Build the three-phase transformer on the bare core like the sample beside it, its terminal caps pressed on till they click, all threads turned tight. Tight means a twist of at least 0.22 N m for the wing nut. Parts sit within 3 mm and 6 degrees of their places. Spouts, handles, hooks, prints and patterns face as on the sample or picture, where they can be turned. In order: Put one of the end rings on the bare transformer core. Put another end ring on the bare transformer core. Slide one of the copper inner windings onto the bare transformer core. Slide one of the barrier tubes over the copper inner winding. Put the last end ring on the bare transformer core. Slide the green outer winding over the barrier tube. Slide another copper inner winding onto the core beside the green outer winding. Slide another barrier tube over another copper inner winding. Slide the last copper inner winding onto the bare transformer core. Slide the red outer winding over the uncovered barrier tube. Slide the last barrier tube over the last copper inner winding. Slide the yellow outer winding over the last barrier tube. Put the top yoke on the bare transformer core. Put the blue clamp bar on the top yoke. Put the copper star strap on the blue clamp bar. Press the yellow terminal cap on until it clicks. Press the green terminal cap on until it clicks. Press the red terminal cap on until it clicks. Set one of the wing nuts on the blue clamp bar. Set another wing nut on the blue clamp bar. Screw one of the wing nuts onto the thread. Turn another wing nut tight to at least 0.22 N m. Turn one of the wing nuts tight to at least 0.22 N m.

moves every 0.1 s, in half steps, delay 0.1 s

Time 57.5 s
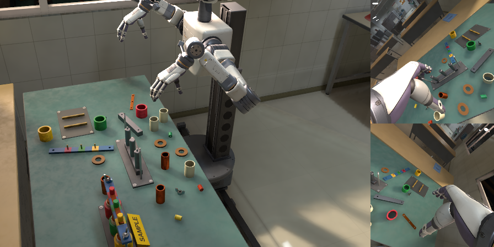C536 R448681656500600500406500465096t515488623i521606624m504606625r487607622l472604602e441652740 L491701567500600500594500535096t515512623i521394624m504394625r487393622l472396602e574709574

hold
B500503500
B500511500
B500522500
B499533501
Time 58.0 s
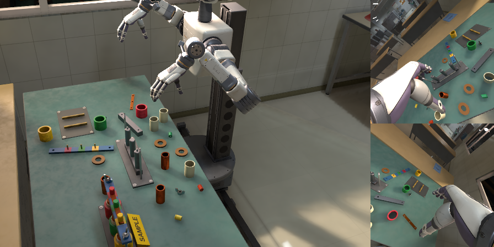C536 R449681654500600500406500465096t515488623i521606624m504606625r487607622l472604602e441652738 L492701566500600500594500535096t515512623i521394624m504394625r487393622l472396602e574709573

B499544501
B500552501
B500560501
B499565501
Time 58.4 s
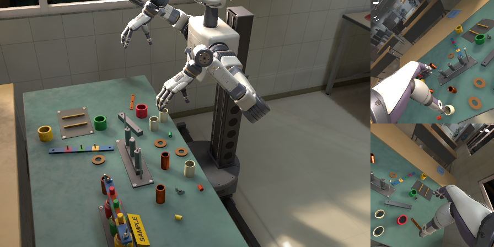C536 R457681633500600500407500464096t515488623i521606624m504606625r487607622l472604602e449652716 L501701544500600500593500536096t515512623i521394624m504394625r487393622l472396602e583709552

B499569501
B499570501
B499570502
B500568502
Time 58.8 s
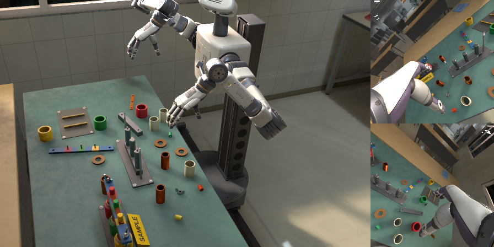C536 R467681609500600500407500464096t515488623i521606624m504606625r487607622l472604602e457652696 L511701520500600500593500536096t515512623i521394624m504394625r487393622l472396602e592709532

B500564501
B499558501
B499551501
B500542501
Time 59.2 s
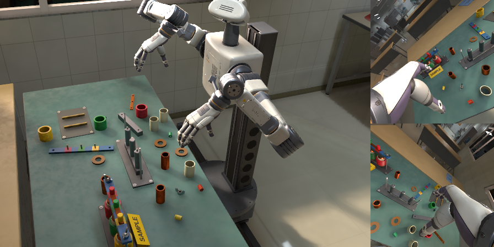C536 R477681584500600501407500464096t515488623i521606624m504606625r487607622l472604602e467652671 L521702496500600500593500536096t515512623i521394624m504394625r487393622l472396602e602709507

B500533500
B500522500
hold
hold
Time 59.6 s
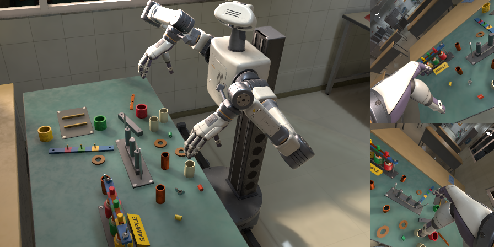C536 R482681572500600501407500464096t515488623i521606624m504606625r487607622l472604602e473652656 L526702484500600501593500536096t515512623i521394624m504394625r487393622l472396602e608709493

hold
hold
hold
hold
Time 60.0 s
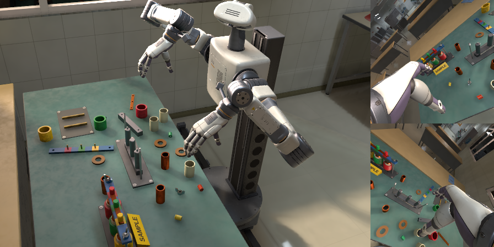C536 R481681573500600500407500464096t515488623i521606624m504606625r487607622l472604602e472652657 L525701485500600500593500536096t515512623i521394624m504394625r487393622l472396602e607709493

hold
hold
E499500
E486502
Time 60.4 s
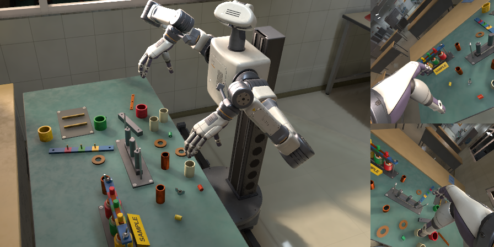C536 R481681573500600500407500464096t515488623i521606624m504606625r487607622l472604602e473652657 L525701485500600500593500536096t515512623i521394624m504394625r487393622l472396602e608709493

E462507
E438511
E428513
E441511
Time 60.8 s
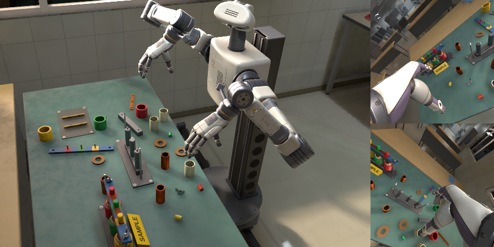C536 R481681573500600500407500464096t515488623i521606624m504606625r487607622l472604602e473652657 L525701485500600500593500536096t515512623i521394624m504394625r487393622l472396602e608709493

hold
hold
hold
hold
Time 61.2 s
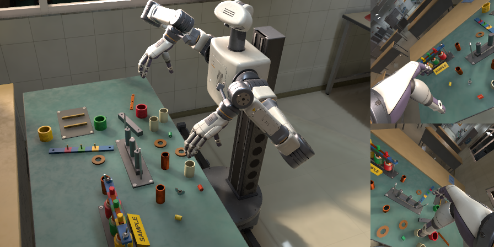C536 R481681573500600500407500464096t515488623i521606624m504606625r487607622l472604602e473652657 L525701485500600500593500536096t515512623i521394624m504394625r487393622l472396602e608709493

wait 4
R504502498498500496500
R509506494495502494500
R515512489489502488500e498502503
R521516483485504483500e498500506
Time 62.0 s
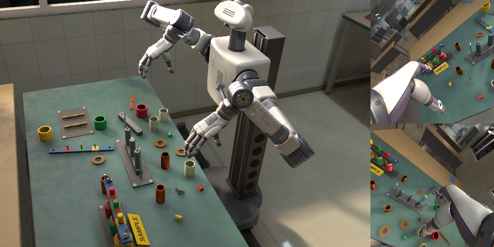C536 R483681572502600498407502464096t515488623i521606624m504606625r487607622l472604602e472653657 L525701485500600500593500536096t515512623i521394624m504394625r487393622l472396602e608709493

R529516479483506476500e497500508
R539518476480510469500e495504507
R547520474477512460500e493508507
R554522471474516453500e490510510
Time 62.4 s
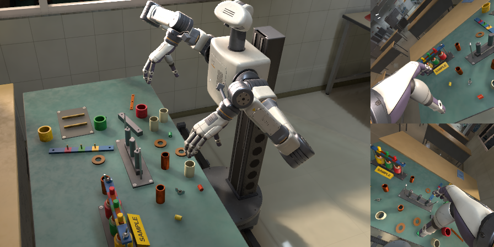C536 R488684568516598488406511467096t515488623i521606624m504606625r487607622l472604602e472653658 L525701485500600500593500536096t515512623i521394624m504394625r487393622l472396602e608709493

R559518470474518446500e490510510
R565512469474524439500e491510513
R572506470475528431500e491510513
R575498472476534422500e490512515
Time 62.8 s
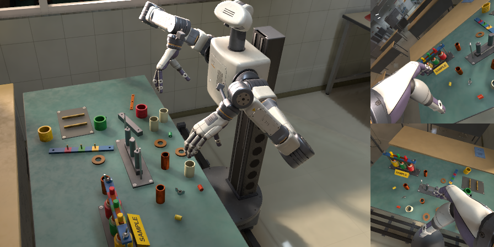C536 R500687562545584469411538474096t515488623i521606624m504606625r487607622l472604602e470654660 L525701485500600500593500536096t515512623i521394624m504394625r487393622l472396602e608709493

R574490473480540413500e487514515
R569478474485544405500e486516517
R563468476490548398500e489514516
R553462476497552391500e487516518
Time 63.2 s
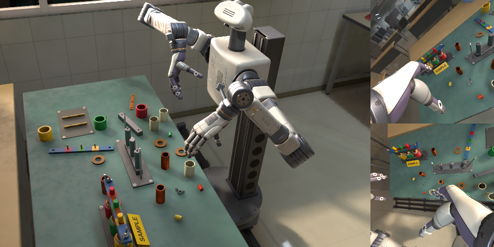C536 R515684556569545444438577486096t515488623i521606624m504606625r487607622l472604602e468657662 L525701485500600500593500536096t515512623i521394624m504394625r487393622l472396602e608709493

R540456477503556383500e486518520
R525450478510556376500e486518520
R506450480517558370500e486520520
R488452479521558364500e488520521
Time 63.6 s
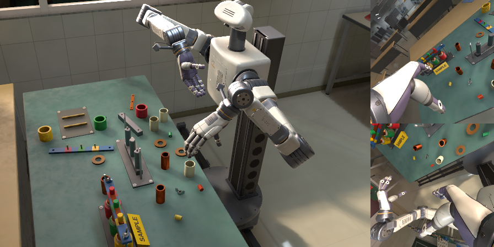C536 R524674550559495420504600498096t515488623i521606624m504606625r487607622l472604602e466659666 L525701485500600500593500536096t515512623i521394624m504394625r487393622l472396602e608709493

R472454481526558357500
R455456481527554356500
R442456482525552355500
R432460482520552358500
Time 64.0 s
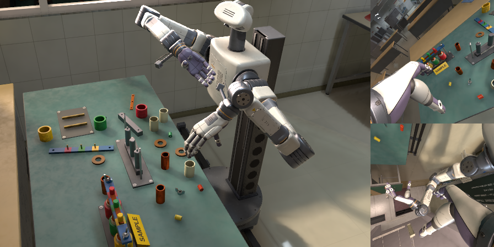C536 R516663545502479402587548491096t515488623i521606624m504606625r487607622l472604602e464663670 L525701485500600500593500536096t515512623i521394624m504394625r487393622l472396602e608709493

R424468487517552366500
R422482490516550378500e497506505
R420500496517550388500
R420522503519550392500
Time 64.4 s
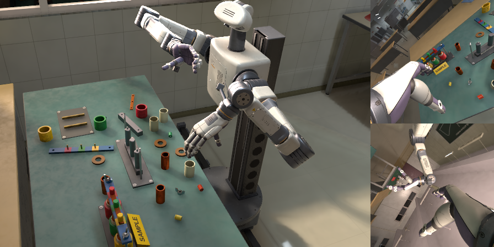C536 R502659543465503406591478465096t515488623i521606624m504606625r487607622l472604602e463664671 L525701485500600500593500536096t515512623i521394624m504394625r487393622l472396602e608709493

R424540511522552398500
R432556521523554404500e497504501
R442568531525554411500
R454578539528552417500
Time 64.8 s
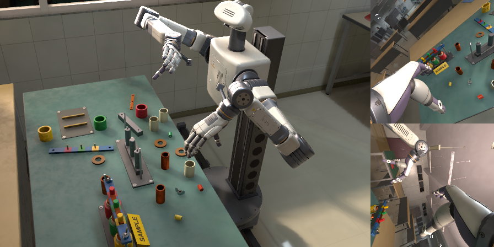C536 R486669546453550428534435432096t515488623i521606624m504606625r487607622l472604602e463665672 L525701485500600500593500536096t515512623i521394624m504394625r487393622l472396602e608709493

R463582547530550426500
R475582553531550434500
R486578559532548439500
R497572561532544447500
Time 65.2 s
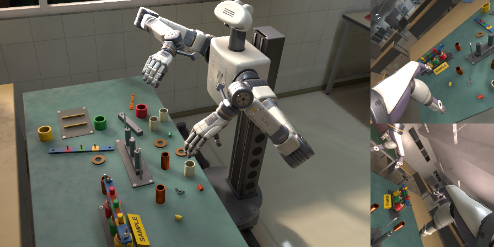C536 R480684555464579451485443419096t515488623i521606624m504606625r487607622l472604602e462665672 L525701485500600500593500536096t515512623i521394624m504394625r487393622l472396602e608709493

R503566563532540454500
R507558563532536461500
R510550560530532467500e499502497
R513540555527528472500
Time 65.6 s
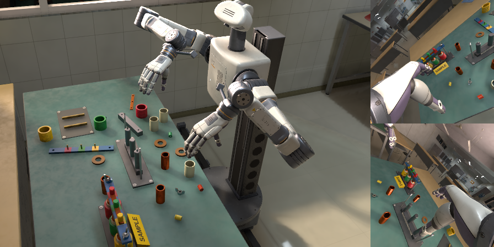C536 R480698567482596477448471420096t515488623i521606624m504606625r487607622l472604602e463664673 L525701485500600500593500536096t515512623i521394624m504394625r487393622l472396602e608709493

R513534548522524479500
R512526542520520482500
R509520533516516487500
R507512525513510492500
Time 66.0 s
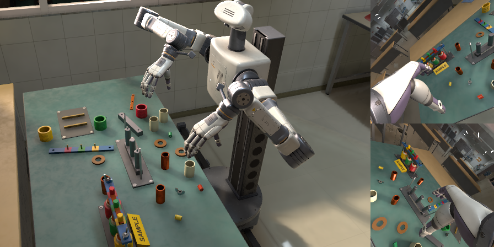C536 R484705579497600495431494428096t515488623i521606624m504606625r487607622l472604602e463664673 L525701485500600500593500536096t515512623i521394624m504394625r487393622l472396602e608709493

R505508513508506496500
R503504507
hold
hold
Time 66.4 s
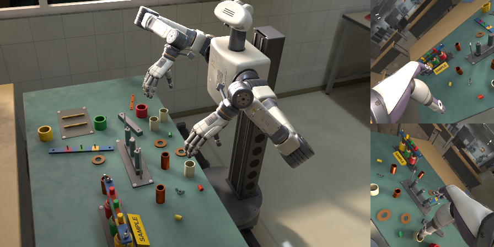C536 R485707581500600500428499430096t515488623i521606624m504606625r487607622l472604602e463664673 L525701485500600500593500536096t515512623i521394624m504394625r487393622l472396602e608709493

hold
R500518500t500509501i500491501m500490500r500491500l500493504
R500542500501500498500t500512501i500488501m500488500r500488500l500491505
R500572500t500513501i500487501m500488500r500488500l500491504
R500590500t500504501i500499500m500499500
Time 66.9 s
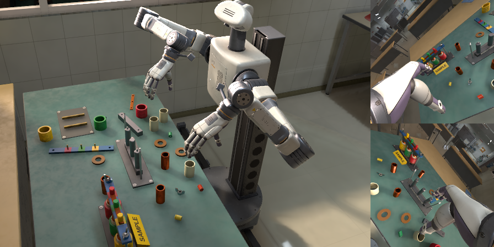C536 R485711582500600500428500430083t515498624i521595625m504596625r488597622l472597606e461668672 L525701485500600500593500536096t515512623i521394624m504394625r487393622l472396602e608709493

R502602501t500515501i500493501m500496500r500495500l500496502
R502608501t500503500i500499500m500499500
R500610500t500514499i500493500m500495500
R500610500t500496499i500500499r500499500e490560483
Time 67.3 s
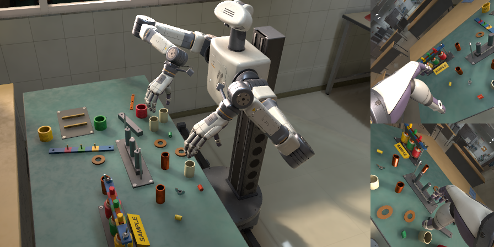C536 R485731582500600500428501430069t515508625i521590626m504593625r488591622l472592608e458679670 L525701485500600500593500536096t515512623i521394624m504394625r487393622l472396602e608709493

R500610500t500506500i500497500m500496500e491560484
R502608501t500493500i500502500m500499500e493560485
R502602501i500501500e495560487
R502592501e497554486
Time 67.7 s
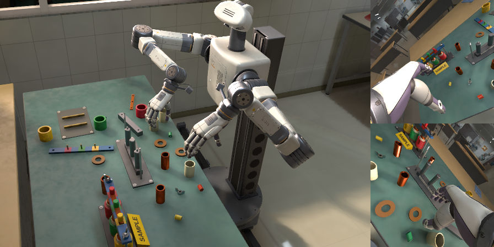C536 R485749582501600500428501430063t515510625i521588626m504589625r488590622l472592608e457687668 L525701485500600500593500536096t515512623i521394624m504394625r487393622l472396602e608709493

R502572501
R500556500
R500532500
hold
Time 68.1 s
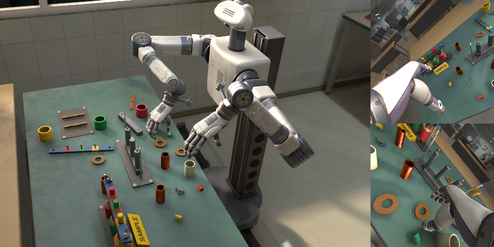C536 R485764582501600500428501430069t515505625i521589626m504589625r488590622l472592608e456696666 L525701485500600500593500536096t515512623i521394624m504394625r487393622l472396602e608709493

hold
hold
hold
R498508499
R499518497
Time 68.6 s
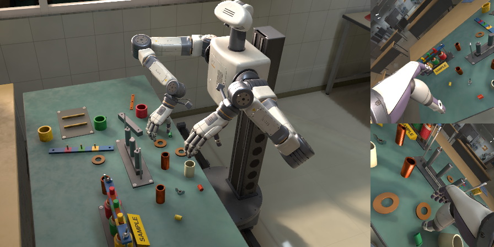C536 R485766582500600500428500430070t515505625i521589626m504589625r488590622l472592608e456698666 L525701485500600500593500536096t515512623i521394624m504394625r487393622l472396602e608709493

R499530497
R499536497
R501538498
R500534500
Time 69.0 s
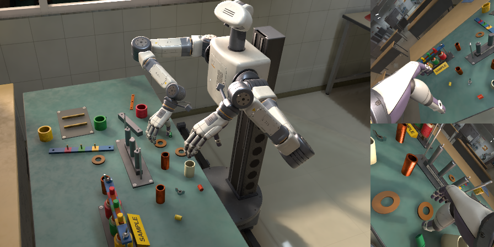C536 R485771581501600500428501430070t515505625i521589626m504589625r488590622l472592608e456702665 L525701485500600500593500536096t515512623i521394624m504394625r487393622l472396602e608709493

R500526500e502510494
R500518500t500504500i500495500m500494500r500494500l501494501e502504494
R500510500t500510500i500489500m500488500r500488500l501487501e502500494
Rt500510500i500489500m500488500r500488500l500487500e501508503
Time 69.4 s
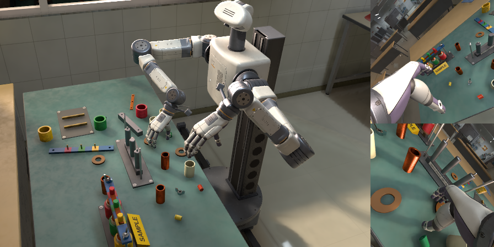C536 R485775581500600500428500430065t515507625i521586626m504586625r487589621l473587609e457703664 L525701485500600500593500536096t515512623i521394624m504394625r487393622l472396602e608709493

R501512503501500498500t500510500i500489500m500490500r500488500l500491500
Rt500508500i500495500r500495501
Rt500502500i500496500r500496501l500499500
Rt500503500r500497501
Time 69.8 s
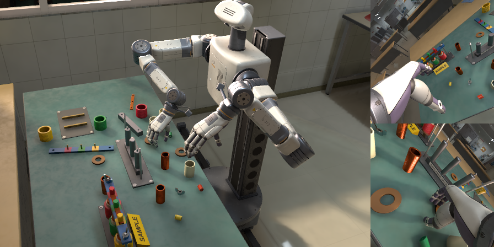C536 R485775581499600499428499430042t515518625i521575626m504574625r488577620l473576609e457704664 L525701485500600500593500536096t515512623i521394624m504394625r487393622l472396602e607709493

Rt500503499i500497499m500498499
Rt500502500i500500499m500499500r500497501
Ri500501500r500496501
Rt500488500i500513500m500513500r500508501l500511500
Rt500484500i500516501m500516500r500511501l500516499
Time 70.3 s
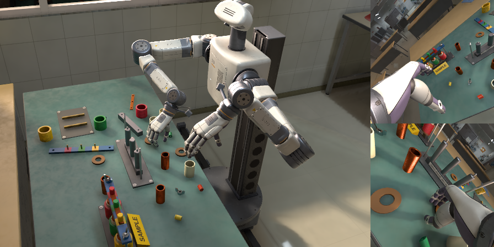C536 R484775581498600500428498430037t515521625i521573625m504573625r488576621l473576609e457704664 L525701485500600500593500536096t515512623i521394624m504394625r487393622l472396602e607709493

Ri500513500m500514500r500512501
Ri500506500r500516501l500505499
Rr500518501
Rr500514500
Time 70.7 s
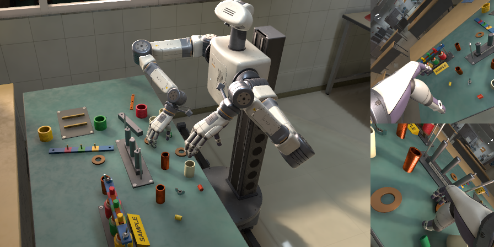C536 R485775581498600500428498430068t515505625i521589625m504589625r488585621l473592608e457704664 L526701485500600500593500536096t515512623i521394624m504394625r487393622l472396602e607709493

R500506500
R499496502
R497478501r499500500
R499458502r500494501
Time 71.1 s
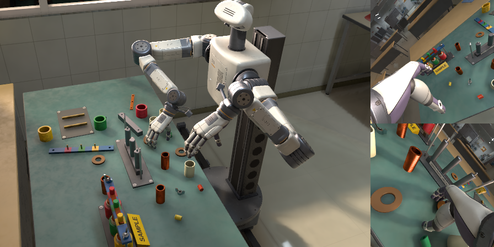C536 R485776581499600500428500430070t515505625i521589625m504589625r488599621l473592608e457704664 L525701485500600500593500536096t515512623i521394624m504394625r487393622l472396602e608709493

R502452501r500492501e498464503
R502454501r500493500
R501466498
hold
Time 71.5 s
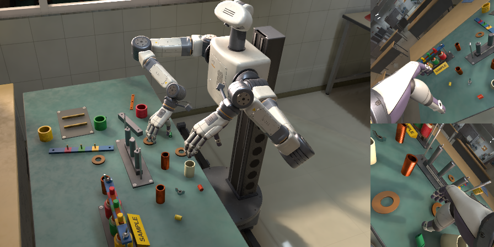C536 R485767581500600500428500430070t515505625i521589625m504589625r487591622l473592608e456698666 L525701485500600500593500536096t515512623i521394624m504394625r487393622l472396602e608709493

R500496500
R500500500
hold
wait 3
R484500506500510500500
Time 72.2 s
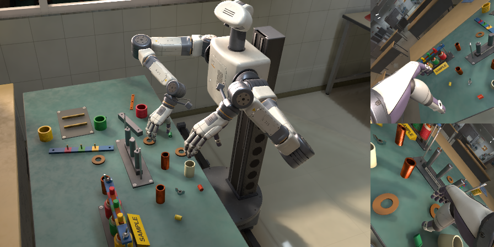C536 R485765581500600500428500430070t515505625i521589625m504589625r487590621l473592608e456697666 L525701485500600500593500536096t515512623i521394624m504394625r487393622l472396602e608709493

R466500511500520500500
R448500515500528500500
R444502517500532500500
R448502515500530500500
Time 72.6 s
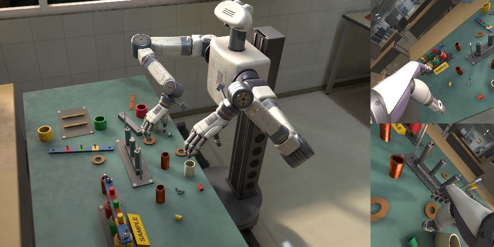C536 R478765583500600500420500440070t515505625i521589625m504589625r487590621l473592608e456698668 L525701485500600500593500536096t515512623i521394624m504394625r487393622l472396602e608709493

R462500513500522500500
R477500506499512502500
R491500503
hold
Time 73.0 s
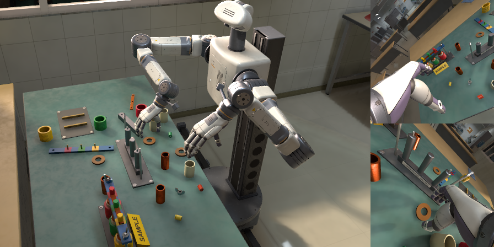C536 R471766585500600500413500451070t515505625i521589625m504589625r487590621l473592608e456699670 L525701485500600500593500536096t515512623i521394624m504394625r487393622l472396602e608709493

hold
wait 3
R500508500e501498496
R501518498501500498500
R501530498
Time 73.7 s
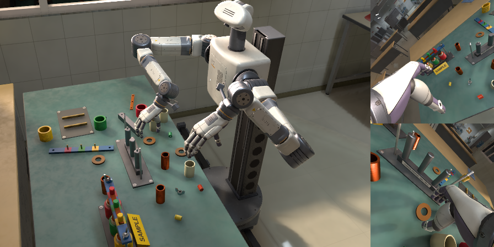C536 R472767585500600500413500451070t515505625i521589625m504589625r487590621l473592608e456699670 L525701485500600500593500536096t515512623i521394624m504394625r487393622l472396602e608709493

R500536500
R499538502
R500536500
R502528501
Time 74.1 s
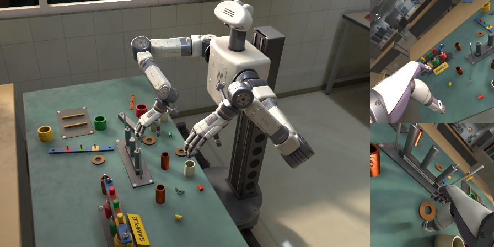C536 R472774585501600500413501451070t515505625i521589625m504589625r487590621l473592608e456703669 L525701485500600500593500536096t515512623i521394624m504394625r487393622l472396602e608709493

R501518498t500505500i500495500m500494500r500494500l500495501
R500508500t500511500i500488500m500488500r500488500l500488501
R500506500m500488500r500488500l500488500
Rt500510500i500490500m500489500r500490500l500491500
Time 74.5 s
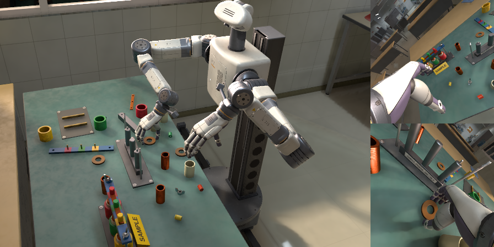C536 R472776585500600500413500451055t515511625i521581626m504582625r487582621l473582610e456705669 L525701485500600500593500536096t515512623i521394624m504394625r487393622l472396602e608709493

R502506501t500499500i500499500m500500499
Rt500504500i500498500m500500499
Rt500509499i500497499m500499499
Rt501512499i500495499m500497500
Rt501510499i500494499
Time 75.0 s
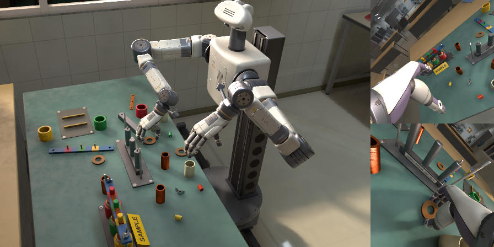C536 R472776585500600500413500451052t515513625i521579625m504580625r487574621l473576610e456705669 L525701485500600500593500536096t515512623i521394624m504394625r487393622l472396602e608709493

Rt501511499i500492500m500495500r500498500l500498500
R499492502t501511499m500494500e501486496
R500470500
R499436494500494500500
R497404486500488500500
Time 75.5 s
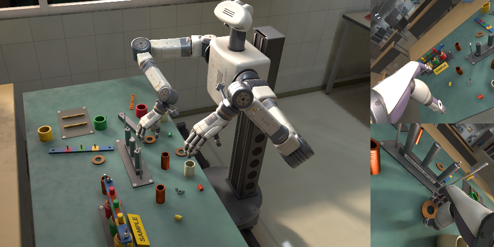C536 R472773585500600500413500451051t515513625i521578626m504579626r487573621l473575610e456703669 L525701485500600500593500536096t515512623i521394624m504394625r487393622l472396602e608709493

R495388475500484500500e501430506
R494386457500482500500e505430489
R491396435500482500500e508436474
R488410416500482500500
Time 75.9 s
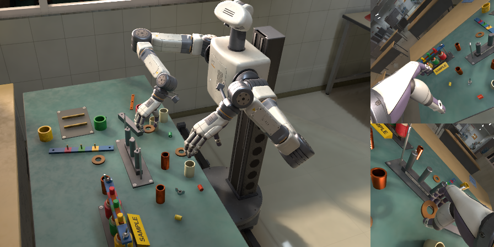C536 R471752579500600500418500442051t515513625i521578626m504579626r487573621l473575610e456691669 L525701485500600500593500536096t515512623i521394624m504394625r487393622l472396602e608709493

R485426402500480500500
R483442391500480500500
R483460384500480500500
R484474379500482500500e528500410
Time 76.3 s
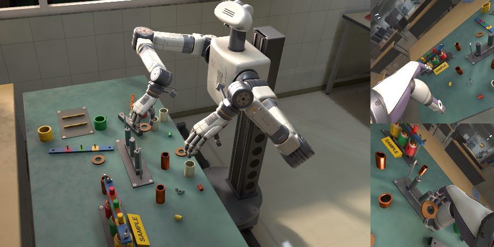C536 R468738558501600501427501431051t515513625i521578626m504579626r487573621l473575610e460684654 L525701485500600500593500536096t515512623i521394624m504394625r487393622l472396602e608709493

R484490382498482499500e531508412
R485504385497484501500e536516413
R487520406497486501500e532526425
R491530433499490502500e525532447
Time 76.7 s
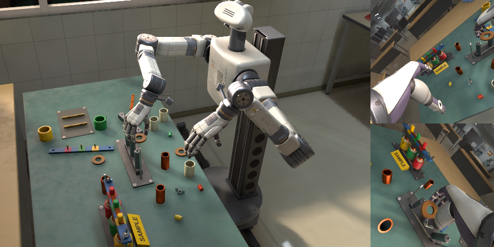C536 R465738536501600501435501424051t515513625i521578626m504579626r487573621l473575610e467687638 L525701485500600500593500536096t515512623i521394624m504394625r487393622l472396602e608709493

R493530464499494502500e511538474
R496520485e504522491
Re500508500
hold
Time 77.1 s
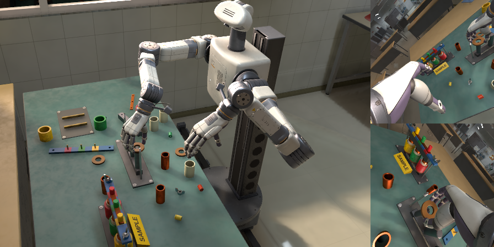C536 R464742532500600500438501422051t515513625i521578626m504579626r487572621l473575610e468691634 L525701485500600500593500536096t515512623i521394624m504394625r487393622l472396602e608709493

hold
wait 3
R500502500
R500506500
R500512500
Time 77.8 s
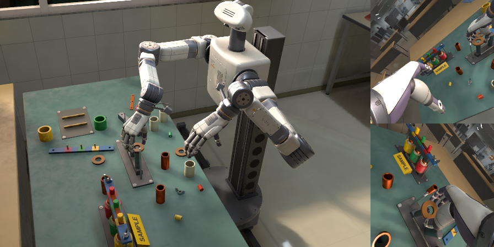C536 R464742532500600500437500422051t515513625i521578626m504579626r487572621l473575610e468691634 L525701485500600500593500536096t515512623i521394624m504394625r487393622l472396602e608709493

R501518498
R501526498
R500534500e498530499
R499548502e496548502
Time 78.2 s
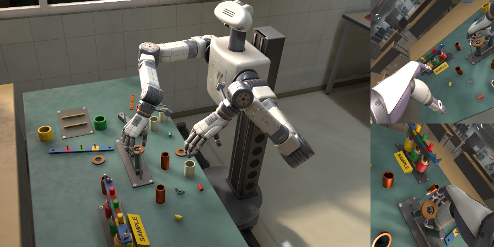C536 R464746531500600500437500422051t515513625i521578626m504579626r487572621l473575610e468694634 L525701485500600500593500536096t515512623i521394624m504394625r487393622l472396602e608709493

R502560501e499556502
R502572501t500512499i499493499e501556503
R501576498e506566499
R500568500e506562502
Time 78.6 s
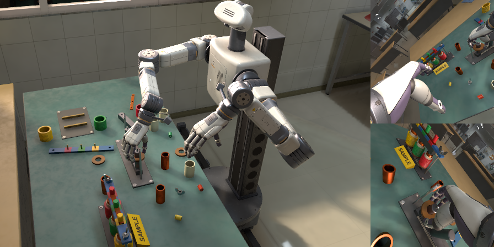C536 R464757532500600500437500422051t515513625i521578626m504579626r487572621l473575610e468705634 L525701485500600500593500536096t515512623i521394624m504394625r487393622l472396602e608709493

R500552500e506542499
R500532500
R500520500
R500510500
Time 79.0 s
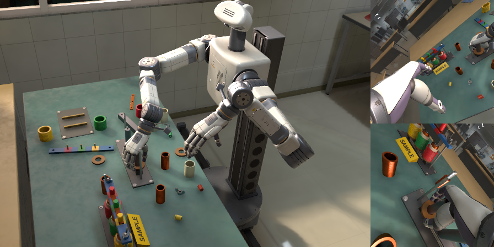C536 R464766532500600500437500422051t515513625i521578626m504579626r487572621l473575610e469711634 L525701485500600500593500536096t515512623i521394624m504394625r487393622l472396602e608709493

hold
hold
hold
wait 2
Le487512498
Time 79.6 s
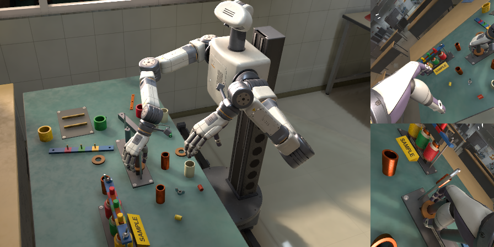C536 R464767532500600500437500422051t515513625i521578626m504579626r487572621l473575610e469711634 L525701485500600500593500536096t515512623i521394624m504394625r487393622l472396602e608709493

Le473522496
Le469530496
Le466530496
Le463532497
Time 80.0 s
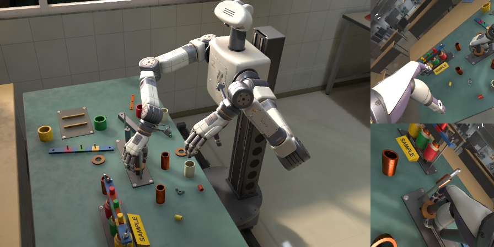C536 R464767532500600500437500422051t515513625i521578626m504579626r487572621l473575610e469711634 L525701485500600500593500536096t515512623i521394624m504394625r487393622l472396602e602714492

Le453534497
Le445538499
Le447534500
hold
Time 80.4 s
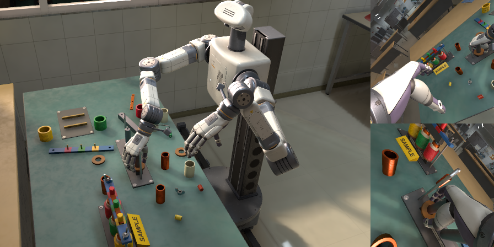C536 R464767532500600500437500422051t515513625i521578626m504579626r487572621l473575610e469711634 L525701485500600500593500536096t515512623i521394624m504394625r487393622l472396602e593721492

hold
hold
Rt500509499i500495499m501497499 L485514504t500495501i500505501m500506500r500506500l500504502e506502502
R500500500t500503500i500498500m500499500 L467532509t500489501i500512501m500512500r500512500l500509505e518500503
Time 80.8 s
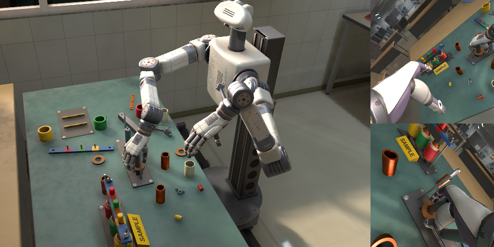C536 R464767532500600500437500422051t515513625i521578626m504579626r487572621l473575610e469711634 L525701485500600500593500536096t515512623i521394624m504394625r487393622l472396602e591722492

R500498500t500499500i500501500m500501500r500501500l500501500 L444554515t500487501i500514501m500512500r500512500e535488502
R501494498t500497500i500503500m500503500r500504500l500504500 L431568518t500487500i500511500m500512500r500512500l501506503e542474500
R501474498t500495500i500505500m500505500r500506500l500506500 L423578520t500488500i500511500m500512500r500512500l501509503e527482499
R500448500t500493500i500509500m500508500r500513500l500513500 L421584523t500488500i500511500m500512500r500512500l501510502e493504500
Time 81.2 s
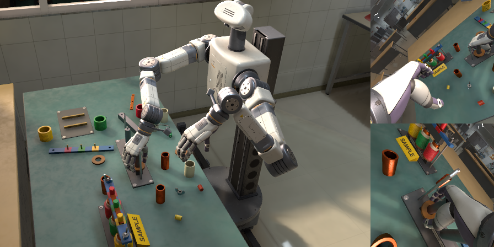C536 R464767532500600500437500422054t515511625i521580626m504580626r487574621l473576610e469711634 L516710487500600500593500536075t515498624i521409626m504407625r488407622l472405607e597719492

R497414501t500495500i500506500m500506500r500512500 L421586523t500495500i500502500m500501500r500506500l500508501
R497396501t500498500l500507499 L422590521t501485499i500506500m500503500r500504500l500506500
R494392501500498500500 L426592519t500497500i500503500
R488404506500494500500t500501500e493450507 L433596519t500488498i500509499m500507499
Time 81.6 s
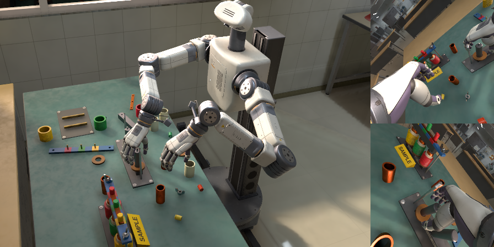C536 R464750532500600500437500422067t515505625i521587626m504588626r487588621l473589609e468702634 L500728492500600500593499536050t516483624i521419626m504416625r488418622l473417609e591725493

R457436516500486500500e485468526 L445594516t499505500i500499500m500503500
R424466530500478500500t500499500i500502500m500501500r500502500l500502499e476478542 L458590512i500498500m500501500e490528510
R397494540500474500500e474496552 L474578506e497538515
R386508545500472500500 L486560503
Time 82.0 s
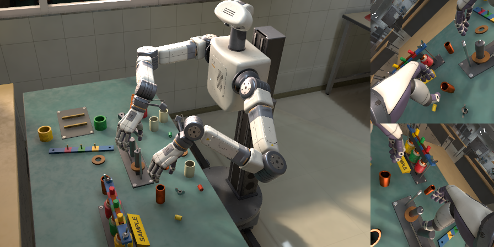C536 R457739534500600500444500417067t515506625i521588626m504588626r487588621l473590609e466697638 L491744494500600500593500536048t515484624i521421626m504421625r488419622l473418609e588731495

R386524545498470499500 L496534502
R390536543498470499500 L500512500
R397554540500468500500
R406566537500468500500
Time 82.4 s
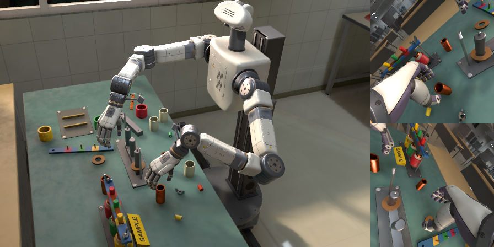C536 R436743543501600500460500408069t515505625i521589626m504589626r487590621l473588609e462701646 L489752495500600500593500536051t515486624i521420625m504420625r488419622l473418609e588735497

R425582531500470500500
R446586521499474502500
R469582513501478503500
R485566507501484503500e512522479
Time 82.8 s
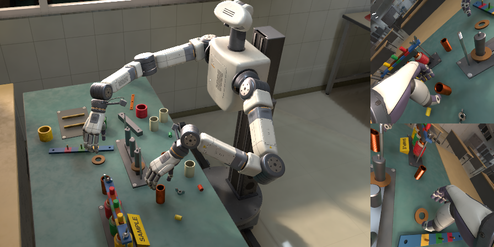C536 R421757549501600500479500402069t515505625i521589626m504589626r487590621l473588609e464710644 L489752495500600500593500536051t515486624i521420625m504420625r488419622l473418609e588735497

R497538501 L500500500
hold
R500500500500500500500
hold
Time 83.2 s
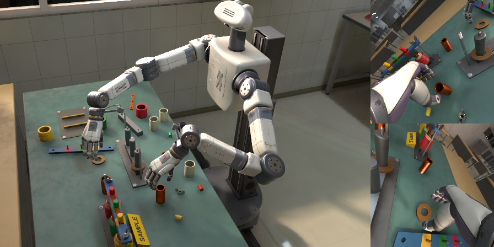C536 R419766549500600500486500401069t515505625i521589626m504589626r487590621l473588609e465713641 L489752495500600500593500536051t515486624i521420625m504420625r488419622l473418609e588735497

R500500500
hold
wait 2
R500508500
R500518500
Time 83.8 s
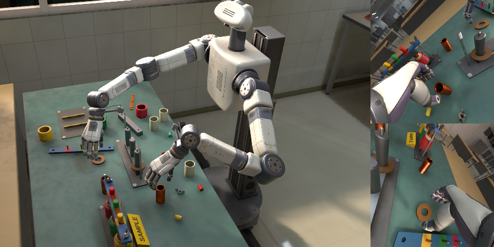C536 R419766549500600500486500401069t515505625i521589626m504589626r487590621l473588609e465713641 L489752495500600500593500536051t515486624i521420625m504420625r488419622l473418609e588735497

R500530500e503504495
R498536499e506504492
R498536499
R500534500
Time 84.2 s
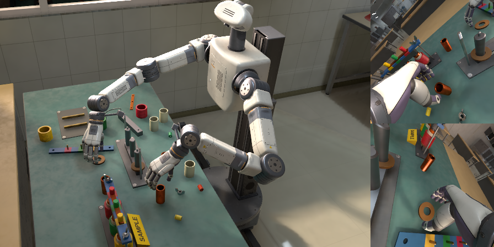C536 R419772549500600500486500401069t515505625i521589626m504589626r487590621l473588609e467715639 L489752495500600500593500536051t515486624i521420625m504420625r488419622l473418609e588735497

R500524500
R500516500t500504500i500496500m500494500r500494500l499498500
R500510500t500510500i500489500m500488500r500488500l499491500
Rm500488500r500488500
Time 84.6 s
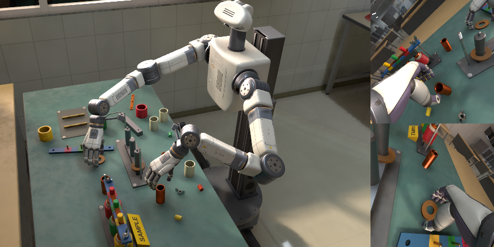C536 R419776549500600500486500401065t515507625i521587626m504586626r487586621l473585610e467717639 L489752495500600500593500536051t515486624i521420625m504420625r488419622l473418609e588735497

R500506500502500501500t500509500i500489500m500493500r500494500
Rt500497500i500499500m500500499r500495500
Rt500502499i500499499m500499499l500497500
Rt501508499i500497499m500498499
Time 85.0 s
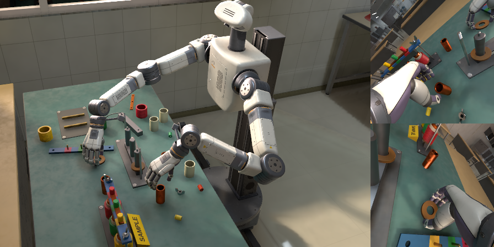C536 R419776549500600500486500401054t515510625i521579626m504580625r487576622l472579610e468717638 L489752495500600500593500536051t515486624i521420625m504420625r488419622l473418609e588735497

R499506502t501513499i500495500m500497500
Rt501511499m500496500
Rt500511499i499493500m500494500r500498500l500498500
R501494503t500511499i499492499m500493499r500497500
R501474503
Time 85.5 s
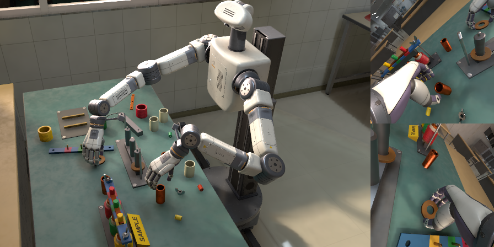C536 R419776549500600500486500401052t515513624i521579626m504579625r487574622l473575610e468717638 L489752495500600500593500536051t515486624i521420625m504420625r488419622l473418609e588735497

R503444502500504500500
R512416501500508500500
R526402501500512500500
R546400500500514500500e470438547
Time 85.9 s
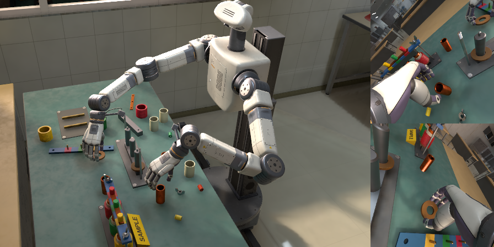C536 R420767549500600500483500401051t515512624i521578625m503578625r487572622l473574610e465713642 L489752495500600500593500536051t515486624i521420625m504420625r488419622l473418609e588735497

R565408501500514500500
R579422501500514500500
R589434501501514498500
R599444501501514498500
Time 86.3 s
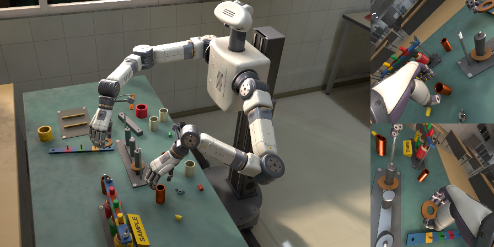C536 R433748550499600500473500404051t515512624i521578625m503578625r487572622l473574610e459699653 L489752495500600500593500536051t515486624i521420625m504420625r488419622l473418609e588736497

R599458501499512497500
R597474501498512499500
R579494501498510499500
R558512501500508500500e501486498
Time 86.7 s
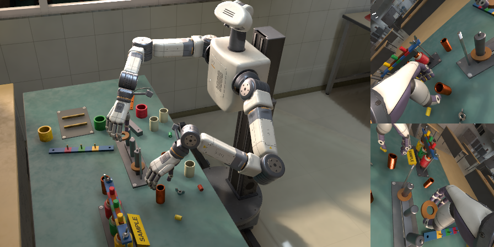C536 R449741550500600500467500406051t515512624i521578625m503578625r487571622l473574610e458695656 L489752495500600500593500536051t515486624i521420625m504420625r488419622l473418609e588736497

R530520502e501496496
R513514499501502498500
hold
hold
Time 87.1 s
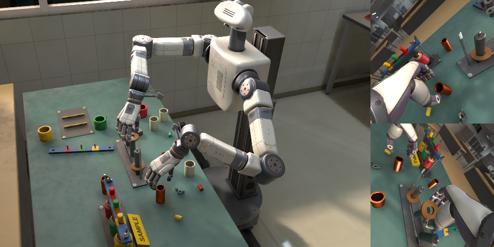C536 R457743550500600500463500407051t515512624i521578625m503578625r487571622l473574610e459693656 L489752495500600500593500536051t515486624i521420625m504420625r488419622l473418609e588735497

hold
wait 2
Rt499512499m501495499
hold
hold
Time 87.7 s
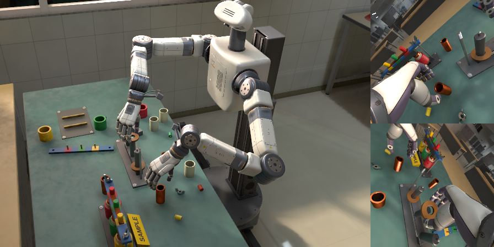C536 R457743550500600500463500407051t514512624i521578625m504578625r487571622l473574610e459693656 L489752495500600500593500536051t515486624i521420625m504420625r488419622l473418609e588735497

R501502498
R501506498
R501512498
R501518498
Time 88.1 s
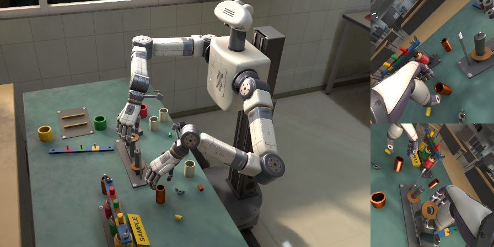C536 R457744550500600500463500407051t514512624i521578625m504578625r487571622l473574610e459694655 L489752495500600500593500536051t515486624i521420625m504420625r488419622l473418609e588735497

R501524498
R500532500499500502500
R500542500
R500554500
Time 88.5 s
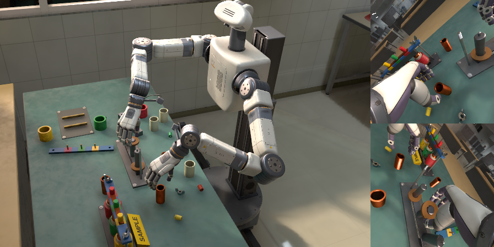C536 R457750550500600500463499407051t514512624i521578625m504578625r487571622l473574610e459697655 L489752495500600500593500536051t515486624i521420625m504420625r488419622l473418609e588735497

R500566500t502513499
R500574500e502538497
R500564500e502530497
R500548500e502520497
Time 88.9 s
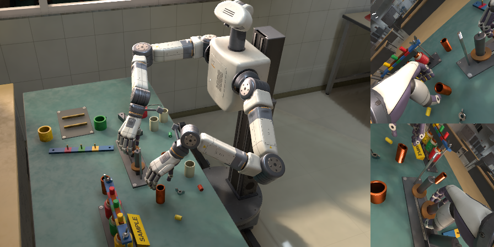C536 R457763550500600500463500407051t515512625i521578625m504578625r487571622l473574610e459704655 L489752495500600500593500536051t515486624i521420625m504420625r488419622l473418609e588735497

R500530500
R500520500
hold
hold
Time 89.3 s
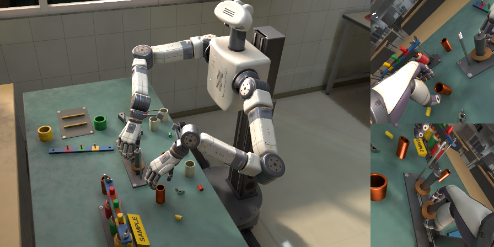C536 R457767550500600500463499407051t515512625i521578625m504578625r487571622l473574610e459706654 L489752495500600500593500536051t515486624i521420625m504420625r488419622l473418609e588735497

hold
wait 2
Rt500506500i500497500m500497500 L500512500
R500500500t500499500i500499500m500499500 L500524500
Rt500498500i500502500m500502500r500502500l500502500 L500540500
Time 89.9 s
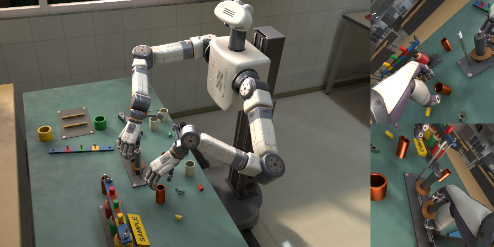C536 R457767550499600500463499407052t515511625i521578626m504579626r487571622l473574610e459706654 L489753495500600500593500536051t515486624i521420625m504420625r488419622l473418609e588735497

R500496500t500496500i500504500m500504500r500505500l500505500 L500546500
R500484500t500493500i500509500m500509500r500513500l500513500 L500544500
R500468500t500495500r500513500l500510500 L500534500t500494500i500506500m500506500r500506500l500507500
R500446500t500498500r500510500l501506500 L500520500t500488500i500512500m500512500r500512500l500513500
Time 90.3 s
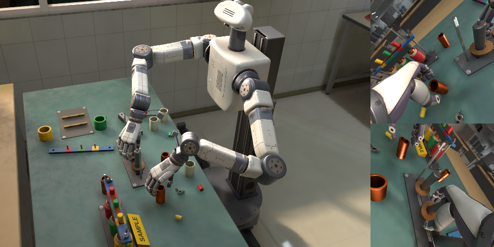C536 R457766549499600500463499407065t515506625i521585626m504585626r487580622l472584610e459706655 L489761495500600500593500536051t515486624i521420625m504420625r488419622l473418609e590738499

R500426500t500501500i500501500m500501500r500505500l500504499 Lt500488500i500512500m500512500r500512500l500512500
R500402500 L500504500t500490500i500511500m500511500r500512500
R500390500e500438500 Lt500503500i500501500m500502500r500505500l500505500
R500402500e502442501 L500504500t501495499i500503499m500501499r500504500
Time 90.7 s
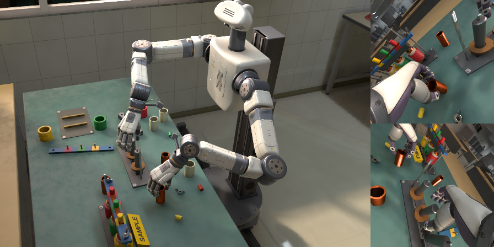C536 R457751550499600499463499407067t514506625i521587626m504588626r487588622l473588610e459699655 L489763495500600500593500536030t515477625i521432626m504432626r488434622l473431609e591739499

R501432498 Lt502486497i500506498m500502499
R501464498 Lt502480495i500509497m500503498
Lt501482495m500504498
Lt501482495i499511497m500507498r500502500l500503500
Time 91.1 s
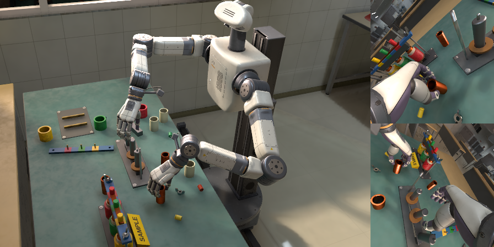C536 R457738550499600500463499407067t514506625i521587626m504588626r487588622l473588610e459691655 L489763495500600500593500536028t515475624i522432625m504431625r488436622l473434609e591739499

hold
hold
R506502523500496500500t501501500r500497500l500499500 L500478500
R514500551500490500500t501507500i500497500m500498499 L500452500
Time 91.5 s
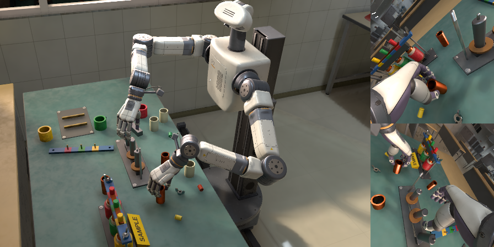C536 R457739550499600500464499407067t515506625i521587626m504588626r487587622l473587610e459691656 L489763495500600500593500536028t515475624i521432625m504431625r488438622l472437609e591739499

R524500585500482500500t500501500i500500499m500499500r500497500 L499418502
R532500605500478500500t500508500i500496500m500497500l499502499 L497398505
R536504617501474498500t500501500i500498500e489504614 L495386511
R536506620501474498500t500506499i500496500l499503498e497504617 L488388521
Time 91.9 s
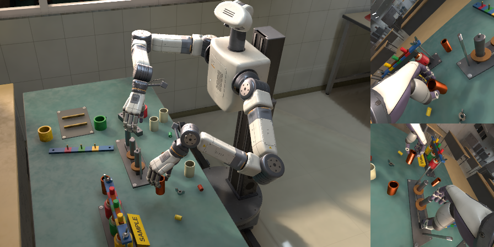C536 R463739568499600499476499403058t515512625i521584625m504585626r487585622l474583611e456692674 L488746496500600500593500536028t515475624i521432625m504432625r488438622l472437609e585734496

R537510623501474498500t500498500i500499500e504510624 L479392534
R537514623501474498500l499504498e512514623 L471400548
R536520620501472498500i500501500l499504498 L464408563
R537528618501472498500l499504498 L456418574e406456498
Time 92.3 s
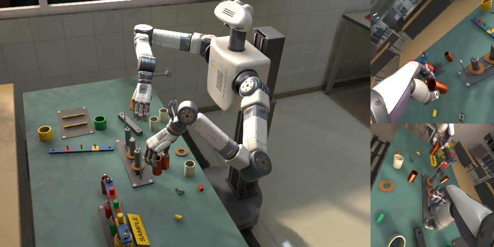C536 R469741588499600499491499400058t515511625i521583625m504584626r487584622l474583611e457693691 L485728502500600500593500536028t515475624i521432625m504431625r488438622l472437609e574730495

R534540606501474498500l499503498 L450432582e420434496
R528552593501478498500l499503498 L449444588e430420496
R518558561501482498500l499503498 L446458592e429430504
R510554531501488498500l499504498 L444470595e425440514
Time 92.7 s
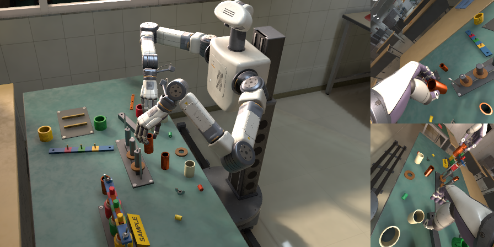C536 R475750609500600499508499400059t515510625i521584625m504584626r487584622l474583611e463700714 L474715520500600500593500536028t515475624i521432625m504431625r488438622l472437609e554716495

R503536509l499504498 L440486597e420458525
R501516503502498501500l499504498 L442500598e424464530
R500502500 L443518597e427476535
L447534590e435496538
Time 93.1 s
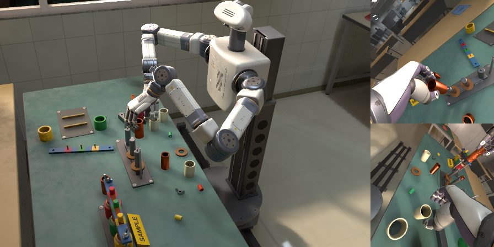C536 R475755610500600500511500401059t515510625i521584625m504584626r487584622l474583611e464702715 L463715538500600500593500536028t515475624i521432625m504431625r488438622l472437609e540709500

L458556575e449516535
L467568555e470530526
L481568531t500483496
L493554514
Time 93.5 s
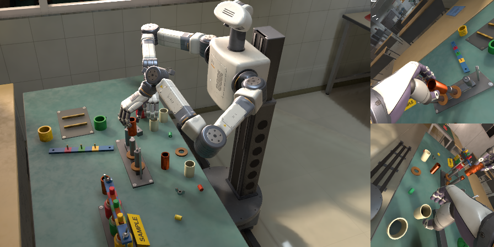C536 R475755610500600500511500401059t515510625i521584625m504584626r487584622l474583611e464702715 L456725550500600500593500536028t515475624i521432625m504431626r488438622l472437609e533711505

L499532504
hold
hold
hold
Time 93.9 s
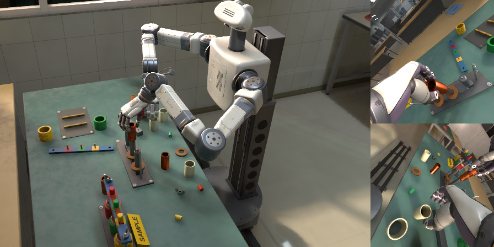C536 R476755610500600500511500401059t515510625i521584625m504584626r487584622l474583611e464702715 L456731551500600500593500536028t514475624i521432625m504431626r488438622l472437609e533716505

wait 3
L502502501
L501504503497500501500
L501510503
L501514503
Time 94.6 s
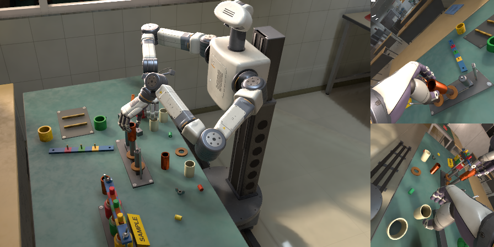C536 R476755610500600500511500401059t515510625i521584625m504584626r487584622l474583611e464702715 L456731551500600499593500536028t514475624i521432625m504431626r488438622l472437609e533716505

L502522501
L500528500
L500538500t502482495m501508497
L500548500
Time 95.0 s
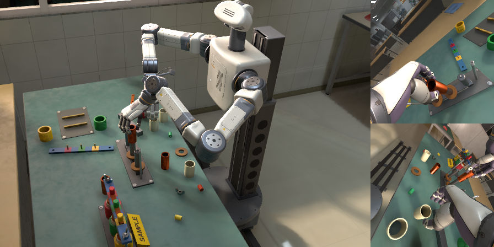C536 R476755610500600500511500401059t515510625i521584625m504584626r487584622l474583611e464702715 L456735551500600499593501536028t514475624i521432625m504431626r488438622l472437609e534718505

L502558501
L500564500
L500558500
L500544500
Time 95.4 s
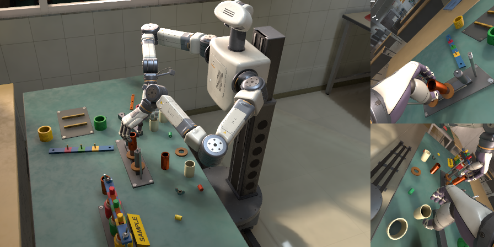C536 R476755610500600500511500401059t515510625i521584625m504584626r487584622l474583611e464702715 L456747551500600499593501536028t514475624i521432625m504432625r488438622l472437609e538725505

L500526500e506506499
L500516500
hold
hold
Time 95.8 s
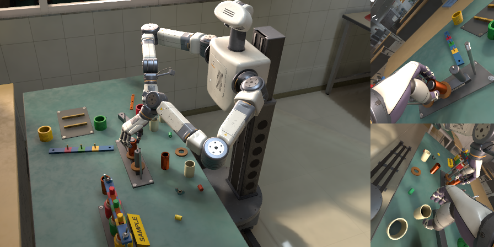C536 R476755610500600500511500401059t515510625i521584625m504584626r487584622l474583611e464702715 L456753551500600499593501536028t514475624i521432625m504432625r488438622l472437609e539726505

hold
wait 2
R500512500 Lt501491498i500505499m500504499
R500524500498498499500 Lt500501500i500501500m500501500
R500540500 Lt500502500i500498500m500498500r500498500l500498500
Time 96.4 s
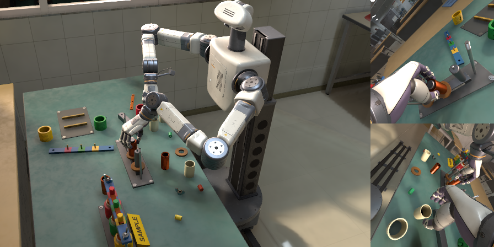C536 R476757610500600500511500401059t515510625i521584625m504584626r487584622l474583611e464703715 L456753551500600499593501536030t514476624i521432625m504431625r488438622l472437609e539726505

R500546500 L500496500t500504500i500496500m500496500r500495500l500495500
R500542500 L502490501t500505500i500493500m500493500r500487500l500487500
R500534500t500505500i500494500m500494500r500494500l499502498 L500480500t501504500r500488500
R500520500t500511500i500488500m500488500r500488500l499496498 L500466500m500497500l500491500
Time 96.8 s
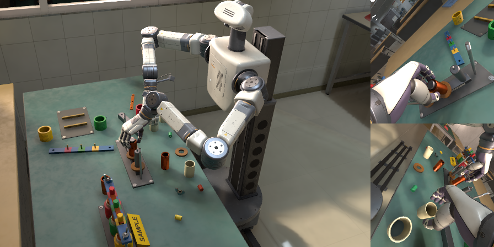C536 R476764610500600500512500401057t515511625i521582625m504583626r487583622l473584611e464707715 L456751551500600499593501536041t514482624i521426625m504425626r488427622l472426609e538725505

R500510500t500511500i500488500m500488500r500488500 L500454500
R500504500t500511500i500489500m500488500r500489500l499491499 L500452500
Rt500500499i500498500m500494500r500495500l500490500 L500462500
Rt500504499m500500499r500496500 L500476500
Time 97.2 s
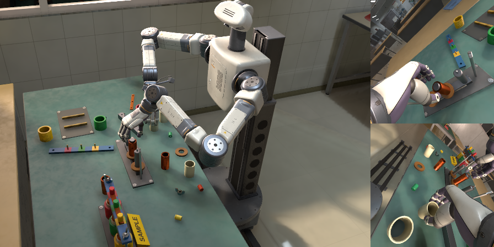C536 R476766610500600499512499401038t515518625i521571626m504571626r487569622l472574609e464707715 L456743551500600499593501536043t515482624i521425625m504424626r488424622l472422609e536722505

Rt501511498i500497499m500500499 Lt500499500
Rt501517497i500495499m500499499
Rt501514497i500494499m501496499
Rt500514497i499491498m501494498r500498500l500498500
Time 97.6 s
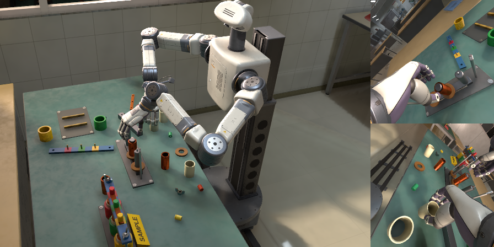C536 R476766610500600499512499401036t515521624i521572625m503573626r487567622l473570609e464707715 L456742551500600499593501536042t515482624i521425625m504424626r488424622l472422609e536721505

R500490500m501493498 L508500503500506500500t500512500i500488500m500488500r500488500l500489500
R500468500 L520498506500516500500t500514500i500486500m500486500r500486500l500486499
R500436500 L536498511500528500500
R498410499e498452506 L547496513500536500500l501497499
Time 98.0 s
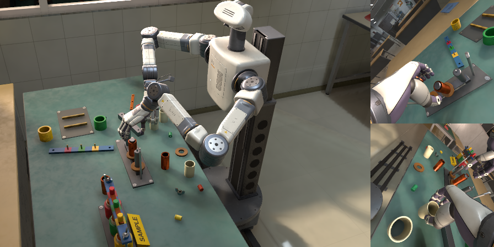C536 R476760610500600499512499401036t515521624i521572625m504573625r487565622l473568609e464705715 L459741552500600499596501528067t515494624i521412626m504412626r487412622l472409609e539721503

R500394500 L552496516500542500500
R500384500 L554496518500544500500
R497396491 L555498516501542498500
R490416472 L555500516501542498500
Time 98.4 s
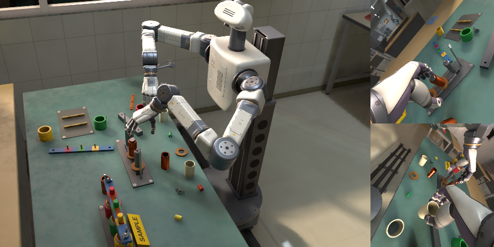C536 R475740610500600499512499401036t515521624i521572625m504573625r487565622l473568609e464695715 L469741555499600499600501500070t515495624i521411625m504411626r487411622l473409608e548721499

R483444444 L553500515501542498500
R473464416501502498500e470474414 L551502514500544500500
R467476397e469478394 L553504515500544500500
R465484388500502500500e474482390 L553504515503542499500e547490484
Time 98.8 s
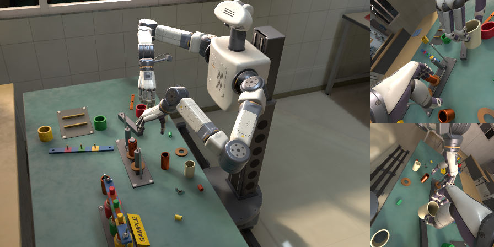C536 R472732599501600500511500401036t515521624i521572625m504573625r487565622l473568609e460692706 L478741558499600498597500476070t515495624i521411625m504411626r487411622l473409608e555721496

R465488386499502502500 L552504516503542499500e547488484
R465492388 L552508516501542498500
R464494387499502502500 L552512516500544500500
R465498386 L552514516501544498500
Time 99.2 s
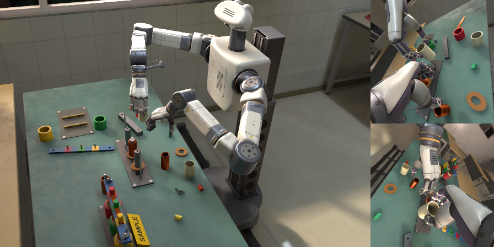C536 R465729577501600500510500401036t515521624i521572625m504573625r487565622l473568609e456689685 L488742561499600499586500450070t515495624i521411625m504411626r487411622l473409608e564719493

R466502391497504501500 L550516515501542498500
R468508398 L550518515501542498500
R472516417 L549522514500542500500
R480524440e512508438 L544528513500542500500
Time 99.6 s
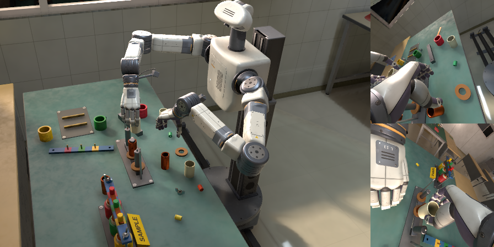C536 R459730557501600499509499400036t515521624i521572625m504573625r487565622l473568609e457690665 L498745564500600500569500428070t515495624i521411625m504411626r487411622l473409608e570719492

R488524468 L541534514500544500500
R495514487 L537538513501544498500
L534542511501544498500
L528546509501542498500
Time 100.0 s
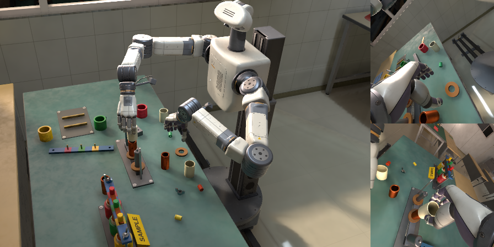C536 R457733551500600499509499400036t515521624i521572625m504573625r487565622l473568609e458692656 L506752566500600500546500411070t515495624i521411625m504411626r487411622l473409608e574720491

L520550506500540500500
L512550504500538500500
L507546500500534500500
L504538501500526500500
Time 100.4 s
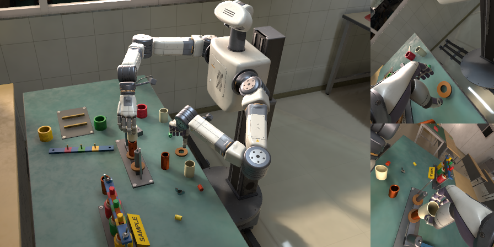C536 R457733551500600499509499400036t515521624i521572625m504573625r487565622l473568609e458692657 L509761567500600500521500402070t515495624i521411625m504411626r487411622l473409608e574724493

L502528501500516500500
hold
hold
hold
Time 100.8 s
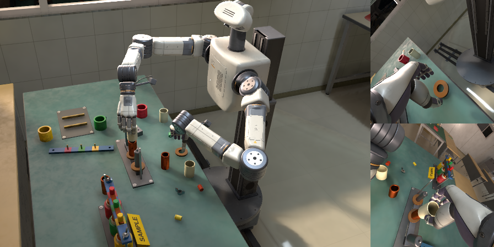C536 R457733551500600499509499400036t515521624i521572625m504573625r487565622l473568609e458692657 L510766567500600500511500401070t515495624i521411625m504411626r487411622l473409608e573727494

R498502499
R498504499502500501500
R498510499
R501516498
R501522498
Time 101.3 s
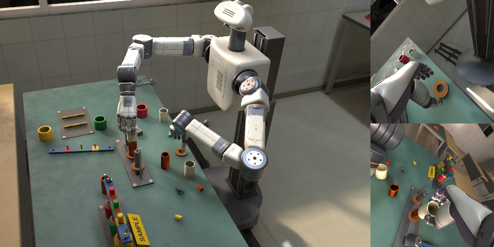C536 R457735550500600500508500400036t515521624i521572625m504573625r487565622l473568609e459692656 L510765567500600500511500401070t515495624i521411625m504411626r487411622l473409608e573727494

R500530500
R500540500
R500550500
R500560500
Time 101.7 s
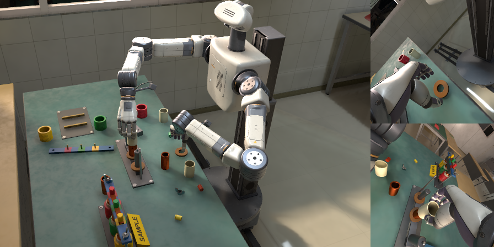C536 R457741550500600499509499400036t515521624i521572625m504573625r487565622l473568609e458695656 L510765568500600500511500401070t515495624i521411625m504411626r487411622l473409608e573727494

R501566503
R502558501e500528500
R500544500e501518503
R500528500e500510500 Le501496498
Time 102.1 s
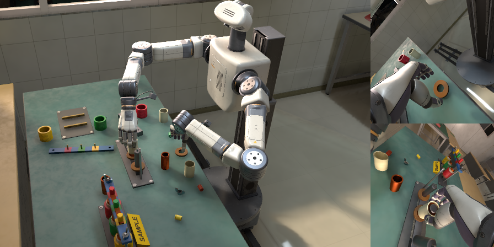C536 R457752550500600499509500400036t515521624i521572625m504573625r487565622l473568609e458701656 L510765568500600500512500401070t515495624i521411625m504411626r487411622l473409608e573727494

R500518500e501508503
hold
R500504500
hold
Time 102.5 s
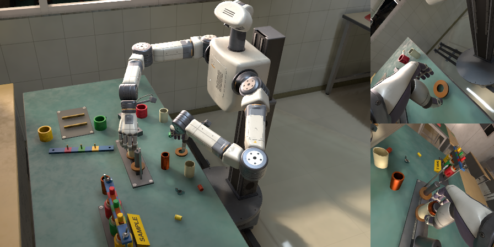C536 R457755550500600499508499400036t515521624i521572625m504572625r487565622l473568609e458703656 L510765568500600500512500401070t515495624i521411625m504411626r487411622l473409608e573727494

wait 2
Rt501507499i500495499m500497499 L500508500
R500500500t500501500i500499500m500499500 L499518502
R500498500t500498500i500502500m500502500r500502500l500502500 L499530502
R500496500t500496500i500505500m500505500r500505500l500505500 L499536502
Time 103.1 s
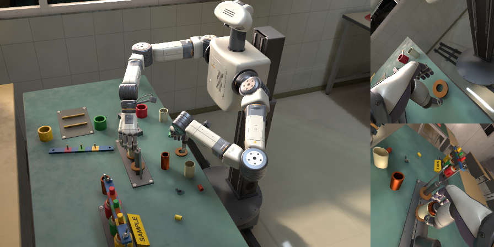C536 R457755550500600499509499400038t515520624i521572625m504573625r487565622l473568609e458703656 L510767568500600500511500401070t515495624i521411625m504411626r487411622l473409608e573727494

R500486500t500495500i500506500m500506500r500510500l500512500 L500538500
R500474500i500505500r500511500 L500536500
R500456500r500509500l500507500 L500528500
R500444500l500503500 L500518500t500493500i500506500m500506500r500506500l500506501
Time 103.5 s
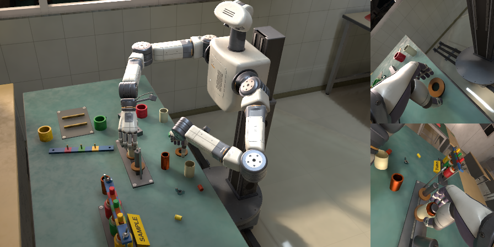C536 R457751550500600499509499400049t515515624i521579625m504579625r487578622l473580609e458701656 L509775568500600500511500401070t515495624i521411625m504411626r487411622l473409608e574730495

R500444500 Lt500487500i500512500m500512500r500512500l500514501
R500454500 L500504500t500487500i500512500m500512500r500512500l500513500
R500472500 L501504498t500499500i500503500m500504500r500505500l500503500
Lt500496500m500499500r500501500l500499500
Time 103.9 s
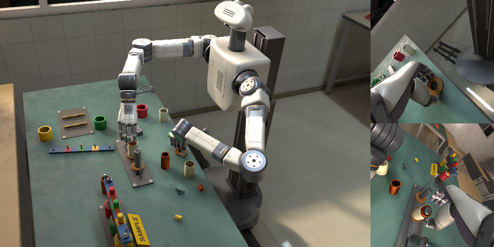C536 R457742550500600499509499400050t515514624i521579625m504579625r487579622l473581609e458697656 L509776568500600500511500401052t515487624i521420626m504420626r488422622l473423609e574731495

L499506497t501491499i499502499m500499499
Lt501488499i499504500
Lm500501500
Lt500488499i500507500m500505500r500503500l500502500
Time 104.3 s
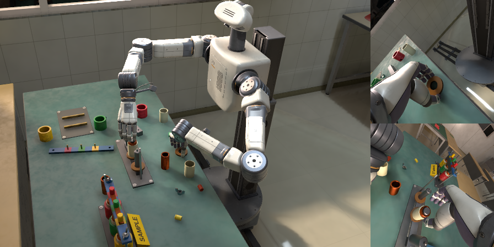C536 R457741550500600499509499400050t515514624i521579625m504579625r487579622l473581609e458697656 L509776567500600500512500401052t515486624i521419625m504418625r488422622l473421609e574730495

hold
R498488499t500489500i500512500m500512500r500512500l500508500e501484498 L500494500i500508499
R498464499t500488500i500513500r500513500l500510499 L500472500500498500500
R492446509i500510500m500510500 L490444500500492500500
R479440527l500504498 L472420502500482500500e477472494
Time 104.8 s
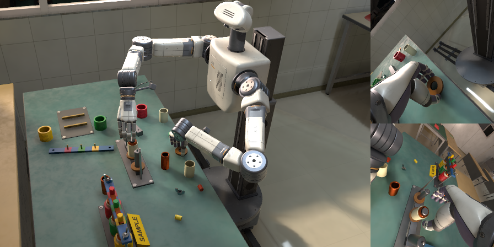C536 R457738550500600500509500400070t515505625i521590625m504590626r487591622l473590609e458694656 L509773567500600500512500401051t515486624i521420625m504419625r488425622l473422609e574730495

R458450554 L449410504500472500500
R438460576t500499500 L430408503500466500500
R426476593 L417412501500464500500
R424484596 L411418502500466500500
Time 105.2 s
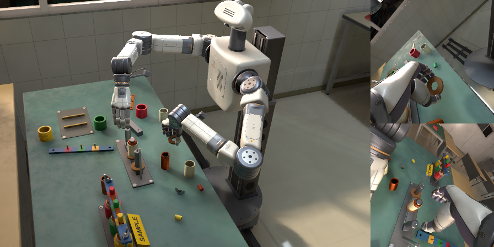C536 R447728563500600499508499400075t515502624i521592626m504592626r487592622l473590609e456691667 L497754568500600500533500406051t515486624i521420625m504419625r488425622l473422609e564725494

R426490597501500498500e493508573 L404422502500466500500
R423496597e497506568 L401426502500466500500
R422504599e499508565 L397430502499464502500
R423514597e501516559 L394440502499464502500
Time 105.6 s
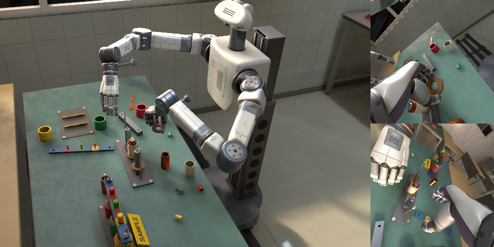C536 R432727582500600500508500400075t515502624i521592626m504592626r487592622l473590609e456693681 L479740568500600500553500415051t515486624i521420625m504419625r488425622l473422609e549721498

R425524594e503520556 L390450502500466500500
R426538593e504524551 L385462501500466500500
R431554589 L392484501499468502500
R438572579 L411516502499470502500
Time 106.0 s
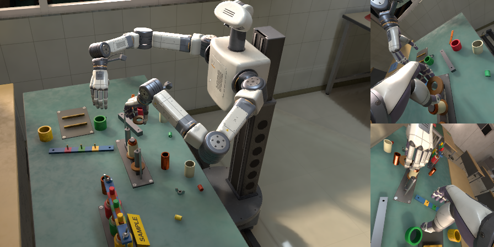C536 R418733599500600500508499400075t515502624i521592626m504592626r487592622l473590609e456697691 L458732568500600500571500429051t515486624i521420625m504419625r488425622l473422609e534715505

R451588564 L443544502499476502500
R464596545502500501500 L468554500499482502500
R478592528 L487546498499488502500
R491576513 L498526499
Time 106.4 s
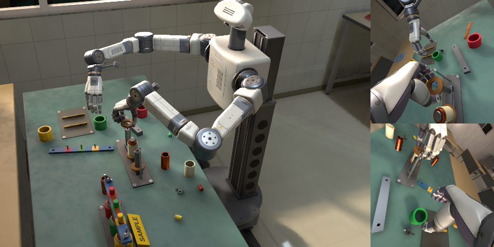C536 R411750609500600500508500400075t515502624i521592626m504592626r487592622l473590609e458706695 L449741569500600500580500439051t515486624i521420625m504419625r488425622l473422609e531719508

R497552505e500518500
hold
hold
R501498498 L500498500
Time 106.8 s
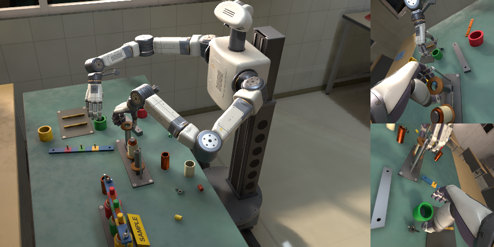C536 R410757610500600500508500400075t515502624i521592626m504592626r487592622l473590609e458708695 L450742568500600500580500440051t515486624i521420625m504419625r488425622l473422609e531720508

hold
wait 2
L499504502501500498500
L501506503
L501512503499500497500
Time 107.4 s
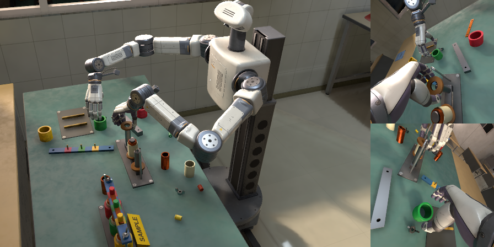C536 R410757610500600500508500400075t515502624i521592626m504592626r487592622l473590609e458708695 L450742569500600500580500440051t515486624i521420625m504419625r488425622l473422609e531720508

L500518500499500497500
L500528500
L500536500
L500548500e511516498
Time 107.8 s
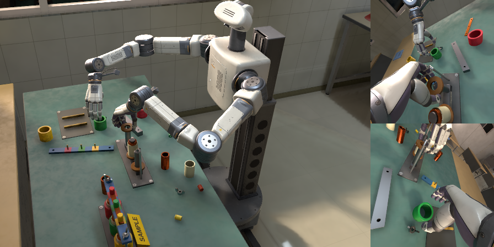C536 R410757610500600500508500400075t515502624i521592626m504592626r487592622l473590609e458708695 L450745569501600500580499440051t515486624i521420625m504419625r488425622l473422609e531721509

L500558500
L500572500
L502580501
L500570500
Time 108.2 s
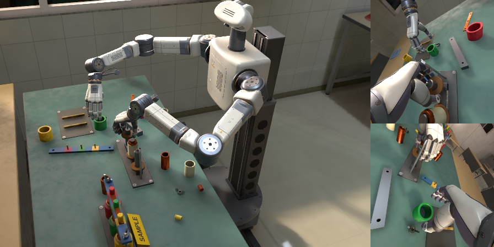C536 R410757610500600500508500400075t515502624i521592626m504592626r487592622l473590609e458708695 L450757569502600500580498440051t515486624i521420625m504419625r488425622l473422609e534727509

L500554500
L500534500
L502522501
L500508500
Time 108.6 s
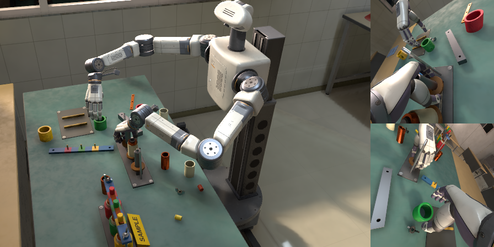C536 R410757610500600500508500400075t515502624i521592626m504592626r487592622l473590609e458708695 L450767569502600500580499440051t515486624i521420625m504419625r488425622l473422609e535731510

hold
L500504500
Lt502488499i499506500l500501500
hold
hold
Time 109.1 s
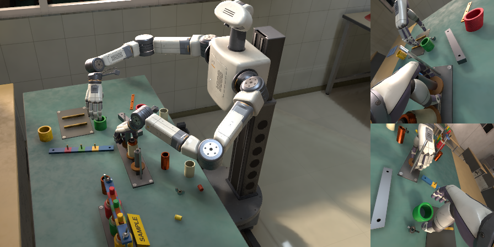C536 R410757610500600500508500400075t515502624i521592626m504592626r487592622l473590609e458708695 L450767569501600500580499440051t515486624i521420625m504419625r488425622l473423609e535731510

R498512499 Lt501494500i500503500m500502500
R498524499 Lt499500500i501500500m501500500l500499500
R498540499 L500502500t500502500i500498500m500498500r500498500l500497500
R500548500 L501498498t500504500i500496500m500496500r500495500l500495500
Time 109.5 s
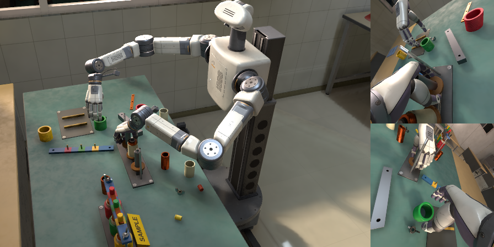C536 R410760610500600500508500400075t515502624i521592626m504592626r487592622l473590609e458710695 L450767569501600500580499440053t515487625i521419626m504419625r488425622l473423609e535731510

R500546500 L501486498t500507500i500493500m500492500r500487500l500489500
R500536500t500506500i500495500m500494500r500494500l499496500 L501470498i500495500m500495500r500489500
R500520500t500512500i500489500m500488500r500488500l499489500 L500446500l500494499
R500510500t500512500i500489500m500488500r500488500 L500426500t500501500
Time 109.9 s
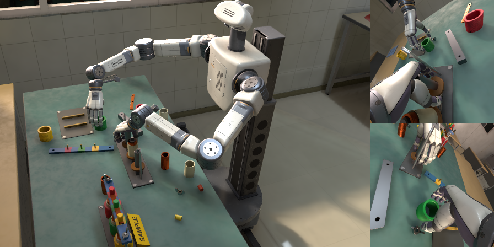C536 R410768610500600500508500400069t515505624i521589626m504588626r487589622l473586610e458714694 L450764569502600500580499440066t515494625i521413626m504412626r487413622l472411609e535729509

Rt500511500i500489500m500489500r500489500 L500402500
R500502500t500498500i500495500m500500499r500495500l500499499 L500390500e480446494
Rt500503500i500499500m500499499r500497500 L500402500e482448495
Rt501514499i500496500m500497499 L500428500
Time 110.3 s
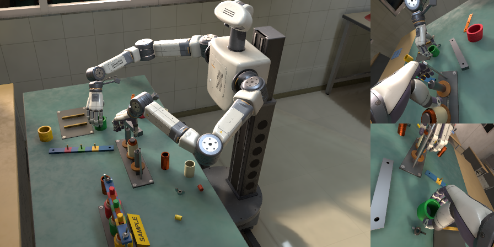C536 R410768610500600500508500400055t515510625i521580626m504581625r487577622l473578609e458714694 L450746569501600500580499440067t515494625i521413626m504412626r487412622l473414610e531720508

Rt501523497i500491499m500494499 L499464502
Rt501523496i499489498m500493499
Rt501523496i499486498m501490499r500497500l500497500 L500500500
hold
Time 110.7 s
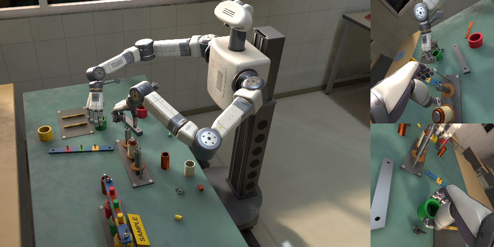C536 R410769610500600500508500400052t515514625i521580626m504581625r487576622l473578609e458714694 L450739569501600500580499440067t515494625i521413626m504412626r487412622l473414610e530718508

hold
R500476500m500490498 L495498479500498500500t500496500i500504500m500505500r500505500l499501499
R498448499 L489498456500494500500l499501499
R499410497e492456502 L483496425502488501500t500496500i500504500m500505500r500505500l499500499
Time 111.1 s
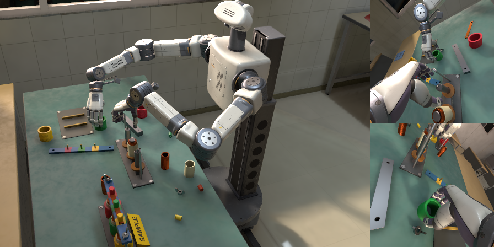C536 R410768610500600500508500400051t515514625i521580626m504581626r487574622l473575609e458714694 L450739568502600500580499440065t515494625i521413626m504413626r487413622l473415610e530718508

R505388493501500498500e493442500 L480496409502486501500t500496500i500504500m500504500r500504500l499497498
R513376485 L478496395499484502500t500496500l499496498
R522378472 L476500391499484502500t500500499i500500499m500501500l499500498
R533388455 L474500390500482500500t500494499i500503499m500502499
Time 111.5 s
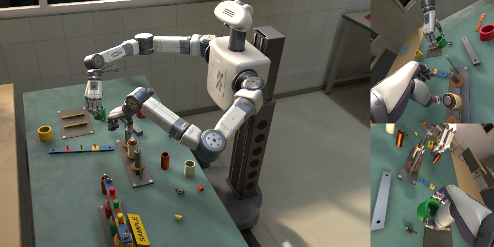C536 R411749609500600501508501400051t515514625i521580626m503581626r487574622l473575609e457705695 L446739552501600500585499447054t515488625i521419626m504419626r488419622l473418611e535717505

R544398440500498500500 L474504387500482500500t501500500i500501500m500501500l500497498
R556412429e496454463 L475506388500484500500t500495500i500503500m500502500l500499499
R562426421e497456459 L475510388499484502500t500501500i500500501m500499500e507490493
R568440416e499460456 L476516391499484502500m500499500
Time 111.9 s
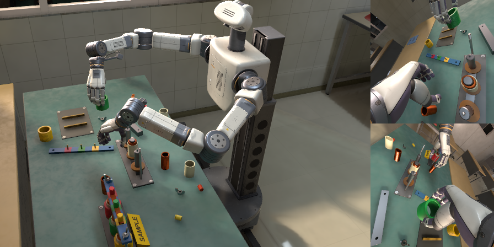C536 R420728597500600501509501400051t515514625i521580626m503581626r487574622l473575609e456694687 L440740529501600501591499458049t515485624i521421625m504421625r488420622l473417609e537716503

R570450410e500464447 L477524396499482502500t500502500i500499500
R574464407 L480538409499484502500
R575474406500498500500 L482546424499486502500
R577486403t500523495m501490498 L488550450499490502500
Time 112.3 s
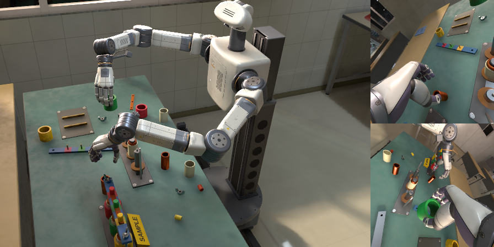C536 R433720580501600501509501400051t515514625i521580626m503581626r487574622l473575609e456688676 L436745510500600501595500468051t515486624i521420625m504420625r488420622l473418609e537716503

R577498403e507488430 L494546477500492500500
R579516404e510492429 L500530493
R575530409e512500430 L499514497
R562552424e510514439
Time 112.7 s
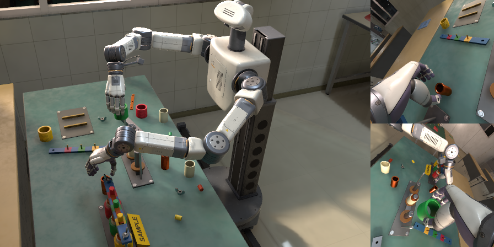C536 R448721561501600501510501401051t515514624i521580626m504581626r487574622l473575609e458687662 L435752505500600501596500472051t515486624i521420625m504420625r488420622l473418609e537718504

R549566439497498501500e507528451
R529570464e503532475
R514558483 L501498503
R503534495
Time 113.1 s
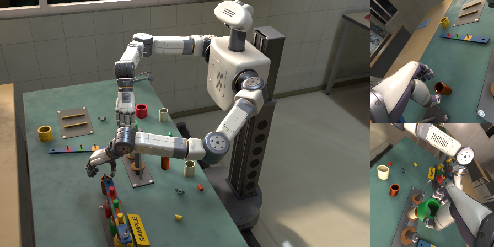C536 R456731551500600500511500401051t515514624i521580626m504581626r487574622l473575609e459691656 L435753504500600501596500472051t515486624i521420625m504420625r488420622l473418609e537718504

R500512500500500500500
hold
hold
hold
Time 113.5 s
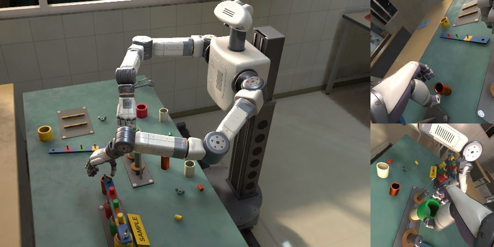C536 R457736551501600500511500401051t515514624i521580626m504581626r487574622l473575609e459693656 L435752505500600501596500472051t515486624i521420625m504420625r488420622l473418609e537718504

R502498501
hold
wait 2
R503500499501500503500
R504502501500500507500
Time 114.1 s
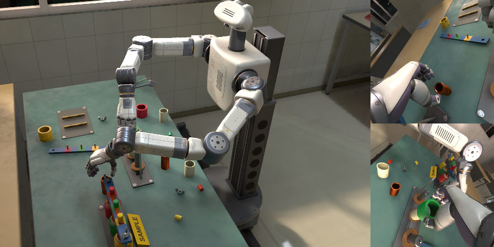C536 R457736551500600500511500401051t515514624i521580626m504581626r487574622l473575609e459693656 L435752505500600501596500472051t515486624i521420625m504420625r488420622l473418609e537718504

R504508501
R503512499
R500522500
R500528500
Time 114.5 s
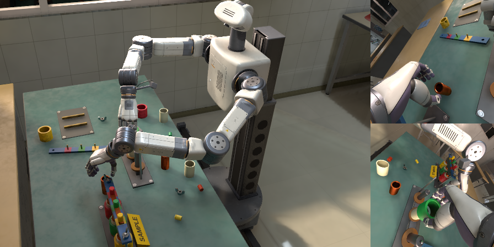C536 R457738551497600500511501401051t515514624i521580626m504581626r487574622l473575609e459693656 L435752505500600501596500472051t515486624i521420625m504420625r488420622l473418609e537718504

R500538500
R500546500
R502560501e499526504
R502564501e500528500
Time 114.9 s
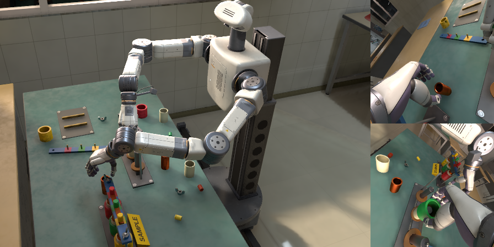C536 R457748550498600500511500401051t515514624i521580626m504581626r487574622l473575609e458698656 L435752505500600501596500472051t515486624i521420625m504420625r488420622l473418609e537718504

R501558503e500524500
R500542500
R500526500
R500516500
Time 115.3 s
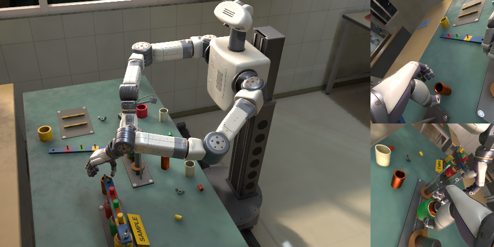C536 R457757551498600500511501401051t515514624i521580626m504581626r487574622l473575609e458702656 L435753505500600501596500472051t515486624i521420625m504420625r488420622l473418609e537718504

R500506500
hold
hold
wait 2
Rt500512498i500493499m500495499 L500510500
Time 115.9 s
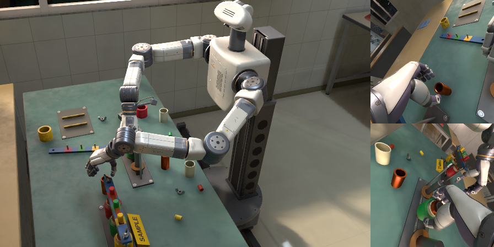C536 R457758551497600500511500401051t515514624i521580626m504581626r487574622l473575609e459703656 L435752505500600501596500472051t515486624i521420625m504420625r488420622l473418609e537718504

Rt500499500i500499500m500499500 L502522501499500502500
Rt500498500i500502500m500502500r500502500l500502500 L502538501
R500496500t500497500i500504500m500504500r500505500l500505500 L503544499
R500484500t500494500i500507500m500507500r500513500l500513500 L501542498
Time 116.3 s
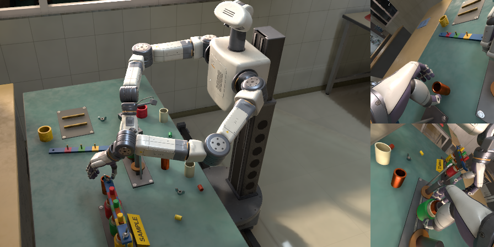C536 R457758551497600500511500401057t515511624i521582626m504583626r487576622l473577609e458703656 L435758505500600500596500472051t515486624i521420625m504420625r488420622l473418609e538721504

R500470500m500505500l500509501 L500532500t500494500i500506500m500506500r500506500l500507500
R500448500t500497500i500502500m500502500 L500520500t500488500i500512500m500512500r500512500l500513500
R500434500m500499500l500502500 L500510500t500488500i500512500m500512500r500512500l500512500
R500432500t500501500 Lt500490500i500511500m500511500r500511500
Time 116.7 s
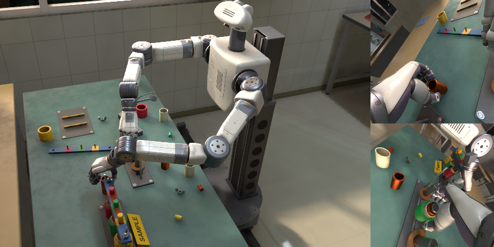C536 R457750551497600500511500401066t515506624i521586626m504587626r487587622l473587610e458699656 L435763504500600500596500472032t515477624i521430625m504430625r488430622l472429609e538723504

R500444500 L499502502t500503500i500501500m500505500r500506500l500505500
R500468500 Lt500497499i500502499m500501499r500504500l500504500
L500504500t501488497i500505498m500501498
Lt502481495i500508498m500502498
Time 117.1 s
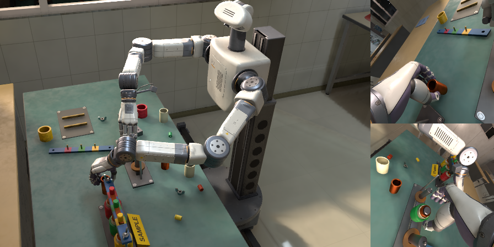C536 R457742551497600500511500401064t515507624i521586626m504586626r487587622l473589609e458696656 L435763505500600500596500472030t515478624i521432625m504432625r488436622l472434609e538723504

Lt502481496i500508498m500504499
Li499510498m500506499r500501500l500501500
R503496509500498500500t500503500i500499500m500499499r500498500l500497500e498492511 L500488500
R510488528500494500500t501510500i500496500m500497499e493486527 L500468500l500501500
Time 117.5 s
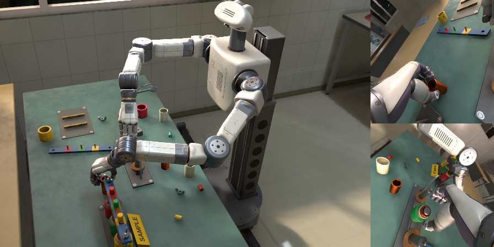C536 R457742551497600500511500401064t515507624i521586626m504586626r487587622l473589609e458696656 L435763505500600500596500472028t515475624i521432625m504432625r488437622l472435609e538723504

R519482557500486500500t500504500i500499500m500499500 L501442513t501484496
R530484584500480500500t500509500i500495500m500497500 L506422533
R538488604498476499500t500496500i499500500m500499500 L513414558500502500500
R542494612499476497500t500496500 L518416576
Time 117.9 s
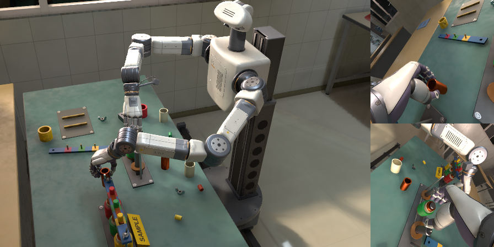C536 R462739565497600499522500403052t515515624i521582626m504583625r487585622l473586609e456695670 L436750510499600500596501472028t515475624i521431626m503432626r488438622l472436609e539719503

R543500614501474498500i500502500e497508603 L519424589e504472491
R543504614502474497500e503510602 L521430597500502500500
R543508617501472498500e509510603 L524436599
R543510617501472498500 L524440602500502500500
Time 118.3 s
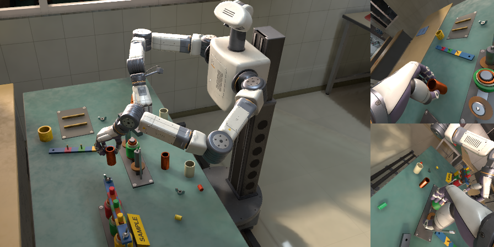C536 R469739583498600499536500407058t515510624i521584626m504583625r487585622l473586609e456696684 L439738525499600500596501471028t515475624i521431626m503432626r488438622l472436609e539715501

R544512616501474498500 L523446604500502500500
R542516612502474497500 L522450605
R541520613502474497500 L523456608501504498500
R541526613501472498500 L525462612
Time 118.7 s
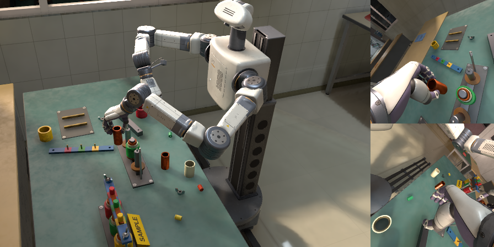C536 R478742607499600499554500416058t515510624i521584626m504583625r487585622l473586609e461701708 L444728547499600500595501470028t515475624i521431626m503432626r488438622l472436609e535711503

R540532608501474498500 L524472609
R537540598501476498500 L523488601500502500500
R528546575504480498500e534514560 L517506577
R517548546503484499500e521512534 L510526548t500484496i500511497m501507497
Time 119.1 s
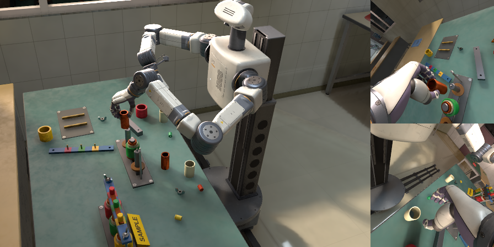C536 R485748625499600499565500424058t515510624i521584626m504583625r487585622l473586609e467704721 L448724565499600500595500468028t515475624i521431626m503432626r488438622l472436609e530709507

R508540520 L505528521
R504522505501496498500 L503518507
hold
hold
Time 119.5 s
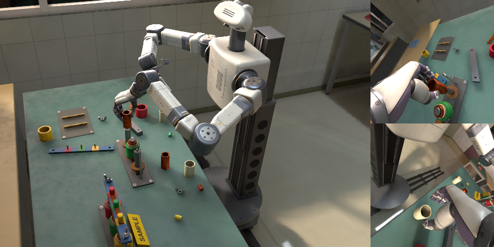C536 R486754629500600500569500428058t515510624i521584626m504583625r487585622l473586609e470706725 L449729569500600500595500468028t515475624i522432625m504432625r488438622l472436609e528712508

L500500500
hold
hold
R500500500
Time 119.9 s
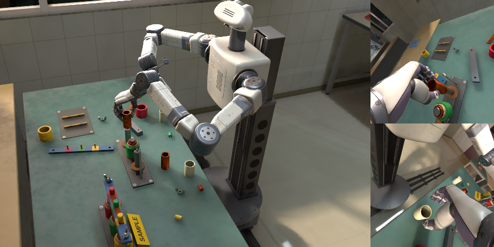C536 R486754629500600500569500428058t515510624i521584626m504583625r487585622l473586609e470706725 L449729569500600500595500468028t515475624i522432625m504432625r488438622l472436609e528712508

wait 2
L501500498502500501500
L501504498
L501510498
R500500500 L502514501
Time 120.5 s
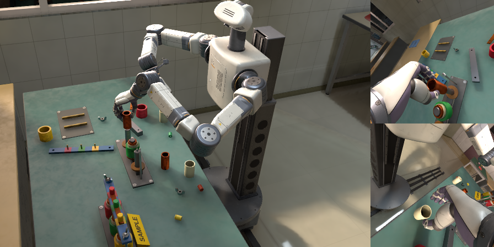C536 R486754629500600500569500428058t515510624i521584626m504583625r487585622l473586609e470706725 L449730569499600501595501468028t515475624i522432625m504432625r488438622l472436609e529713508

L501522503
L501530503t502484496
L500544500
L501554498e516524494
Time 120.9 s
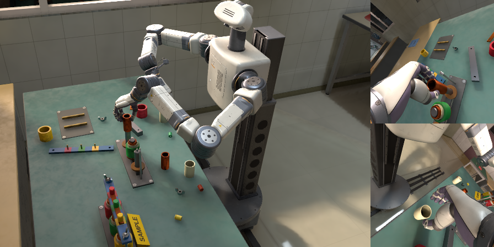C536 R486754629500600500569500428058t515510624i521584626m504583625r487585622l473586609e470706725 L449736569499600501595501468028t515475624i522432625m504432625r488438622l472436609e530716508

L500566500e519530494
L500570500e517530497
L500564500
L500546500
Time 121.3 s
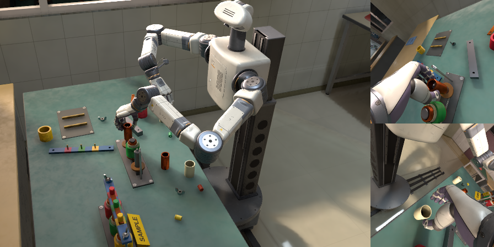C536 R486754629500600500569500428058t515510624i521584626m504583625r487585622l473586609e470706725 L449748569499600501595501468028t515475624i522432625m504432625r488438622l472436609e533722508

L502530501
L500518500
L500508500
hold
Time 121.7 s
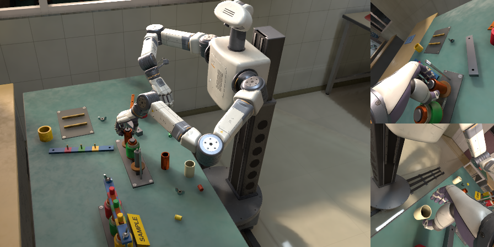C536 R486754629500600500569500428058t515510624i521584626m504583625r487585622l473586609e470706725 L449753569499600501595501468028t515475624i522432625m504432625r488438622l472436609e534724508

hold
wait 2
R498512499499500502500 Lt501492498i499505499m500503499
R498524499 Lt500499500i500501500m500501500
R497540501 L500500500t500502500i500498500m500498500r500498500l500498500
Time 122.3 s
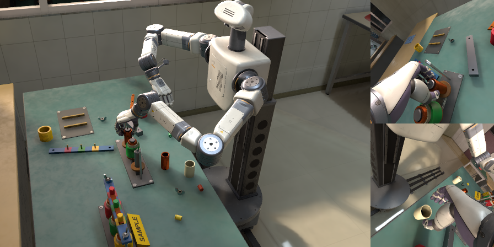C536 R486756629500600500569500428058t515510624i521584626m504583625r487585622l473586609e470706725 L449753569499600501595501468029t515476624i521432625m504432625r488438622l472436609e534724508

R497546501 L500498500t500504500i500496500m500496500r500495500l500495500
R500546500 L500490500t500506500i500493500m500493500r500487500l500489500
R500534500t500506500i500495500m500494500r500494500l500495500 L500480500r500490500l500489500
R500520500t500512500i500489500m500488500r500488500l500489500 L500464500t500502500i500497500m500497500r500492500
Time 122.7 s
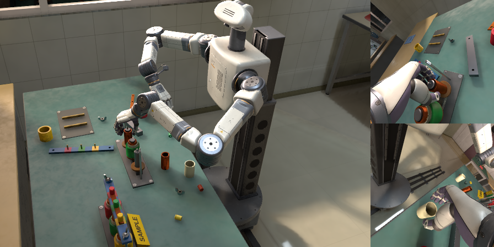C536 R486764629500600500569500428058t515510624i521584626m504583625r487585622l473586609e470710725 L449752569499600501595501468040t515481624i521426626m504426625r487429622l472428609e534724508

R500510500t500512500i500488500m500488500r500488500l500489500 L500454500
Rt500511500i500488500m500489500r500488500l500489500 L500454500
R500502500t500498500i500494500m500501500r500494500l500496500 L500462500
R500502500t500504499i500498499m500500499r500496500l500496500 L500478500
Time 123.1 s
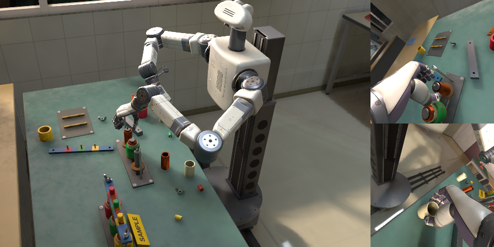C536 R486766629499600500569500428038t515519625i521572626m504572626r487570622l473572609e470711725 L450744569499600501595501468043t515482624i521424626m504424625r487424622l472423609e532720508

Rt501511498i500497499m500499499
Rt501512498
Rt501508499
Rt501508499i499495499
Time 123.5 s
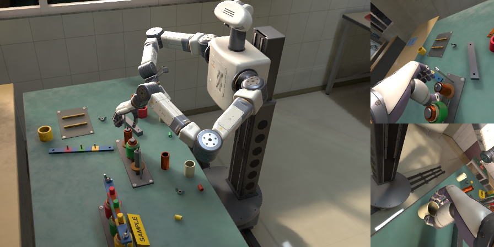C536 R486766629500600500569500428037t515521624i521572626m503573625r487567622l473569609e470711725 L449742569499600501595501468043t515482624i521424626m504424625r487424622l472423609e532719508

R500488500 L509494494t500504500i500496500m500496500r500496500l500495500
R500466500t501510498i500493498m501495499r500498500l500498500 L526484484500502500500
R500438500500502500500i500493499 L549476468t500504500
R501416498500506500500e498462506 L576480453500504500500
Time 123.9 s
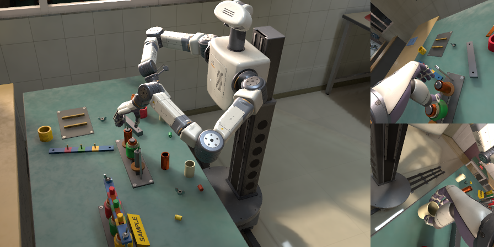C536 R486760629500600500569500428037t515520624i521572625m504572625r487566622l473568609e470709725 L454739566499600500595501467050t515485624i521421626m504421625r487420622l472418609e535718505

R497400493500514500500e498454503 L596490442500506500500e599490442
R490390483500522500500e494448498 L606500435500506500500
R483388469500530500500 L604508433501506498500
R473394455500534500500 L603520435499506497500
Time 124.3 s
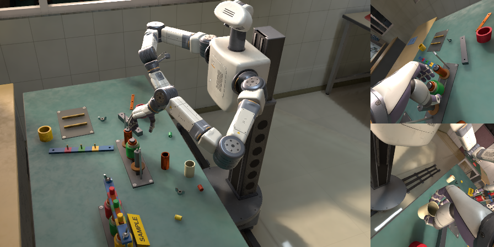C536 R485743627499600500562500421037t515520624i521572626m504572625r487565622l473568609e470702726 L470738556498600501594502465051t515486624i521421626m504420625r487420622l472418609e550717497

R463402441500534500500t500513498i499493499m500495499 L598530439499506497500
R457414429501534498500t501514497i499492498 L589544445499506497500
R450426417500534500500t501515497 L568554457
R446438409500534500500t501512498e470450424 L540558474500504500500
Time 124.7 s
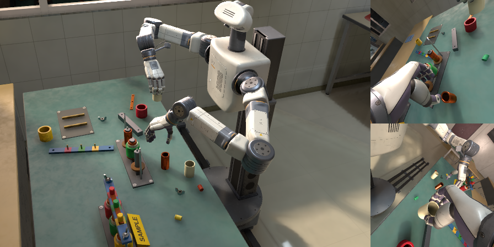C536 R477723613500600500540500408036t515521624i521572625m504572625r487565622l473568609e464692714 L490746544500600500592500461051t515486624i521421626m504420625r487420622l472418609e579714490

R442450404500534500500t501511498i500493499 L517546490500502500500
R438462399500534500500t501512498
R437476398499534502500t501514498i500492499 L500508500
R438490396499534502500t501515497
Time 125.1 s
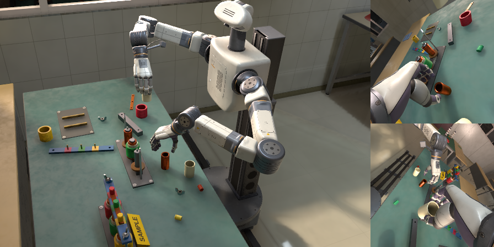C536 R467716597500600500521500402037t515521624i521572626m504572625r487565622l473568609e460685702 L492752543500600500592500460051t515486624i521421626m504420625r487420622l472418609e584714490

R438506396499534502500m500494498
R438522399499534502500e492488409
R443542410499532502500e496496422
R453562427499530502500
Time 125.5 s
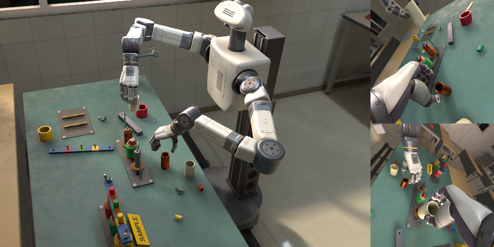C536 R454718575500600500496500400036t516521624i521572626m504572625r487565622l473568609e457682681 L492752543500600500592500460051t515486624i521421626m504420625r487420622l472418609e583714490

R469572450499526502500
R482570473499520502500
R492552490499512502500
R498530499t500512498m501495499
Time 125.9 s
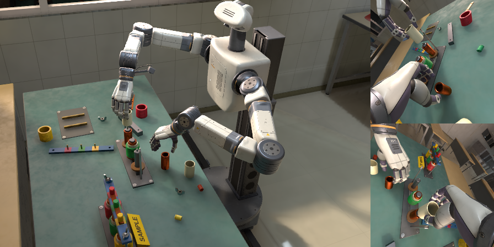C536 R450730568500600500482500402036t516521624i521572626m504572625r487565622l473568609e456686675 L492752543500600500592500460051t515486624i521421626m504420625r487420622l472418609e583714490

Rt500509499i500493499
hold
Rt500510498i499494499
Rt500511498m500496499
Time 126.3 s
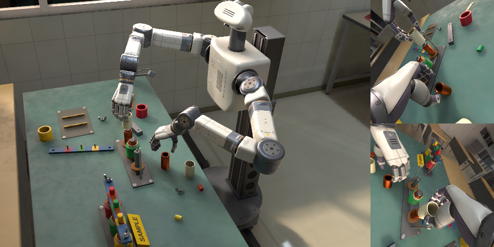C536 R450731568500600500482500402037t515520625i521571626m504572625r487565622l473568609e456686675 L492752543500600500592500460051t515486624i521421626m504420625r487420622l472418609e583714490

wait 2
R500502500500502500500
R499506497501502498500
R499512497
R499518497
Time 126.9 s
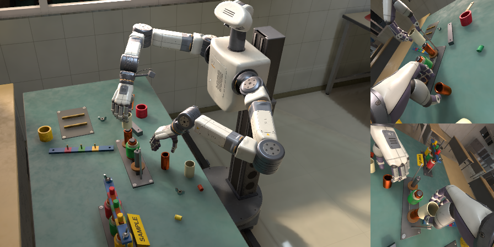C536 R450732568500600500481500402037t515520625i521571626m504572625r487565622l473568609e456686675 L492752543500600500592500460051t515486624i521421626m504420625r487420622l472418609e583714490

R500524500
R500532500
R502542501e498512499
R500554500
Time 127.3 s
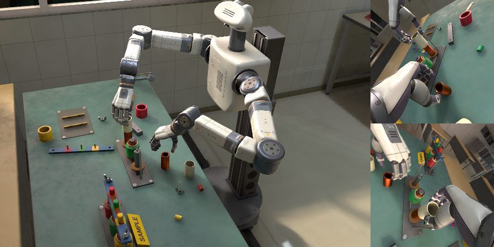C536 R450737568500600500481500402037t515520625i521571626m504572625r487565622l473568609e456688674 L492752543500600500592500460051t515486624i521421626m504420625r487420622l472418609e583714490

R500566500
R500574500
R500566500 L500500500
R500548500
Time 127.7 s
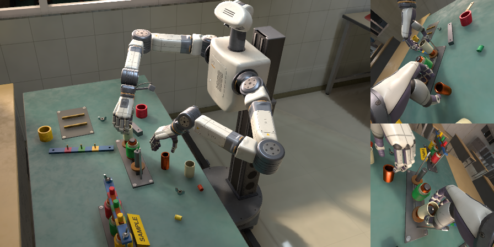C536 R450751568500600500481501402037t515520625i521571626m504572625r487565622l473568609e456695674 L492752543500600500592500460051t515486624i521421626m504420625r487420622l472418609e583714490

R500530500
R500520500t502511498
hold
hold
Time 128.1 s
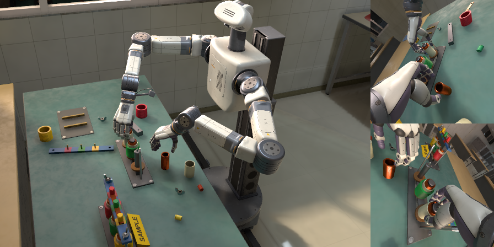C536 R450755568500600500481500402037t515520625i521571626m504572625r487565622l473568609e455698674 L492752543500600500592500460051t515486624i521421626m504420625r487420622l472418609e583714490

Rt501513498
Rt501514497i500493498m500495498
Rt501516497i500492498
hold
Rt501515497
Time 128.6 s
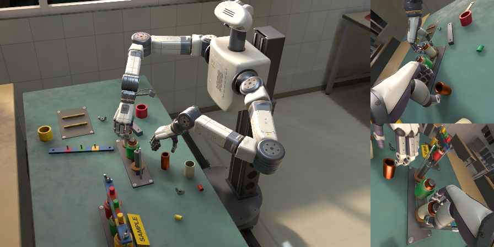C536 R450755568500600500481500402036t516521624i521571625m504572625r487565622l473568609e455698674 L492752543500600500592500460051t515486624i521421626m504420625r487420622l472418609e583714490

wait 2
Rt500507499i500496500m500497500 L500510500
Rt500500501i500499500m500499500 L500524500
R500500500t500498500i500502500m500502500r500502500l500502500 L500540500
R500498500t500496500i500504500m500504500r500505500l500505500 L498548499
R500488500t500495499i500507500m500507500r500513500l500513500 L498544499
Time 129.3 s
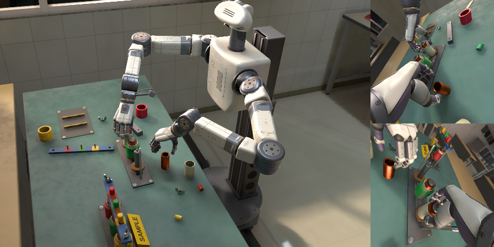C536 R450755568500600500481500402039t516519625i522572626m504573625r487566622l473568609e455698674 L492756543500600500592500460051t515486624i521421626m504420625r487420622l472418609e584715490

R500474500m500505500r500510500 L500534500t500493500i500506500m500506500r500506500l500506500
R500456500t500498500r500508500e501472506 L500518500t500487500i500512500m500512500r500512500l500512500
R500444500e502466501 L500510500t500487500i500513500m500512500r500513500l500512500
R500442500t500501500l500501500 L500504500t500489500m500511500l501510500
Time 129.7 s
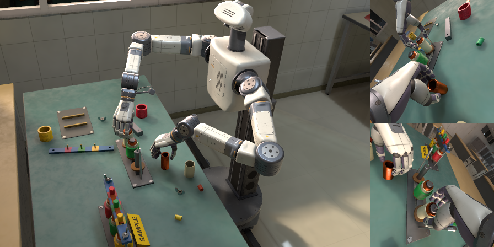C536 R450751568500600500481500402050t515514624i522579626m504579625r487578622l473580610e456696674 L492762543500600500592500460039t515481624i521426626m504426625r487426622l472424609e584717490

R500452500 L500504500t500503500i500501500m500505500r500506499
R500472500 Lt501494498i499505498m500501499r500504500l500505500
Lt502486496i499508497m500502498r500503500
Lt502482496i499509498
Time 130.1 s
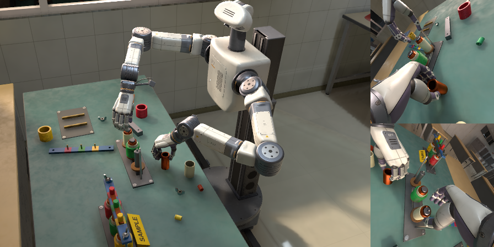C536 R450742568500600500481500402049t515515624i522579626m504579625r487579622l473581610e456691674 L491763543500600500592500460031t515478625i521432626m504433626r487436622l473434609e584717490

Lt501486497i500507499
Lt501488497i500508498
R498488499t500488500i499512500m500512500r500512500l500509499 L500488500i500509498
R498466499t500487500m500513500r500513500l500510499 L500466500
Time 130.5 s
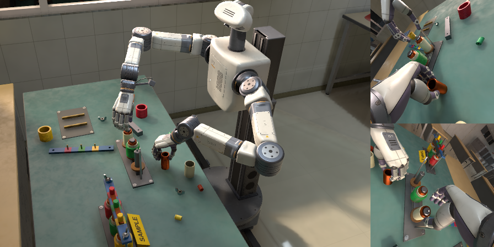C536 R450742568500600500481500402049t515515624i522579626m504579625r487579622l473581610e456691674 L492763543500600500592500460029t515476624i521431626m503432625r487437622l472436609e585717490

R500446510 L494432498t501487497m501503499
R506442531l500503499 L488404496t501486497i499510498m501504499e476474496
R507450561l500502499 L474390492t501484496i499511497e462476495
R508458591 L457386485500502500500t501483496i499512497e442480499
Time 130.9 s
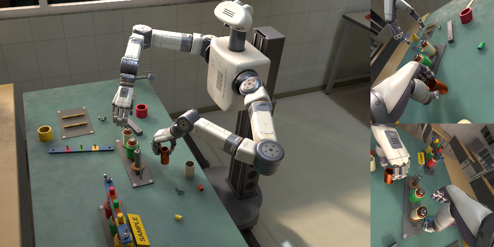C536 R450733571500600500481500402074t515502624i521591626m504592625r487592622l473591609e456686679 L490750542500600500592500460029t515475624i521431626m504432625r487437622l472436609e581713490

R510470612 L437396478t501482495i499513496m500506498r500502500l500501500e426486502
R513480618 L422408473i499513497
R515490620e526502617 L412428469
R515496620e534504616 L409446466
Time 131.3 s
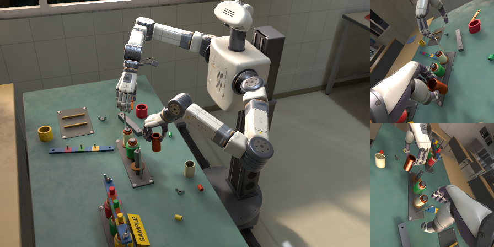C536 R452727589500600500481500402075t515502624i521591626m504592625r487592622l473590609e458685695 L480733539500600500591500459028t514475624i521431626m504432625r487439622l472437609e570711490

R515504620e541510616 L420474472
R515514620e548522613 L442502479
R514526614e554524608 L469516488
R515540612 L487514494
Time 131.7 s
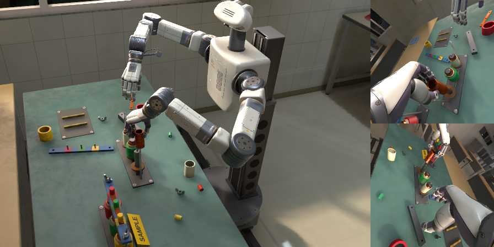C536 R455728614500600500481500402075t515502624i521591626m504592625r487592622l473590609e468688722 L464728533500600501591500459028t514475624i521431626m504432625r487439622l472437609e556711493

R514556602
R511572593 L500498500
R508586573
R505594552
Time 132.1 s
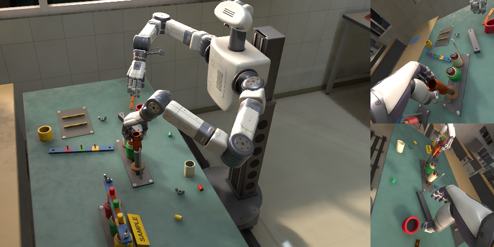C536 R457738631500600500481500402075t515502624i521591626m504592625r487592622l473590609e477693735 L464729532500600500591500459028t514475624i521431626m504432625r487439622l472437609e556711493

R504588529
R503576514
R501550506
R501526503
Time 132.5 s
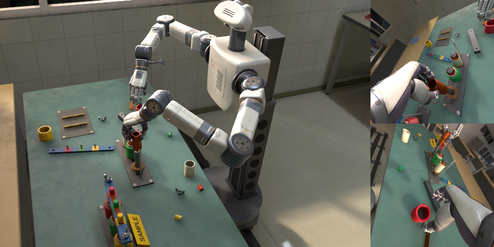C536 R458754638500600500481500402075t515502624i521591626m504592625r487592622l473590609e483699741 L463729532500600500591500459028t514475624i521431626m504432625r487439622l472437609e556711493

R500506500
hold
hold
hold
L502500501502502504500
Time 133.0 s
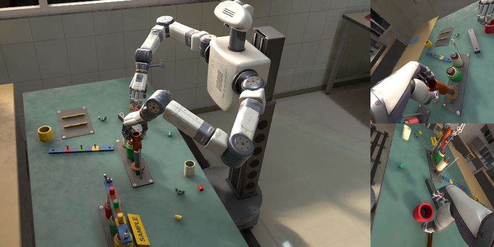C536 R458757639500600500481500402075t515502624i521591626m504592625r487592622l473590609e483700741 L463729532500600500591500459028t514475624i521431626m504432625r487439622l472437609e556711493

L503504499504502505500
L503510499504500505500
L503516499
L500524500
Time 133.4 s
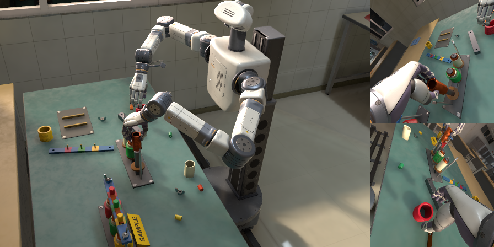C536 R458757639500600500481500402075t515502624i521591626m504592625r487592622l473590609e483700741 L464730532497600502591503459028t514475624i521431626m504432625r487439622l472437609e557712493

L500532500t503483496
L500544500
L502552501
L500564500
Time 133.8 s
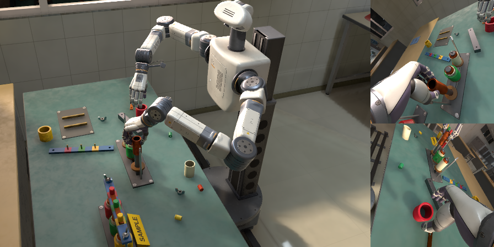C536 R458757639500600500481500402075t515502624i521591626m504592625r487592622l473590609e483700741 L464736532497600502591504459028t515475624i521431626m504433625r487439622l472437609e559715493

L500570500
L500564500
L500548500
L500530500t501482495
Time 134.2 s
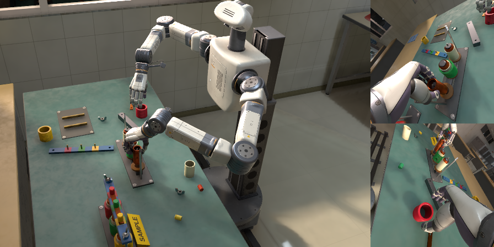C536 R458757638500600500481500402075t515502624i521591626m504592625r487592622l473590609e483700741 L464748532497600502591504459028t516475624i521431626m504433625r487439622l472437609e562720493

L500518500
L502508501
hold
hold
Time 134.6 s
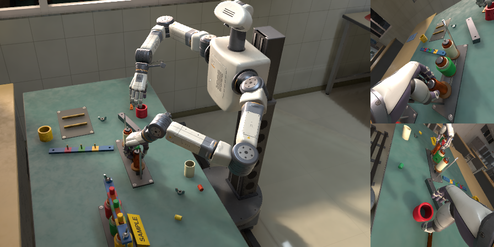C536 R458757639500600500481500402075t515502624i521591626m504592625r487592622l473590609e483700741 L464753532497600502591504459028t515475624i521431626m504433625r487439622l472437609e562721494

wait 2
R500512500 Lt500491498i500507498m500503499
R498524499 Lt501500500i500501500m500501500
R498540499 L500500500t500502500i500498500m500498500r500498500l500498500
R498546499e495506497 L500498500t500504500i500496500m500496500r500495500l500495500
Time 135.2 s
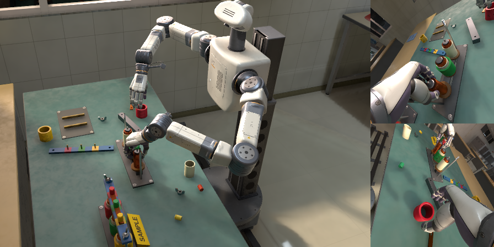C536 R458759639500600500481500402075t515502624i521591626m504592625r487592622l473590609e483701741 L464753532497600502591504459030t515476624i521431626m504432625r487439622l472437609e562721494

R500544500 L500490500t500506500i500492500m500492500r500491500l500489500
R500534500t500507500i500496499m500494500r500495500l499496500 L500480500i500494499m500494500r500487500l500489500
R500522500t500513500i500490499m500488500r500489500l499489500 L500464500t500502500i500498499l500491500
Rt500512500i500489500m500488500r500489500 L500454500
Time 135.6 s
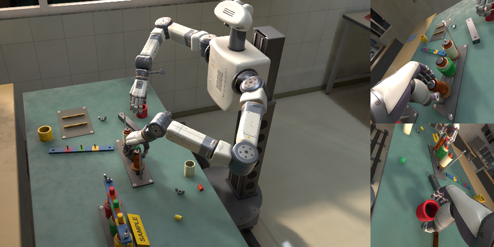C536 R458768638500600500481500402068t515505624i521588625m504588625r487589622l473586610e482702740 L464750532497600502591504459043t515482624i521424625m504425625r487428622l472425609e562720493

R500504500t500511500i500488500m500489500r500489499l500494499 L500452500
R500502500t500505500i500497500m501500500r500495500l500500499 L500460500
Rt500514498i500495499m501499499r500498500l500501500 L500476500
Rt501523496i500491499m500497499
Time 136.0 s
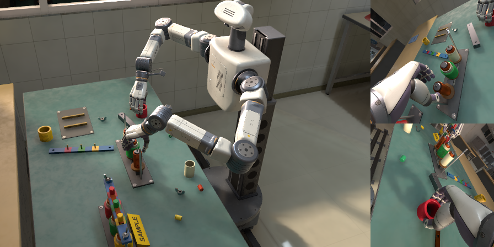C536 R458768638500600500481500402054t515512625i521580625m504581625r487577622l473579609e481702740 L464742532497600502591504459042t515482624i521424625m504424625r487424622l472423609e560717493

Rm500495499
Rt502522496i500486499m500490499r500497500l500497500
Ri500485498
R500488500 L509496501500504500500t500508500i500492500m500492500r500491500l501493500
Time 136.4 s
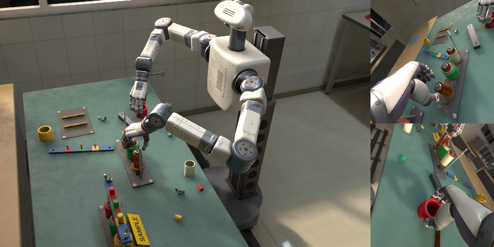C536 R458769638500600500481500402052t516515624i521581625m504582625r487576622l473578609e482703740 L464742532497600502591504459042t515482624i521424625m504424625r487424622l472423609e560717493

R500464500t501522496 L524488500500508500500
R498428499 L552482499498514499500
R500398500 L582484498498520499500l500497500
R501378496 L603492498498524499500e591474480
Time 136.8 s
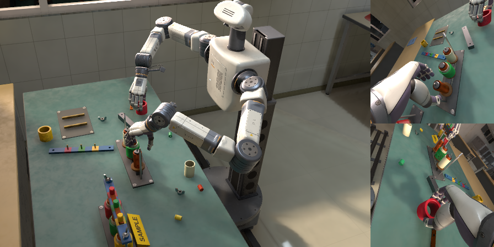C536 R457758638500600500481500402051t516515624i521580625m504582626r487575622l473577609e483700741 L472739532497600502587503452058t515489624i521417625m504417625r487416622l473415609e567716491

R502372489500502500500e496464495 L612500500498526499500
R498374474500504500500e483458483 L612508500499528497500
R494380457500506500500 L612516500499530497500
R491392435500506500500 L613522498499530497500
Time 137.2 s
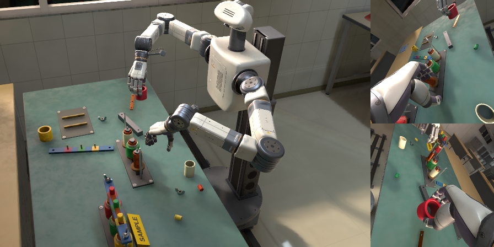C536 R457737636500600500479500402051t516515624i521580625m504581626r487575622l473577609e482695740 L491740532498600501579502439058t515490624i521416625m504417625r487416622l472414609e582711489

R492406417500506500500 L612530500499528497500
R491422401 L603538498499526497500
R488436390500504500500e441448396 L588548500498524499500
R487454384500506500500 L564552498500520500500
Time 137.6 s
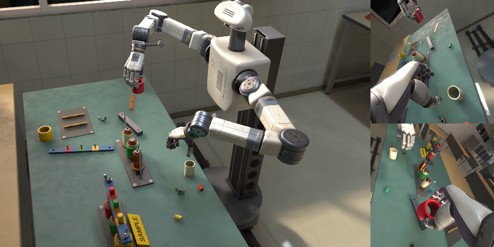C536 R456720620500600500476500403051t516515624i521580625m504581626r487575622l473577609e471686726 L511746532499600500567501425058t515490624i521416625m504417625r487416622l472414609e602703491

R486468379500506500500 L539554500501516498500
R486484376500506500500 L517540500501510498500
R485498373500506500500e468478378 L504522501
R488516377499506502500e476486384
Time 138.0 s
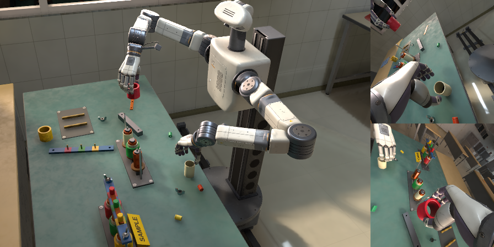C536 R453715593501600501472501404051t516515624i521580625m504581626r487575622l473577609e460678698 L518755532500600500559500419058t515490624i521416625m504417625r487416622l472414610e609698493

R489532383499506502500e482498388
R490550396499506502500e487510399
R490570413
R493576439499504502500
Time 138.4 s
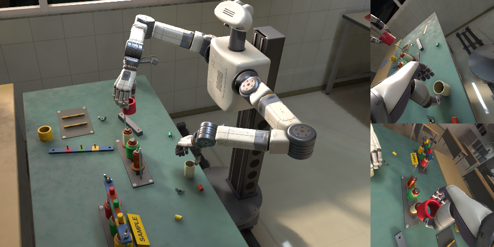C536 R451723573501600501469501405051t516515624i521580625m504581626r487575622l473577609e458679679 L518755532500600500559500419058t515490624i521416625m504417625r487416622l472414609e609698493

R496572468 L500500500
R500550490
R500526500
R501506503500502500500
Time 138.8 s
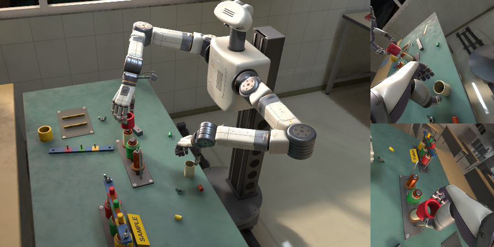C536 R450734568500600501468501405051t516515624i521580625m504581626r487575622l473577609e457684674 L518755532500600500559500419058t515490624i521416625m504417625r487416622l472414609e609698493

hold
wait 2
R500498500
hold
hold
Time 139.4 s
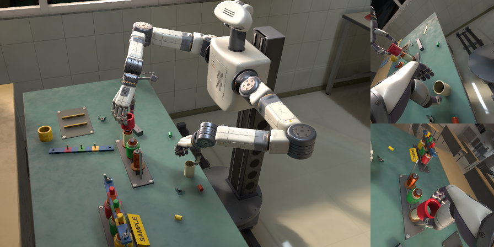C536 R450734569500600501467501406051t516515624i521580625m504581626r487575622l473577609e457684674 L518755532500600500559500419058t515490624i521416625m504417625r487416622l472414609e609698493

R501500498501500503500
R499504497499500504500
R499508497
R500514500501500503500
R500522500
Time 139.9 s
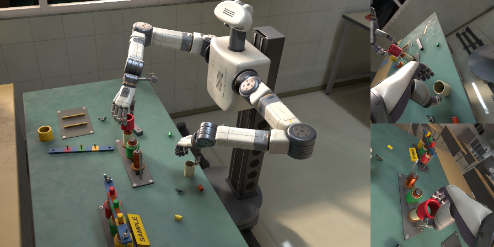C536 R450735568499600501467500406051t516515624i521580625m504581626r487575622l473577609e457684674 L518755532500600500559500419058t515490624i521416625m504417625r487416622l472414609e609698493

R500532500
R501542498e498516496
R503552499e498518496
R502564501
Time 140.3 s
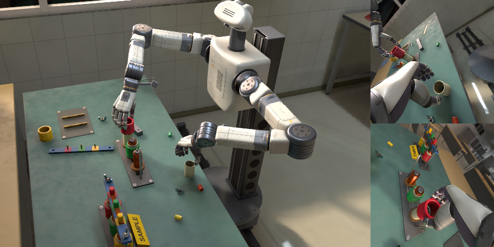C536 R450742568498600501467500406051t516515624i521580625m504581626r487575622l473577609e456688673 L518755532500600500559500419058t515490624i521416625m504417625r487416622l472414609e609698493

R500570500
R500562500
R500548500
R500530500
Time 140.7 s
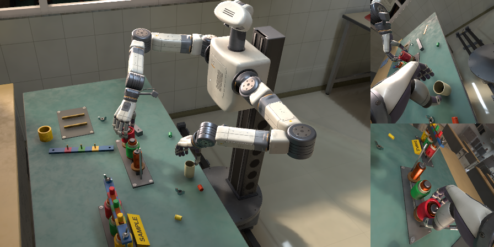C536 R450754568498600501467501406051t516515624i521580625m504581626r487575622l473577609e456693673 L518755532500600500559500419058t515490624i521416625m504417625r487416622l472414609e609698493

R500516500
R500506500
hold
hold
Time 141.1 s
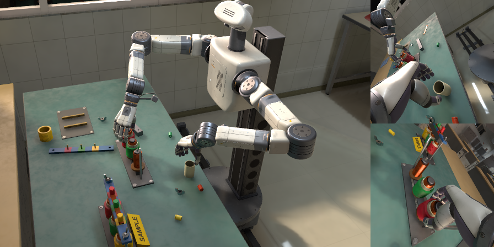C536 R450758568498600501467500406051t516515624i521580625m504581626r487575622l473577609e456696672 L518755532500600500559500419058t515490624i521416625m504417625r487416622l472414610e609698493

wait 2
Rt501512499i499493500m500495499 L499510502
Rt500499500i500499500m500499500 L499522502
Rt500498500i500502500m500502500r500502500l500502500 L499538502
R499498502t500496500i500504500m500504500r500505500l500505500 L499546502
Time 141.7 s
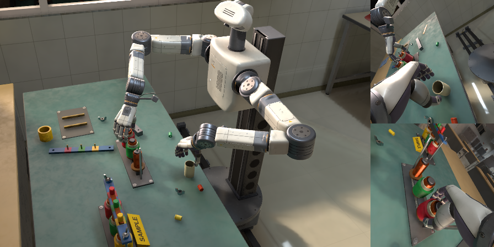C536 R450758568498600501467500406054t516513624i521581625m504582626r487575622l473577609e456696672 L518757532500600500559500419058t515490624i521416625m504417625r487416622l472414610e608699493

R499486502t500494500i500507500m500507500r500512500l500512500 L501542503
R500470500i500505500m500504500 L500532500t500493500i500507500m500506500r500506500l500505500
R501448498t499497500i500501500m500501500e502466504 L500518500t500487500i500513500m500512500r500512500l500511500
R501432498 L500510500t500488500i500512500m500512500r500512500l500510500
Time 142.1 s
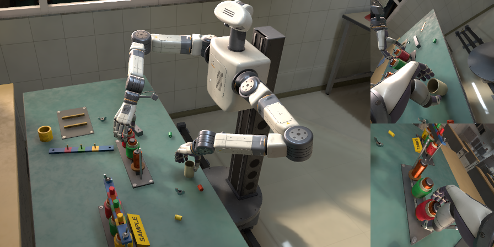C536 R450755568498600501467500406066t516507624i521587625m504588626r487586622l472589609e456695673 L518765533500600500559500419051t515486624i521420625m504420625r487419622l473417610e607700492

R500432500 L500506500t500489500i500510500m500511500r500511500l500510500
R502444501 Lt501499500i499500500m500499500r500504500l500504500
R500468500 L500504500498500499500t501493498i499502499m501499499
Lt501487497i499504499m501500499
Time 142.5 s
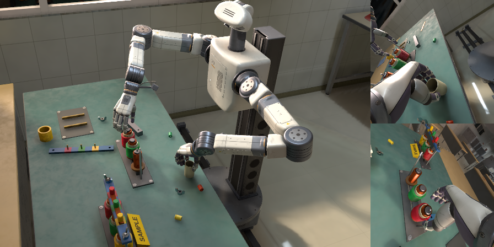C536 R450743568498600501467500406065t515507624i521586625m504587626r487587622l472589609e456688673 L518765533500600500559500419039t515481625i521427625m503427626r487430622l472428610e607701492

Lm500502499
R500500500 Lt501488498i500509499m500505499r500502500l500503500
Lt501488498m500506499r500503500
L500490500
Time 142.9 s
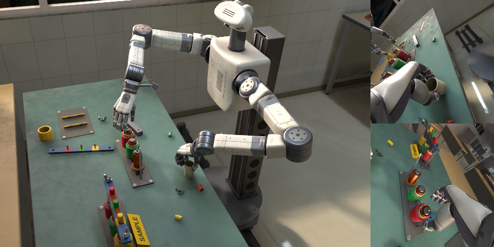C536 R450742568498600501467500406065t515507624i521586625m504587626r487587622l472589609e456687673 L518766533500600500559500419037t515478624i521427625m504426625r487431622l472429610e607701492

L500470500t501487498
L488446499500498500500
L471426500500494500500
L448420501500492500500
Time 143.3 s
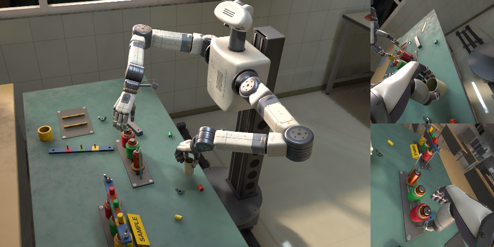C536 R450742568498600501467500406065t515507624i521586625m504587626r487587622l472589609e456687673 L517759533500600500560500420036t515479624i521427626m504427625r487433622l472431610e607700492

L428422499500490500500
L413430499500490500500e411544485
L406436498500490500500
L401442499500490500500
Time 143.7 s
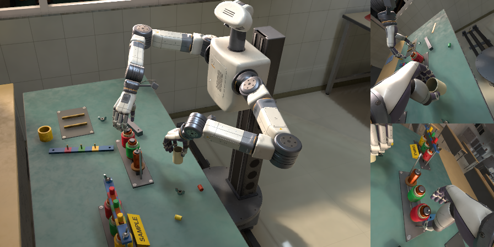C536 R450742568498600501467500406065t515507624i521586625m504587626r487587622l472589609e456687673 L503745532500600500565500424036t515479624i521427626m504427625r487433622l472431610e596707490

L400446501500490500500
L395450500499488502500
L393454499499488502500
L398462500499490502500
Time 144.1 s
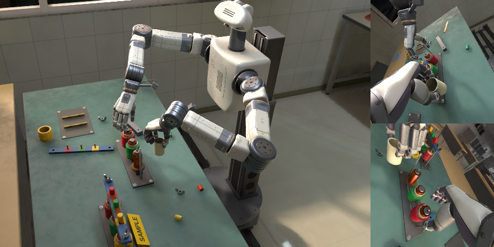C536 R450742568498600501467500406065t515507624i521586625m504587626r487587622l472589609e456687673 L484735532500600500570500429036t515479624i521427626m504427625r487433622l472431610e575713490

L405470500500492500500
L421484499499492502500e430490517
L442502499501494503500e455494513
L467512499e478498507
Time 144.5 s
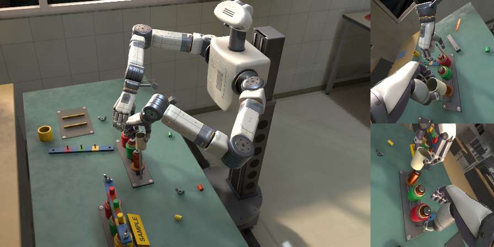C536 R450742568498600501467500406065t515507624i521586625m504587626r487587622l472589609e456687673 L467730532500600500574500433036t515479624i521427626m504427625r487433622l472431610e556713493

Le489506505
hold
L500500500
hold
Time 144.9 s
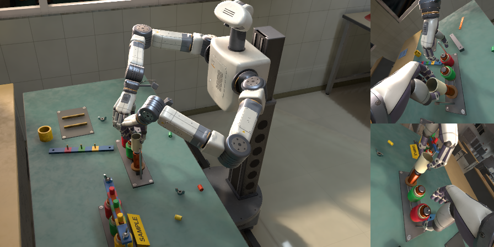C536 R450742568498600501467500406065t515507624i521586625m504587626r487587622l472589609e456687673 L464731532499600500574501433036t515479624i521427626m504427625r487433622l472431610e553713494

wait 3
L500502500501498498500
L500506500503498495500
L500512500
L499518502
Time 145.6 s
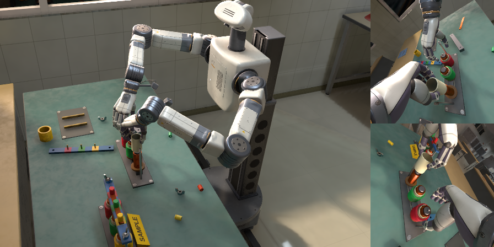C536 R450742568498600501467500406065t515507624i521586625m504587626r487587622l472589609e456687673 L464732532501600502575500434036t515479624i521427626m504427625r487433622l472431610e553713495

L499524502
L500532500
L501542498
L500554500
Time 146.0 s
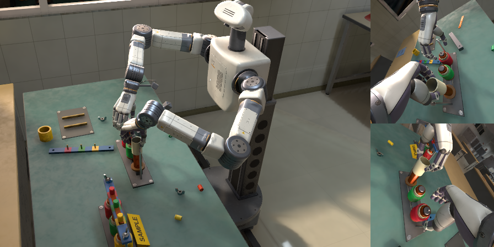C536 R450742568498600501467500406065t515507624i521586625m504587626r487587622l472589609e456687673 L464738532501600502575500434036t515479624i521427626m504427625r487433622l472431610e554716495

L500566500
L500572500
L501564498
L501548498
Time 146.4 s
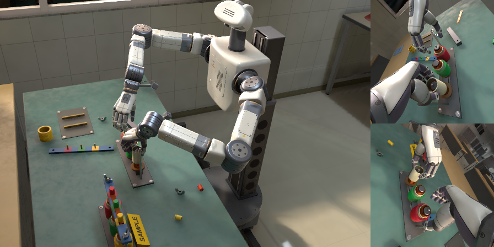C536 R450742568498600501467500406065t515507624i521586625m504587626r487587622l472589609e456687673 L464751532502600502575500434036t515479624i521427626m504427626r487433622l472431610e556721495

L500530500
L500520500
hold
hold
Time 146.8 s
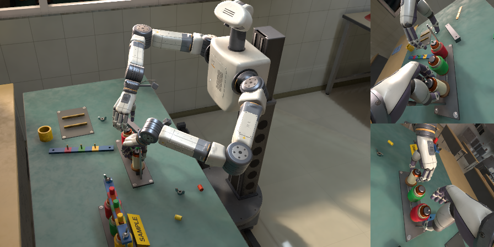C536 R450742568498600501467500406065t515507624i521586625m504587626r487587622l472589609e456687673 L464755532501600502575500434036t515479624i521427626m504427625r487433622l472431610e557723496

hold
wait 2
R500490500 Lt500494499i500504499m500502499
R500476500 L500500500t501500500i500501500m500501500
R500456500 Lt500502500i500498500m500498500r500498500l500498500
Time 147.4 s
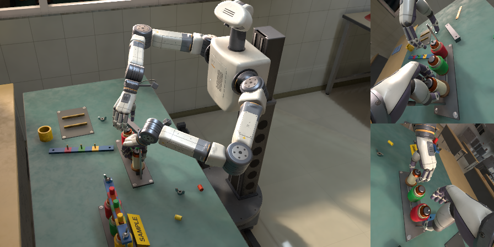C536 R450741568498600501467500406065t515507624i521586625m504587626r487587622l472589609e456687673 L464755532501600502575500434037t515479624i521427625m504427625r487433622l472431610e557723496

R500440500 L500496500t500504500i500496500m500496500r500495500l500495500
R500422500e507460500 L500486500t500506500i500494500m500493500r500489500l500488500
R500414500e509458501 L500470500t500505500m500496500r500489500
R500422500e508462498 L500450500t500502500i500498500r500493500
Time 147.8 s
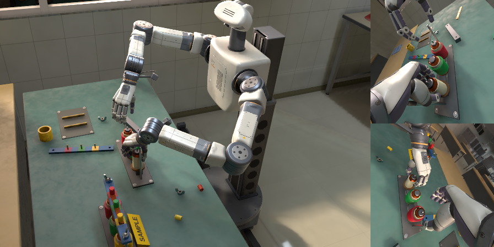C536 R450729568498600501467500406065t515507624i521586625m504587626r487587622l472589609e457682674 L464754532502600502575500434048t515484624i521422626m504421626r487425622l472422610e557722495

R500444500e507474497 L500430500
R500470500 L499410502
L499394502e475454497
L498388499e474450499
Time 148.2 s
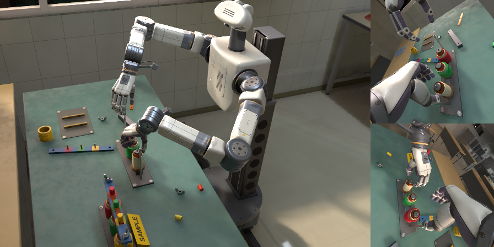C536 R450720568498600501467500406065t515507624i521586625m504587626r487587622l472589609e458677674 L464740532501600502575500434049t515485624i521421626m504421626r487421622l472419610e555718495

L500390500e473448501
L500410500
L500434500
L500466500
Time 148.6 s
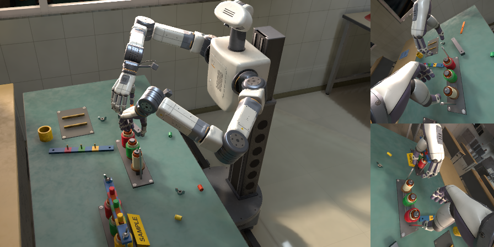C536 R450720568498600501467500406065t515507624i521586625m504587626r487587622l472589609e458677674 L464719532501600502575500434049t515485624i521421626m504421626r487421622l472419610e550708495

hold
hold
hold
B500500502
B500500509
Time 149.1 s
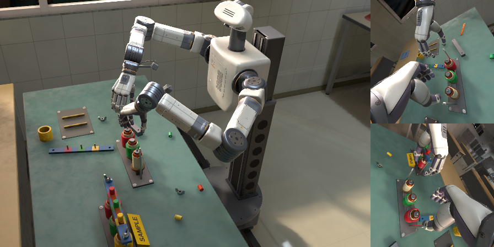C536 R450720568498600501467500406065t515507624i521586625m504587626r487587622l472589609e458677674 L464718532501600502575500434049t515485624i521421626m504421626r487421622l472419610e549707495

B500500520
B500501532
B500501542
B500502551
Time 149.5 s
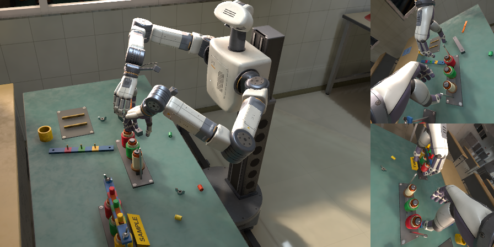C536 R455720560498600501473500404065t515507624i521586625m504587626r487587622l472589609e456677667 L471718525501600502579500439049t515485624i521421626m504421626r487421622l472419610e556707494

B500502560
B501502567
B501502574
B500502578
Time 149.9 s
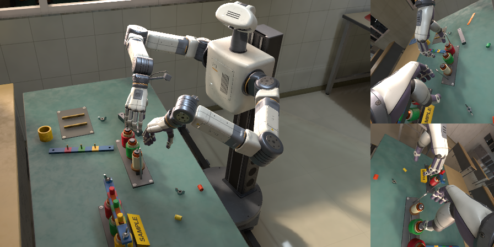C536 R472720535498600501493500400065t515507624i521586625m504587626r487587622l472589609e452677639 L495718505501600502590500456049t515485624i521421626m504421626r487421622l472419610e587707492

B500502582
B501502584
B501503584
B501503582
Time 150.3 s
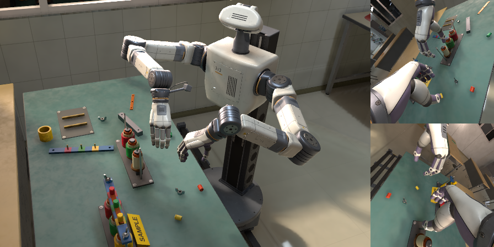C536 R495720515498600500514501401065t515507624i521586625m504587626r487587622l472589609e453677616 L524718489500600502597500476049t515485624i521421626m504421626r487421622l472419610e612707495

B501502581
B501502576
B501502570
B502501563
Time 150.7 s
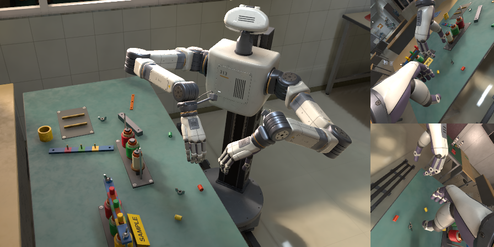C536 R527720497497600500538501408065t515507624i521586625m504587626r487587622l472589609e463677580 L561718479500600502600500501049t515485624i521421626m504421626r487421622l472419610e649707509

B501501556
B501501547
B501501537
B501501526
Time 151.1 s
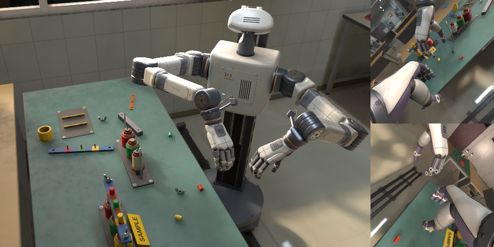C536 R545720491498600499550501413065t515507624i521586625m504587626r487587622l472589609e469677567 L581718478499600502599500514049t515485624i521421626m504421626r487421622l472419610e663707517

B500500515
hold
hold
hold
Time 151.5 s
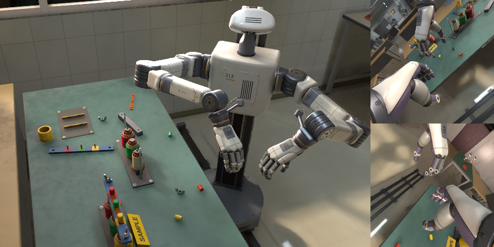C536 R550720489498600499553500415065t515507624i521586625m504587626r487587622l472589609e473677561 L587718478499600502598500518049t515485624i521421626m504421626r487421622l472419610e669707522

hold
hold
E495500
E475500
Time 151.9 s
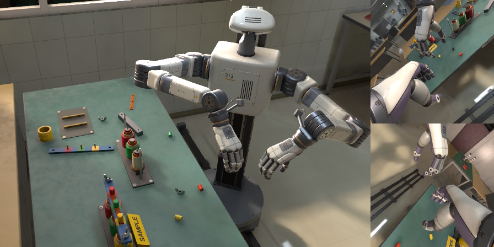C536 R550720489498600499553500415065t515507624i521586625m504587626r487587622l472589609e472677561 L586718478499600502598500518049t515485624i521421626m504421626r487421622l472419610e668707522

E444500
E409500
E381500
E364500
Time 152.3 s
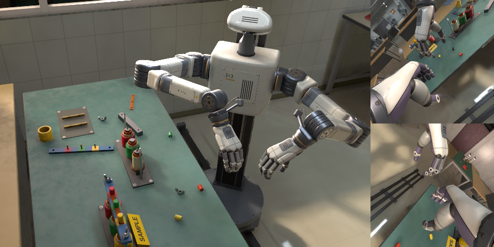C536 R550720489498600499553500415065t515507624i521586625m504587626r487587622l472589609e472677561 L586718478499600502598500518049t515485624i521421626m504421626r487421622l472419610e668707522

E363500
E377500
E406500
E443500
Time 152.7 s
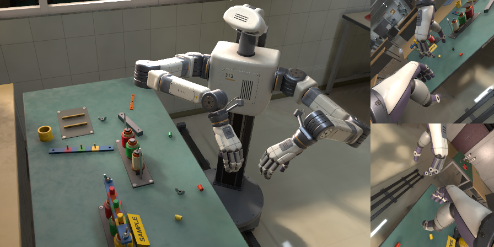C536 R550720489498600499553500415065t515507624i521586625m504587626r487587622l472589609e472677561 L586718478499600502598500518049t515485624i521421626m504421626r487421622l472419610e668707522

hold
hold
hold
hold
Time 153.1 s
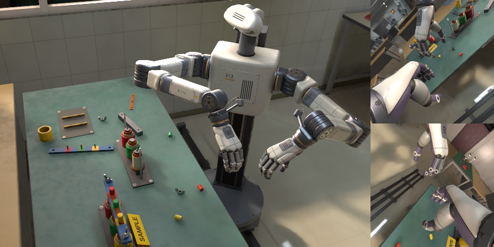C536 R550720489498600499553500415065t515507624i521586625m504587626r487587622l472589609e472677561 L586718478499600502598500518049t515485624i521421626m504421626r487421622l472419610e668707522

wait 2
R476502511500504500500t500495500i500505500m500505500r500505500l500504498
R449502524500510500500
R418504538500516500500l500504499
R403504547500518500500e429498566
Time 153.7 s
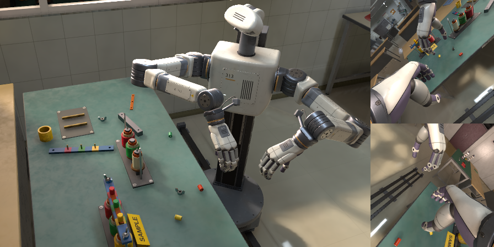C536 R542720493498600499549500413074t515502624i521591625m504592626r487591622l472593607e466677566 L586718478499600502598500518049t515485624i521421626m504421626r487421622l472419610e669707522

R394504550500520500500
R390504553500520500500
R390506553503520499500
R390506553503520499500e438510589
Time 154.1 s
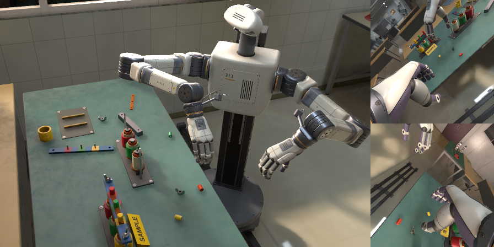C536 R524721502498600499538500408075t515502624i521591625m504592626r487592622l472594608e455678577 L586718478499600502598500518049t515485624i521421626m504421626r487421622l472419610e668707522

R393506552500520500500
R390506553500522500500
R390508553500522500500
R390506553502520501500
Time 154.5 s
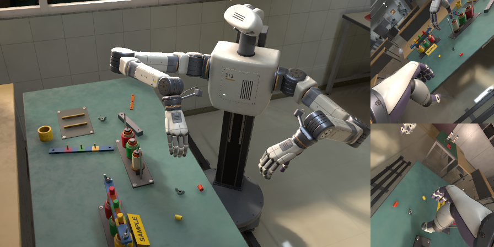C536 R500722513499600499523500403075t515502624i521591625m504592626r487592622l472594608e441682600 L586718478499600502598500518049t515485624i521421626m504421626r487421622l472419610e669707522

R391506551502520501500
R391506551502520501500e475522594
R390508553500522500500e480522597
R391508554500520500500e486524596
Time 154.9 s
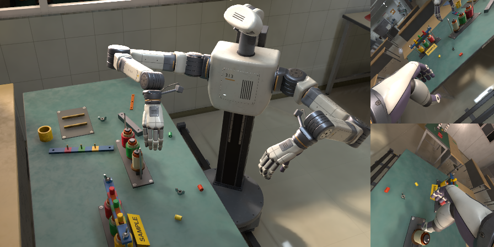C536 R480723523498600500510500400075t515502624i521591625m504592626r487592622l472594608e436687618 L586718478499600502598500518049t515485624i521421626m504421626r487421622l472419610e669707522

R390510553500520500500e492526590
R391510551502520501500
R391510551500522500500
R393510552500522500500
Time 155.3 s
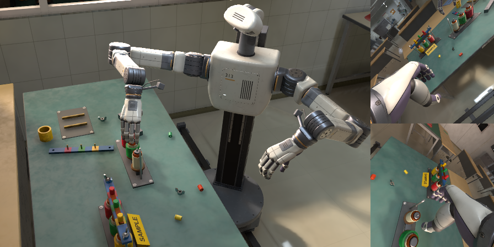C536 R461725531498600500498500400075t515502624i521591625m504592626r487592622l472594608e435691631 L586718478499600502598500518049t515485624i521421626m504421626r487421622l472419610e668707522

R390512553500522500500
R390510553500520500500
R391512551500520500500
R391512551502520501500
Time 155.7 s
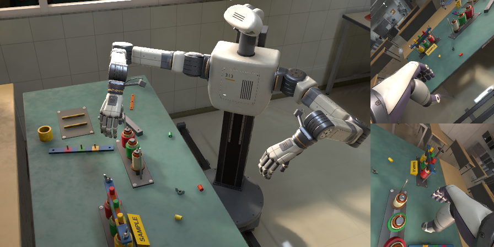C536 R438727543499600500483500402075t515502624i521591625m504592626r487592622l472594608e437697647 L586718478499600502598500518049t515485624i521421626m504421626r487421622l472419610e668707522

R391514551502522501500
R391514551500520500500
R391516551500520500500
R390516553500522500500
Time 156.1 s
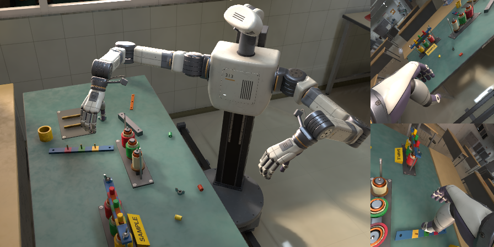C536 R420730551499600500471500404075t515502624i521591625m504592626r487592622l472594608e438699653 L586718478499600502598500518049t515485624i521421626m504421626r487421622l472419610e668707522

R393516552500522500500
R390518553500522500500
R391520551500520500500
R394522550500520500500e502508501 Le499500502
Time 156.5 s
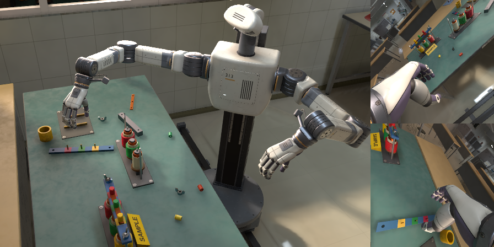C536 R399733561500600500458500409075t515502624i521591625m504592626r487592622l472594608e440700657 L586718478499600502598500518049t515485624i521421626m504421626r487421622l472419610e668707522

R394524550499520502500
R394526550501522503500
R394532550502522501500
R394534550500522500500
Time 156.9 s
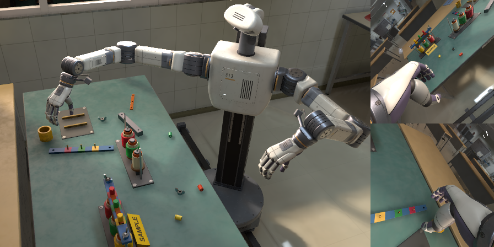C536 R376739572500600501444500417075t515502624i521591625m504592626r487592622l472594608e439700656 L586718478499600502598500518049t515485624i521421626m504421626r487421622l472419610e668707522

R396538547499520502500
R400546547499520502500
R411554542502520501500
R424560537500518500500
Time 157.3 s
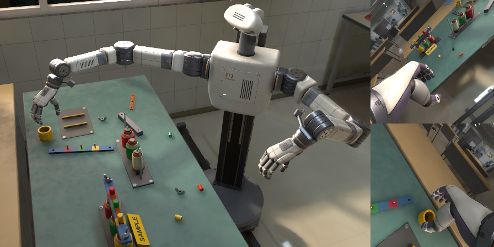C536 R359745580500600500435500424075t515502624i521591625m504592626r487592622l472594608e438699651 L586718478499600502598500518049t515485624i521421626m504421626r487421622l472419610e668707522

R449562524502514501500
R472554513501510503500
R491534503
R497514501499504502500
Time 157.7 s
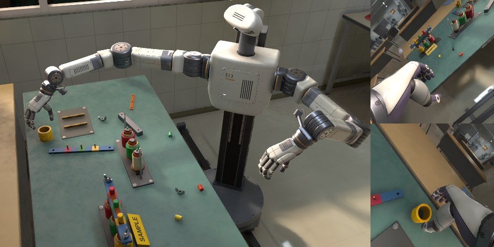C536 R350756584500600501429500430075t515502624i521591625m504592626r487592622l472594608e436699644 L586718478500600502598500518049t515485624i521421626m504421626r487421622l472419610e668707522

hold
R500498500500500500500
hold
hold
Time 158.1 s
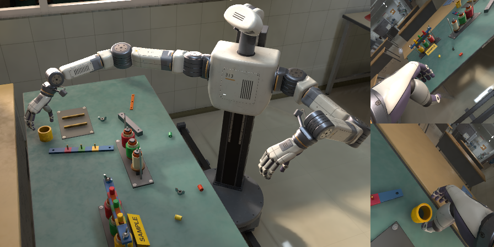C536 R350757584500600500428500431075t515502624i521591625m504592626r487592622l472594608e436699644 L586718478499600502598500518049t515485624i521421626m504421626r487421622l472419610e668707522

hold
R504512500
R508524503
R508540503
R505548503498500499500
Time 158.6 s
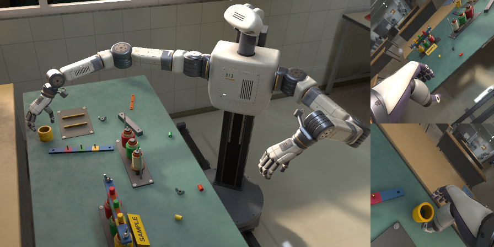C536 R351761584500600500428500430075t515502624i521591625m504592626r487592622l472594608e436699644 L586718478499600502598500518049t515485624i521421626m504421626r487421622l472419610e668707522

R502544501
R500534500t500506500i500494500m500494500r500495500l500496501
R501520498t500512500i500488500m500488500r500489500l500490502
Rt500512500i500488500m500488500r500489500l500485501
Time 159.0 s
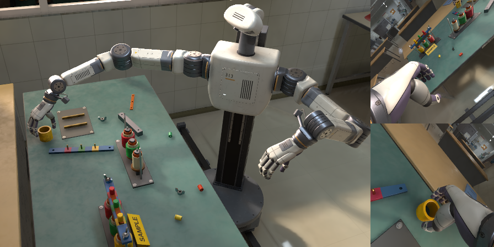C536 R351767584500600500428500430068t515505624i521588626m504589626r487589622l473591608e436700643 L586718478499600502598500518049t515485624i521421626m504421626r487421622l472419610e668707522

R500504500t500511500i500490500m500489500r500489500
Rt500499500i500499500m500499499r500494500l500495500
R500502500t501509500i499496500m500499499
Rt501519498i499493499m501497499
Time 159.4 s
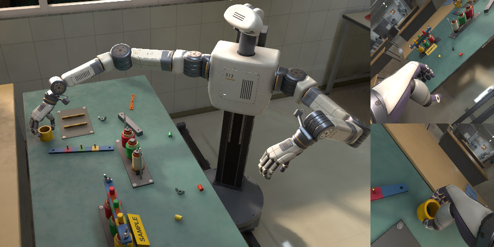C536 R351768584500600500428500430055t515511625i521580626m504581625r487577622l473578609e436700643 L586718478499600502598500518049t515485624i521421626m504421626r487421622l472419610e668707522

Rt501524496i499490498m501495499
Rt501522496i500489498m501494498
Rt501523496i500485498m500490498r500497500l500497500
R500488500t501522496
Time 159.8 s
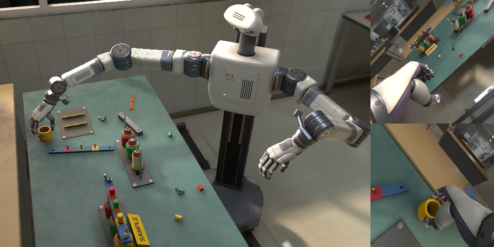C536 R351768584500600500428500430052t515515624i522581625m504582625r487576622l473577609e436700643 L586718478499600502598500518049t515485624i521421626m504421626r487421622l472419610e668707522

R503466499
R517444492
R542432479500500500500
R568428468
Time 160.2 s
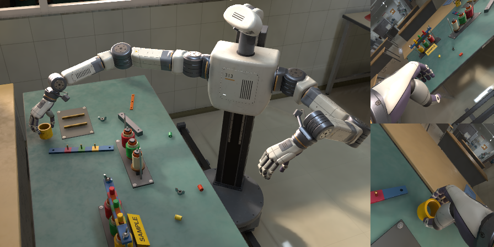C536 R353762584500600500428500430052t515514625i522580625m503581625r487574622l473575609e436700645 L586718478500600502598500518049t515485624i521421626m504421626r487421622l472419610e668707522

R589432458
R599440454e516510549
R605448451e514512538
R608452451e511510526
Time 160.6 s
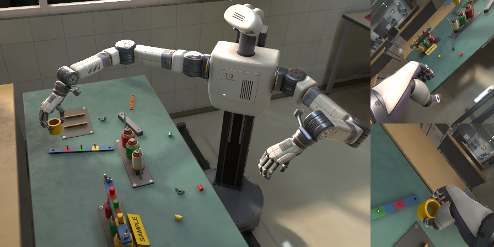C536 R370751576500600500428500430052t515514625i522580625m503581625r487574622l473575609e439700656 L586718478500600502598500518049t515485624i521421626m504421626r487421622l472419610e668707521

R609456449e508504517
R612458448e503502507
R612462448
R609464449
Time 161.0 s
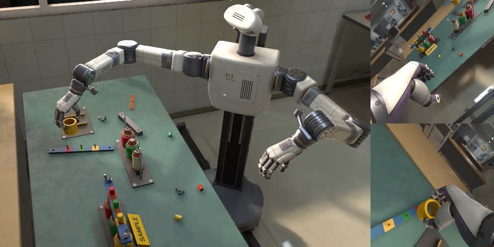C536 R393741565500600500428500431052t515514625i522580625m503581625r487574622l473575609e441701660 L586718478500600502598500518049t515485624i521421626m504421626r487421622l472419610e668707521

R610466447
R610466447
R612468448
R612468448500500500500
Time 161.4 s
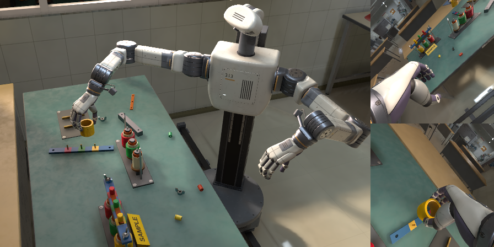C536 R414736555500600500428500430052t515514625i522580625m503581625r487574622l473575609e439700655 L586718478500600502598500518049t515485624i521421626m504421626r487421622l472419610e668707521

R615470448
R613474447
R615476448
R613480447e489472421
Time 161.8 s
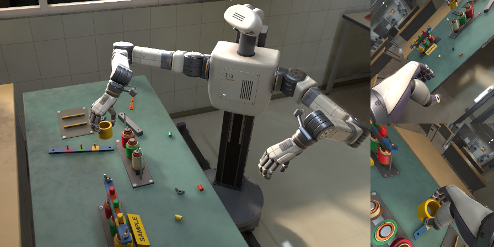C536 R433731547500600499428500431052t515514625i522580625m503581625r487574622l473575609e437697648 L586718478500600502598500518049t515485624i521421626m504421626r487421622l472419610e668707521

R613484447e490468415
R612490448e495468409
R607498452e499472409
R585512460
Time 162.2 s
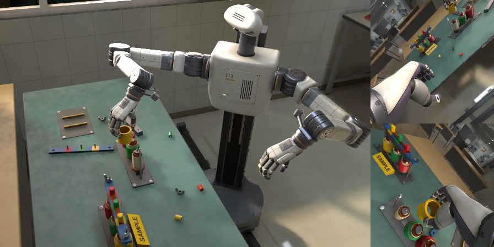C536 R454729537500600499428500430051t515514625i522580625m503581625r487574622l473575609e435692631 L586718478500600502598500518049t515485624i521421626m504421626r487421622l472419610e668707521

R558526473
R531528485
R512516496
hold
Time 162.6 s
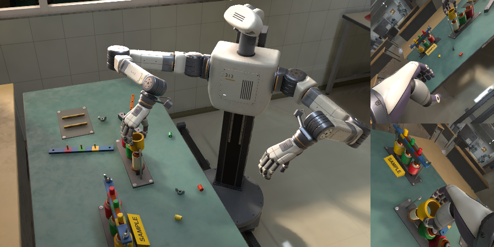C536 R464733532500600500428500431051t515514625i522580625m503581625r487574622l473575609e435690620 L586718478500600502598500518049t515485624i521421626m504421626r487421622l472419610e668707521

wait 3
R500498500
hold
hold
R501500498t500523496m501491499
R500504496502500501500
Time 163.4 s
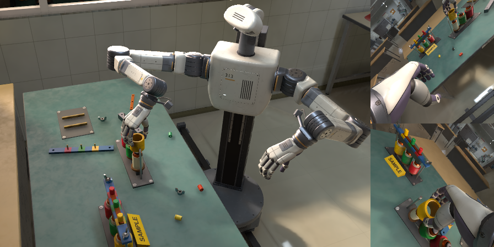C536 R465734532500600500428500430051t515514625i522580625m503581625r487574622l473575609e435690619 L586718478499600502598500518049t515485624i521421626m504421626r487421622l472419610e668707521

R500510496
R501514498
R500522500
R500530500
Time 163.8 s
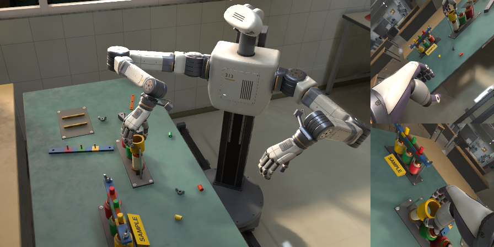C536 R465735531500600500428500430052t515514625i522580625m504582626r487574622l473575609e436691618 L586718478499600502598500518049t515485624i521421626m504421626r487421622l472419610e668707521

R500542500
R502554501
R502566501
R502572501
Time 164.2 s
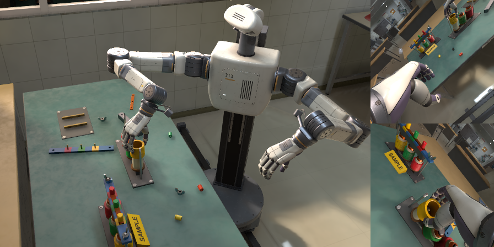C536 R465745531500600501428500430052t515514625i522580625m504582626r487574622l473575609e435694618 L586718478499600502598500518049t515485624i521421626m504421626r487421622l472419610e668707521

R500562500e499510497
R500546500
R500528500
R502518501
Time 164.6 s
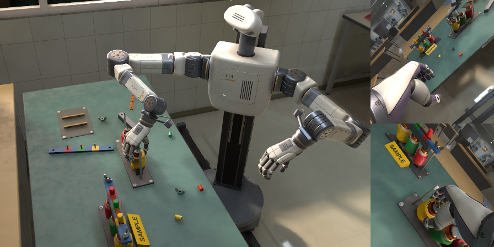C536 R465756531500600500428500430052t515514625i522580625m504582626r487574622l473575609e435696617 L586718478500600502598500518049t515485624i521421626m504421626r487421622l472419610e668708521

hold
hold
hold
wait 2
R500500500t501512498i499493499m501495499
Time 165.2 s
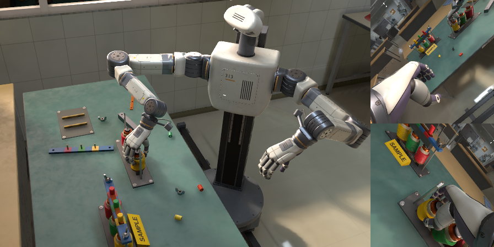C536 R465758531500600500428500430054t514512625i522580625m504582626r487574622l473575609e435697617 L586718478499600502598500518049t515485624i521421626m504421626r487421622l472419610e668708521

Rt499500500i500499500m500499500
Rt500498500i500502500m500502500r500502500l500502500
Rt500497500i500504500m500505500r500505500l500505500
Rt500493500i500507500m500507500r500513500l500512500
Ri499506500m500504500l500511500
Rt501497500i499502500m500500499
hold
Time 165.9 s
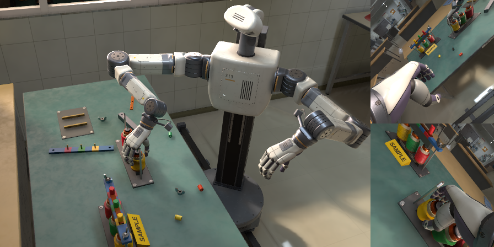C536 R465758531500600500428500430067t514506625i521587625m504588626r487586622l472588609e435697617 L586718478499600502598500518049t515485624i521421626m504421626r487421622l472419610e668708521

Rt500501500
R500498500t500501500
R500490500l500501500
R500478500
R500462500
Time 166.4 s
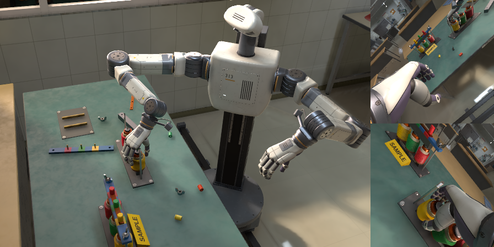C536 R465757531500600500428500430065t515507625i521587625m504586625r487587622l473589609e435696617 L586718478499600502598500518049t515485624i521421626m504421626r487421622l472419610e668708521

R500444500
R500420500
R500402500
R500390500
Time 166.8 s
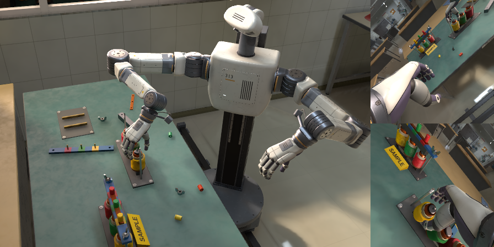C536 R465747531500600500428500430065t515507625i521586625m504586625r487587622l473588609e435694618 L586718478499600502598500518049t515485624i521421626m504421626r487421622l472419610e668708521

R500386500e504462498
R500398500e505460496
R500420500e504472493
R500454500e502484497
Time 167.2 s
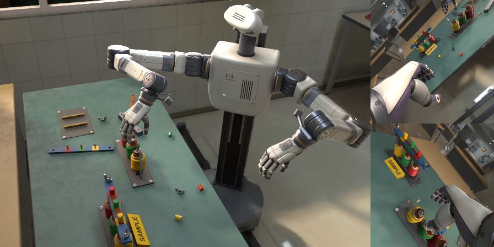C536 R465726531500600500428500430065t515507625i521586625m504586625r487587622l473588609e436687618 L586718478499600502598500518049t515485624i521421626m504421626r487421622l472419610e668707521

R500480500e501494498
hold
hold
R500500500
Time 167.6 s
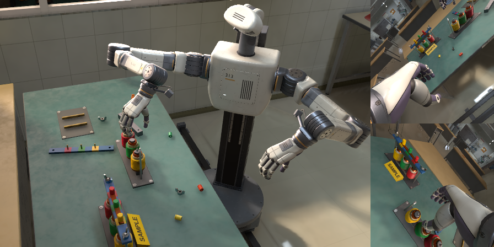C536 R465720532500600500428500430065t515507625i521586625m504586625r487587622l473588609e436686617 L586718478499600502598500518049t515485624i521421626m504421626r487421622l472419610e668707521

B500500499
B503502492
B507506478
B513511461
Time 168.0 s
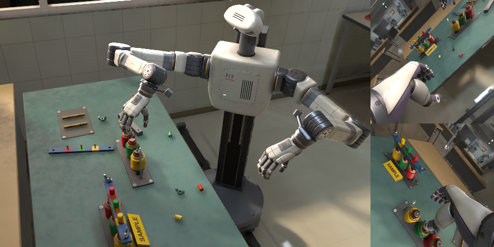C536 R464720533500600500427500431065t515507625i521586625m504586625r487587622l473588609e436686618 L584718477499600502599500516049t515485624i521421626m504421626r487421622l472419610e668707520

B517515447
B521518435
B522521428
B522524426
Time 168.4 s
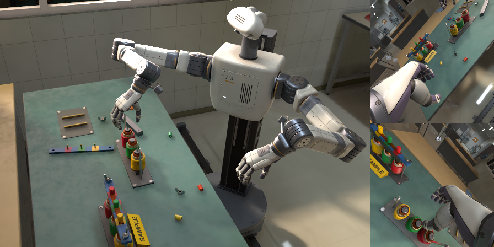C536 R452721545500600500416500446065t515507625i521586625m504586625r487587622l473588609e441686635 L560718468500600502600500498049t515485624i521421626m504421626r487421622l472419610e649707494

B520524427
R502498501 B518523431
B514521441
B510517453
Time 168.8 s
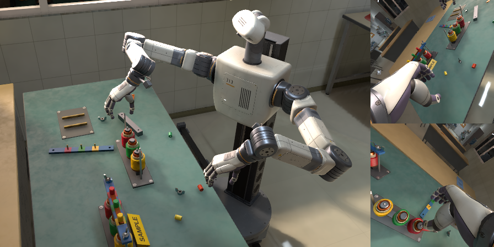C536 R445721560500600500407500464065t515507625i521586625m504586625r487587622l473588609e452686651 L536718464501600502598500478049t515485624i521421626m504421626r487421622l472419610e629707472

B506512468
B503505485
hold
hold
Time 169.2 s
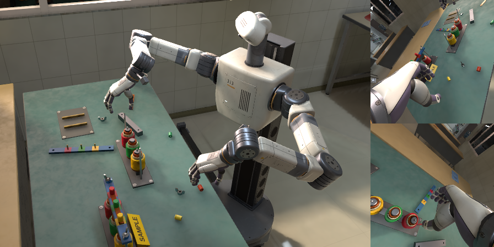C536 R444720566500600500405500469065t515507625i521586625m504586625r487587622l473588609e456686656 L529718464501600502596500472049t515485624i521421626m504421626r487421622l472419610e622707467

hold
hold
hold
hold
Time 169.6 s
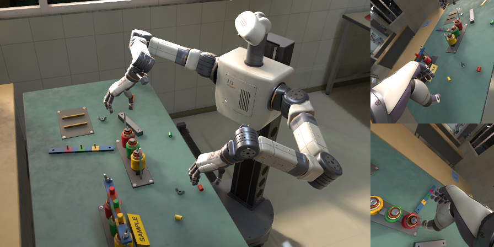C536 R444720566500600500405500469065t515507625i521586625m504586625r487587622l473588609e456686656 L529718464500600502596500472049t515485624i521421626m504421626r487421622l472419610e622707467

hold
hold
R502512520500496500500t500503500i500497500m500496500r500497500l500499500
R501524542500492500500t500509500i500495500m500495500r500496500l500491500
R502542573500488500500t500504500i500495500m500495500r500496500
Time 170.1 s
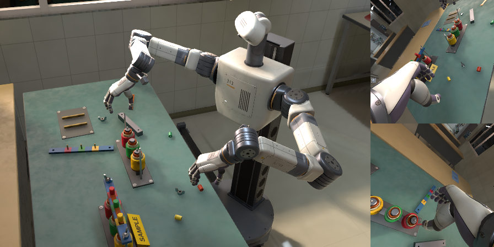C536 R444721567500600500405500468063t515507625i521586625m504586625r487586622l473588610e456686657 L529718464500600502596500472049t515485624i521421626m504421626r487421622l472419610e622707467

R503552591500484500500t500504500i500495500m500495500r500495500
R504562601500482500500t500503500i500495500m500496500r500495500
R504564601500482500500
R504568601500482500500
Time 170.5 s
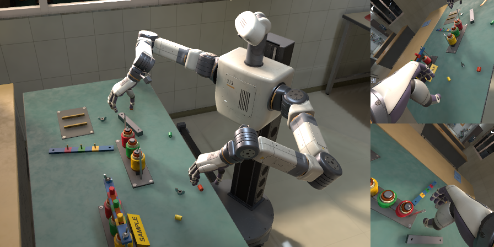C536 R444730582500600500409500460050t515514625i521579625m504579625r487580622l473579609e465694675 L529718464500600502596500472049t515485624i521421626m504421626r487421622l472419610e622707467

R504572599500482500500t500509499i500495500m500497500
R503578595500482500500t500503500i500498500m500499500e608542595
R503582591500482500500t500499500i500501500
R503584577500482500500
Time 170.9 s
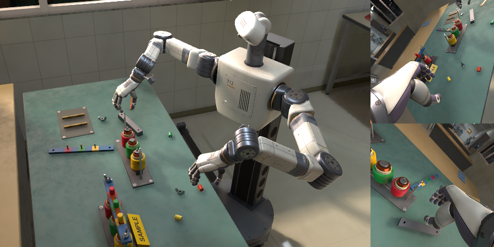C536 R445744601500600501414500449040t515520624i521575625m504576625r487579622l473579609e483703695 L529718464500600502596500472049t515485624i521421626m504421626r487421622l472419610e622707467

R503584563500484500500
R501576540500488500500
R500560520500492500500
R499536506
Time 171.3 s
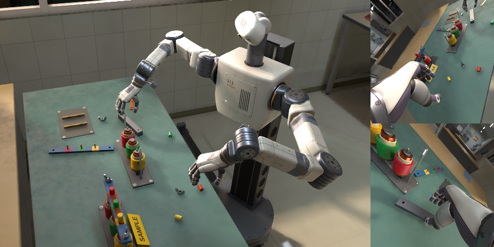C536 R445759614500600500420500440046t515517624i521577625m504577625r487579622l473579609e498705705 L529718464500600502596500472049t515485624i521421626m504421626r487421622l472419610e622707467

R500514502500498500500
hold
hold
hold
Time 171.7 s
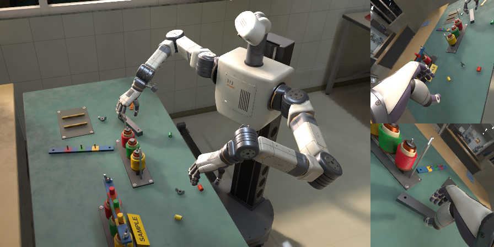C536 R445764614499600500421500438046t515517624i521577625m504577625r487579622l473579609e499705705 L529718464500600502596500472049t515485624i521421626m504421626r487421622l472419610e622707467

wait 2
R498512498e496506498
R498524496e493508495
R496540496
R498546498
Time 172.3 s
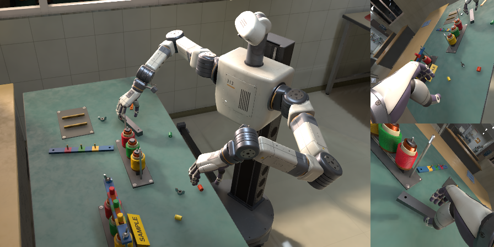C536 R445766614500600500421500438046t515517624i521577625m504577625r487579622l473579609e498706705 L529718464500600502596500472049t515485624i521421626m504421626r487421622l472419610e622707467

R498544500
R500534500t500506500i500494500m500495500r500493500l500495500
R500520500t500512500i500488500m500489500r500487500l500489500
R500510500t500512500i500488500m500488500r500487499l500489500
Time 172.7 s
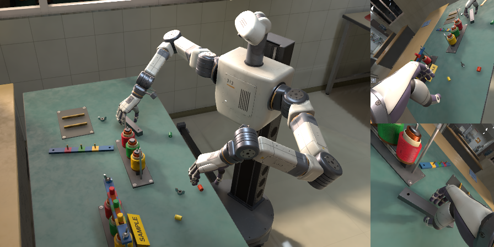C536 R445774614500600500421500438040t515519625i521574626m504574625r487575622l473576609e495705703 L529718464500600502596500472049t515485624i521421626m504421626r487421622l472419610e622707467

R500504500t500511500i500487500m500488500r500487499l500489500
R500504500t500501500i500496500m500495501r500495500
Rt501512496i500495498m500500499r501498499l500497500
Rt503525491i499490495m500498497r501496499
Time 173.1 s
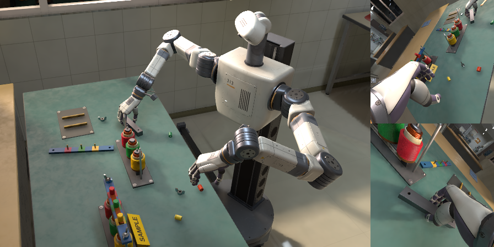C536 R445775613499600500421499438025t515525625i521565626m504565626r487564622l473564610e495705703 L529718464500600502596500472049t515485624i521421626m504421626r487421622l472419610e622707467

Rt504534486i499485494m500495496r501495498l500499499
Rt503531488m500493497r500496499l500497499
Rt503531488i500483495m501492498r500495498
R500488500l500498500
R500468502l501497500
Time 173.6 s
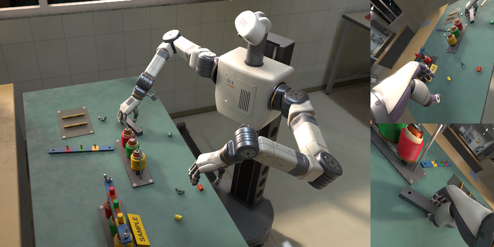C536 R445775614499600500422500438022t515528624i521565625m504565625r487565622l472565609e495705703 L529718464500600502596500472049t515485624i521421626m504421626r487421622l472419610e622707467

R498436500498502500500i499483494m500492497e517506508
R498402496498502502500e517504508
R503376488500504502500e506506503
R506370481500506500500e489502495
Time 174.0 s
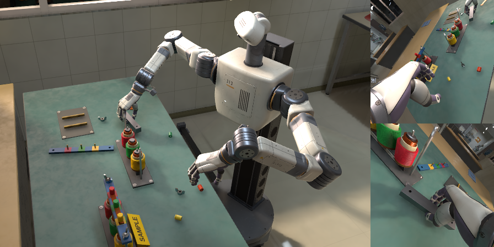C536 R445764614500600500421500439022t517528624i522565626m504565625r487564621l473563609e498706705 L529718464501600502596500472049t515485624i521421626m504421626r487421622l472419610e622708467

R508378467500508500500e462498477
R508388451500508500500e439492467
R510396435500508500500
R513404421500510500500
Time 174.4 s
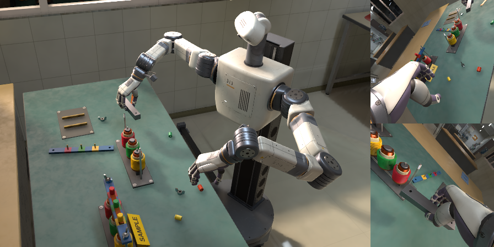C536 R446742607500600500418500443022t517528624i521565626m504565625r487564621l473563609e488704699 L529718464501600502596500472049t515485624i521421626m504421626r487421622l472419610e622707467

R516420411500510500500
R517430403500508500500t500531487i499481493r501497499l500498500
R518442397500508500500
R519454391500508500500
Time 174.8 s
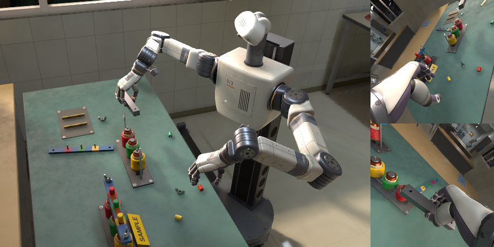C536 R449728590500600500415500448022t517528624i522565626m504565625r487564621l473562609e470697683 L529718464501600502596500472049t515485624i521421626m504421626r487421622l472419610e622707467

R519466387500508500500
R521482386500508500500e435456371
R521498386500510500500e447460371
R521516390500510502500e458468374
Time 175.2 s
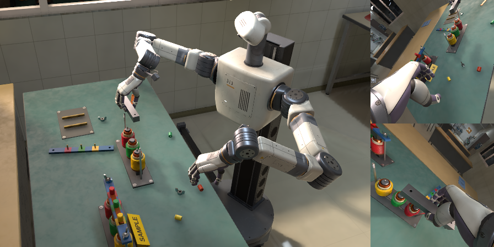C536 R452724572501600500412501452022t517528624i522565626m504565625r488564621l473562610e459691665 L529718464501600502596500472049t515485624i521421626m504421626r487421622l472419610e622707467

R517536403500508502500t499531488m500492496l501500500e471484388
R515556423500508502500e478504413
R510562451500506500500e487514442
R507556477498504500500e494518469
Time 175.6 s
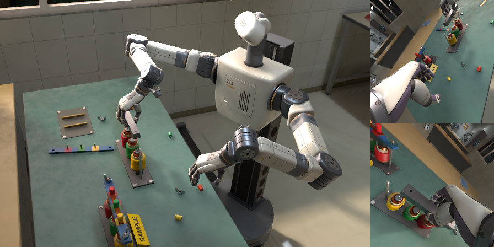C536 R455731553500600501410500457022t516528624i522565626m504565625r488565621l473562610e453688643 L529718464501600502596500472049t515485624i521421626m504421626r487421622l472419610e622707467

R503538492l500498499e497514490
Re500504498
hold
hold
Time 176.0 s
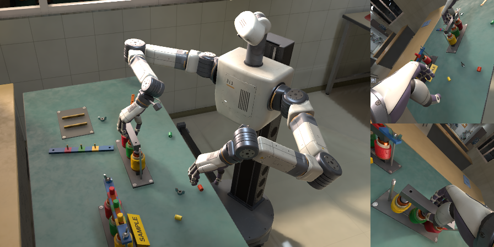C536 R456741549500600500409500459022t516528624i522565626m504565625r488565621l473561609e452691639 L529718464501600502596500472049t515485624i521421626m504421626r487421622l472419610e622707467

hold
R500494502t499531487l500501500
hold
hold
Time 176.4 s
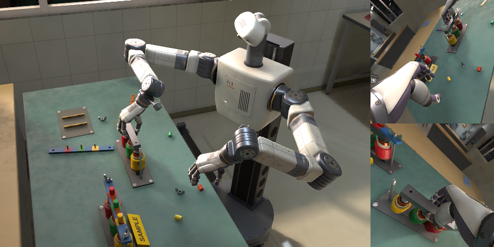C536 R456740549500600500409500459022t516528624i522565626m504565625r488565621l473562609e452690640 L529718464501600502596500472049t515485624i521421626m504421626r487421622l472419610e622708467

hold
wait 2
R504492500500502500500
R504490500
hold
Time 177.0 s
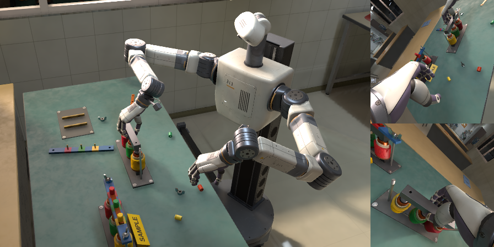C536 R456741549500600500409500460022t515528624i522565626m504565625r488565622l473562609e452690639 L529718464501600502596500472049t515485624i521421626m504421626r487421622l472419610e622708467

hold
hold
R504496502502500502500
R506500503505500505500
R506506503
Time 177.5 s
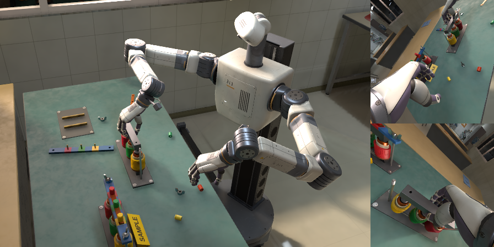C536 R456741550500600501408500460022t515528624i522565626m504565625r488565622l473562609e452690638 L529718464501600502596500472049t515485624i521421626m504421626r487421622l472419610e622708467

R504510500
R502512500
R502510500500500502500
hold
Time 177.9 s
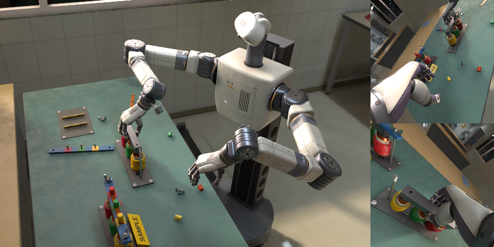C536 R456744550498600503408500460022t515528624i522565626m504565625r488565622l473562609e451691638 L529718464501600502596500472049t515485624i521421626m504421626r487421622l472419610e622708467

hold
hold
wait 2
R500500502t500516495i499490497m501496498r500498500
Rt499500500i500499500m500499500r500499500
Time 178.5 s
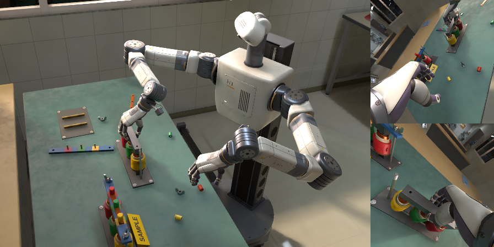C536 R456744550498600503408499460022t515528624i522565626m504565625r488565622l473562609e451692637 L529718464501600502596500472049t515485624i521421626m504421626r487421622l472419610e622708467

R502498502t500498500i500502500m500502500r500502500l500502500
Rt500497500i500505500m500505500r500505500l500504500
Rt500493500i500507500m500508500r500505500l500510500
Rt500494500r500506500l500510500
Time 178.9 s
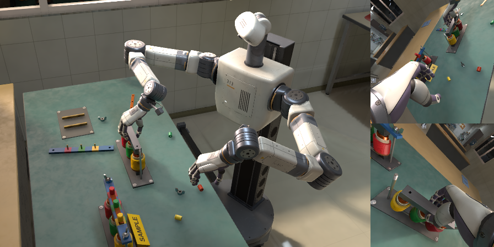C536 R456744550497600502408499460029t515524624i521569626m504569625r488568622l473565609e451692638 L529718464500600502596500472049t515485624i521421626m504421626r487421622l472419610e622708467

R500502500t500497500i500503500m500502501
Rl499503500
R500500500t500501500i500499500m500499500
R500498500t500501500
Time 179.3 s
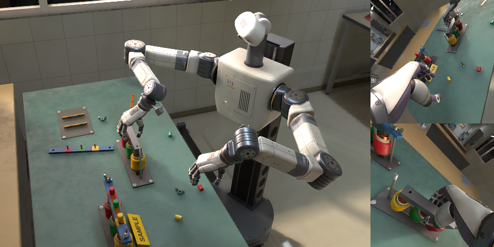C536 R456744550498600502408499460038t515520624i521573626m504572626r488573622l473574609e451692638 L529718464500600502596500472049t515485624i521421626m504421626r487421622l472419610e622708467

R500492500l500501500
R500482500
R500468500
R500452500
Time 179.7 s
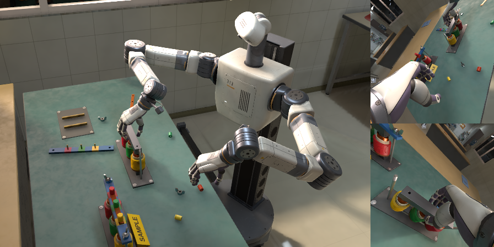C536 R456742550497600502408499460036t515521624i521572626m504572625r488573622l473575609e451691638 L529718464500600502596500472049t515485624i521421626m504421626r487421622l472419610e622708467

R500434500
R500418500e504464500
R500420498e504464498
R500436500e504470498
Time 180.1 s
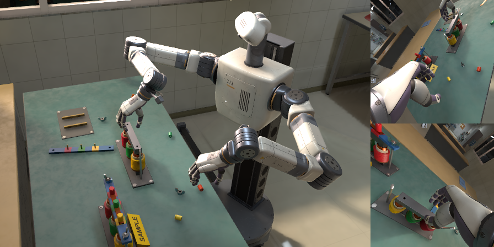C536 R456727550497600502408499460036t515521624i521572626m504572625r488573622l473575609e452685638 L529718464500600502596500472049t515485624i521421626m504421626r487421622l472419610e622707467

R502460500
hold
hold
hold
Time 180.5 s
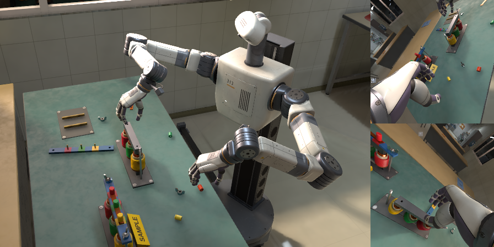C536 R457722550497600502408499460036t515521624i521572626m504572625r488573622l473575609e453683638 L529718464500600502596500472049t515485624i521421626m504421626r487421622l472419610e622707467

hold
hold
R498502500
hold
R498502500
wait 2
Rt500499500i500502500
Rt500493501i500510501m500505501r500494498l500499500
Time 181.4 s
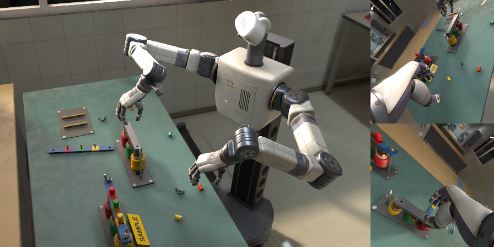C536 R456723550497600502408499460037t515521624i521572626m504572625r488573622l473575609e453683638 L529718464500600502596500472049t515485624i521421626m504421626r487421622l472419610e622707467

Rt500481501i501518501m501517502r501481487l503485496
Rt500475500i502527499m502527501r502470467l505470483
Rt500476498i502524497m502527499r502474453l506466461
Rt500484497r502489461l504481460
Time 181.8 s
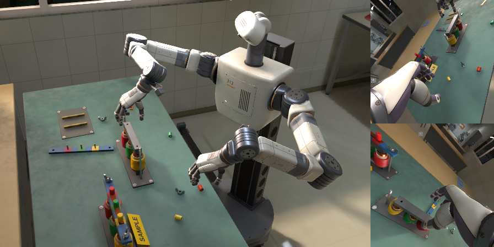C536 R456723550498600502408499460081t515499626i523596626m505594627r489546597l476550598e453683638 L529718464500600502596500472049t515485624i521421626m504421626r487421622l472419610e622707467

Rr501498479
Rl500500490
Rm500501500r500500498l501500498
Rl501500498
R496502500500498500500t500510502i500492502m500495500l500501497
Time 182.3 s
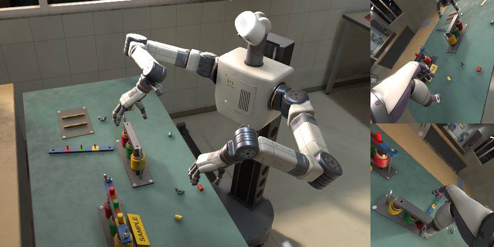C536 R456723550497600502408499460096t515488623i524606624m506606626r490540567l479538563e453683638 L529718464500600502596500472049t515485624i521421626m504421626r487421622l472419610e622707467

R481508504500490500500t500517502i500484502m500488500
R463516510500480500500t500516501i500485501
R444526518500470500500t500511500i500490500m500489500l500500499
R433532520498464500500t500510499i500491499m500489499
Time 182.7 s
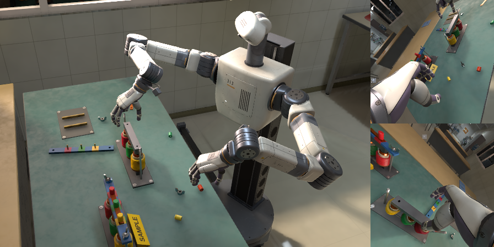C536 R452724551497600502412499452073t515504625i524590626m506595626r490540567l479539560e453685641 L529718464500600502596500472049t515485624i521421626m504421626r487421622l472419610e622707467

R427534520498462500500t500507500i500490500m500488500
R427534520498460500500t500507500i500491500m500488500
R427534518498460500500i500495500m500495500
R427536518498460500500t500503500i500497500m500496500
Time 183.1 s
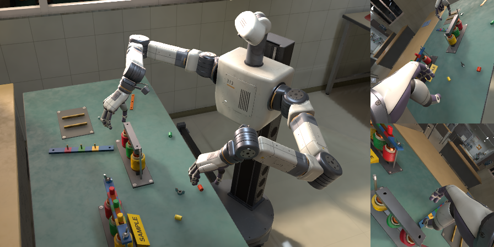C536 R439731554497600501427499432051t515513624i524579626m506580625r490540567l479539560e455691653 L529718464500600502596500472049t515485624i521421626m504421626r487421622l472419610e622707467

R427538520498460500500t500501500
R429538520498460500500t500507499i500495499m500495499r500500498l500500499
R431540518498460500500t500502500i500498500m500499500r500500499l501500500
R431540518498460502500i500501500l501500500e502506502
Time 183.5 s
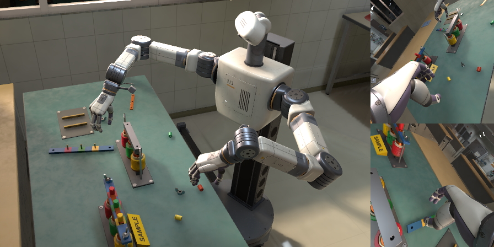C536 R425738558498600499447498415043t515518624i524575625m506576625r490540566l479539559e456695659 L529718464500600502596500472049t515485624i521421626m504421626r487421622l472419610e622707467

R431542518498460502500t500498500r500500501
R431542518498460500500
R434546516498460500500t500499500
R436548517500460500500
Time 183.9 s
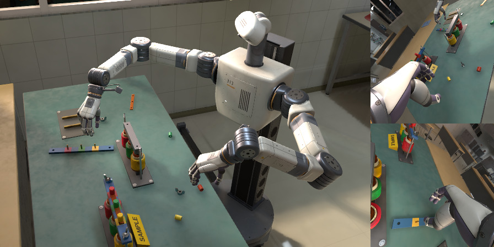C536 R410747562499600498474497404045t515517624i524577625m506577625r490540566l479539559e456698658 L529718464500600502596500472049t515485624i521421626m504421626r487421622l472419610e622707467

R440554515500458500500
R444554514498460500500
R452558511498462500500
R463558510500466502500
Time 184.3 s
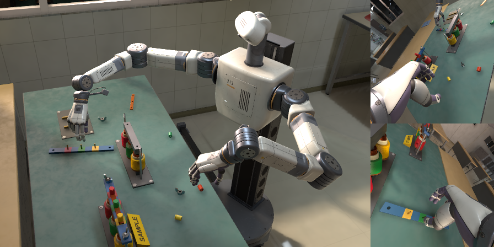C536 R401756564500600497496497400046t515516624i524577625m506577625r490540566l479539559e454702651 L529718464500600502596500472049t515485624i521421626m504421626r487421622l472419610e622707467

R477550505500472502500
R487540505500482500500
R496522502500490500500
hold
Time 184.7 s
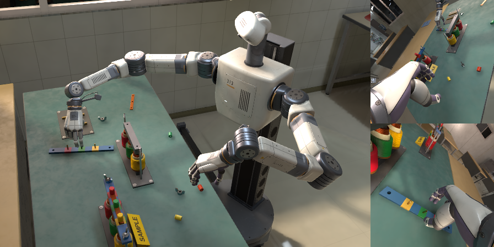C536 R397765565500600497512497401046t515516624i524577625m506577625r490540566l479539559e452707642 L529718464500600502596500472049t515485624i521421626m504421626r487421622l472419610e622707467

R500502500
hold
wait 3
R500508502500502500500
R500516504
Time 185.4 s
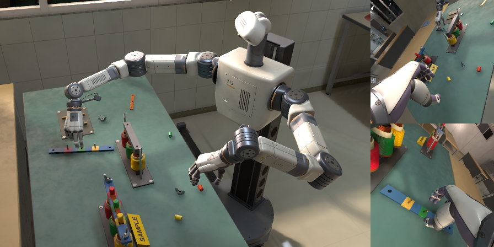C536 R396766565500600497513497401046t515516624i524577625m506577625r490540566l479539559e452708641 L529718464500600502596500472049t515485624i521421626m504421626r487421622l472419610e622707467

R500530504
R500536502500502500500
R502540500
R500534500
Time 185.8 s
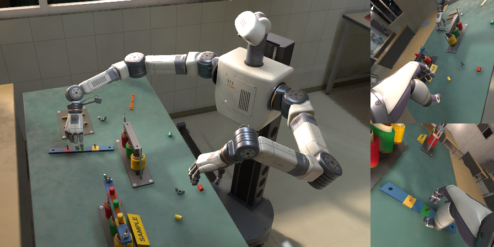C536 R396770566500600497512497401046t515516624i524577625m506577625r490540566l479539559e452710641 L529718464500600502596500472049t515485624i521421626m504421626r487421622l472419610e622707467

R500526500
R500516500t500506500i500494500m500494500
R500510500t500512500i500488500m500488500
R500506500t500512500i500488500m500488500
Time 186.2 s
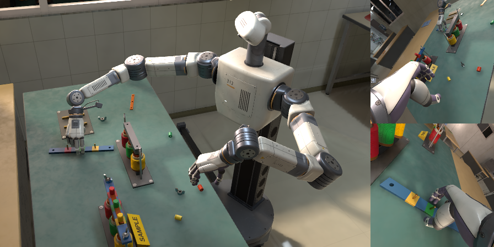C536 R396776566500600497512497401044t515517624i524576625m506576625r490540566l479539559e452712640 L529718464500600502596500472049t515485624i521421626m504421626r487421622l472419610e622707467

Rt500511500i500488500m500488500e496496496
R500508500t500503500i500499500m500499500
Rt501511497i499496498m500496497r500500499l500500499
Rt502522493i498492496m500492495r500500497l500500497
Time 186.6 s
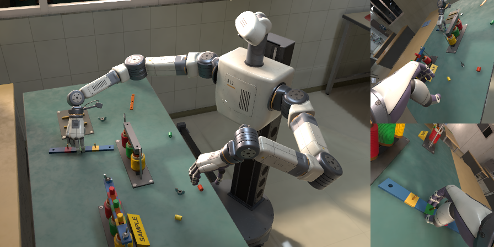C536 R397775565500600497512497401027t515524625i524566626m506566626r490540566l479539559e452711640 L529718464500600502596500472049t515485624i521421626m504421626r487421622l472419610e622707467

Rt503529489i498487495m500488494
Rt503528490r500500497
Ri498486496m499487495r500500497l501500498
R500496498l501501498
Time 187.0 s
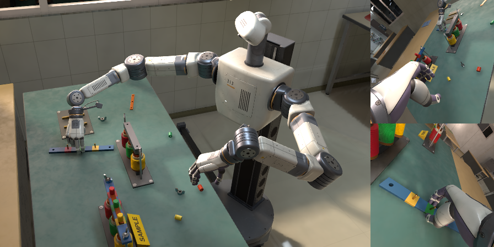C536 R396776566500600497512497401024t515526624i523565625m506566625r491540563l479539557e452711640 L529718464500600502596500472049t515485624i521421626m504421626r487421622l472419610e622707467

R500476498500502500500r500500497l500500498
R502454498500508500500r500500497l500500498
R504432498500520500500
R512422497500530500500r499501498l500501498
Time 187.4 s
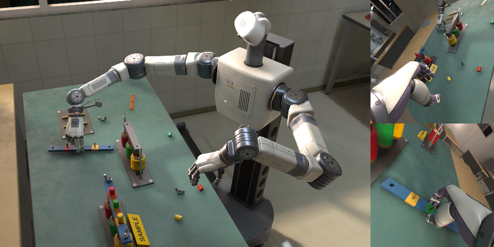C536 R396772565500600497510497401024t515526624i523566625m506566625r491540560l479539554e452710641 L529718464501600502596500472049t515485624i521421626m504421626r487421622l472419610e622708467

R519416496498536500500
R527416493498538500500e511452558
R535416490500540500500r500501498l500501499e512454550
R546420487500540500500
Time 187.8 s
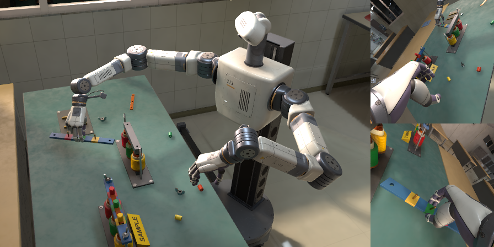C536 R399757565499600497489497401024t515526624i523566625m506566625r490541558l479540552e454702651 L529718464500600502596500472049t515485624i521421626m504421626r487421622l472419610e622708467

R552424486500540500500
R558434485500540500500t502527491r500502499l500501499
R563438481500542498500
R571444480500542498500
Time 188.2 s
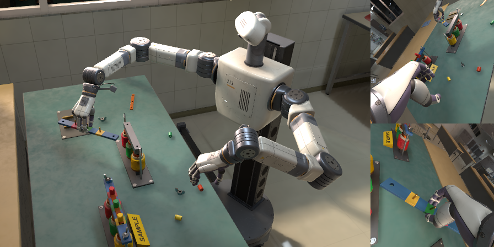C536 R409743562498600497464497407024t515526624i523566625m506566625r490542556l478541551e456696659 L529718464500600502596500472049t515485624i521421626m504421626r487421622l472419610e622707467

R573448480500542500500
R577454479500540500500
R579458477500540500500
R581464477500542498500
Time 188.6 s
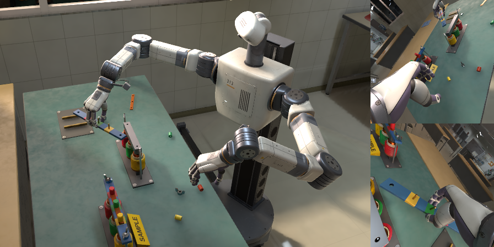C536 R422733559497600498440497420024t515526624i523566625m506566625r490543556l478542551e457693660 L529718464500600502596500472049t515485624i521421626m504421626r487421622l472419610e622707467

R583468478500542498500e490472465
R585476478500540498500
R587480476500540500500
R583486478500540500500
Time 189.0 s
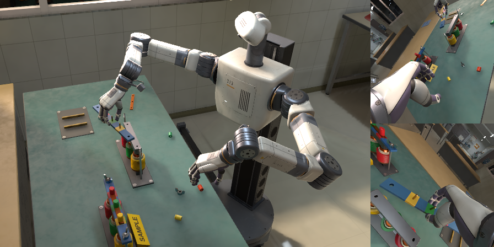C536 R438727555497600498421497438024t515526624i523566625m506566625r490543556l478542551e455689654 L529718464501600502596500472049t515485624i521421626m504421626r487421622l472419610e622707467

R579492477500538500500
R563504481500530498500
R544514487500522498500
R523518495500514498500
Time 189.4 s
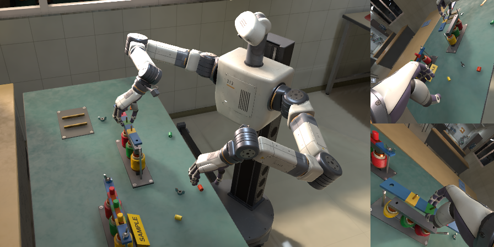C536 R453726550497600499409496459024t515526624i523565625m506566625r490543556l478542551e453685642 L529718464501600502596500472049t515485624i521421626m504421626r487421622l472419610e622707467

R510512499500506500500
hold
hold
hold
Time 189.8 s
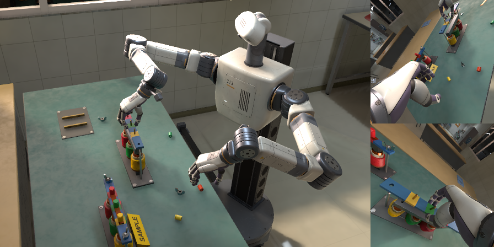C536 R456729550497600499407497465024t515526624i523566625m506566625r490543556l478542551e452685638 L529718464500600502596500472049t515485624i521421626m504421626r487421622l472419610e622707467

hold
R500498500
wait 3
R500500500
R502502500498498498500
R502506502
R502508502498498498500
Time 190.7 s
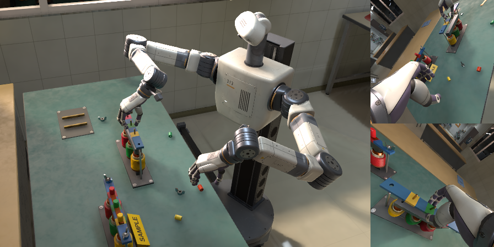C536 R456729550498600498407497464024t515526624i523566625m506566625r490543556l478542551e452685639 L529718464500600502596500472049t515485624i521421626m504421626r487421622l472419610e622707467

R500510502498498498500
R500514500
R500514500e500502504
R500514500e500498500
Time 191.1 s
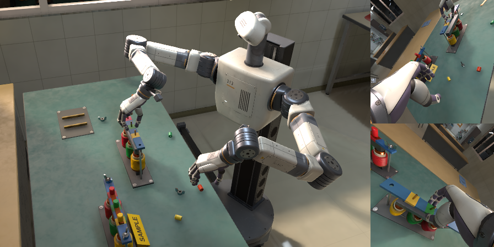C536 R456731550499600497407498463024t515526624i523566625m506566625r490543556l478542551e452686640 L529718464500600502596500472049t515485624i521421626m504421626r487421622l472419610e622707467

R500510500
R500508500
hold
hold
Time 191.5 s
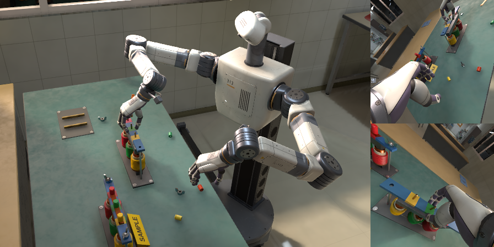C536 R456733550499600497407498463024t515526624i523566625m506566625r490543556l478542551e452686640 L529718464500600502596500472049t515485624i521421626m504421626r487421622l472419610e622707467

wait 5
R502504500
R502508500
R500512500
R500510500
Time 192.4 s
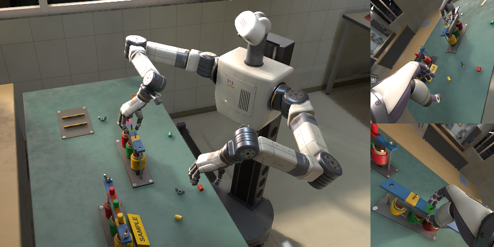C536 R456735550499600497407498463024t515526624i523566625m506566625r490543556l478542551e452687640 L529718464500600502596500472049t515485624i521421626m504421626r487421622l472419610e622707467

R498510500
R498510500
R498508498
R500504498
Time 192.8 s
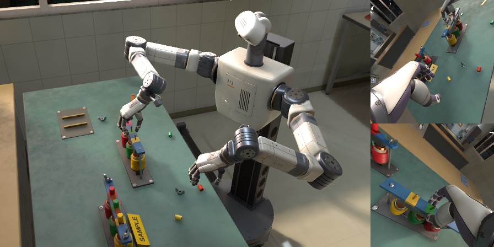C536 R456737550499600497407498463024t515526624i523566625m506566625r490543556l478542551e452688640 L529718464500600502596500472049t515485624i521421626m504421626r487421622l472419610e622707467

R504500498
R504500500500502500500
R504500500502500500500
R504500502t501527491i499486496
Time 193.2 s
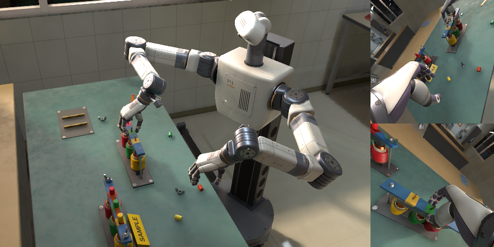C536 R456737550499600497407498464024t514526624i523565625m505566625r490543556l478542551e452688639 L529718464501600502596500472049t515485624i521421626m504421626r487421622l472419610e622707467

R502500504500498500500
R500500504
R498500504500502500500
R498500502
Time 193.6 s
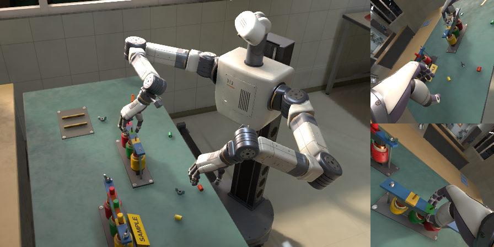C536 R456738550499600498407498463024t514527624i523566626m505566625r490543556l478542551e452688640 L529718464500600502596500472049t515485624i521421626m504421626r487421622l472419610e622707467

R498504498
R500506498500498500500
R502506498
R502504500
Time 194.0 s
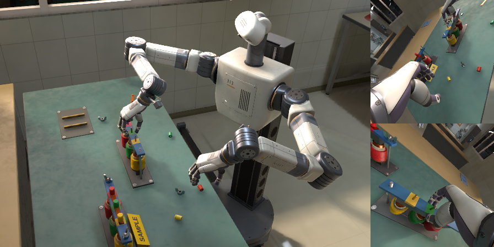C536 R456738550499600498407498464024t514526624i523565625m506566625r490543556l478542551e452688639 L529718464500600502596500472049t515485624i521421626m504421626r487421622l472419610e622707467

hold
hold
hold
hold
hold
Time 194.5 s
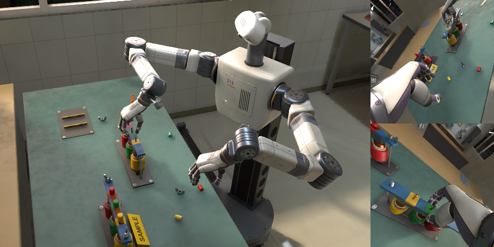C536 R456739550499600498407498463025t514526624i523565625m506566625r490543556l478542551e452689639 L529718464500600502596500472049t515485624i521421626m504421626r487421622l472419610e622707467

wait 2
Rt501514496i499493498m500493498
Rt500501500i500499500m500499500
Rt500498500i500502500m500502500
Rt500496500i500504500m500504500
Rt500494500i500508500m500507500r500499502l500499501
Rr500497503l501497503
Rt501498500i500503500r500498506l500499504
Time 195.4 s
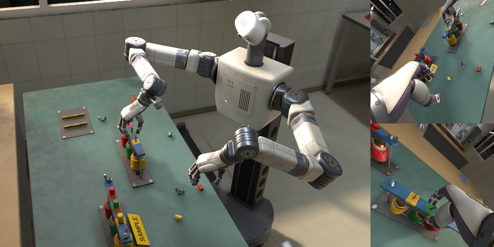C536 R456739550499600498407498463036t514520624i523572626m506572625r490542557l478541551e452689639 L529718464500600502596500472049t515485624i521421626m504421626r487421622l472419610e622707467

Rm501501500r500499504l500499503
Rt501501500l501499506
R500498500t500501500r500500502
R500490500
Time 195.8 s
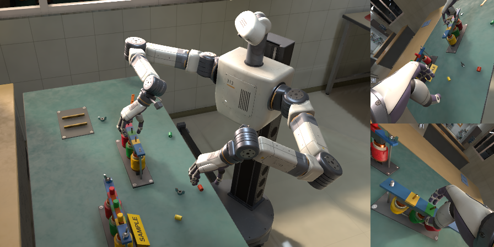C536 R456739550499600498407498463039t515520624i523573626m506574625r490541561l478539556e452689639 L529718464500600502596500472049t515485624i521421626m504421626r487421622l472419610e622707467

R500478500r500500502
R500458500r500500502
R500440500r500500502
R500430498r500500502e506466499
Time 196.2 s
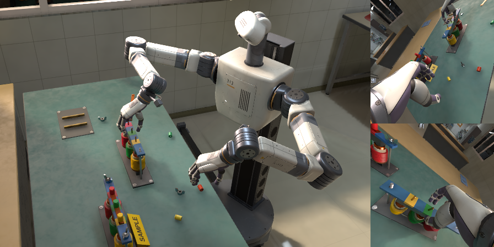C536 R456735550499600498407498463038t515520624i523573626m507574625r490540564l479539559e452687640 L529718464500600502596500472049t515485624i521421626m504421626r487421622l472419610e622707467

R500436500
R500452500
hold
hold
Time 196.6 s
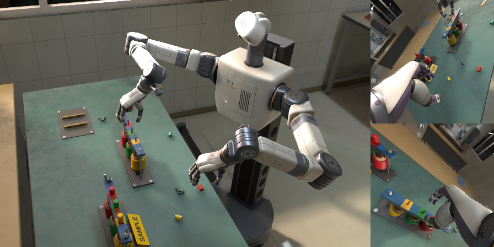C536 R456723550499600498407498463038t515520624i523573626m507574625r490540566l479539559e453682640 L529718464500600502596500472049t515485624i521421626m504421626r487421622l472419610e622708467

hold
hold
Rt500497501i500505501m499496498
Rt500487502i498515502m498483487
Rt500476501i496525500m499471467
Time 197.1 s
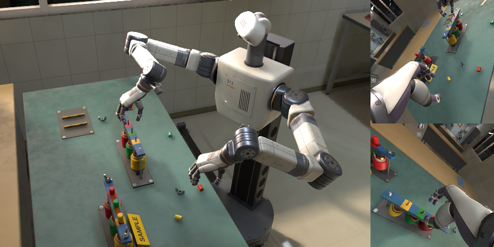C536 R456723550499600498407498463041t515518625i523576626m506571624r490540566l479539559e453682640 L529718464500600502596500472049t515485624i521421626m504421626r487421622l472419610e622708467

Rt501475498i495525497m501477459
Rt500481497i494517496m501489466
Rm501497485
Ri497502499m500499494
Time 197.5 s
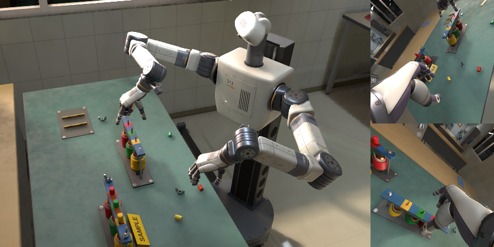C536 R456723550499600498407498463069t515491624i517605624m506544579r490540566l479539559e453682640 L529718464500600502596500472049t515485624i521421626m504421626r487421622l472419610e622708467

Rm500500496
R500500504t500509501i499495502m500501497
R495500524500502500500t501516500i500484500
R492500551500504500500t500514499i500485500
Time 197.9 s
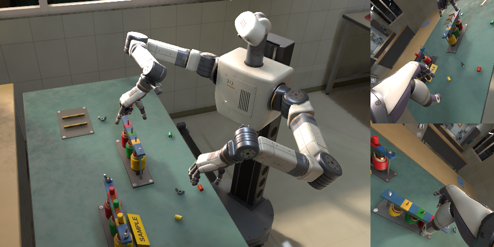C536 R456723550499600498407498463065t515494624i515603625m506543574r490540566l479539559e453682640 L529718464500600502596500472049t515485624i521421626m504421626r487421622l472419610e622708467

R488502585500506500500t500511494i500489496
R487504607500508500500t500511487i500488484
R486506619500508498500t501510485i501488484
R486506623502508498500t501511488i501491488
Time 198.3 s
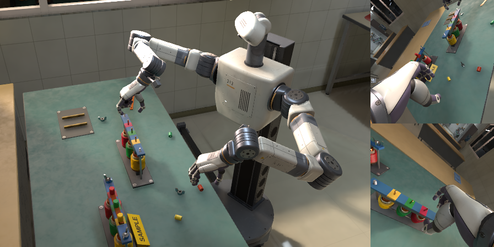C536 R454723566499600498406498467035t516512615i515580615m506544574r490540566l479539559e455686653 L529718464500600502596500472049t515485624i521421626m504421626r487421622l472419610e622708467

R486508623502508498500t501512494i502491496
R486510623502508500500i501494499
R486512623500508500500t500503500i500495500
R486514623500508500500i500496500
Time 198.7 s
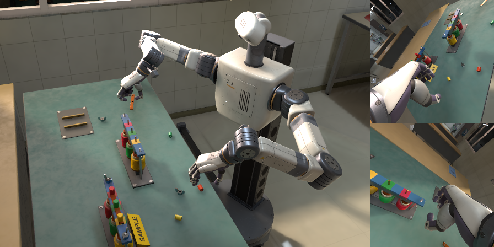C536 R451725593499600498404498472018t517524607i517570608m506544574r490540566l479539559e470697682 L529718464500600502596500472049t515485624i521421626m504421626r487421622l472419610e622708467

R486516623502510498500t500499500
R486520621502510498500t500502500e605562587
R484522621502508500500t500501499i500498499e614564578
R484526619500508500500t501504498i501496498m500500497r500500498l500501498e617562564
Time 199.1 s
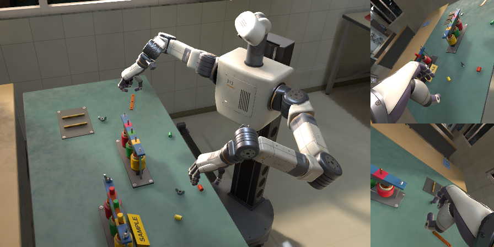C536 R448729616499600498402499478016t517525607i517567608m506544574r490540566l479539559e489708699 L529718464500600502596500472049t515485624i521421626m504421626r487421622l472419610e622707467

R486530621502508500500t500501500i500499500m500500499r499500500l500501500e622554555
R486534619502510500500i500502501m500500501r500500501l500500501e618550542
R486540615502508500500t500500501e613544529
R485548613502510500500m500500501e606538521
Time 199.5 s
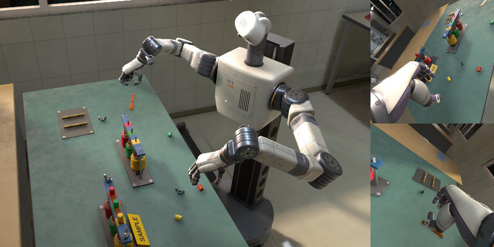C536 R446734636499600499401499483014t517526606i517567608m506544574r490540566l479539560e507716707 L529718464500600502596500472049t515485624i521421626m504421626r487421622l472419610e622707467

R485556609500508500500e605532514
R488566605500508500500e596526507
R489576595500508500500e583528500
R490588583502510498500e567530496
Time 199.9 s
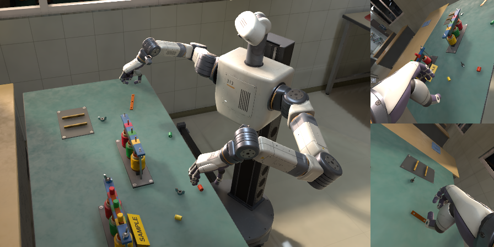C536 R443745656500600499401500488014t517527607i517568608m506544574r490540566l479539560e527722710 L529718464500600502596500472049t515485624i521421626m504421626r487421622l472419610e622707467

R493596564502508500500e553522494
R495596544502508500500e540492503
R497584524e523470509
R499566512500504500500e509462511
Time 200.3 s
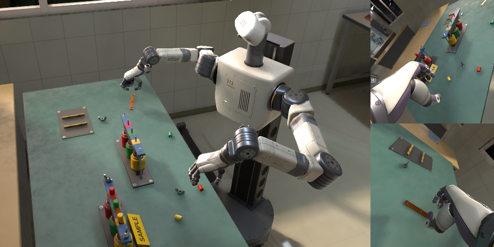C536 R442765668500600500400500494014t517527607i517568608m506544574r490540566l479539560e538723710 L529718464500600502596500472049t515485624i521421626m504421626r487421622l472419610e622707467

R500538504e501478506
R500516500500502500500e500492502
hold
hold
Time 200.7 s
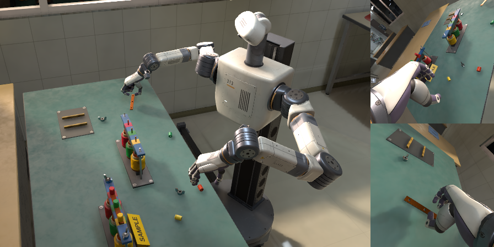C536 R442770669500600500400500495014t517527607i517568608m506544574r490540566l479539560e539721711 L529718464500600502596500472049t515485624i521421626m504421626r487421622l472419610e622707467

hold
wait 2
R498508500e498496502
R498518500e496488504
R498532500e493476507
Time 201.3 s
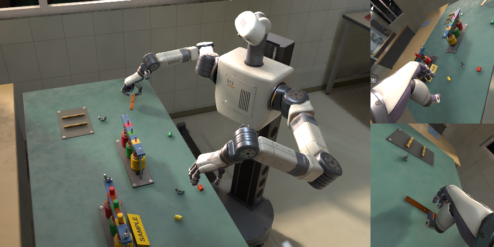C536 R441770669500600500400500495014t517527607i517568608m506544574r490540566l479539560e538721711 L529718464500600502596500472049t515485624i521421626m504421626r487421622l472419610e622707467

R498538498500500502500e491472507
R500540498e487468507
R498536500e485470506
R500528502e485474504
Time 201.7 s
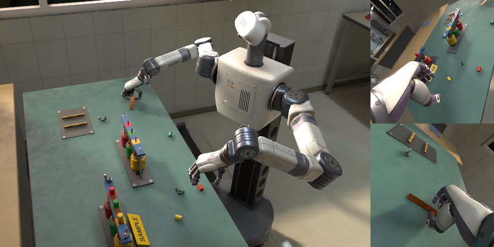C536 R441778668500600500400500495014t517527607i517568608m506544574r490540566l479539560e536714712 L529718464500600502596500472049t515485624i521421626m504421626r487421622l472419610e622707467

R500520500e488482503
Re494490501
hold
hold
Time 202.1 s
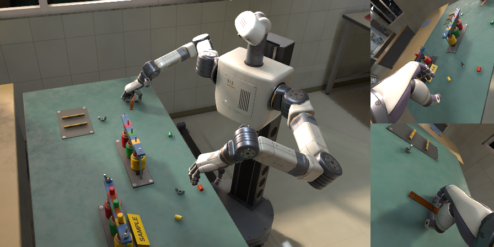C536 R441781668500600500400500495014t517527607i518568608m506544574r490540566l479539560e534712713 L529718464500600502596500472049t515485624i521421626m504421626r487421622l472419610e622707467

Rt500505500i500495500
hold
Ri500495500
Ri501495500
Ri501495500
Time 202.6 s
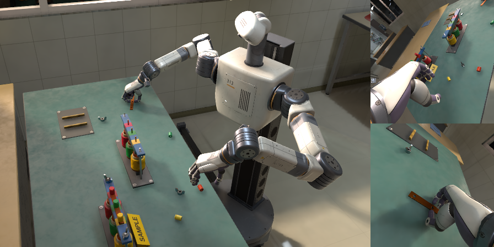C536 R441781668500600500400500495008t517531607i518563608m506543574r490540566l479539560e534712713 L529718464500600502596500472049t515485624i521421626m504421626r487421622l472419610e622707467

Rt501501500i501495500
Rt501503500i500499500
Rt500501499i500498499
Rt500504497i500495497m500500498r500500498l500500498
Rt500505497i501494497m500500497r500500497
Ri501494497m500500497l501500497
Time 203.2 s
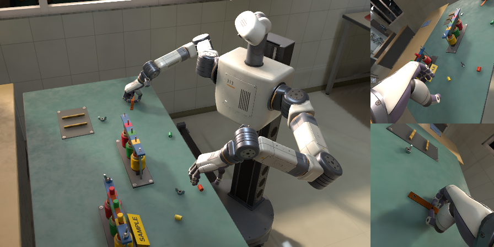C536 R441780668500600500400500495004t517532606i518559608m506543574r490540566l479539560e534712713 L529718464500600502596500472049t515485624i521421626m504421626r487421622l472419610e622707467

Rt501507497i502492496m500500497r500500497
Rt501508497i502491496m500500497r500500497l501500497
Rt501508496i502490495m500500497
Rt500509496m500500497r500500497l500500498
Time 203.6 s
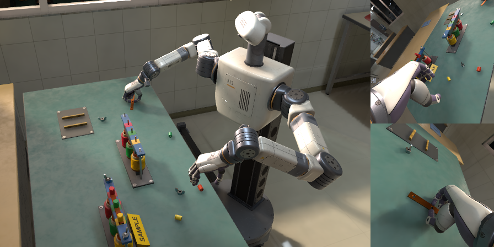C536 R441780668500600500400500495004t518533606i519559608m506544570r491540562l479539556e534712713 L529718464500600502596500472049t515485624i521421626m504421626r487421622l472419610e622707467

Rm500500497l500500498
R500496500m500500497r499500497l500500498e496488502
R500484500e493466505
R500466500t501509495m500501497r500501498l500501498e493454505
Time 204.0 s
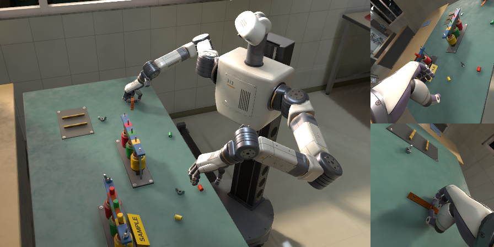C536 R441780668500600500400500495004t517533607i519559608m506544565r490540558l479539553e534710713 L529718464500600502596500472049t515485624i521421626m504421626r487421622l472419610e622707467

R500450496
R501436490500498500500
R502424480500496500500r499501499l500501499
R504418464500494500500
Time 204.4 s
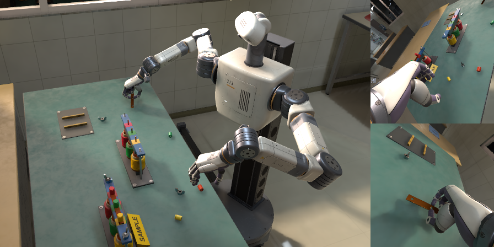C536 R441772668500600500400500495004t517533607i519559608m506545563r491541557l479540552e534704714 L529718464500600502596500472049t515485624i521421626m504421626r487421622l472419610e622707467

R507412444500492500500e486478500
R508414428500492500500r500502499l500501500e474486499 Le502500500
R510418415500492500500e458492497 Le502500500
R511426407500492500500
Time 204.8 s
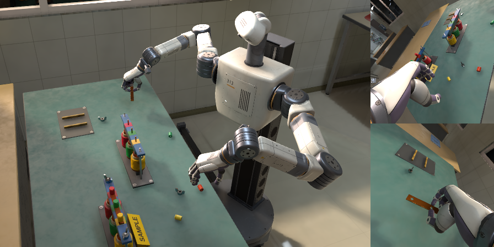C536 R443754657499600500401499490004t517533607i519559608m506545563r490543556l478542551e529698713 L529718464500600502596500472049t515485624i521421626m504421626r487421622l472419610e622707467

R512432399500492500500
R512440397500492500500
R513446393498492500500
R513450391498492500500e389500465
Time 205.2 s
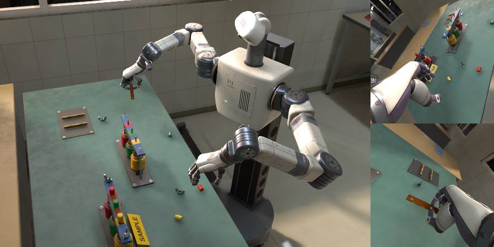C536 R445743640499600500401499485004t517533607i519559608m506545563r490543556l478542551e518697712 L529718464501600502596500472049t515485624i521421626m504421626r487421622l472419610e622707467

R513454389500492500500e380506458
R513456387500492500500
R513460387500492500500
R514466385500492498500
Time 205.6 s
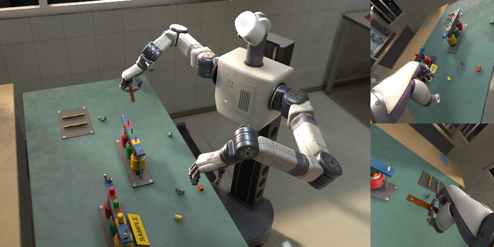C536 R447734619499600500402499480004t517533607i519559608m506545563r490543556l478542551e496697704 L529718464501600502596500472049t515485624i521421626m504421626r487421622l472419610e622707467

R514468385500492500500
R514472383500490500500
R514474383500492500500
R514478381500492500500e410494373
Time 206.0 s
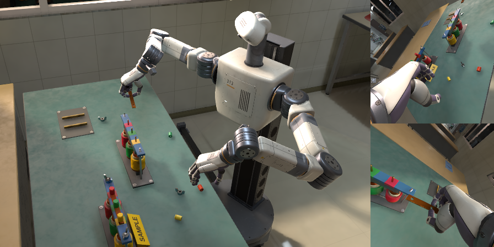C536 R450727597499600500403499475004t517533607i519559608m506545563r490543556l478542551e473697686 L529718464501600502596500472049t515485624i521421626m504421626r487421622l472419610e622707467

R514482381500492500500e425488370
R516486381500492500500e439484372
R516492381500492500500
R514498383498492502500
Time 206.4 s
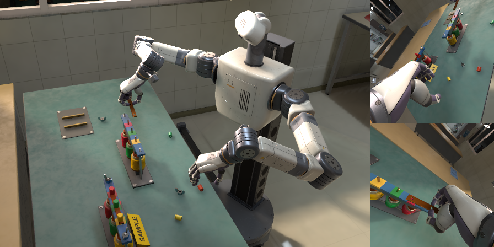C536 R453724572500600500405500469004t517533607i519559608m506545563r490543556l478542551e455695655 L529718464501600502596500472049t515485624i521421626m504421626r487421622l472419610e622707467

R513508393498492502500
R512520413498492500500
R509530443500494500500
R503530472
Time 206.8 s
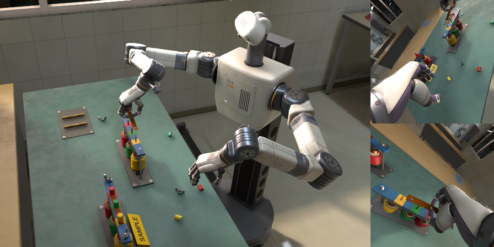C536 R455726553499600500407499464004t518533607i519559608m506545563r490543556l478542551e451696638 L529718464501600502596500472049t515485624i521421626m504421626r487421622l472419610e622707467

R501518490
R500506498
hold
hold
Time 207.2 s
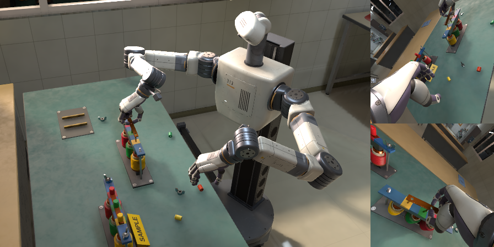C536 R456729550499600500407499463004t518533607i519559608m506545563r490543556l478542551e451697637 L529718464500600502596500472049t515485624i521421626m504421626r487421622l472419610e622707467

hold
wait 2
R500504502490502497500
R502510502481504492500
R502514504477506489500
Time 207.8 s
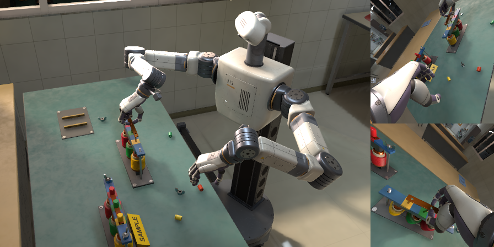C536 R456730550501600494407499464004t518533607i519559608m506545563r490543556l478542551e451699640 L529718464500600502596500472049t515485624i521421626m504421626r487421622l472419610e622707467

R502514504477506489500
R500508502485504494500
R500504500492502497500
hold
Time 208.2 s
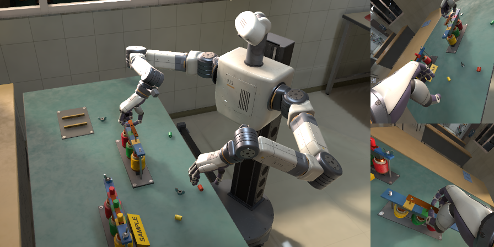C536 R456732550505599484406500467004t518533607i519559608m506545563r490543556l478542551e452701645 L529718464500600502596500472049t515485624i521421626m504421626r487421622l472419610e622707467

hold
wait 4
R500502502
R500504502
R500508502
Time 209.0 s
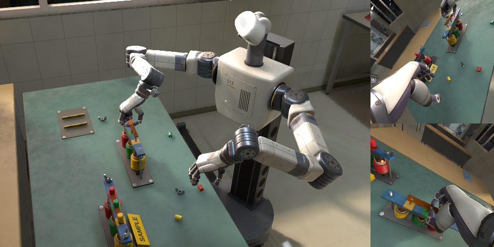C536 R456732550506598483406500467004t518533607i519559608m506545563r490543556l478542551e452701645 L529718464500600502596500472049t515485624i521421626m504421626r487421622l472419610e622707467

R500510500
R500512500
R502512500
R502508500
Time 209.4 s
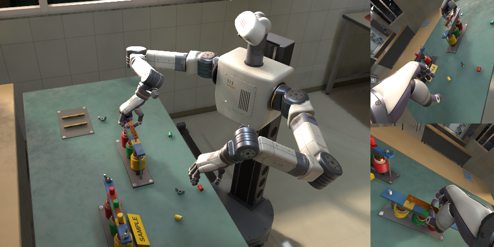C536 R456734551506598484406500467004t518533607i519559608m506545563r490543556l478542551e452702646 L529718464500600502596500472049t515485624i521421626m504421626r487421622l472419610e622707467

R500504500
hold
hold
hold
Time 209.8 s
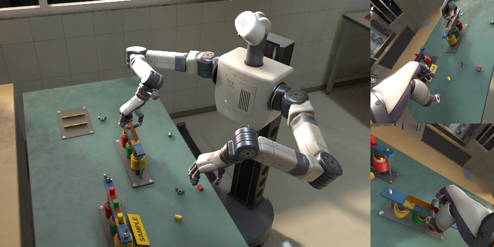C536 R456735551506598484406500467004t518533607i519559608m506545563r490543556l478542551e452702646 L529718464500600502596500472049t515485624i521421626m504421626r487421622l472419610e622707467

hold
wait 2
R500506500498500500500
R500512500
R500520502496500498500
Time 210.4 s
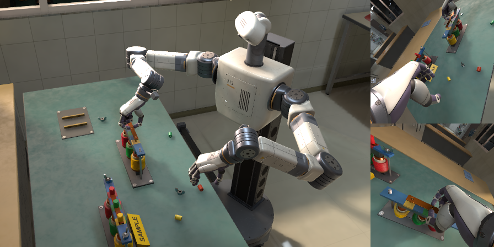C536 R456736550506598483406500467004t518533607i519559608m506545563r490543556l478542551e452702646 L529718464500600502596500472049t515485624i521421626m504421626r487421622l472419610e622707467

R500522502
R500520502
R500516500498500500500
hold
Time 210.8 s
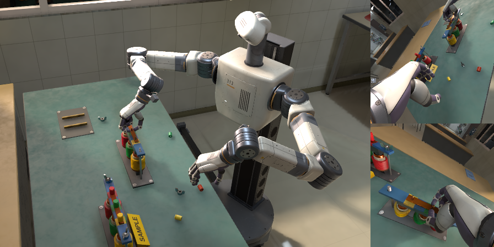C536 R456740551507598481406500467004t518533607i519559608m506545563r490543556l478542551e453704648 L529718464500600502596500472049t515485624i521421626m504421626r487421622l472419610e622707467

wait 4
Lt500501500i500499500m500501499
Lt500506501i498492501m500511495r500506498l501502500
Lt500516501i496484501m501526480r501523488l503517497
Lt500521500i495478499m502532462r502535468l506537483
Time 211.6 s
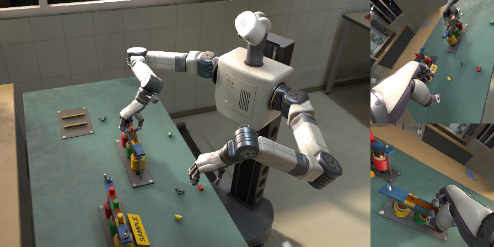C536 R456740551507598481406500467004t518533607i519559608m506545563r490543556l478542551e453704648 L529718464500600502596500472052t515489625i520416626m504428622r487425621l473420610e622707467

Lt500520498i496483498m502522459r502531455l506539461
Li498490497m501509471r502515459l503522458
Lm501501488r501503477l501505470
Lm500500495l500500490
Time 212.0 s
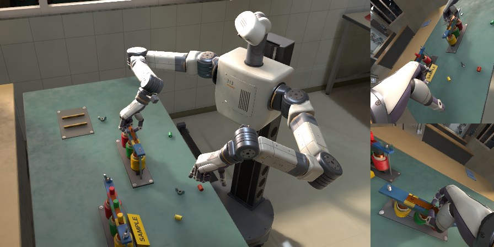C536 R456740551507598481406500467004t518533607i519559608m506545563r490543556l478542551e453704648 L529718464500600502596500472069t515511623i516397625m506456577r490460571l479462568e622707467

Lr500500498l501500498
Lr500500499l501500498
hold
R500500500t501508496 Lt500496501i499502500l500499497
Rt500504498i500496498 L496506502498494500500t500484501i499511500
Rt500499500i500501500 L491516505496484502500t500484501
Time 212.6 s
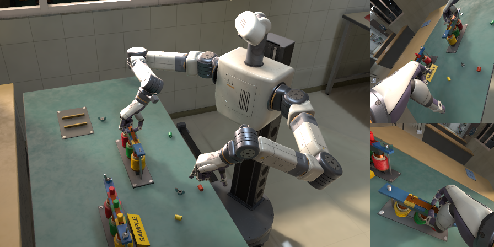C536 R456740551507598481406500467004t518533607i519559608m506545563r490543556l478542551e453704648 L529718464500600502596500472068t515511623i515400625m506456574r490460566l479461560e622707467

R500498500t500497501i500503500 L485526508492474501500t500488500i500507499
R500496500t500495501i500505500 L483534508490468503500t500488500i500509499
R500480500t500495500i499507500m500499504r500499502l500499501e498486502 L481536510490466501500t500487500i500512500
R500460500m500500506r500498506l501498505 L479538510490464501500t500487500i500512500
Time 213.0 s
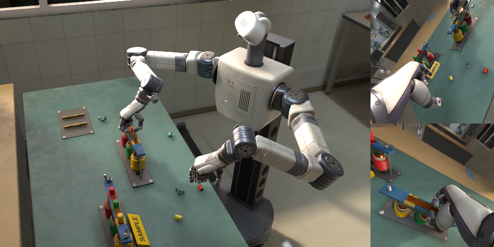C536 R456740551507598481406500467008t517530608i519562608m506545563r490543556l478542551e453704648 L527722465500600498599500486044t515493624i515412625m506456574r490460566l479461559e624708467

R497434506504500502500t500499499m500500506r500499504l500499503 L479536510488464501500t500490500i500512500
R492416515510500503500m500500506r500497504l501499506 L479536510488464501500t500501500i500502500
R481414538515500506500i499500499m500499505r500498504 L479536510488464499500t501497499i501506499m500500499r500500499l500500499
R471422561517500506500l501499504 L479538510488464497500t500497500i500504500m500500501r499500500l500501500
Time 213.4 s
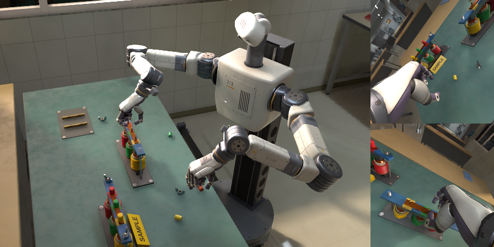C536 R456730552506598483406500467014t517527607i518567608m506544570r490541561l478540555e453700647 L523729466501600491600500510025t515481625i515426625m506456574r490460566l479461559e623711467

R461444578519500506500m500500502 L477538509488464497500t500496500m500500501r499500500
R458462584518500504500r500500502 L477536509488464497500t500500501i500499500r500500501l500500501
R463478572514500504500e518490552 L477536509490464497500t500495499i500505499m500500499r501500499l500499500
R469488559512500503500r500501501e517492546 L479536510490464497500t500499500i500502500m501500500r501500500
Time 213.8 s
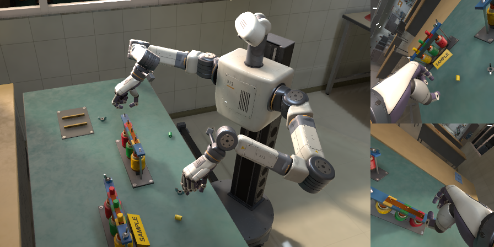C536 R448717567502600496406500467013t517527607i517567607m506543574r490539565l479539559e456695657 L518737468506598483593500536021t515479625i515428625m506456574r490460566l478461560e615713468

R482494536508500503500r500501501 L479536510491464495500t500494499i500507499m500500499r500500499l501500499
R492500517 L479538508489464495500t500501500i500499500l501500500
L477538507489464493500t500501500m500500501r500500501
L477538507491464493500m500500501r500500501
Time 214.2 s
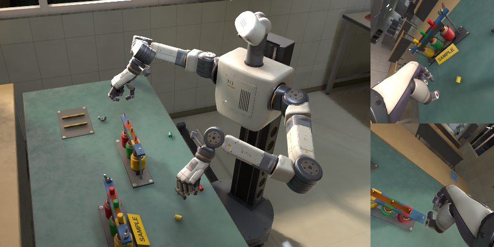C536 R445716574500600500406500467013t517527607i517567607m506544574r490540566l479539559e457694661 L515743469513597480584500554015t515475624i515433625m506456573r490460565l479461559e607715468

L477538507491464493500
L479538508491464493500
L481538508493466491500e437508521
L479538506493466491500e437506523
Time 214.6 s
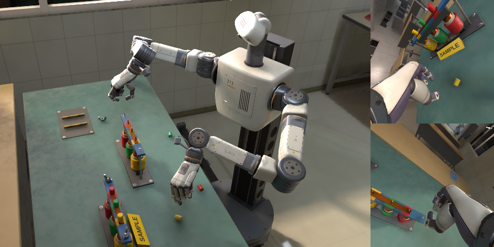C536 R445716574500600500406500467013t517527607i517567607m506544574r490540566l479539559e457694660 L511751471523595478566501575018t515477624i515430625m506456574r490460566l479461559e592718473

L481538506493464489500
L481540506493464489500
L483538504495466491500
L486538502495468491500
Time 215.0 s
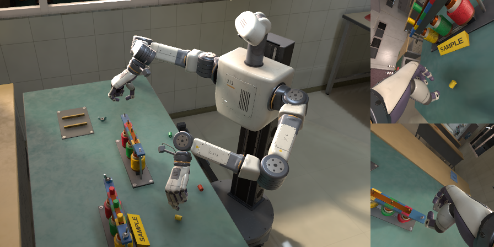C536 R445716574500600500406500467013t517527607i517567607m506544574r490540566l479539559e457694660 L508757472533592481550500587018t515477624i515430625m506456574r490460566l479461559e583719476

L490532503497474494500
L494528501499482494500
L496518500498490498500
hold
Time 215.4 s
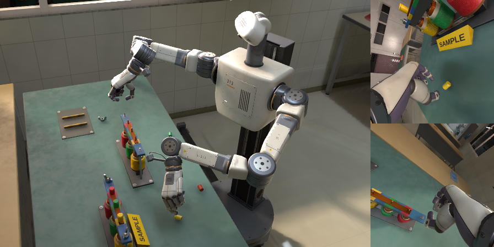C536 R445716574500600500406500467013t517527607i517567607m506544574r490540566l479539559e457694660 L506764472541590486533500594018t515477624i515430625m506456574r490460566l479461559e575723482

hold
hold
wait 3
L500512502500502500500
L502524502
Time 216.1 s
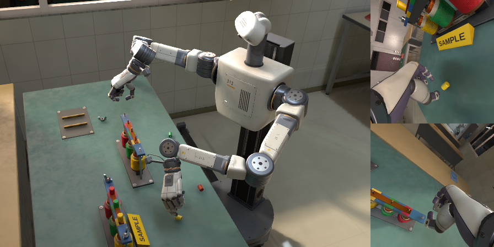C536 R445716574500600500406500467013t517527607i517567607m506544574r490540566l479539559e457694660 L506765472541590486532500595018t515477624i515430625m506456574r490460566l479461559e575723482

L502540502502502498500
L502546502
L500544502
L500534502t500495500i500503500
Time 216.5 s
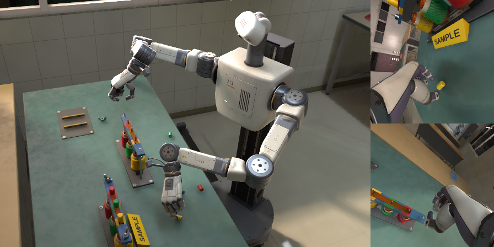C536 R445716574500600500406500467013t517527607i517567607m506544574r490540566l479539559e457694660 L506771473541590486533499594018t515477624i515430625m506456574r490460566l479461559e575726483

L498518500
L500510500
Lt500496500i500503500
L500504500
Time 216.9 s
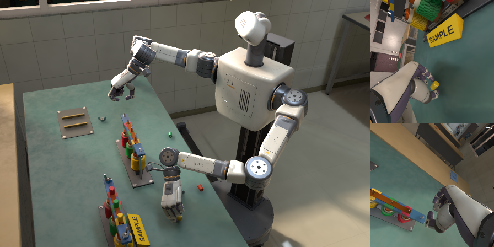C536 R445716574500600500406500467013t517527607i517567607m506544574r490540566l479539559e457694660 L506776473541590486533499594012t515472624i516433625m506456574r490460566l479461559e575729484

L500502500t500497500i500503500
Lt500497500i500503500
Lt500497500
Lt500497500i500503500
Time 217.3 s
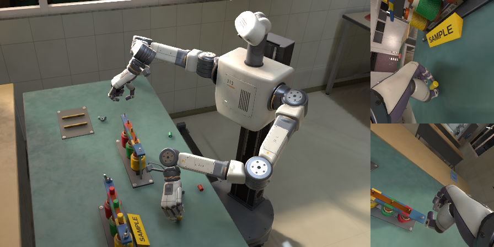C536 R445716574500600500406500467013t517527607i517567607m506544574r490540566l479539559e457694660 L506776473541590486533499594008t515469624i516436625m506456574r490460566l479461559e575729484

Lt500496500i500504500
Lt500497499i500503499
Lt501489496i502511496m500500497r500499498l500500498
Lt502481493i503519493r500500497
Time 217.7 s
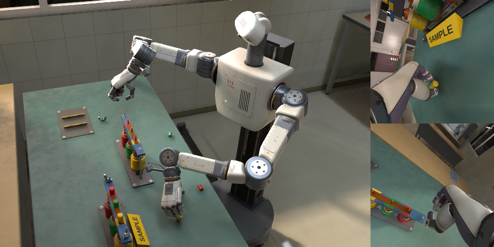C536 R445716574500600500406500467013t517527607i517567607m506544574r490540566l479539559e457694660 L506776473541590486533499594005t515467624i515437625m506456574r490460566l479461559e575729484

Lt501486495i502513495m500500497r500500497l500500497
Lt501493498i501507498m500500497r500500497
Lm500500497r500500497l501500498
Lm500500497r500500497l501499498
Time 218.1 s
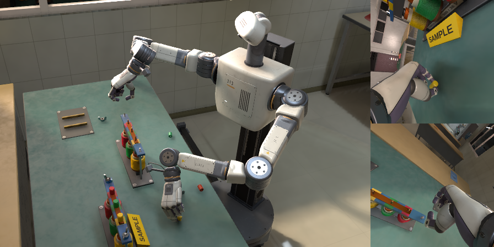C536 R445716574500600500406500467013t517527607i517567607m506544574r490540566l479539559e457694660 L506776473541590486533499594003t515465623i516438625m506456571r490460563l479460556e576729484

Lm500500497r500500497l500499498e500490496
Le495472491
Lm500500497r500499497l500500498e493456487
Le494444485
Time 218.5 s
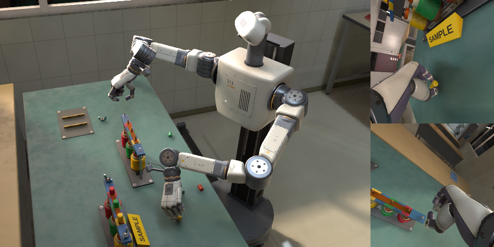C536 R445716574500600500406500467013t517527607i517567607m506544574r490540566l479539559e457694660 L506776473541590486533499594004t515465624i516438625m507456567r490460559l479459554e575724482

Li501508498m500500497l500499498e491438487
Lm500499498r499499499e489438491
Le489446495
hold
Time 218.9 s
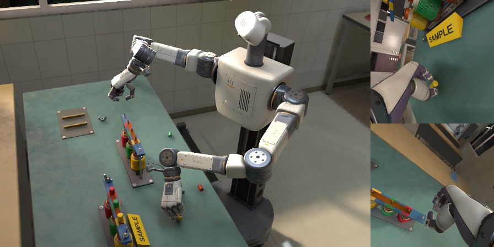C536 R445716574500600500406500467013t517527607i517567607m506544574r490540566l479539559e457694660 L506776473541590486533500594004t515465624i516438625m507456563r490459557l478459552e573713481

Lt501492498i501509497r500499499l500500499
hold
hold
L500480500500500502500
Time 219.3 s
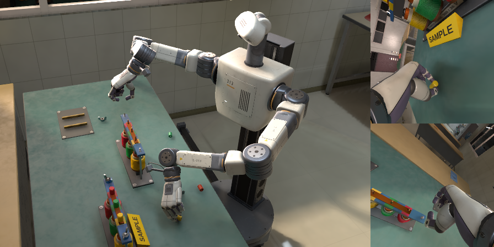C536 R445716574500600500406500467013t517527607i517567607m506544574r490540566l479539559e457694660 L506776473541590486533499594004t515466624i516438625m507455563r490458556l478458551e572712481

L500458502502500504500
L495438509504500515500
L490434519509500525500
L480434532512498534500
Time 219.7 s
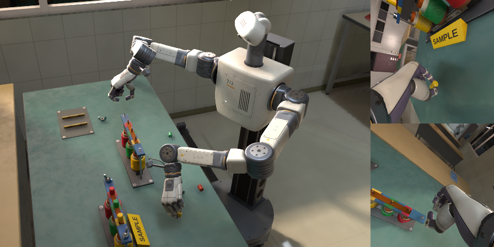C536 R445716574500600500406500467013t517527607i517567607m506544574r490540566l479539559e457694660 L506770474538592487533500594004t515466624i516438625m507455563r490458556l478459551e574709479

L475434543514498538500e524478485
L470434551513498540500
L467438555513498542500
L467442555515498540500
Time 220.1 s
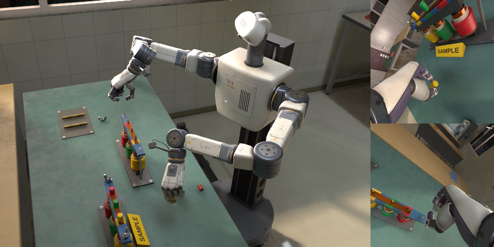C536 R445716574500600500406500467013t517527607i517567607m506544574r490540566l479539559e457694660 L499756483512599496532500595004t515466624i516438625m507455563r490458556l478459551e579705476

L467446557515500540500
L465448558513500540500
L465450560513498542500
L463452562513498542500e498506502
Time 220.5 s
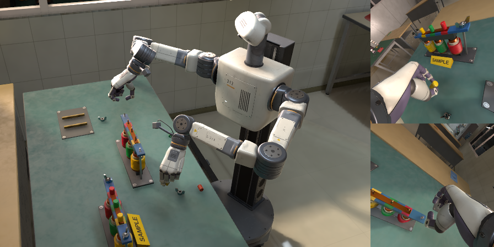C536 R445716574500600500406500467013t517527607i517567607m506544574r490540566l479539559e457694660 L493747492489599504532500595004t515466624i516438625m507455563r490458556l478459551e580706475

L464454562513498540500
L463456562513500540500
L462458564513498540500
L461460562513498542500
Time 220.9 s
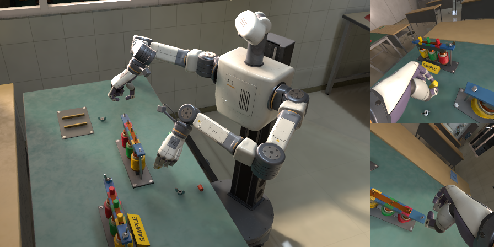C536 R445716574500600500406500467013t517527607i517567607m506544574r490540566l479539559e457694661 L484736506459590513531500595004t515466624i516438625m507455563r490458556l478459551e578709477

L460462564513498542500e478516514
L460466566513500542500
L460466568513500540500
L458470570513500540500
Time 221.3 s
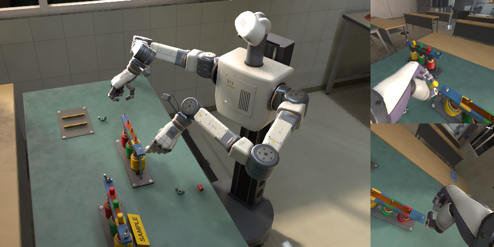C536 R445716574500600500406500467013t517527607i517567607m506544574r490540566l479539559e457695660 L476728519437575520530500595004t515466624i516438625m507455563r490458556l478459551e573713480

L458476570513498540500
L458488568511498540500t502490497i501509497r500499500e466538534
L461498562510498537500t502491498i501508498e470538535
L473514543509498529500e485538524
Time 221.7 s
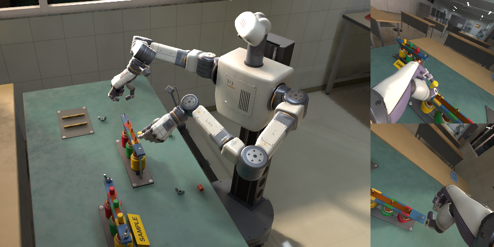C536 R445716574500600500406500467013t517527607i517567607m506544574r490540566l479539559e457694660 L467724532420554524529500596004t515466624i515438625m507455563r490457556l478459551e566719487

R500500500 L485528524506500519500
L495524507503500510500
hold
hold
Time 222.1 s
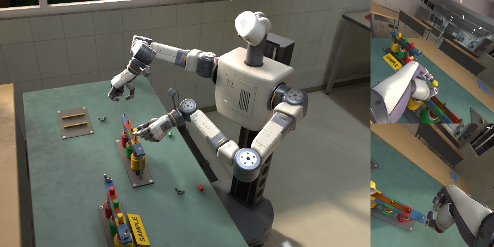C536 R445716574500600500406500467013t517527607i517567607m506544574r490540566l479539559e457694660 L464727536414544526529500596004t516465624i515437625m507455563r490457556l478459551e566725489

Lt500493497i501510497
hold
hold
hold
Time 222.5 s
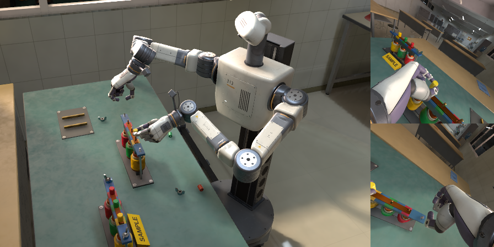C536 R445716574500600500406500467013t517527607i517567607m506544574r490540566l479539559e457694660 L464727536414543526529500596004t515465624i515438625m507455563r490457556l478459551e566725489

hold
L500504502
L500506502500500498500
L500512502
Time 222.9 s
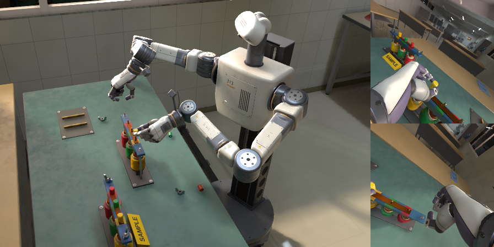C536 R445716574500600500406500467013t517527607i517567607m506544574r490540566l479539559e457694660 L464728537414544526529500596004t515466623i515438625m507455563r490457556l478459551e566725489

L500516500
L500526500
L500532500
L500530500e506512501
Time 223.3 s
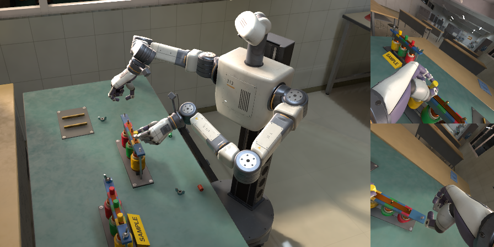C536 R445716574500600500406500467013t517527607i517567607m506544574r490540566l479539559e457694660 L464731537414544526529500596004t515465623i515438625m507455563r490457556l478459551e567726489

L500520500
L502510500
hold
hold
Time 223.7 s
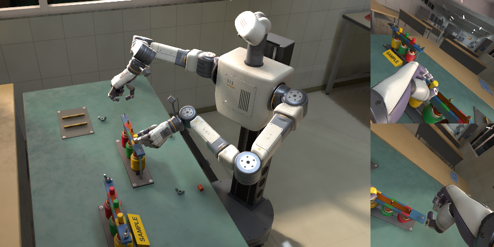C536 R445716574500600500406500467013t517527607i517567607m506544574r490540566l479539559e457694660 L464734537414544526529500596004t515466623i515438625m507455563r490457556l478459551e567728490

Lt501490497i502511496
Lt501488497i502513496
Lt501485496i502515495
Lt502483494i503517494
Lt502482493i504520493
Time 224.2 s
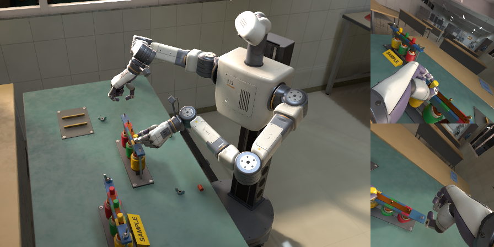C536 R445716574500600500406500467013t517527607i517567607m506544574r490540566l479539559e457694661 L464734537414544526529500596003t516465624i515438625m507455563r490457556l478459551e567728490

Lt502481493i504521492
L500500500t501491497i501511497
Lt500501500i499500500
Lt500503500i499498500
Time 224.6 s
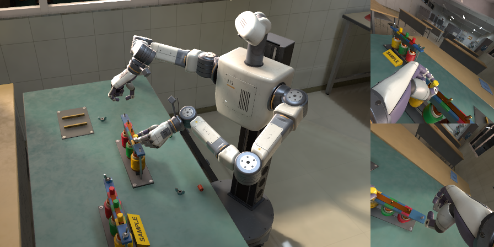C536 R445716574500600500406500467013t517527607i517567607m506544574r490540566l479539559e457694661 L464734537414544526529500596003t516465624i517438625m507455563r490457556l478459551e567728490

Lt500504500i499497499
hold
hold
L500494500t500503500m500501504r500500503l500501501
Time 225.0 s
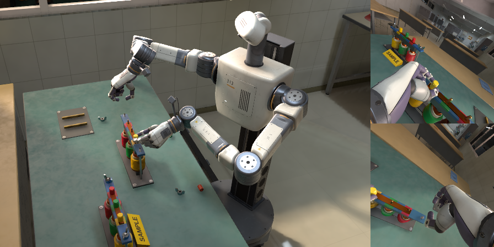C536 R445716574500600500406500467013t517527607i517567607m506544574r490540566l479539559e457694661 L464735537414544526529500596009t516469624i516435625m507455563r490457556l478459551e567728490

L500484500t500503501i500500501m500500506r500500504l501502505
L502474504t500503501m500500506r500501503l500501504
L503472508m500500504r500502506l500501503
L506478515l500500502
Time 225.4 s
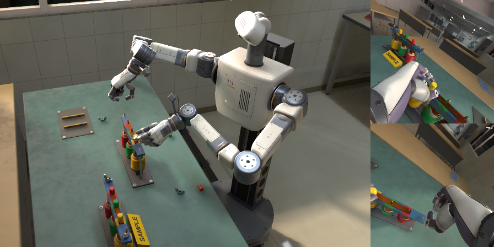C536 R445716574500600500406500467013t517527607i517567607m506544574r490540566l479539559e457694660 L464731537414544526529500596012t515472624i516434625m507456569r490458560l478460555e567728490

L508488521i499500500m500500502r500500503e489492505
L508504519m500500502r500500502l501500502
L505522513m500500502
L502534504m499500502l500500502
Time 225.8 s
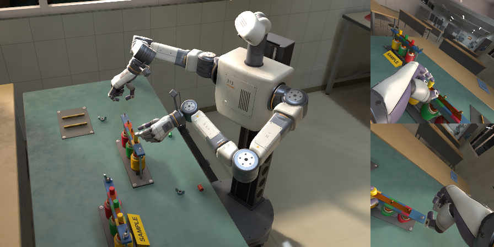C536 R445716574500600500406500467013t517527607i517567607m506544574r490540566l479539559e457694660 L465730540414544526528500596013t515472625i515433626m507456572r490459565l479461557e565727491

L500542502r500501501l500500502
L498544500m500500502
L498540500i498501500
L498538500
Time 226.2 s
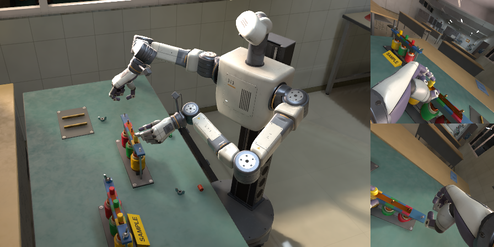C536 R446716574500600500406500467013t517527607i517567607m506544574r490540566l479539559e457694660 L466731540412541525528502596013t515472625i519433626m506456574r490460566l478461559e566729491

L496538504i496502499
L494526503i495502499e496498502
L494508501i494503499e492488501
L494490499e492480497
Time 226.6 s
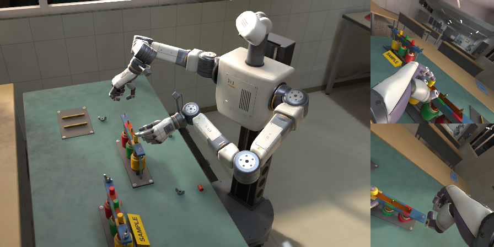C536 R445716574500600500406500467013t517527607i517567607m506544574r490540566l479539559e457694661 L466731541412541525528503596014t515472625i519431626m506456574r490460566l478461559e566729491

L496474500i495505499
L498470500i496504499
L500476500i499501500
Li500499500
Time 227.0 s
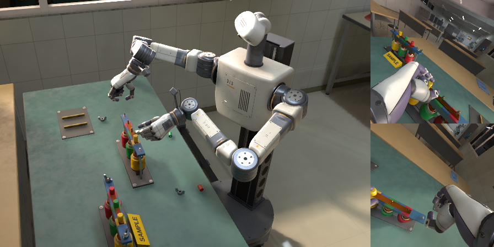C536 R445716574500600500406500467013t517527607i517567607m506544574r490540566l479539559e457694660 L465726541414544526529500596012t515472625i515435625m506456574r490460566l478461559e564725491

hold
Li500499500
hold
hold
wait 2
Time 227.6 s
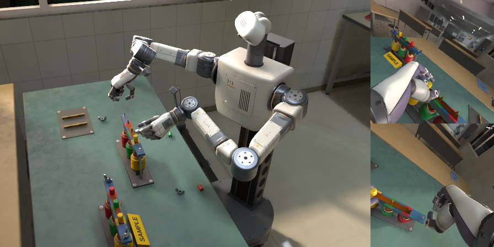C536 R445716574500600500406500467013t517527607i517567608m506544574r490540566l479539559e457694660 L465726541414544526529500596012t515472625i515434625m506456574r490460566l478461559e564725491

Ri500500501
Rt500498504i499504506
Rt501488513i498516515
Rt500474517i498529516
Rt499467512i499532508
Rt499474504
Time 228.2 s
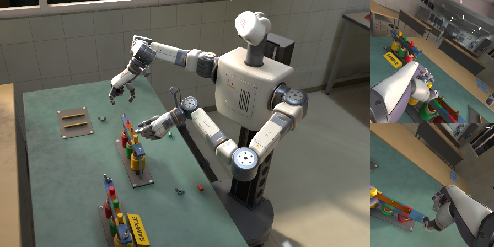C536 R445716574500600500406500467044t518508623i515591625m506544574r490540566l479539559e457694660 L465726541414544526529500596012t515472625i515434625m506456574r490460566l478461559e564725491

Rt498487499i501509498
Rt498495498
Ri500501500
hold
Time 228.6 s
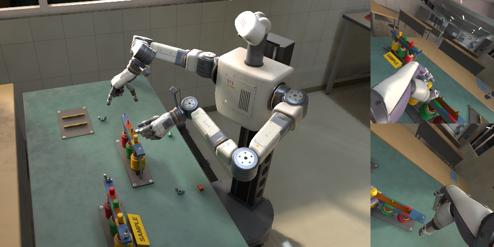C536 R445716574500600500406500467071t515489623i515606623m506544574r490540566l479539559e457694660 L465726541414544526529500596012t515472625i515434625m506456574r490460566l478461559e564725491

Rt500499500
hold
hold
L500488500
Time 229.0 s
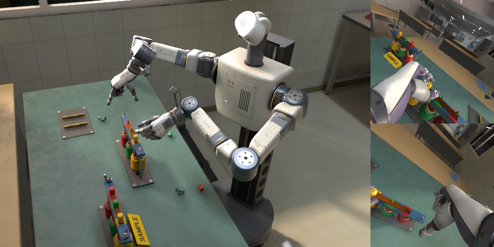C536 R445716574500600500406500467072t515488623i515606624m506544574r490540566l479539559e457694660 L465726541414544526529500596012t515472625i515434625m506456574r490460566l478461559e564725491

L500476500
L500462500
L500460500e490474499
L500472500
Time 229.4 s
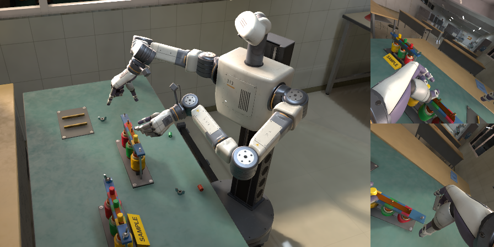C536 R445716574500600500406500467072t515488623i515606624m506544574r490540566l479539559e457694660 L465721541414544526529500596012t515472625i515434625m506456574r490460566l478461559e563722491

L500486500
hold
hold
hold
B501503496
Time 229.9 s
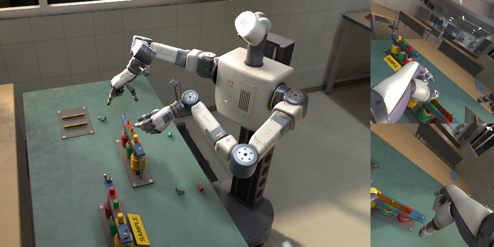C536 R445716574500600500406500467072t515488623i515606624m506544574r490540566l479539559e457694660 L465719541414544526529500596012t515472625i515434625m506456574r490460566l478461559e563720490

B505511486
B511524470
B517537454
B520548441
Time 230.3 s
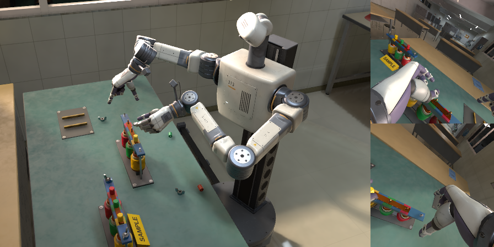C536 R446716577500600500403500474072t515488623i515606624m506544574r490540566l479539559e465694662 L464719542416544532536500593012t515472625i515434625m506456574r490460566l478461559e558721484

B521556432
B521561428
B518562428
B513560431
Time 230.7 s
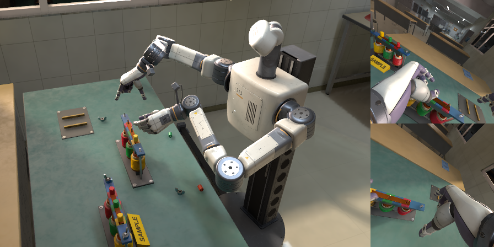C536 R454716581500600500400500492072t515488623i515606624m506544574r490540566l479539559e483694662 L465719544423544546551500586012t515472625i515434625m506456574r490460566l478461559e549721473

B508554438
B505543450
B502531463
B500517480
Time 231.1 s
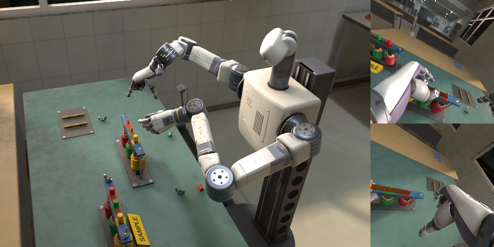C536 R466716585500600500400500510072t515488623i515606624m506544574r490540566l479539559e513694660 L471719547432544559566500575012t515472625i515434625m506456574r490460566l478461559e538721461

hold
hold
hold
hold
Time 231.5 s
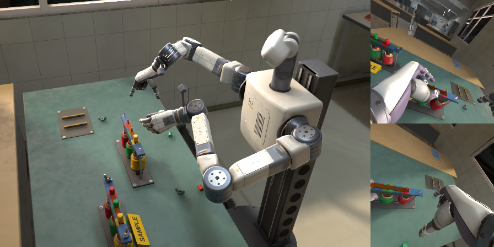C536 R467716586500600500401500511072t515488623i515606624m506544574r490540566l479539559e515694659 L471719548433544560567500575012t515472625i515434625m506456574r490460566l478461559e538721461

hold
hold
hold
hold
hold
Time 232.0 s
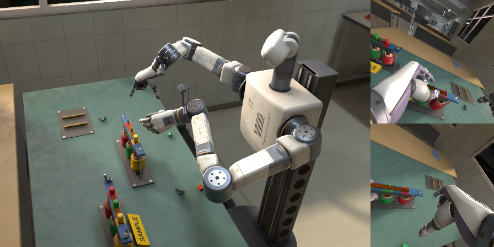C536 R467716586500600500401500511072t515488623i515606624m506544574r490540566l479539559e515694659 L471719548433544560567500575012t515472625i515434625m506456574r490460566l478461559e538721461

Le495466491
Le491436486
Le490414484
Le494414487
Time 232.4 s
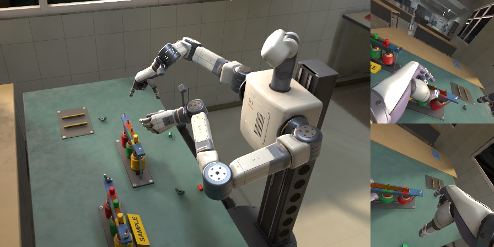C536 R467716586500600500401500511072t515488623i515606624m506544574r490540566l479539559e515694659 L471719547433544560567500575012t515472625i515434625m506456574r490460566l478461559e537715459

Le494408496
Le497412499
Le499422504
hold
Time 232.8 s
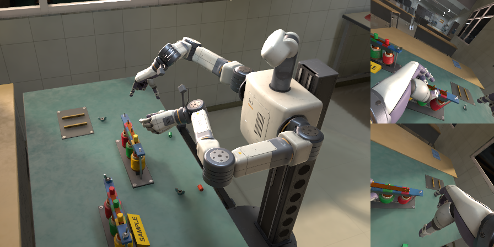C536 R467716586500600500401500511072t515488623i515606624m506544574r490540566l479539559e515694659 L471719547433544560567500575012t515472625i515434625m506456574r490460566l478461559e536699458

hold
hold
hold
R511516507492498501500t500513502i500493502 L506504494497512499500t500504500i500496500
R523536513482496502500t500516502i500489502 L513508489497524497500e521526455
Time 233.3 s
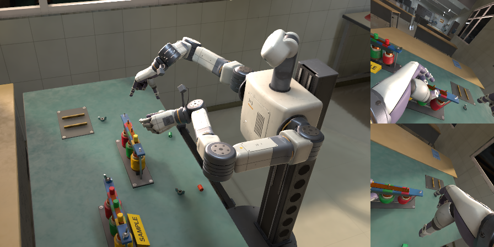C536 R467716586500600500401500511071t515488623i515605624m506544574r490540566l479539559e516695660 L471719548433544560567500574012t515472625i515434625m506456574r490460566l478461559e536693457

R539556523473494503500t500514500i500488501 L518510484496534495500e532544432
R546564525467494503500t500509500i500488500 L521510482496540495500e538544430
R549570528465494501500t500510500i500490500 L521512480494542496500i500499500
R549574528465492501500t500513500i500489500 L521512480492542496500
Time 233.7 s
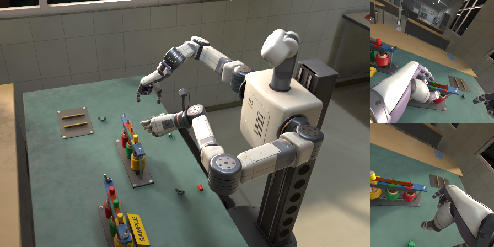C536 R474727589499598482400500507046t515506625i515589626m506544574r490540566l479539559e534698673 L475721545450548572582499558018t515476625i515430625m506456575r490460566l478461559e543700444

R549572528465492501500i500489500 L520510483493540498500
R549574526463492502500t500509500i500489500 L520512483493540498500
R549574526462494500500t499500500i500496500 L520514483493540498500
R546576525462492500500t500504499i500495499r500500499 L520512483492542496500e532456468
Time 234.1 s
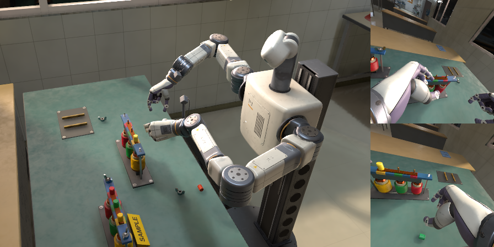C536 R482739593499593463400500502028t515518625i515577626m506544574r490540566l479539559e554697680 L479723543468552579593500537018t515476625i515430625m506456575r490460566l478461559e549698437

R544576523464492499500t500502500i500495500r499500500e587478507 L520512485493542498500e529440473
R542576524464492499500t500504500r500500501 L520512483493542498500
R539574521466494499500t500501500i500499500r500500501 L521516487493540498500
R531566517468494500500t501509498i501492498m500500499r500500499l500500499 L519510487494540500500e511362534
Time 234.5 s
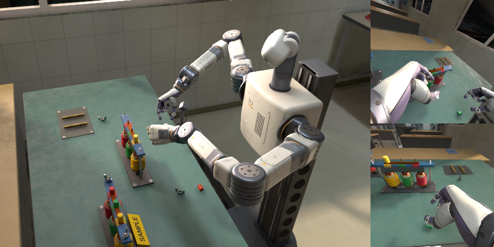C536 R492755597503580439400501496021t515521625i515571626m506544574r490540566l479539559e573691682 L485726539494557582600500507018t515476625i515430625m506456575r490460566l478461559e555684432

R519552513477496501500t500500499i500499500m500500501r500500499l500500501e461444490 L518510490494538500500
R508540510485498501500t500504499i500495499m500500499l500500499e439442487 L512506485494534502500
R503526503t499498501i499503501m500500501r500500501l500500501e446456489 L514508485494532502500
R502514499496500499500e466476492 L518512484494536500500
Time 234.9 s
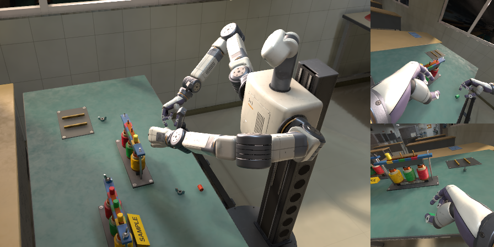C536 R495764599504570429400500494015t515525623i516567625m506543573r490540566l479539559e564681680 L488728537513559579599500484018t515476625i515430625m506456575r490460566l478461559e556658446

Rt500498501e489492497 L522514484492540501500e489458556
L523514486492542501500e487486536
L524514490492540503500e484506516
L521514489492540503500e484514510
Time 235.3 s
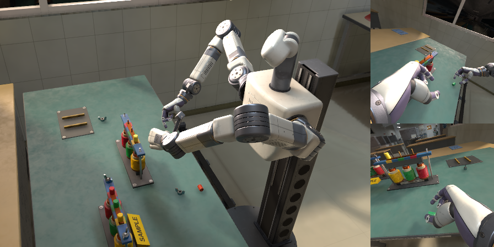C536 R495765599504570428400500494019t515523624i515570626m506543574r490540566l478539560e562680679 L492730534529563572593500463018t515476625i515430625m506456575r490460566l478461559e554652453

L521516489493540504500e482520504
L521516489495542504500e482524502
L521514489495540504500e481526500
L521514489495540504500e482530497
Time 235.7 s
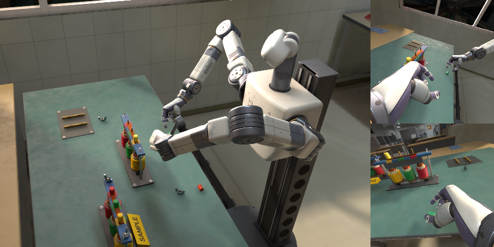C536 R495765599504570428400500494019t515523624i515570626m506543574r490540566l478539560e562680679 L498734531547567557577500437018t515476625i515430625m506456575r490460566l478461559e550657454

L520514489496540506500e482532497
L520514489496540506500e482532497
L521514489496540506500e482534497
L522514490496540506500e482536497
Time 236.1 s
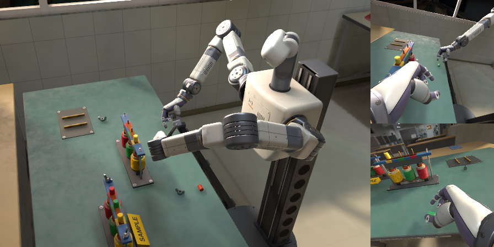C536 R495765599504570428400500494019t515523624i515570626m506543574r490540566l478539560e562680679 L502736528556570543561500421018t515476625i515430625m506456575r490460566l478461559e548661454

L522514490496542508500e483536499
L522514490498542507500e484534501
L524516490498540507500e484534501
L524516490498540507500e485534501
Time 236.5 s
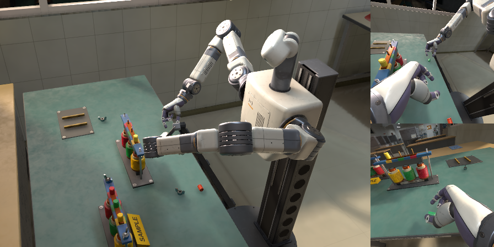C536 R495765599504570428400500494019t515523624i515570626m506543574r490540566l478539560e562680679 L506739526562574525537500407018t515476625i515430625m506456575r490460566l478461559e545668454

L524516490498542507500e487536500
L524516490498542507500e486536503
L524516490498540507500e487532504
L524516490500540506500e487534504
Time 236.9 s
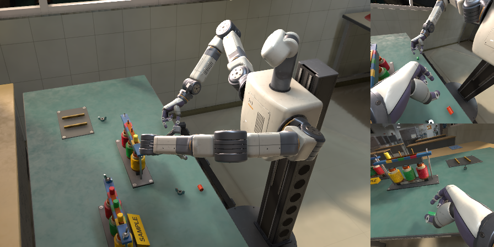C536 R495765599504570428400500494019t515523624i515570626m506543574r490540566l478539560e562680679 L511742523563577507511500401018t515476625i515430625m506456575r490460566l478461559e542674454

L524518490500540506500e489530506
L524518490501540508500
L524518490501540508500
L525518492503540508500
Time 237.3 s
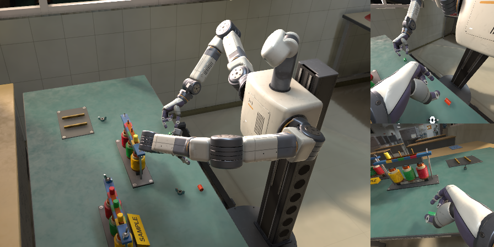C536 R495765599504570428400500494019t515523624i515570626m506543574r490540566l478539560e562680679 L515746520559580491485500401018t515476625i515430625m506456575r490460566l478461559e540680455

L525518492502540506500
L524518490502542506500
L524518490502542506500
L524520490504540507500
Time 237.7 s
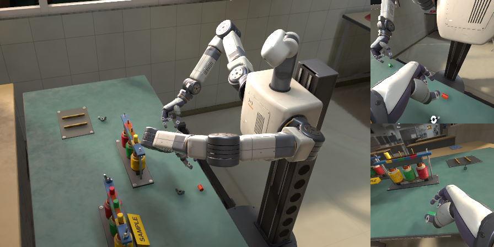C536 R495765599504570428400500494019t515523624i515570626m506543574r490540566l478539560e562680679 L520750518550583476456500410018t515476625i515430625m506456575r490460566l478461559e537681459

L524522490504540507500
L522522490504540505500
L518518492504534505500
L511510496503520503500
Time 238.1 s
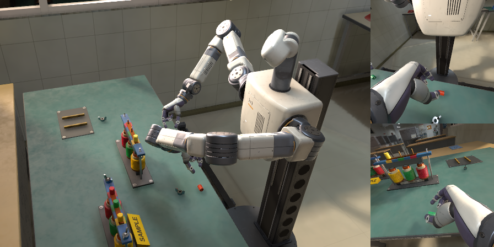C536 R495765599504570428400500494019t515523624i515570626m506543574r490540566l478539560e562680679 L524753515540586467437500423018t515476625i515430625m506456575r490460566l478461559e537682461

L503504497
hold
hold
L508508497503514501500
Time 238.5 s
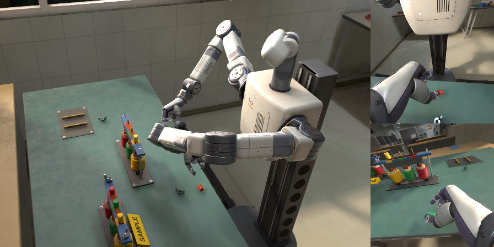C536 R495765599504570428400500494019t515523624i515570626m506543574r490540566l478539560e562680679 L525755515536587465430500429018t515476625i515430625m506456575r490460566l478461559e536682461

L515518495503530503500
L521526493506540504500
L518528492506540504500
L515526493505538503500
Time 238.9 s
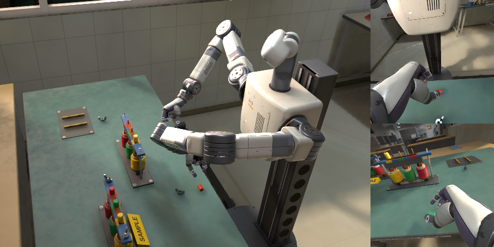C536 R495765599504570428400500494019t515523624i515570626m506543574r490540566l478539560e562680679 L527758514529588462420500440018t515476625i515430625m506456575r490460566l478461559e536683463

L511526496505536503500
L506524498505528503500
L504524499503520503500
L502516499
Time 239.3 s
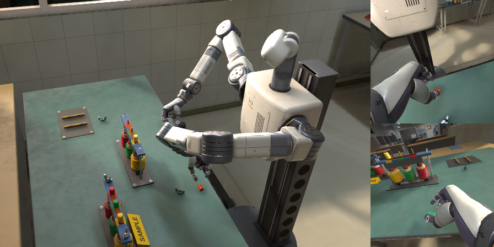C536 R495765599504570428400500494019t515523624i515570626m506543574r490540566l478539560e562680679 L529763513518590460408500460018t515476625i515430625m506456575r490460566l478461559e534685465

L502508499500504500500
L500500500
hold
hold
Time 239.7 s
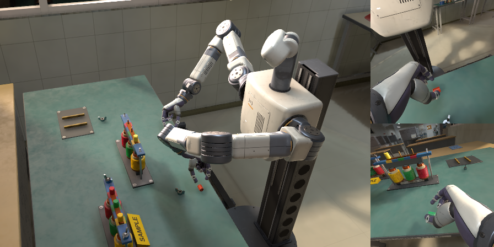C536 R495765599504570428400500494019t515523624i515570626m506543574r490540566l478539560e562680679 L529765513515590459407500464018t515476625i515430625m506456575r490460566l478461559e534686466

R498512501500498500500
R498524501500496500500
R498540501
R499546498
R500544500500498500500
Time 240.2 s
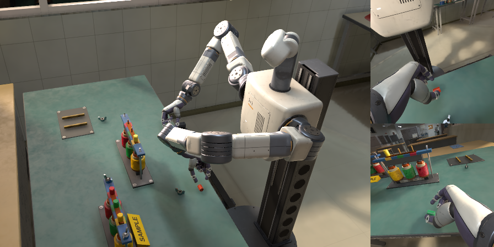C536 R495769599505570428400500493019t515523624i515570626m506543574r490540566l478539560e559682679 L529765513515590459407500464018t515476625i515430625m506456575r490460566l478461559e534686466

R500532500t500506500i500494500
R501520502
R500510500i500494500
Rt500505500i501494500
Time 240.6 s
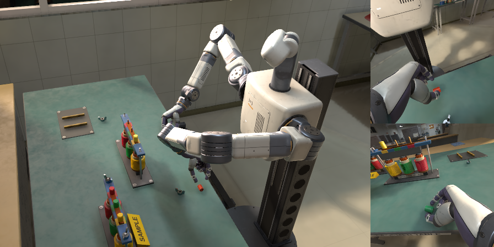C536 R495776599506570428400500492011t515528624i515565626m506543574r490540566l478539560e555686679 L529765513515590459407500464018t515476625i515430625m506456575r490460566l478461559e534686466

R500502500i501494500
Rt500504500i501494500
Rt500501499i500498499
Rt500509497i501491496m500500499r500500498l501500499
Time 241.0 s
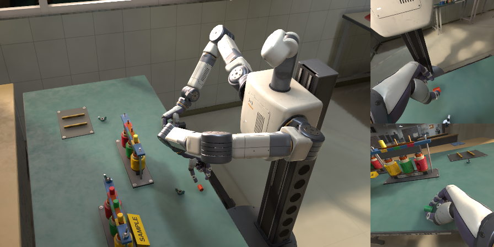C536 R495776599506570428400500492006t515531625i516560626m506543574r490540566l478539560e555686679 L529765513515590459407500464018t515476625i515430625m506456575r490460566l478461559e534686466

Rt501518494i502483493m500500497r500500497l501500497
Rt501517495i502485495
R500490500t501510498i501492498m500500497r500500497l501500497
R500472500502500499500t501510497m500500497r500500497l501500497
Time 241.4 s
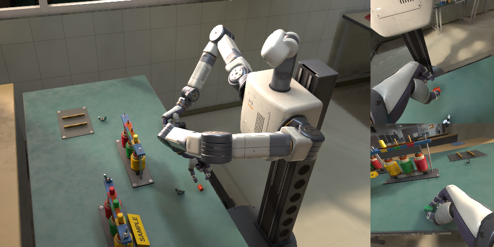C536 R495776599506570428400500492004t515532624i516558625m506544572r490540564l479539558e555686679 L529765513515590459407500464018t515476625i515430625m506456575r490460566l478461559e534686466

R497456499506496500500i502491497m500500497r500500497
R496450495515490501500m500500497r500500497l500500498
R495452491522486503500m500500497r500500497l500500498
R491452486527484504500e504466492
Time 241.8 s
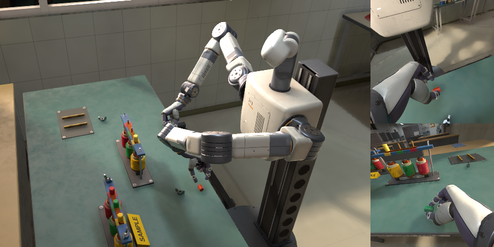C536 R495770599508573432401500489004t515532624i516559625m507544569r490540560l479539555e558682679 L529765513515590459407500464018t515476625i515430625m506456575r490460566l478461559e534686466

R487450481527482504500m500500497r500501498l500501498e492464490
R484452478527482506500e486472490
R485454473527480506500t502510497m500500497e488490496
R483456474528480508500m500501498r500501499l500501499
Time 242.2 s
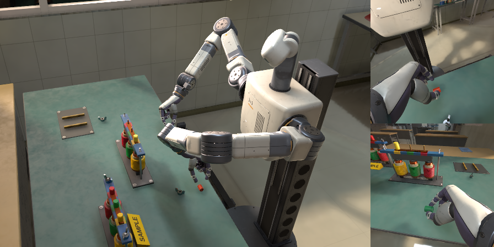C536 R493761596512584447402501478004t515532624i517559625m507544565r490540558l479540552e558676678 L529765513515590459407500464018t515476625i515430625m506456575r490460566l478461559e534686466

R482458470526480508500
R479458469527480510500
R478460467527480510500m500500499r499501499l500501499
R478462467527480510500
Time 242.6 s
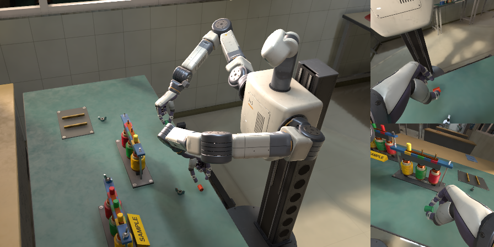C536 R490753592513592464406500466005t515532624i517559625m507545563r491541557l478541551e554678678 L529765513515590459407500464018t515476625i515430625m506456575r490460566l478461559e534685466

R478466465525482511500
R476466466525480513500
R475468464523480513500
R475468464524478515500
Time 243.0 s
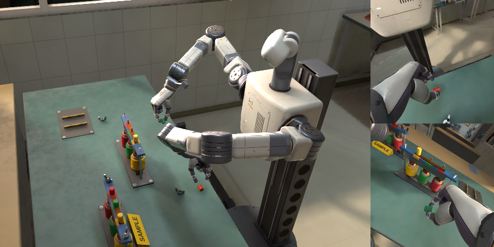C536 R485746586510598482411501454005t515532624i517559625m507545562r490542556l478542551e545688677 L529765513515590459407500464018t515476625i515430625m506456575r490460566l478461559e534685466

R477470463524478515500
R477470463524478515500
R477472463522480516500
R475474462523480518500
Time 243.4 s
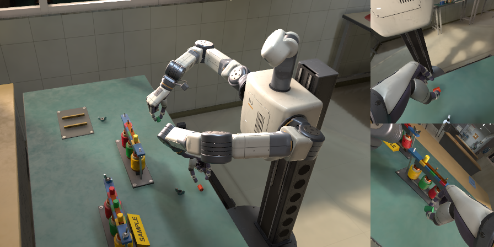C536 R480740579500600500420500441005t515532624i517559625m507545562r490542556l478542551e527708669 L529765513515590459407500464018t515476625i515430625m506456575r490460566l478461559e534685466

R477476461523478518500
R477476461521478518500
R477476461519476519500t503509497r500501500
R477476461520476521500
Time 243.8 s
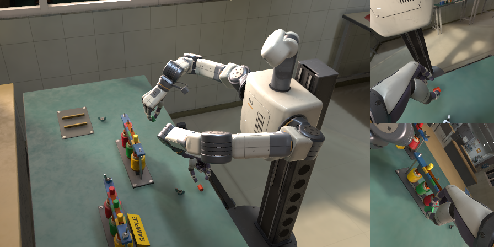C536 R475735572487598513429500430005t515532624i517559625m507545562r490542556l478542551e515717657 L529765513515590459407500464018t515476625i515430625m506456575r490460566l478461559e534685466

R477478463520476521500
R477480463518478521500
R475482462516478522500
R475482462514476523500
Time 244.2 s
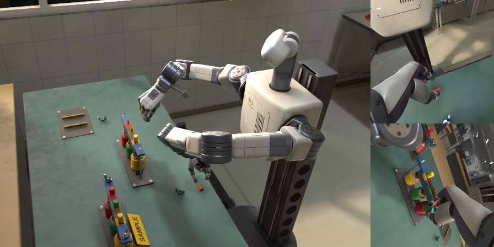C536 R470730565471593522440501420005t517532624i517559625m507545562r490543556l478542551e507718648 L529765513515590459407500464018t515476625i515430625m506456575r490460566l478461559e534685466

R475482462514474523500
R477484461514474523500
R475486462512476523500t501510498
R475488462510476524500
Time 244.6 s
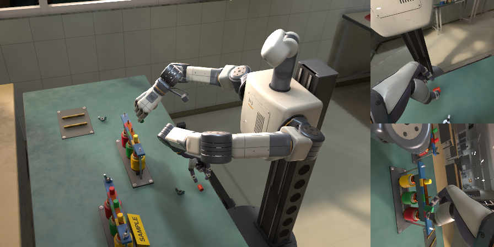C536 R464727558454585525454501411005t517532624i517559625m507545562r490543556l478542551e503719642 L529765513515590459407500464018t515476625i515430625m506456575r490460566l478461559e534685466

R475490464510476524500t501511497i501490497
R476494466508476525500t501510497i501491497
R480502471506480519500
R485512482504486513500
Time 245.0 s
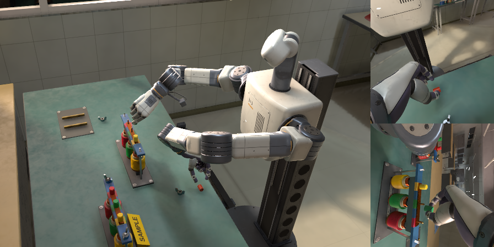C536 R459725552440577522467501406005t516532624i516559625m507545562r490543556l478542551e501719639 L529765513515590459407500464018t515476625i515430625m506456575r490460566l478461559e534686466

R494514489503492508500
R499508496499496504500
R500502500499498503500
hold
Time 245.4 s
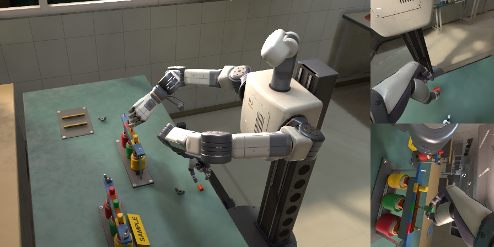C536 R457726549433572519473501404005t516532624i516559625m507545562r490543556l478542551e501721639 L529765513515590459407500464018t515476625i515430625m506456575r490460566l478461559e534685466

R500500500
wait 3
R501502502
R501506502
R501512502502500499500t500509497
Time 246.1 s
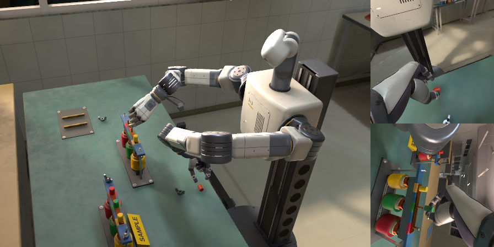C536 R457727549433572519473500404005t516532624i516559625m507545562r490543556l478542551e502721640 L529765513515590459407500464018t515476625i515430625m506456575r490460566l478461559e534686466

R501516502
R501524502
R500528500
R500528500
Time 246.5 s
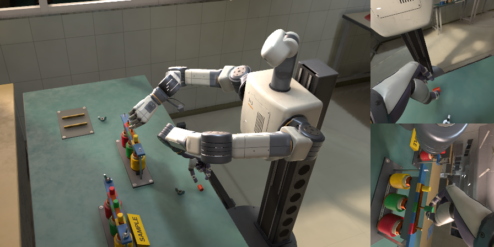C536 R457729550433572519473501404005t516532624i516559625m507545562r490543556l478542551e503722640 L529765513515590459407500464018t515476625i515430625m506456575r490460566l478461559e534685466

R500518500
R500510500
hold
hold
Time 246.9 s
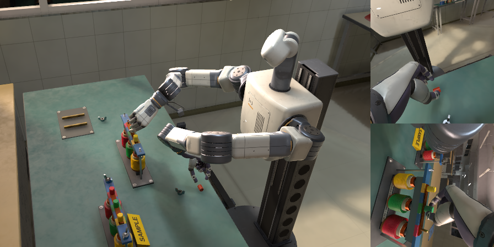C536 R457733550433572519473501404005t515532624i516559625m507545562r490543556l478542551e504723641 L529765513515590459407500464018t515476625i515430625m506456575r490460566l478461559e534685466

hold
hold
Rt501505499i501495499
Rt501500500i500500501
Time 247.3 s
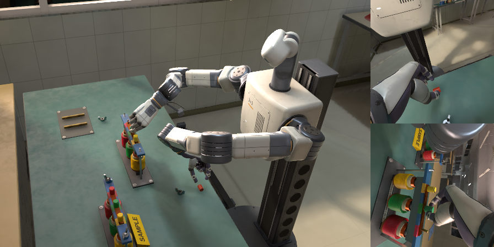C536 R457733550433572519473501404005t515532624i516559625m507545562r490543556l478542551e504723641 L529765513515590459407500464018t515476625i515430625m506456575r490460566l478461559e534686466

Rt500498500i500502500
Rt500496500i499504499
hold
Ri499504500m500500501r500500501l500500501
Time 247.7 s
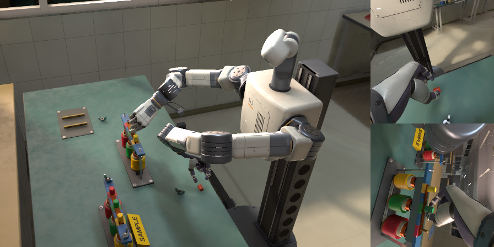C536 R457734550433572519473501404010t515529624i516562625m507545562r490543556l478542551e504723641 L529765513515590459407500464018t515476625i515430625m506456575r490460566l478461559e534686466

Ri500503500m500499505r500499502l500498504
Ri500502500m500497506r500498506l500499503
R500494500m500499507r500499504l500499504
R500484500
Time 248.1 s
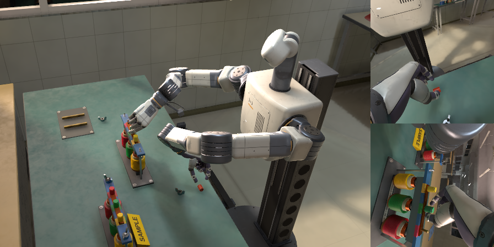C536 R457733550433572519473501404012t515528624i516566625m507542568r490541560l478541554e504723641 L529765513515590459407500464018t515476625i515430625m506456575r490460566l478461559e534686466

R501476504m500500503r500500502l501498504
R503474509m500500502
R506480519m499500502r500500502l501499503
R509490527m499500502r500500502
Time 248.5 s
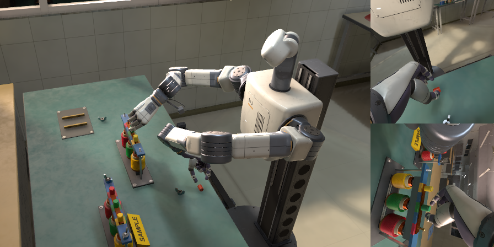C536 R458729551433572519473501404012t515527624i516566625m507543572r490541563l478539558e503721642 L529765513515590459407500464018t515476625i515430625m506456575r490460566l478461559e534685466

R508506525m500501502r500500502
R503522516r500500502
R501534504
R498542501i500498500r500499501
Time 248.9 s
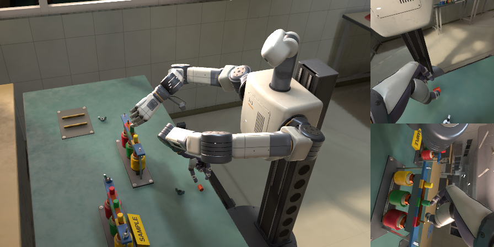C536 R459729554432571519474500404013t515527624i515568625m506543574r490541565l479539559e506721645 L529765513515590459407500464018t515476625i515430625m506456575r490460566l478461559e534685466

R498546501
R500544500i501497500
R501544502
R499542504
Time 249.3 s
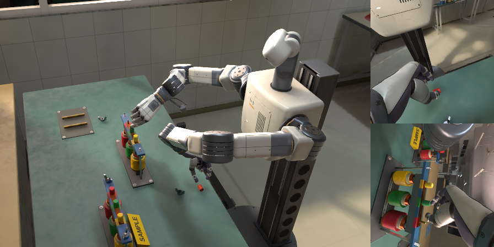C536 R459730554430569517473497404014t515527624i514568625m507543574r490540566l479539559e507722646 L529764513515590459407499464018t515476625i515430625m506456575r490460566l478461559e534686466

R497532505i501496500
R496514501i501495500
R496496499i502494500
R496478499i502493500
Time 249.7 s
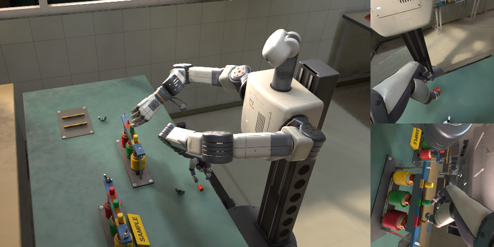C536 R459730555431570518473498404014t515527624i514570626m507543574r490540566l479539559e507722647 L529765513515590459407500464018t515476625i515430625m506456575r490460566l478461559e534686466

R498472501
R502478499i500499499
R502490499i499502499
Ri499503500
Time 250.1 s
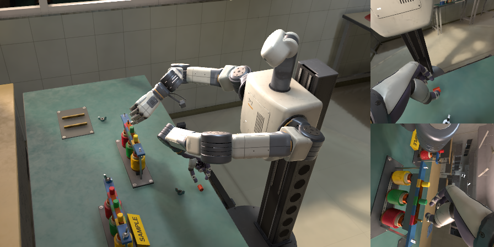C536 R459726555433572519473501404011t515527624i516563625m507544574r490540566l479539559e505720644 L529765513515590459407500464018t515476625i515430625m506456575r490460566l478461559e534686466

hold
hold
hold
hold
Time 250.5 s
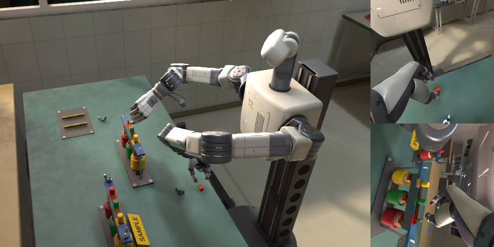C536 R459725555433572519473501404012t515527624i515566625m507544574r490540566l479539559e505719644 L529765513515590459407500464018t515476625i515430625m506456575r490460566l478461559e534685466

hold
L498512501
L499524503
L499540503e494538502
L499548503502498499500e496550495
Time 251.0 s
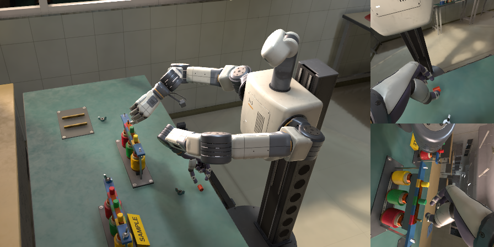C536 R459725555433572519473501404012t515527624i515566625m507544574r490540566l479539559e505719644 L529767513515590459407500464018t515476625i515430625m506456575r490460566l478461559e533688467

L500546500e497546497
Re501494504 L500534500t500494500i500505500e501530502
L500520500
L500508500t500494500i500505500
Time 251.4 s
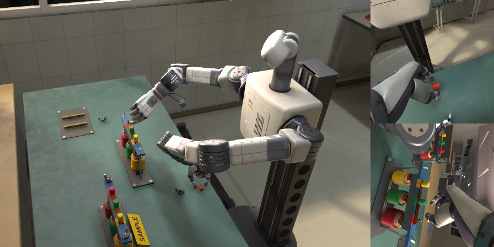C536 R459726554433572519473501404012t515527624i515566625m507544574r490540566l479539559e504720644 L528775513516590460407501463017t515475625i515431626m506456574r490460566l478461559e533695466

L500506500t500495500i500505500
L500504500t499496500i500505500
Lt499495500i500506500
Lt499495500i500502500
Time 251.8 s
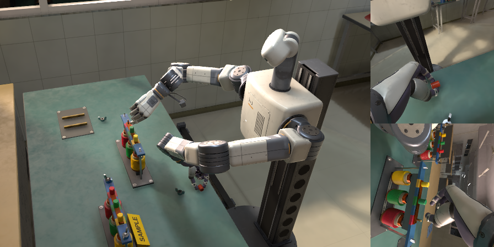C536 R459726555433572519473501404012t515527624i515566625m507544574r490540566l479539559e505719645 L528776513516590460407500463007t516468625i515437626m506456574r490460566l478461559e533695467

Lt500494498i501505498
Lt500486495i502514495m500500497r500500498l501500498
Lt501479491i504522491r500500497
Lt501478491i504522491m500500497r500500497l501500497e501514496
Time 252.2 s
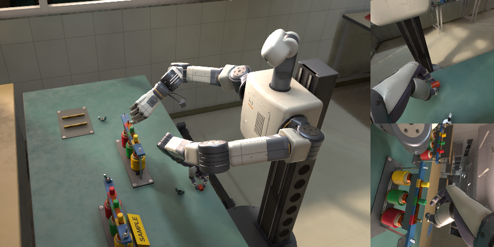C536 R459726555433572519473501404012t515527624i515566625m507544574r490540566l479539559e505719645 L528776513516590460407500463004t516467625i515439625m507456574r490460566l479461559e533695467

Re499502498 Lt500486495i503516494m500500497r500500497e505540484
Lt500492498i502510497m500500497r500500497l500500498e510562473
Lt500490497i502513496m500500497r500500497l500500498e514572472
Lt500491498i501510497m500500497r500500497l500500498e514572478
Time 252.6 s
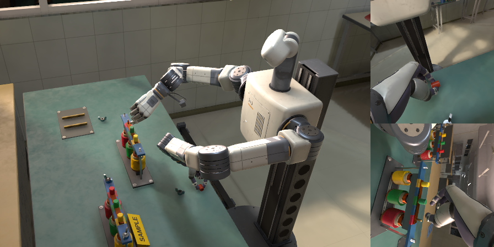C536 R459725555433572519473501404012t515527624i515566625m507544574r490540566l479539559e505719644 L528776513516590460407501463003t516466624i516439625m507456569r490460561l479460555e534705462

R499502503499502498500 L500498500t500489497i501512496m500500497r500500497l500499498e514568485
R493498511498508494500 L500482500t500486496i502515495m500500497l500499498e511540488
R486492522496514489500 L498464501503500501500t501484494i503517494m500500497r500499498l500499498
R484490533494522483500 L492450503512496504500t501491497i502510497m500500497l500499498
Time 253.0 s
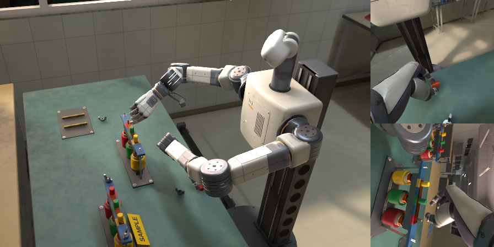C536 R458725556435573521471501404012t515527624i515566625m507544574r490540566l479539559e505718645 L528774513516590460407501463003t515466624i515439625m507456566r491460558l479460553e536713460

R482490540491526480500 L485448507522492509500
R479490543490528478500 L477450512532488513500m500499498r499499499l500499499
R477488544489528480500 L467452515535488516500
R477488544489528480500 L462454519535488516500
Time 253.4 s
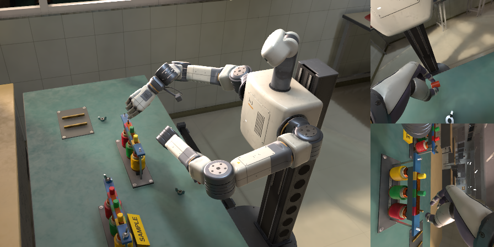C536 R456724562448581525457501410012t515527624i515566625m507544574r490540566l479539559e505717646 L526766515513595472409500459004t516466624i516439625m507455563r490459557l478459551e538710455

R479488543487528481500 L459454522535488518500r500498499
R479490543487526481500 L460458524534486518500
R477490544487528481500 L458460525534484518500
R477490546486528484500 L458462525532484519500
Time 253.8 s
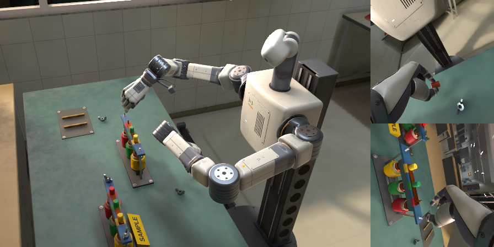C536 R452722571463589527442500419012t515527624i515566625m507544574r490540566l479539559e506715647 L518757520503600496412500452004t516466624i516439625m507455562r490457556l478458551e541708449

R477490546486528484500 L456464527532486519500
R478490547484528484500 L456466527530484521500
R477490546484528484500 L457466529530484521500
R479490545483526487500 L456468527528484520500
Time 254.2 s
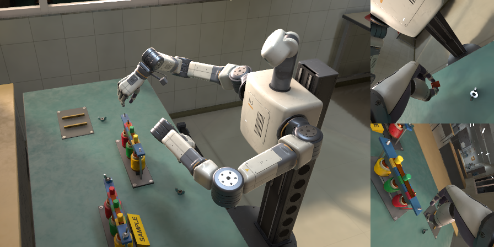C536 R448721579479595523428501431012t515527624i515566625m507544574r490540566l479539559e507714650 L509750526490598516418500443004t516466624i516439625m507455562r490457556l478458551e543709446

R479490545483528487500 L455468528528484520500
R480490547481528487500 L455470530526482521500
R478490547481528487500 L455470530524480521500
R480492547480526490500 L456470532522480520500
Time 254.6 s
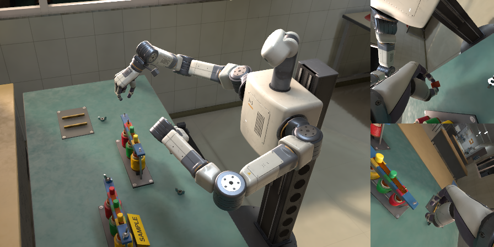C536 R445719587491599514417500445012t515527624i515566625m507544574r490540566l479539559e509713653 L500744531474592531424501435004t516466624i516439625m507455562r490457556l478458551e545711444

R481492544482526491500 L456470532520480521500
R485494537485522492500e515488518 L454472532520478521500
R487494530487516494500e511490513 L454474532518478521500
R492496515492510496500 L454474532515476520500t502489497i501511496
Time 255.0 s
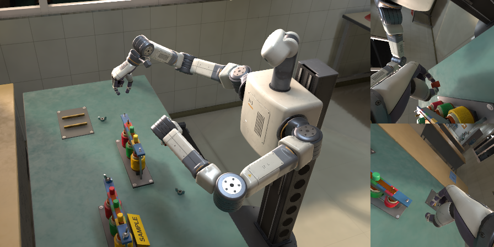C536 R441717595499600503409500459012t515527624i515566625m507544574r490540566l479539559e512712656 L491738538458582538434500425004t516466624i516439625m507455562r490457556l478458551e545712444

L455474534515476520500t502491498i501510497
R500500500 L453474535513476519500t502491497
L453476535513476519500t501488496i502512496
L451476535511474520500t501486495i502514495
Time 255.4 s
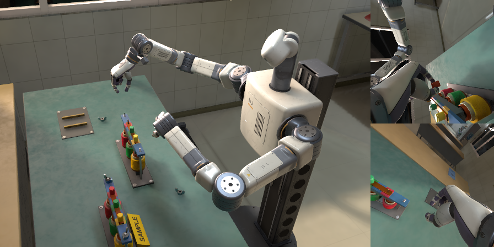C536 R441717597501600500407501464012t515527624i515566625m507544574r490540566l479539559e513711657 L481733544442572538446501416005t517467624i515439625m507455562r490457556l478458551e544712446

L453478537511474520500t500489497i502512496
L451478537508472518500t500487496i502515495
L451478537506472519500t501485495i503517494
L450480540506472517500t501482494i503519493
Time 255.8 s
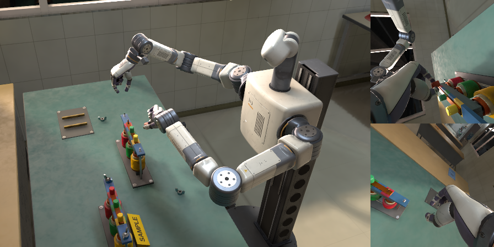C536 R441717597501600500407501463012t515527624i515566625m507544574r490540566l479539559e513711657 L470727552426561529464501407004t517466624i515440625m507455562r490457556l478458551e540708451

L450482540506472517500t502480493i504521492
L450486540503472516500t502479492i504521491
L449490538503472516500t501479492
L449500538501472516500
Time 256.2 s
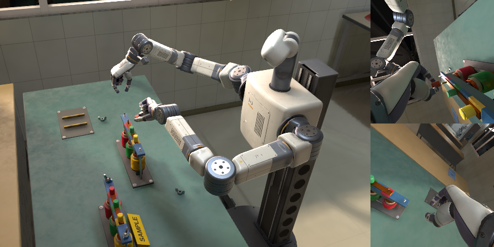C536 R441717597501600500407501463012t515527624i515566625m507544574r490540566l479539559e513711657 L461724558417553518479501402003t517466624i517440625m507455562r490457556l478458551e537706457

L454510532503474514500
L470518523501480510500
L485524511501486508500
L495518504499492504500t502482494i502518493
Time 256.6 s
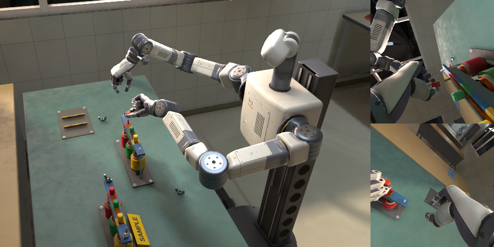C536 R441717597501600500407501463012t515527624i515566625m507544574r490540566l479539559e513711657 L453725564411545505495501400003t517466624i517440625m507455562r490457556l478458551e533711467

L498510501t501489497i501512496
Lt501491497i501509497
Li501509497
hold
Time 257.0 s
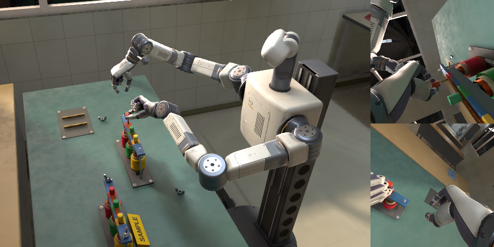C536 R441717597501600500407501463012t515527624i515566625m507544574r490540566l479539559e513711657 L452727564410544502498500400004t517466624i516440625m507455562r490457556l478458551e533715469

hold
hold
L503502501501500502500
L504506501499500503500
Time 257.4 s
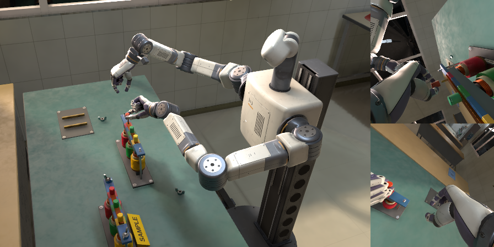C536 R441717597501600500407501463012t515527624i515566625m507544574r490540566l479539559e513711657 L452727564410544502498500400004t517466624i516439625m507455562r490457556l478458551e533715469

L504510501
L502514499e501504497
L500522500e502508499
L500526500e503514501
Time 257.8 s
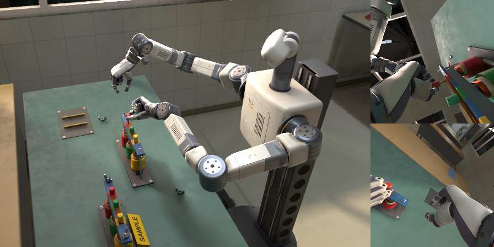C536 R441717597501600500407501463012t515527624i515566625m507544574r490540566l479539559e513711657 L453729564410543502498500400004t517466624i516439625m507455562r490457556l478458551e534716468

L500524500e504518501
L500518500e503512501
Le502506499
hold
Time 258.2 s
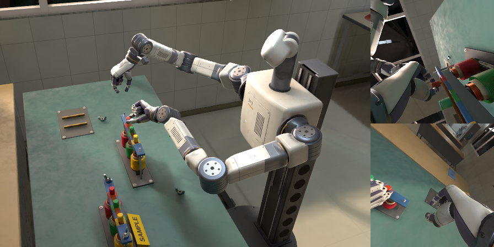C536 R441717597501600500407501463012t515527624i515566625m507544574r490540566l479539559e513711657 L452733564410543501498500400004t517466624i516439625m507455562r490457556l478458551e534719469

Lt500491498
hold
hold
hold
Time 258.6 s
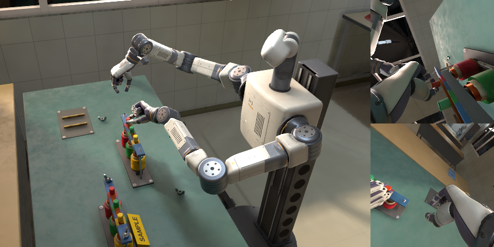C536 R441717597501600500407501463012t515527624i515566625m507544574r490540566l479539559e513711657 L453733564410543502498500400005t516467624i516439625m507455562r490457556l478458551e534719469

Lt500495499i501505499
Lt500500499i500501500
Lt500502500i500498500
Lt500504500i499496500
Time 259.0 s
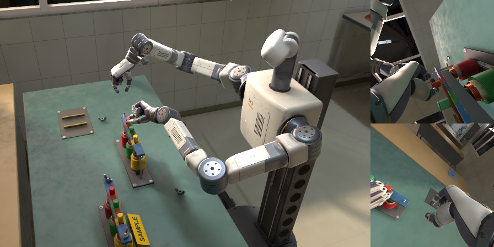C536 R441717597501600500407501463012t515527624i515566625m507544574r490540566l479539559e513711657 L453733564410543502498500400006t516467625i516439626m507455562r490457556l478458551e534719469

Lt500504500i499496500
Lt500504500i500497500m500500502r500501501l500501501
Lt499502500m500503504r500501502
Li500499500m500501505r500502506l501502505
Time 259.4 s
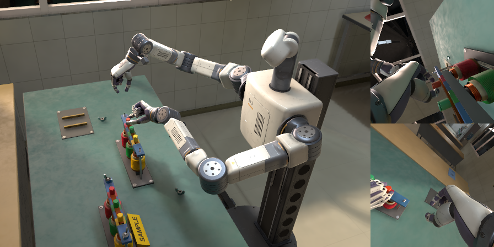C536 R441717597501600500407501463012t515527624i515566625m507544574r490540566l479539559e513711657 L453733564410543502498500400012t516472624i515435626m507455563r490457556l478458551e534719469

L500494500m500502508r500501504l501501504
L500484500m499500506l501501506
L501478496m499500503r500502503
L501478491m500500502r500502503l500501503
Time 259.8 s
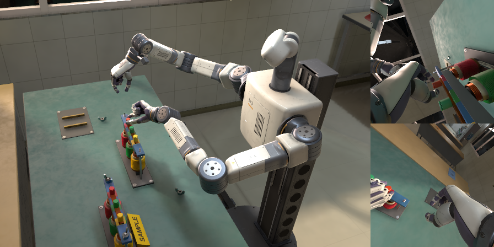C536 R441717597501600500407501463012t515527624i515566625m507544574r490540566l479539559e513711657 L453731564410543501498500400012t515473625i515433626m506457571r490459561l479460557e534718468

L500484481m500500502r500501503
L498490475r500500502l500500501e505488477
L498506475m500499502e506496479
L500522487r500499501e506508487
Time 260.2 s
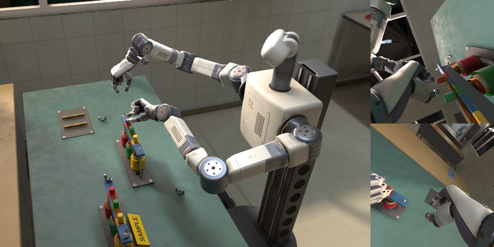C536 R441717597501600500407501463012t515527624i515566625m507544574r490540566l479539559e513711657 L452729561409542501498500400012t515473625i515433626m506457573r490461565l478461559e535716465

L501534496r500499501e506522498
L497536499e505524503
L499540498e504520501
L499538498
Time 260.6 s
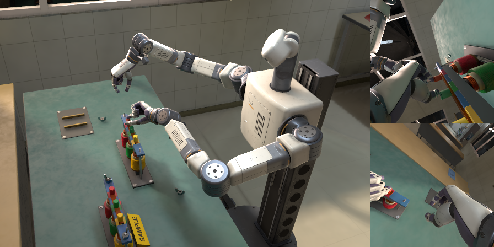C536 R441716597500600500407500463012t515527624i515566625m507544574r490540566l479539559e513711657 L453731560409540502498501400013t515473625i514433626m507456574r490460566l479461559e536719464

L500536500i501502500
L499536504i501503499
L498526507i501504499
L499508503
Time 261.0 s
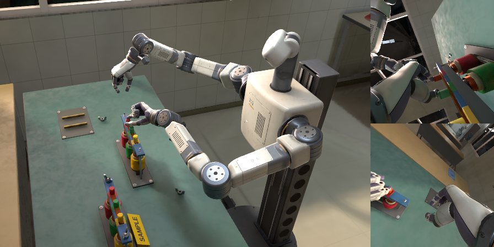C536 R441716597500600500407500463012t515527624i515566625m507544574r490540566l479539559e513711657 L453731559408539503498502400014t515473625i514432626m507456574r490460566l479461559e536720464

L498490501
L500472500i501503499e491460499
L500464500
Li500500501
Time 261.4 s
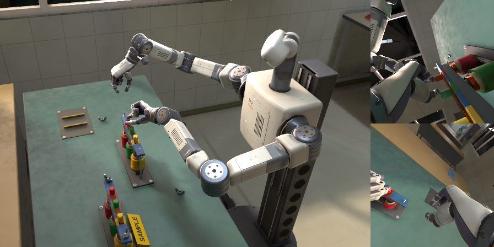C536 R440717597501600500407501463012t515527624i515566625m507544574r490540566l479539559e513711657 L452728560409542502498500400012t515473625i515435625m506456574r490460566l479461559e535714464

Li500498501
L498500501
L498500501
hold
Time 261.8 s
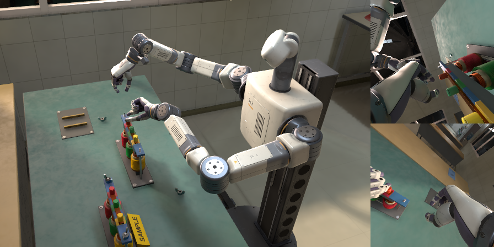C536 R441717597501600500407501463012t515527624i515566625m507544574r490540566l479539559e513711657 L453726560410543501498500400012t515473625i516434626m506456574r490460566l479461559e535713464

Li499500500
hold
hold
L498514501
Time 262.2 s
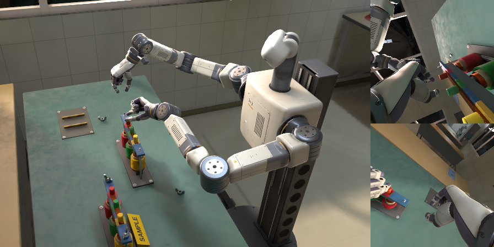C536 R441717597501600500407501463012t515527624i515566625m507544574r490540566l479539559e513711657 L453726560410543502498500400013t515473625i515434626m506456574r490460566l479461559e535713464

L497526499
L500540500
L499542498
L499542498e505524503
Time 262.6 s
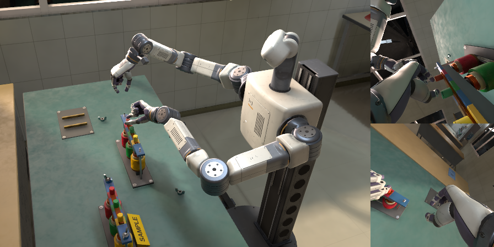C536 R441717597501600500407501463012t515527624i515566625m507544574r490540566l479539559e513711657 L452730560409542502498500400012t515473625i515434625m506456574r490460566l479461559e535718465

L497544499e504518501
L500546500
Li501501500
L499544503
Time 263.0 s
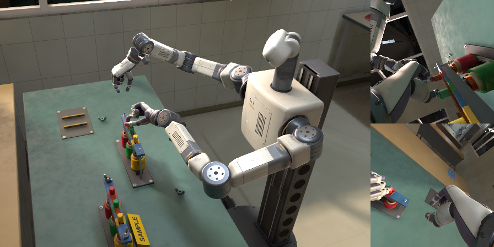C536 R442716597500600500407500463012t515527624i515566625m507544574r490540566l479539559e513711657 L453731559408539503498502400013t515473625i514432626m506456574r490460566l479461559e536719464

L498540507
L497522505i501503499
L497502503
L498482501e491460499
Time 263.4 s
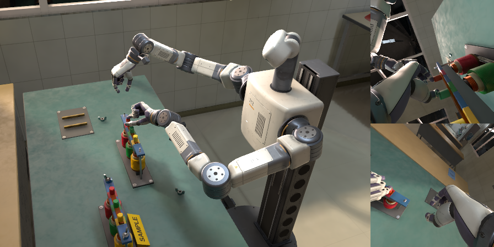C536 R441716597500600500407500463012t515527624i515566625m507544574r490540566l479539559e513711657 L452731560408540502498503400013t515473625i515433625m506456574r490460566l479461559e536720465

L500468500i501502500e491456499
L500466500
Li500499500
hold
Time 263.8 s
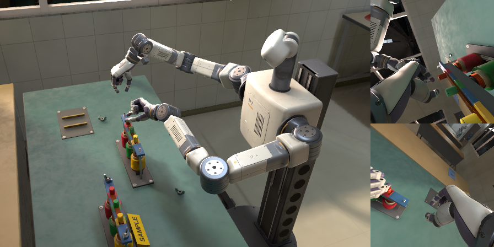C536 R441717597501600500407501463012t515527624i515566625m507544574r490540566l479539559e513711657 L452726560409542502498500400012t515473625i516435625m506456574r490460566l479461559e535714464

hold
hold
hold
hold
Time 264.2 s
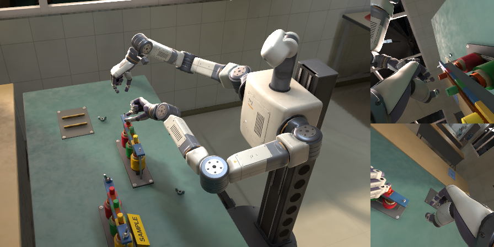C536 R441717597501600500407501463012t515527624i515566625m507544574r490540566l479539559e513711657 L452726560410543501498500400012t515473625i516434625m506456574r490460566l479461559e535713465

Lt500501500i499498501m500500501
Lt499509502i500488503m499500511r500500503l501501501
Lt499523502i501476502m498491531r499498527l502503513
Lt500532499i505468499m497462546r496473551l499491538
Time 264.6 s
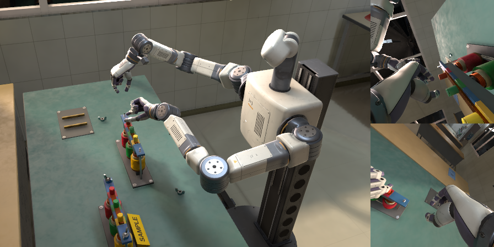C536 R441717597501600500407501463012t515527624i515566625m507544574r490540566l479539559e513711657 L452726560410543501498500400029t515482627i515421628m506456588r490461574l480463563e535713465

Lt501530496i502474496m497441537r496445550l493459546
Li504485497m500448518r498442527l491435527
Lt500509498r501460505l492447505
Lr501482498l499476495
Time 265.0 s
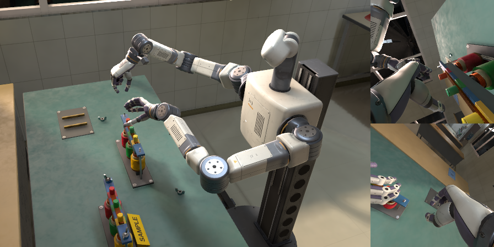C536 R441717597501600500407501463012t515527624i515566625m507544574r490540566l479539559e513711657 L452726560410543501498500400096t515511623i519397625m504399626r487406624l472412608e535713465

Lr500492498l501493497
Lm500499499l501496498
Rt500496501i500505501m499500503r500500501
Rt500485503i500515502m499502518r500498510l500500502 Ll500498499
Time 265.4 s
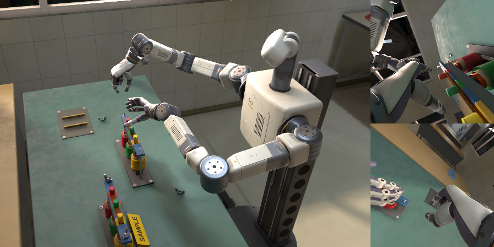C536 R441717597501600500407501463014t515527624i515567626m506544575r490540566l479539559e513711657 L452726560410543502498500400096t515513623i521395624m504394625r487394621l471397603e535713465

Rt500472501i500530500m498520540r499508536l501500523
Rt500467498i504532498m497553545r497540553l498521545
Rt500475496i503520497m498553530r498567541l492555542
Ri505511498m500536510l492559520
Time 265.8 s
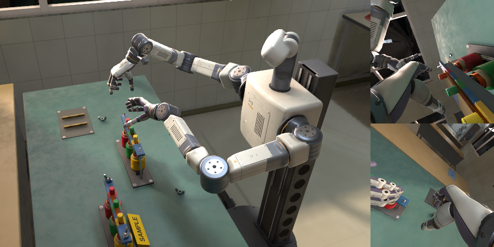C536 R441717597501600500407501463087t515493624i518601625m503588625r488576621l476560606e513711657 L452726560410543502498500400096t515512623i521395624m504394625r487393621l472396602e535713465

Rm501517500r500526502l495543498
Rm501510500r500510499l500518493
Rm500506500r500504499l501508496
Rl501502499
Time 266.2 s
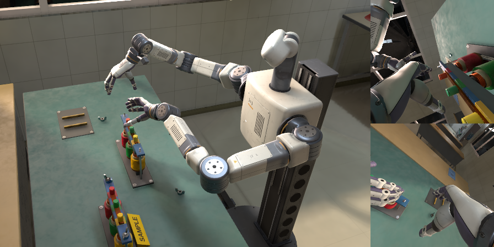C536 R441717597501600500407501463096t515488623i521606624m504605625r488605623l472602603e513711657 L452726560410543501498500400096t515512623i521395624m504394625r487393621l472396602e535713465

hold
Rl500501500
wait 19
R492508507500510500500t500517502i500486501m500490500r500489500l500491504 L500490500492502503500t500490501i500510501m500511500r500512500l501508504
R484516514500522500500t500518502i500484501m500488500r500488500l500490505 L502478499483504506500t500488501i500512501m500513500r500513500l501509505
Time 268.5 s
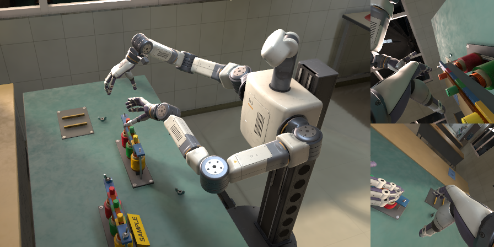C536 R441717597501600500407501464096t515488623i521605624m504606625r488606622l472603603e513711657 L452726560410543501498500400096t515512623i521395625m504394625r487394621l472396602e534713465

R475526521500532500500t500516501i500487500m500489500r500488500l500489505 L504464499472508510500t500485501i500513500m500513500r500512500l501508504
R472530522501538502500t500511500i500489500m500488500r500488500l500488502 L506458498466512511500t500487500i500511499m500512500r500513500l500508503
R472530522501540502500t500512500i500488500m500488500r500488500l500488501e499506498 L506452494462514513500t500487500i500511500m500512500r500513500l500511502e496412499
R472530522500542500500t500513500i500488500m500488500r500488500l500489500e493508492 L509452491460514513500t500488500i500513500m500512500r500512500l500510502e501412497
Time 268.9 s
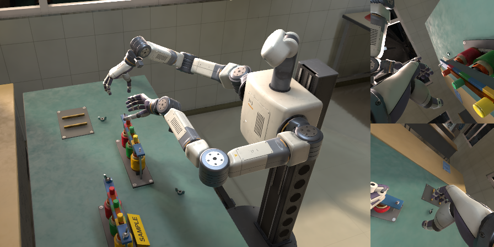C536 R436722601500600500401500484063t515509625i521585625m504589626r488589622l473585610e513712656 L453719559407537500493481402066t515494624i521413625m504412625r487413621l473409608e533700465

R472530524500542500500t500511500i500488500m500488500r500488500l500491500 L514454485460514511500t500489500i500513500m500512500r500512500l500513500e506414498
R470532525500542500500t500503500i500495500m500488500r500489500l500495500 L518458484461516511500t500490500i500510500m500511500r500505500l500511500
R470532523500540500500t500502500i500496500m500494500r500495500l500496500 L520460478461516511500t500497500i500505500m500505500r500505500l500504500
R472532522502540499500t500499500i500499500m500500499r500497500 L523464475461518511500t500498500m500503500r500504500l500503500
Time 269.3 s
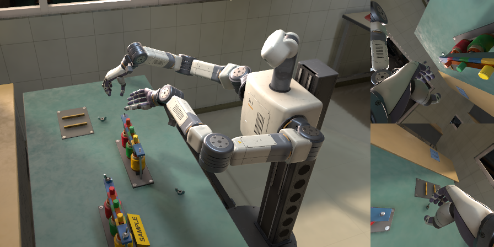C536 R431727605500600499400500508039t515520625i521573625m504576626r488575622l473575609e511714655 L455711557404530500487458410041t515482624i521427625m504425625r487425621l473423609e534688464

R472534522502540499500t500506499i500495499m500500499l500499500 L528468472461518509500t500501500m499500500
R472532522503542501500t500502500i500499500m500498500 L532474468463518508500t500495499i500503500m500502500
R472534522501542502500t500506499i500497500r500499500 L535482465463518508500t500497500i500501500m500501500
R473534522500542500500t500499500i500501500 L535488465461518509500t500493499i500503500m500502500
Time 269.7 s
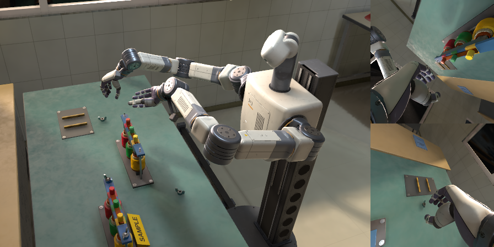C536 R426733610500600499406501534034t515523624i521570625m504573625r488573622l472574609e508716651 L460705552403524505481436425037t515480624i521429625m504428625r487428621l472426609e537678461

R473534522500540500500i500501500m500499500 L534494463463518508500t500500501i501499500m499500500
R473534522502540499500 L536498463462520506500t500501500m500500501e525462475
R473534522502540499500 L535504461462520506500i500498500m500499500
R473536520502542499500 L536506463461522504500t500501500
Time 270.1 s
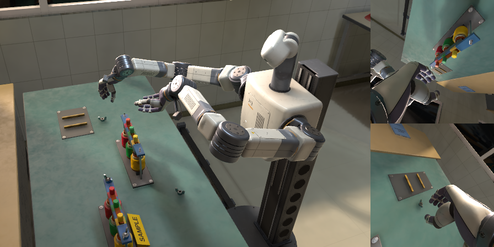C536 R421739614500600499419501558034t515523624i521571625m504572625r488572622l472574609e505719645 L467703546403520511477419446033t515477624i521430625m504429625r487429621l472426609e542671456

R473536522501542502500 L536510463463522504500
R475538519501542502500 L534512463463522504500
R477538520500540500500 L534516463463522504500
R477538518502540499500 L533516466463522504500
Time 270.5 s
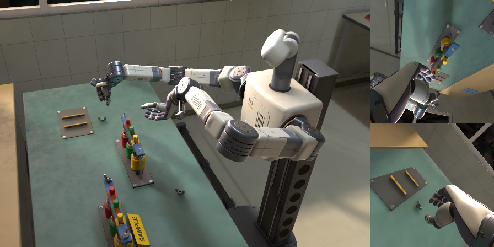C536 R415747618500600499440501580034t515522624i521571625m504571625r488572622l472574609e500721636 L475705538405521522474407475034t515478624i521429625m504428625r487429621l472426609e547666450

R477540518502542499500 L532518464463524502500
R478540516500542500500 L531520466465524501500
R480544515500540500500 L531522466464524499500
R484544514501540502500 L531524466464524499500
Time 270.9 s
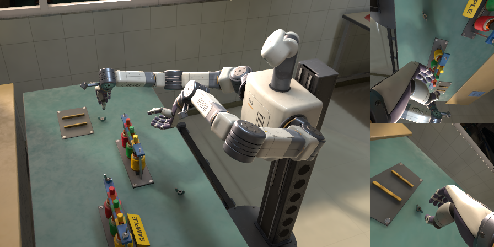C536 R411755621501600499464501593034t515522624i521571625m504571625r488572622l472574609e496722627 L481709532408525531474403502034t515478624i521429625m504428625r487429621l472426609e551663447

R487542511503538501500 L531524466464524499500e520482489
R492540507502534499500 L529524467464526499500
R495534504500526500500 L528526470465526497500
R499528503500520500500 L526528470465526495500
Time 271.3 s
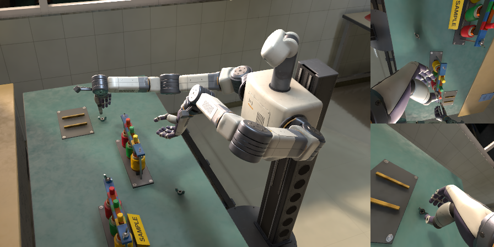C536 R408763623501600500487500599034t515522624i521571625m504571625r488572622l472574609e492721617 L487714526414534539476407529034t515478624i521429625m504428625r487429621l472426609e555661444

R498518501 L526530470465526495500
L525530473465526495500
L525532473466526494500
L523530475468526494500
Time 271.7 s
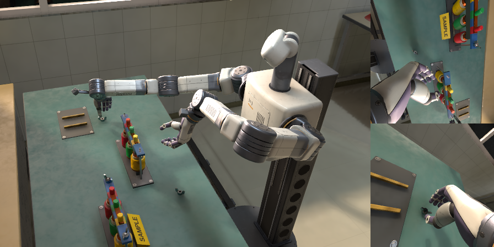C536 R408766623501600499494501600034t515522624i521571625m504571625r488572622l472574609e492720614 L492720520423546544481417553034t515478624i521429625m504428625r487429621l472426609e557660443

L519528481473522494500
L514520485479516494500
L508512491
hold
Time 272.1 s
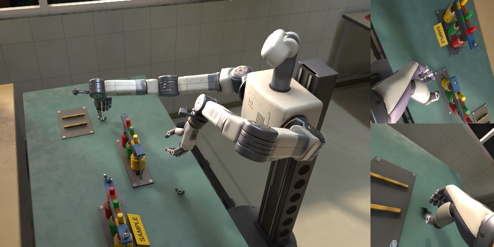C536 R408766623500600499494501600034t515522624i521571625m504571625r488572622l472574609e492720614 L496725517431556545486428568034t515478624i521429625m504428625r487429621l472426609e557659443

hold
L500500500500500500500
hold
R501504502
R501512502501500502500
R501524504
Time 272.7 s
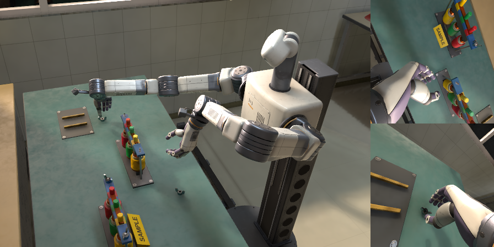C536 R408766623501600500494501600034t515522624i521571625m504571625r488572622l472574609e492720614 L496725516431557545486429569034t515478624i521429625m504428625r487429621l472426609e557659443

R501532502501498502500
R501536502
R500536500
R500530500
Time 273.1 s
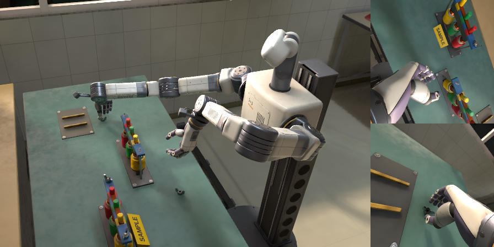C536 R408772624499600500493500600034t515522624i521571625m504571625r488572622l472574609e493724614 L496725516431557545486429569034t515478624i521429625m504428625r487429621l472426609e557659443

R500522500
R502512499t500504500i500496500m500495500r500495500l500495500
R500506500
R500504500t500504500i500496500m500495500r500495500l500495500
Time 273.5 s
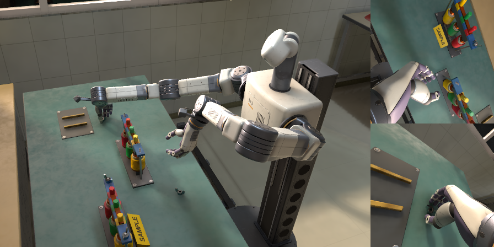C536 R408776624499600500493500600030t515524624i521569625m504569625r488569622l472571609e493725614 L496725516431557545486429569034t515478624i521429625m504428625r487429621l472426609e557659443

R499504498t500504500i500496500m500495500r500495500l500495500
R499506498t500504500i500496500m500495500r500495500l500495500
Rt500504500i500495500m500495500r500495500l500495500
Rt500505500i500495500m500495500r500495500l500494500
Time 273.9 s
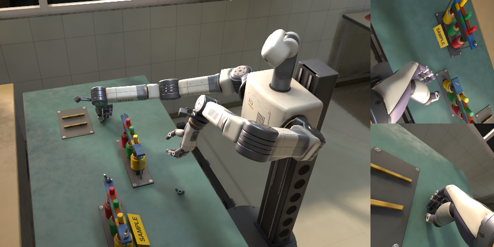C536 R408776624499600500493500600022t515527624i521565625m504563625r488564622l472566609e493725613 L496725516431557545486429568034t515478624i521429625m504428625r487429621l472426609e557659443

Ri500495500m500495500r500495500l500494500
Rt500506500i500495500m500495500r500496500
R501502504t500502500i500497500m500499500r500496500l500497500 L496502501
R501486502t501507498i500498499m500499499r500496500l500497500 L491506497496506495500
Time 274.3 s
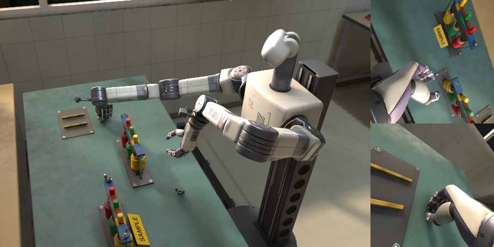C536 R408776624499600500493500600015t515529625i521559626m504558626r488557622l472558609e493725614 L496725516431557545486428568034t515478624i521429625m504428625r487429621l472426609e557659443

R501466502502496499500t501513496i500496498m500498498 L482512491492512490500
R501446496502486499500t501516495i500494498m500496498e503486535 L473516488489518485500e492506507
R506436494500476500500t500509497i500496498 L465518489485520482500
R514432485500466500500t500508498i499494498m500494498r500499500 L457520491484522482500
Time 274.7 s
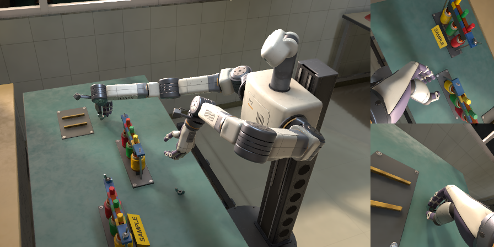C536 R408771624499600500489500599012t515532624i521559625m504559626r488554622l472556609e493724617 L494728515437562547487432572034t515478624i521429625m504428625r487429621l472426609e556660443

R520432478499462498500t500509498 L460526492484524482500
R525432468499458498500 L468532487484524482500
R531434460500460500500t501512497 L486536484482522483500
R536438456500458500500t501513496i500494498 L505536484482522483500
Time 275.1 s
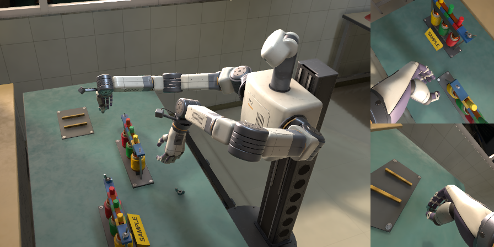C536 R412758620500600500466500594012t515532624i521558625m503559626r488553622l472556609e497723628 L487733514453574548491442581034t515478624i521429625m504428625r487429621l472426609e552663446

R537444454500460500500t501514496i500493498m501494498 L518534485480522485500
R539448453497458499500m501494497 L525530487480524485500
R540452449497460499500t500512496i500494498 L530530488478524486500
R542454448499460498500t500513496i500493498 L532528489478522486500
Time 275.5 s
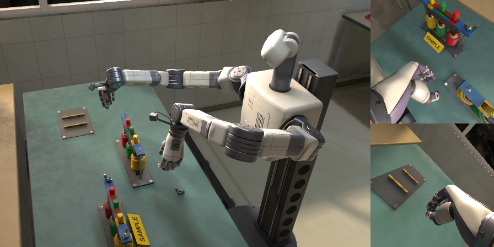C536 R419747611499600500442499582011t515532624i521558625m504559626r488553622l472556609e500722636 L490739510468584544498453588034t515478624i521429625m504428625r487429621l472426609e550665448

R541456446500460500500t500511497i499494498 L535528490479522488500
R543458446500460500500t500509498i499495499m500494498e509486520 L533528491479522488500
R544460443498458501500m500495498 L533530491477522489500
R544464443499458498500i500496498 L532530494477522489500
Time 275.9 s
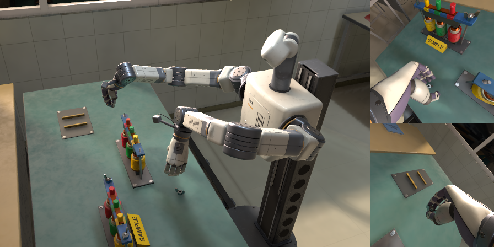C536 R427738601499600500423499564012t515532624i521558625m504559625r488553622l472556609e502721640 L497745508482592536508465593034t515478624i521429625m504428625r487429621l472426609e549665450

R546468442499458498500 L534532493476524491500
R547470440499460498500 L530534494476524491500
R547474440497460499500 L528536495477522493500
R544480443497462499500 L525538498477522493500e479514526
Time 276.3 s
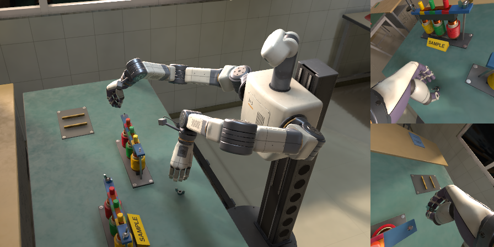C536 R435732590499600500408500540012t515532625i521558625m504559626r488553622l472556609e503719641 L503751506492597523521479596034t515478624i521429625m504428625r487429621l472426609e546664454

R542488448500466500500 L523540499477522493500e476528523
R531500460500474500500 L515540499477522495500e475534521
R520512472500482500500 L510540499480520496500e477536518
R509514489497490499500 L504536501485514499500e479538513
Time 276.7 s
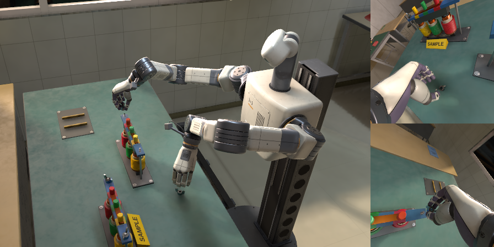C536 R444729579500600500402500517012t515532625i521558625m504559626r488553622l472556609e503720641 L508760505499600507536494593034t515478624i521429625m504428625r487429621l472426609e541670459

L503530503489510499500e484536508
L501518502494506500500e489524506
L500508500
Rt499509497
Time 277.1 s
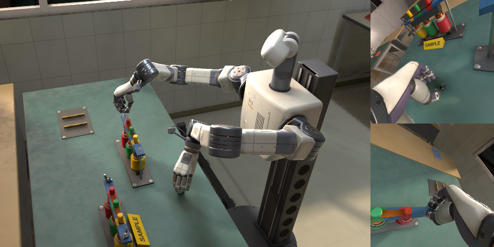C536 R445731578500600499401500514012t515532625i521558625m504559626r488553622l472556609e503720642 L508765505500600500542500591034t515478624i521429625m504428625r487429621l472426609e539675460

hold
hold
R502502499
R503506497
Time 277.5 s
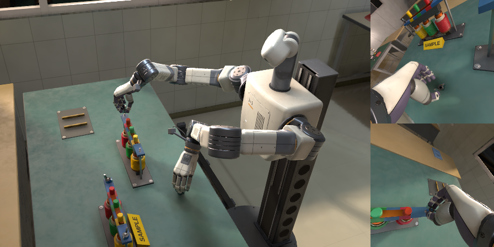C536 R445731578500600499401500514012t514531624i521558625m504559626r488553622l472556609e503720642 L508765505500600500542500591034t515478624i521429625m504428625r487429621l472426609e539675460

R503514497
R501520497
R500522500
R501520502t500511497m501495498
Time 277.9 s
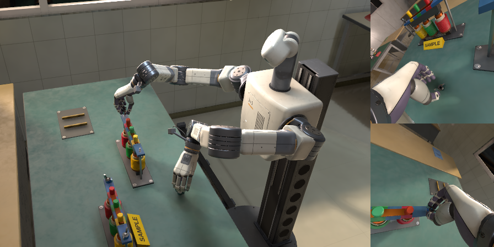C536 R445733578500600499401500514012t514531624i521558624m504558625r488553622l472556609e504722642 L508765505500600500542500591034t515478624i521429625m504428625r487429621l472426609e539675460

Rt500513497
R498514501t500514496i500496499m501494498
Ri499495499
hold
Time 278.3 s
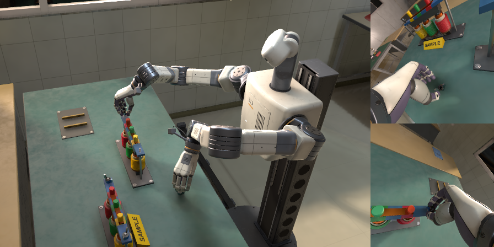C536 R445734578499600499401500514012t515532624i521558624m504559625r488553622l472556609e504722642 L508765505500600500542500591034t515478624i521429625m504428625r487429621l472426609e539675460

Ri499494498m500493497r500499500l500499500
Rt501509497i500493498m500496498
Rt501511497i500492498
hold
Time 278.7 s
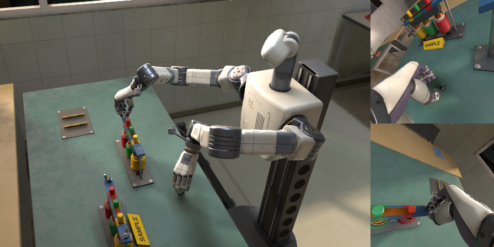C536 R445735578500600499401500514007t514535624i521558625m504556624r488552622l472555609e504722642 L508765505500600500542500591034t515478624i521429625m504428625r487429621l472426609e539675460

hold
R501500502t500506498i500496498m500498499 L498508501
R501498502t500500499i500500499m500500501 L496518499
Rt500498500i500502500m500502500r500502500l500502500 L496532499
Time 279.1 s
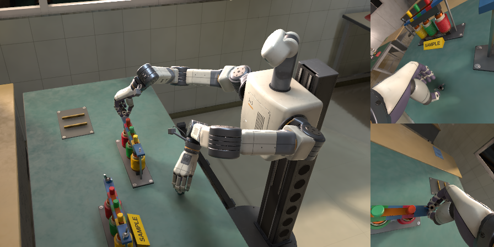C536 R445735578500600499401500514008t514534624i522558625m504556624r488552622l472555609e504722643 L508766505500600500542500591034t515478624i521429625m504428625r487429621l472426609e538676460

R498496501t500496500i500504500m500504500r500505500l500505500 L497538499e492540494
R500490500t500491500i500509500m500512500r500512500l499513500 L501540502e492554488
R500480500t501491500i499509500r500509499l500512500 L500536500e493548492
R500468500t501495500i499506500m500507500r500508500l501509500 L500526500
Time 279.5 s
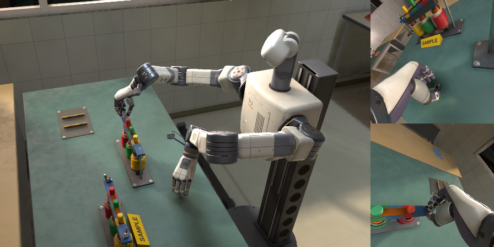C536 R445735578500600499401500515018t514529624i522563625m504561625r488558622l472561609e504722642 L508772505500600500542500591034t515478624i521429625m504428625r487429621l472426609e537682460

R500460500t501500501i500502500m500502500r500507500l501505500 L500518500t500495500i500505500m500505500r500505500l500505500
R500460500502500499500t500501501 L501510502
R501468497 L500506500t500495500i500505500m500505500r500505500l500505500
R499480498 Lt500496500i500505500m500505500r500505500l500505500
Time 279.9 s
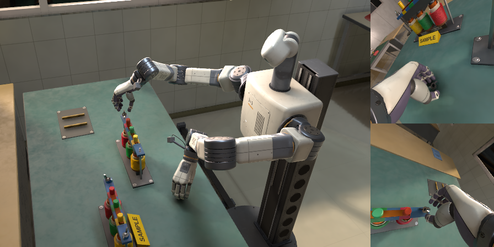C536 R445728578500600499401500515029t515525624i521569625m504568625r488568621l472570609e502720641 L508776505500600500542500591027t515474624i521432625m504432625r487432621l472430609e536686460

R500492500 L499504498t500496500i500505500m500505500r500505500l500505500
Lt500495500i500505500m500505500r500505500l500505500
Lt500495500i500505500m500505500r500505500l500505500
Lt500494500i500505500m500505500r500505500l500505500
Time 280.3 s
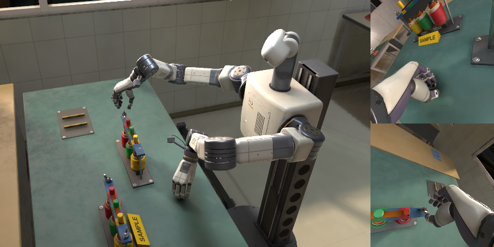C536 R445725578500600499401500515028t515525625i521569625m504568625r488569621l472571609e501719640 L508776505500600500542500591018t515471625i521439625m504438625r487439621l472436609e536686460

Lt500493500i500505500m500505500r500504500l500505500
Lt501495499i500501500m500500499r500505500l500505500
Lt501489497i500503499m500501499
Lt502484494i500506497m500502498
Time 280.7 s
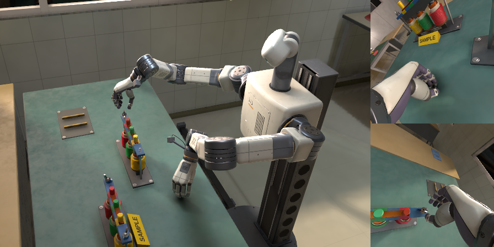C536 R445725578500600499401500515028t515525625i521569625m504568625r488569621l472571609e501719640 L507776505500600501542500591014t515470625i521441626m504441625r487445622l472443609e536686460

R497500499 Lt501484495i500507497m500504499
Lt501485495i499509497m501506498r500501500l501502500
Lt501486496
hold
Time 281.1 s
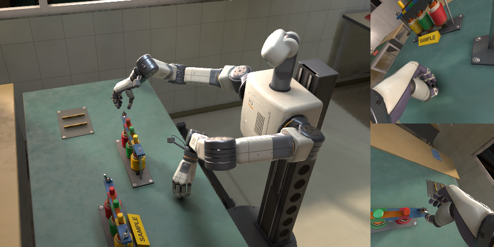C536 R445725578500600499401500515028t515525625i521569625m504568625r488569621l472571609e501719640 L507776505500600500542500591011t515467624i521442625m504440625r487446622l472445609e536686460

hold
R500500494515498499500t500496500i500504500m500504500r500504500l500504500e490488489
R498498488529494499500e479472475
R498494482539492497500e471458465
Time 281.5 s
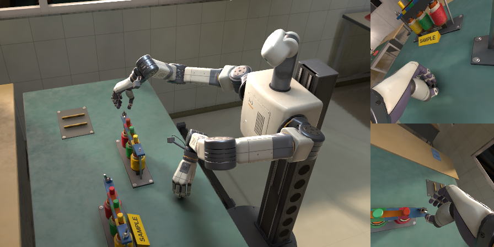C536 R445725578500600505401500514032t515524625i521571625m504570625r488571622l472573610e501718639 L507776505500600500542500591011t515467624i521442625m504441625r487446622l473445609e536686460

R498494482539492497500e474456467
R501498483539492497500e477456468
R499500484541490497500e478454467
R499502484541490497500e480446467
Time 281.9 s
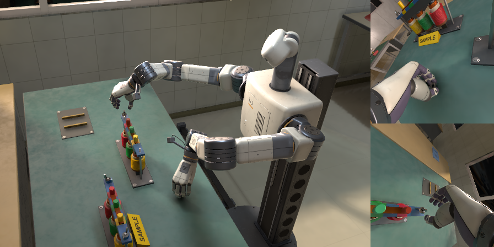C536 R445724575501594534400498507036t515521625i521573625m504572625r488573622l472574609e495708631 L507776505500600500542500591011t515467624i521442625m504441625r487447622l473445609e536686460

R498504482539492497500e482434470
R501508483539492497500e487432468
R501510485540492499500e488438464
R501512483539490497500e489444461
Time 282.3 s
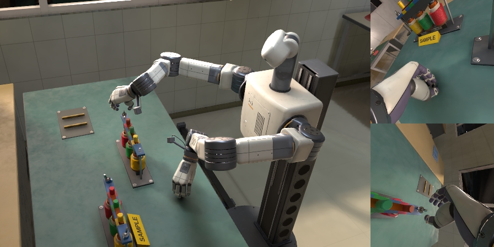C536 R445725574500584554400499502036t515521625i521573625m504572625r488573622l472575609e492699626 L507776505500600500542500591011t515467624i520442625m504441625r487447622l473445609e536686460

R499514485537492498500e491452461 Lt501487496i500507497m500506498
R499508490525494498500e495468472 Lt501485495i500508497
Re498486488
R500502500502500499500 Lr500501500
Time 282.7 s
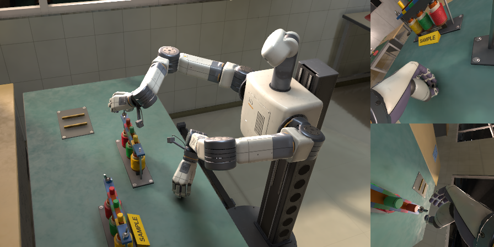C536 R445726572498571571400500497036t515521625i521573625m504572625r488573622l472575609e491689619 L507776505500600500542500591011t515467624i521442625m504441625r487447622l473445609e536686460

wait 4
R498500501
hold
hold
R499508503t500505499i500499500r500498500l500498500e502498506
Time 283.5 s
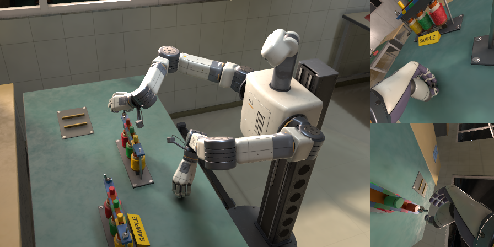C536 R445726572498571571400500497036t515521625i521573625m504572625r488573622l472575609e491689619 L507776505500600500542500591011t515467624i521442625m504441625r487447622l473445609e536686460

R500518506t501509499i500497500m500499500e503496509
R500528513t500503500i500499500m500500501e505488509
R501530515500498500500t500504499i500498500m500499500e506484511
R501530515t500496500i500499500m500499500e506486511
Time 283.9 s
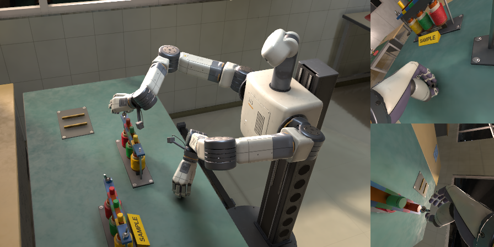C536 R445729573498571571400500497029t515528624i521571625m504572625r488571622l472573609e491688620 L507776505500600500542500591011t515467624i521442625m504441625r487447622l473445609e536686460

R501524510e503494509
R501520508e503496508
R499514504e503488501
R499510504e502488499
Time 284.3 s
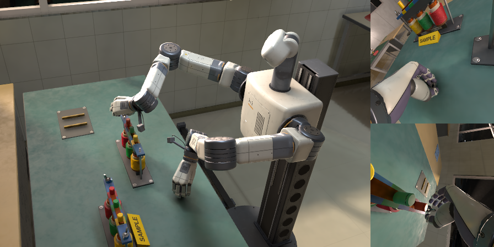C536 R445734575497571571400500496031t515524624i521570625m504571625r488571621l472573609e492686622 L507776505500600500542500591011t515467624i521442625m504441625r487447622l473445609e536686460

Re502488499 Lt500486496m500506497
hold
R500502500
hold
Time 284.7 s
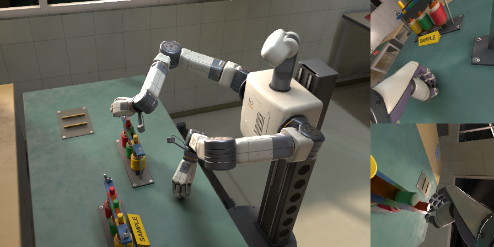C536 R445735576497571571400500496031t515524624i521570625m504571625r488571621l472573609e492684622 L507776505500600500542500591011t515467624i521442625m504441625r487447622l473445609e536686460

Rt500503500i500496500m500495500r500495500l500495500
hold
Rt500503500i500495500m500495500r500495500l500495500
Rt500503500i500495500m500495500r500495500l501494500
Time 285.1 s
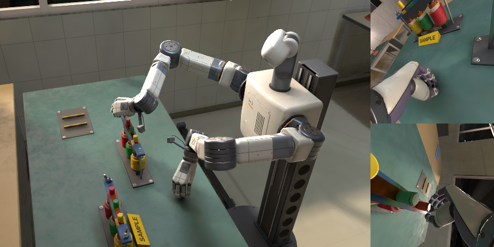C536 R445735576497571571400500496026t515526624i521567625m504567625r488567622l472569610e492684622 L507776505500600500542500591011t515467624i521442625m504441625r487447622l473445609e536686460

Ri500495500m500495500r500495500l501494500
Rt500503500i500495500m500495500r500495500l500494500
Rt500503500i500495500m500495500r500495500l500495500
Rt500503500i500495500m500495500r500495500
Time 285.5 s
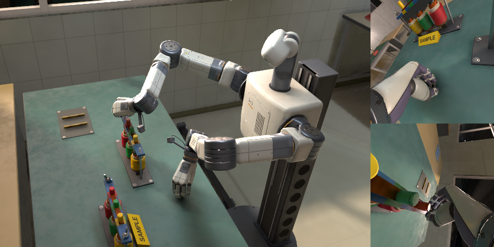C536 R445735576497571571400500496018t515529624i521561625m504561625r488561622l473562610e492684622 L507776505500600500542500591011t515467624i521442625m504441625r487447622l473445609e536686460

Rt500501501i500501500m500500499
Rt500504499i499497499m500499499r500496500l500497500 Lr501502499
Rt501510497i499494497m500497498
Rt501513495i499491497m500495498
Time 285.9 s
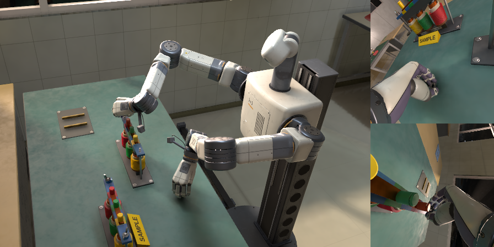C536 R445735576497571571400500496015t515530625i521560626m504560625r488556622l472558610e492684622 L507776505500600500542500591011t515467624i521442625m504441625r487447622l473445609e536686460

Rt500507498i500494498m500496499
hold
hold
hold
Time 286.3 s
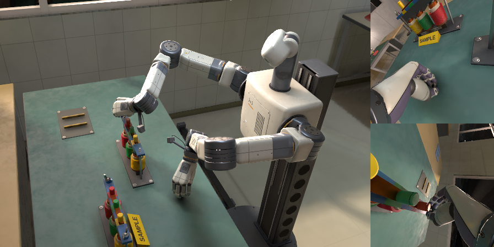C536 R445735576497571571400500496013t515532624i521559625m504560625r488554622l472556610e492684622 L507776505500600500542500591011t515467624i521442625m504441625r488447622l473445609e536686460

hold
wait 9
R502496499
R501490497
R501482497e503482495
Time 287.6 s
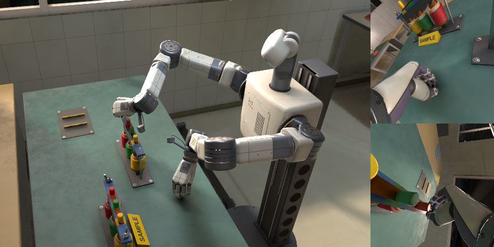C536 R445735576497571571400500496013t515532624i521559625m504560626r488554622l472556610e492684622 L507776505500600500542500591011t515467624i521442625m504441625r488447622l473445609e536686460

R499478498498500501500t501508498i499494498m501496498r500499500l500499500e505478503
R499480503485500501500e512472517
R498484507470500499500e518484540
R499486511461500498500
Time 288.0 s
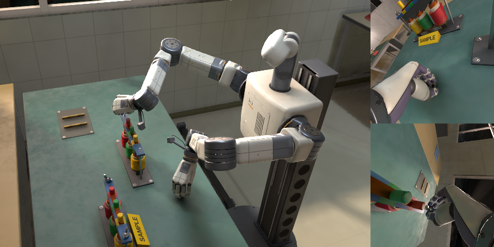C536 R445731576497572569400500496013t515531624i521559625m504559625r488554622l472556610e493681622 L507776505500600500542500591011t515468624i521442625m504441625r488447622l473445609e536686460

R499488511459500497500
R499488509460500499500
R497490509460502499500
R499494509461500498500
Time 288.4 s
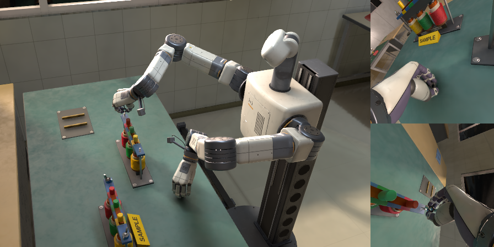C536 R445729577498588548400500496013t515531624i521559625m504559625r488553622l472555610e497681633 L507776505500600500542500591011t515467624i521442625m504441625r488447622l473445609e536686460

R497496511461500498500
R499498511460500499500
R499498511460500499500
R499500509460500499500
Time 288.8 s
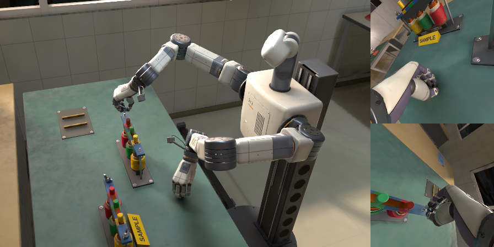C536 R445729578499597524400500496013t515531624i521559625m504559625r488553622l472555610e503685644 L507776505500600500542500591011t515467624i521442625m504441625r488447622l473445609e536686460

R497500509463500498500
R498502507476500498500
R499500503489500499500
hold
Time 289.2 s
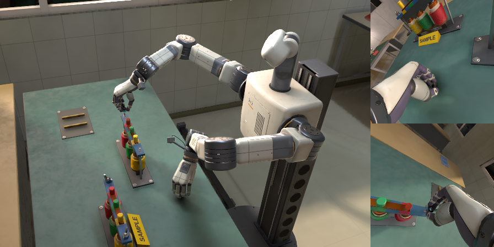C536 R445729578500600501400500496013t515531624i521559625m504559625r488553622l472555610e509689653 L507776505500600500542500591011t515467624i521442625m504441625r488447622l473445609e536686460

hold
hold
hold
hold
R499502503489500499500
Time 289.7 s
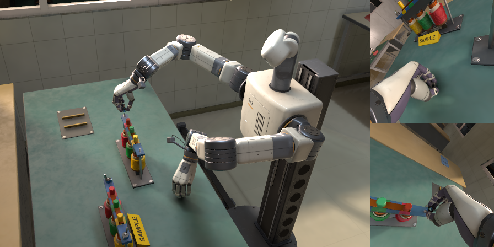C536 R445729578500600500400500496013t515531624i521559625m504559625r488553622l472555610e509689653 L507776505500600500542500591011t515467624i521442625m504441625r488447622l473445609e536686460

R497504505481500500500
R498508507477500499500
R499512504481500500500
R499516503
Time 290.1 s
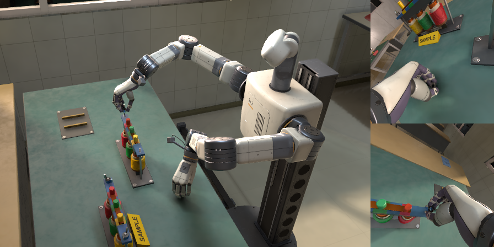C536 R445730579500599487400500496013t515531624i521559625m504559625r488553622l472555610e512692657 L507776505500600500542500591011t515467624i521442625m504441625r488447622l473445609e536686460

R498518501496500499500
R500516500
R500512500
R500512500
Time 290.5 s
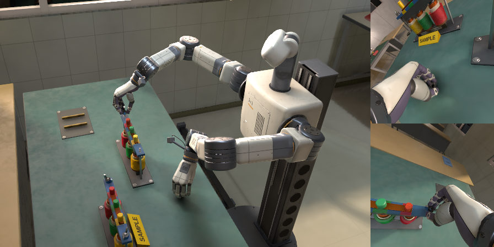C536 R445733579500599486400500496013t515531624i521559625m504559625r488553622l472555610e513693658 L507776505500600500542500591011t515467624i521442625m504441625r488447622l473445609e536686460

R499512498
R500514500
R500512500
R500510500 Lt500487496m501507497r500502499
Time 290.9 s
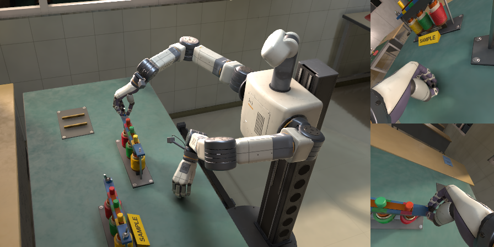C536 R445735579500599486400500496013t515532624i521559625m504559625r488553622l472555610e513693658 L507776505500600500542500591011t515467624i521442625m504441625r488447622l473445609e536686460

hold
hold
Rt501510498m500495499
Rt501511497i500493498m500495498
Rt501512497i500492498m500494498
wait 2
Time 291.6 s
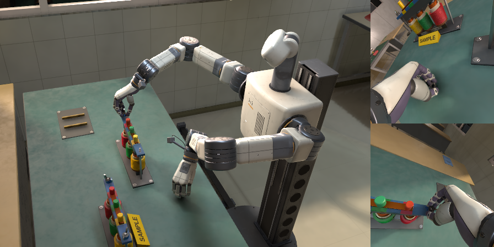C536 R445735579500599486400500496011t516533624i521558626m504559626r488553622l472555610e513693658 L507776505500600500542500591011t515468624i521442625m504441625r487448621l473445609e536686460

hold
Rt500506499i500496499m500497499 L501484502
R500500500t500500499i499500500m500499500 L499462503500504500500
Rt500498500i500502500m500502500r500502500l500502500 L491440503498516501500t500488497i499507498
R500496500t500496500i500505500m500504500r500505500l500505500 L485432505498528501500t500490498i500506499m500506498
R500490500t500493500i500510499m500508499r500511500l499512500 L474428511500538500500
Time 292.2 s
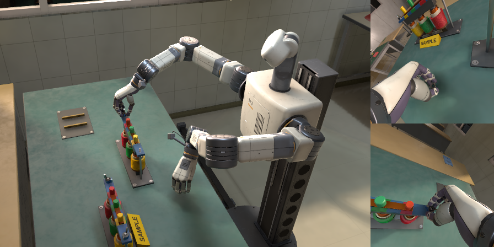C536 R445735579501599486400500496015t516530624i521560626m504561626r488554622l472556610e513693658 L507769505500600500547500588011t515468625i521442625m504441625r488448621l473445609e538679458

R500480500m500508499l500513500 L463426516500542500500t500489497i500505498m500505498
R500470500t500497500i500505500m500505500r500509500 L456426519500542500500r500501500
R500462500r500506500l501505500 L452428520500542500500
R500460500 L450430521500542500500
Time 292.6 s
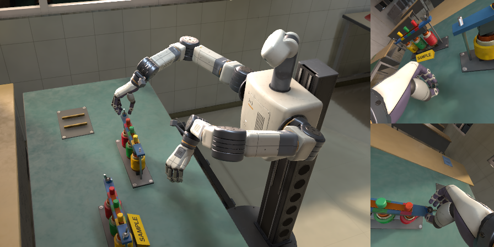C536 R445732579500599486400500496029t515525624i521569625m504569625r488565622l472569610e513693658 L501756508500600500567500575012t515469625i521443625m504442625r488448621l473445609e541672456

R500466500 L448432522500544500500
R499480498 L446434522500544500500
L444436523500544500500
R498498501 L441440524500544500500
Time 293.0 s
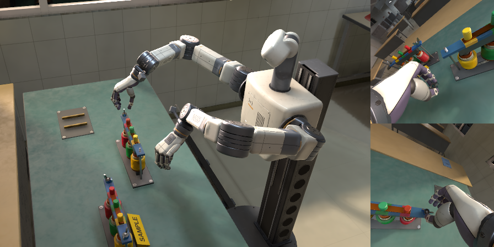C536 R445726579500599486400500496029t515525624i521569625m504569625r488569622l473571610e513691657 L490742513500600499587500550012t515469625i521443625m504442625r487448621l473445609e546666454

L439442527500544500500
L437444527501544502500
L436448528501542502500
L435464526502540499500t501488497r500500499
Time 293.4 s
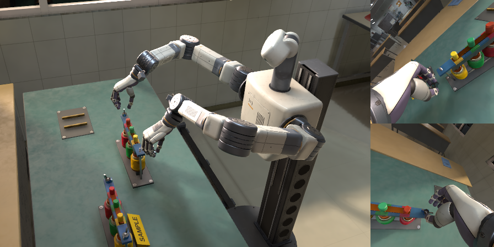C536 R445726579500599486400500496029t515525624i521569625m504569625r488569622l473571610e513691657 L478730517500600499597500523012t515469625i521443625m504442625r487448621l473445609e546665454

L439480525500536500500t501486496i499506498
L457506517500530500500t501488497
L477522512501520502500t500487496
L493522504501510502500t501485496i500507498
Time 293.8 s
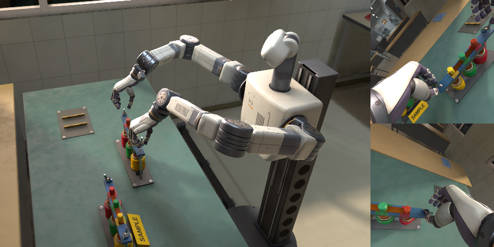C536 R445726579500599486400500496029t515525624i521569625m504569625r488569622l473571610e513691657 L468728522500600499600500501011t515468625i521442625m504442625r487448621l473445609e543669456

Lt500489497i500505499r500499500
Li500505498
Li499506498
hold
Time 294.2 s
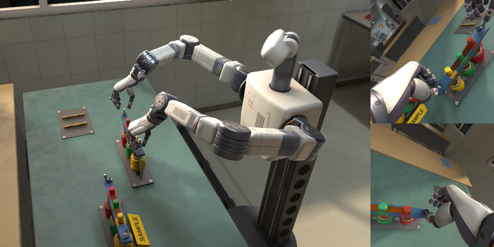C536 R445726579500599486400500496029t515525624i521569625m504569625r488569622l473571610e513691657 L467730522500600500600500498011t515468625i521442625m504441625r487447621l473445609e543670456

hold
hold
L500502500
L498504501
L498508501
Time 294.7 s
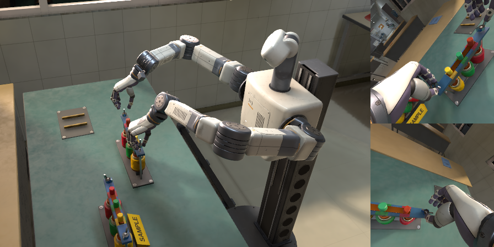C536 R445726579500599486400500496029t515525624i521569625m504569625r488569622l473571610e513691657 L467730522499600500600501498011t515468625i521442626m504441625r487447621l473445609e543670456

L499510503499500498500
L501510502
L500510500
L499510498
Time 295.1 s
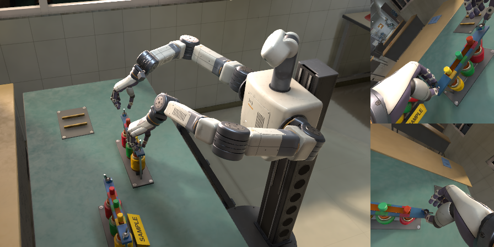C536 R445726579500599486400500496029t515525624i521569625m504569625r488569622l473571610e513691657 L467732522500600499600500498011t515468625i521442626m504441625r487447621l473445609e542671456

L500510500
L500510500
L500514500
L499514498
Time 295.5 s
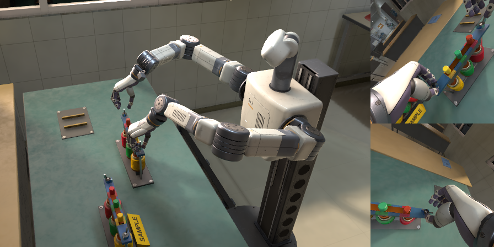C536 R445726579500599486400500496029t515525624i521569625m504569625r488569622l473571610e513691657 L467734522500600499600500498011t515468625i521442626m504441625r487447621l473445609e542672456

L499512498
L499508498
L499504498
Lt499487496
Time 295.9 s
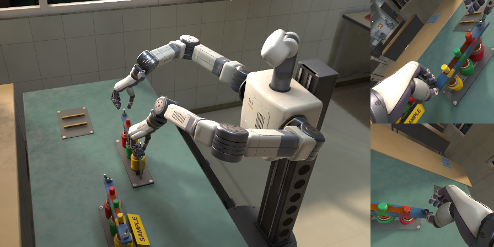C536 R445726579500599486400500496029t515525624i521569625m504569625r488569622l473571610e513691657 L467735522500600499600500498011t515468625i521442626m504442625r487447621l473445609e541672456

Lt499485496i500507498
Lt499485495i500507497
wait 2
R491498499504504494500t500490500i500511500m500511500r500511500l500511500 Lt500492498i500504499m500503499
R485496501508510487500 Lt500500501i500500501m500501500
R478502499512514479500l500508499 L497500499t500502500i500498500m500498500r500498500l500498500
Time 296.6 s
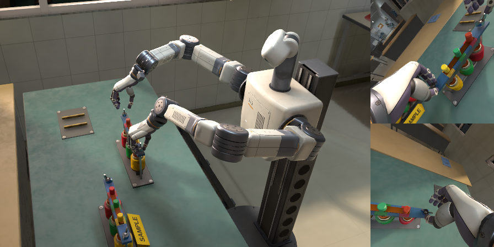C536 R444725579502599487400502498039t515520624i521574626m504575626r488574622l472577610e512691657 L467735522500600499600500498012t515468625i521442625m504441625r487447621l473445609e541672456

R478510499513516475500 L499496498t500504500i500496500m500496500r500495500l500495500
R483518499513516475500e466480455 L499480498t500508499i500489500m500492500r500488500l500489500
R487522500511514477500 L500462500t499500499i500497500m500498500r500494501l500493500
R494520500509512482500 L498454501501504496500t500508500i500489500m500489500r500490501l500487500
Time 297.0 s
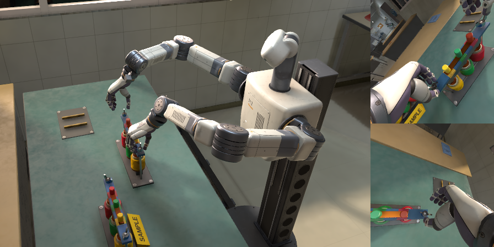C536 R441727579517598494402517509050t515515624i521580625m504580626r488580622l472582609e506688649 L467733522500600499600500498024t515475625i521435626m504436625r487439621l473438609e542672456

R498518501506508485500 L496458499501506489500t500512500i500487500m500486500r500486501l500487501
R498512501 L484470497500510481500t500511500l500487500
R500508500501502497500 L477482493500512475500m500493500r500489500l500490499
L477502495499514473500l500494499
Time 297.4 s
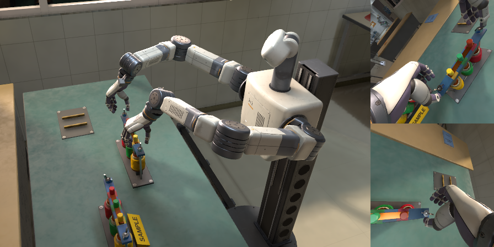C536 R441730579525597496404525514050t515515624i521580625m504580626r488580622l472582609e503687644 L465726521511599499599489493048t515485625i521422626m504422625r487424622l473422609e541671458

L482520496498514475500
L489528497498510482500
L493524498498506488500
L498514501500504494500
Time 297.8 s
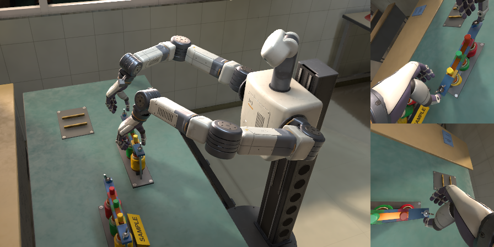C536 R441731579524597496404525515050t515515624i521580625m504580626r488580622l472582609e503687645 L463729521523597497596477486050t515486625i521421626m504421625r487420622l473419609e538675462

R500498500 L500506500
hold
hold
hold
hold
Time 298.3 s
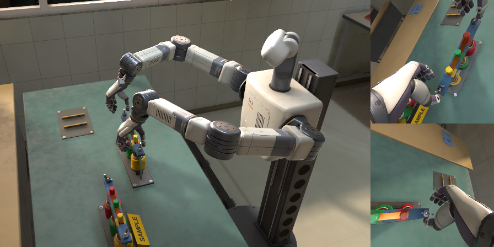C536 R441730579524597496404525514050t515515624i521580625m504580626r488580622l472582609e503687644 L463730521525597497596475485050t515486625i521421626m504421625r487420622l473419609e537676463

hold
R500510500 L500510500
R499520498 L498518501499498503500
R499526498 L498526501
R499524496 L497524499
R494518489 L492518488
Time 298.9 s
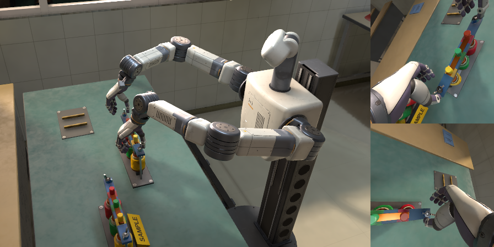C536 R441733579524597496404525514050t515515624i521580625m504580626r488580622l472582609e503688645 L463733521524597496596476486050t515486625i521421626m504421625r487420622l473419609e537677463

R487514479 L482512479
R475506475 L470506479
R465502482 L463504489
R460500499 L460500507
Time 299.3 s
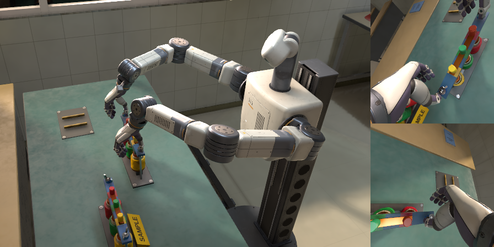C536 R439736576525597496404525514052t514513624i521580625m504580626r488580622l472582609e500689642 L460736518524597497596476486052t516488625i521421626m504421625r487420622l473419609e536679463

R461502515 L466502524
R472502530 L479502537t500496500e482520542
R484502539t500504501 L493502542e485524532
R501500542500498500500 L510500541t502496500e491524516
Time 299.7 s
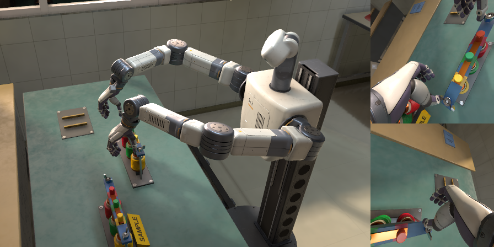C536 R432736578525597496404525514053t517512624i521580625m504580626r488580622l472582609e499690640 L454736522524597497596476486051t513487624i521421626m504421625r487420622l473419609e533684472

R515500539t497504500 L523500537
R531500530 L535500524t504498500
R540500518t495501499 L541500509
R542500501500500500500t495499500 L542500492t504502500
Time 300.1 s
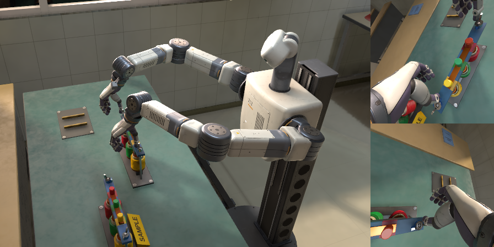C536 R434736585525597496404525514047t517518624i521580625m504580626r488580622l472582609e503690646 L458736527524597497596476486046t514482624i521421626m504421625r487420622l473419609e533684470

R540500482t496497500e507490508 L537500477t503504500
R530500469t498495500e499488496 L524500465t502505500
R516500461t500494500e487492481 L509500457t500507500
R501500458t501494500 L490500457t497506500
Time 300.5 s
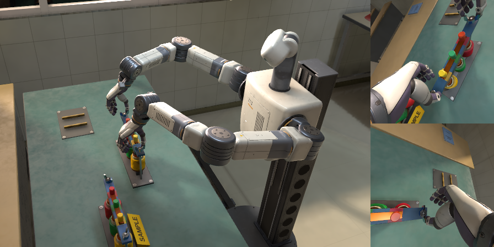C536 R441736582524597496404525514047t511518624i521580625m504580626r488580622l472582609e504689646 L464736524524597496596476486046t520482624i521421626m504421625r487420622l473419609e536683462

R484500459t503494501 L477502461t495505500
R468500468t504496501 L464502474t494503500
R460500482t505499500 L458500489t494500500
R458502501t505502500 L457500510t495497500
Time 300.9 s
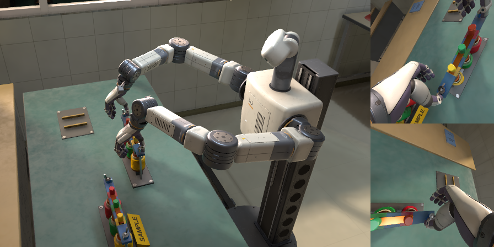C536 R438736575525597496404525514055t512510625i521580625m504580626r488580622l472582609e500689640 L460736517524597497596476486055t517491624i521421626m504421625r487420622l473419609e535685463

R461502517t504504500 L463500523
R471502533t503505500 L479502537t499495500
R484502539t501507500 L492502540t501494500
R501502542t500507500 L510502541t503494500
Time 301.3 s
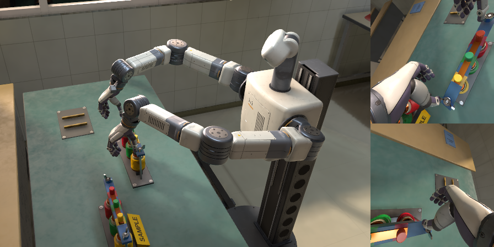C536 R432736577525597496404525514056t517509625i521580625m504580626r488580622l472582609e499689639 L454736521524597497596476486054t511490624i521421626m504421625r487420622l473418609e533686469

R515500539t498506500 L522500535t504494500
R529500530t496504500 L534500525t505496500
R538500519t494502499 L541500509t506499501
R542500501t494499499 L542500492
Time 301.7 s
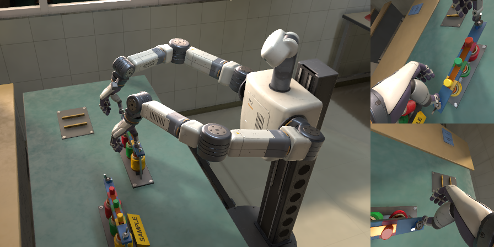C536 R434736585524597496404525514046t519518625i521580625m504580626r488580622l472582609e503690646 L458736527524597497596476486045t512481624i521421626m504421625r487420622l473418609e533684470

R541500484t495497500e508496510 L537500477t504504501
R530500469t496494500e499490496 L522500465t502506500
R518500458t498493501 L509500457t500507500
R500500456t501493501 L490500457t497507500
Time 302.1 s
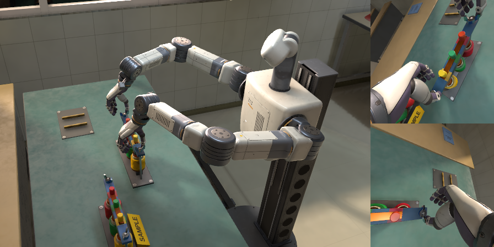C536 R441737582525597496404525514046t511519624i521580625m504580626r488580622l472582609e503689646 L464737524524597496596476486046t520482624i521421626m504421625r487420622l473418609e535684462

R484500459t503494501 L477500461t495505500
R469500470t505496500 L464500474t494503500
R461500484t506499500 L458500489t494500500
R456500502t505502500 L458502508t495498500
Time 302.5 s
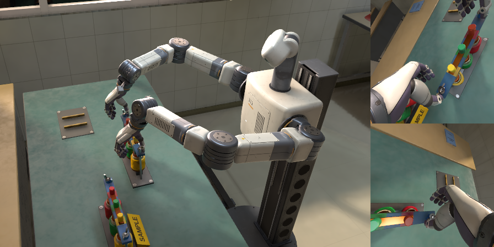C536 R438737575525597496404525514055t512509624i521580625m504580626r488580622l472582609e500689640 L460736518524597497596476486055t517491625i521421626m504421625r487420622l473418609e535685463

R460502518t504504500 L463502523t496496500
R470502531t503506500 L478502535t498494500
R485502539t501507500 L492500540t500494500
R503502541t499507500 L509500539t503494500
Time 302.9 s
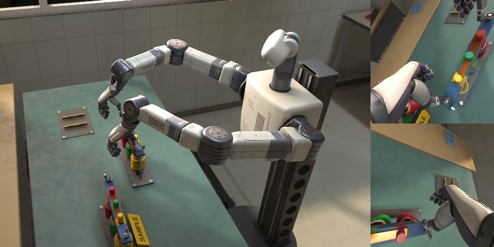C536 R432737577525597496404525514055t518509624i521580625m504580626r488580622l472582609e499689639 L454737521524597497596476486054t511490624i521421626m504421625r487420622l473418609e533686470

R518502536t497506500 L523500532t504495500
R530500526t496504500 L534502520t505496500
R534500514t495501500 L536502507t506498500
R527500506t494498500 L525500500t506502500
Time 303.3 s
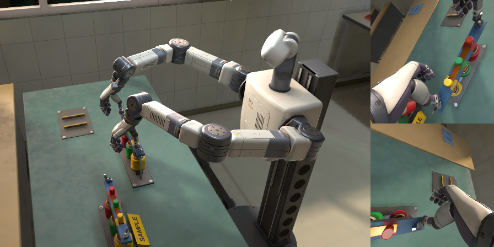C536 R434737584524597496404525514047t519518624i521580625m504580626r488580622l472582609e502690644 L457737526524597496596476486046t511482624i521421626m504421625r487420622l473418609e533685471

L516502499t506507501
Rt496495500 Lt504510501
Rt497494500 Lt502508501
Rt498493500 Lt500508501
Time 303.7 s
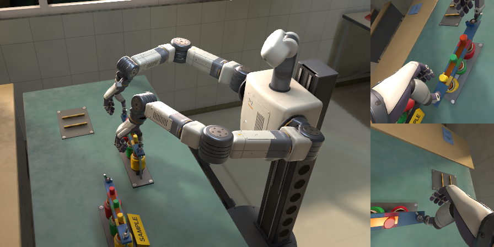C536 R437737585525597496404525514045t514520624i521580625m504580626r488580622l472582609e504691646 L460737527524597496596476486045t517481624i521421626m504421625r487420622l473418609e533684468

Rt499493500 Lt499508500
R511498494t500493500 L510498492
R521498489t501493500 L520498485t498507500
R528498478t501493500 L523498473
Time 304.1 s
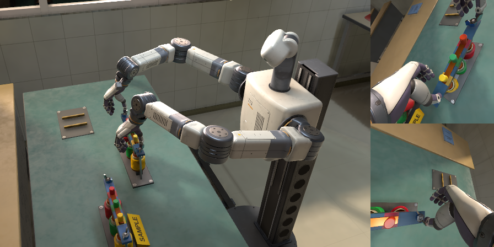C536 R438737584525597496404525514049t513516624i521580625m504580626r488580622l472582609e504691647 L461737526524597496596476486049t518485624i521421626m504421625r487420622l473418609e534684466

R525498468t502493500e495490491 L518500465t497506500
R510500461 L503500459
R493500460t503497500 L487500460t496502500
R477500468t504500501 L471500470t496500500
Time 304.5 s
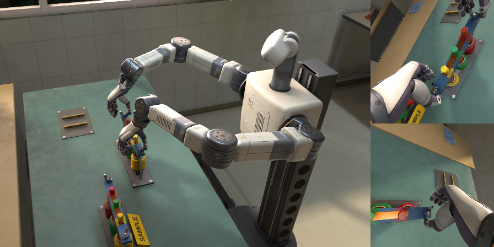C536 R441737579525597496404525514056t512509624i521580625m504580626r488580622l472582609e502689644 L463737520524597496596476486055t517491624i521421626m504421625r487420622l473418609e536684461

R465500478t504502501 L463500483t496498500
R460502492t504505501 L460502501t497495500
R460502507t503507500 L462502513t498494500
R465502522t502507500 L469502527t500493500
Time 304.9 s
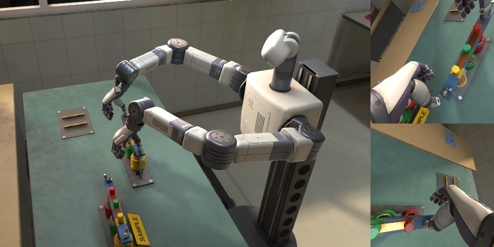C536 R435737575525597496404525514057t516508625i521580625m504580626r488580622l472582609e499689639 L457737517524597497596476486055t512491624i521421626m504421625r487420622l473418609e534686466

R473502532t500507500 L480500536t501493500
R487502538t499507500 L495500542t503494500
R501502542t498507499 L510500541
R516500537t497505499 L522502533t504496500
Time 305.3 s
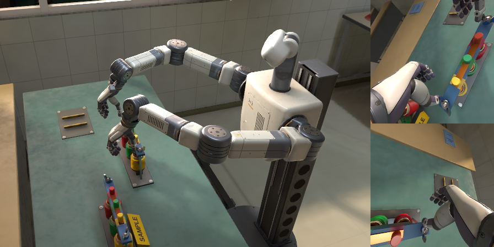C536 R431737580525597496404525514051t519514625i521580625m504580626r488580622l472582609e500690641 L454737524524597497596476486050t511485624i521421626m504421625r487420622l473418609e532686472

R528500528t496503499 L533502523t505498500
R537500515t495500500 L539500508
R540500501t495498500 L540500495t505502500
R537500485t496496501 L535500480t504504501
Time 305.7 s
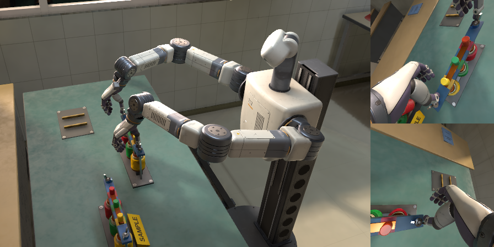C536 R436737585524597496404525514045t516520624i521580625m504580626r488580622l472582609e504691647 L460737527524597496596476486044t515480624i521421626m504421625r487420622l473418609e533684468

R532500475t497495501e499492498 L525500468t502506501
R520500464t499494501 L512500460t500507501
R507500458t501494500 L497500459t498506500
R491500461t503494500 L483500463t496505500
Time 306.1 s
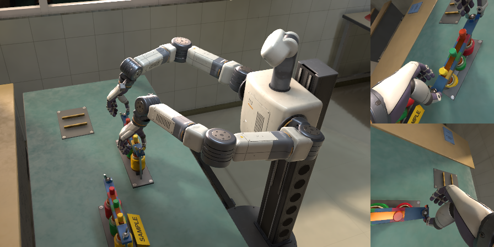C536 R441737581525597496404525514048t511517624i521580625m504580626r488580622l472582609e503690645 L464737522524597496596476486048t520484625i521421626m504421625r487420622l473418609e536684462

R481500468t504495500 L473500471t494504500
R474500479t505498500 L471500482t494501499
R473500490t505500500 L473500494t494498499
R474500498t505503500 L475500502t496496499
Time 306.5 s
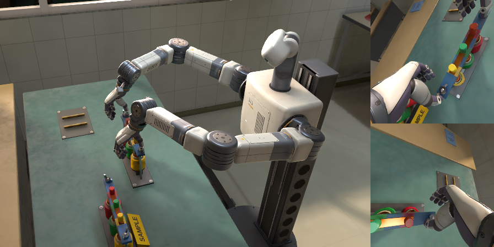C536 R439737576525597496404525514055t512510624i521580625m504580626r488580622l472582609e500689641 L460737518524597497596476486055t517491625i521421626m504421625r487420622l473418609e536685462

R478500503t505505500 L479500505t496494500
R481500506t504507500 L482502510t498493500
R484500510t503508500 L487500511t499492500
R485500511t502510500 L487500513t501490500
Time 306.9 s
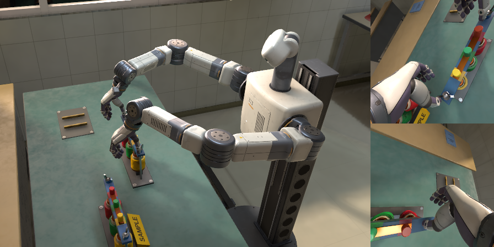C536 R435737576525597496404525514057t516508624i521580625m504580626r488580622l472582609e499690639 L457737518524597496596476486056t512492624i521421626m504421625r487420622l473418609e534686465

R485500511t501511500 L489502512t502489500
R487500513t499513500 L492502513t504488500
R490502514t498515500 L492502513t505487500
R490502514t497516499 L494500513t506485500
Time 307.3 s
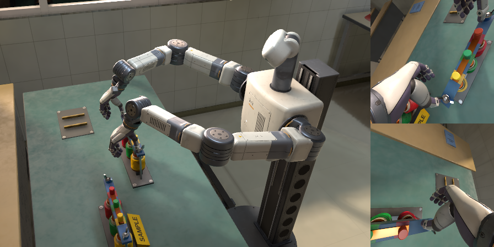C536 R434737577525597497404525514058t519507625i521580625m504580626r488580622l472582609e499690640 L456737520524597496596476486056t510492624i521421626m504421625r487420622l473418609e533686468

Rt496517499 Lt508485500
Rt495518499 Lt509484499
Rt494518498 L493502511t510484499
Rt494519498 Lt510483499
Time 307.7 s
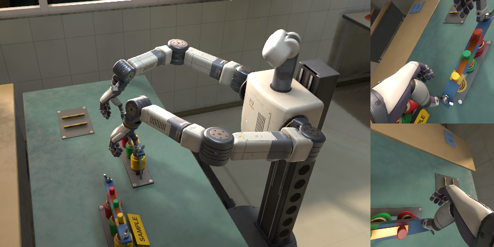C536 R434737577524597497404525514056t519509625i521580625m504580626r488580622l472582609e499690640 L456737520524597496596476486053t510489624i521421626m504421625r487420622l473418609e533686468

Rt493519497 Lt511483499
Rt493520497
Rt493520497 Lt512483498
Rt492520497 Lt512483498
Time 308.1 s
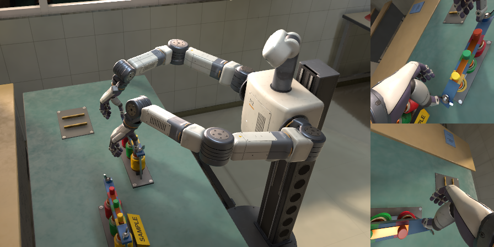C536 R434737577524597497404525514054t518511625i521580625m504580626r488580622l472582609e499690640 L456737520524597496596476486052t511488624i521421626m504421625r487420622l473418609e533686468

R489504510 L493502511t512482498
R491504509t492520497 L493502511t512482498
R491504509t493520496
R491504509t493520496 Lt512483498
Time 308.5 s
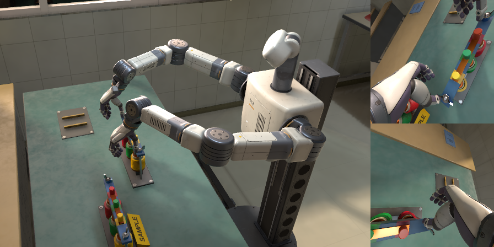C536 R435737576524597497404525514051t515514624i521580625m504580626r488580622l472582609e499690640 L456737520524597496596476485050t514486624i521421626m504421625r487420622l473418609e533686468

L493504511
hold
Rt495515497
Rt496514497 Lt508487498
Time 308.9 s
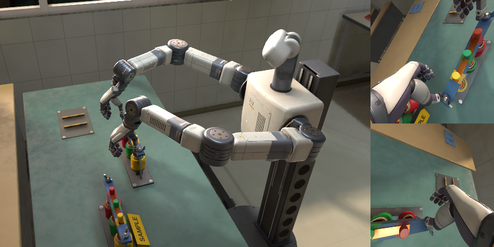C536 R435737576525597496404525514048t514517624i521580625m504580626r488580622l472582609e499690640 L456737520524597496596476485047t516483624i521421626m504421625r487420622l473418609e533686468

Rt496513498 Lt508488498
Lt508489498
R491502511t496512498 Lt507490498
hold
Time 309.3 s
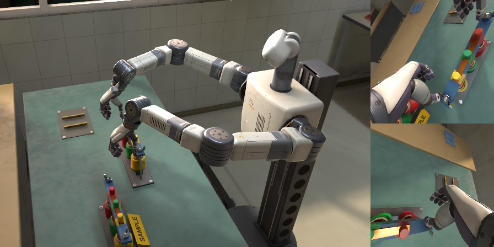C536 R434737576525597496404525514047t514517624i521580625m504580626r488580622l472582609e499690640 L456737520524597496596476486046t517482624i521421626m504421625r487420622l473418609e533686468

Rt496511498 Lt507491498
Lt507492499
R490502514t497510499 L494502515t506492499
R488502515t497509499 L494502519t506493499
R489504516 L494502521t506493499
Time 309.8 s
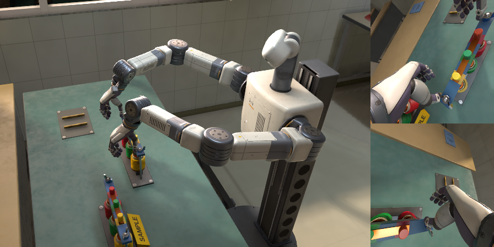C536 R434737577525597496404525514049t515516624i521580625m504580626r488580622l472582609e499690640 L456737520524597496596476486048t515484624i521421626m504421625r487420622l473418609e533686468

R489504516t496510499 L495502523t507493499
Rt496510498
Lt509493500
Rt495511498 L497500516t511493500
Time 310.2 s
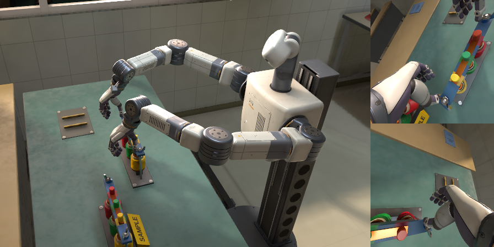C536 R434737577525597496404525514051t516514624i521580625m504580626r488580622l472582609e499690640 L455737521524597496596476486049t512485624i521421626m504421625r487420622l473418609e533686469

hold
Rt494511498 Lt512492500
hold
Lt513493500
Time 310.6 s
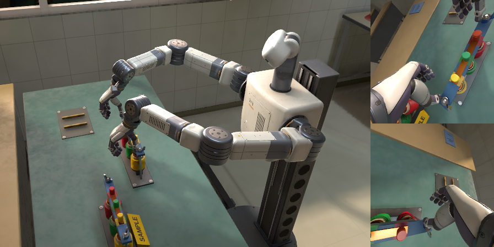C536 R434737577525597496404525514051t516514624i521580625m504580626r488580622l472582609e499690640 L455737521524597496596476485049t513485624i521421626m504421625r487420622l473418609e533686469

hold
Rt493512498
Lt514493499
hold
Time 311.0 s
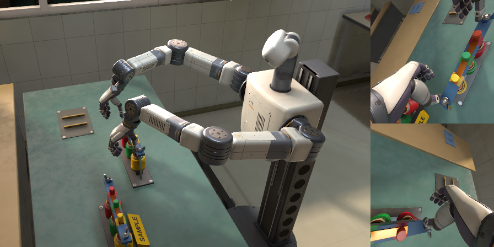C536 R434737577525597496404525514051t516514624i521580625m504580626r488580622l472582609e499690640 L455737521524597496596476485049t513485624i521421626m504421625r487420622l473418609e533686469

hold
R497502503 L497502505t514493499
R503502495 L498502494
R506500494 L501500491
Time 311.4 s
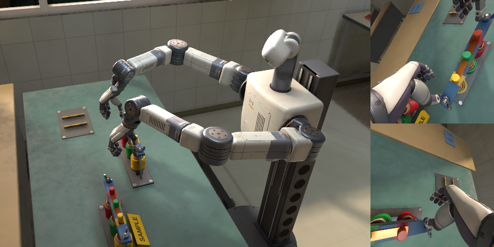C536 R434737577525597496404525514050t514515624i521580625m504580626r488580622l472582609e499690640 L455737520524597496596476485049t516485624i521421626m504421625r487420622l473418609e533686469

R508498497 L504498494
R506490500t497507499 L506490498t507495499
R505480503t498500500i500504500m500504500r500505500l500505500e503486501 L504480501t504501500i500495500m500495500r500495500l500495500
R503464503t498484502i500516500m500516500r500517500l500512498e501478497 L503464503t503517501i500483500m500483500r500483500l500485497
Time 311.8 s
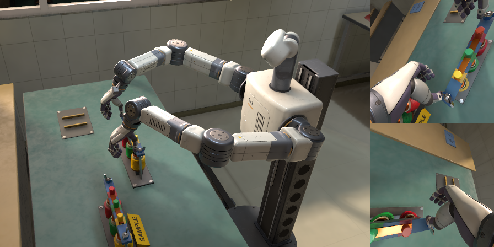C536 R435736575525597496404525514043t511522623i521580625m504580626r488580622l472582609e499690640 L456736518524597496596476486046t523482624i521421626m504421625r487420622l473418609e534686466

R504450505t499479501i500516500m500516500l500513498 L504450505t501521501i500483500m500483500l500486497
R505434509t502478500r500511500 L511432501t498521499r500489499
R510420518t505488499 L519418494t492509499
R517414532l500502499 L535414486t492502500l500499500
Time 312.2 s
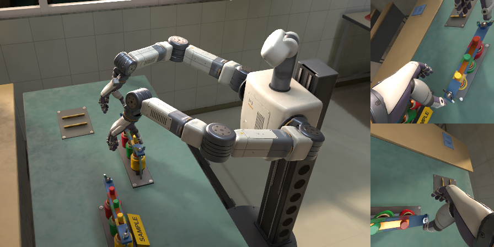C536 R436724577525597496404525514083t512498624i521596626m504596626r488597622l472596607e500685640 L457724518524597496596476486086t521505624i521403626m504403625r487403621l472403606e535679466

R524418547 L551418483t494499500
R533428561 L566428478
R535438566t501500500 L572436476
R532450565 L568450477
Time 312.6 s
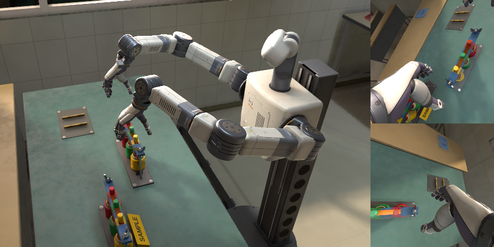C536 R441711586524597496404525514085t514497624i521596626m504596626r488597622l472597606e504682644 L467711515523597496596476486085t516504624i521403626m504403625r487403621l472403606e539673460

R528464552 L557466481
R519480538 L540480487
R512488523e516494516 L524490490
R504496511 L511494494
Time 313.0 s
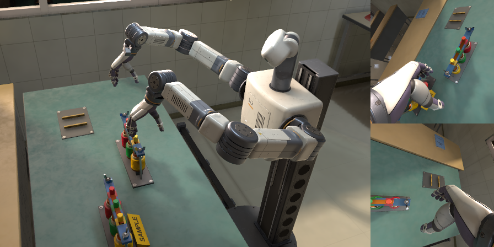C536 R446705595524597496404525514085t515497624i521596626m504596626r488597622l472597606e509682651 L477705512523597497596476486085t516504624i521403626m504403625r487403621l472403606e546669451

hold
hold
hold
R500500500
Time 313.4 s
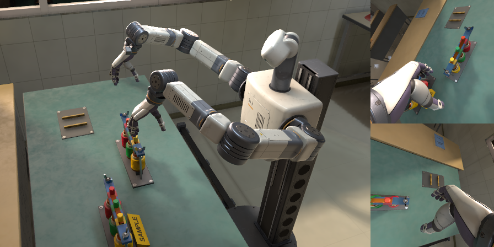C536 R446704596524597496404525514085t515497624i521596626m504596626r488597622l472597606e510681652 L478704511524597497596476486085t516504624i521403626m504403625r487403621l472403606e547668450

hold
hold
hold
hold
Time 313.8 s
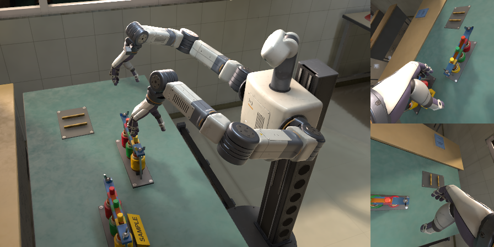C536 R446704596525597496404525514085t515497624i521596626m504596626r488597622l472597606e510681652 L478704511524597496596476486085t516504624i521403626m504403625r487403621l472403606e546668450

hold
hold
hold
hold
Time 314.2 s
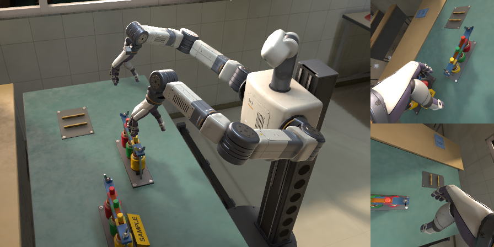C536 R446704596525597496404525514085t515497624i521596626m504596626r488597622l472597606e510681652 L478704511524597496596476486085t516504624i521403626m504403625r487403621l472403606e546668450

done
